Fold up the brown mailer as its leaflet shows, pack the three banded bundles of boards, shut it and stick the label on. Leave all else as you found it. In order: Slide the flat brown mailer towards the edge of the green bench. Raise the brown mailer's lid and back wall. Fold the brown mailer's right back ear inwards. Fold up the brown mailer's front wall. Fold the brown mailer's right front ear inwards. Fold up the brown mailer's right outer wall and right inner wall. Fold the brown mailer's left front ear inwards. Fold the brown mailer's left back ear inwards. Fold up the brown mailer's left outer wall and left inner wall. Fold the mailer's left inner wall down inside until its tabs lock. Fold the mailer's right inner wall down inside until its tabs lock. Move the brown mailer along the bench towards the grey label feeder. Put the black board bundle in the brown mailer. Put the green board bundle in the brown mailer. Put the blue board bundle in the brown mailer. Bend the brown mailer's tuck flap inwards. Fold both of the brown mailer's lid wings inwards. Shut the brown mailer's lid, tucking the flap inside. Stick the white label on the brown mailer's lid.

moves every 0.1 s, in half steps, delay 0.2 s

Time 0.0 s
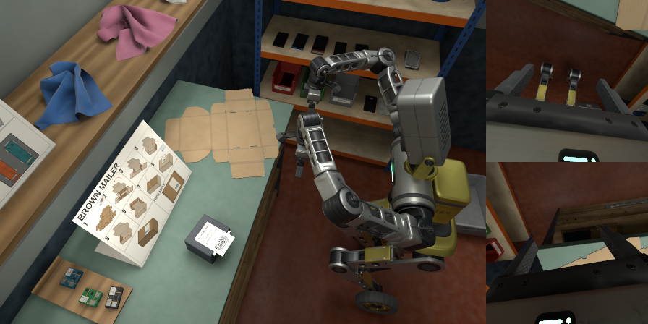C553 R569746512500600500477500403110e636703536 L551740437500600500523500597110e567697368

hold
R500496500 L500496500
R500488500e500488500 L500488500e500488500
R500478500e500476500 L500478500e500476500
R500466500e500466500 L500466500e500466500
R500458500e500460500 L500458500e500460500
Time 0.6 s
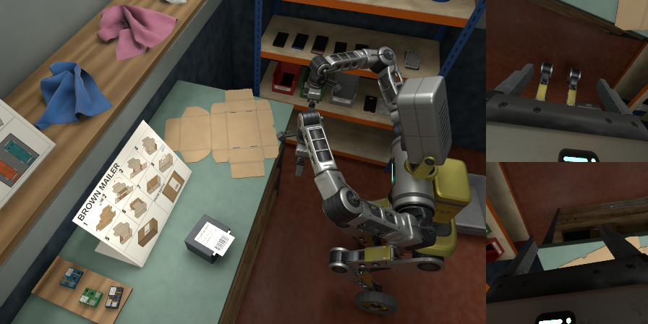C553 R569744512500600500477500403110e636702536 L551738437500600500523500597110e567696368

R500448500e499454497 L500448500e502454501
R500450500e499456497 L500450500e502456501
R500460500e500460500 L500460500e500460500
R500460500e500460500 L500460500e500460500
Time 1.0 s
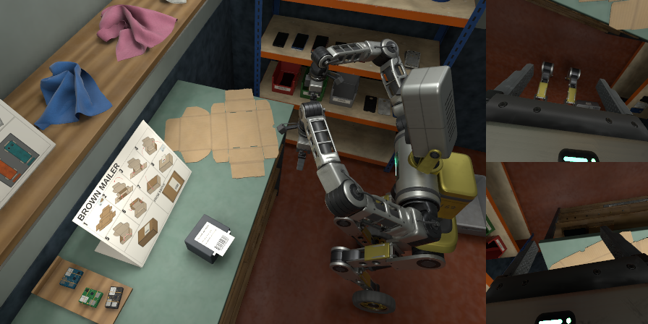C553 R569732512500600500477500403110e636691536 L551727437500600500523500597110e567685368

R500462500e500460500 L500460500e500460500
R500460500e500460500 L500460500e500460500
R500462500e500462500 L500464500e500460500
R500460500e500462500 L500462500e500462500
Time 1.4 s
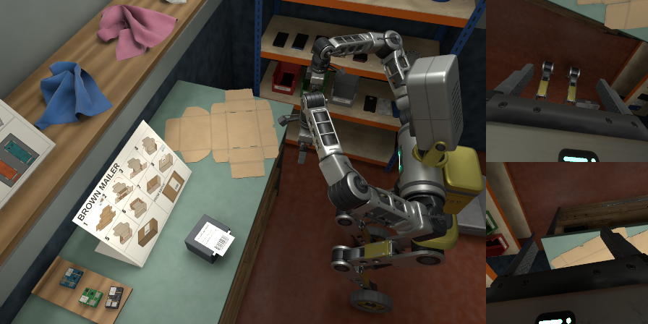C553 R569724512500600500477500403110e636682536 L551718437500600500523500597110e567676368

R500462500e500462500 L500462500e500462500
R500462500e500462500 L500462500e500462500
R500464500e500462500 L500464500e498462499
R500462500e500460500 L500460500e500460500
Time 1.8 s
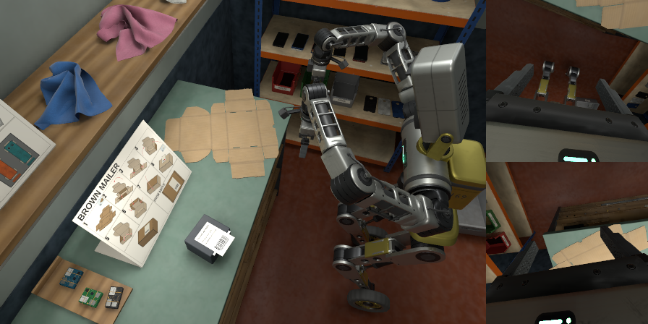C553 R569716512500600500477500403110e636676536 L551711437500600500523500597110e567670368

R500460500e500460500 L500460500e500460500
R500460500e500460500 L500460500e500460500
R500460500e500460500 L500460500e500460500
R500462500e500462500 L500462500e500462500
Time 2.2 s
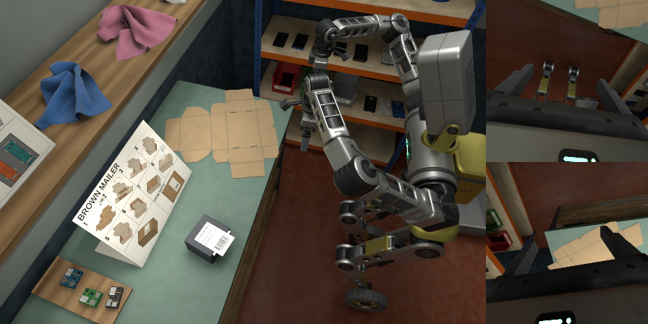C553 R570707512500600500477500403110e636667536 L551702437500600500523500597110e567661368

R500468500e499464502 L500468500e498464499
R500478500e501470503 L500478500e496470499
Re501484503 Le499484497
hold
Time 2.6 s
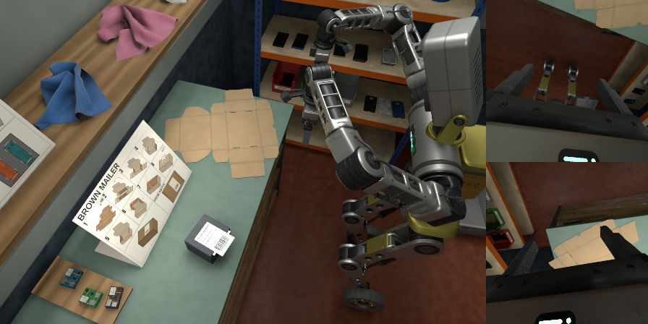C553 R569700512500600500477500403110e636659536 L551694437500600500523500597110e567653368

hold
hold
hold
L500498500
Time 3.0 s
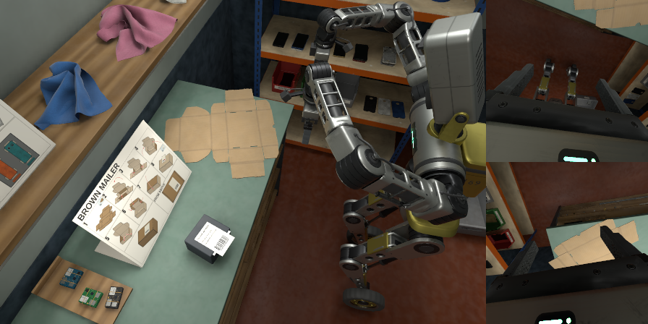C553 R569700512500600500477500403110e636657536 L551694437500600500523500597110e567651368

B494500492
B481500476
R506498502 L504498501 B467501459
L510496503 B456502446
B452503441
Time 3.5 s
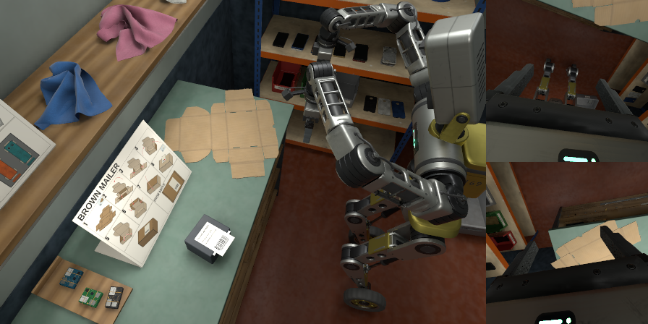C553 R575700513501600500474500404110e643657536 L554695440501600500526500596110e569651370

B454503443
B462502452
B474501466
B489500484
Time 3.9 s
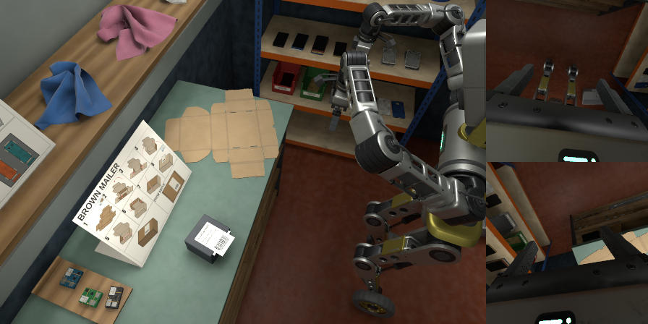C553 R613699520500600500458500409110e683657530 L580694451500600500542500591110e581651379

L494502500 B503500491
R494502500 L492502500 B514500483
B523499468
R501500503 L501500503 B531499454
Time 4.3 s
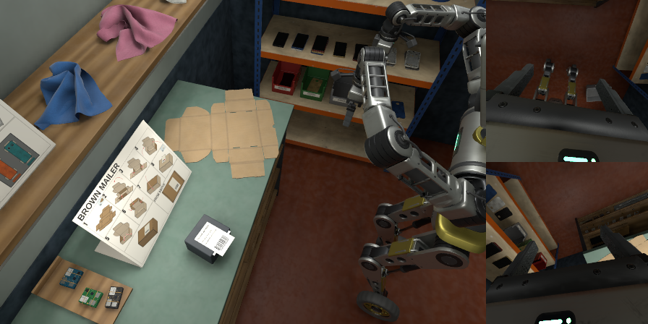C553 R627699521500600500451500413110e698657527 L588694455500600500549500587110e583651385

B538498443
B543497435
R501502503 L501500504 B546497430
B547497428
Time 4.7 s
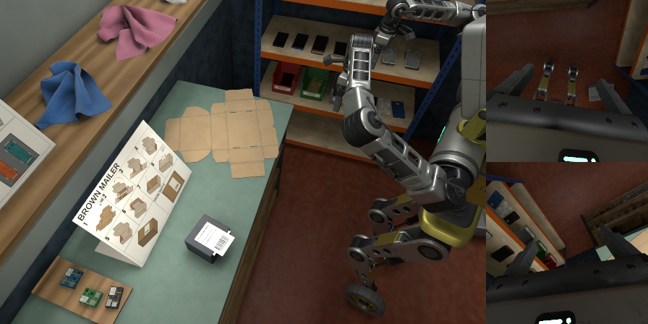C553 R632699537500600500438500421110e705657532 L584694477500600500562500579110e568651411

B547497428
B545497431
B541497438
L501500498 B535498447
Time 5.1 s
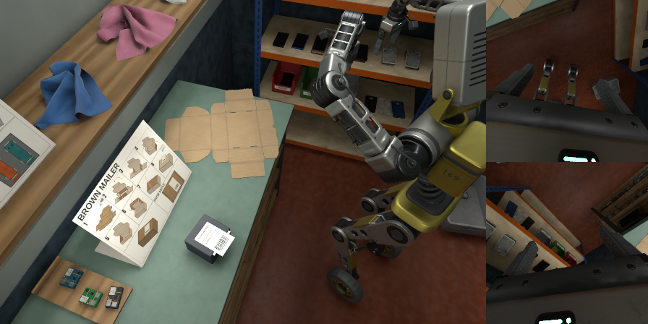C553 R644699555500600500424500434110e713657535 L585694505500600500576500565110e558651439

R501498498 B527499459
R499498497 B519500471
L499498497 B509500485
R498498499 L497500497 B503500500
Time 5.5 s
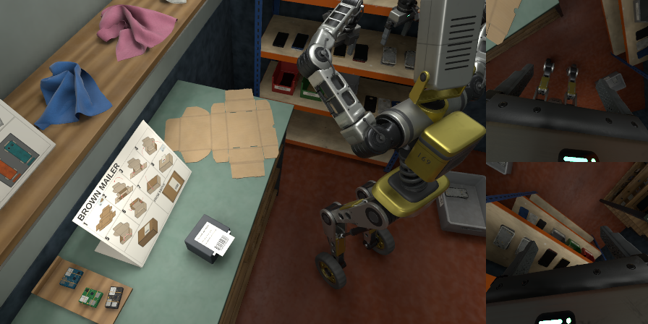C553 R657699569500600500414500449110e722657538 L591694531500600500586500551110e552651472

R499498497 B504500513
B508500525
R495502503 B513500536
L497500501 B517501547
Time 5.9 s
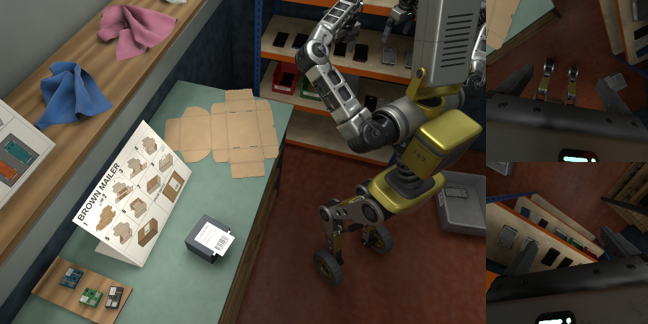C553 R656699570500600500414500449110e720657540 L589694532500600500586500551110e551651472

B521501556
B523501563
R497500501 B525501569
B527502574
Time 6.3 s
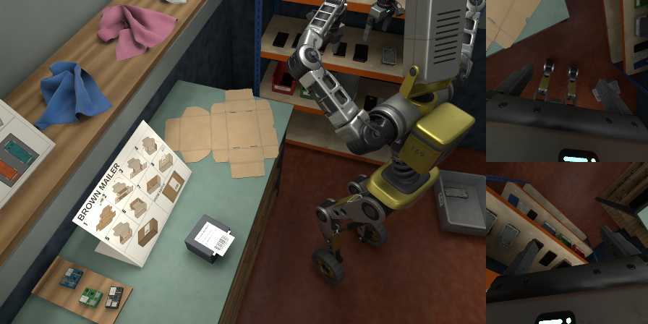C553 R634699576500600500422500437110e701657554 L573694529500600500578500562110e544651464

L499500497 B528502576
B527502576
B526502574
B525502571
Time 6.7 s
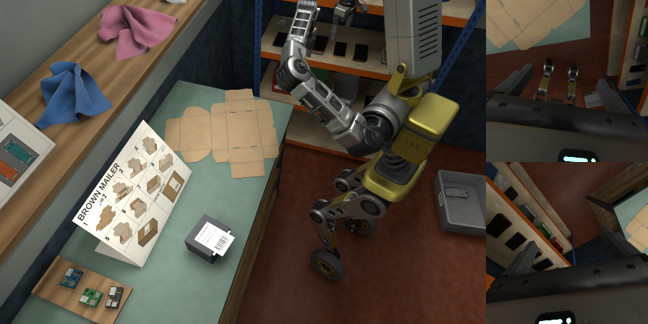C553 R597699579500600500438500422110e668657573 L548694520500600500562500578110e534651450

B523502565
B520501557
B517501548
B513500538
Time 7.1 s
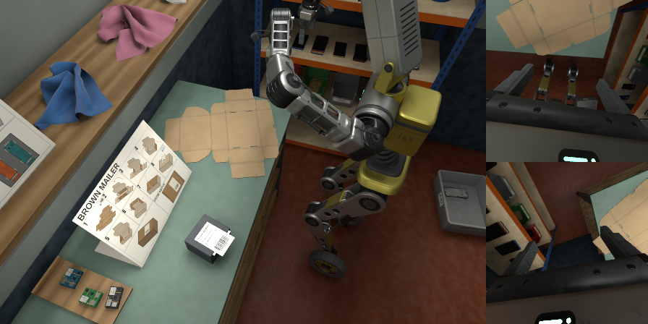C553 R561699574500600500456500410110e632657583 L527694505500600500544500590110e528651434

R502500501 L501500503 B509500527
R504500501 B505500515
hold
hold
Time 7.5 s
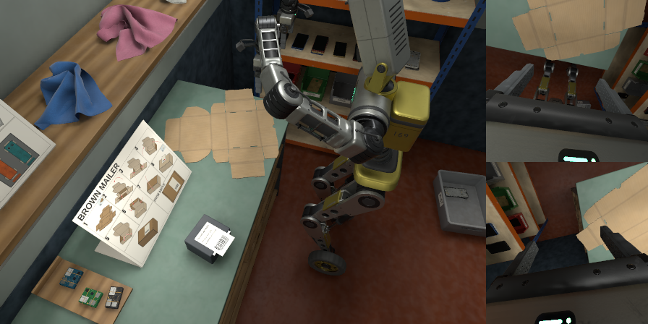C553 R542699567500600500468500405110e610657585 L516694495500600500532500595110e526651424

R502500501
hold
hold
R478516495499526504460 L489518488501496504460
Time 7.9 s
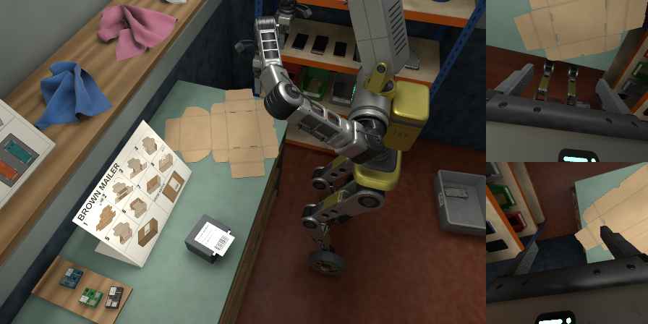C553 R542699567500600500468500405110e610657586 L516694495500600500532500595110e526651424

R454534492498550508460 L478536476500492508460
R444540491497558510460 L472546470499492510460
R447540490496560511460 L471544472499492510460
R449538490494560511460e473500492 L473542473501490511460
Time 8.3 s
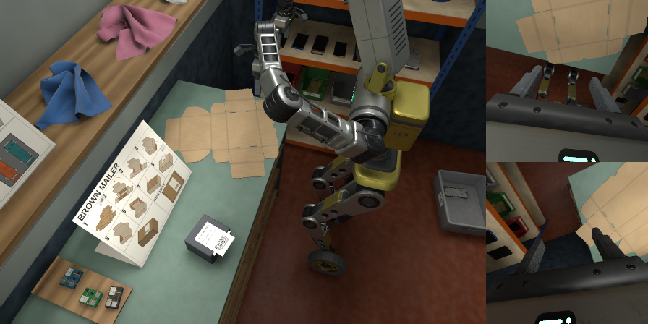C553 R537703566497600499451498413070e608657585 L514698492497600500529501596070e525652421

R448538492493558510470e472498489 L474542471501490511470
R447540490493558510500 L474544471499490510500
R447540490492560512500 L473542473499492510500
R448538492490560512500 L473542473501492511500
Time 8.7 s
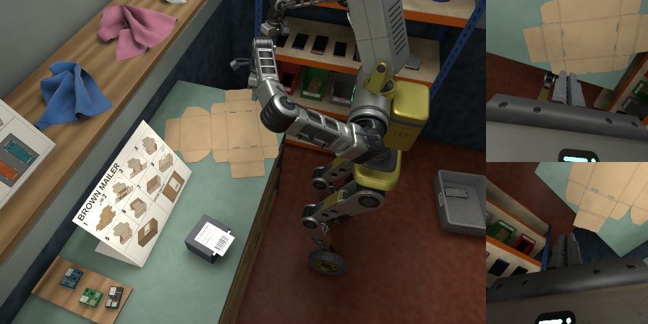C553 R525711564489599499418490443000e601657583 L508708486489599499522503597000e523655415

R448538492488558511500 L475542471500490513500
R447538490488558511500 L474542471501490511500
R447538490486558510500e466506483 L473542473501492511500e498510479
R449538490484558510500e466506483 L473544473501492511500e498510480
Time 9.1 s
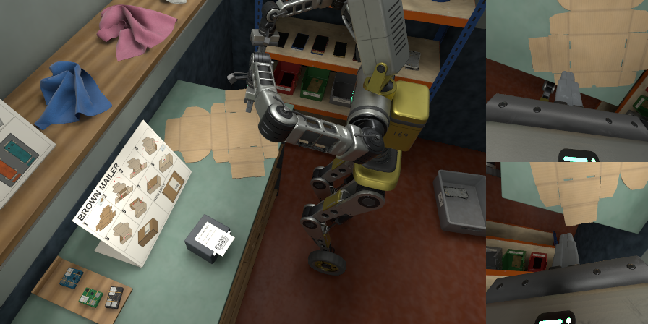C553 R513720562481598498403481485000e594659581 L502717480480598498515505599000e522658409

R448538492484556510500e465514485 L473542473503492511500e498512480
R448540492482556509500e465530491 L475542473503492511500e497516482
R447540490482556509500e468534490 L474542471501492511500
R447538490480556510500e467528485 L474544471501490511500
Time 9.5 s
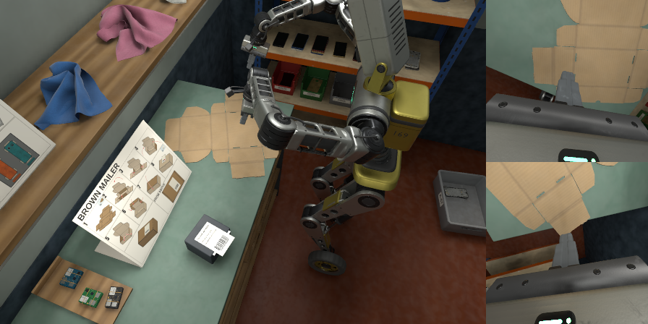C553 R502729560473596498408475530000e586662577 L496727474473596498508505600000e521661405

R449538490480556510500 L473544473503490511500
R448538492478556510500 L475542473503492511500
R446538491476556509500 L475542471503492511500
R449538490476554509500 L473542473503492511500
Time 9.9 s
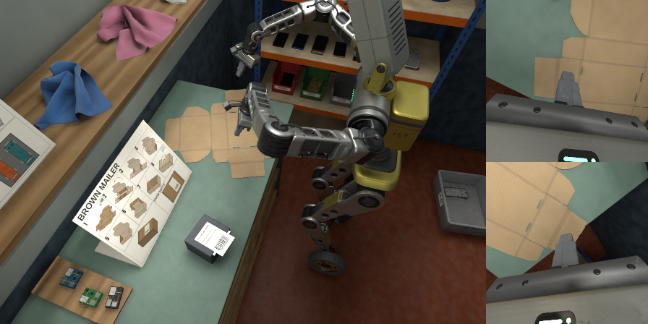C553 R490738558465594497431477569000e578668574 L490736467465594497501504600000e520665401

R449538490476554509500 L473542473503492511500
R448540492474554509500 L474542471503492511500
R451536491475550507500 L475540473503492509500
R470522495486530506500 L484524484
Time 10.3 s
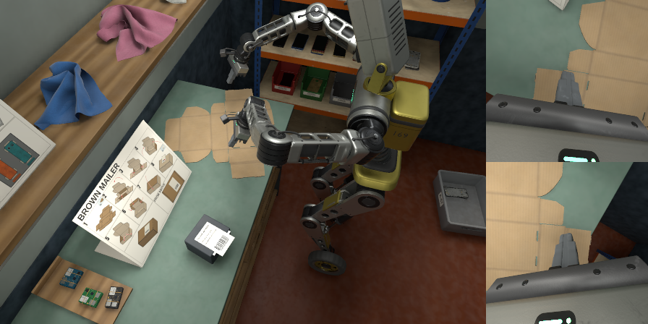C553 R479746556458590496467489594000e570675568 L484746461457590496494502600000e520670397

R490506499495510503500 L495508494
L502500501499500502500
hold
L500500500
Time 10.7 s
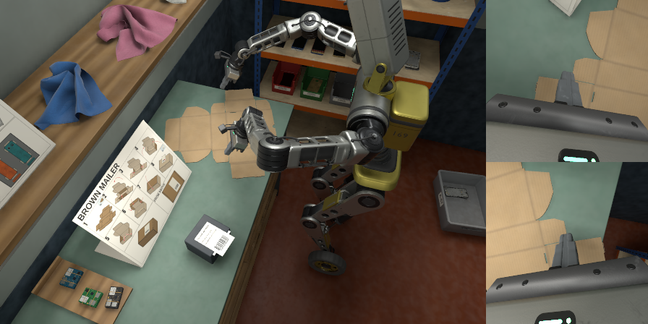C553 R472751555453588496491500600000e566680564 L481751457454589496491500600000e520673395

R500506500 L498506499
R495534503 L495534503
R489566507 L490566505
R485580508 L486580506
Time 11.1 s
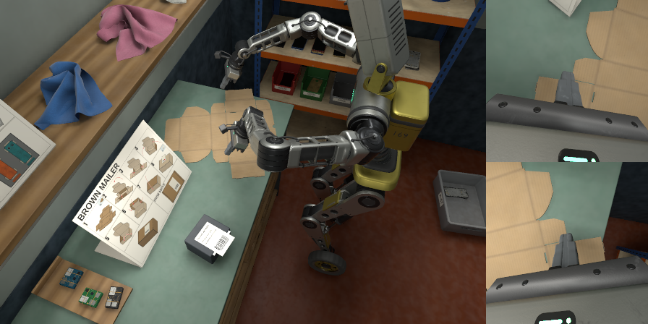C553 R472752555453588495491500600000e565683563 L481752458453588496491500600000e519675396

R487578507 L488576505e490536526
R492564504 L493564502
R497548501 L497546501
R500526500 L500526500
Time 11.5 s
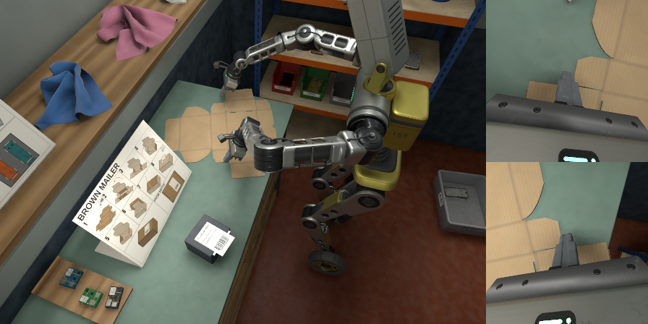C553 R469767556454589495491501600000e562693559 L478767459453588495491500600000e517682401

hold
hold
R506504495501500503500 L504504508499500502500
R514500490501502504500 L507500513499502504500
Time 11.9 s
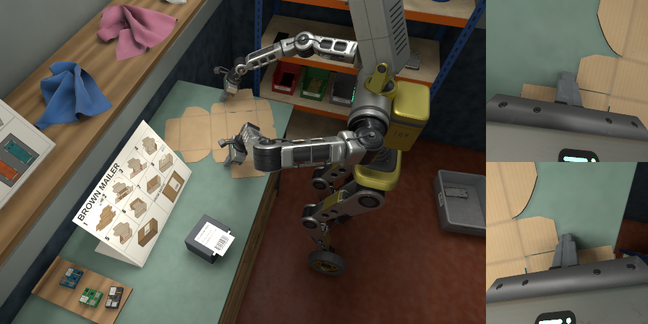C553 R469773556453588495491500600000e561698557 L478773459452588496491500600000e516685402

R537500489499508497500 L507500513501510498500
R555500492499516489500e518462531 L503500505502516488500
R563502495499520483500e518474529 L498502499501518484500
R562502496500520481500e521480526 L495500496500518485500
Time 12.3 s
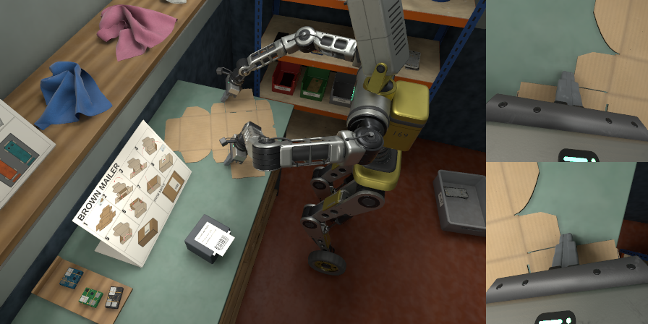C553 R474773555453588498495500600000e565691563 L479773460453588497495500600000e516684402

R561502494500520481500e520486523 L495500496500518485500
R561502492497520482500e517484520 L494502498500518485500e502496494
R561502492497518482500e517492520 L496502501498516485500
R559502491497518482500e515494517 L497502501497516484500
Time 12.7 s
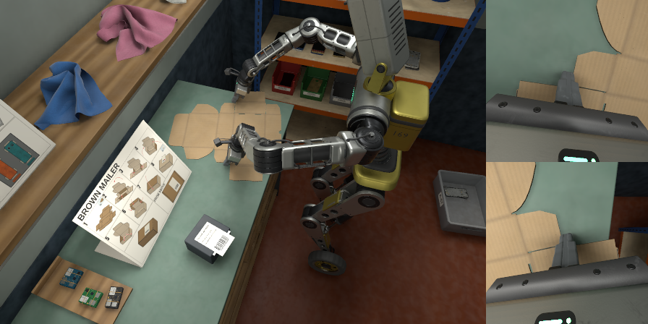C553 R486773554463593504509500600000e568688567 L478773460462593503507500600000e517684400

R557502491497518484500 L499502502497518484500
R556500490497518484500 L499502502496518486500
R549500490496516486500 L499502502496518486500
R538502491497512491500 L501502504498518487500
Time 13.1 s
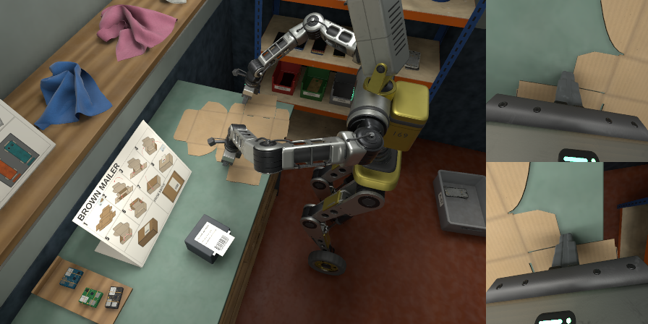C553 R499773552476597506523500597000e571685571 L478773460474596505520500598000e517683400

R520502496498506493500 L501500504499510491500
R506502500
L500500500
hold
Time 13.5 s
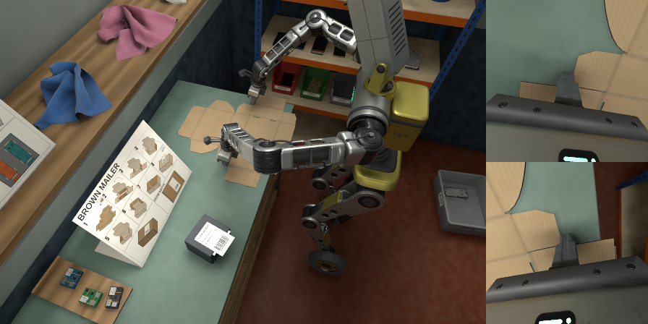C553 R507773550484599506532500595000e573683573 L478773461484599506531500595000e516685402

R498496499 L498496499
R488472505500498500500 L492474498
R474452511499498502540 L482454503499498502540
R445464502501498511540 L460464527503498509540
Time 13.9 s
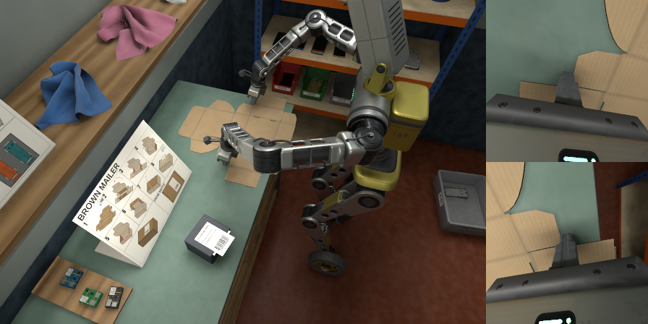C553 R507773550484599505531500595000e573683573 L477772461484599506531500595000e517684401

R418490489503498518540 L440488557508498515540
R405502483504500520540 L432502569509498518540
R402502484505502523540 L432502569510500520540
R405500483505500525534 L432500569510500522540
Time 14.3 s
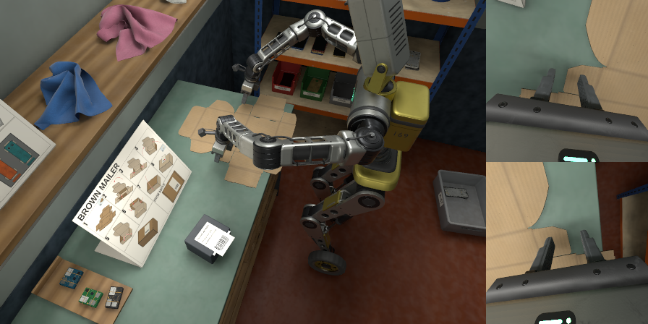C553 R493767550475597506530502595061e568684567 L467767469476597509530499595054e516685409

R407502483504500522500 L433504567510500522500
R422512488502500520500 L442512557509500518500
R442522490502500515500 L458522541507500513500
R467524492501500509500 L478524524503500509500
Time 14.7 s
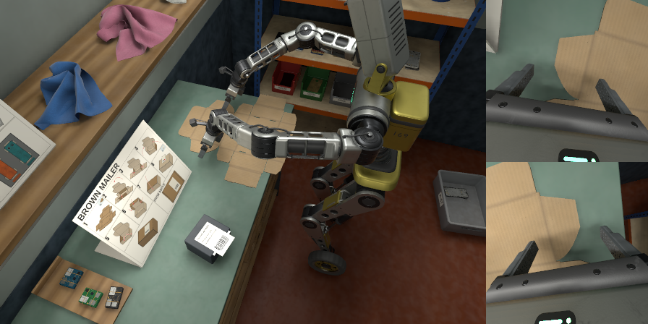C553 R475767547462592509530503595110e561690558 L455767482464592515530497595109e515690420

R486522491 L494520513
R495512488 L504512514
R495502482 L507504519
R495490484 L505490516
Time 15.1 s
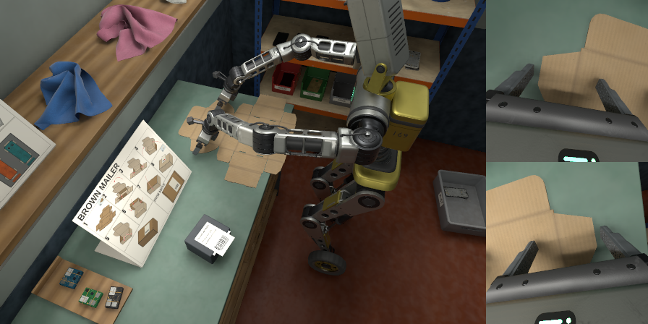C553 R467772544456589509530505595110e558697550 L449771488458589517530496595109e517696428

R495482490 L503480509
R496476486 L505476512
R497474482 L506476514
R496472478 L508472521
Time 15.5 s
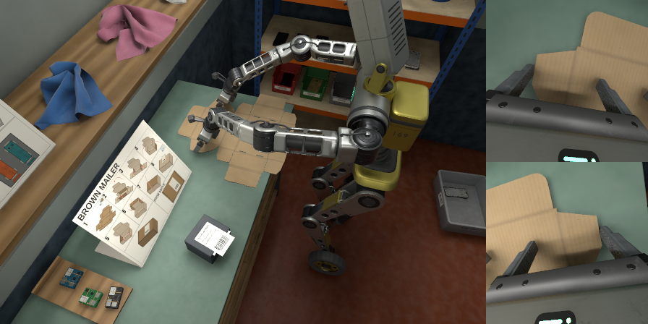C553 R466770543456589511530503595110e557695549 L449769490457589516530497595110e517695430

R494468473 L510468528
R493470468 L511468531
R491476468 L512476529
R497496484 L508494515
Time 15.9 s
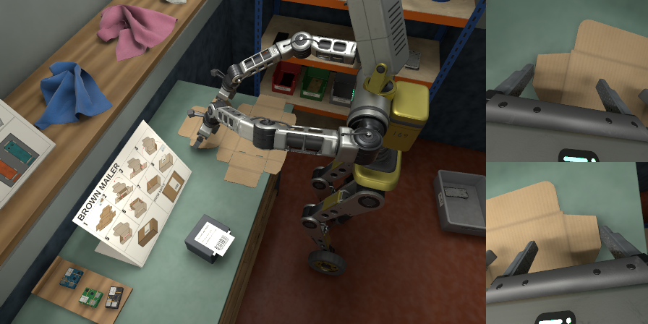C553 R465764541456589511530503595110e557692549 L450764492457589516530497595110e517692430

R503514505 L502512494
R508526521 L495524477
R511524526 L492524472
R509514519 L494514479
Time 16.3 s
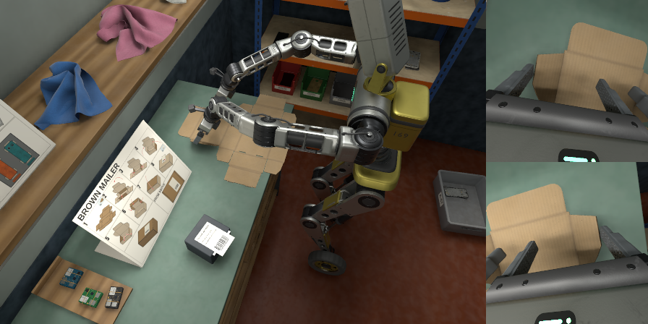C553 R465762539456589511530503595110e556691548 L451762493457589516530497595110e517691431

hold
hold
R499500502
hold
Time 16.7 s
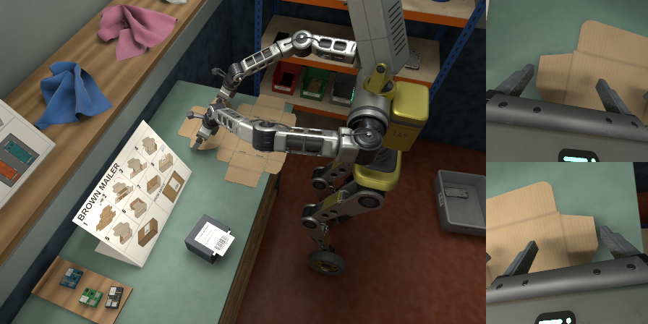C553 R466765543456589510530505595110e558692551 L450765489458589517530496595109e516692427

R501500503 L504498499
R505496516 L522480490
R509492530499500502493 L543464482499500502500e495442456
R514496528488500505500e520490538 L571468487498500506500e497438457
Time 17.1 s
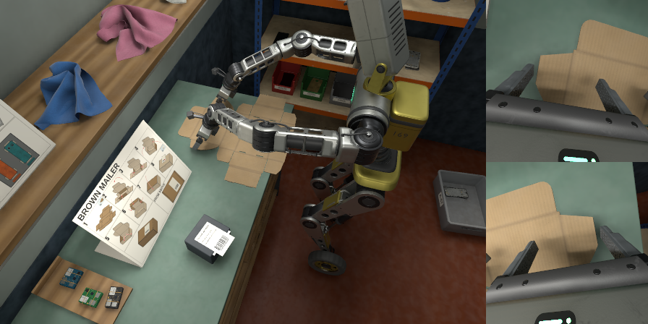C553 R466765543456589510530505595110e558693551 L450765489458589517530496595109e516692427

R517504520475500507493 L595484497498500506500e503444465
R516508516470500509500 L604490501500498506500e503456476
R515508513470500509493 L606492502498498506500e505466485
R515504513472500510500 L606492502498500506500e505470497
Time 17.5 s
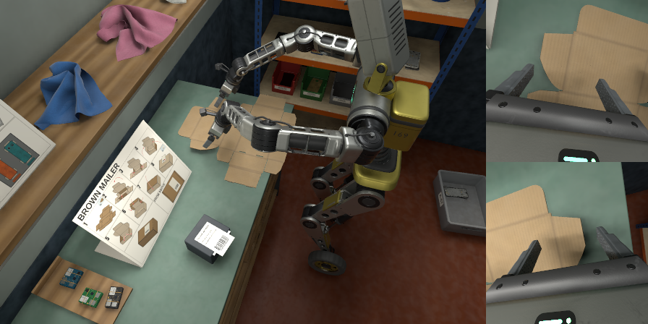C553 R469764549453588501530514594098e562691559 L465759487454587517531497595109e516680418

R517506514470500509493 L604494503498500506500e504482508
R516506516469500511500 L601508513501500511500e501500523
R516508516469500511493 L596526522503500516500e500516546
R516506516470502509500 L594536528505500516500
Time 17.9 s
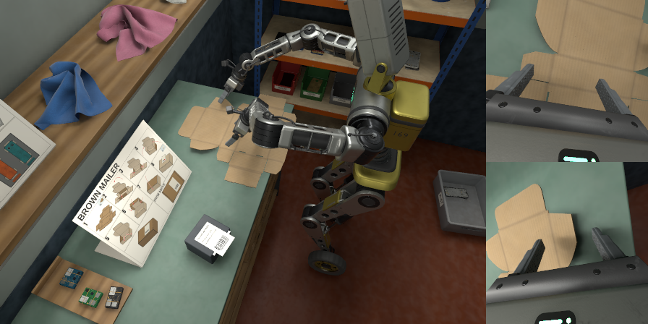C553 R473766551447583482528537588084e570697569 L488757487450585516530500595109e517673416

R516504516470502509493 L593536529505500516500
R516508516472500510500 L592536529505500516500
R515510511474500509493 L586538527505500516500
R506516489484500503500 L553546517503500511500
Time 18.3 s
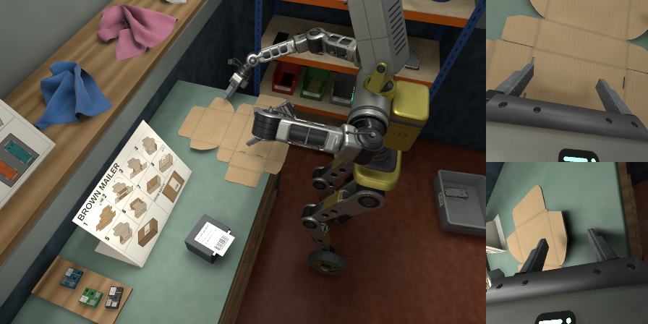C553 R476766555439570462524561575069e579708575 L511764494439577519530500595109e518682433

R491516462494500498493 L517548505
R479518433 L498532499
R468516421498498499493
R478516445498498499500
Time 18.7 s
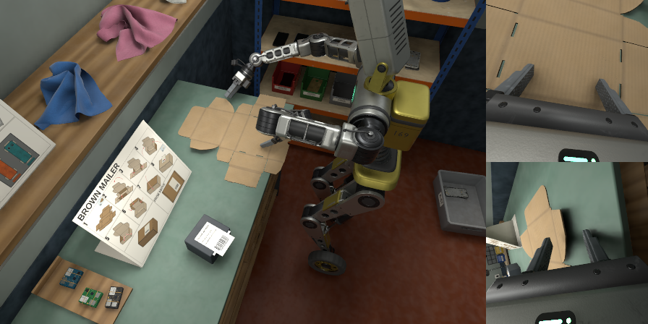C553 R477767554436563457522569569055e581710575 L521771497433571521530500595109e520689441

R491512476498498499493
hold
R494506492498500499493
hold
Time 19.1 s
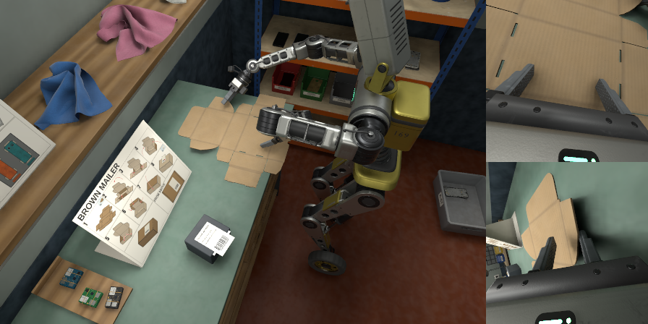C553 R473768545437564456522569569041e576711572 L521771497432570521530500595109e520690441

R497502497500500500493
hold
R496500499500500500493
hold
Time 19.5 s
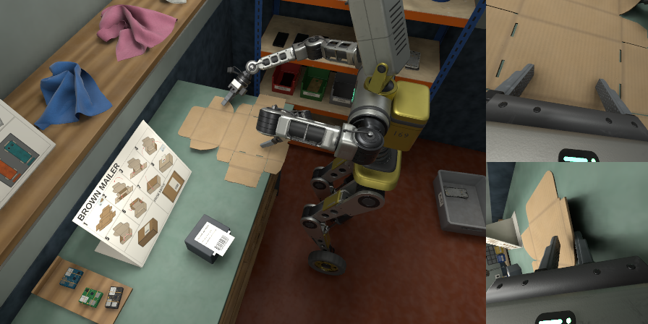C553 R473769543437564456522569569027e576711571 L521771497432570521530500595109e520690441

R497500501500500500493
hold
R497502501500500500495
hold
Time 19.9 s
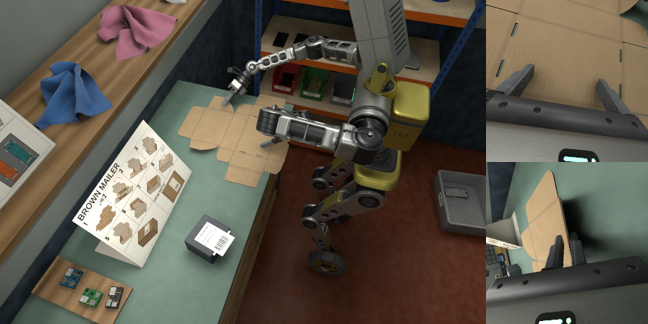C553 R473768543437564456522569569013e576711571 L521771497432570521530500595109e520690441

R498502499500498500497
hold
hold
hold
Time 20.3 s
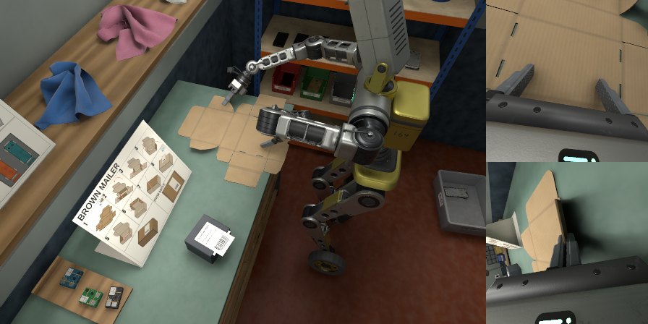C553 R473768543437563456521569569003e576711571 L521771497432570521530500595109e520690441

R498502499501500498497
R498500499499500502500
R503484499497498516500
R507468498497496529504
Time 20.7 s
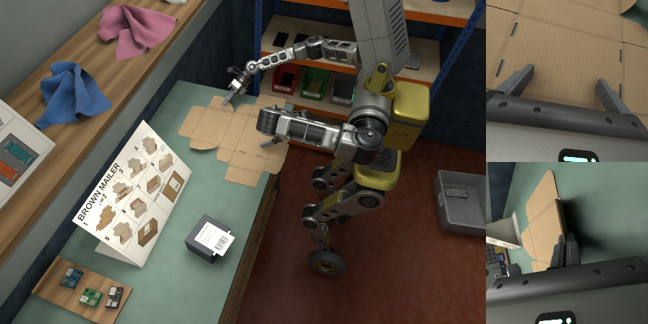C553 R473768543437564456521569569002e576711571 L521771497432570521530500595109e520690441

R511462497499494535500
R516460497499492537500
R518462495497490535500
R521462494498486533500
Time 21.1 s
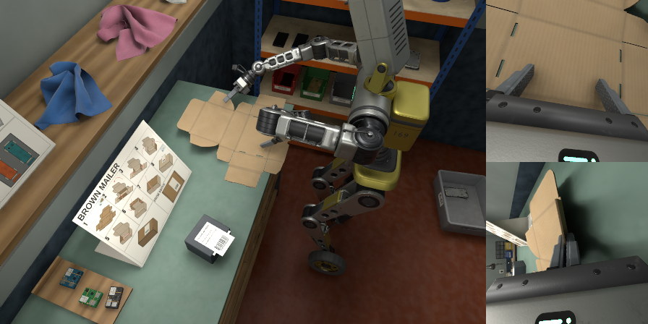C553 R475762543425547454503573569003e583715576 L521771497432570521530500595109e520690441

R523464493498484533500
R525466493497482535500
R527468494498480533500
R528470492501478532500
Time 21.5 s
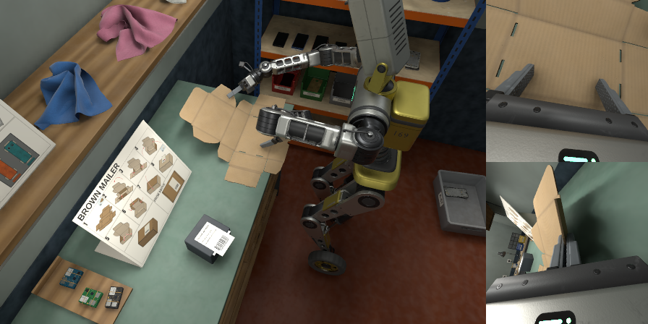C553 R479754542419526447478571567003e593725576 L521771497432570521530500595109e520690441

R530474493503476530500
R530478491506476529500
R532480491511474526500
R533482489513472525500
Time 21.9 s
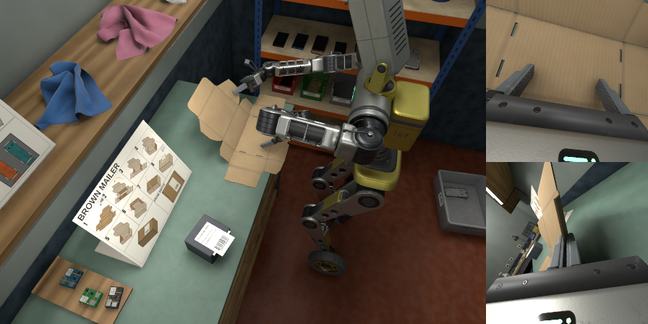C553 R486748541424507435451561563003e598734573 L521771497432570521530500595109e520690441

R533486489516474524500
R533488489516474524500
R533488489517474524500
R533490489520476523500
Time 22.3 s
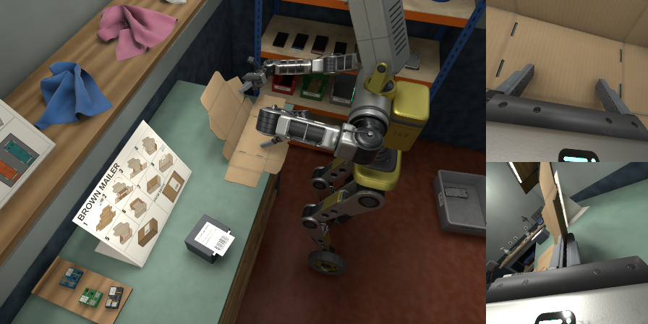C553 R493744539437500423430543557003e599735572 L521771497432570521530500595109e520690441

R533494487522478524500
R535496488524482524500
R535498488526484523500
R535502488526484523500
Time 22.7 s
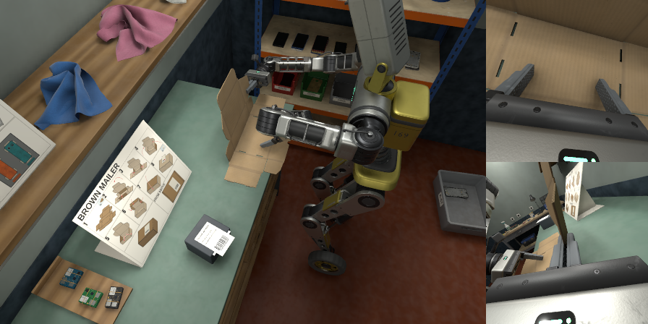C553 R502742536450502413415516549003e600734573 L521771497432570521530500595109e520690441

R536504486526486523500
R536508486529488522500
R536510486528490524500
R536512486525492527500
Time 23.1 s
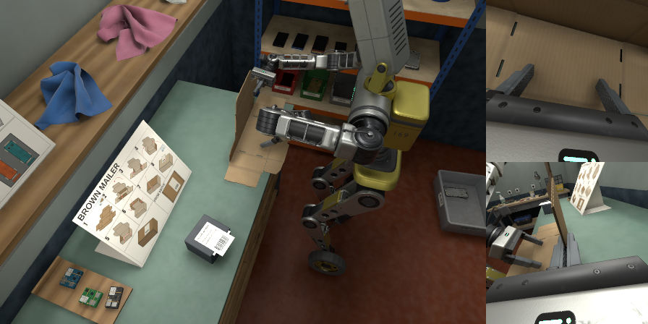C553 R508742534456509411410493543003e603733575 L521771497432570521530500595109e520690441

R536514486523494528500
R536516486520494529500
R534520486519496531500
R534522486518498531500
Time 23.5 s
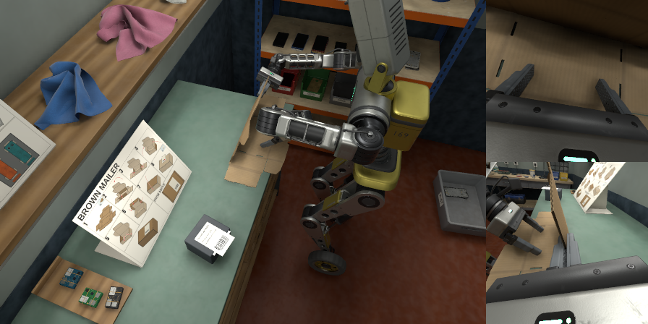C553 R516745532457515411413466536003e611733578 L521771497432570521530500595109e520690441

R532524485515498532500
R532528485514498534500 L495522496
R530530484513498533500
R528530486511500531500e533514487
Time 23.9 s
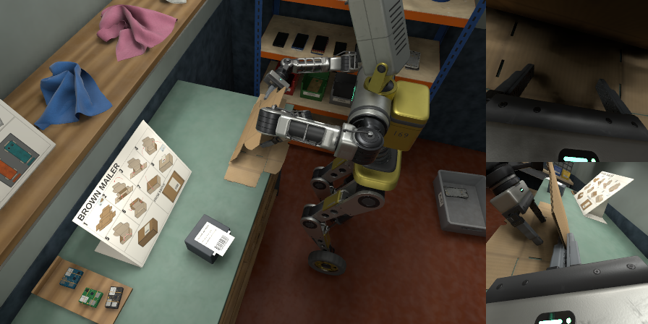C553 R523750530454514413425440530003e620736577 L521771497433570522531500595109e520690441

R516520488507498519500
hold
R505508491503496499500
hold
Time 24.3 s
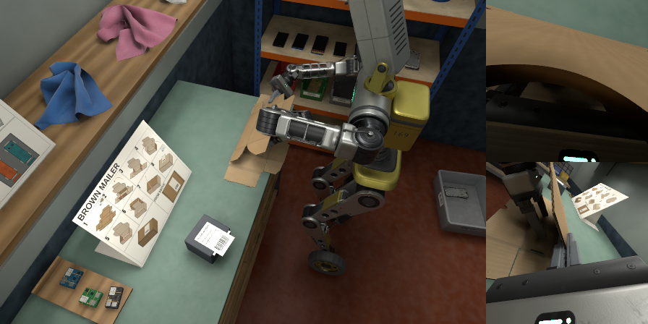C553 R527753529450510414439426527003e626740574 L521771497433570522531500595109e520689441

hold
hold
R490494497495498482490
R479482500489498467500
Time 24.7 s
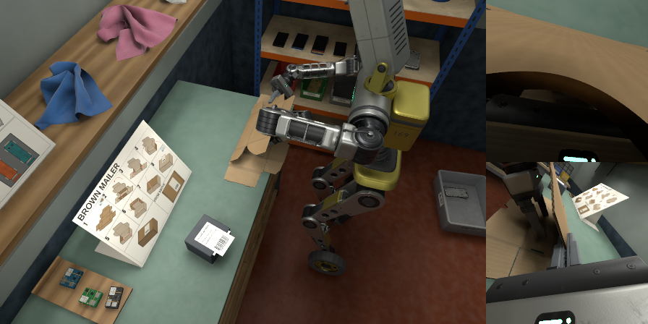C553 R527753529450510414439425526003e626740574 L521771497433570522531500595109e520689441

R470476503489500463500
R470476503487502462500
R468478502485506462500
R468480502484508464500
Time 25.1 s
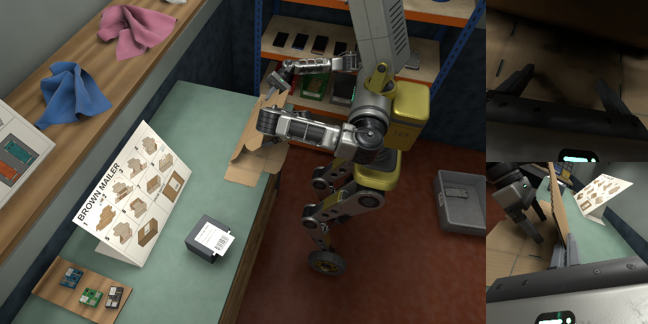C553 R523749530453515413425442531002e621736577 L521771497433570522531500595109e520689441

R465484504486508464500
R465484504486510464500
R465488504486512464500
R465492506488512465500
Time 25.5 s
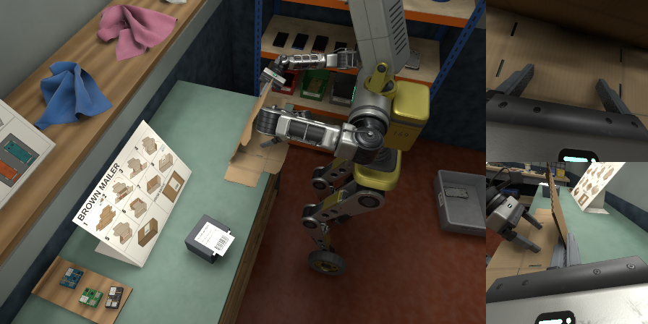C553 R516745532453517413414467540002e615733579 L521771497432570522531500595109e520689441

R465494506489514463500
R465492506489514463500
R465496506491516463500
R464498508492516464500
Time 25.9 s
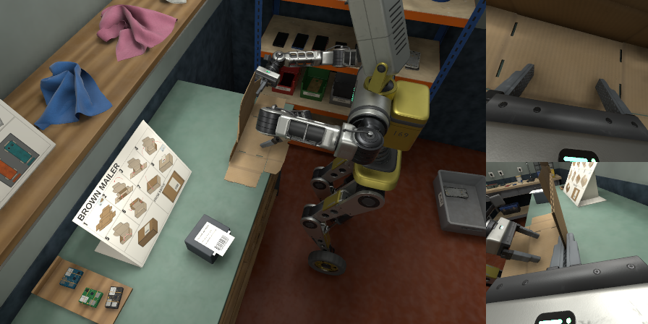C553 R509743534450520416414494550002e610730580 L521771497432570521530500595109e520690441

R464502508492516464500
R464502508494516465500
R463504509494514465500
R463506509494510465512
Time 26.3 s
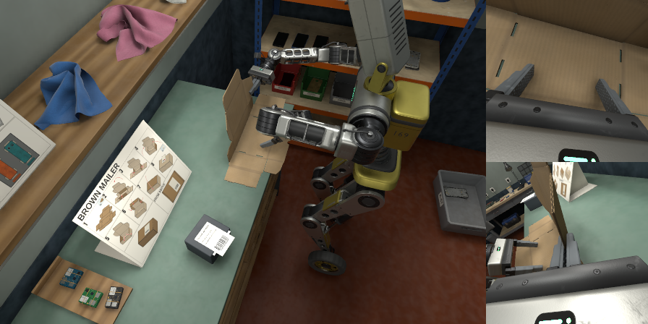C553 R502743536446528420422519559002e604727580 L521771497432570521529500596109e520690441

R475504507496506480500
R493502510
R522500538496500499500
R536494566491500501486
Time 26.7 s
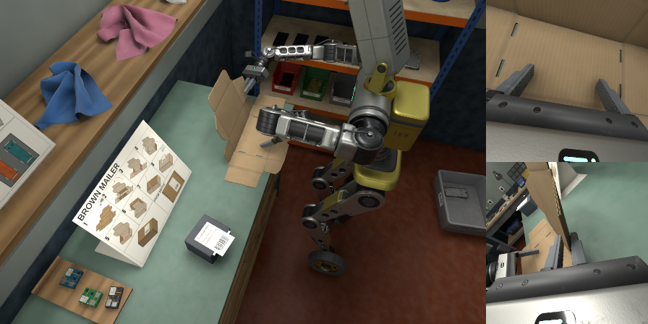C553 R497744537448535422430535563014e598723580 L520771497432570521529500596109e520690442

R520508557500492508500
R495526528514484515500
R482534511520480517500
R482536511522480517500
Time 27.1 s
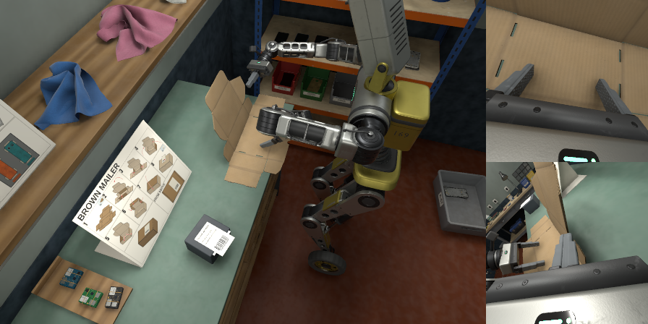C553 R502744548449532420426532559000e601723582 L520771497432570521529500596109e520690441

R483536514522480517500
R483536514520482515500
R484536512520482515500
R485538508523480514500
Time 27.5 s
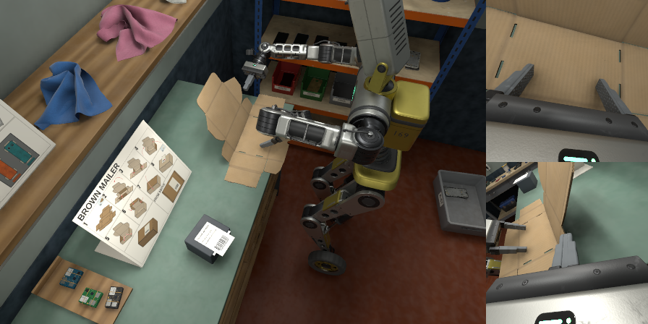C553 R498753551458540419414510550000e590722576 L520771497432570521530500595109e520690441

R494540494524482503500 L501522496498500493500
R502544482525486493500
R508546475529488488500
R515542473529490488500
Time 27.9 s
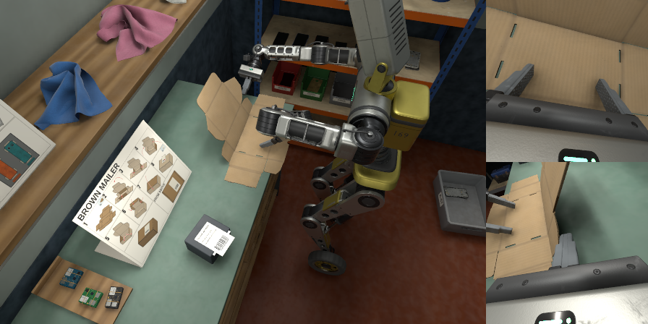C553 R497760550466550421408500539000e584721572 L520771497432570521530500595109e520690441

R528520477524502489500
R541494484520514490500
R552482474513522493500
R555480459505530497500
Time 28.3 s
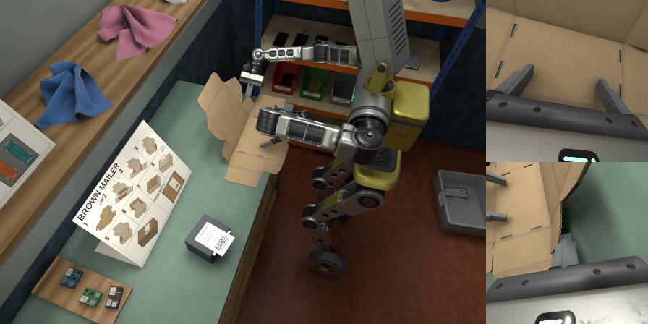C553 R501765545472568432407500538000e586720575 L520771497432570521530500595109e520690441

R543484442501534498500
R522486429498536499500
R492490424498528499500
R463498430498516499500
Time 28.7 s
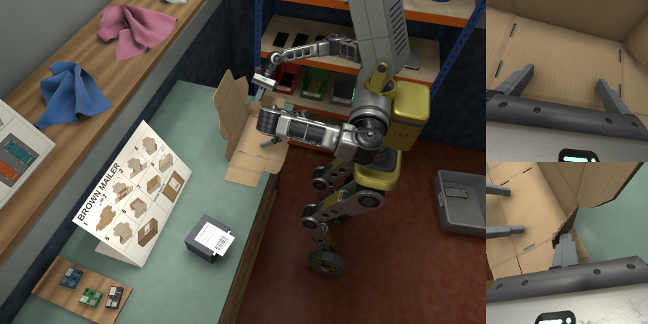C553 R512761533457571445421499561000e604718585 L520771497432570521530500595109e520690441

R476502463498508499500
R522504511498504499500e525490514
R540502552
R525500573
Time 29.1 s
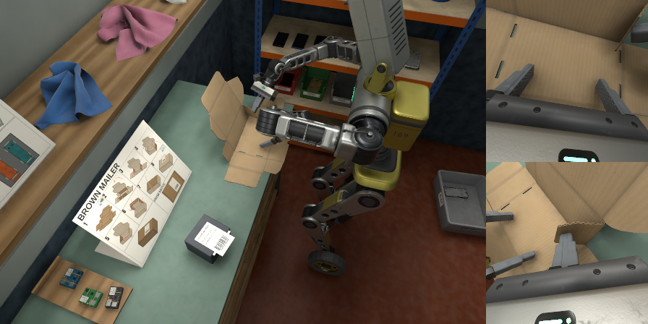C553 R510761526452571448426500568000e602718584 L520771497432570521530500595109e520690441

R507500559
hold
R498502506
hold
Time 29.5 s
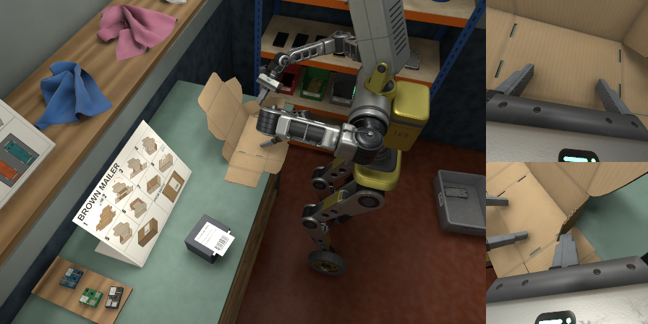C553 R514761537452571448426500568000e608716587 L520771497432570521530500595109e520690441

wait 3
R496502501
hold
hold
R500502500501502498500 L502516494
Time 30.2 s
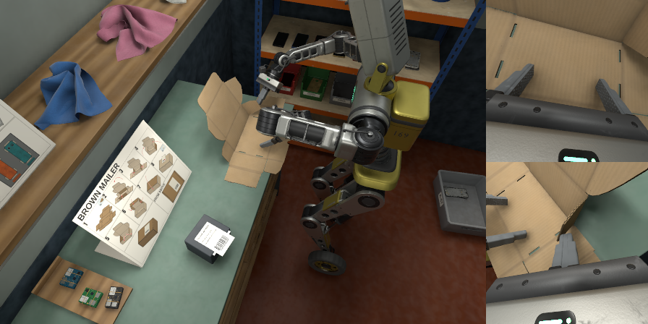C553 R513761537452571448426500568000e608716587 L520771497432570521530500595109e520690441

R511502497496514492500 L501492496
R523500495493526487500 L497468495498500493493
R530498493492530485500 L492464493501502490500
R530498493492532485500 L488482490503506484493
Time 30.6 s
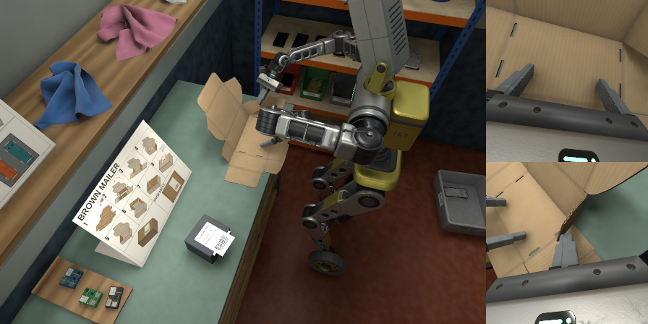C553 R515761537451572450432504573000e610715588 L520770497433572521530500595109e520687440

R528500492492532485500 L484496491504506480500
R528498492493532483500 L486498491504506480493
R530498491493532483500 L487498489504506480500
R530500491492532485500 L487498489504506480493
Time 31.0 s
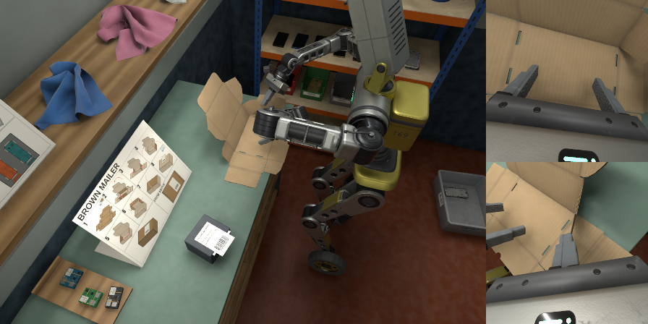C553 R520760535448574457449514585000e614713589 L518766495441577524533495594095e518683432

R530500493492532485500 L487498489504506480500
R528498492492532485500 L485498489503506482493
R528498492493532483500 L485500489503506482500
R530500493493532483500 L486500491504506480493
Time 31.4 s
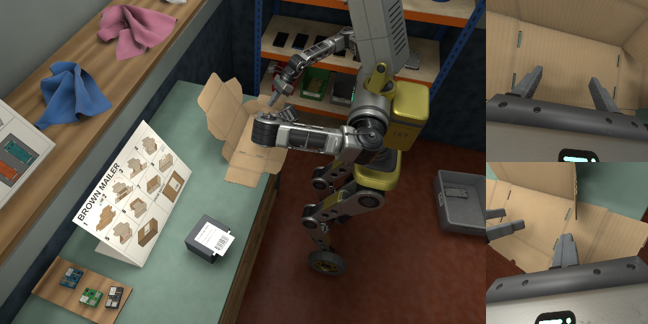C553 R527760533448578466473523593000e617712590 L515765493455584529536487593081e516680421

R530500493492532485500 L489502496506504481500
R530498491492532485500 L491504501506502481493
R528498490493532483500 L492506504506502481500
R529500488495530484500e491498501 L490506505506504481493
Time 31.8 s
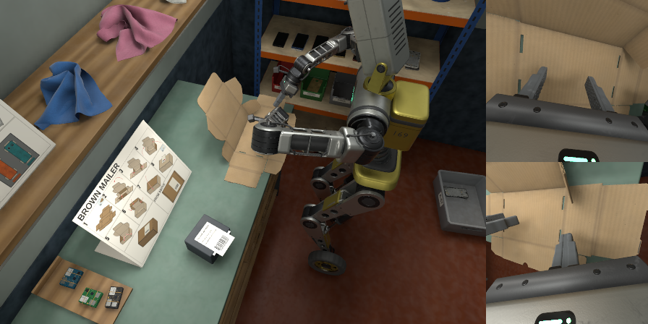C553 R534760532450582474500530595000e618713590 L512765491468589534537479590067e516678413

R532508479502524488500e486508498 L491508503506504481500
R536518467511518493500 L491506503506502481493
R540526452518510497500 L492506504506502481500
R543532442523504499500 L492506506506502481493
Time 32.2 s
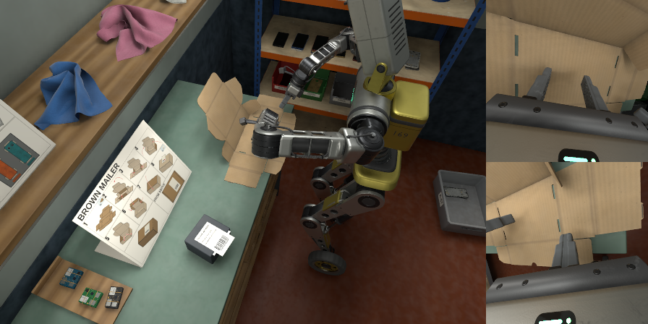C553 R540760529454587482524532592000e617714590 L510767492482591538535469588053e516679410

R542534440527502500500 L490504505506502481500
R542534440529500501500 L491504503506504481493
R542532440527500502500e438562430 L493506502506504481500
R537536442523502501500e420532435 L492508504506502481493
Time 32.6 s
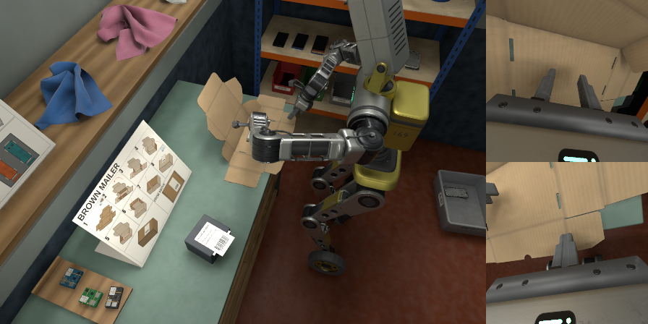C553 R551767515454589501529513595000e603730578 L508768493498590543531459586032e516683407

R516550450515502500500e416500448 L492506504506502481500
R496560459506500500500e432486464 L492506504505504483493
R495542477e462488480 L495504503503502490500
L499502502501500496493
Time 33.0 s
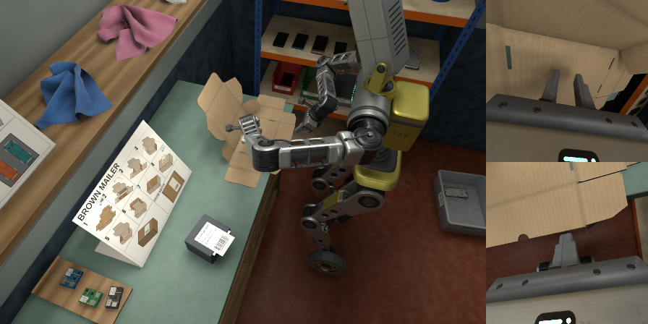C553 R556775504453587514530501596000e590734568 L507769494510588547527452584025e516689405

L500498500
R500500500 L500500500500500500496
hold
R497500501 L500504500500500500497
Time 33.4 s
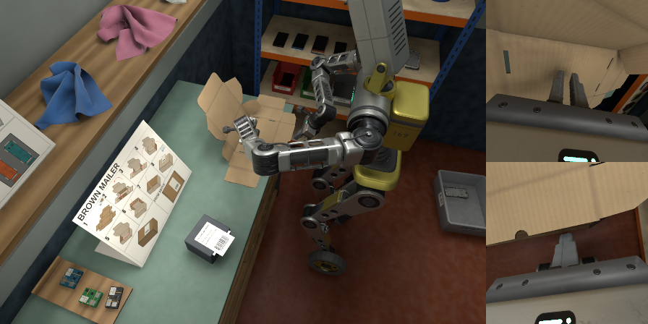C553 R556780501454587514529500596000e586732566 L506769494515586548525450583011e516692405

R486502504e488484505 L500522500
R474500509e477468507 L500536500499500502500
R477482505e469460505 L500528500
R489464503499500497500e469458505
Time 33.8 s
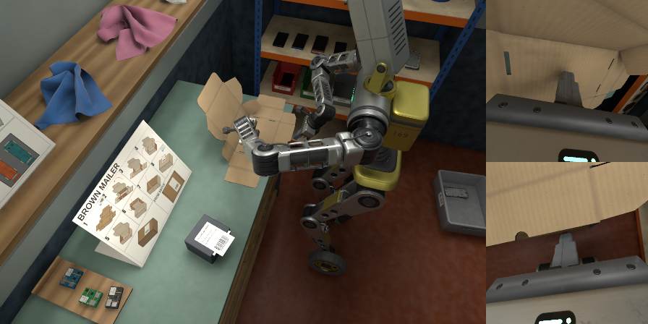C553 R554781502454588514529500596000e585731566 L506771494515586548525450583000e516693405

R491456503496500492500e480462510
R484454503492500487500e491466516
R478454504486500485500e503466524
R474454504481500488500e511466531
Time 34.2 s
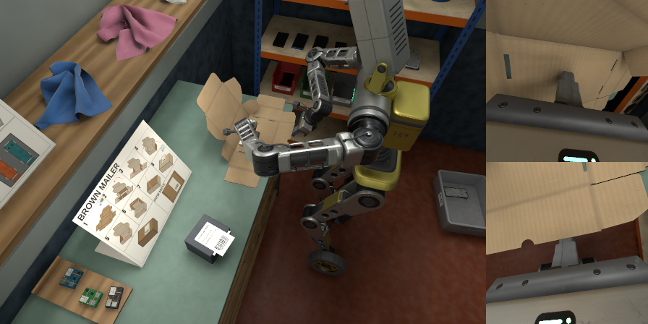C553 R551774503456589513529500596000e579722568 L506772495514586549525449582000e516694405

R462456507477498486500
R455460511474496483500e526476531
R447468517474496481500e528484530
R445482521474496483500e524488522
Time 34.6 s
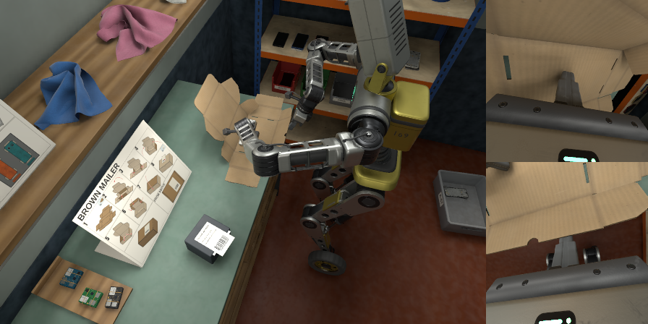C553 R547765503467595501529509595000e581715574 L505772495513586549525449582000e516694405

R440496523473498492500e524494518
R436508522477500499500
R439524521487500502500
R448530517
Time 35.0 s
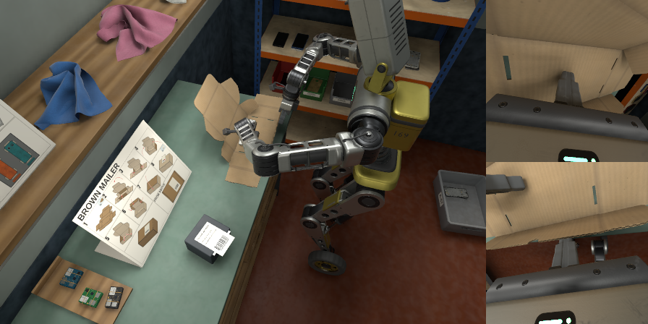C553 R536760507479596481528525593000e586712579 L505772495513586549525449582000e516694405

R487508507
R527480494
R550476487510502501500
R554488481519502500500
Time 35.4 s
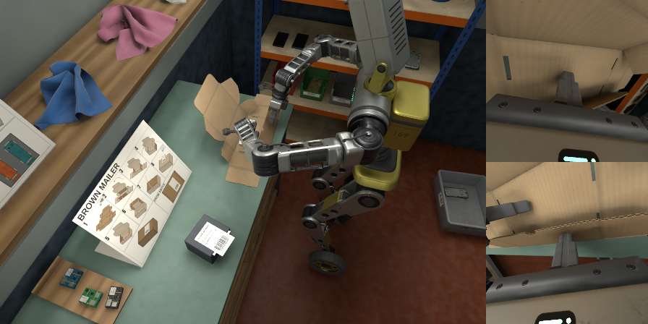C553 R528764509478594475528531591000e587714578 L505772495514586549525449582000e516694405

R550500480523502505500
R543508489522504511500
R538510518506502506500
R534510551492498500500
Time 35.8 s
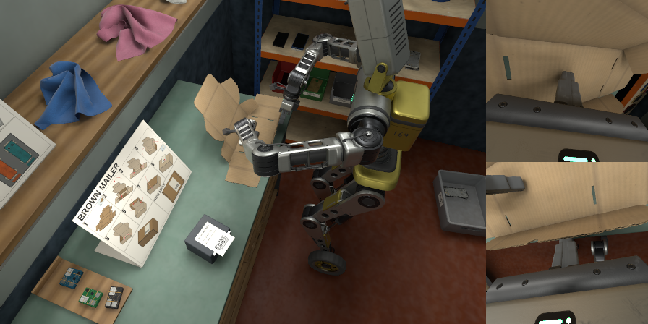C553 R539761506476596486528520594000e585713578 L505772495514586549525449582000e516694405

R533512569485498495500e597476558
R533512569485498495500e603470553
R531512568485498495500e601470540
R524512564485498495500e590472528
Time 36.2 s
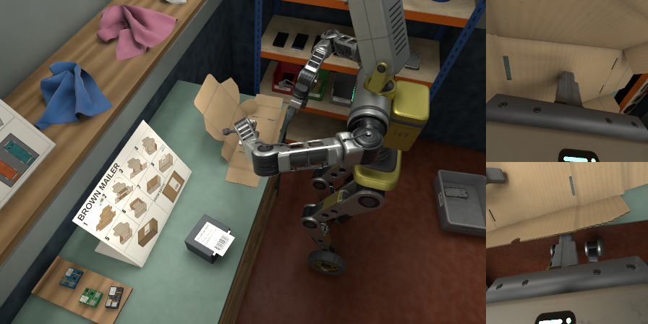C553 R547763515474595485528523593000e598711585 L505772495514586549526449582000e516694405

R484510550490498497500e535486509
R442506532e478500495
R418494514e445506487
R418486501e438504485
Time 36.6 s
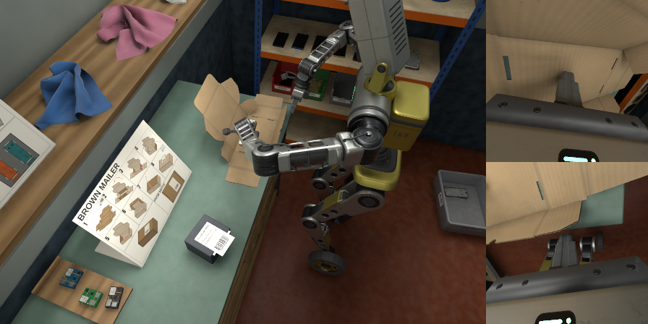C553 R550765528477594475528531591000e614706592 L505772495513586549526449582000e516694405

R429488471
R443488447
R472492430
R496498434
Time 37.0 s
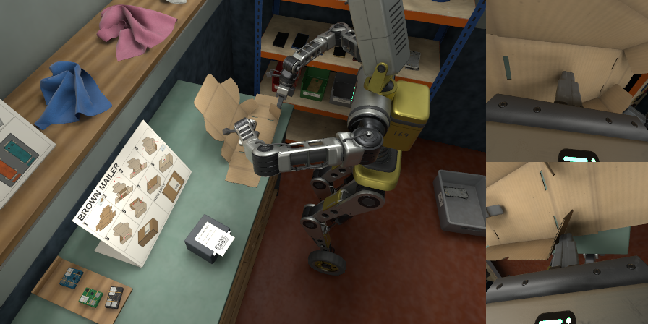C553 R534763528478594475528531591000e601707588 L505772495513586549526449582000e516694405

R497504484
R489504543
R504502573
R524502570
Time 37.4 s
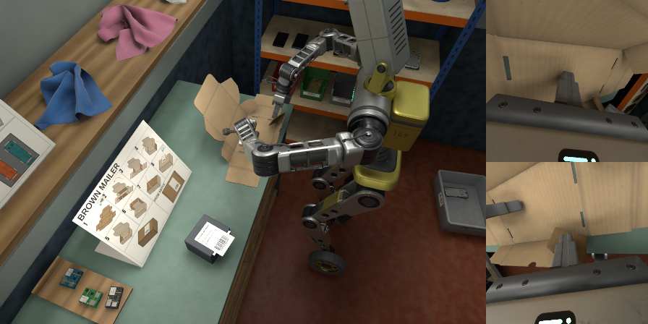C553 R531762517478594475527531591000e593710583 L505772495514586549526449582000e516694405

R520500542
R507500513
hold
hold
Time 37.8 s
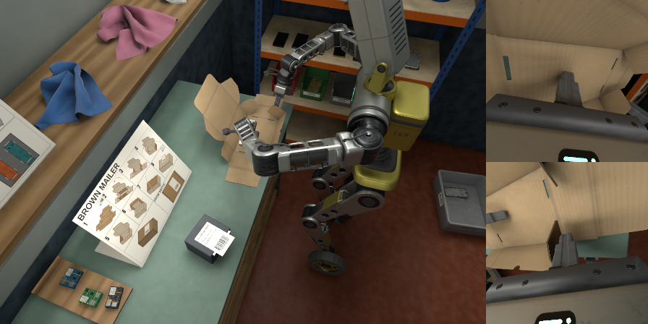C553 R533762530477594475528531591000e603707588 L505772495513586549526449582000e516694405

hold
hold
R492498527
R486496552
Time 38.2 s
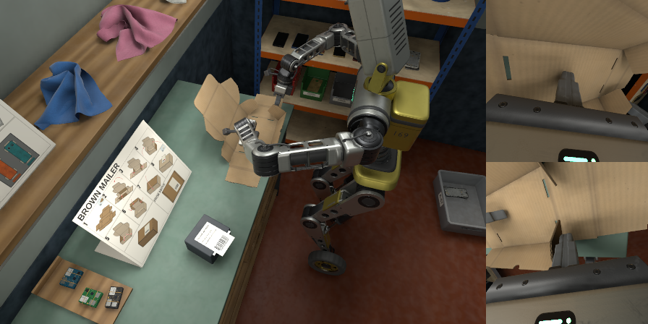C553 R533762530477594475527531591000e603707588 L505772495514586549526449582000e516694405

R485496560
R486498558502500501540
R484506552512502508540
R482512543522502515540
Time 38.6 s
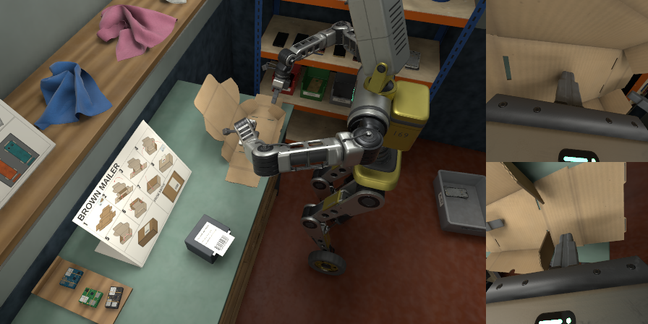C553 R531762542477594475527531591000e606705590 L505772495514586549526449582000e516694405

R483516541528502519540
R483516541528504519540
R483518541528504519500
R482520536525502520500
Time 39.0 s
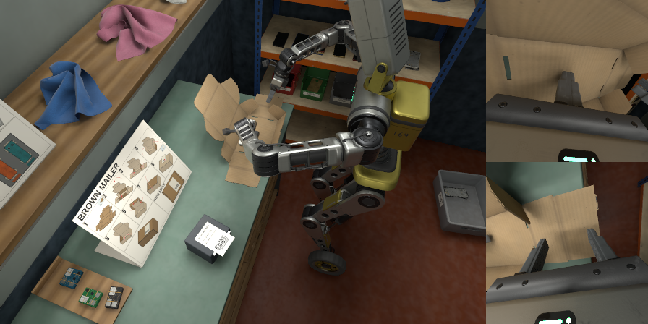C553 R527764552465593494526517595080e609705591 L505772495514586549526449582000e516694405

R488532519517500514500
R491540501508500507500e491512495
R492528487
R490508478
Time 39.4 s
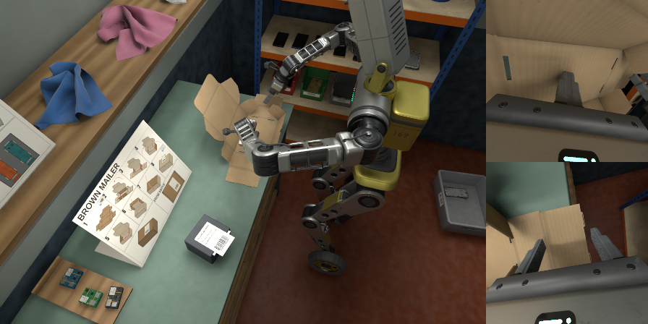C553 R525770556455589505526507596080e610707590 L505772495514586549526449582000e516694405

R495490482
R496476486500500500500
R497468484
R495470482
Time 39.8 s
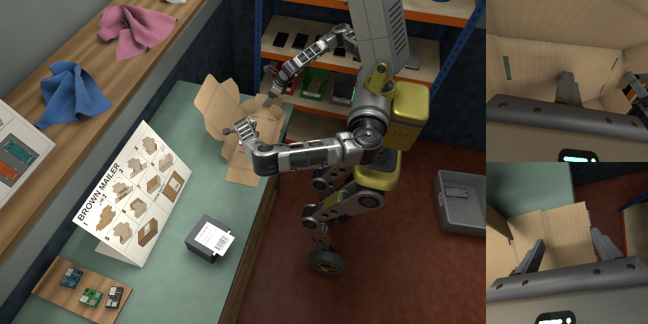C553 R523770554455589508527505596081e607709589 L505772495514586549526449582000e516694405

R495472477
R493476477496498499500
R495500488494498494500
R499522502492498487500
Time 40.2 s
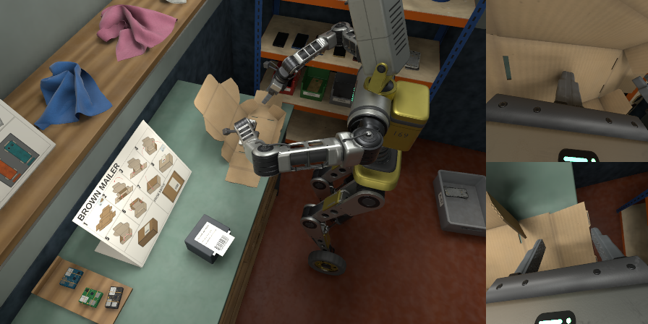C553 R523764552455589509527504596082e606707590 L505772495514586549526449582000e516694405

R501530509490496478500
R503526509488496471500
R512530508487496467500
R522534505488498465500
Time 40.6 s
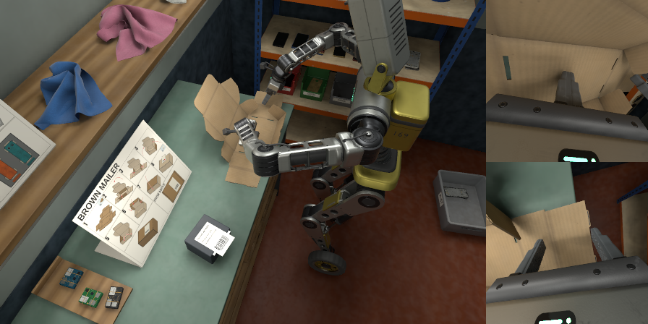C553 R523768554467594504526505596081e603707589 L505772495514586549526449582000e516694405

R514524494488498465500
R502506482489498467500
R493484481494498479500
R494466479
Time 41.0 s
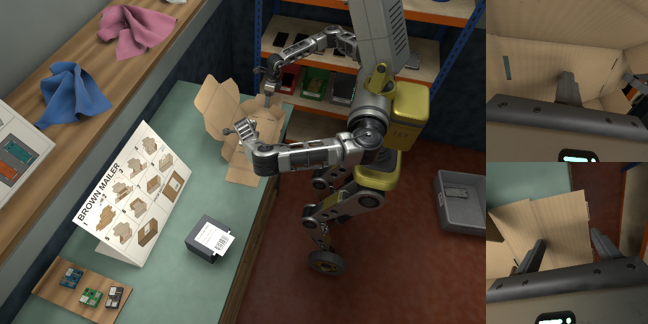C553 R526773554492600495526507596080e597708586 L505772495514586549526449582000e516694405

R491458470
R487462462
R487468456
R485472449
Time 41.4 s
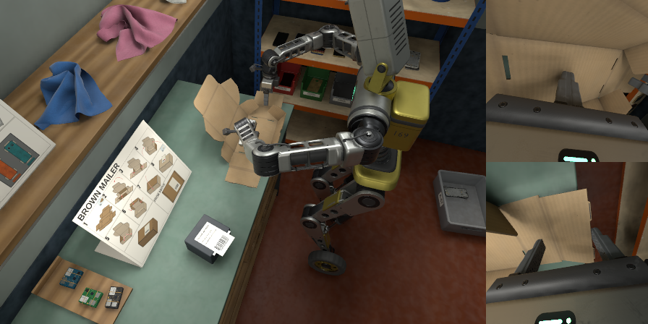C553 R526766551499600495527505596082e592706584 L505772494514586548526450583000e516694405

R481478435e471492485
R479482433
R480496431
R479512433
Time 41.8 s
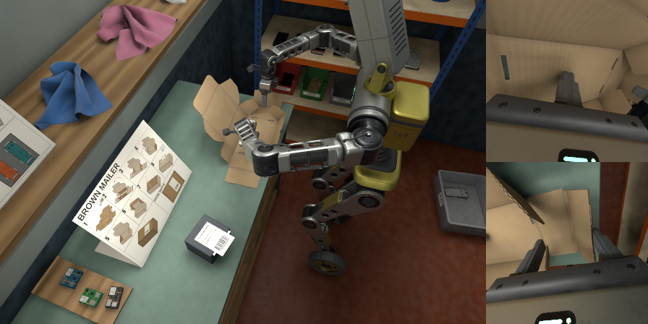C553 R522759538499600494526506596081e584704580 L505772494514586548526450583000e516694405

R482530438
R485538449
R495514484
R504482520
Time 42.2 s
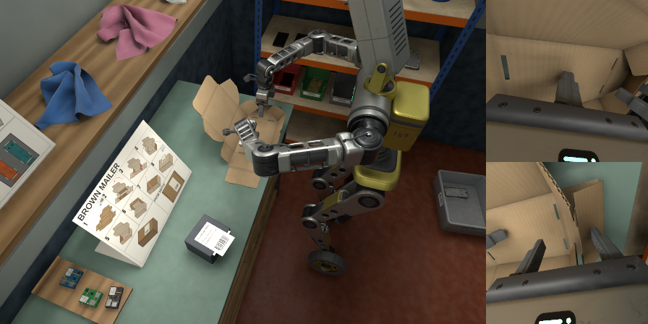C553 R519764525499600494526506596081e576707573 L505772494514586548526450583000e516694405

R508472540
R511480545
R512502548
R510526547
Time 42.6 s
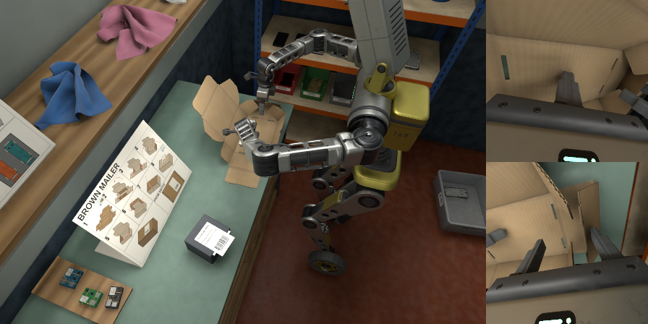C553 R520760530498600493526507596080e579705576 L505772494514586548526450583000e516694405

R507560532
R502582513
R499560502
hold
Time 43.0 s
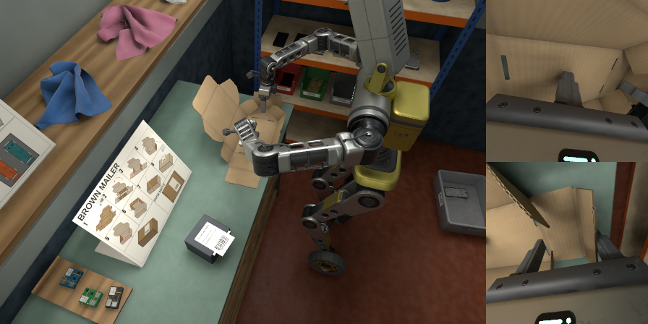C553 R522768538499600493526507596080e584707580 L505772494514586548526450583000e516694405

hold
hold
R494502486
R492500472
R493486477
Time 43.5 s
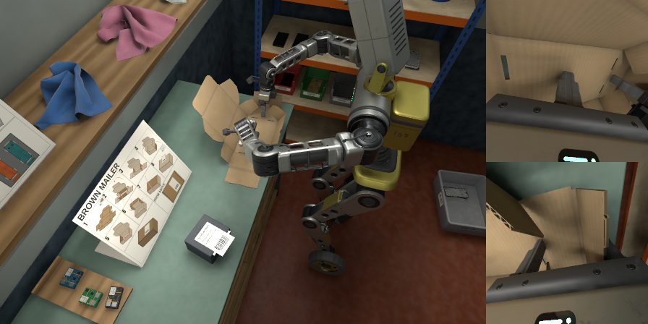C553 R522773538498600493526507596080e585710579 L505772494514586548526450583000e516694405

R495472488
R494464486
R493464481
R492460472
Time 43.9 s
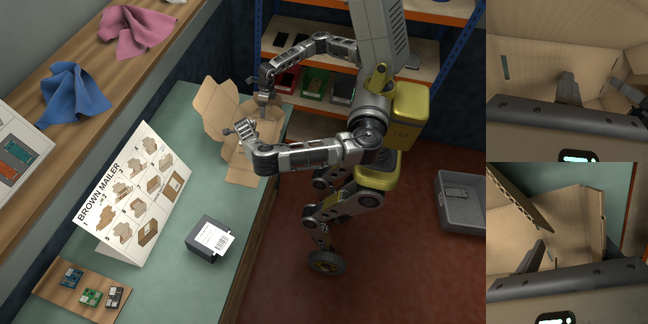C553 R522770535499600494526506596081e582709577 L505772494514587548526450583000e516694405

R489454463
R486456452493498502500
R484464445491498503500
R484472445489500503500
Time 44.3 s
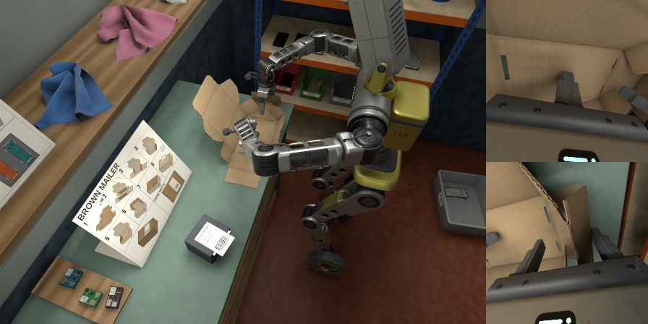C553 R520761531499600495527505596081e579706576 L505772494514587548526450583000e516694405

R485480453489500503500
R499500497497500501500
R510516547507500498500
R518524571508500496500
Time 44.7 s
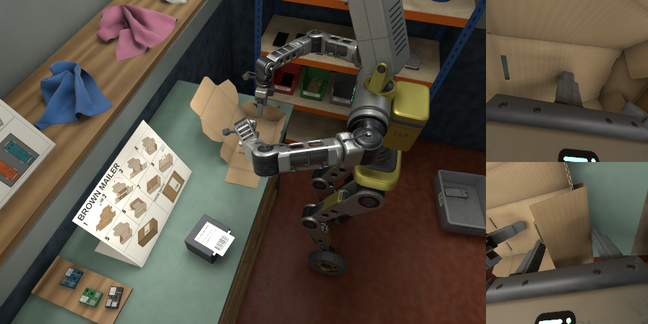C553 R517754520497599488526512596081e575705572 L505772494514586548526450583000e516694405

R516522568505500497500
R511514543
hold
hold
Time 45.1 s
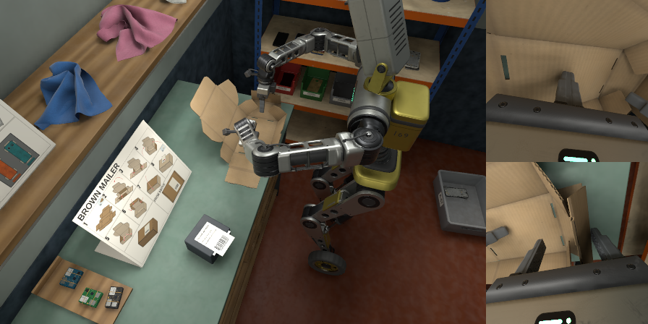C553 R521758532498600493526507596080e581705577 L505772494514586548526450583000e516694405

R497500501
R497494501 L506512500
R497462501e497476503 L506474500
R499428502 L508434496
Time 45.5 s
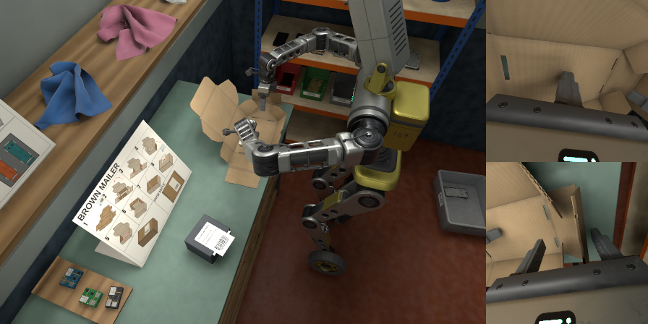C553 R521759534498600493526507596080e582705578 L505772494514586548526450583000e516694405

R502410501 L512416468496498501500
R500416494502500501500 L523428434491496501500
R489450457505500504500 L530442419491496501500e523444426
R478488418510500507500 L534452418493496502500e530452425
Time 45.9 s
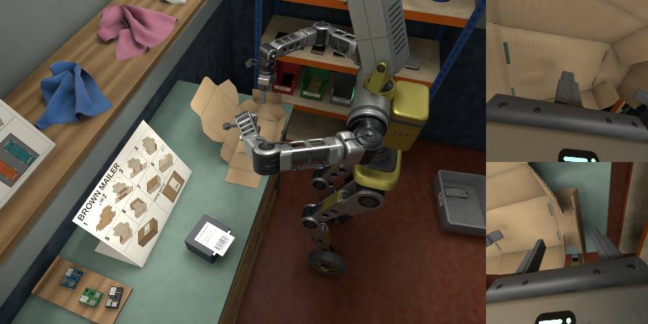C553 R521745535498600493526507596080e581698579 L507761491514587547525451584000e517686401

R473504399512500510500 L545474416493498502500e535470423
R474510404512500510500 L555494412494500500500e540486420
R482540438508500507500 L560502410
R491576474 L561506412496500501500
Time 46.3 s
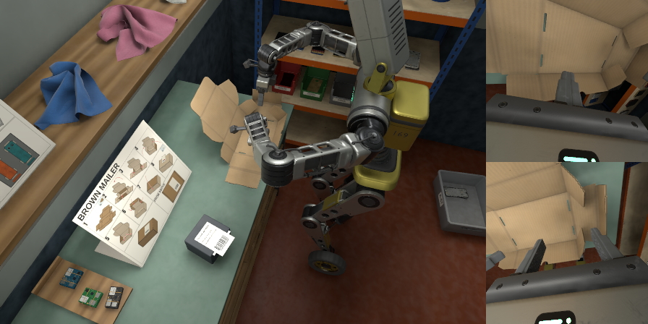C553 R517739517492600501526501597080e568695567 L517751471511590542524457587000e525676380

R499592491 L566524424492498506500e549526432
R498592493497500501500 L564542443489496513500e536542451
R499592491 L537556468490494518500e510540482
R499584491 L508558494491494520500e483532514
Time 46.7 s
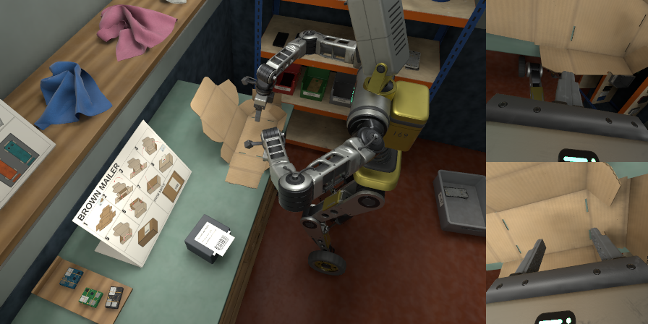C553 R515753511491599503526499597080e566701564 L529753455508592539524460589000e534679366

R497552495 L499538504494496513500e481520521
R500518500 L499512502e493508508
L500500500e498496499
hold
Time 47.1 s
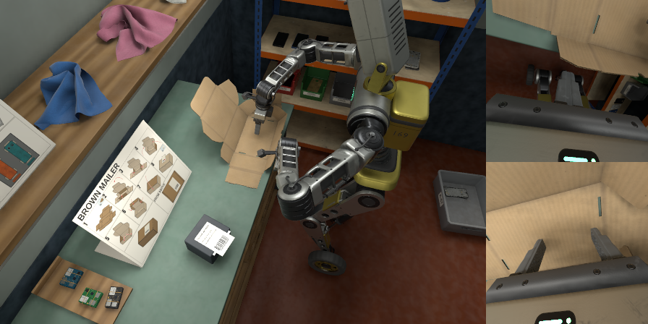C553 R514770509490599503526500597080e567709562 L533764451495594533525469592000e533686366

hold
R500502500
hold
R501498498
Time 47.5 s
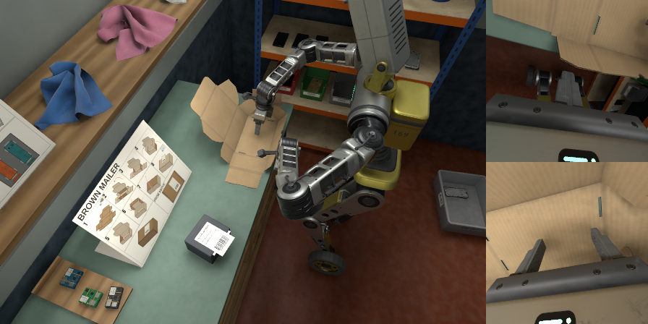C553 R514770509490599503526500597080e567709562 L533764451495594533524469592000e533685366

hold
hold
hold
R502522501 L491504503
R503540499 L476508509
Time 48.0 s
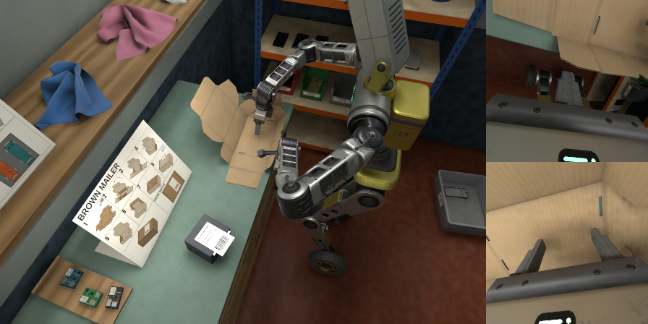C553 R514769509490599503526500597080e567709562 L533764451495594533524469592000e533685366

R501532498 L453508517
R500516500 L432502523
L423494530
L430488541
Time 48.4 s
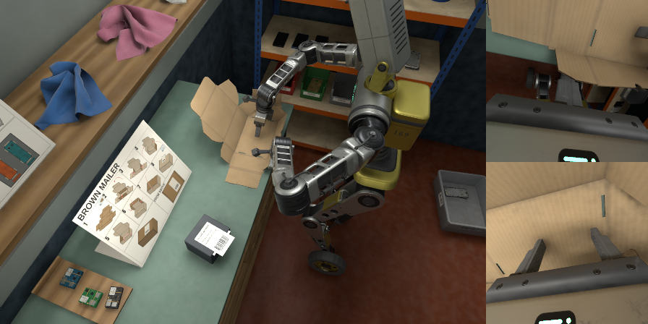C553 R515773509490599503526500597080e568710561 L526765454495594533524469592000e531685369

L454488559e466484556
L482488572501500503500
L513492571
L533500556
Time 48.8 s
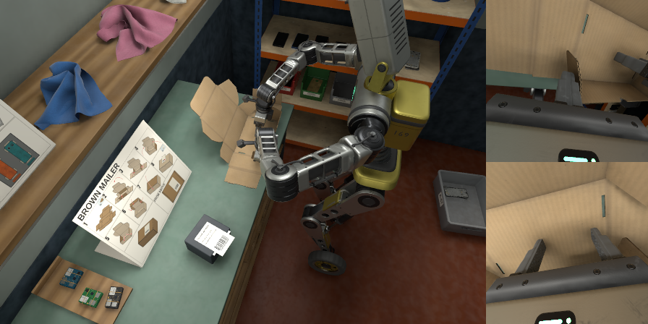C553 R515773509490599503526500597080e568710561 L514763464495594533525469592000e525683378

R500516500500500500500 L504502514
L466504468
L464502436
L477502428503500499500
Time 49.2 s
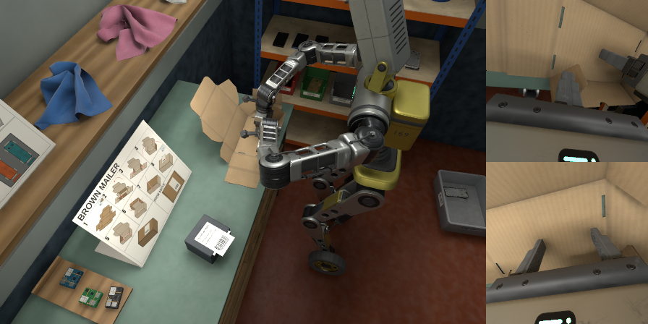C553 R515773509490599503526500597080e567710561 L516762472494594533525469592000e520683388

L461502444513492493500
L434502464523484488500
L422502475528482486500
L419504479530482486500
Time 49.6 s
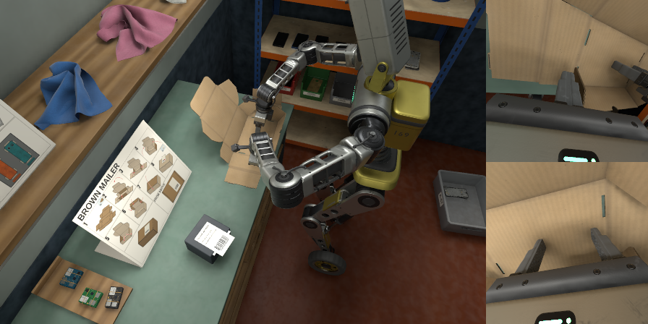C553 R515773509490599503526500597080e567710561 L505762458496591542518459590000e529686372

L417508482531482489500
L415512490532482491500
L413514496530482493500
L414516500526484496500
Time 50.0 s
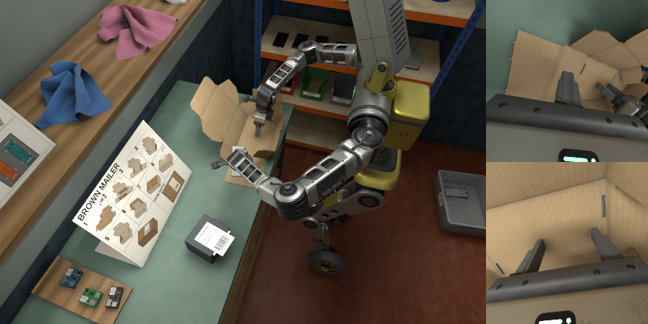C553 R515773509490599503526500597080e567710561 L490763454497581559503441581000e531691369

L409516515516490497500
L413516531e455526576
L452514554
L497508562499500502500
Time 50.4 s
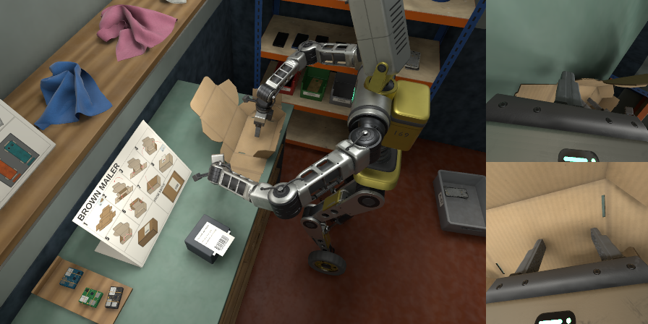C553 R515773509490599503526500597080e568710561 L470767456494571571493429570000e528701375

L533504542
L551496518
L561482498
L575478496
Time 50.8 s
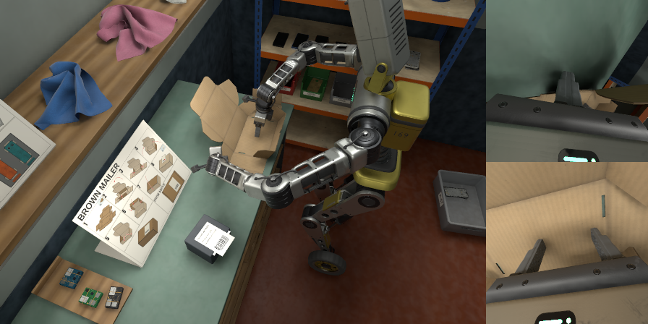C553 R515773509490599503526500597080e567711561 L472767465493571571494429570000e524701381

L577478503
L572480517e512466476
L559484538e494468505
L543490557e481474528
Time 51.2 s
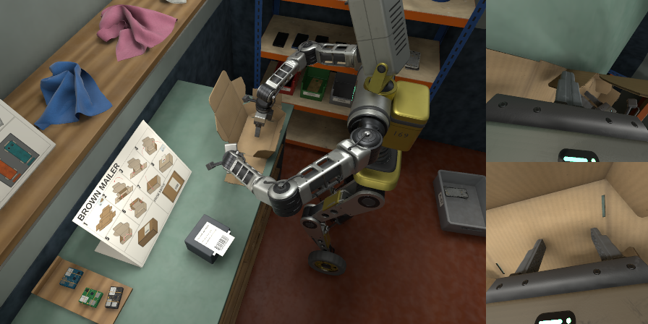C553 R515773509490599503526500597080e567711561 L487763466493571570494429570000e528696374

L518498571e469486551
L499504565e470494556
L503506511
L512502456
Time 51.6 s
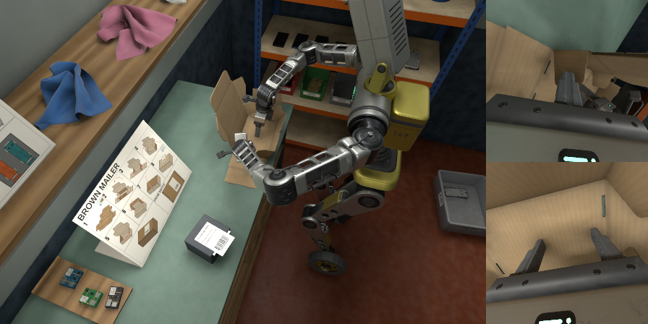C553 R515773509490599503526500597080e567711561 L494761478494571570494429571000e524690379

L496500427
L475498431
L478500457
hold
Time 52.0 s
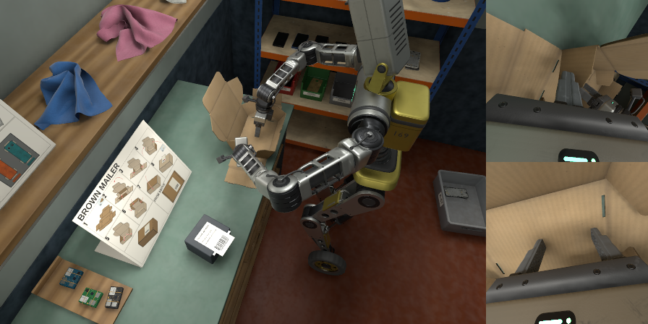C553 R515773509490599503526500597080e567711561 L494761469494571570494429570000e527691375

hold
hold
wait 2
L496502501
L495504503
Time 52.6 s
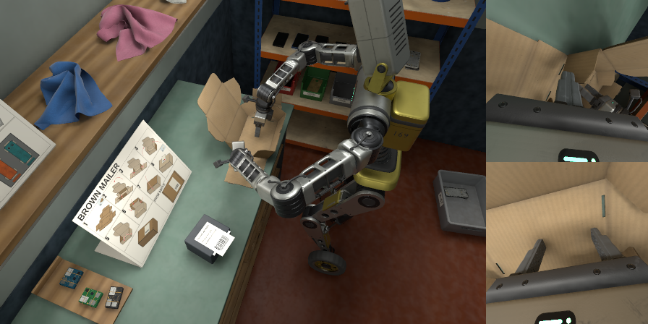C553 R515773509490599503526500597080e567711561 L492761466494571570494429570000e529692371

hold
hold
hold
L506502454
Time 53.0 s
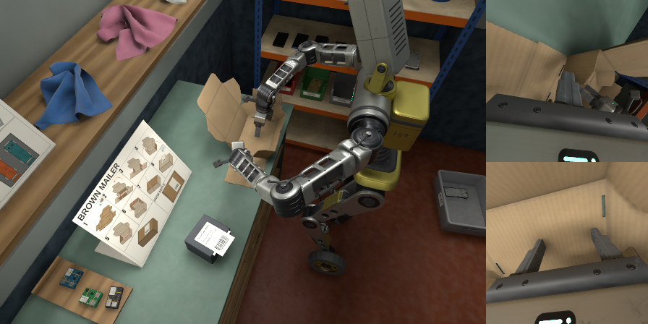C553 R515773509490599503526500597080e567711561 L491761466494571570494429570000e529693371

L512504414497500501540
L510506428489504509540
L504506468478506516540
Re501504498 L498508485471506520540e494466506
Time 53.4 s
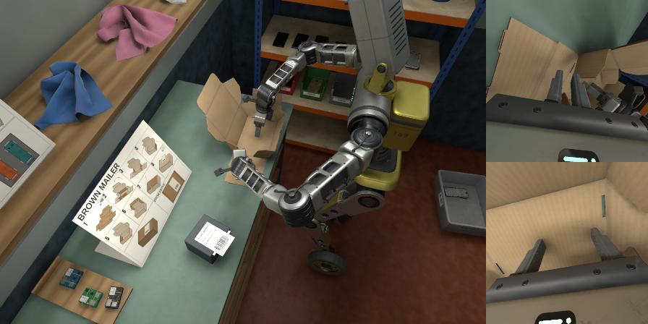C553 R515773509490599503526500597080e567711561 L493762454493572569495431572030e535693365

L498508485471506520500e491468510
L499508483473506521500e493474508
L497508484473506521500e494484506
L497508484471506520500e494498506
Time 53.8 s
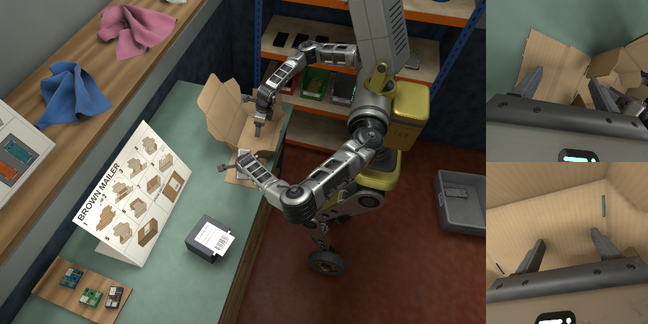C553 R515773509490599503526500597080e567711561 L494763450484583554508447584080e535687364

L497510482471506520500
L495510482472506523500
L495510482472506523500
L496512480473506521500
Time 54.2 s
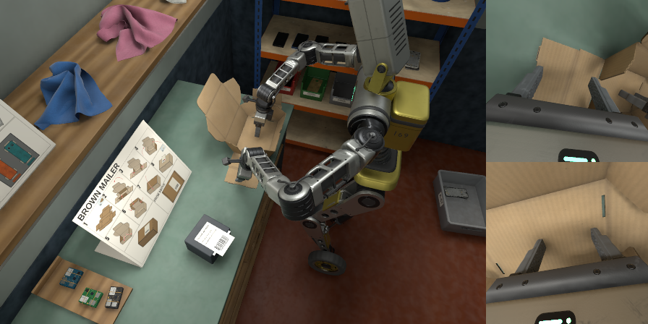C553 R515773509490599503526500597080e567711561 L493765446472589536519468593080e534686366

L495514482473504519500
L498528493481502513500
L501540504491502508500
L503530516
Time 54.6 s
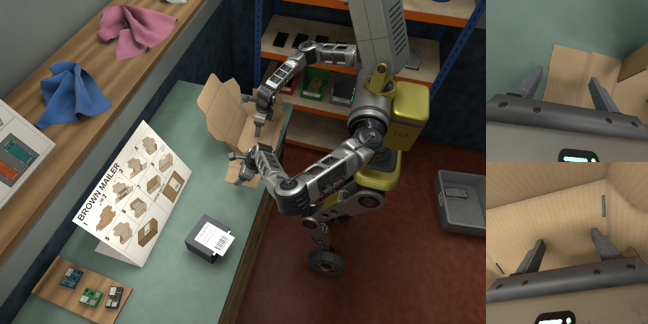C553 R515773509490599503526500597080e567711561 L493767443459589520526491596080e531686369

L505510523
L505490518498500499500
L504476514
L503470516
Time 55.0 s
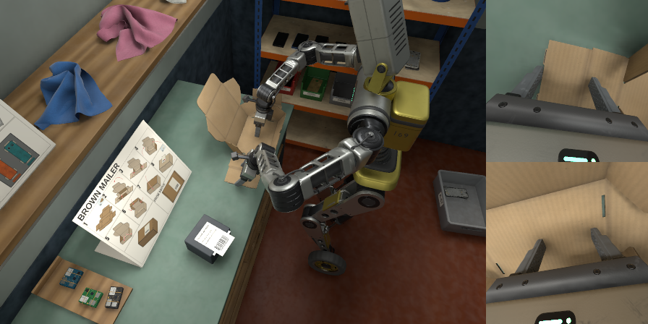C553 R515773509490599503526500597080e567711561 L493772445457589517526494596081e528689373

L505470518
L506470521
L506476521
L503498511502502492500
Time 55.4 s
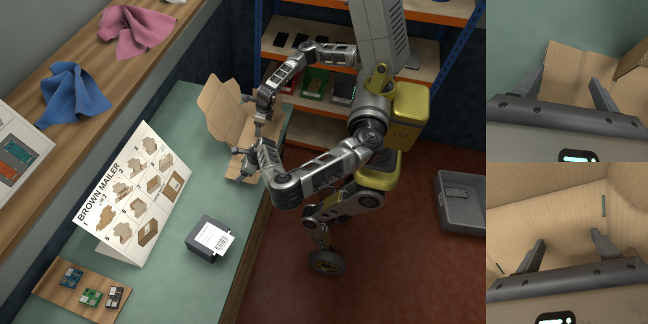C553 R515773509490599503526500597080e567711561 L494765446457589515526496597081e527686374

L499522497501504484500e498496506
L496530492498504474500e496494507
L499526491495502469500e491494514
L508528488494502465500
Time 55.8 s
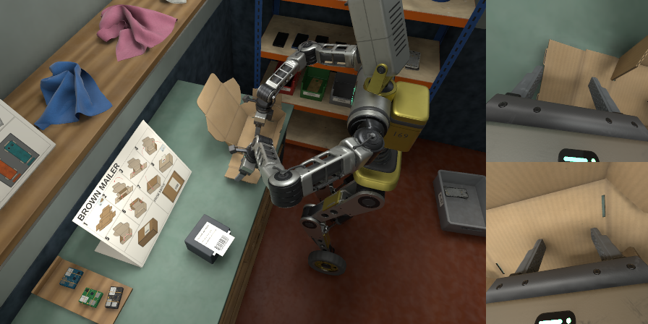C553 R515773509490599503526500597080e567711562 L493766446464592514527495596081e527684375

L517534485494502465500
L513526498492502464500
L508506515492502466500
L505484523496502480500
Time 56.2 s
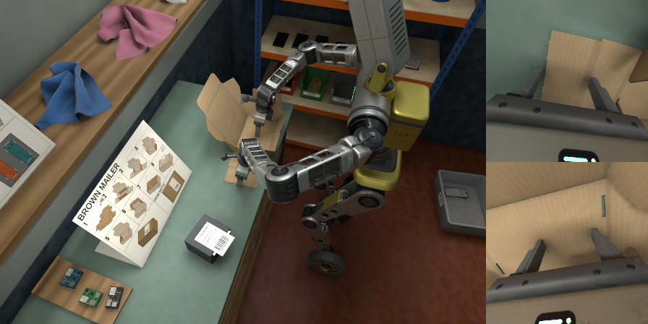C553 R515773509490599503526500597080e567711561 L496773443489599510526494596080e525684378

L505466523500502494500
L507458532
L509462538
L511466543
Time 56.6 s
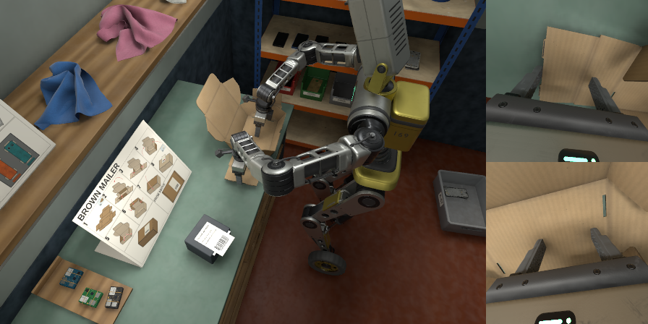C553 R515773509490599503526500597080e567711562 L497768446501600505527495596082e522684383

L514470548e492480525
L516476562
L518482569
L518494571
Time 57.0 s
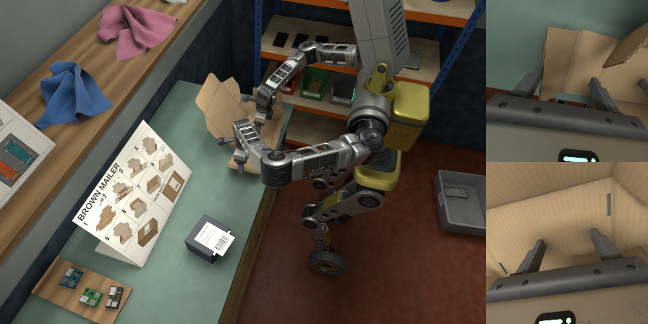C553 R515773509490599503526500596080e568711562 L499761454501600505527495596081e521679387

L518512569
L516530564503500499500
L512540554
L507528532
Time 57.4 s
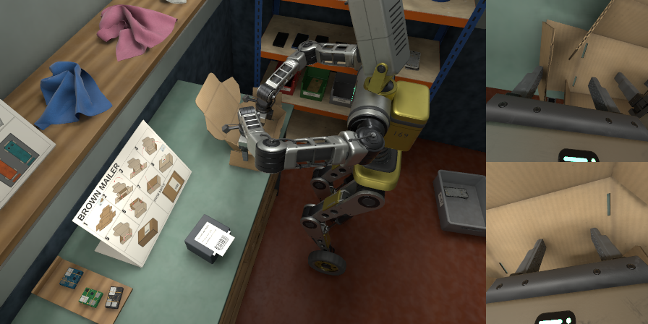C553 R515773509490599503526500596080e567711562 L503761469502600506527494596080e518679398

hold
L499502502
hold
L498500499
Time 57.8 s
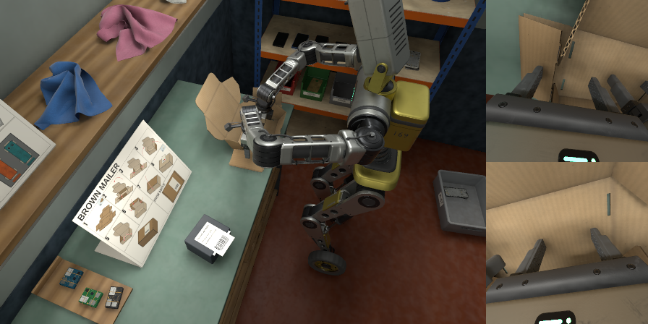C553 R515773509490599503526500596080e567711561 L505765474502600506527493596080e516682405

L496486492
L494472486
L490472472
L487480460
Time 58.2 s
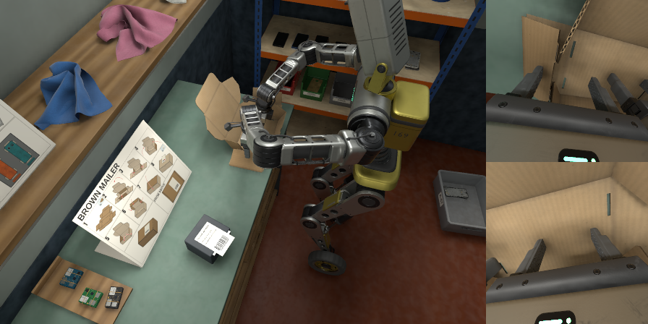C553 R515773509490599503526500596080e567711561 L504763473502600507527493596080e516682404

L485502453e510492463
L485526455
L491560470
L495582488
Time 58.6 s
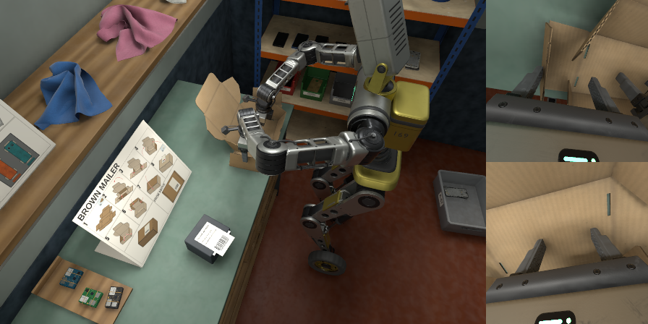C553 R515773509490599503526500596080e567711562 L502761464502600507527493596080e518679397

L501560509
L504518520
L503486518
L502474513
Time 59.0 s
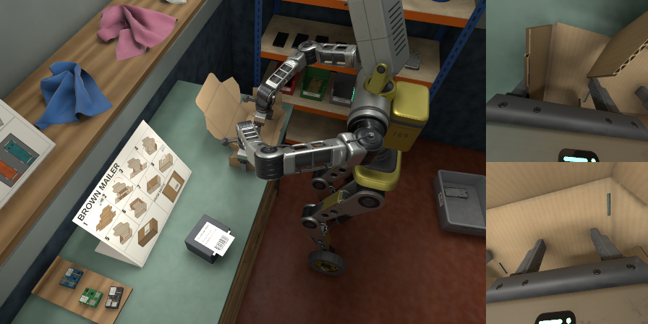C553 R515773509490599503526500596080e567711562 L501773463502600506527493596080e517685397

L503464516
L504462520
L507458530
L510454541
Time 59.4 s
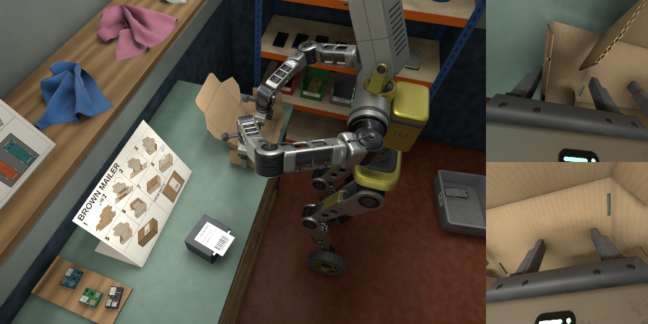C553 R515773509490599503526500596080e567711562 L502767464502600506527494596081e517683398

L513454550507500498500
L514462557509500497500
L512472556511500497500e497490522
L512480548511500497500e498490520
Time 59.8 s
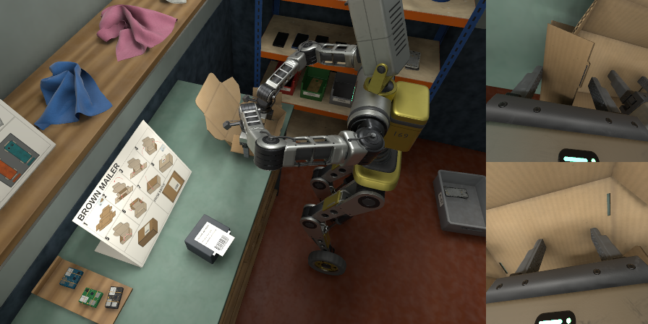C553 R515773509490599503526500596080e567711562 L504757473502600508527492596080e517679403

L499498504503500499500
L485516453493500502500
L480524429493500502500
L481520433496500501500
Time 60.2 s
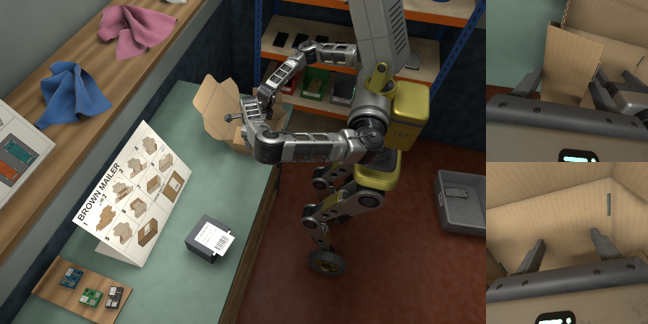C553 R515773509490599503526500596080e567710561 L505755476503599510526489596080e517677405

L486512458
L494506486
hold
hold
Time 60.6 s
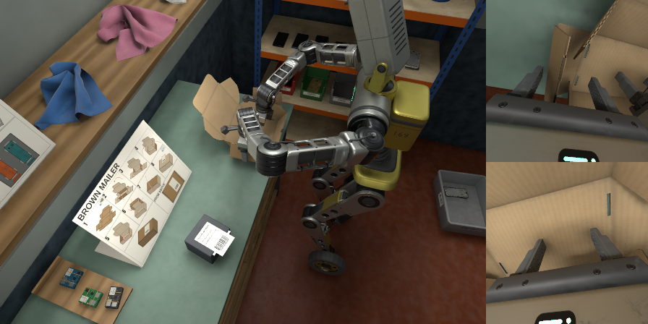C553 R515773509490599503526500596080e567710561 L502758465502600507527492596080e518679396

R501470498 L496466492509500497500
R502424501499498497510 L494436486523500495500
R498396514498486493500 L495446482530500493500
R500402527498472485500 L497474482532500491500
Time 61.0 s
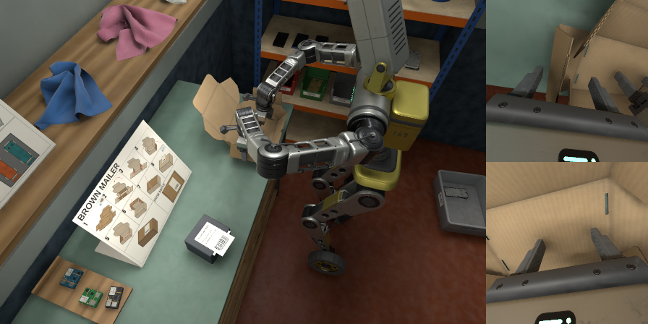C553 R514768509490599502526500597080e567710562 L501754464504599512526487596080e519678393

R497428529496466486500 L495490484533500489500
R500454519494464492500 L495492484533500489500
R503478516493464496500 L495492482532500491500
R504492514492462500504 L496490480532500491500
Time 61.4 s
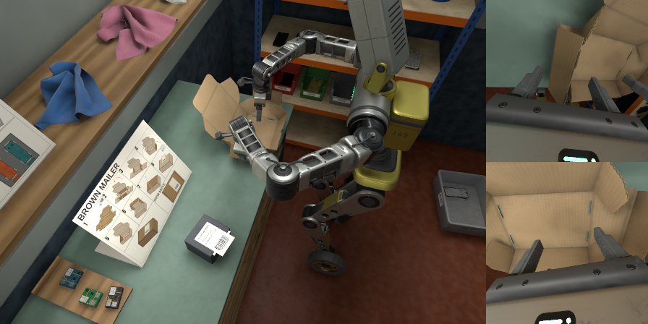C553 R515749514499600498502502600090e567699565 L500747459511591539524460588080e527683375

R503498511491462501500 L494490479532500491500
R502498513493462502504 L494492479532500491500
R504498514493462502500 L493498481523500495500
R503498516491462501500 L494504486511500497497
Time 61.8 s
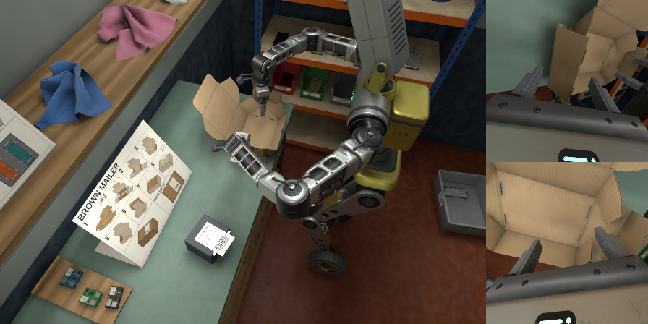C553 R515747517500600492473507596095e570698569 L499745455517578560521438575080e533689366

R503498518491462501500 L495506488508500496500
R502498520491464501504 L498508487508500496494
R500500519493462502500 L498508487507500498500
R500500521493462502500 L496506486507498498497
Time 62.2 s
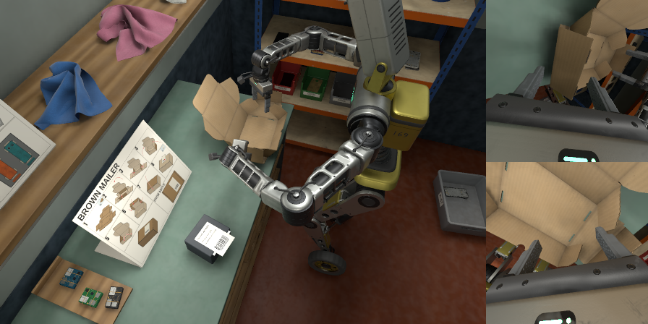C553 R516747520501599487450512586100e572699571 L498746452518573565519432571074e535690364

R499498523491462501500 L496506486509498499500
R499498525491462501505 L496506486509500499497e506502494
R497500524493462502500 L496506486507500498500e503500497
R497500524493462502500 L496506486507500498497e506508495
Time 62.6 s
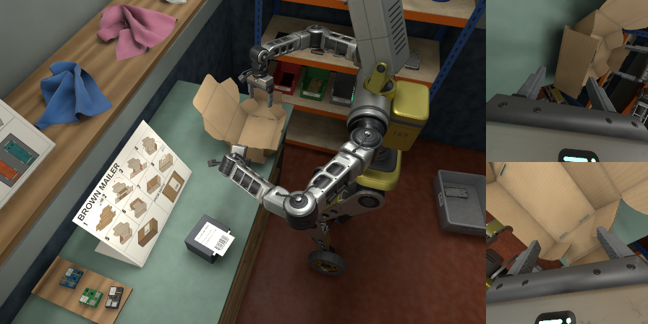C553 R516746525505598481427516567105e574699573 L498747449519569570518428566068e537692362

R494500525491462501500 L497506489507502498500e508520494
R493500527491464501506 L497506489507500498495e511528493
R493502527491462501500 L497506489507500498500e513540493
R492500525492464504500 L496506486507500498500e514542494
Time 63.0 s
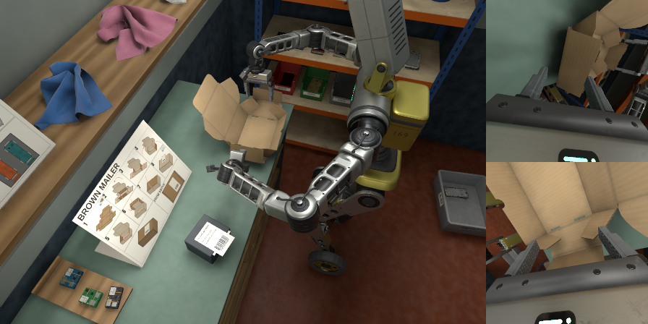C553 R515746531510597477411519542110e575699574 L497749446520565573517424562060e538694361

R495500515495478503500 L497504489e512528495
Le502510501
R500500500
hold
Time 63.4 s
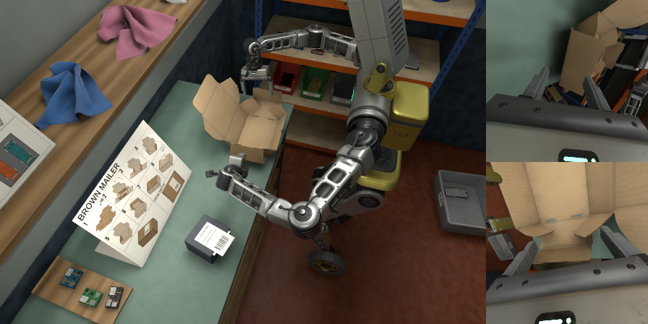C553 R514746535513596475404519522110e574700573 L496749444521562576516421559060e541702359

hold
hold
L502500501
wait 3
R501522498 L503534503e505536506
R503542497 L505570506500502500515e510574516
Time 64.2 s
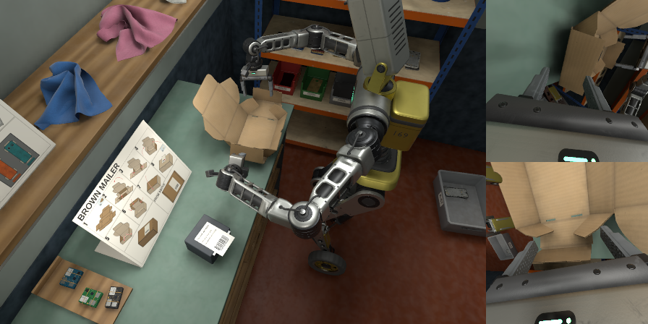C553 R514746535513596475404519522110e574700573 L496749444521562576516421560060e541702359

R509538492 L507566519e509572519
R516514484 L509530537
R526508477501500498500 L512506548500498500500
R527508473 L513502550
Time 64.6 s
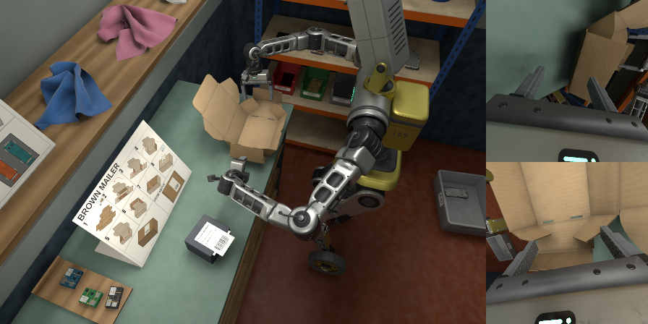C553 R514752534512596475404518522110e575702573 L497760446522562576517421559075e542713362

R529514475499494497500 L513500550497500501500
R531518481499486497500 L513494550495500503493
R536524486501482498500 L512484548491500503500
R537530491501484498500 L510478541489500503500
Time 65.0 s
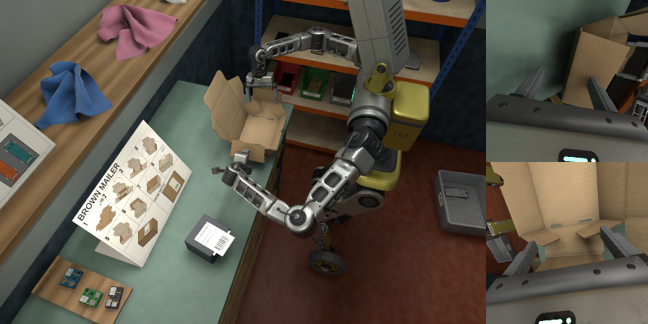C553 R519752529511596476404516522110e577703575 L500761457521562575517422560075e540716366

R526534496501492504500 L506482527491500501493
R511536497502500513500 L501492511496500501500
R499532497503510511500 L499500502498500499494
R489526494501518498484
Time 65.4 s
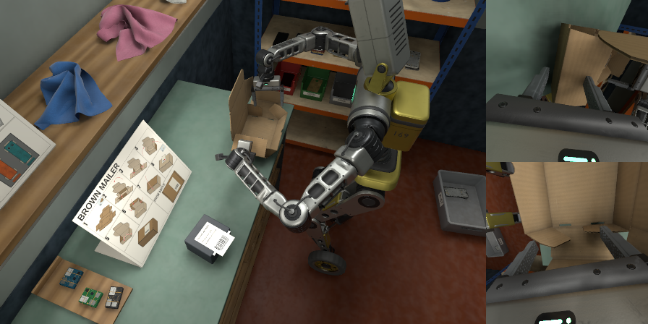C553 R526755527506597478401509512109e583705579 L503756465519568571518427565061e536715370

R479528493504520495500
R477528501511514497460
R480530504516508503474
R487526502520504504500
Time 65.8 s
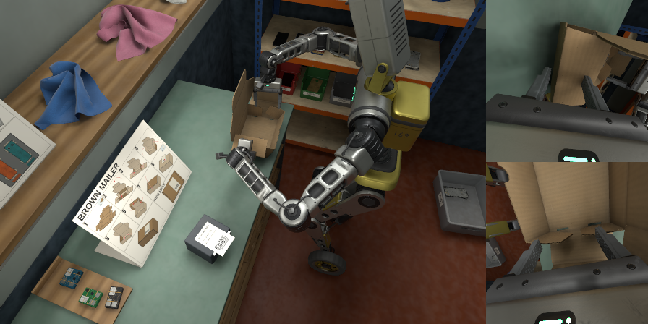C553 R523755526502598479403507522092e582705578 L503756465519568571518427566055e536715370

R488526505516502503500
hold
hold
hold
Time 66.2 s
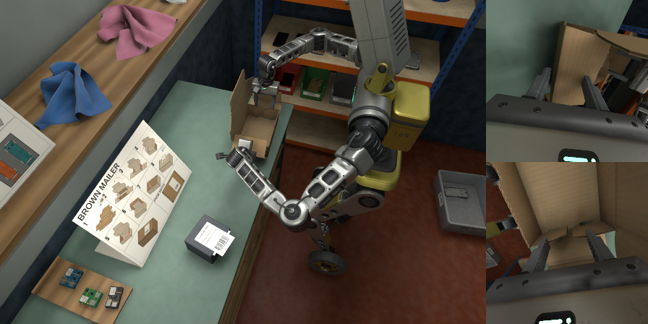C553 R520756526497600491404500527065e578704576 L503756465519568571518427566055e536715370

hold
L495502503
L494504505
hold
hold
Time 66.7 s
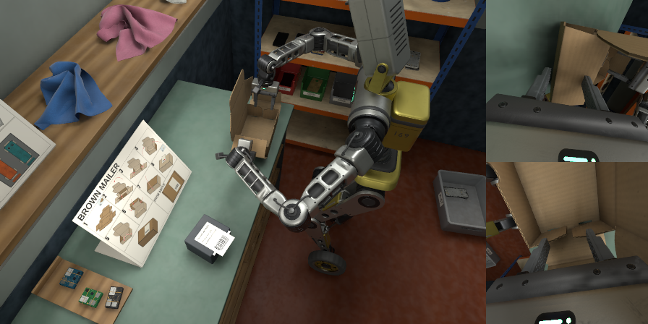C553 R520756526497600491404499527065e578704576 L503756465519568571518427566055e536715370

L498502506498500499500
L504506522487500502500
L508508540475500507500
L510508549472500508500
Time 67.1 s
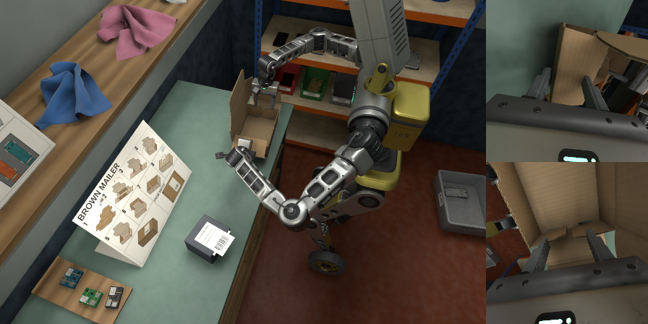C553 R520756526497600491404499527065e578704576 L503757467519571568519430568055e535715372

L508508549472500510500
L504514533476498517500
L498516518480498525496
L493518508480498529500
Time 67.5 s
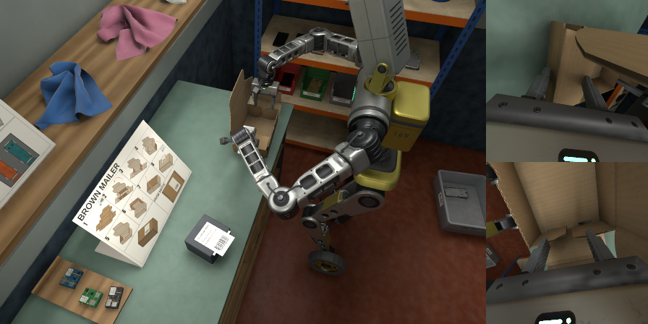C553 R520756526497600491404499527065e578704576 L505758476511585552524447581055e528713381

L490516505482498530493
L490518505482496530500
L490518505482494530497
L489520503482492530500
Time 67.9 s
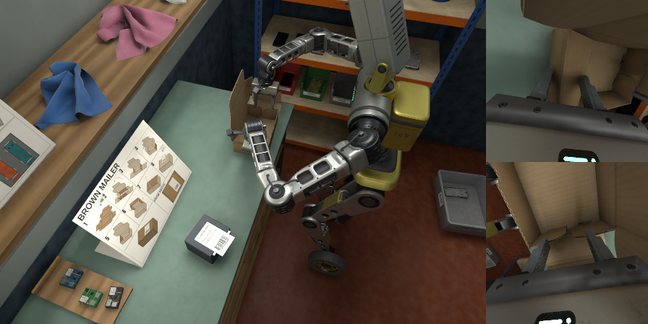C553 R520756526497600491404499527065e578704576 L504761477492591541532463588047e526712384

L489520503482492530496
L487520502483490533500
L487522502484490531496
L485524500484490531500
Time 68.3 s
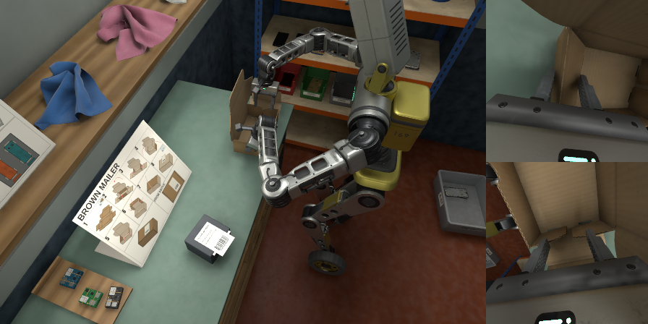C553 R520756527497600491404499527065e578704576 L503764478468591528532483593040e524713390

L485524500487490529494
L489518494492492518500
L490512491498498506490
L492508487500500500469
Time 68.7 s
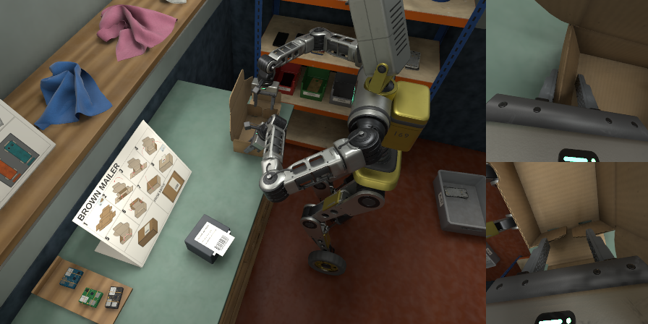C553 R520756527497600491404499527065e578704576 L500768478447583516527499596031e523717397

L492504487
L496496499500502500500
L496490499
hold
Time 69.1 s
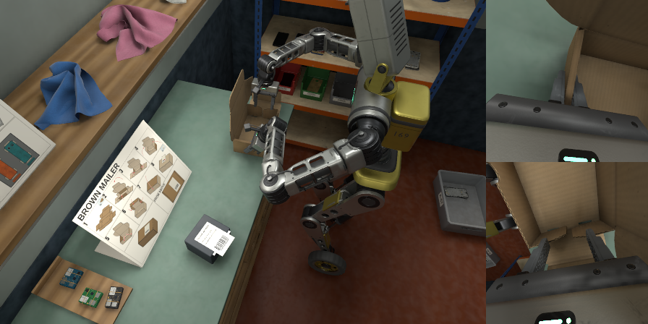C553 R520756527497600491404499527065e578704576 L500768475446583515526500596008e523716395

hold
L497496501
hold
hold
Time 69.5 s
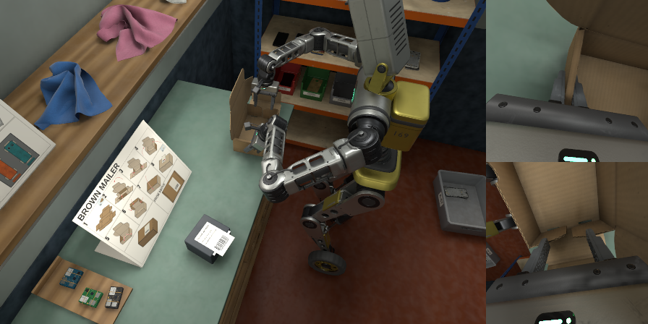C553 R520756527497600491404499527065e578704576 L500767475446583513526502597008e523716396

L497518501
L497536501
L497532501
L498534499501502498509
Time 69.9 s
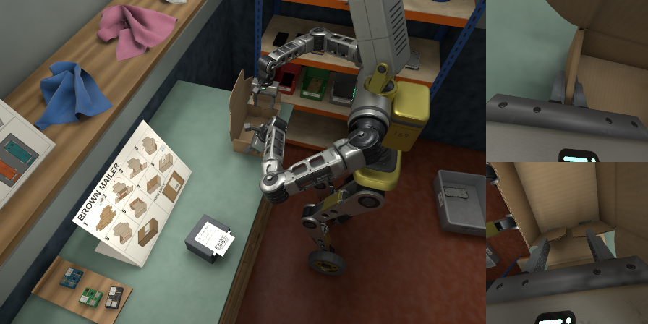C553 R519756526497600491404499527065e578704576 L499768475446583515526500597008e523716396

L497536501
L497540501
L497538501500502500500
L498538499500502500510
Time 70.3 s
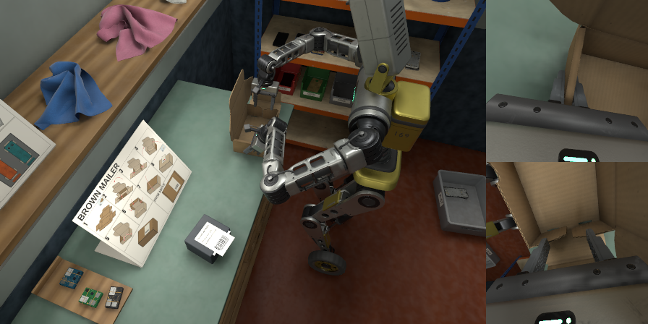C553 R520756526497600491404499527065e578704575 L499769475446583514526500597009e523717396

L497538497495502503506
L494536492490500505500
L493536489485500508500
L491536489485500508500
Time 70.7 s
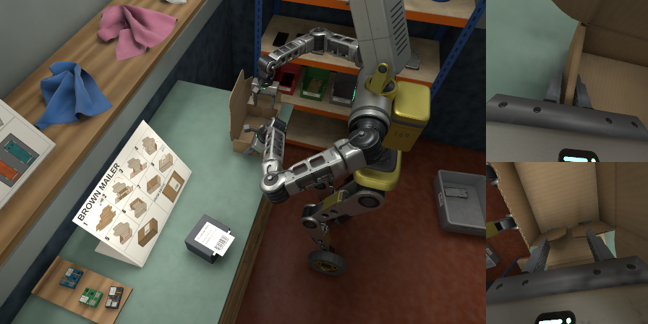C553 R520756527497600491404499527065e578704575 L500770475447584513527502596015e523717396

L492536491491500508500
L494532494498498508496
L496516501508498502500
L496500505514496502500
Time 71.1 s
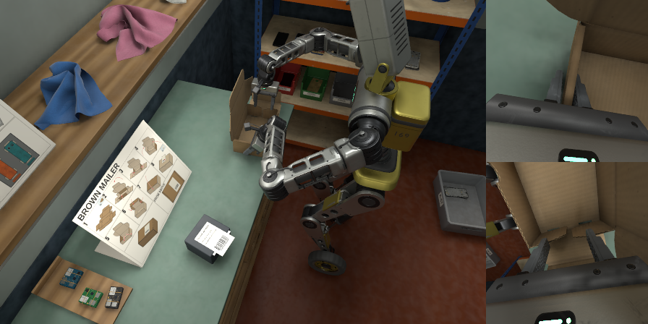C553 R520756527497600491404499527065e578704575 L500770474446584509528508596014e523716398

L496496505511498504500
hold
hold
hold
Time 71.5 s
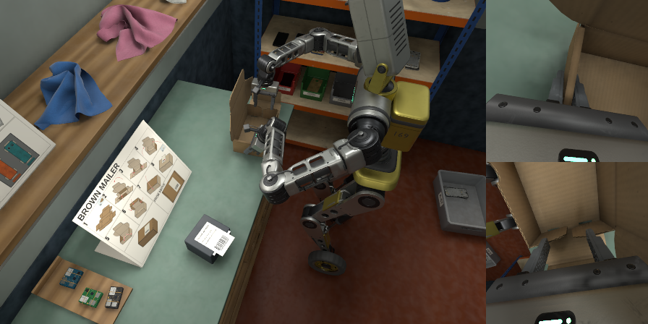C553 R520756527497600491404500527065e578704576 L500769475447584515527500596012e523717395

R504496501510500495506
R508466500518498495496
R510444501508486500500
R513442506492474504493
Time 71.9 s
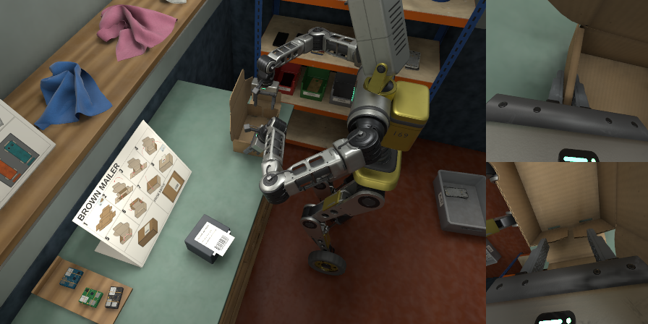C553 R520755527499600496404500527071e577703575 L499769475447583515527500596012e523717395

R513452512486468506500
R510460514485466508500
R506476514486468510500
R503492518488468511500
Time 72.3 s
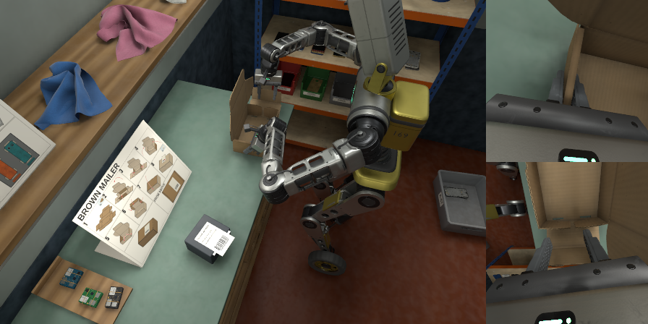C553 R523743528496600491400497507055e579698578 L499769475447583515527500596012e523716395

R505498518490468512500
R503498518488468513500
R502500520488468513500
R502500520488468513500
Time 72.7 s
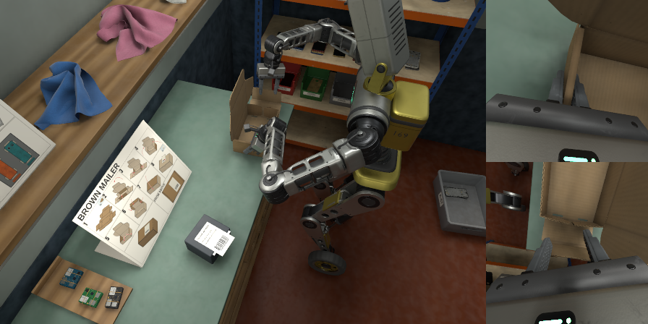C553 R524740532491598481402488483055e586698583 L499769475447583515527500596012e523716395

R504498520488468513500
R505498518490468512500
R503498518490468512500
R502500520488470513500
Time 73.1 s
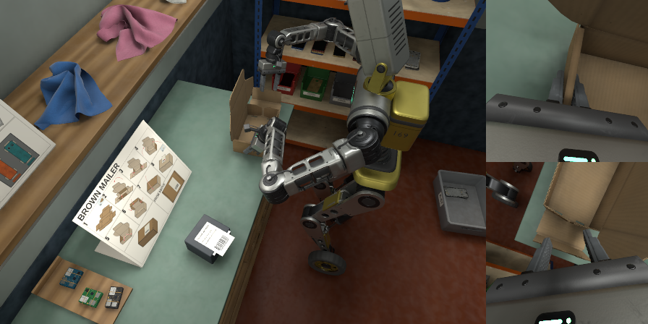C553 R525740536488594469411476462055e594700586 L499769475447583515527500596012e523716395

R504502522487470515500
R505506525488472517500
R505512525487474521500
R504516526485476522500
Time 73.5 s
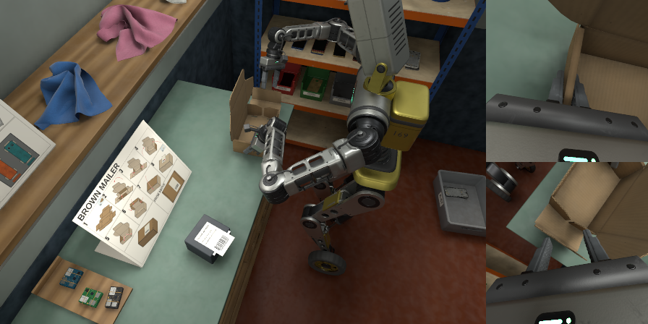C553 R525740541487590458425463445055e599702588 L499769475447583515527500596012e523716395

R504518528485476522500
R504518528485476522503
R504518526485478522500
R504518526486478525500
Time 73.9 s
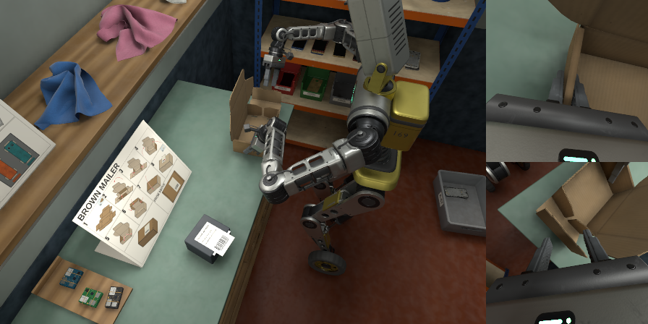C553 R527743547481581445444445438055e607705590 L499769475447583515527500596012e523716395

R502518526486476525500
R502516526484476524500
R503516524484476524500
R502514521487478521500e493534487
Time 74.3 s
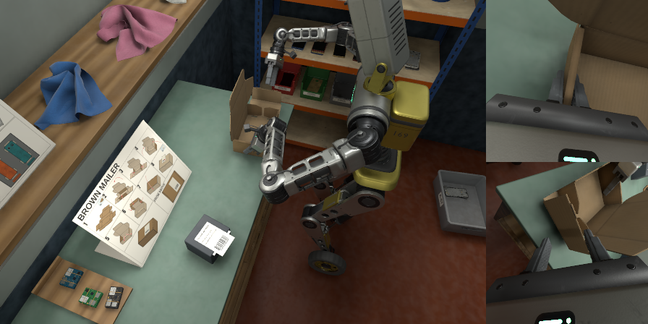C553 R527747553478569431469428438058e612709590 L499769475447583515527500596012e523716395

R500508513492486512503e496534486
R501506504
hold
hold
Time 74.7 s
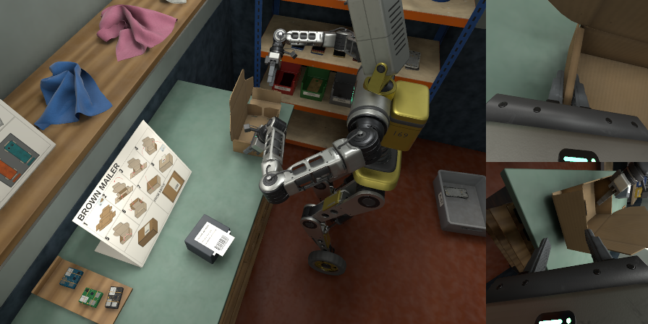C553 R528749556479561424484421441061e611714588 L499769475447583515527500596012e523716395

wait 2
R499526497e498532487 L498508499502500501497
R498550493e494570467 L498514499
R497562489500500500514e488596446 L498518499
R489546463e486582445 L498520499499500502497
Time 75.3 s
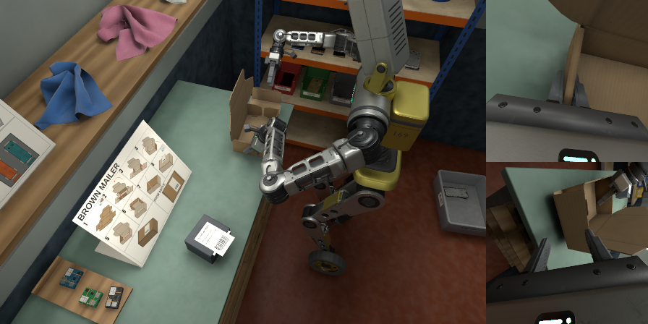C553 R528751556479562424484421440061e610717587 L499769475447583515527500596011e523717395

R479526426e485550460
R471500407509500497500e480522477
R471484405519500493480
R476480417523500495500
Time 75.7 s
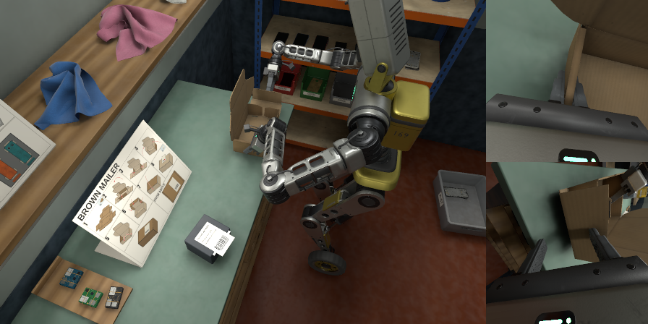C553 R526760548479562424484421441075e608733577 L499769475447583515527500596009e523717395

R482488438527500494500
R485496453528500492500
R487504456526500491500
R487512467527500500500
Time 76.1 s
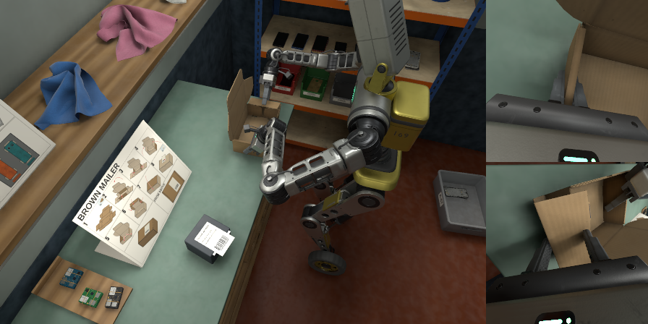C553 R521757531482575436480433428055e600733574 L499769475447583515527500596009e523717395

R488514484529502509496
R490516497531502514500
R492516500533502517494
R491518501530504518500
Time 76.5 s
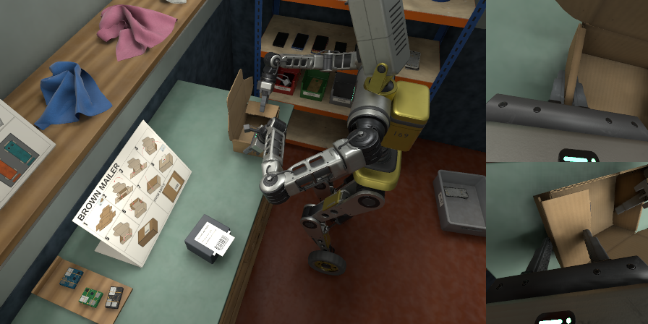C553 R519759524481587454479450416054e594731572 L499769475447583515527500596009e523717395

R489518503530506518496
R489520503530506518500
R489518503530508518496
R490520505530510518500
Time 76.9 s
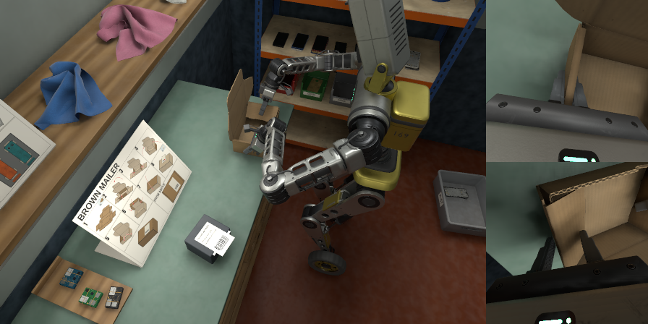C553 R517762524466592479481472406045e594732572 L499769475446583515527500596009e523717395

R490520505530508518495
R489524507528510517500e499518483
R487526507528512519495e500522479
R493522510519508514500e504516487
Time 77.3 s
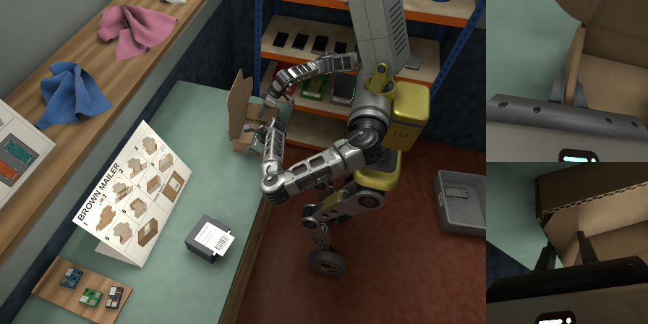C553 R515765525454589500478489403036e593733571 L499769475446583515527500596009e523717395

R496516511507502504468
R502508515
R500502506
R499496502500500500500
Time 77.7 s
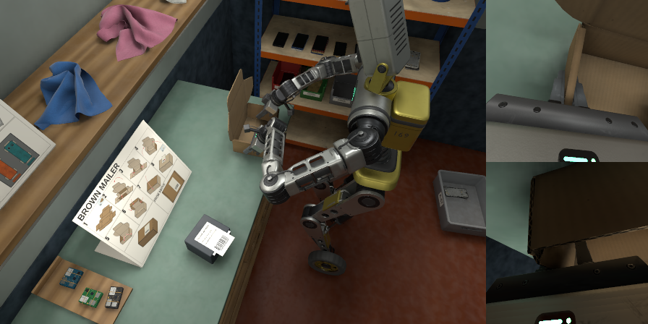C553 R514768527446583516473500404016e594736569 L499769475446583515527500596009e523717395

R499490502
R497488501
hold
hold
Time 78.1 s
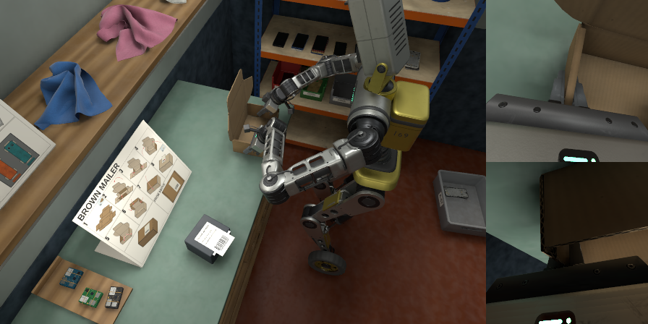C553 R515767528446583516473501404009e595735569 L499769475447583515527500596009e523717395

hold
R497518501
R498534499
R500532500
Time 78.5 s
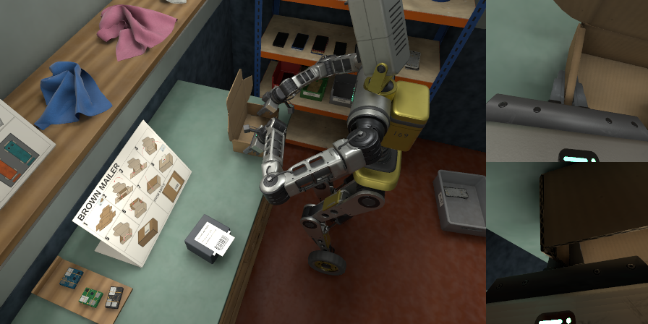C553 R514767528446583517473502404009e594735569 L499769475447583516527499596009e524717395

R500530500500500500509
R500534500
R500538500
R500538500
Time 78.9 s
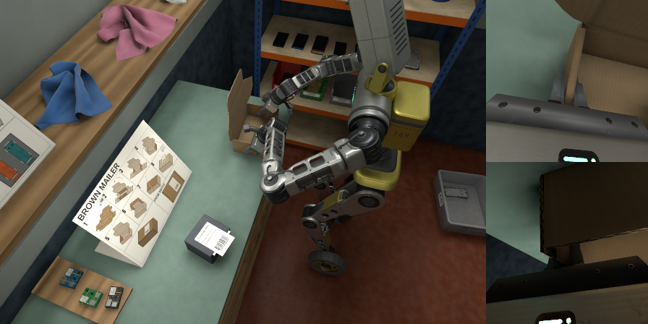C553 R514768528445582515473500404009e595735570 L499769475446583515527500596009e523717395

R500540500501500498510
R501538504505500497506
R501534509511500497500
R501534511515500498500
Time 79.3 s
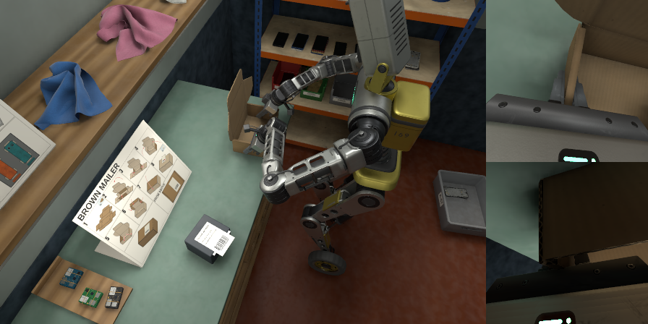C553 R514770528446583515473500404020e595736569 L499769475446583515527500596009e523717395

R502534513515500498500
R501532511513500500500e502500501
R500530508506500502496
R497514501494502505500
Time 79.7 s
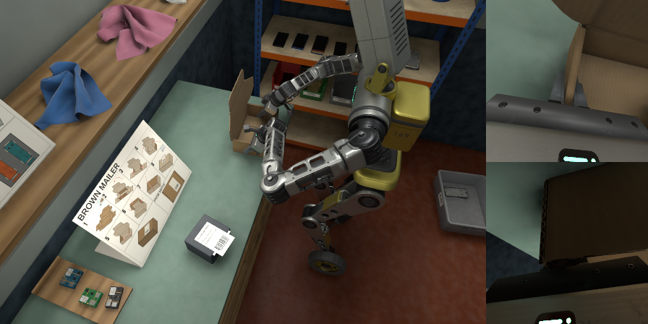C553 R515770529449583521474508404017e593734569 L499769475447583515527500596009e523717395

R497498497487504507500
R497494497489502507500
hold
hold
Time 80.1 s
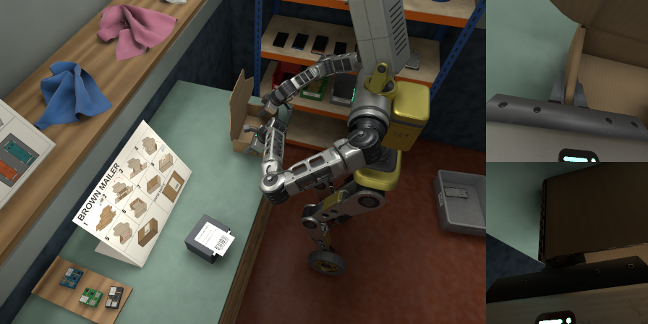C553 R514769528447584515474500404013e594734570 L499769475446583515527500596009e523717395

hold
hold
hold
R497506501
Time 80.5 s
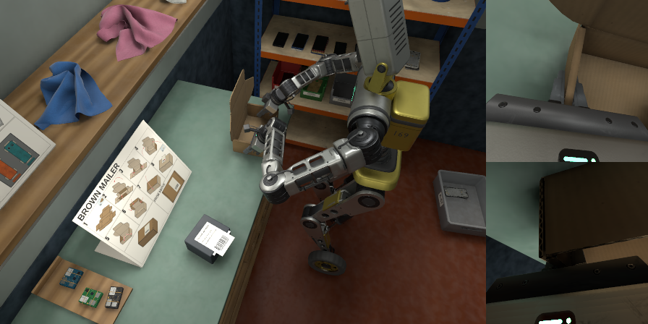C553 R514769528446583515473500404013e595734570 L499769475446583515527500596009e523717395

hold
hold
R499504502500500500497 L500510500
R497502501 L500500500
R498484499500500500497 L500480500
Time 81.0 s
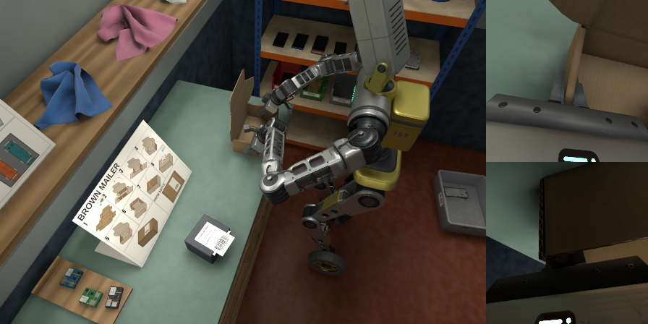C553 R514769528446583515473500404013e595734570 L499769475446583515527500596009e523716395

R500466500 L500462500
R500470500 L499468502
hold
hold
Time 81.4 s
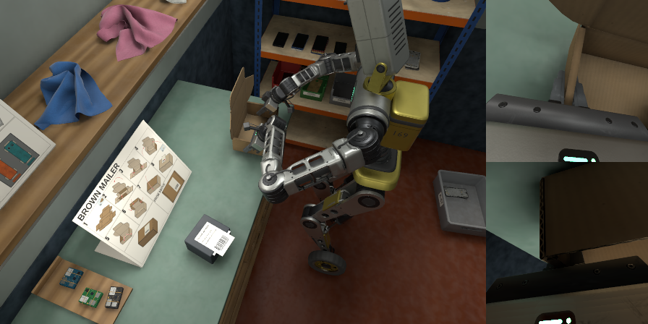C553 R514765528446583515474500404009e594733571 L499766475446583515527500596009e523715395

hold
R500502500
L502500501
B500500498
B500500494
B500500487
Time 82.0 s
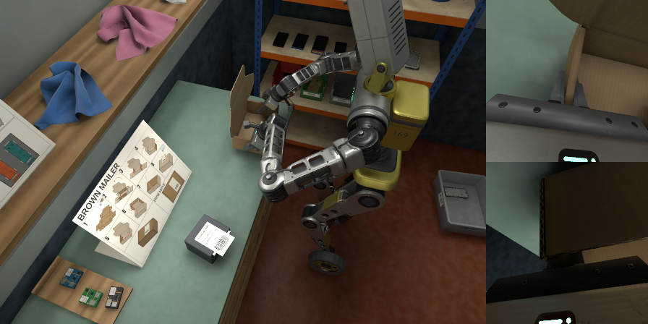C553 R514764528446583515474500404009e593732571 L499764475446583515527500596009e522714395

B500500480
B500500473
B500500467
R501500503 B500500461
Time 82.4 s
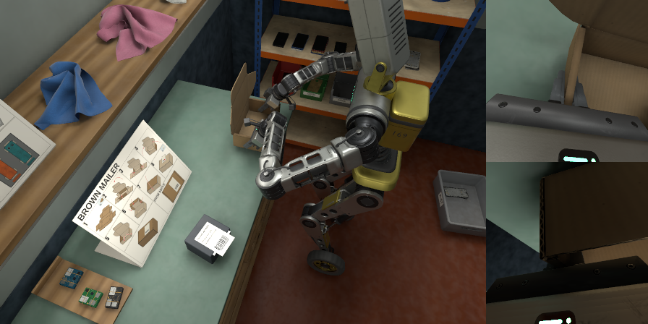C553 R517764532446583517470500405009e598732572 L500764479447583517530500595009e520714399

L501500503 B500500455
B500500449
B500500444
B500500440
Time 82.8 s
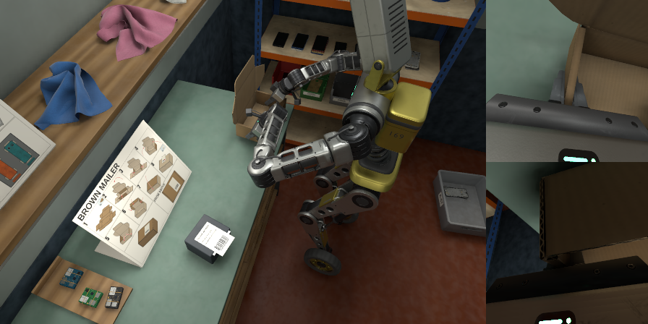C553 R526764544449583523459500409009e611732574 L503764494449583523541500591009e513714411

B500500435
L499498502 B500500430
B500500427
B500500424
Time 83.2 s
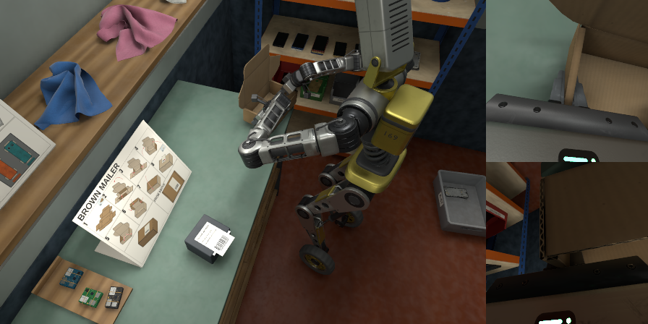C553 R542764560454583532443500418009e631732574 L510764514454583532557500582009e505714431

B500500422
L502500501 B500500419
R502502501 B500500418
B500500417
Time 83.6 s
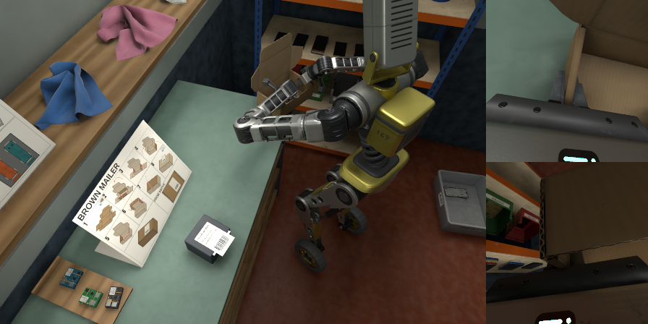C553 R566764575462583542426500433009e656732568 L525764539463583541575500567009e501714459

B500500417
B500500417
B500500418
B500500419
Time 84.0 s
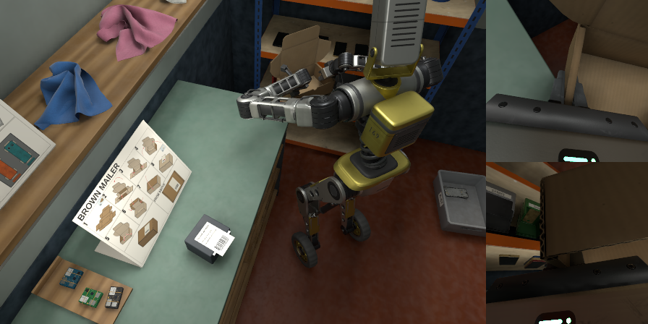C553 R597764585474583550411500454009e682732555 L547764560474583549589500546009e504714489

B500500420
L500498500503502499500 B500500423
B500500426
R500500500 B500500430
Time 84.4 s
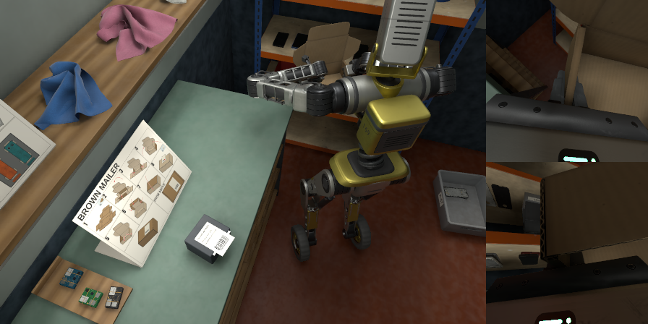C553 R628764587487583555403500478009e703732537 L573764575488583554598500522009e514714517

B500500434
B500500438
B500500442
L498500499 B500500448
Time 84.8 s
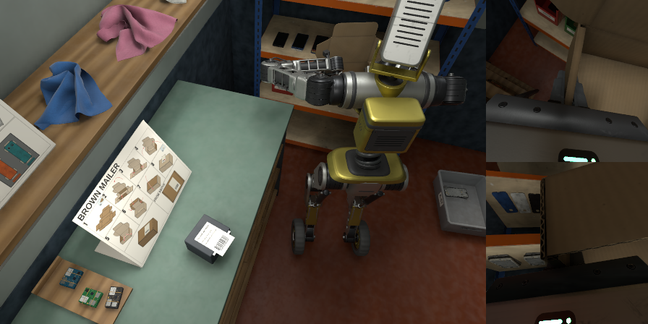C553 R654764582499583556400499499009e717732517 L599764582500583556600500500009e528714538

R498502499 B500500454
B500500459
B500500465
R499500502 L500498500 B500500472
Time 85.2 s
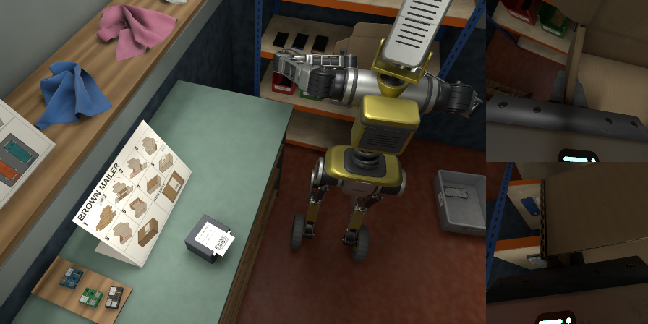C553 R674764574509583556401500517009e725732497 L620764584510583555598500482009e544714554

L500498500502500501500 B500500479
B500500485
L498500499 B500500491
B499500498
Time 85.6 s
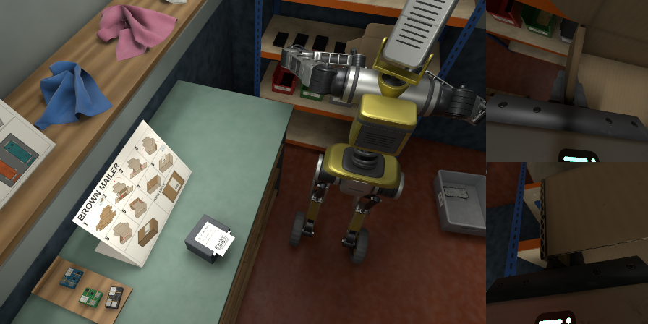C553 R682764570513583555403500524009e727732491 L629764584513583554597500475009e550714559

B494500503
R500500500 B486500507
B478500511
B470499515
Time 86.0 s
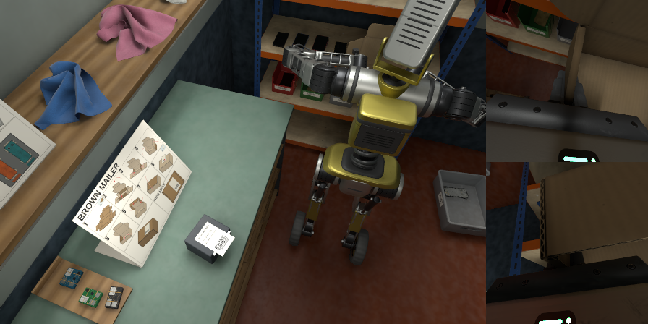C553 R683764568514583555403500525009e726732488 L629765582514583554597500475009e549714556

B463499518
B457499521
B451499523
R498500499 B446499526
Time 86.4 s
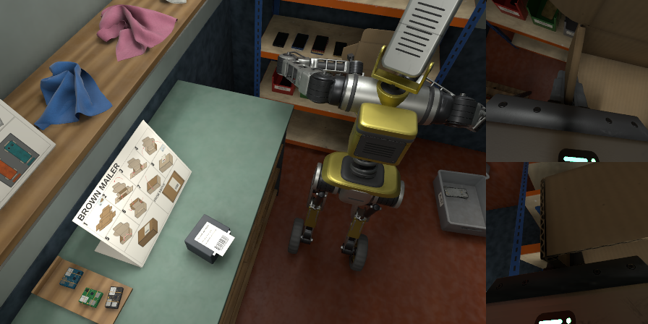C553 R674764557511583555402500520009e720732479 L619764569511583555598500479009e540714538

B441499529
B438498531
B434498532
B432498534
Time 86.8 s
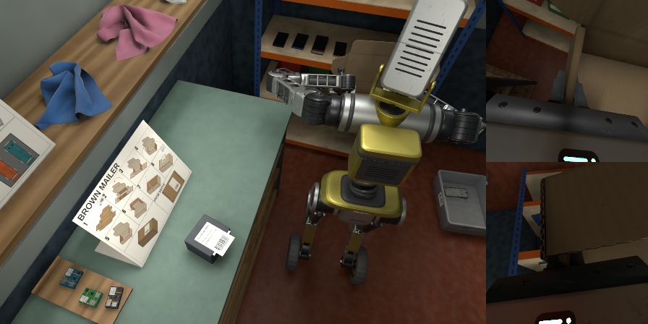C553 R661764541507583556401500513009e714732467 L606764548507583555599500486009e530714515

B430498535
L500498500 B430497535
B430497534
B431498534
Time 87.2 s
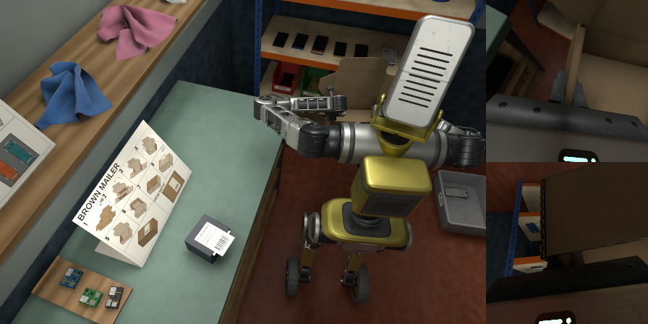C553 R642764512501583556400500502009e703732443 L587764513501583556600500498009e514714466

B433498533
B435498532
B439498530
B443499528
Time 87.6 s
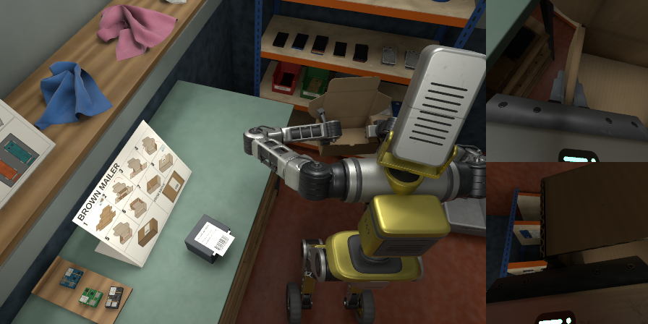C553 R631764488496583556400500493009e698732428 L575764485496583556600500507009e508714436

B449499525
B454499522
B460499520
B467500517
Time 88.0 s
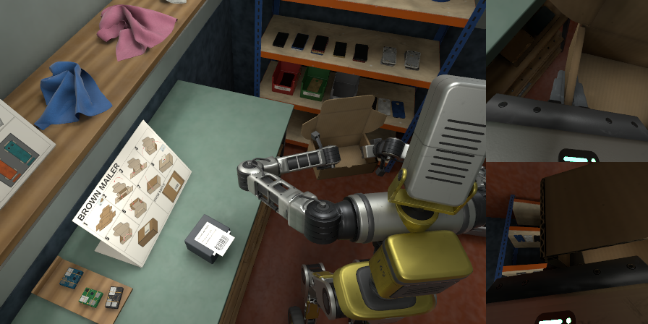C553 R621764462490583556401500483009e693732407 L566764453490583555599500516009e504714395

R502500501 L502500501 B474500513
R501502503 B482500509
B489500505
B497500503
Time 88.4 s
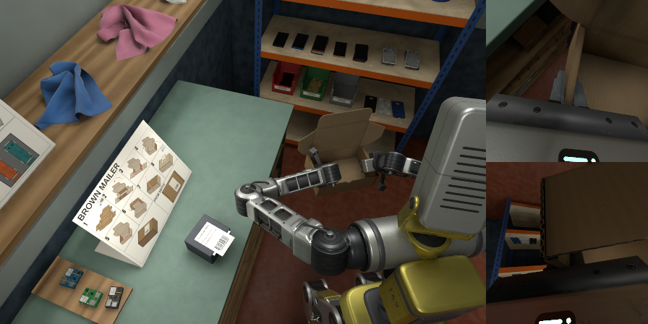C553 R617764450488583555402500479009e692732400 L563764439488583555598500521009e503714382

B504500508
B511500519
B518500531
R497500501 L497500501 B524501542
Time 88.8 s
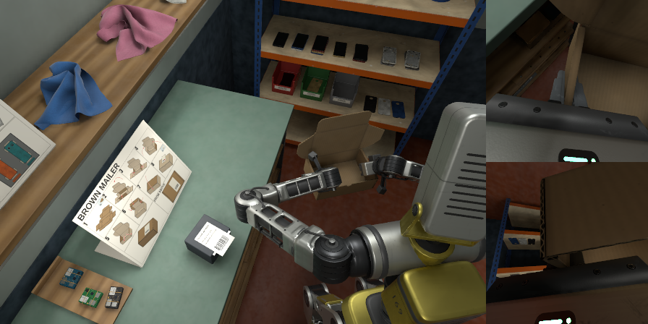C553 R616764448487583555403500477009e691732399 L562764436487583554597501523009e503714378

B529502552
L498500499503500499500 B533502561
R498500499 B537502568
B540503572
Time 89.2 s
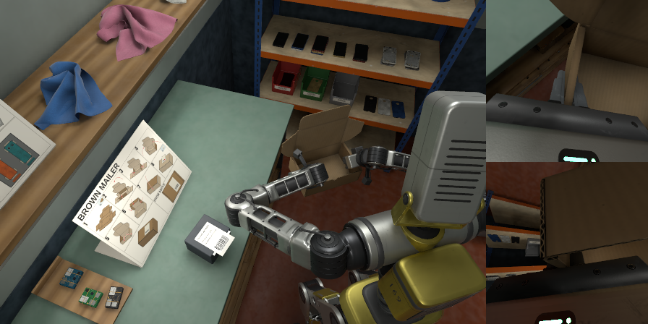C553 R598764458480583553406500465009e679732419 L546764439480583552594500534009e494714374

B541503575
R498502499 B542503576
B542503575
L500498500 B540503572
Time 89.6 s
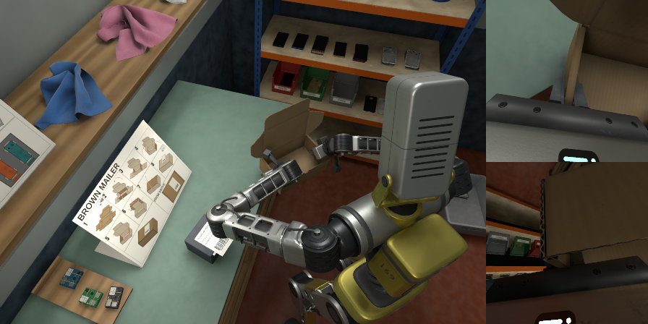C553 R564764469469583547416500446009e652732448 L518764440470583547584500554009e482714364

B537502568
B533502561
R502500501 L502498501 B529502553
B524501543
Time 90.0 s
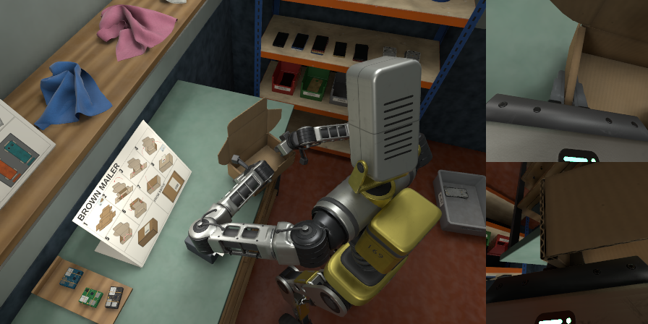C553 R525764473459583538432500427009e611732476 L487764432459583538568500573009e469714350

R502500501 L502498501 B518500532
L504498501502502501500 B511500520
B504500509
R502500501 L502498501
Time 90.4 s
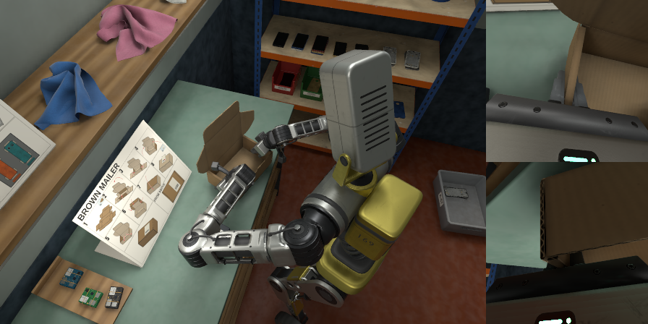C553 R506764471455583533441500420009e596732482 L473764427455583533560500580009e466714344

hold
hold
hold
hold
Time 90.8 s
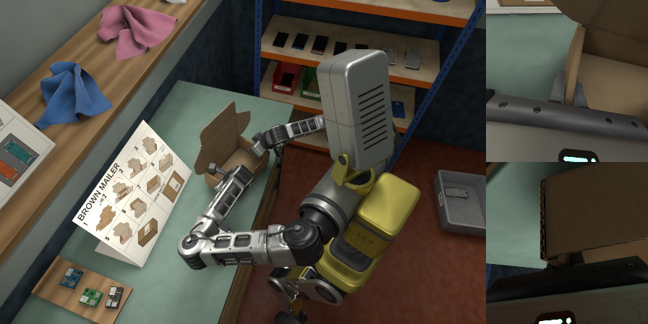C553 R505764471454583533442500419009e594732483 L472764426455583533558500581009e466714343

R501502484500506500500 L493502487502506501500
R501508469501510498500 L488506479502510501500
R499522477 L491522482
R500534494 L498532493
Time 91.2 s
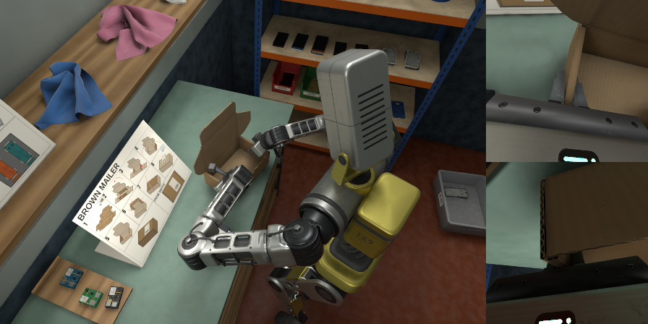C553 R505764470454582533440499420009e593733483 L471764425455583533560500580009e466714341

R502526501 L502524501
R501510503
hold
hold
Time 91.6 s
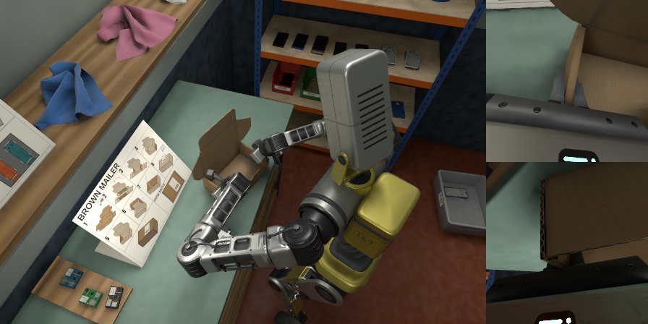C553 R504769466455583535439500421009e592735481 L470769423456583535562500579009e466715338

hold
Re498508499 Le500506500
Re497514501 L500500500e498510499
R501502503500502500500e495518503 Le496514499
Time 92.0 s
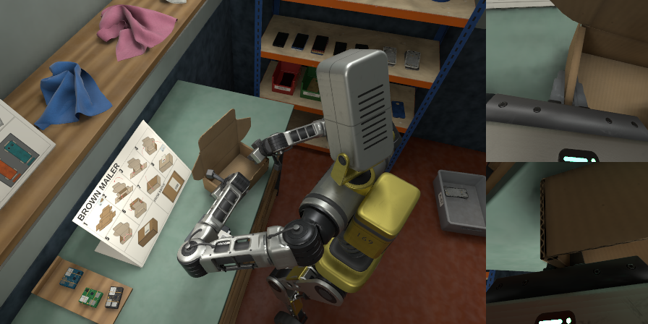C553 R504769466456583534439500421009e592735481 L470769423456583534562500579009e466715338

Re494520505 Le496516499
R499502502e492524504 Le496520499
R499502502e490526505 Le496524499
Re487528507 Le496524501
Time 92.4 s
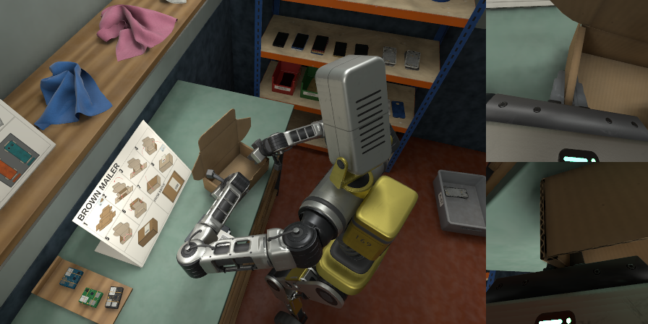C553 R505769466456583534438500421009e591739481 L470769423457583534562500579009e465718338

Re487528507 Le496522501
Re488528505 Le496522501
Re488526505 Le496522501
R499504502e488524505 L499500502e497520501
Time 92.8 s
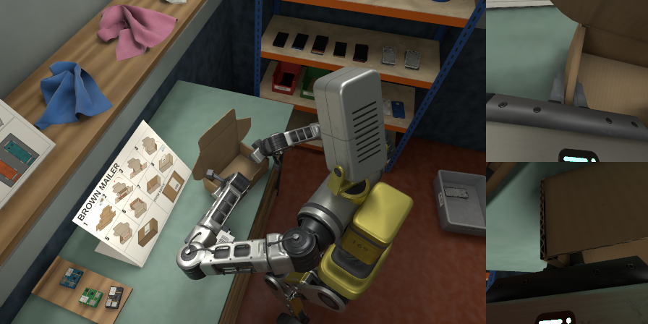C553 R505769466456583534438500421009e588744483 L470769423457583534562500579009e464722338

Re489520503 Le497518501
Re491516501 Le497516501
L499502502
Re498508499 Le500506500
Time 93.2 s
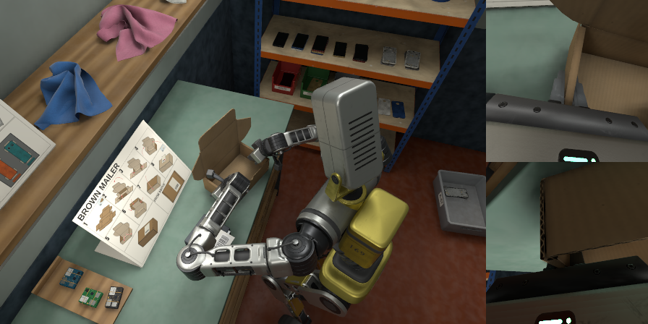C553 R505769466456583534438500421009e586749484 L470769423457583534562500579009e463726339

hold
hold
hold
R499502502500500500515 L499498502501500503515
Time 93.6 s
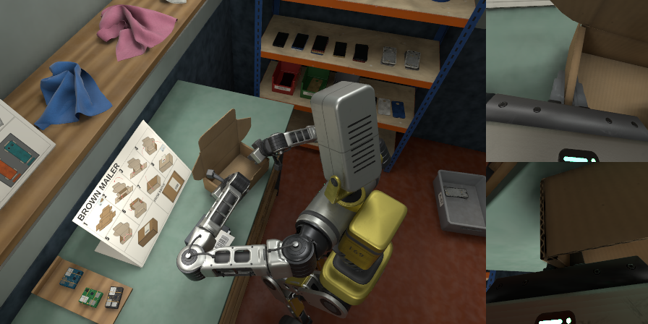C553 R505769466456583534438500421009e585751484 L470769423457583534562500579009e463728339

R502492501e498480512 L503490499
R516462488499502497500e488452526 L517460486498500499500
R532428472495500494500e480426531 L531430474495500494500
R540414466494500492500e479412533 L539416468496500492500
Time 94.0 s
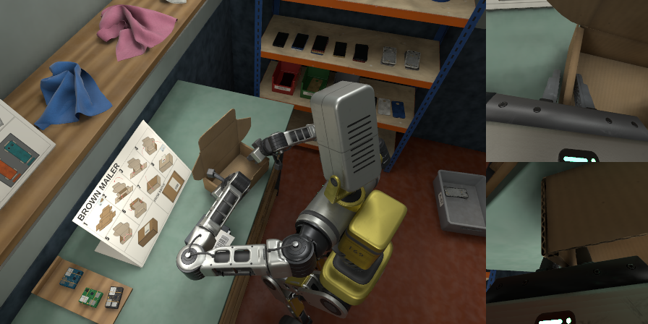C553 R505768466457583534438500421024e585749485 L471768422456583534562500579024e463727339

R542420473492500493476e490406531 L534418465496496492540
R543446497483498495500e533426534 L502436453504476487540
R545470523472494495500e575458530 L468456442515454480536
R545482535466494496500e593486523 L453468437520444477500
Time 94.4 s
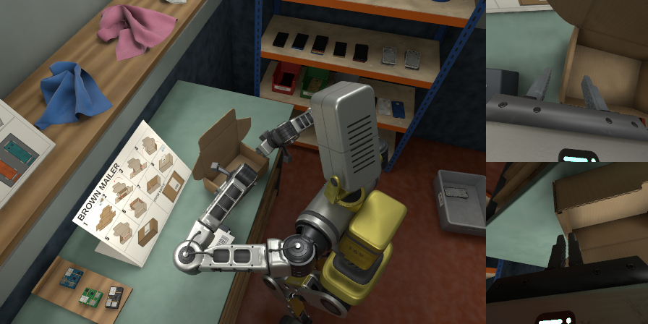C553 R514751460460587529438498421000e581731492 L478750415460586531559498580064e462720340

R545486537464494495500 L448472438520442477500
R543486537465494497500 L447476441519442479500
R543484537465494497500 L444480445519442481500
R545484537465494497500 L443482447517442480500
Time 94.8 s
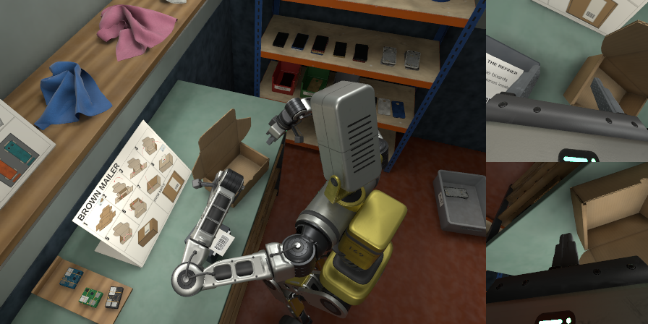C553 R525746469462592502442478422000e604726497 L466742400463589528514476596090e463717320

R545484537465494497500 L442486446517442480500
R543486537467494498500 L441490448519442481500
R540486533470494497500 L441492448518442483500
R525490520480496498500 L438494449518442483500
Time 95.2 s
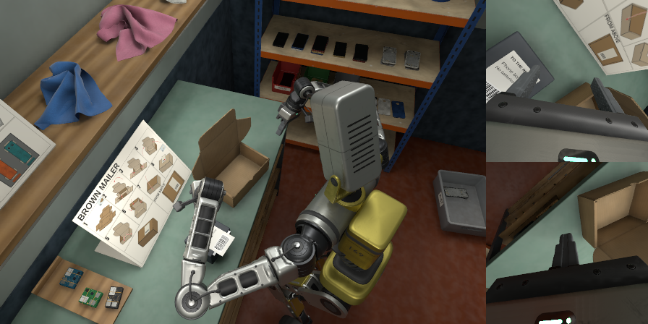C553 R533743476464591479444461427000e616725497 L455739390465590525473465590090e466716311

R508498507 L438496449516442482500
L437500449516440484500
L437502449516440484500
L438504449516440484500
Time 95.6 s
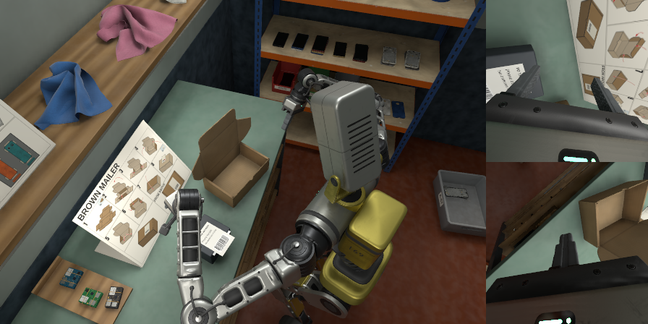C553 R538741480465588467446452431000e622724496 L442738378467592522433461563090e471715301

L438506449517440486500
L437508447515440486500
L438510445515440486500
L438512445514440488500
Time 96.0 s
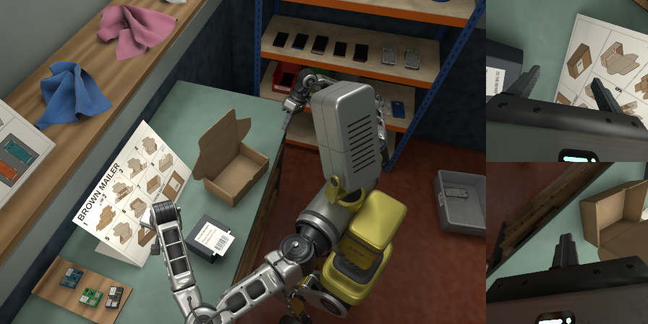C553 R538741480465588467446453431000e622724496 L428739367469593519408466520090e474715297

L438514443514440488500
L440516439514440488500
L440516437512438489500
L441516435512438489500
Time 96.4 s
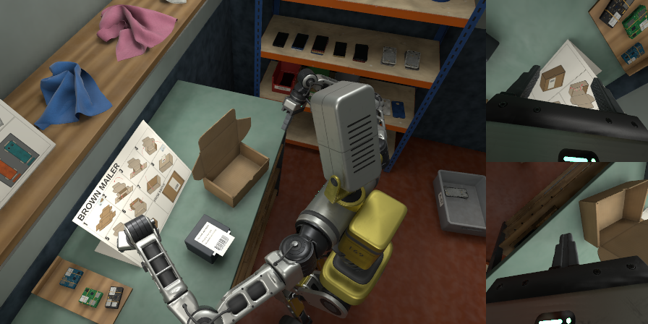C553 R538741480465588467446453431000e622724496 L414742354472595516407477473090e475715295

L441518435514438490500
L443520429513438492500
L446522426511440491500
L446522424511440491500
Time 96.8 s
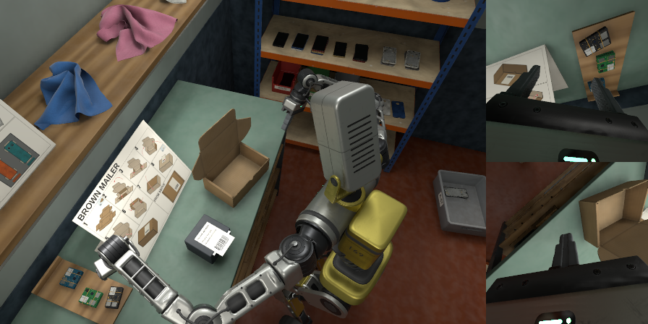C553 R538741480465588467446453431000e622724496 L400746338474596512433491427090e474716297

L451518428511442493500
L471512453506464495500
hold
hold
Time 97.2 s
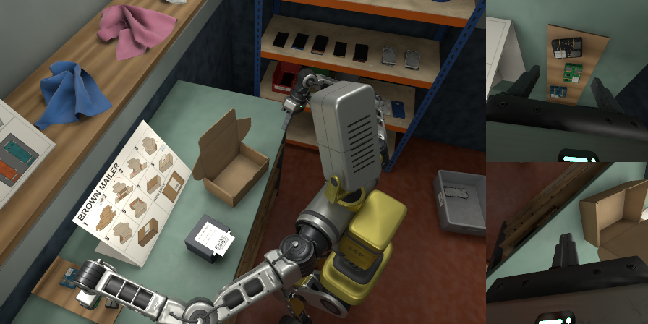C553 R538741480465588467446453431000e622724496 L390750324476597510464500407090e471716300

hold
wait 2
R500498500 L501498498
hold
hold
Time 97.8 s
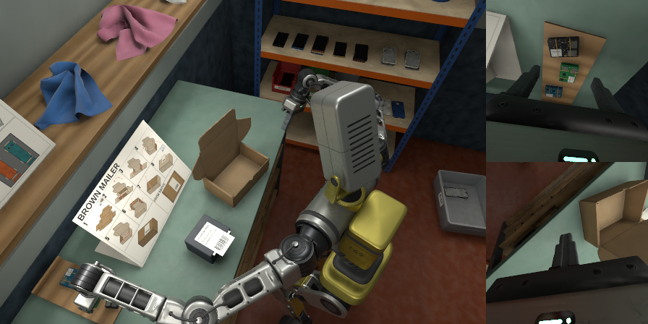C553 R538741480465588467446453431000e622724496 L390750323476597509465500406090e471716301

hold
L511500506500484500500
L522500509500470500500
L526500510500466500500
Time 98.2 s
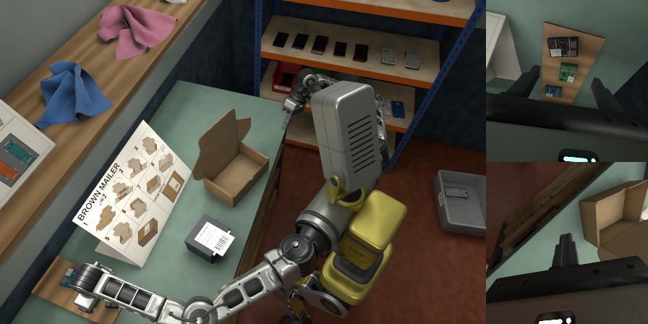C553 R538741480465588467446453431000e622724496 L390750323475597509467500406090e471716301

L522506509500466500500
L510532507499478497500
L499558504501490498500
L495570503
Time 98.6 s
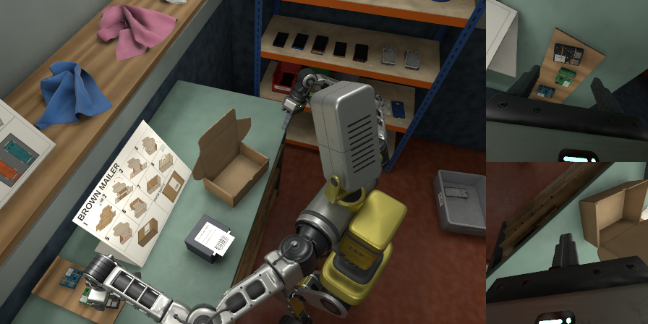C553 R538741480465588467446453431000e622724496 L395751325474596502491500400090e474716297

L494566500
L496554499
L497542501
L498524499
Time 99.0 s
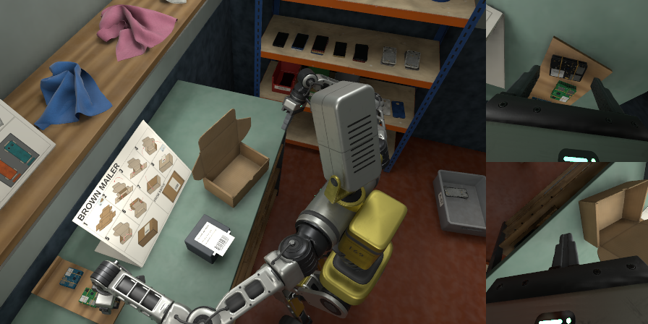C553 R538741480465588467446453431000e622724496 L394766326475597502493500400090e474719296

hold
hold
L500498500500500500460
L500498500500500500460
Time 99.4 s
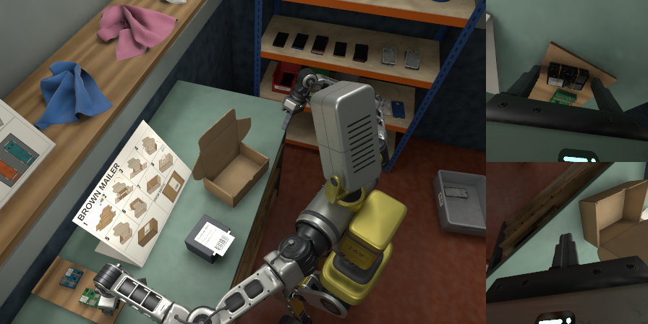C553 R538741480465588467446453431000e622724496 L394770326475597502493500400090e474720297

L500500500500500500460
L500500500500500500490
L500494500500500500490
L504462499500500500490
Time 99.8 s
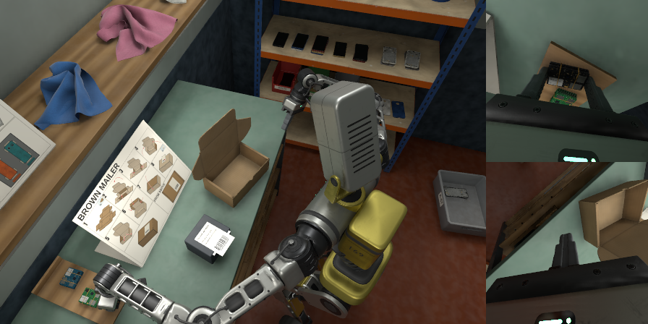C553 R538741480465588467446453431000e622724496 L394770326475597502493500400064e474720297

L506426500
L509408499
L508416500e497478501
L504448499e500482500
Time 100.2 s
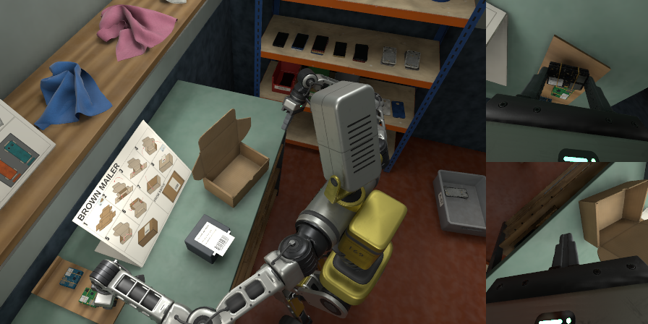C553 R538741480465588467446453431000e622724496 L395757326474597502493500400064e474718296

hold
L500500500
hold
L505498506498502499500
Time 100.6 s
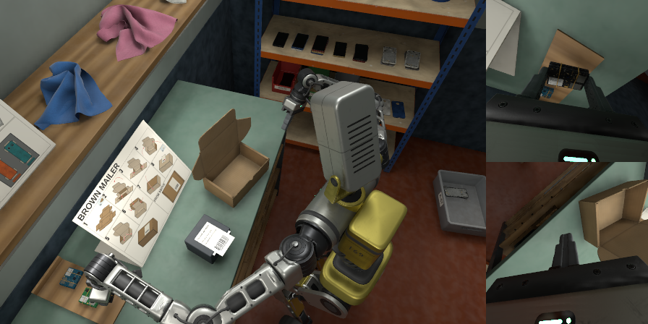C553 R538741480465588467446453431000e622724496 L396750325475597502493500400064e474715296

L530488532496512499500
L554476561497522497500
L567472574495528496500
L571474575495530494500
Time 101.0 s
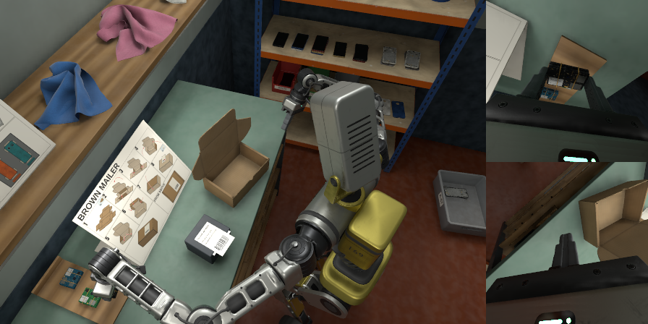C553 R538741480465588467446453431000e622724496 L400749330475597502487499401064e474715296

L571476573495532494500
L573476573495534494500
L574478572495536494500
L576482570496540492500
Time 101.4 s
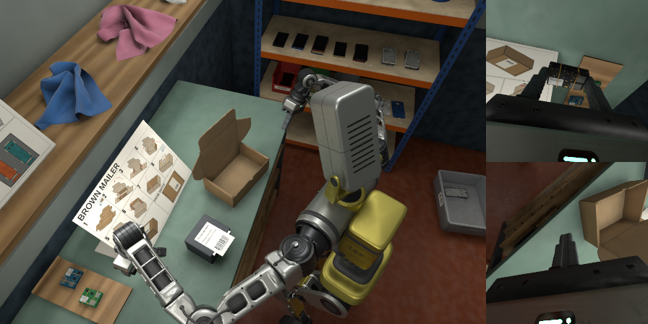C553 R538741480465588467446453431000e622724496 L415743346479598503465495407064e474715296

L578484571496542492500
L581486570498544493500
L581492568498548493500
L581496568498552493500e485498527
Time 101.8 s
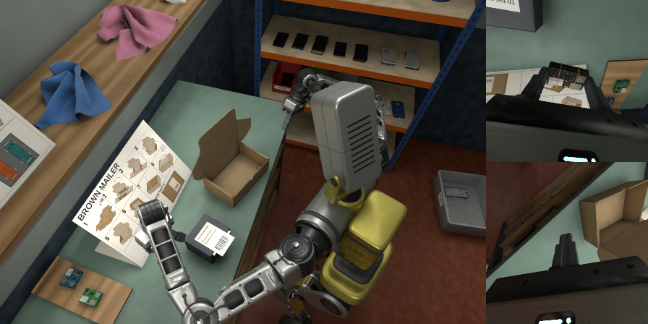C553 R538741480465588467446453431000e622724496 L432739362484599505438494422064e472715300

L581500568498552493500e483490534
L581504568500552494500e483488534
L577506568500552494500e482490538
L574508572501552496500
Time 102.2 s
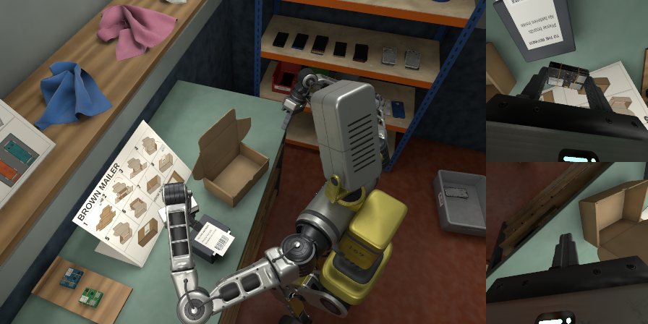C553 R538741480465588467446453431000e622723496 L450739376491599508413497451064e468714306

L573510575503550497500e481494561
L570512579503548497500e481490565
L565510579503544497500e484494570
L562510582503540497500
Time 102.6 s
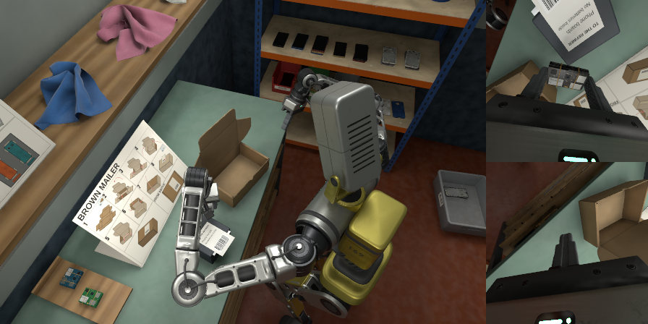C553 R538741480465588467446453431000e622724496 L466741392498599511401499488064e464713317

L559508586505538497500
L559508586505536497500
L556508587505534497500
L553506590504532499500
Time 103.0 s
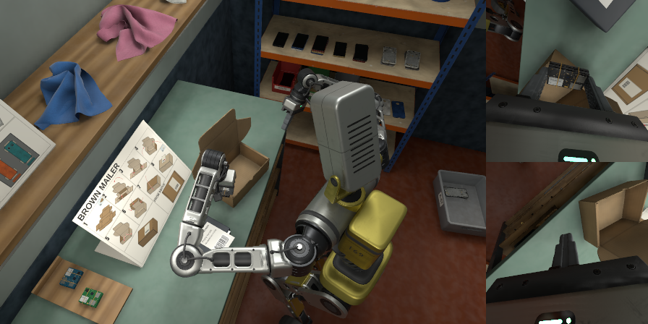C553 R538741480465588467446453431000e622724496 L480743411504599513402501519064e461713335

L551504592504530499500
L549502591504528499500
L546502592506526500500
L546502592506524500500
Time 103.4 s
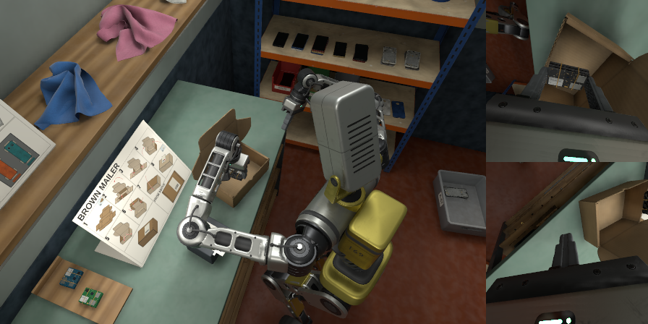C553 R538741480465588467446453431000e622724496 L492744431508599514409502542064e463713356

L546500594506522500500
L541500589504520499500
L525500554504514499500
hold
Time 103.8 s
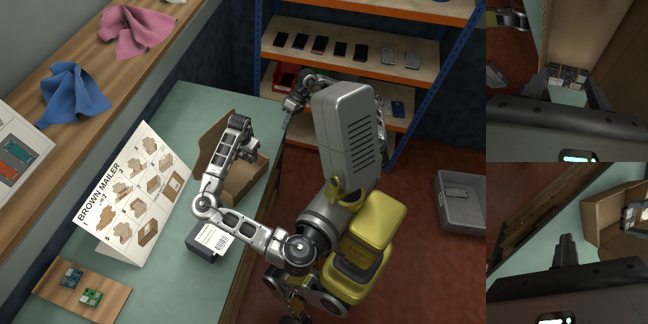C553 R538741480465588467446453431000e622724496 L502745451512598515418501558064e471712375

hold
hold
R502500501 L500538500
L498576499
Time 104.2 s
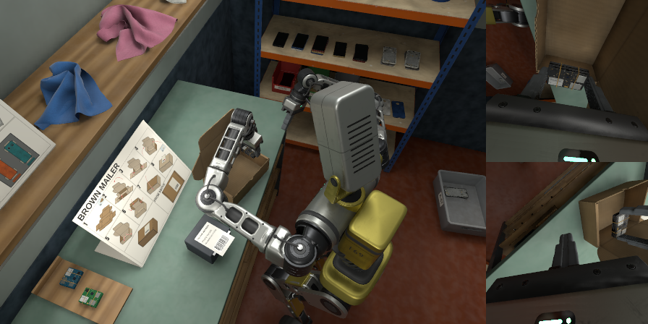C553 R538741480465588467446453431000e622724496 L504745455512598517421500561064e475712381

L498584499
L498572499
L500556500
L500542500
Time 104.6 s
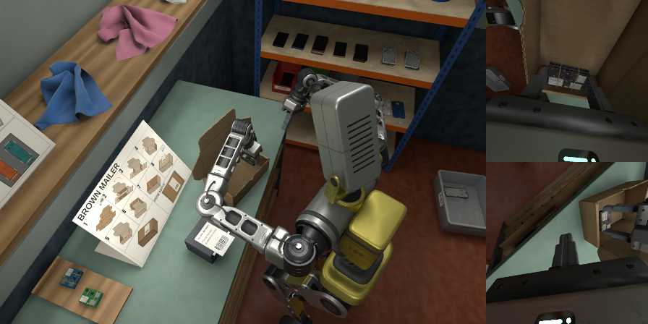C553 R538741480465588467446453431000e622724496 L504760455512598517421500561064e474718380

L501538498
L500534500500498500514
L500522500
L500506500500500500500
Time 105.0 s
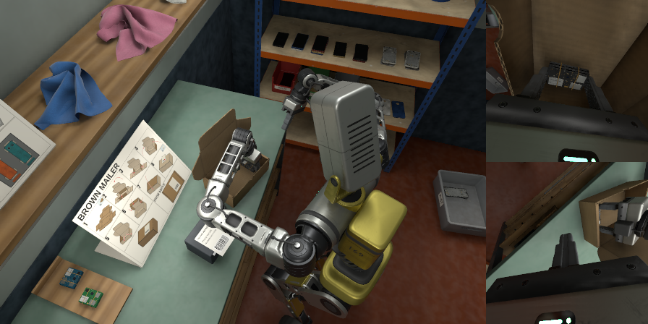C553 R538741480465588467446453431000e622724496 L504769455512598517421500561064e474724378

hold
hold
hold
L500500500
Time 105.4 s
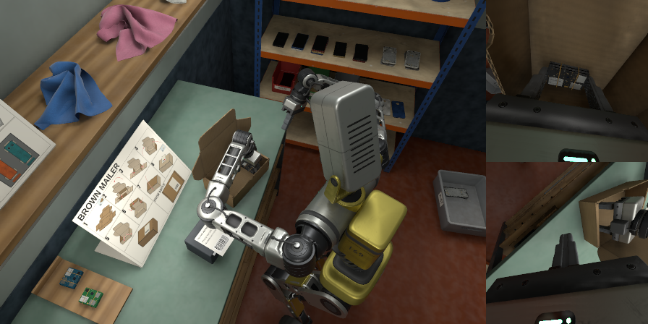C553 R538741480465588467446453431000e622724496 L504771455512598517421500561065e474725378

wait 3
L500458500
L500416500
L500400500
L503408497498496499495
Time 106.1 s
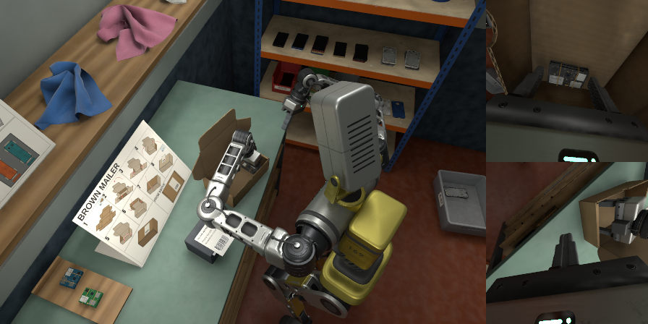C553 R538741480465588467446453431000e622724496 L504768455512598517420500561078e474723378

L516438482496474501500
L527470462494452505500
L502488440494444505500
L470490423494444505500
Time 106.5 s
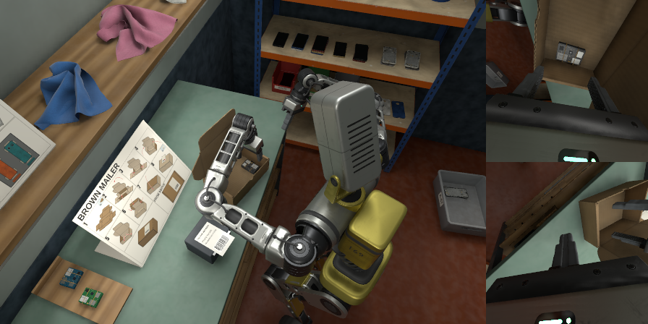C553 R538741480465588467446453431000e622724496 L506749454511598516416500554078e474713380

L446494418495450503500
L437496421497458501500
L430498423497464501500
L425498424499468504500
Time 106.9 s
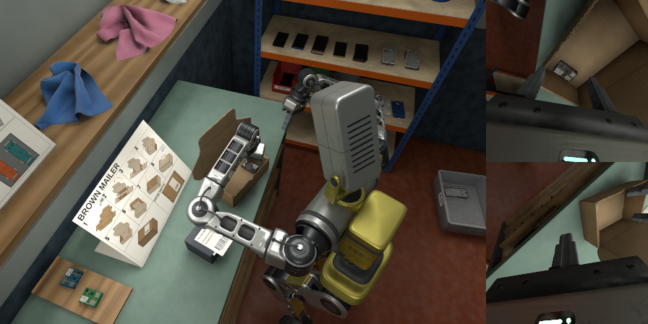C553 R538741480465588467446453431000e622724496 L499746436500599516401498512073e466712364

L425498426499472504500
L424498428499474502500
L424500428499474502500
L424500430499474502500
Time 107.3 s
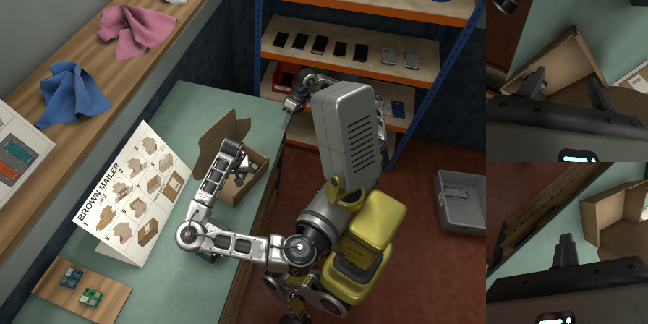C553 R538741480465588467446453431000e622724496 L485746422495599515401496491073e462712350

L423500432501476503500
L421500431501476503500
L421500431501476503500
L423500432501476503500
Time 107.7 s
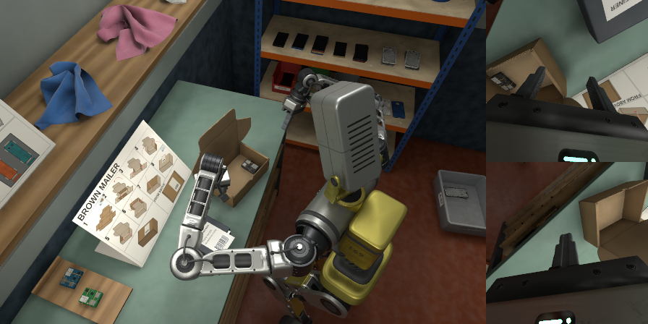C553 R538741480465588467446453431000e622724496 L468746406491599514404495472073e461713331

L423502432501478503500
L420502433501478504500
L420502433501478504500
L422502434503478503500
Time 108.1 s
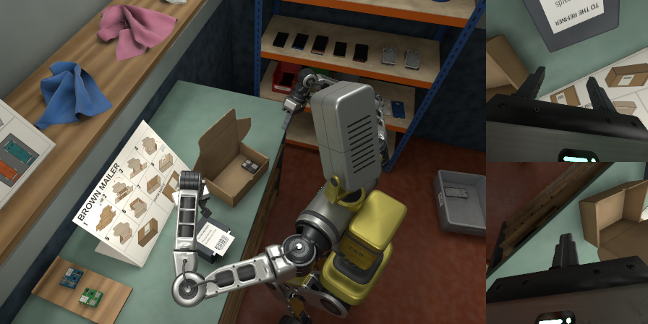C553 R538741480465588467446453431000e622724496 L449746389486598513412494453073e466713312

L423502432503478503500
L421502431503478503500
L420502433503478503500
L420504433503478503500
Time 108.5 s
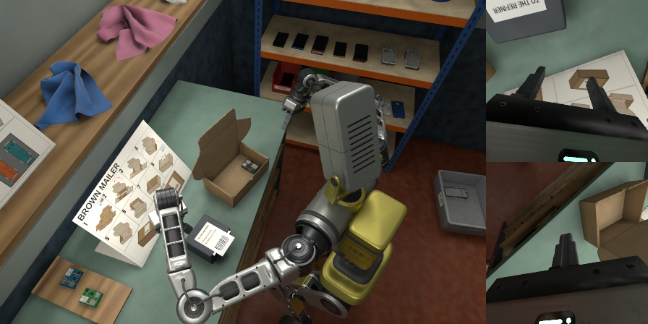C553 R538741480465588467446453431000e622724496 L432747374482598513421493439073e470713303

L423504432503478503500
L423504432503478503500
L423504432505476504500
L423504432505476504500
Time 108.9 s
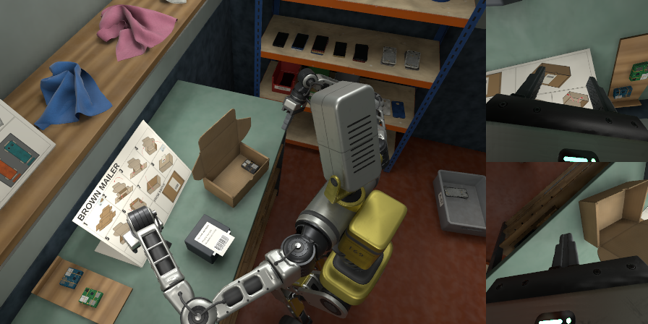C553 R538741480465588467446453431000e622724496 L416747361479597512431494428073e471713300

L424504430505476506500e497494503
L423506432505476506500e490492512
L424506430505474504500
L425506430507474504500
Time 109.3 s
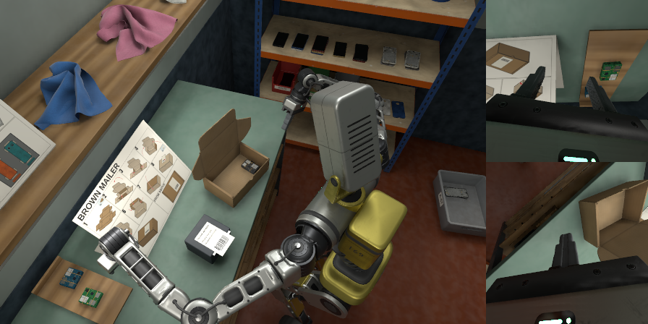C553 R538741480465588467446453431000e622724496 L399748346474596512445495416073e471713300

L425506430506474506500
L431506434506474506500
L456504459503482503500
hold
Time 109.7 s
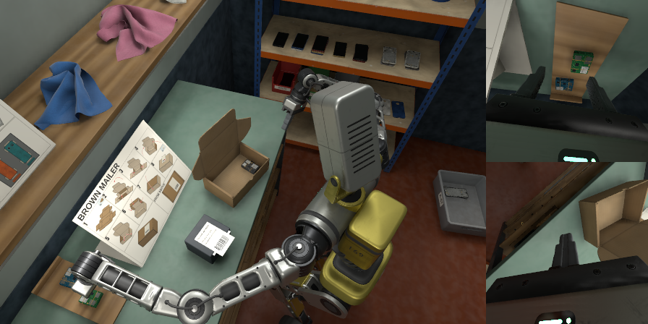C553 R538741480465588467446453431000e622724496 L383750330470595511463499407073e468712307

hold
hold
L495532503
L491564503500498500500
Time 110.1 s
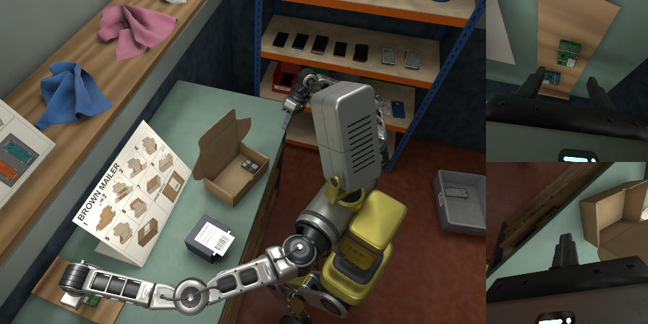C553 R538741480465588467446453431000e622724496 L377750325468594510470500404073e466711312

L490574505
L491564503502498501500
L493550502
L497538501
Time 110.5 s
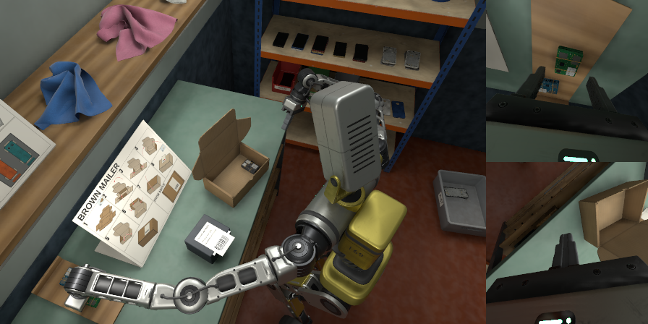C553 R538741480465588467446453431000e622724496 L376763325468594510471500404073e465716314

L500522500
hold
hold
L499500502500500500460
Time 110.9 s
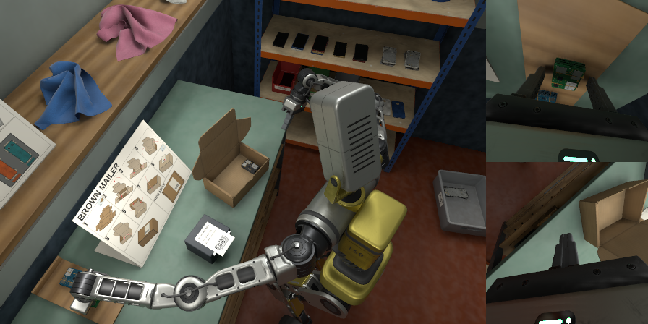C553 R538741480465588467446453431000e622724496 L375770325467594510472500404073e465718315

L500500500500500500460
L500500500500500500460
L500500500500500500460
L500494500500500500490
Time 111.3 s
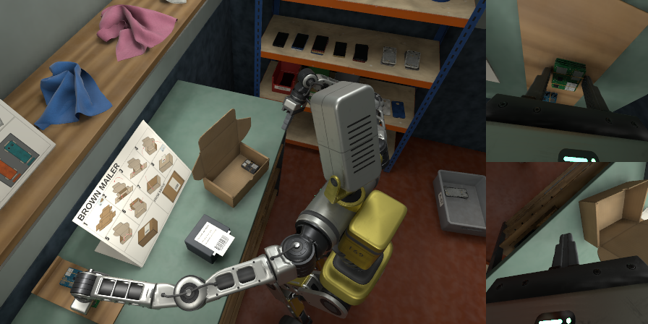C553 R538741480465588467446453431000e622724496 L375770326467594510472500404047e465718315

L504462499500500500490
L509426497500500500490
L510410495
L509416497
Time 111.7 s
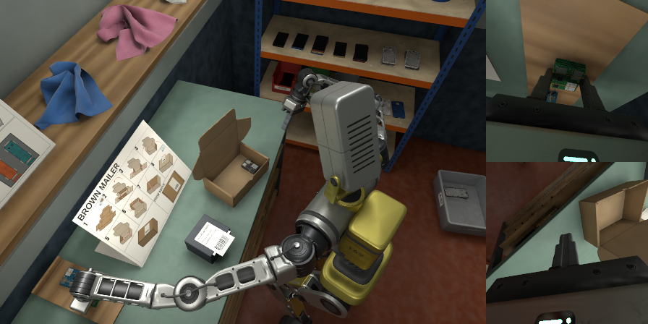C553 R538741480465588467446453431000e622724496 L375767326468594510472500404047e465717314

L507450498
L503484499
L500500500
L499500502
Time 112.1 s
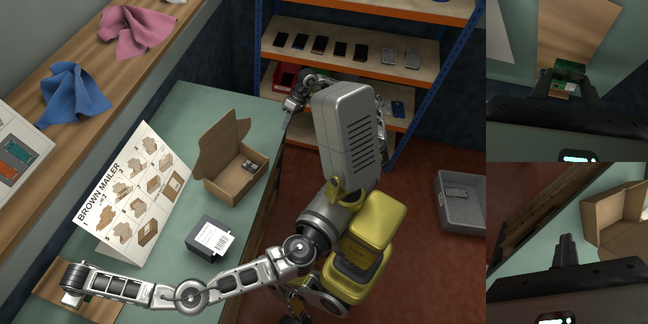C553 R538741480465588467446453431000e622724496 L377750325467594510472500404047e466711312

hold
hold
L527496521498506499500
L556492541496512499500
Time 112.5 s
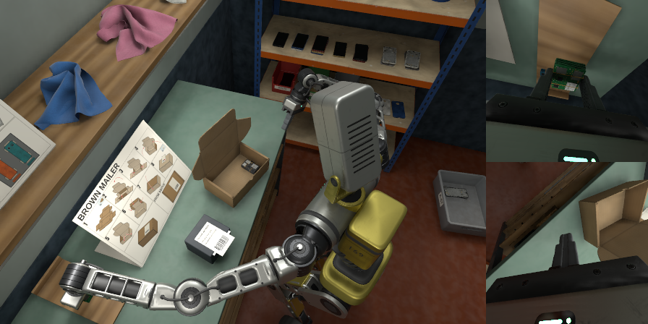C553 R538741480465588467446453431000e622724496 L377750325468594510472500404047e466711312

L573492548494514498500
L581494555497516497500
L586492561497518497500
L586490561495518494500
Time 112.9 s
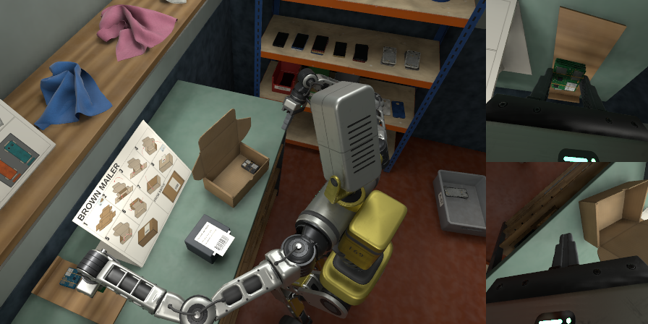C553 R538741480465588467446453431000e622724496 L389749334469594509464497407047e470713302

L583490562495520494500
L583490562495522496500
L585490562495524496500
L583490562495524494500
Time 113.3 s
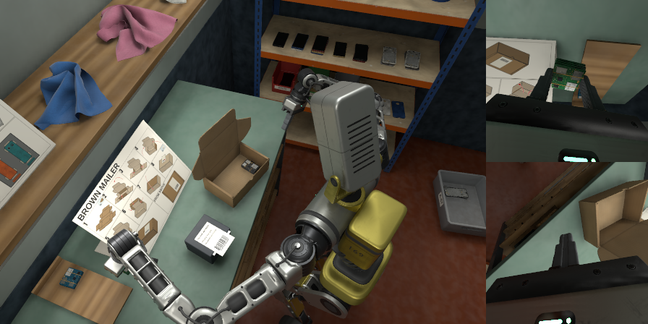C553 R538741480465588467446453431000e622724496 L410747349473596510449494414047e475713294

L581490563495526494500
L582488566495528496500
L580486567495530496500e485494522
L580488567495532494500e480494529
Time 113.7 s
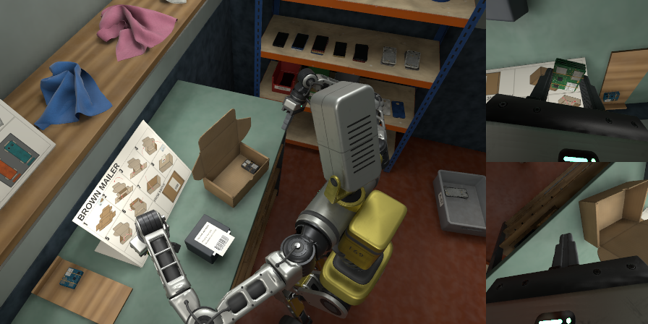C553 R538741480465588467446453431000e622724496 L426745360477597511435493425047e475713295

L577490568495536494500e476496536
L575490570494538494500
L574486572495542494500
L571488573495546494500
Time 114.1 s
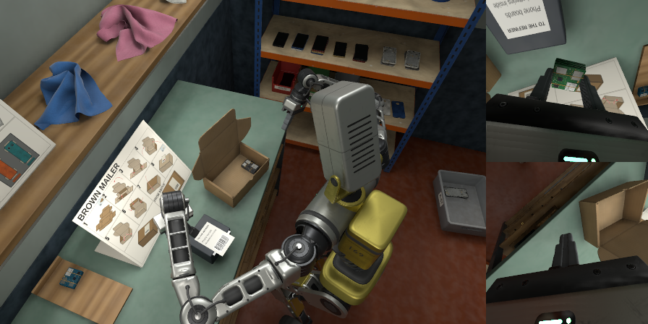C553 R538741480465588467446453431000e622724496 L443743375483598512418493444047e471712301

L568490576497548495500
L565494581497550495500
L562496582497552495500
L560498584500552494500
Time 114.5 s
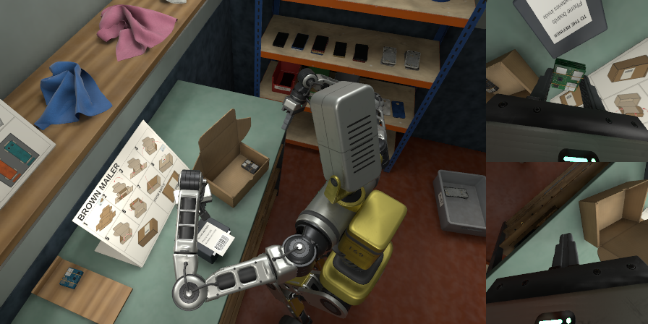C553 R538741480465588467446453431000e622724496 L459740392491599514403495476047e465712315

L559502586502550494500e489496581
L557504585503548497500
L557506585503544497500
L557508585504540495500
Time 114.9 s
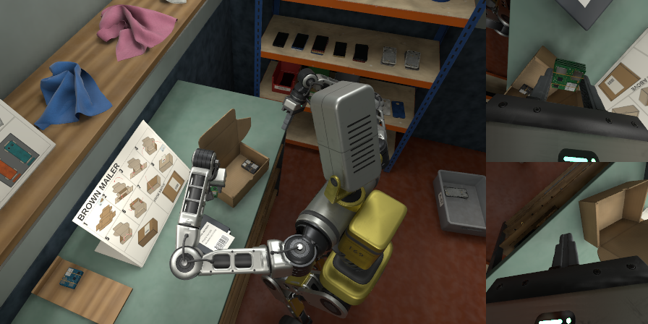C553 R538741480465588467446453431000e622724496 L472740410501599514401498515047e461712333

L557510585505538497500
L558512583505534497500
L560512582505532497500
L560512582505530497500
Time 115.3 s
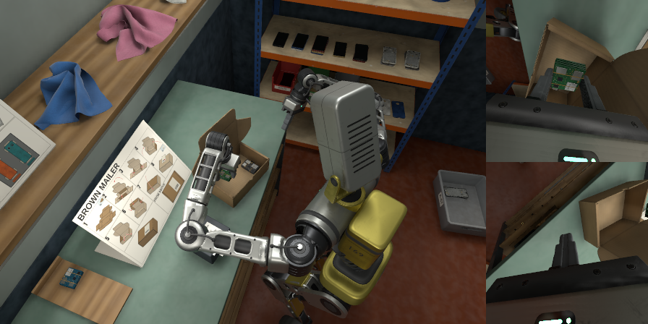C553 R538741480465588467446453431000e622724496 L484742429508598515411500545047e463712353

L547510563504522499500
L522504530
hold
hold
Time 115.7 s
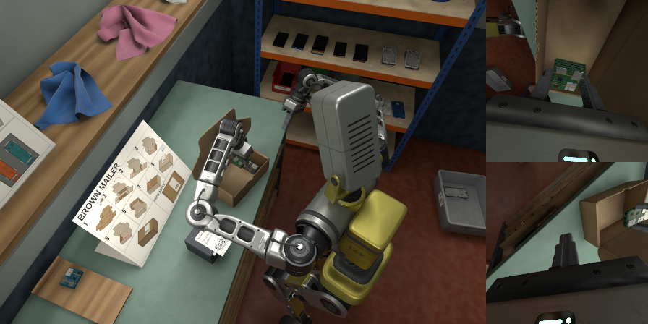C553 R538741480465588467446453431000e622724496 L496745444512598516421500561047e468713369

hold
hold
L501538498
L499576497
L498586499
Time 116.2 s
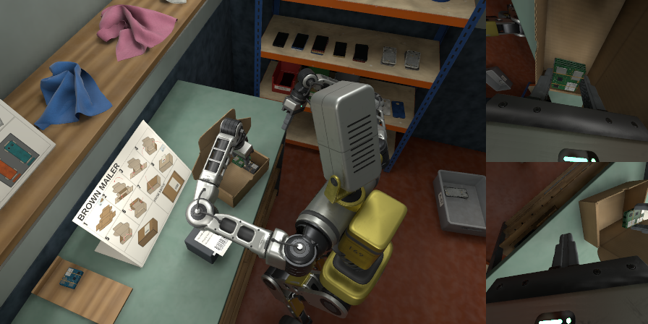C553 R538741480465588467446453431000e622724496 L496745444512598517420500561047e468713370

L500572500500502500500
L501558498
L500544500
L500538500
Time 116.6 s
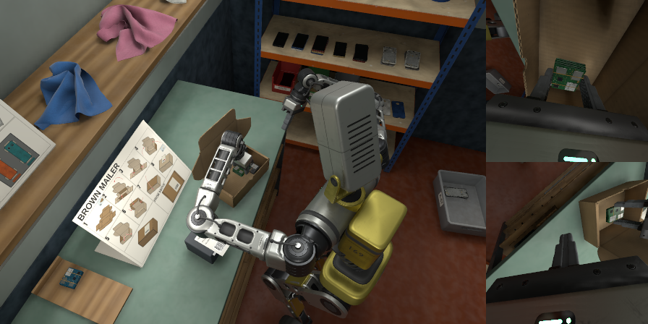C553 R538741480465588467446453431000e622724496 L495761444512598516421500561047e468721368

L500534500500500500514
L498520499
L500506500
hold
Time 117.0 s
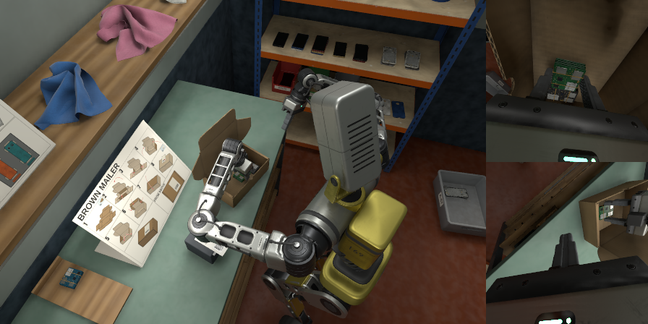C553 R538741480465588467446453431000e622724496 L495770444512598516421500561060e468726367

hold
L500500500
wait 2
L500458500
L500416500
L500400500
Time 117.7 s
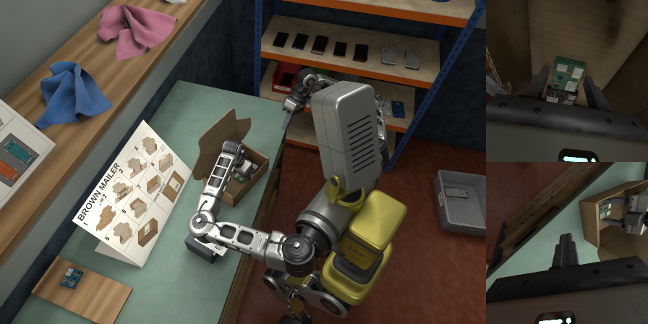C553 R538741480465588467446453431000e622724496 L495770444512598516421500561061e468726367

L498408493500496500524
L484430464500476506500
L467454431498458512500
L451464417500454513500
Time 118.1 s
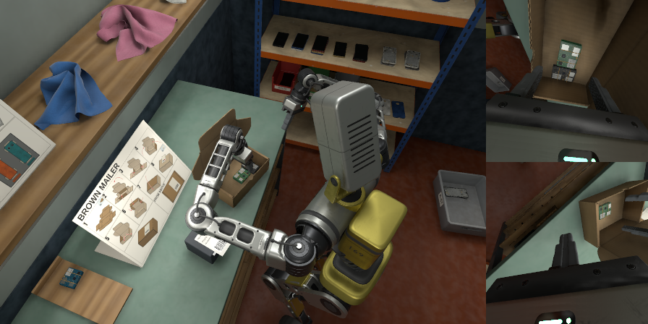C553 R538741480465588467446453431000e622724496 L495750443511598517419499558085e468717368

L442466417500460513500
L437468419501464511500
L436470423501468509500
L432470424503470509500
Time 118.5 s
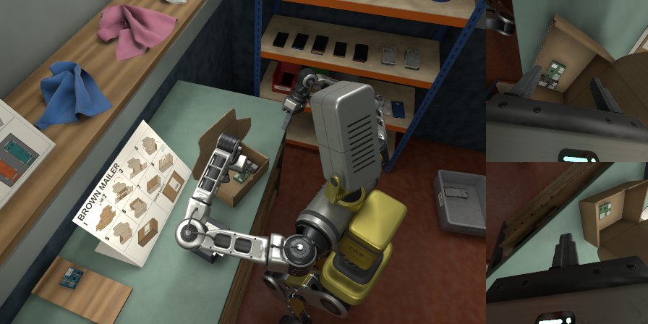C553 R538741480465588467446453431000e622724496 L484741425495598519405490530085e463711353

L430470423504472508500
L429472425504472508500
L428474429504474508500
L425474430504476508500
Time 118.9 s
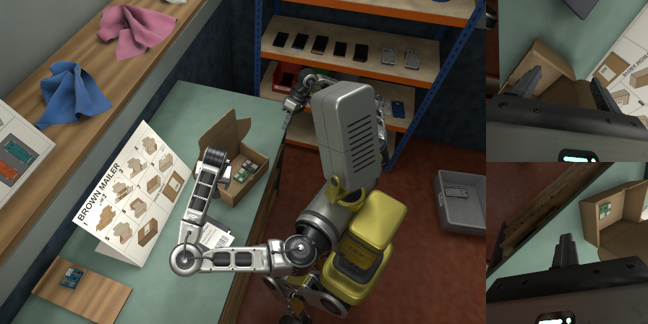C553 R538741480465588467446453431000e622724496 L469735408485597520402483507085e461709335

L424474430506476508500
L424476430506476508500
L424476430506476506500
L423478432506476506500
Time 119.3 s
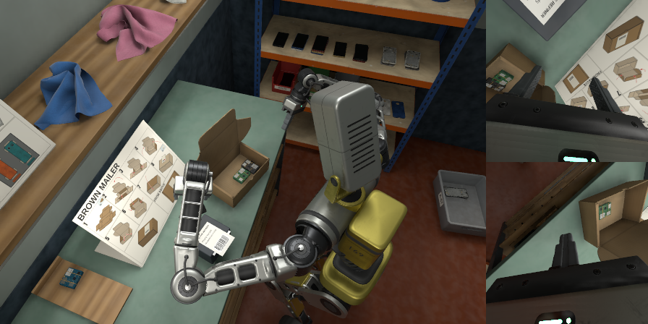C553 R538741480465588467446453431000e622724496 L450729391475595520404477485085e465708315

L421480431506478508500
L420482433508478509500
L420484435508476507500
L420486435508476507500
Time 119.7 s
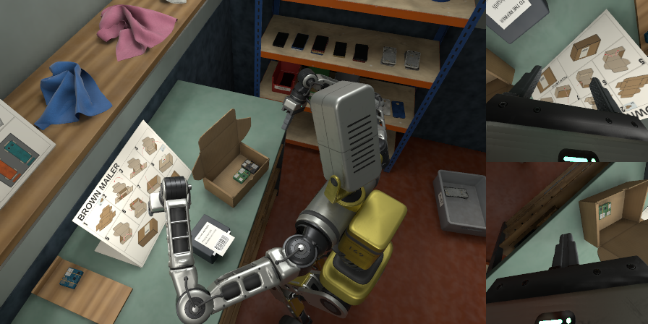C553 R538741480465588467446453431000e622724496 L435724377467592520408474470085e468708306

L417488436510478507500
L415490436512476508500
L415494438512476508500
L414498439512476510500
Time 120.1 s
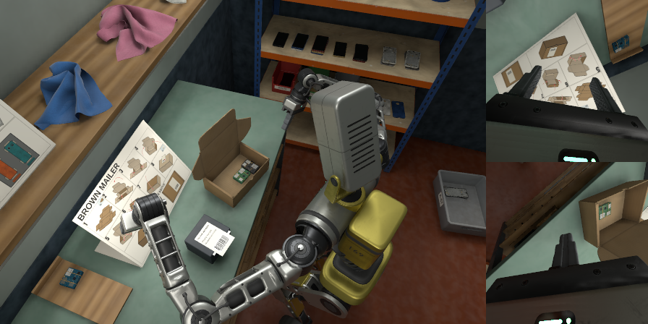C553 R538741480465588467446453431000e622724496 L417721363460589521417473452085e472709299

L412500441512476510500
L411506443514474509500e502496501
L410512446516474509500
L411516451518472510500
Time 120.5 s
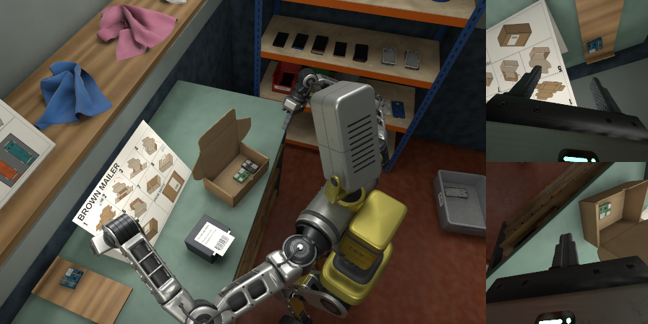C553 R538741480465588467446453431000e622724496 L396722348450584520431474433085e473709297

L411526457518472510500
L410540465522470511500
L414554475524470512500
L424570489525470514500
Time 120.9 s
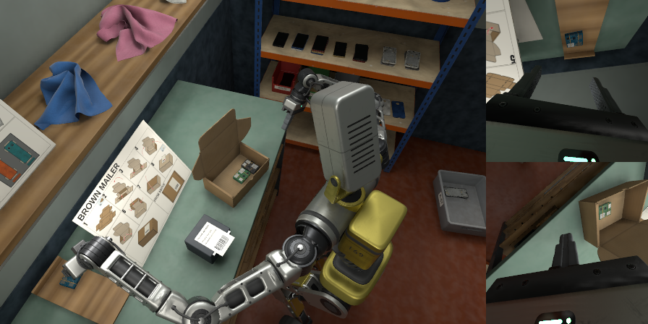C553 R538741480465588467446453431000e622724496 L378726339441578520446480418085e472710299

L436580503525470514500
L450590518526472512500
L464590528524478510500
L483558522515488507500
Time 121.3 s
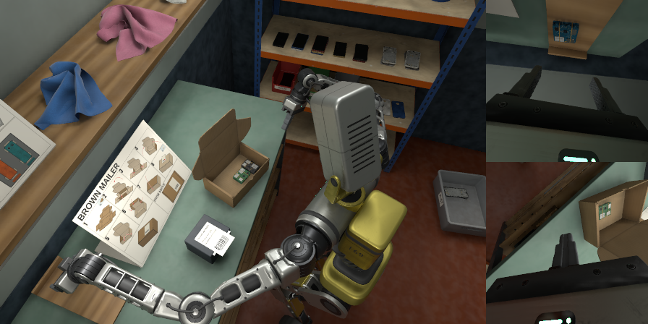C553 R538741480465588467446453431000e622724496 L363741336430569519467493406085e469715304

L495520509
hold
hold
hold
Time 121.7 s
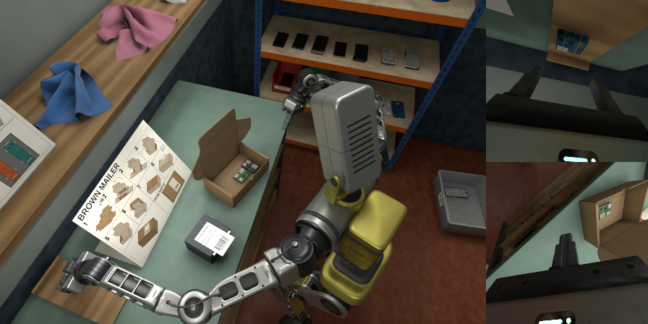C553 R538741480465588467446453431000e622724496 L359751339426564519475500403085e468720307

hold
L491528503
L481556507
L479566506500502500500
L484556503500502500500
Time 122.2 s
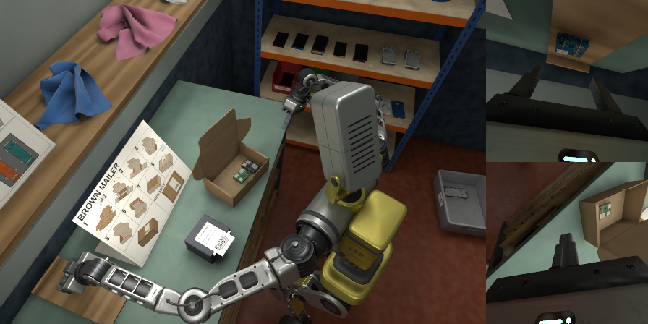C553 R538741480465588467446453431000e622724496 L358756340426564519475500403085e468720308

L489544503
L493536502
L496520501
L498506499
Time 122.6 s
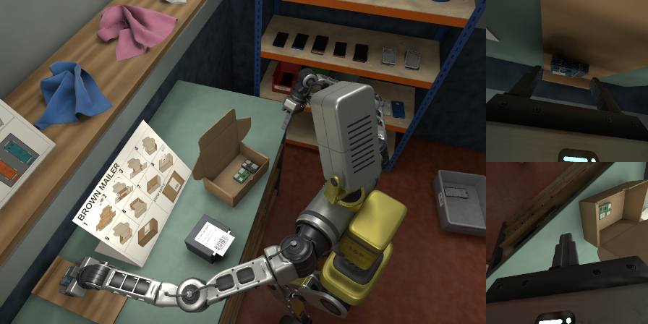C553 R538741480465588467446453431000e622724496 L354767341426564520474500404085e466725316

hold
L500500500500500500460
L500500500500500500460
L500500500500500500460
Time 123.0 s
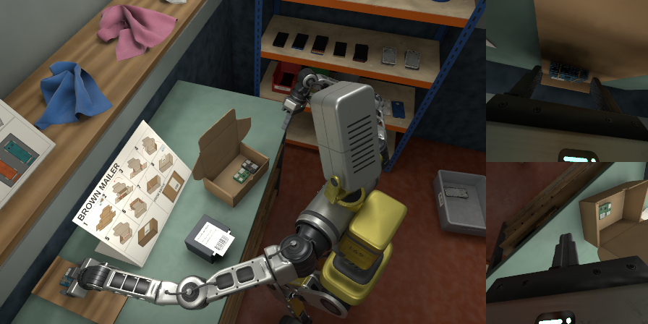C553 R538741480465588467446453431000e622724496 L354769341426564520474500404070e465726318

L500500500500500500490
L503494499500500500490
L509466497500500500490
L521434494
L525420493
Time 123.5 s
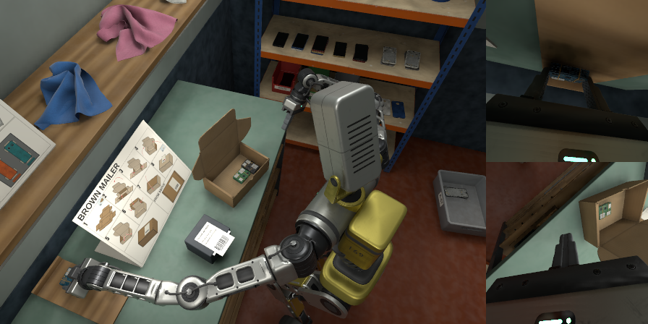C553 R538741480465588467446453431000e622724496 L354769341426564520474500404058e466726317

L525426493
L514454496
hold
L499500502
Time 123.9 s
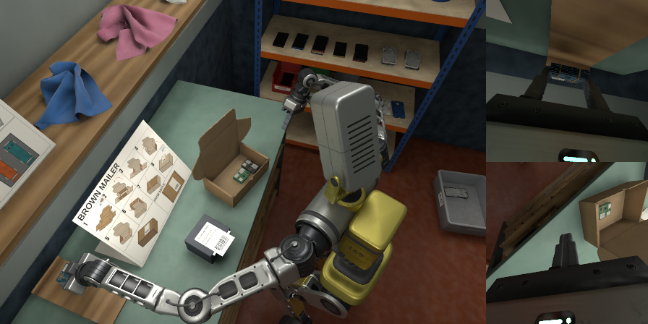C553 R538741480465588467446453431000e622724496 L359753340426564520474500403058e468720307

hold
L506494502498502499500
L533470508490510497500
L562442515482520492500
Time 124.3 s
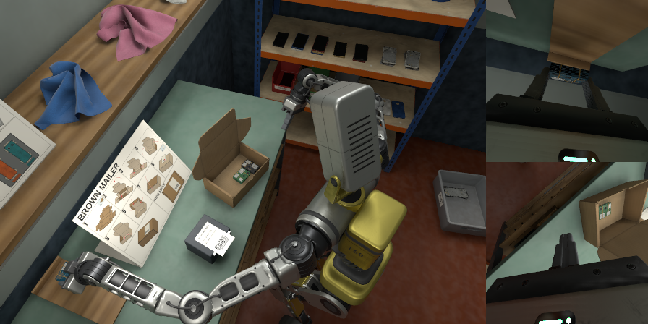C553 R538741480465588467446453431000e622724496 L360752340426564520474500404058e469720306

L579430516476526490500
L583430518472530489500
L583436516469536486500
L583442516467542483500
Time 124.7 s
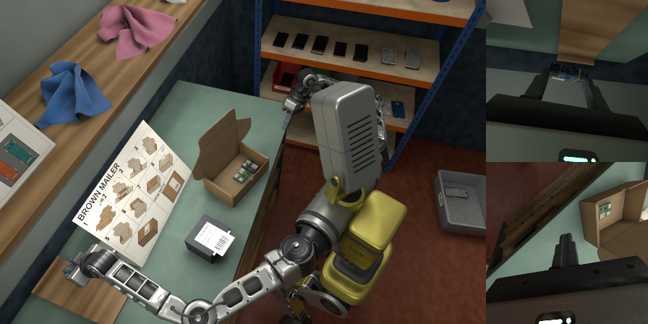C553 R538741480465588467446453431000e622724496 L371741342432570521462490408058e472715299

L583456518467548483500
L578470520467552483500
L574486525470554482500
L575500534472554481500
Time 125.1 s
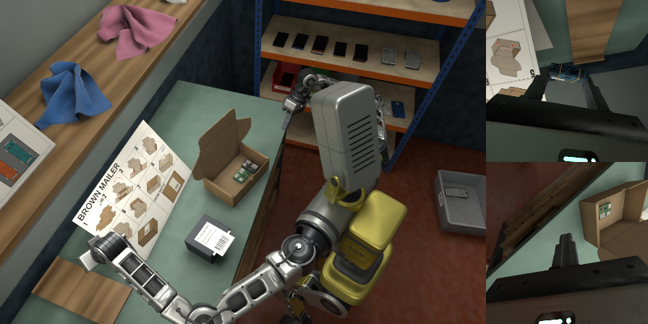C553 R538741480465588467446453431000e622724496 L389729346446581521434475429058e474711296

L577514547476556482500e494492513
L581522557478556483500
L581524563483550486500
L579528569487544488500
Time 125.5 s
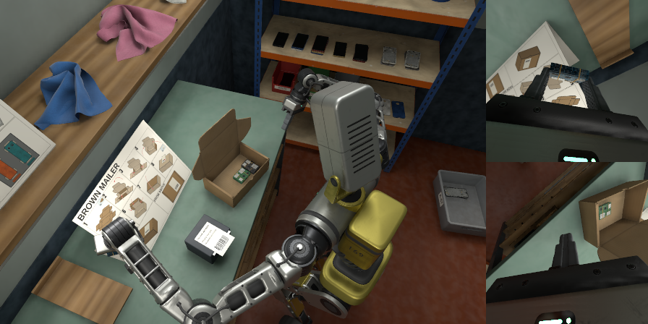C553 R538741480465588467446453431000e622724496 L405729353466592521409474466058e473710298

L578526573490540486500
L576524572492536487500
L576522572495532490500
L575520574496528492500
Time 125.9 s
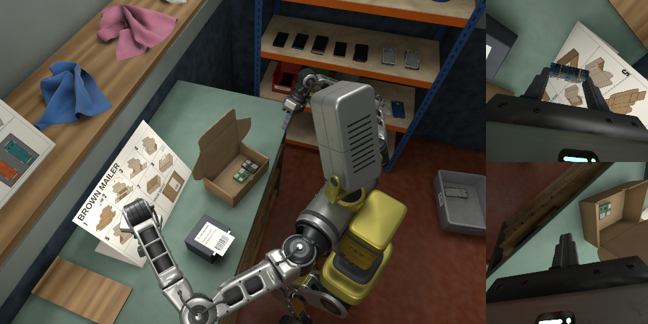C553 R538741480465588467446453431000e622724496 L423734368482596520402481502058e470711302

L575516576496526492500
L573516575497524491500e481500548
L573514575499522491500e482498551
L575512576500522494500
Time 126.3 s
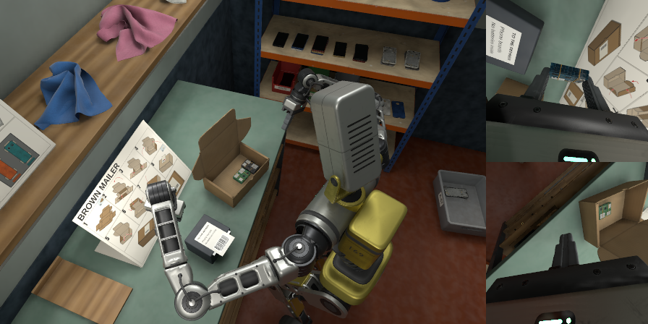C553 R538741480465588467446453431000e622724496 L441739386494598518404489527058e465712314

L575510576500522494500
L575510576500520494500
L575510576500518494500
L574508578500518494500
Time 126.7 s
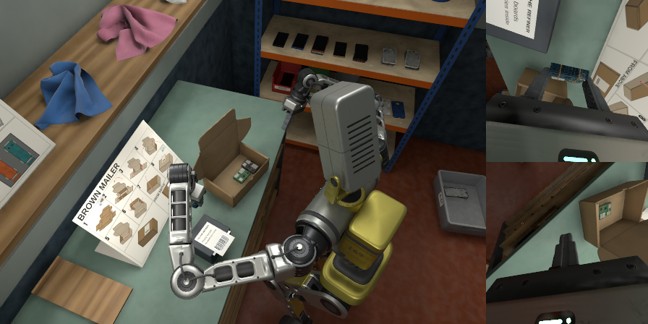C553 R538741480465588467446453431000e622724496 L456742401501598518409494541058e462713324

L572506577502516494500
L573506575501516496500
L575506576501516496500
L570504572502514494500
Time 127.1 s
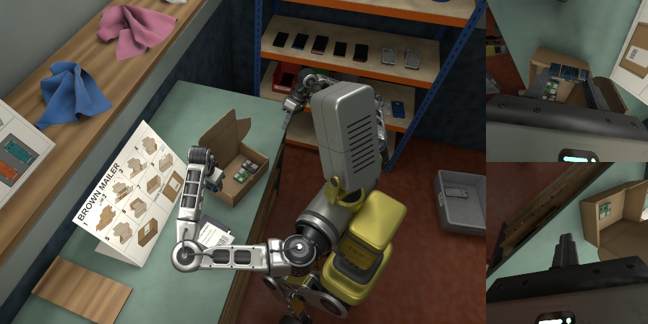C553 R538741480465588467446453431000e622724496 L474744420508598517416498554058e461714345

L542502545501508496500
hold
hold
hold
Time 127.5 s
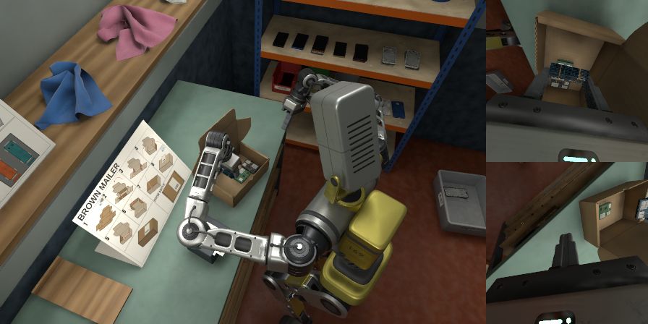C553 R538741480465588467446453431000e622724496 L486745432512598516421500561058e463714356

hold
hold
L500538500
L500576500
L501584498
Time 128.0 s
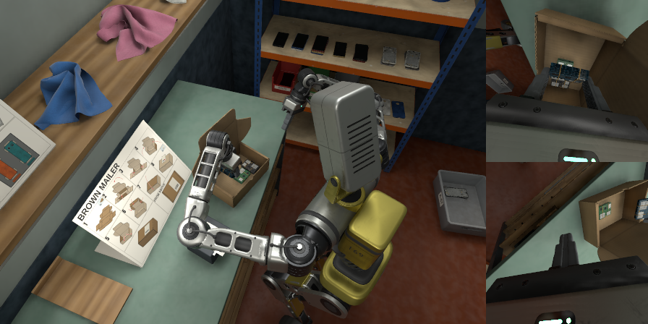C553 R538741480465588467446453431000e622724496 L486745432513598516421500561058e463714356

L501572498
L500556500
L500544500
L500538500
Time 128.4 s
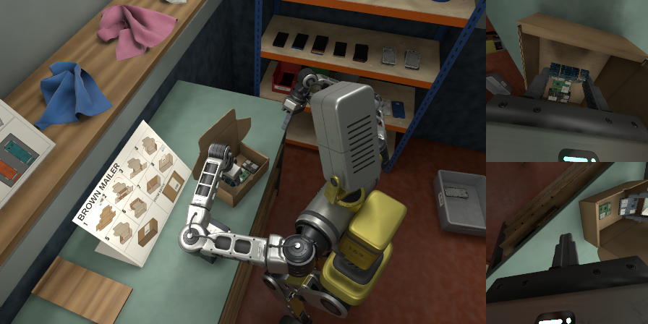C553 R538741480465588467446453431000e622724496 L486761431513598516421500561058e464722354

L500534500500500500514
L500532500
hold
hold
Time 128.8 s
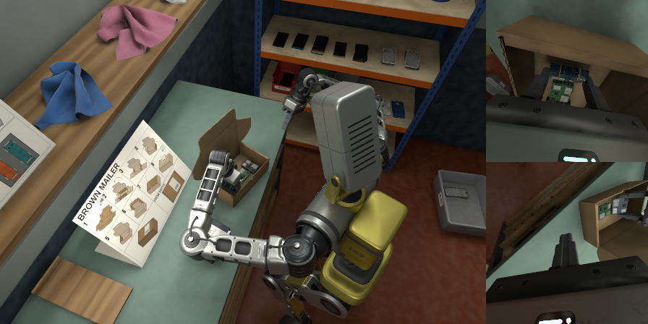C553 R538741479465588467446453431000e622724496 L486767431513598518421499561060e464725352

R501498498
hold
hold
hold
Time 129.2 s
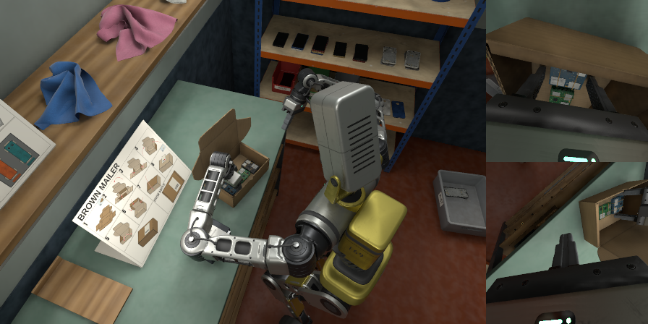C553 R538741480465588467446453431000e622724496 L486771432513598516421500561072e464727353

R485510502484516491500 L500458500
R472518504468534482500 L500416500
R467522506463538478500 L500400500
R467522506462538480500 L497404495499500502497
R465522504460540479500 L486414472500498515497
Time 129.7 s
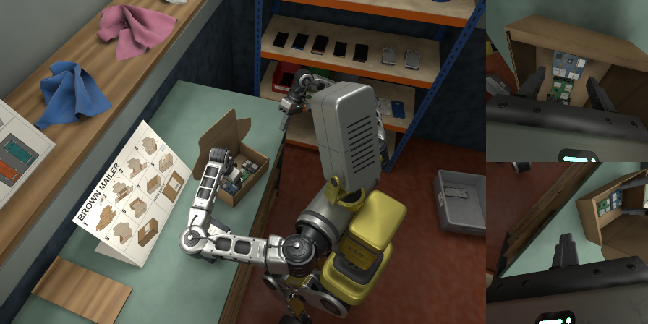C553 R535743480467586461435449444000e618726496 L486762432512598516421500561072e464723353

R465520504462540480500 L473424445499498529500
R467520504462538480500 L467428433497498537500e492432451
R467522506462538480500 L464428436497496535500e499408443
R467522506462538480500 L456426455501496530500e505416449
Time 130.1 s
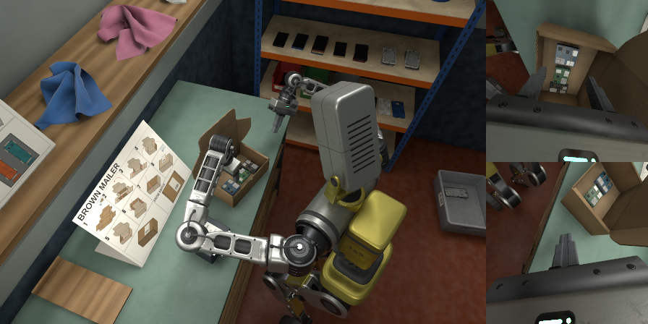C553 R526748481466576445414452486000e611731496 L482741423497599516421488560069e462708348

R467520504462538480500 L447424475504498522500
R465522504462538480500 L439428495504500514500
R465522506462538480500 L433436514505500510500
R467522506462538480500 L429458540505500506500
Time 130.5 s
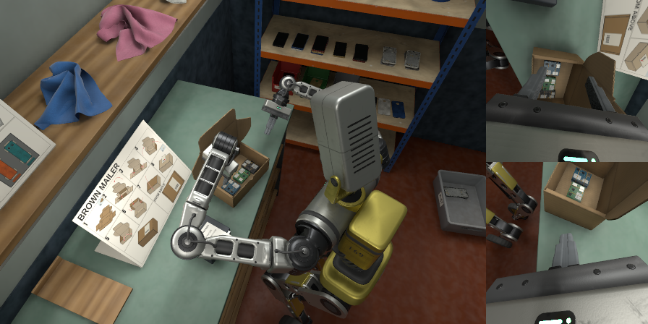C553 R520752482461566436408465520000e608733495 L473726415478596517423472558069e463696341

R465522506464536480500 L433476561
R452520506467524485500 L469488566
R439518506471510493500 L508490561
R435514507479496502500 L526492552
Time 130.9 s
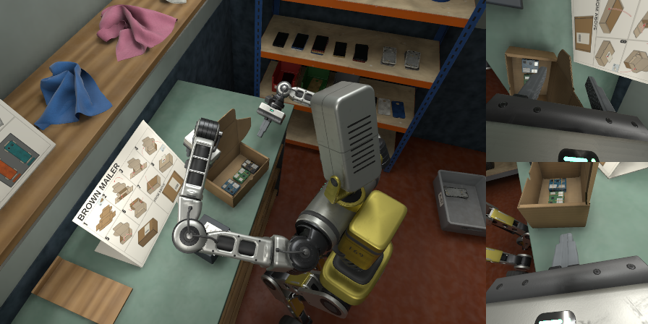C553 R512757483451554431415490552000e605738494 L458716423475595520425468557069e464692346

R435512507485488508500 L524492543
R434508496489484509500 L523494541
R437506461491476508500 L530496545
R445502434492474504500 L539500550
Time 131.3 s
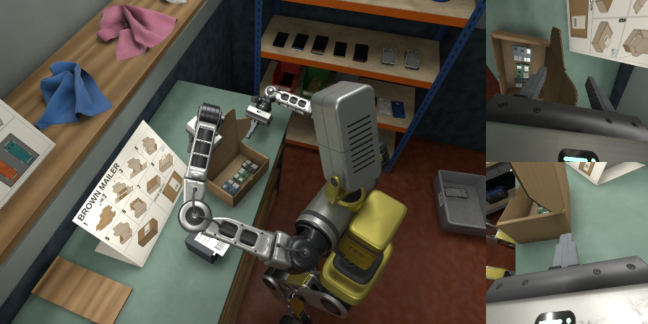C553 R498760485452541422415501553000e587740490 L461714434474595520425468557069e467690357

R469500440497484503500 L543500551
R491500462 L539500548
R500500485500500500500 L525500529
hold
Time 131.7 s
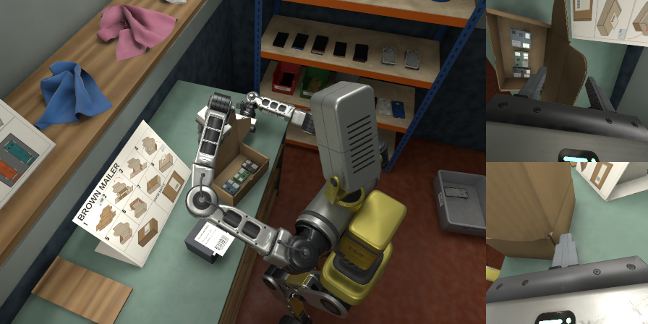C553 R487761474464534413408500538000e568738483 L469714445474595520425468557069e472688368

R499500497
hold
hold
hold
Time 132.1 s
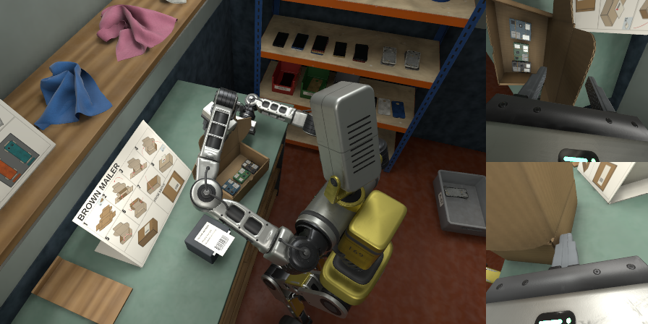C553 R487761472464534413408500538000e570739483 L472714448474595520425467557069e473687371

L500500500500500500460
L504500501499500502460
L506502502501500503460
L508502502501500503464
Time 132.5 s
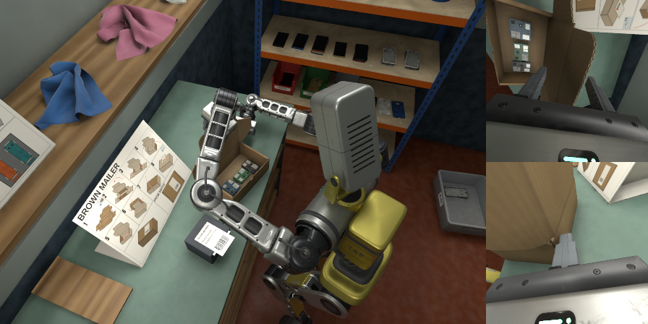C553 R487761472464534413408500538000e570739483 L472714448474595520425467557067e473687371

L506504502503500503500
L501502504512500514500
L496504507519500525500
L493504508525500529500
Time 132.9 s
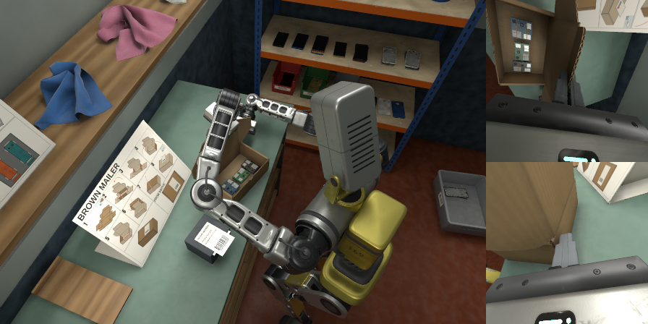C553 R487761472464534413408500539000e570739483 L473714449472594521426466557002e473687371

L491506508524498531500
L489506509524498531500
L488508511524498531500
R501500498 L486510510526498531500
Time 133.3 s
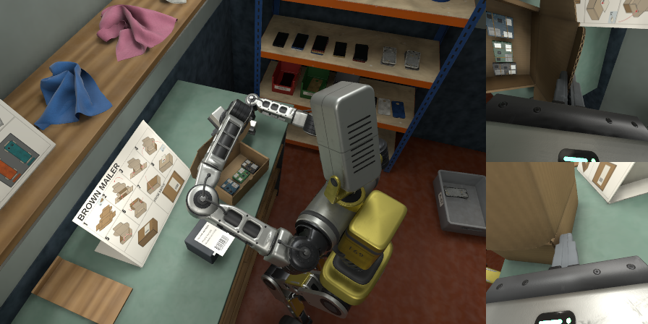C553 R487761472464534413408500539000e570739483 L472715450455583534435444551002e471688366

L488510511524498531500
L489510509524498531500
L491512508524498531500
L492512506524498531500
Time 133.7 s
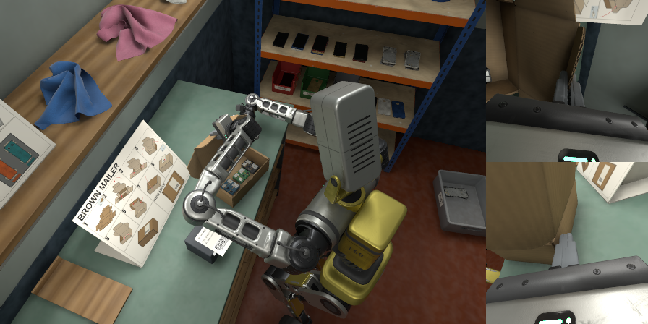C553 R487761472464534413408500539000e570739484 L470717451439563548450423539002e469690363

L492512506522500530500
L492512506522500530500
L492514506523498528500e502514513
L494516506523498528500e509496519
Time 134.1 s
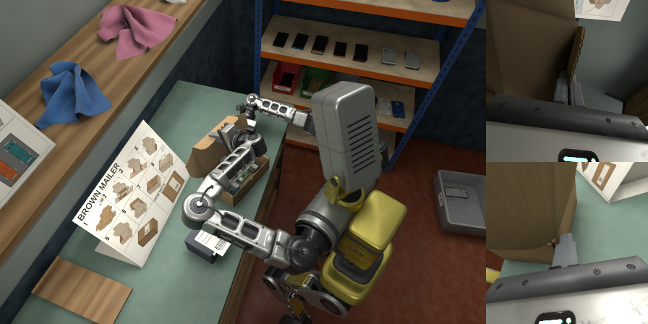C553 R487761472463534413408500539000e570739484 L469719453427538557470408523002e468694362

L496514505519498525528e523458528
L509500492500496500500e524438512
L524482478479496474540e515442486
L529472474470498461540
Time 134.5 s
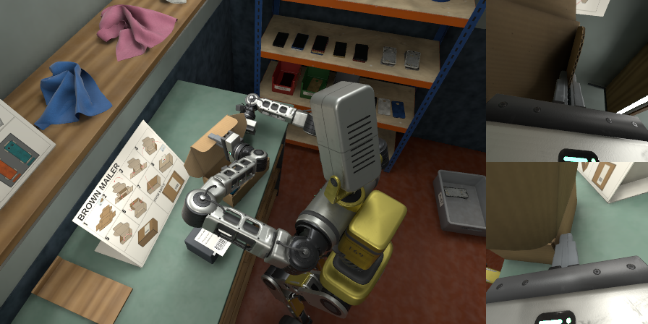C553 R487761472464534413408500539000e570739484 L468722454422512562490401507014e469691366

L531470476469500459500
L527470479468500461500
L525472481470500461500
L516482488481500475500
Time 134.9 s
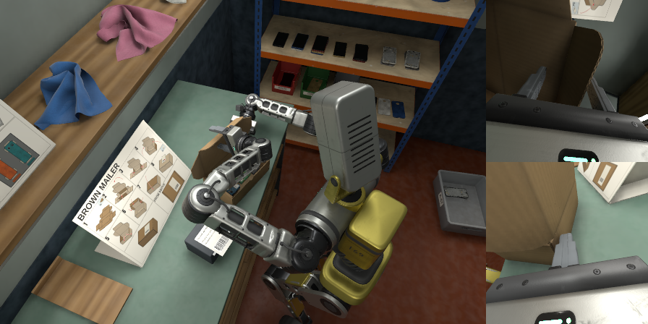C553 R488761472464534413408500538000e570739483 L473716449428541556467409525070e472681361

L508494496492500491500
hold
L500500500
R503500505 L495500494499500497500
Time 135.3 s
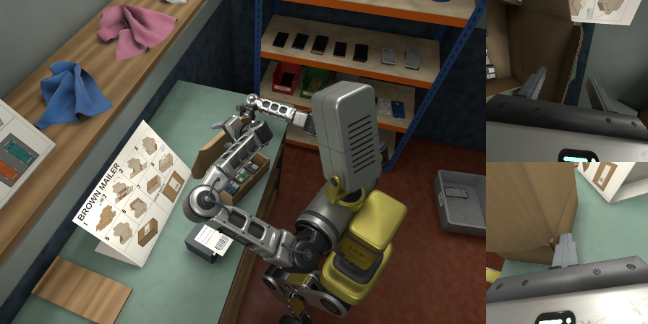C553 R488761472464534413408500538000e570739483 L477712446437561548451421537070e473677359

R520500538504508499500 L475498465492500487500
R540500571508518496500 L450498432483498476490
R555492566511526493500 L445500422476494469500
R561482540513528492500 L451504430475490465500
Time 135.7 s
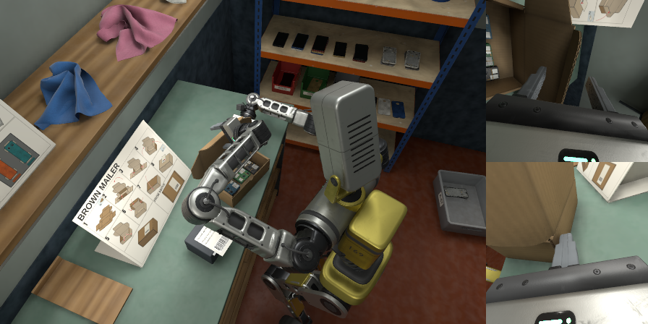C553 R489761475462535414409500540000e572739485 L475712443440565546448424540070e471678355

R563472526518526491500 L454508439480488462490
R560458521522526490500 L455518450497486457500
R555442517528526490500 L458526461516484450500
R546426514534522492500 L463532470527484448500
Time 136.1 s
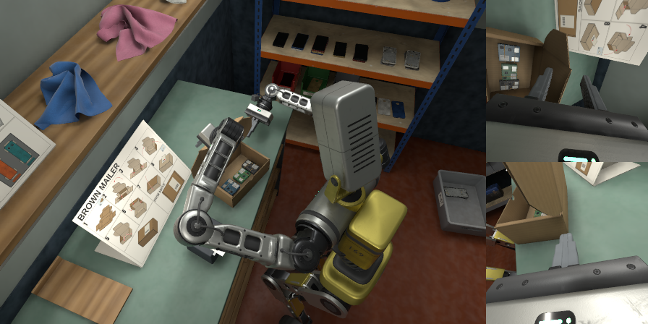C553 R502757486448546428419500558000e594739493 L464713428457585531429448546050e467682343

R533414508538518491540 L471530478527486454500e491546436
R515412500540518487540 L484526491515492473500
R499412496541518484535 L497520501503498490500
R488414490540520479500 L505518506497500497500
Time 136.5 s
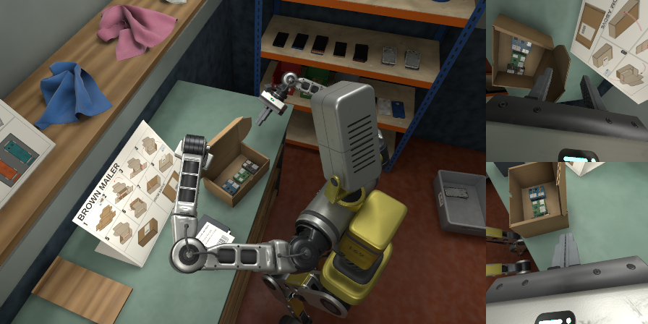C553 R512742489441566452430488570016e610728497 L456719421487590542409472531050e464692329

R476420482536524478500 L503518503497500497500
R456444467531530476500 L503520503497500497500
R446476460520532477500 L503520503497500497500
R462512469507520483500 L503520503497500497500
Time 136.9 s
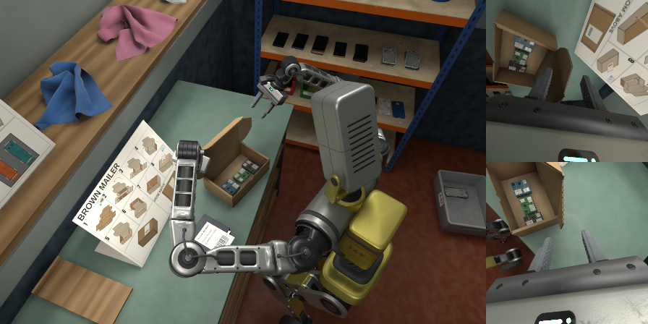C553 R509722486449585488441475576051e595711498 L456724421492591542407478530050e464694329

R485536483497506489500 L505518504497500497500
R495546490492500491500 L505516506497500497500
R495542490492498493500e496510499 L503516505
R495524494 L501510503499500497500
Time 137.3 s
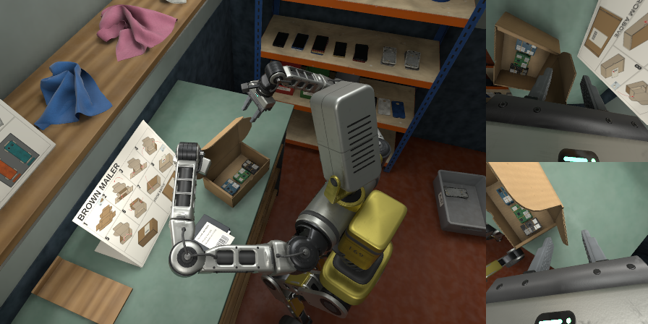C553 R502724481458591498447477582051e586709496 L457728422493592540407480530050e463695330

L502502501
R500500500500500500500
hold
R501500498501500498460 L501500498500500500460
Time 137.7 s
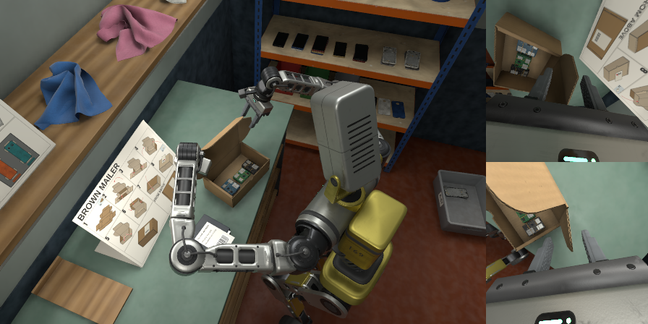C553 R501729479461592495446482582051e586710496 L457730422495592538406482531050e463696331

R506502495497502495460 L506502495499498497460
R509504492495502494464 L509504492495498494460
R511504493494502494500 L511504493494498492482
R511504493494510494500 L512504495496490492500
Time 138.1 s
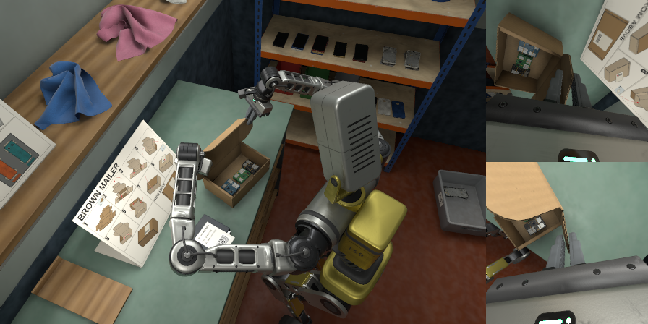C553 R502730479463593494446484583004e586710496 L458730422496593538406484530007e463696331

R510504488495530496500 L514504494498470493500
R510504482494548498500 L521506494502452492500
R507504479494556500500 L522506496504444493500
R505504478494558500500 L521506498502444494500
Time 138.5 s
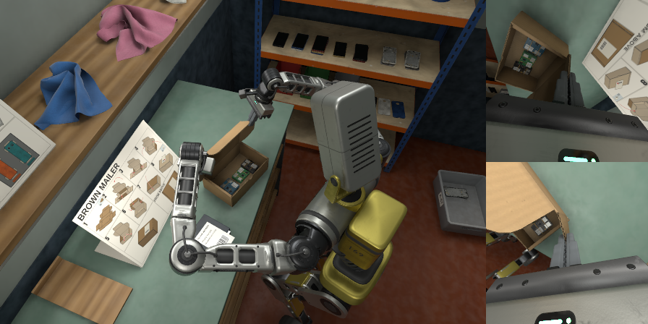C553 R504730476464593495460490591002e586710496 L461730421496593536402490515002e463696331

R503504478494556500500 L520506502502444494500e504480508
R501502477494556500500 L520506502502442494500
R497502476494556500500 L521506507502442494500
R495504477494558500500 L520506509504442495500
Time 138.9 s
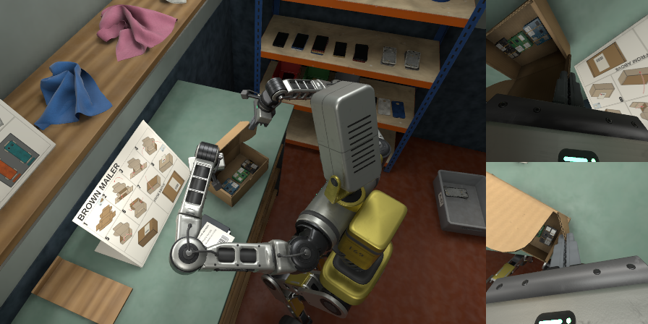C553 R505731471462592509508494600002e585709496 L466731421482592534406494467002e464692332

R493504477493556502500 L518506510506442495500
R493504477494556505500e469472486 L517506512505442497500
R493504477494556505500e473470487 L517506512507442498500
R495506477497548510500e477468486 L516510509510450501500
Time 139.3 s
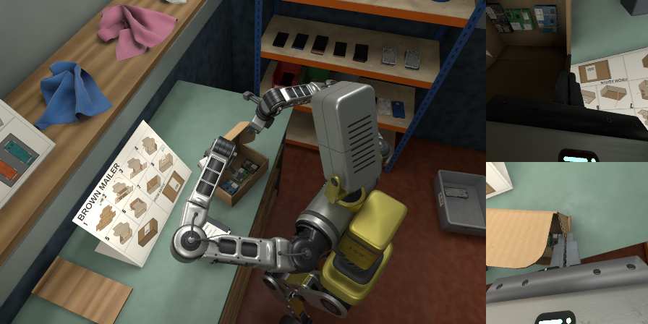C553 R504731467464591520544498590002e580708494 L470731423472592529425498434002e465689337

R506512481506526514500e503476499 L517516499513474511500
R514518483515504519500e518494508 L516520488517494520500
R517522486516498522500e518508508 L517524485516500524500
R517522486516498522500 L517524486516502524500
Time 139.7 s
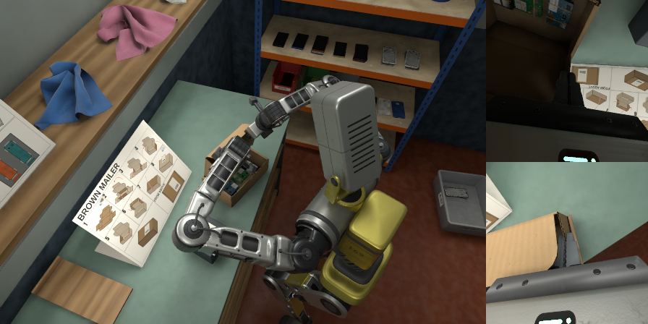C553 R504733463462586533567501574002e576701492 L474733424459587529446502416002e466686343

R516524488516498522500 L517524486516502522500
R516524488515500519500 L514524488516500522500
R516526488514500521500 L514524490514500521500e499506516
R514524490513500519500 L513522492513500519500e500506521
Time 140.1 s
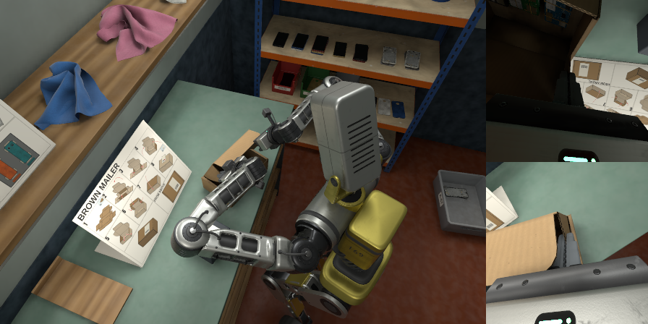C553 R508738460445570546566503575002e580704494 L478738420442570542444504417002e465688342

L508512494507500511500
R501506498500500500500
hold
L499502502
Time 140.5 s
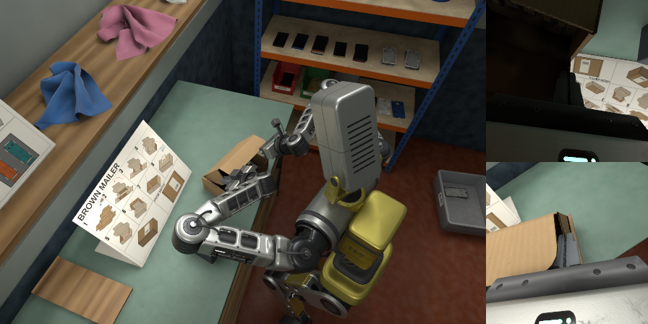C553 R510740459439561551566504575002e579707494 L480741419436561547444504418002e465689344

L499502502498498499514
L499500502
hold
L500500500
hold
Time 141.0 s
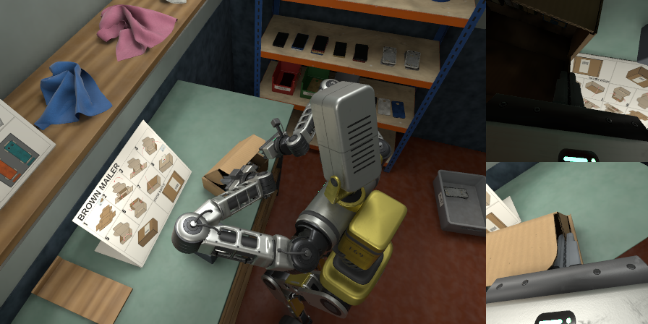C553 R510740459439561551566504575002e579707494 L480741419436561546444504417002e465689345

hold
L506494495498502499500
L525474481494502498500
L534458467486508498504
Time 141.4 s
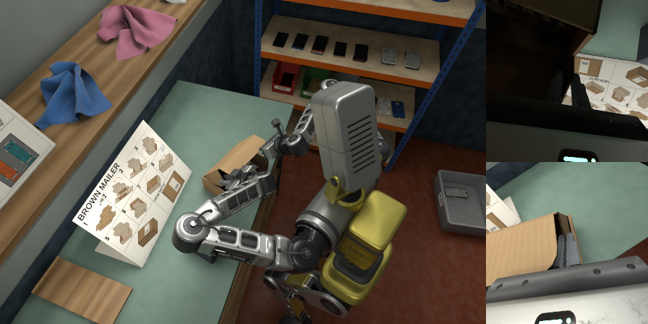C553 R510740459439560551566504575002e579707494 L480741419436562546444504417016e465689345

L513452464471524497500
L486452466459538496500
L475452467454542494500
L479452474454542494500
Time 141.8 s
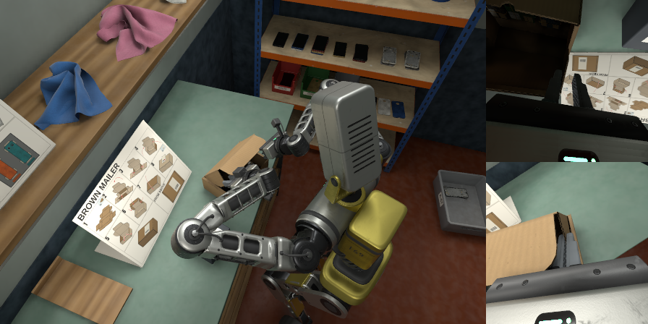C553 R510740459438561550565504575002e579707494 L483732412443570543434492425020e466684338

L484462491455546496500
L488470505460552500500e508486502
L491476514463554503500
L494478519465556504500
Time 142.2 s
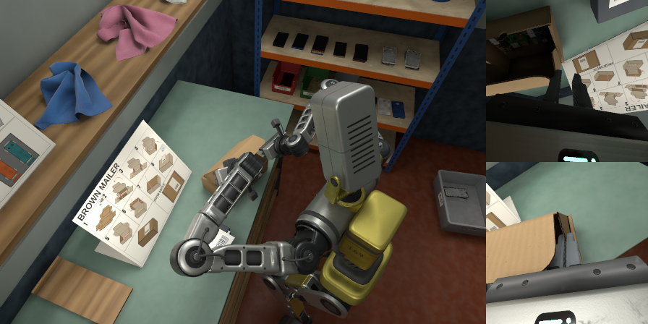C553 R510740458439560551566503575002e579707494 L479723408459585533413474457020e468682326

L496478520463556503500
L499480525466554502540
L505492537473548500540
L512504550478544495540
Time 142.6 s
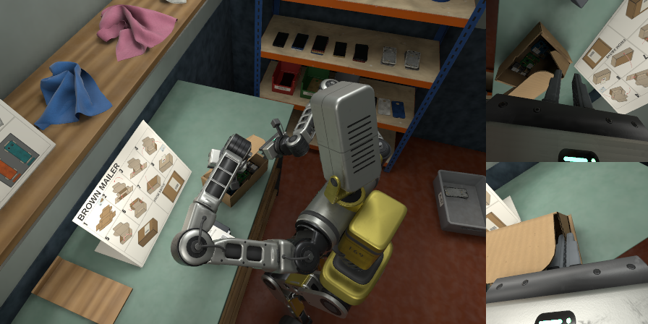C553 R510740458439560551566503575002e579707494 L478717412469592524406467504020e469679331

L517508553481542494527
L519508554481540494500
L519508552481540494500
L517512545483536495500
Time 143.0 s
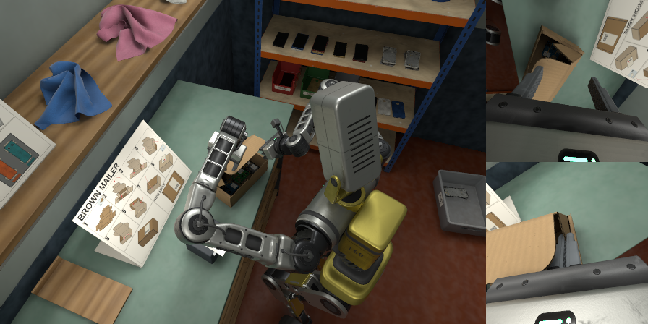C553 R510740458439560551566503575002e579707494 L481718424481597516414476544080e469679348

L509526526490520497500
L501532509498506499500
L497520501
hold
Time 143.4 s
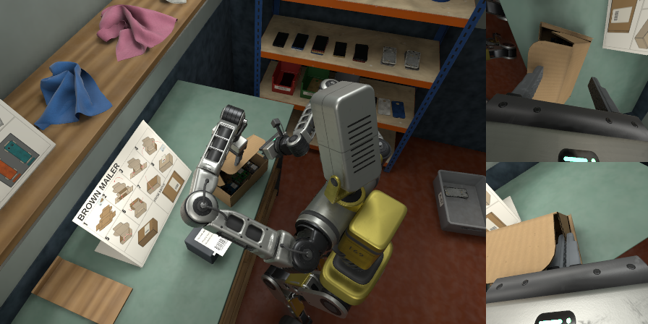C553 R510740458439560551565503576002e579707494 L484722430486599510422483560080e471680357

R502502501496500499500 L500502500
hold
hold
R502502501496500499514
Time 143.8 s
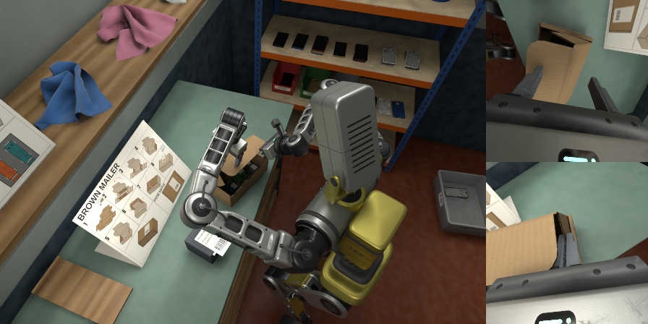C553 R510740458438560551565503576002e579707494 L483724430486598511422482560080e470681356

hold
hold
hold
hold
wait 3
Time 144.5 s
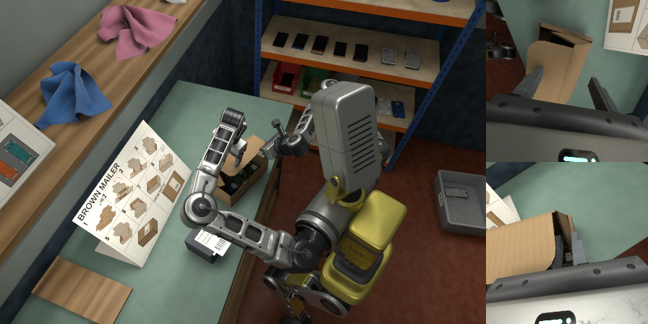C553 R510741458439561550565504576016e579707494 L483724430486598511422482560079e470681356

R510490495501498498500
R530470478503496499500e503460499
R540456492497494491500e532442504 L502504501
R534458540486494472500 L503512497
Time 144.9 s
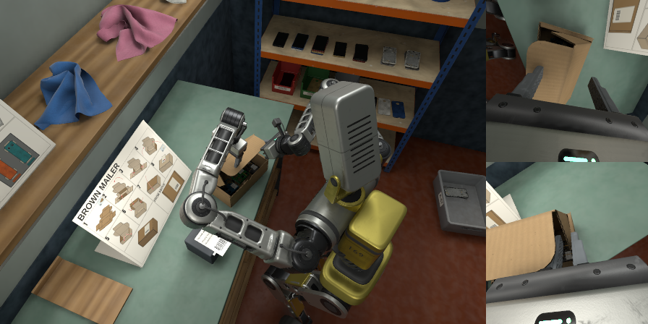C553 R512739457439562550565503576016e579706494 L483724430486598510422482560080e470681356

R514466576474496462500 L505522497e497502495
R488484578470496461500 L506524495
R462504568472496464500 L506518495
R442524559472498464500
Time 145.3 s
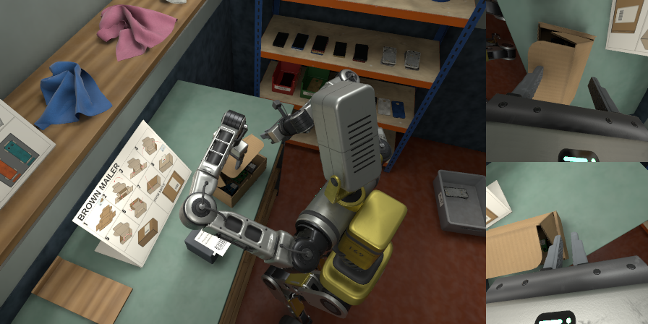C553 R517731466451578538562500579016e592698496 L484726430486598511422482560079e470682356

R426534550473500464500
R417540537477500467500
R416542522479500473500
R414544506481500475500
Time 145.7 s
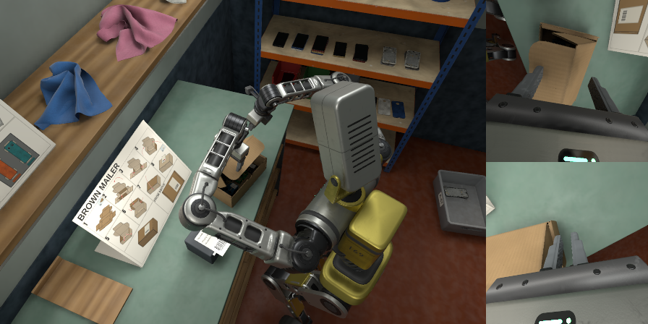C553 R503736478475595519561500579016e585700495 L485728429486598510422482560080e469682356

R419544489486500479540
R437544466492500487540
R453542450496502492540
R459540445497502495540
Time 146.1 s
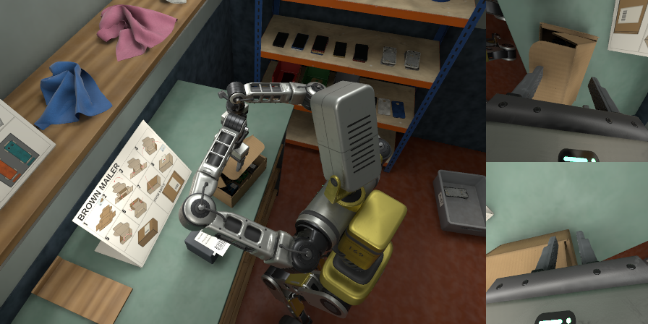C553 R485747477493600504561501580056e559703482 L485728429486598511422483560080e469682356

R459544443495500494540
R462554442496500492540
R475554446495500494511
R499534462
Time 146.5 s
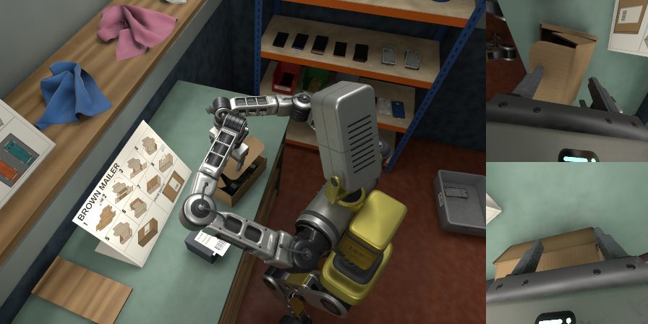C553 R477755466498600501561500579096e551706474 L485728429486598510422482560080e469682356

R514516481500500500500
R511504493
hold
hold
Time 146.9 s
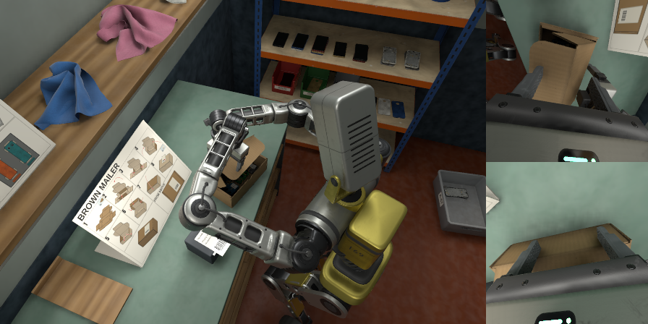C553 R476762459500600500561500579100e547710471 L485728429486598510422482560080e469682356

L500504500
L506524494
R503500499 L514546488
L512558489
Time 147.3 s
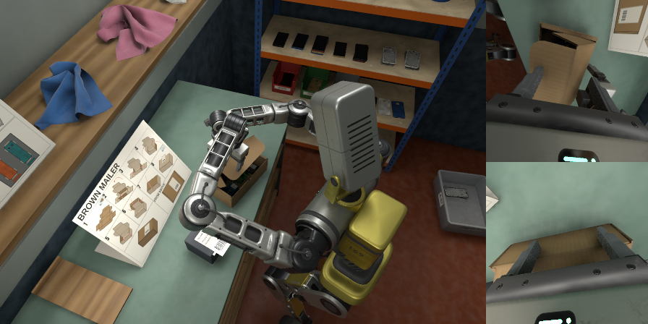C553 R476762459500600500561500579100e548711471 L485729429486598511422482560080e469682356

L506558495
L500552500
L497542503
L495534503
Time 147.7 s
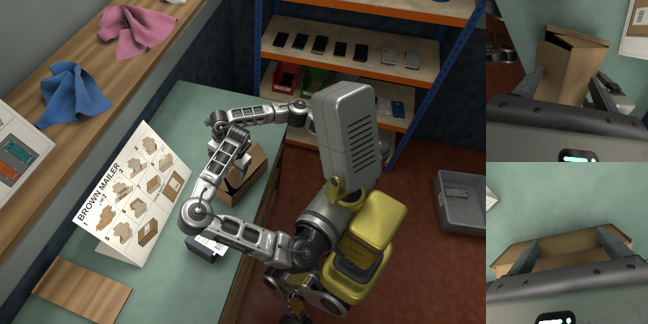C553 R477762459500600500561500579100e548711471 L487740427486598510422483560080e467687355

L495530503
L497528503
L497526503
L500522500
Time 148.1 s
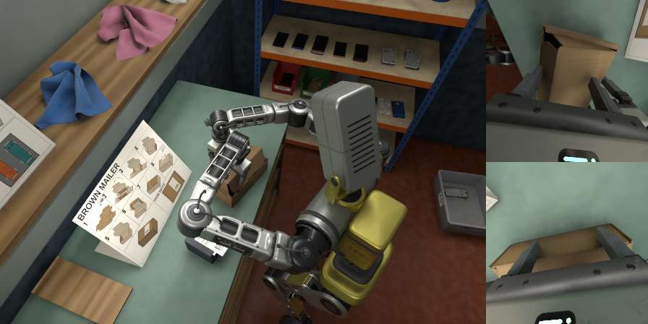C553 R477762459500600500561500579100e548711471 L487747428486599510422483560080e466691355

L506516495
L511512493
L514512488498500499514
L517510486499500497500e500494494
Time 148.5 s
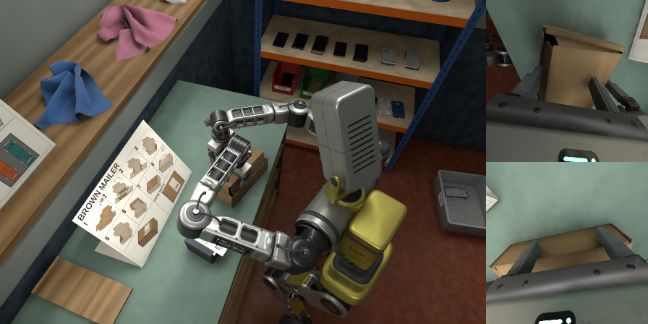C553 R477762459500600500561500579100e548711471 L487751427485598511422482560081e466692356

L516508488499500497515e499496496
R500500500 L514516490
L509522492
L506530494
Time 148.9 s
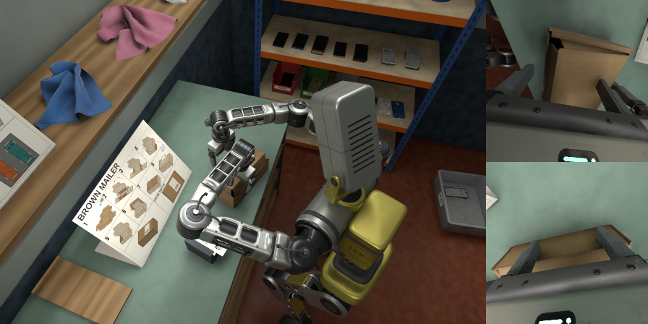C553 R477762459500600500561500579100e548711471 L490753425485598511422482559110e466692355

L506528494
L506518495
hold
hold
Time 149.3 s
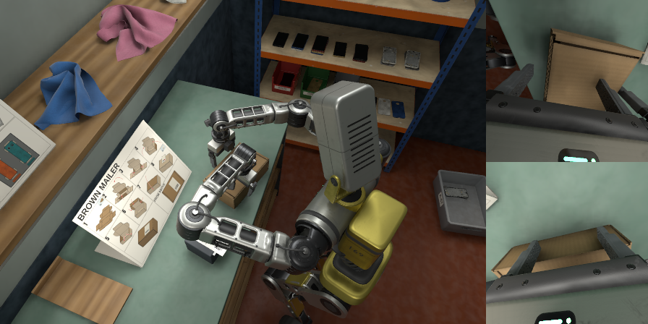C553 R477762459500600500561500579100e548711471 L491758424485598511422482560110e465694355

R498474506 L502484494
R498448512 L500462492
R500434515 L497446495
R500440515 L497450495500500500500
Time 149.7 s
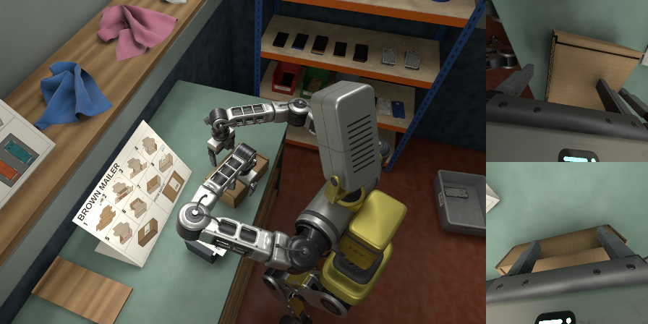C553 R477756460500600500561500579100e548708471 L492754423486598510422482560110e465693354

R500464508 L499470497
hold
hold
hold
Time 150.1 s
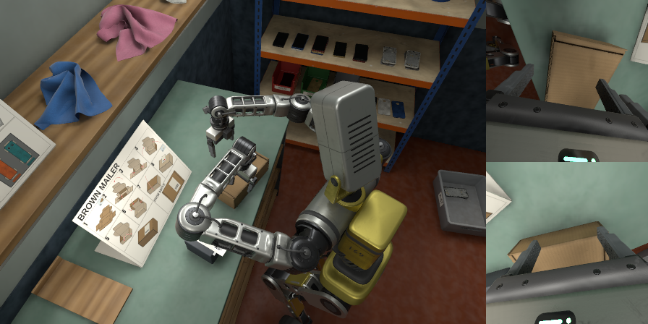C553 R477748462500600500561500579100e548703470 L491747422486598510422482560110e466690353

B499500501
B493500509
B483500524
R499498497 L501498496 B472499541
R499498496 B463498555
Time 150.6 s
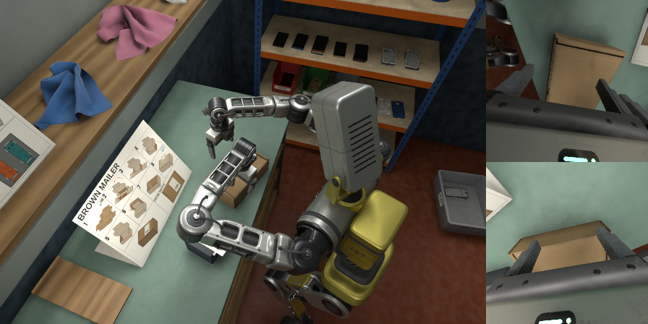C553 R476748459500600500559500580100e547703469 L492748420486598510421483558110e467690351

B458498563
R501498498 B456497565
B458497561
L500500500 B464498554
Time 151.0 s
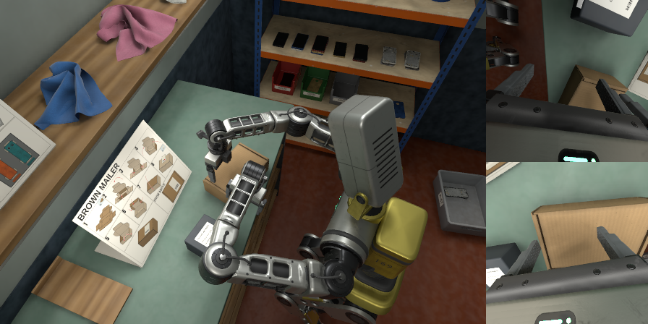C553 R477748430500600500545500589100e545703454 L499747394484598508412483544110e484690325

B473499541
R499502504 B483500525
L499502504
R498502506
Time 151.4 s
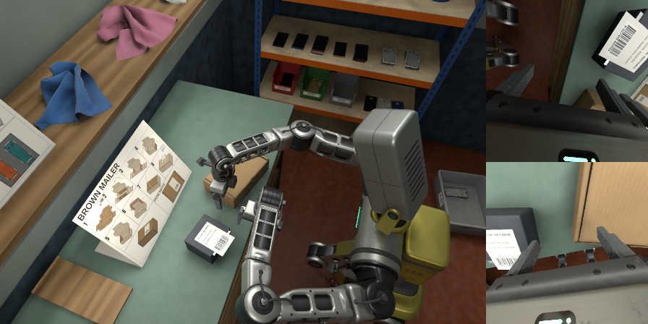C553 R482748405500600500531500595100e545703438 L509747373483598505406482530110e506690300

hold
L500500500
hold
hold
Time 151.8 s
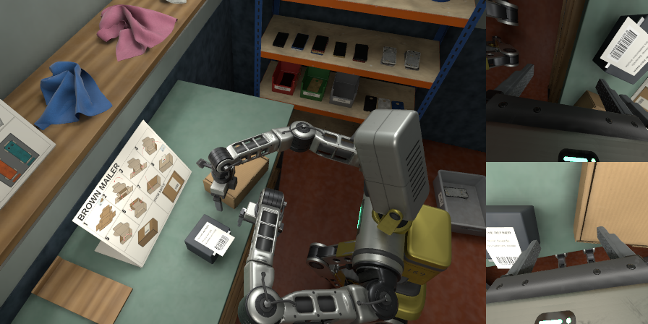C553 R482748406500600500531500595100e546703437 L509747373483598505406482530110e509690299

R519496540497480501460 L489500494505504510460
R539492577494462505460 L481500488510506520460
R548490595494456506460 L477500486514508523460
R546490592496454507471 L475500486514508523479
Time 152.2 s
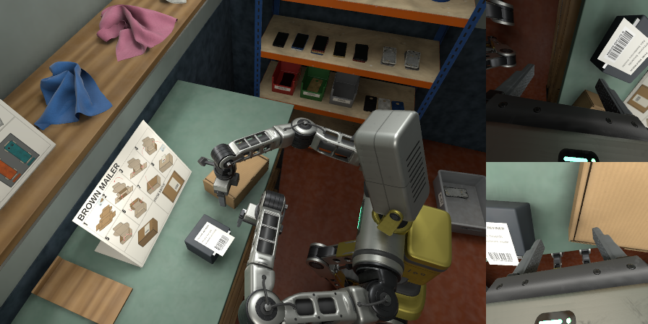C553 R486747414498600498517502599060e550704447 L507747372476597509409474531077e509690295

R545490590496452505500 L476500484512508523500
R545490590496454505500 L477500486511508524500
R545490592496456507500 L475500486511508524500
R545490592496454507500 L475500486511506524500
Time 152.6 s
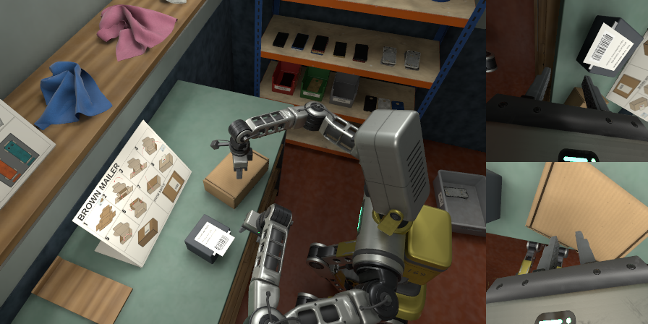C553 R494745431495600494486505599031e560705462 L502747369462591519416458533056e510691289

R545490590498454508500 L477500486511506524500
R545490590498454508500 L477500486511506524500
R545490592497454510500 L475500486511506524500
R546490592499454510500 L475500486511506524500
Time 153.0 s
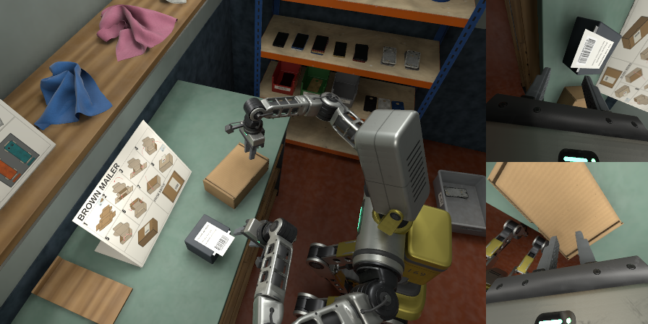C553 R504743451491599489453505588031e575707475 L497747366447580529427440533056e512694281

R547490590501456511500 L477500486509506524500
R543490583499458510500 L477500486509506524500
R526494552500474506500 L475500486511506526500e517520467
L477500486509506524500
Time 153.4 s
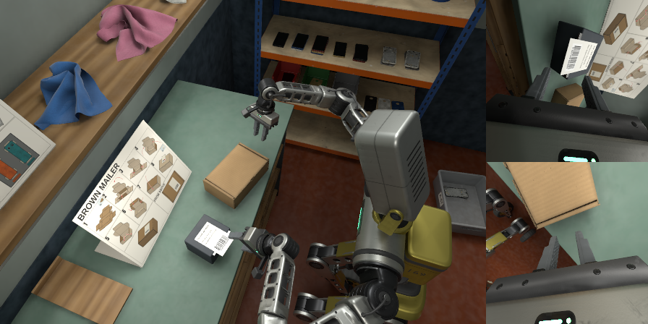C553 R515741471488598485426501567031e589708483 L492747363435566538441425531056e515699273

L486500491506504514500
hold
hold
hold
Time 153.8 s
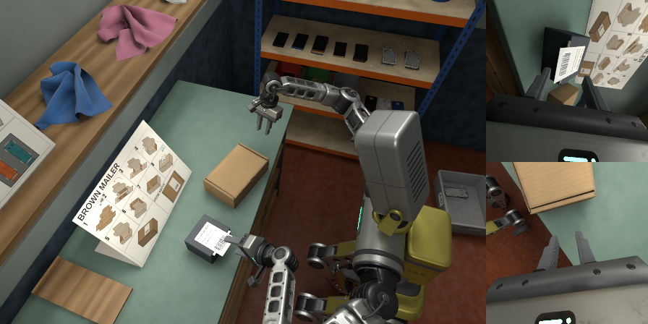C553 R517740475487598484421500561031e592708484 L488747361428554543453416528056e518703267

hold
hold
R499500502
R497500501
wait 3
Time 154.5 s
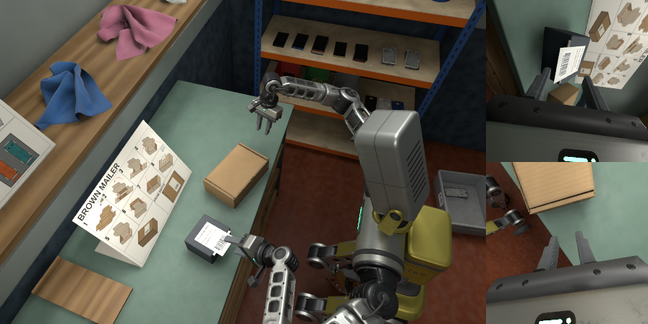C553 R516740476487598484421500561031e592708484 L488747361428555543453416528056e518703267

L485510508
L469522518
L469526519
L476520516
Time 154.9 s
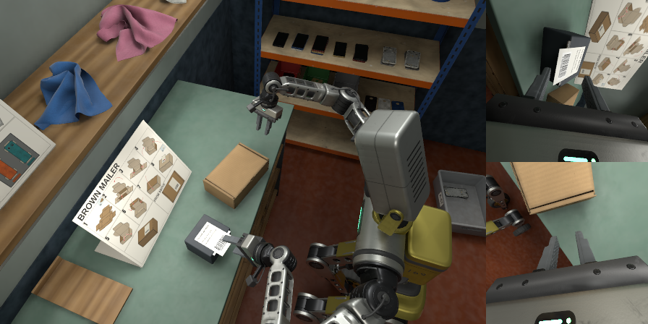C553 R516740476487598484421500561031e592708484 L486749362428555543453416528056e518704267

L487510508
hold
hold
L500500500500500500460
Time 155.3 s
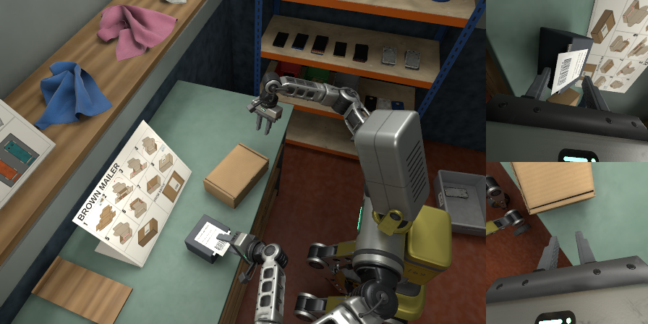C553 R516740476487598484421500561031e592708484 L481752365428555543453416528056e515706271

L500500500500500500460
L498500499500500500460
L491494503501500503482
hold
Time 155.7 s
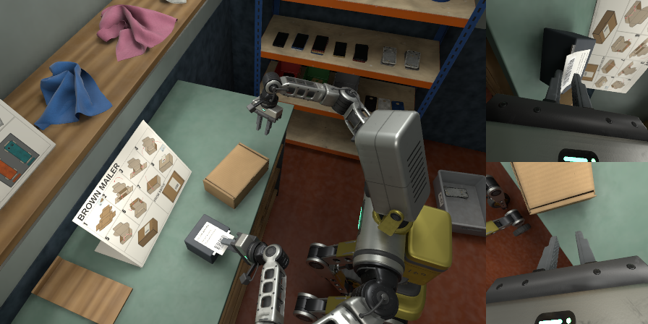C553 R516740475487598484421500561031e592708484 L482752364428555543453416528005e515706271

hold
L499500502
L499502502
hold
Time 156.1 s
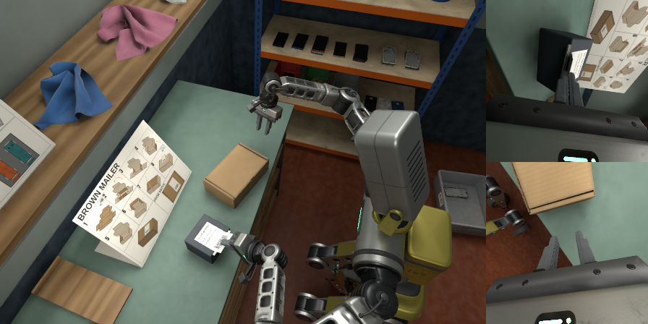C553 R516740476487598484421500561031e592708484 L481752365428554543453416528000e515706271

L499502504
L497500503
L499486502
L499466502
L504448499
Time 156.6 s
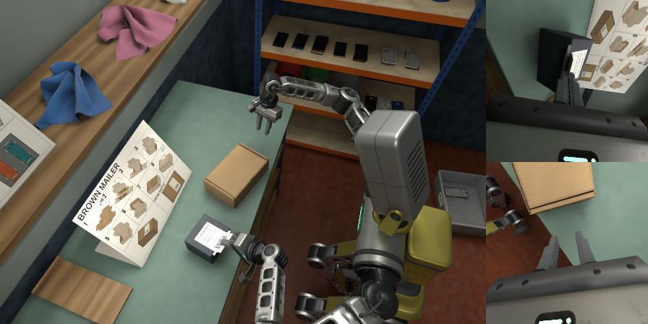C553 R516740476487598484421500561031e592708484 L481752365428555543453416528000e515706271

L508438496e511464491
L508434494
L508438494
L505462497
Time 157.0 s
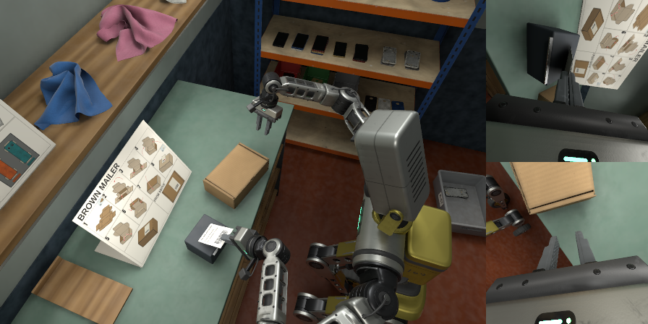C553 R516740476487598484421500561031e592708484 L482740364428554543453416528000e517700269

hold
L500500500
L500500500
L500500506
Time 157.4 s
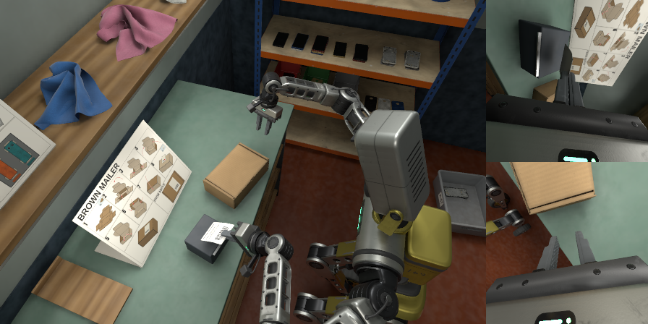C553 R516740476487598484421500561031e592708484 L483733364428554544453416528000e519696268

R500500500500498500500 L508502542501502503500
L517504579504504508500
R498502499 L524504598505504510500e455490603
L523504600506502508500e462492608
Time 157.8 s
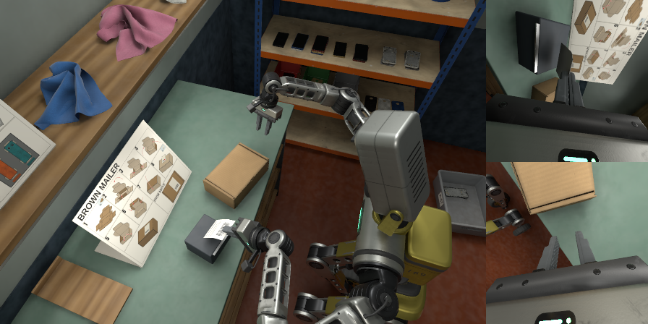C553 R516740475487598484420500561031e592708484 L484734370428553545455415528000e516696272

R501500498 L523502600506504508500e472500609
R501500498 L523504600506504508500e480506605
R499498497 L522502597506504508500e490506606
R498500499500498500500 L522504597506504508500e496510599
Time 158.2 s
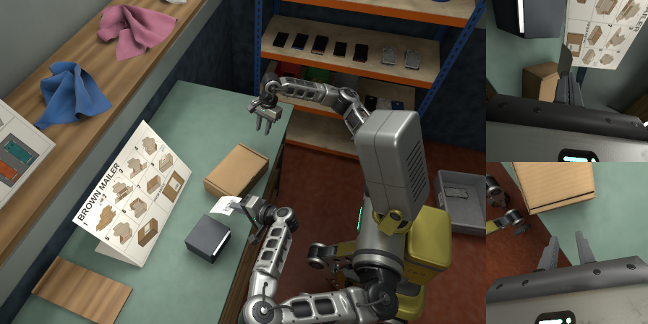C553 R516740475487598484420500561031e592708484 L489735392426546548461411525000e508695295

R498500499 L522504597506504508500e503514597
L524504598506504508500e510516595
R501500498 L524502598506504508500e517516593
L522504597506504508500e522518589
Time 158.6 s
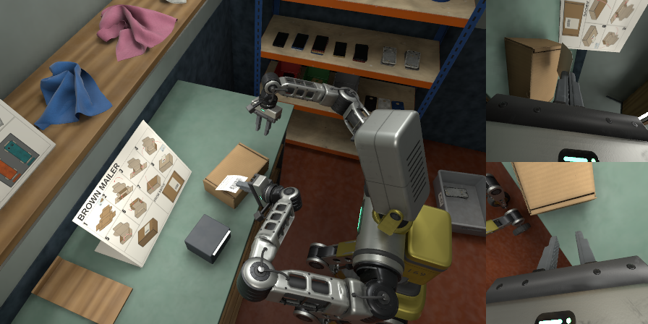C553 R516740475488598484420500560031e591708484 L495736416424539553468408522000e508698323

R499500497 L522504597506504508500e529516587
R494500494500498500500 L522508591506504508500e532514577
R473502473 L514522555e526506552
R449504450503500499500 L503538516501502503500e513502525
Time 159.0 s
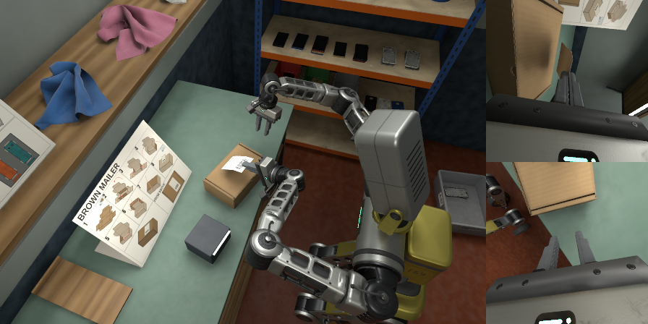C553 R516740474488598484420500560031e591708484 L499736435423533555473406519000e512701338

R436504436503500497500 L499538497e504502508
R436506436503500497500 L504536495e501512504
R442514438 L508534494
R444520438 L509532492
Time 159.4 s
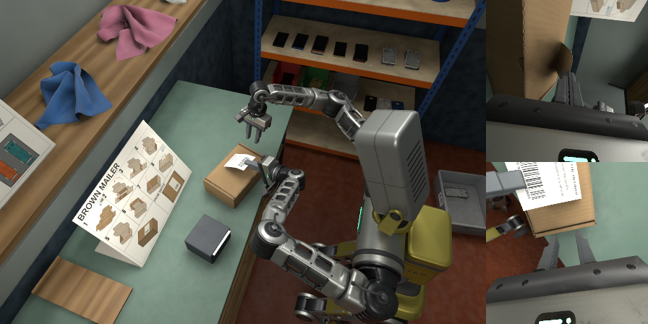C553 R505741463489598485419500559031e581707479 L500744439423531557475405518000e516702346

R446528437 L509532492
R452530441 L508528494
R472520464 L505518497
R491506489 L501506498
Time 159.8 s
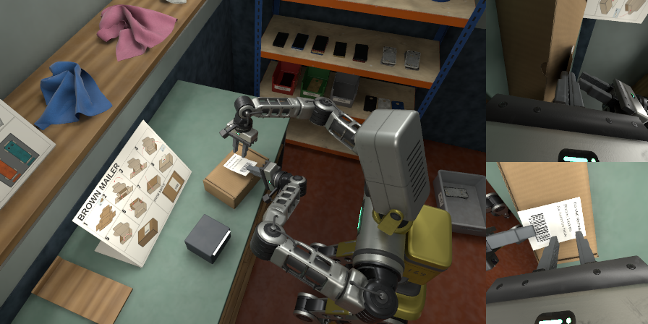C553 R492746450490598486419500559031e569708471 L502751438424531557475405518000e515706346

R500500500
hold
L500500500
hold
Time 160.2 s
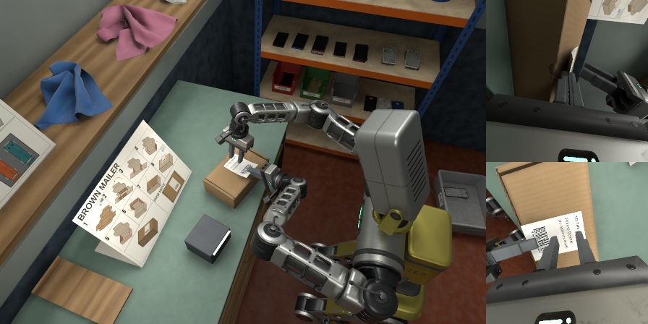C553 R490748447490598486420500559031e565709468 L503752438424531557475405518000e516707347

R500508500
R500522500
R500534500
R500538500
R500528500 L500498500500500500514
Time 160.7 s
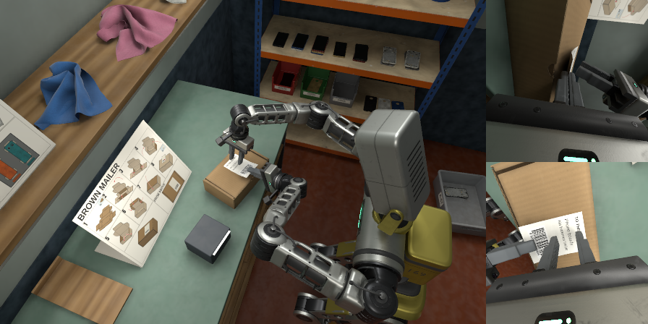C553 R490751447489598486420500559031e565710468 L503752438424531557475405518000e516707347

R500514500 L501492498
L513484492e502480501
L533484477e506462502
L523484459493500489500e494456479
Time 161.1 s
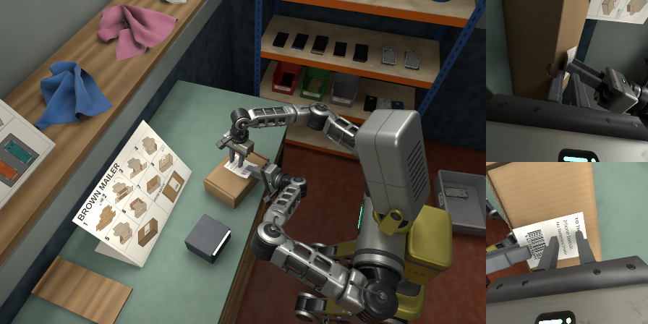C553 R490755447489598485420500559031e566712468 L503751437424531557475405518014e515707346

L488484444479498473500e477450440
R500508500503500499500 L460482433470498461500
L455480431468500456500
L452480432468500456500e478476416
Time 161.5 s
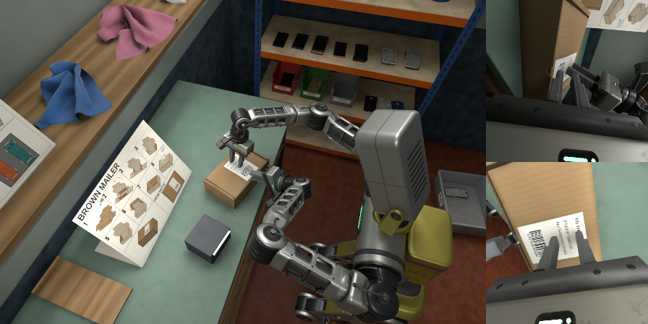C553 R490755447489598486420500559031e566712468 L504747427428546552463411527014e514698341

L448482433468500456500e485488428
R505500497 L440486431470500457536
R513486492 L432488428471500459500
R525480481 L428488423473500464500
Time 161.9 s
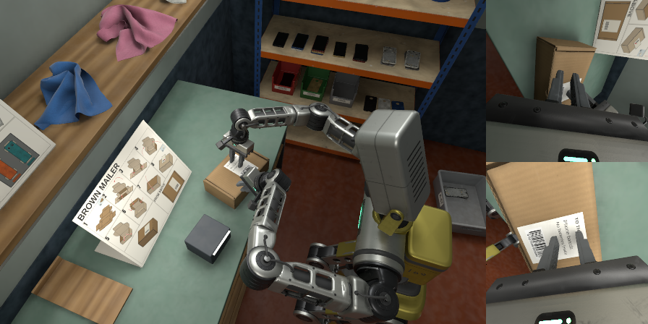C553 R490755447490599486420500559030e566712468 L493743412449577537438437546014e509691323

R539486470 L428484421480500471500
R538506474 L430480421482502478500
R519524485 L430478421485502483500
R506524495 L445482441490500486500
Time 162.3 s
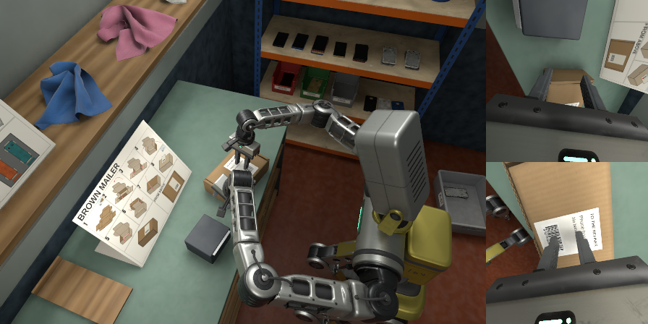C553 R497753441489599487420499559031e570712472 L476739393472594521425465556050e508691311

R500512500 L474492471
hold
hold
hold
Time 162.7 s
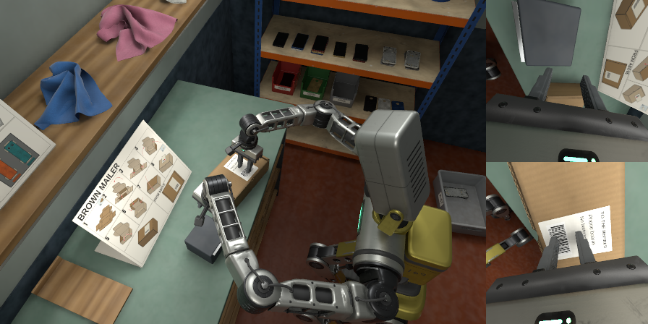C553 R498755441489598487420499559030e571713473 L469736385478596517423473557050e508692309

hold
hold
L497500503
hold
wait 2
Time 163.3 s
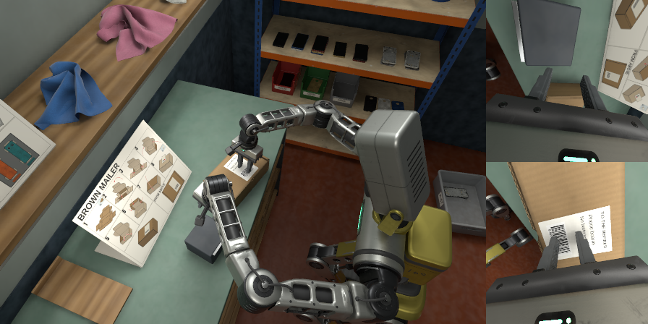C553 R498755441489599487420499559030e571713473 L468736385478596517423472557050e508691310

R502480501
R510454503499500497520
R533450527e533476523
R562464557e563482541
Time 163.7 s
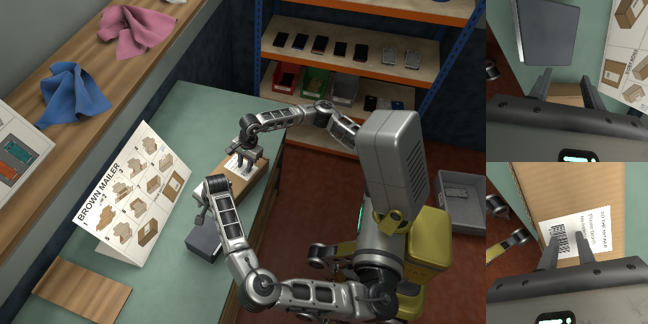C553 R498754441490599487420500559031e571713472 L468736385478596517423472557050e508691310

R576472572503500499500
R578472571
R575468568
R576472570503500499500
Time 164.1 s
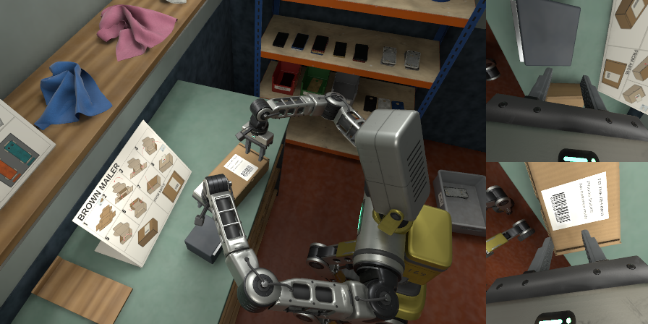C553 R510745451490599487420500560050e582709479 L468737385478596516423472557050e508692310

R576472572503500497500 L500502500
R569474566
R542484539
R515494513
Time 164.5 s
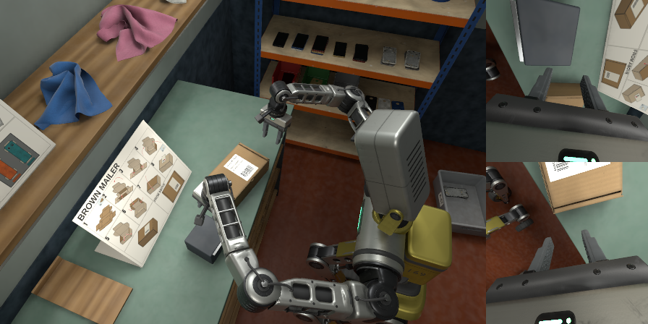C553 R527738467491599489420499560050e599708486 L468736385478596517423472557050e508691310

hold
hold
hold
hold
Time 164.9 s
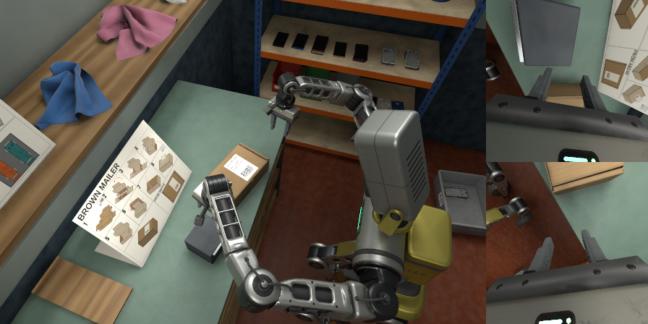C553 R532736472491599489420500559050e604707487 L468737385478596517423472557050e508691310

hold
hold
hold
hold
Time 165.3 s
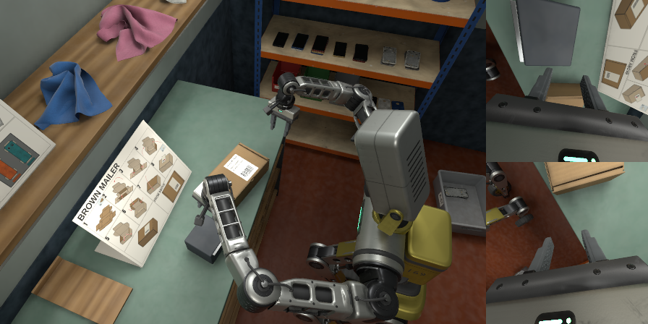C553 R532736472491599489420500560050e604707487 L468736385478596517423472557050e508691310

hold
hold
hold
hold
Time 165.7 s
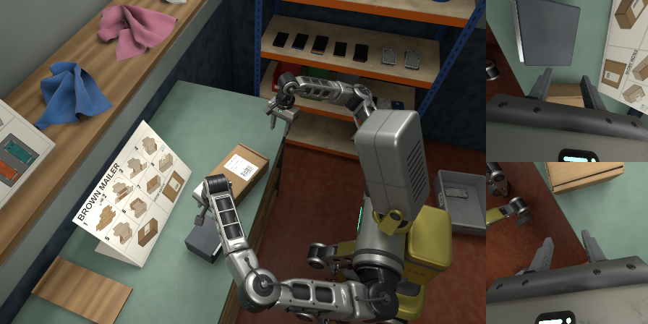C553 R532736472492599489420500560050e604707487 L468736385478596517423472557050e508691310

done
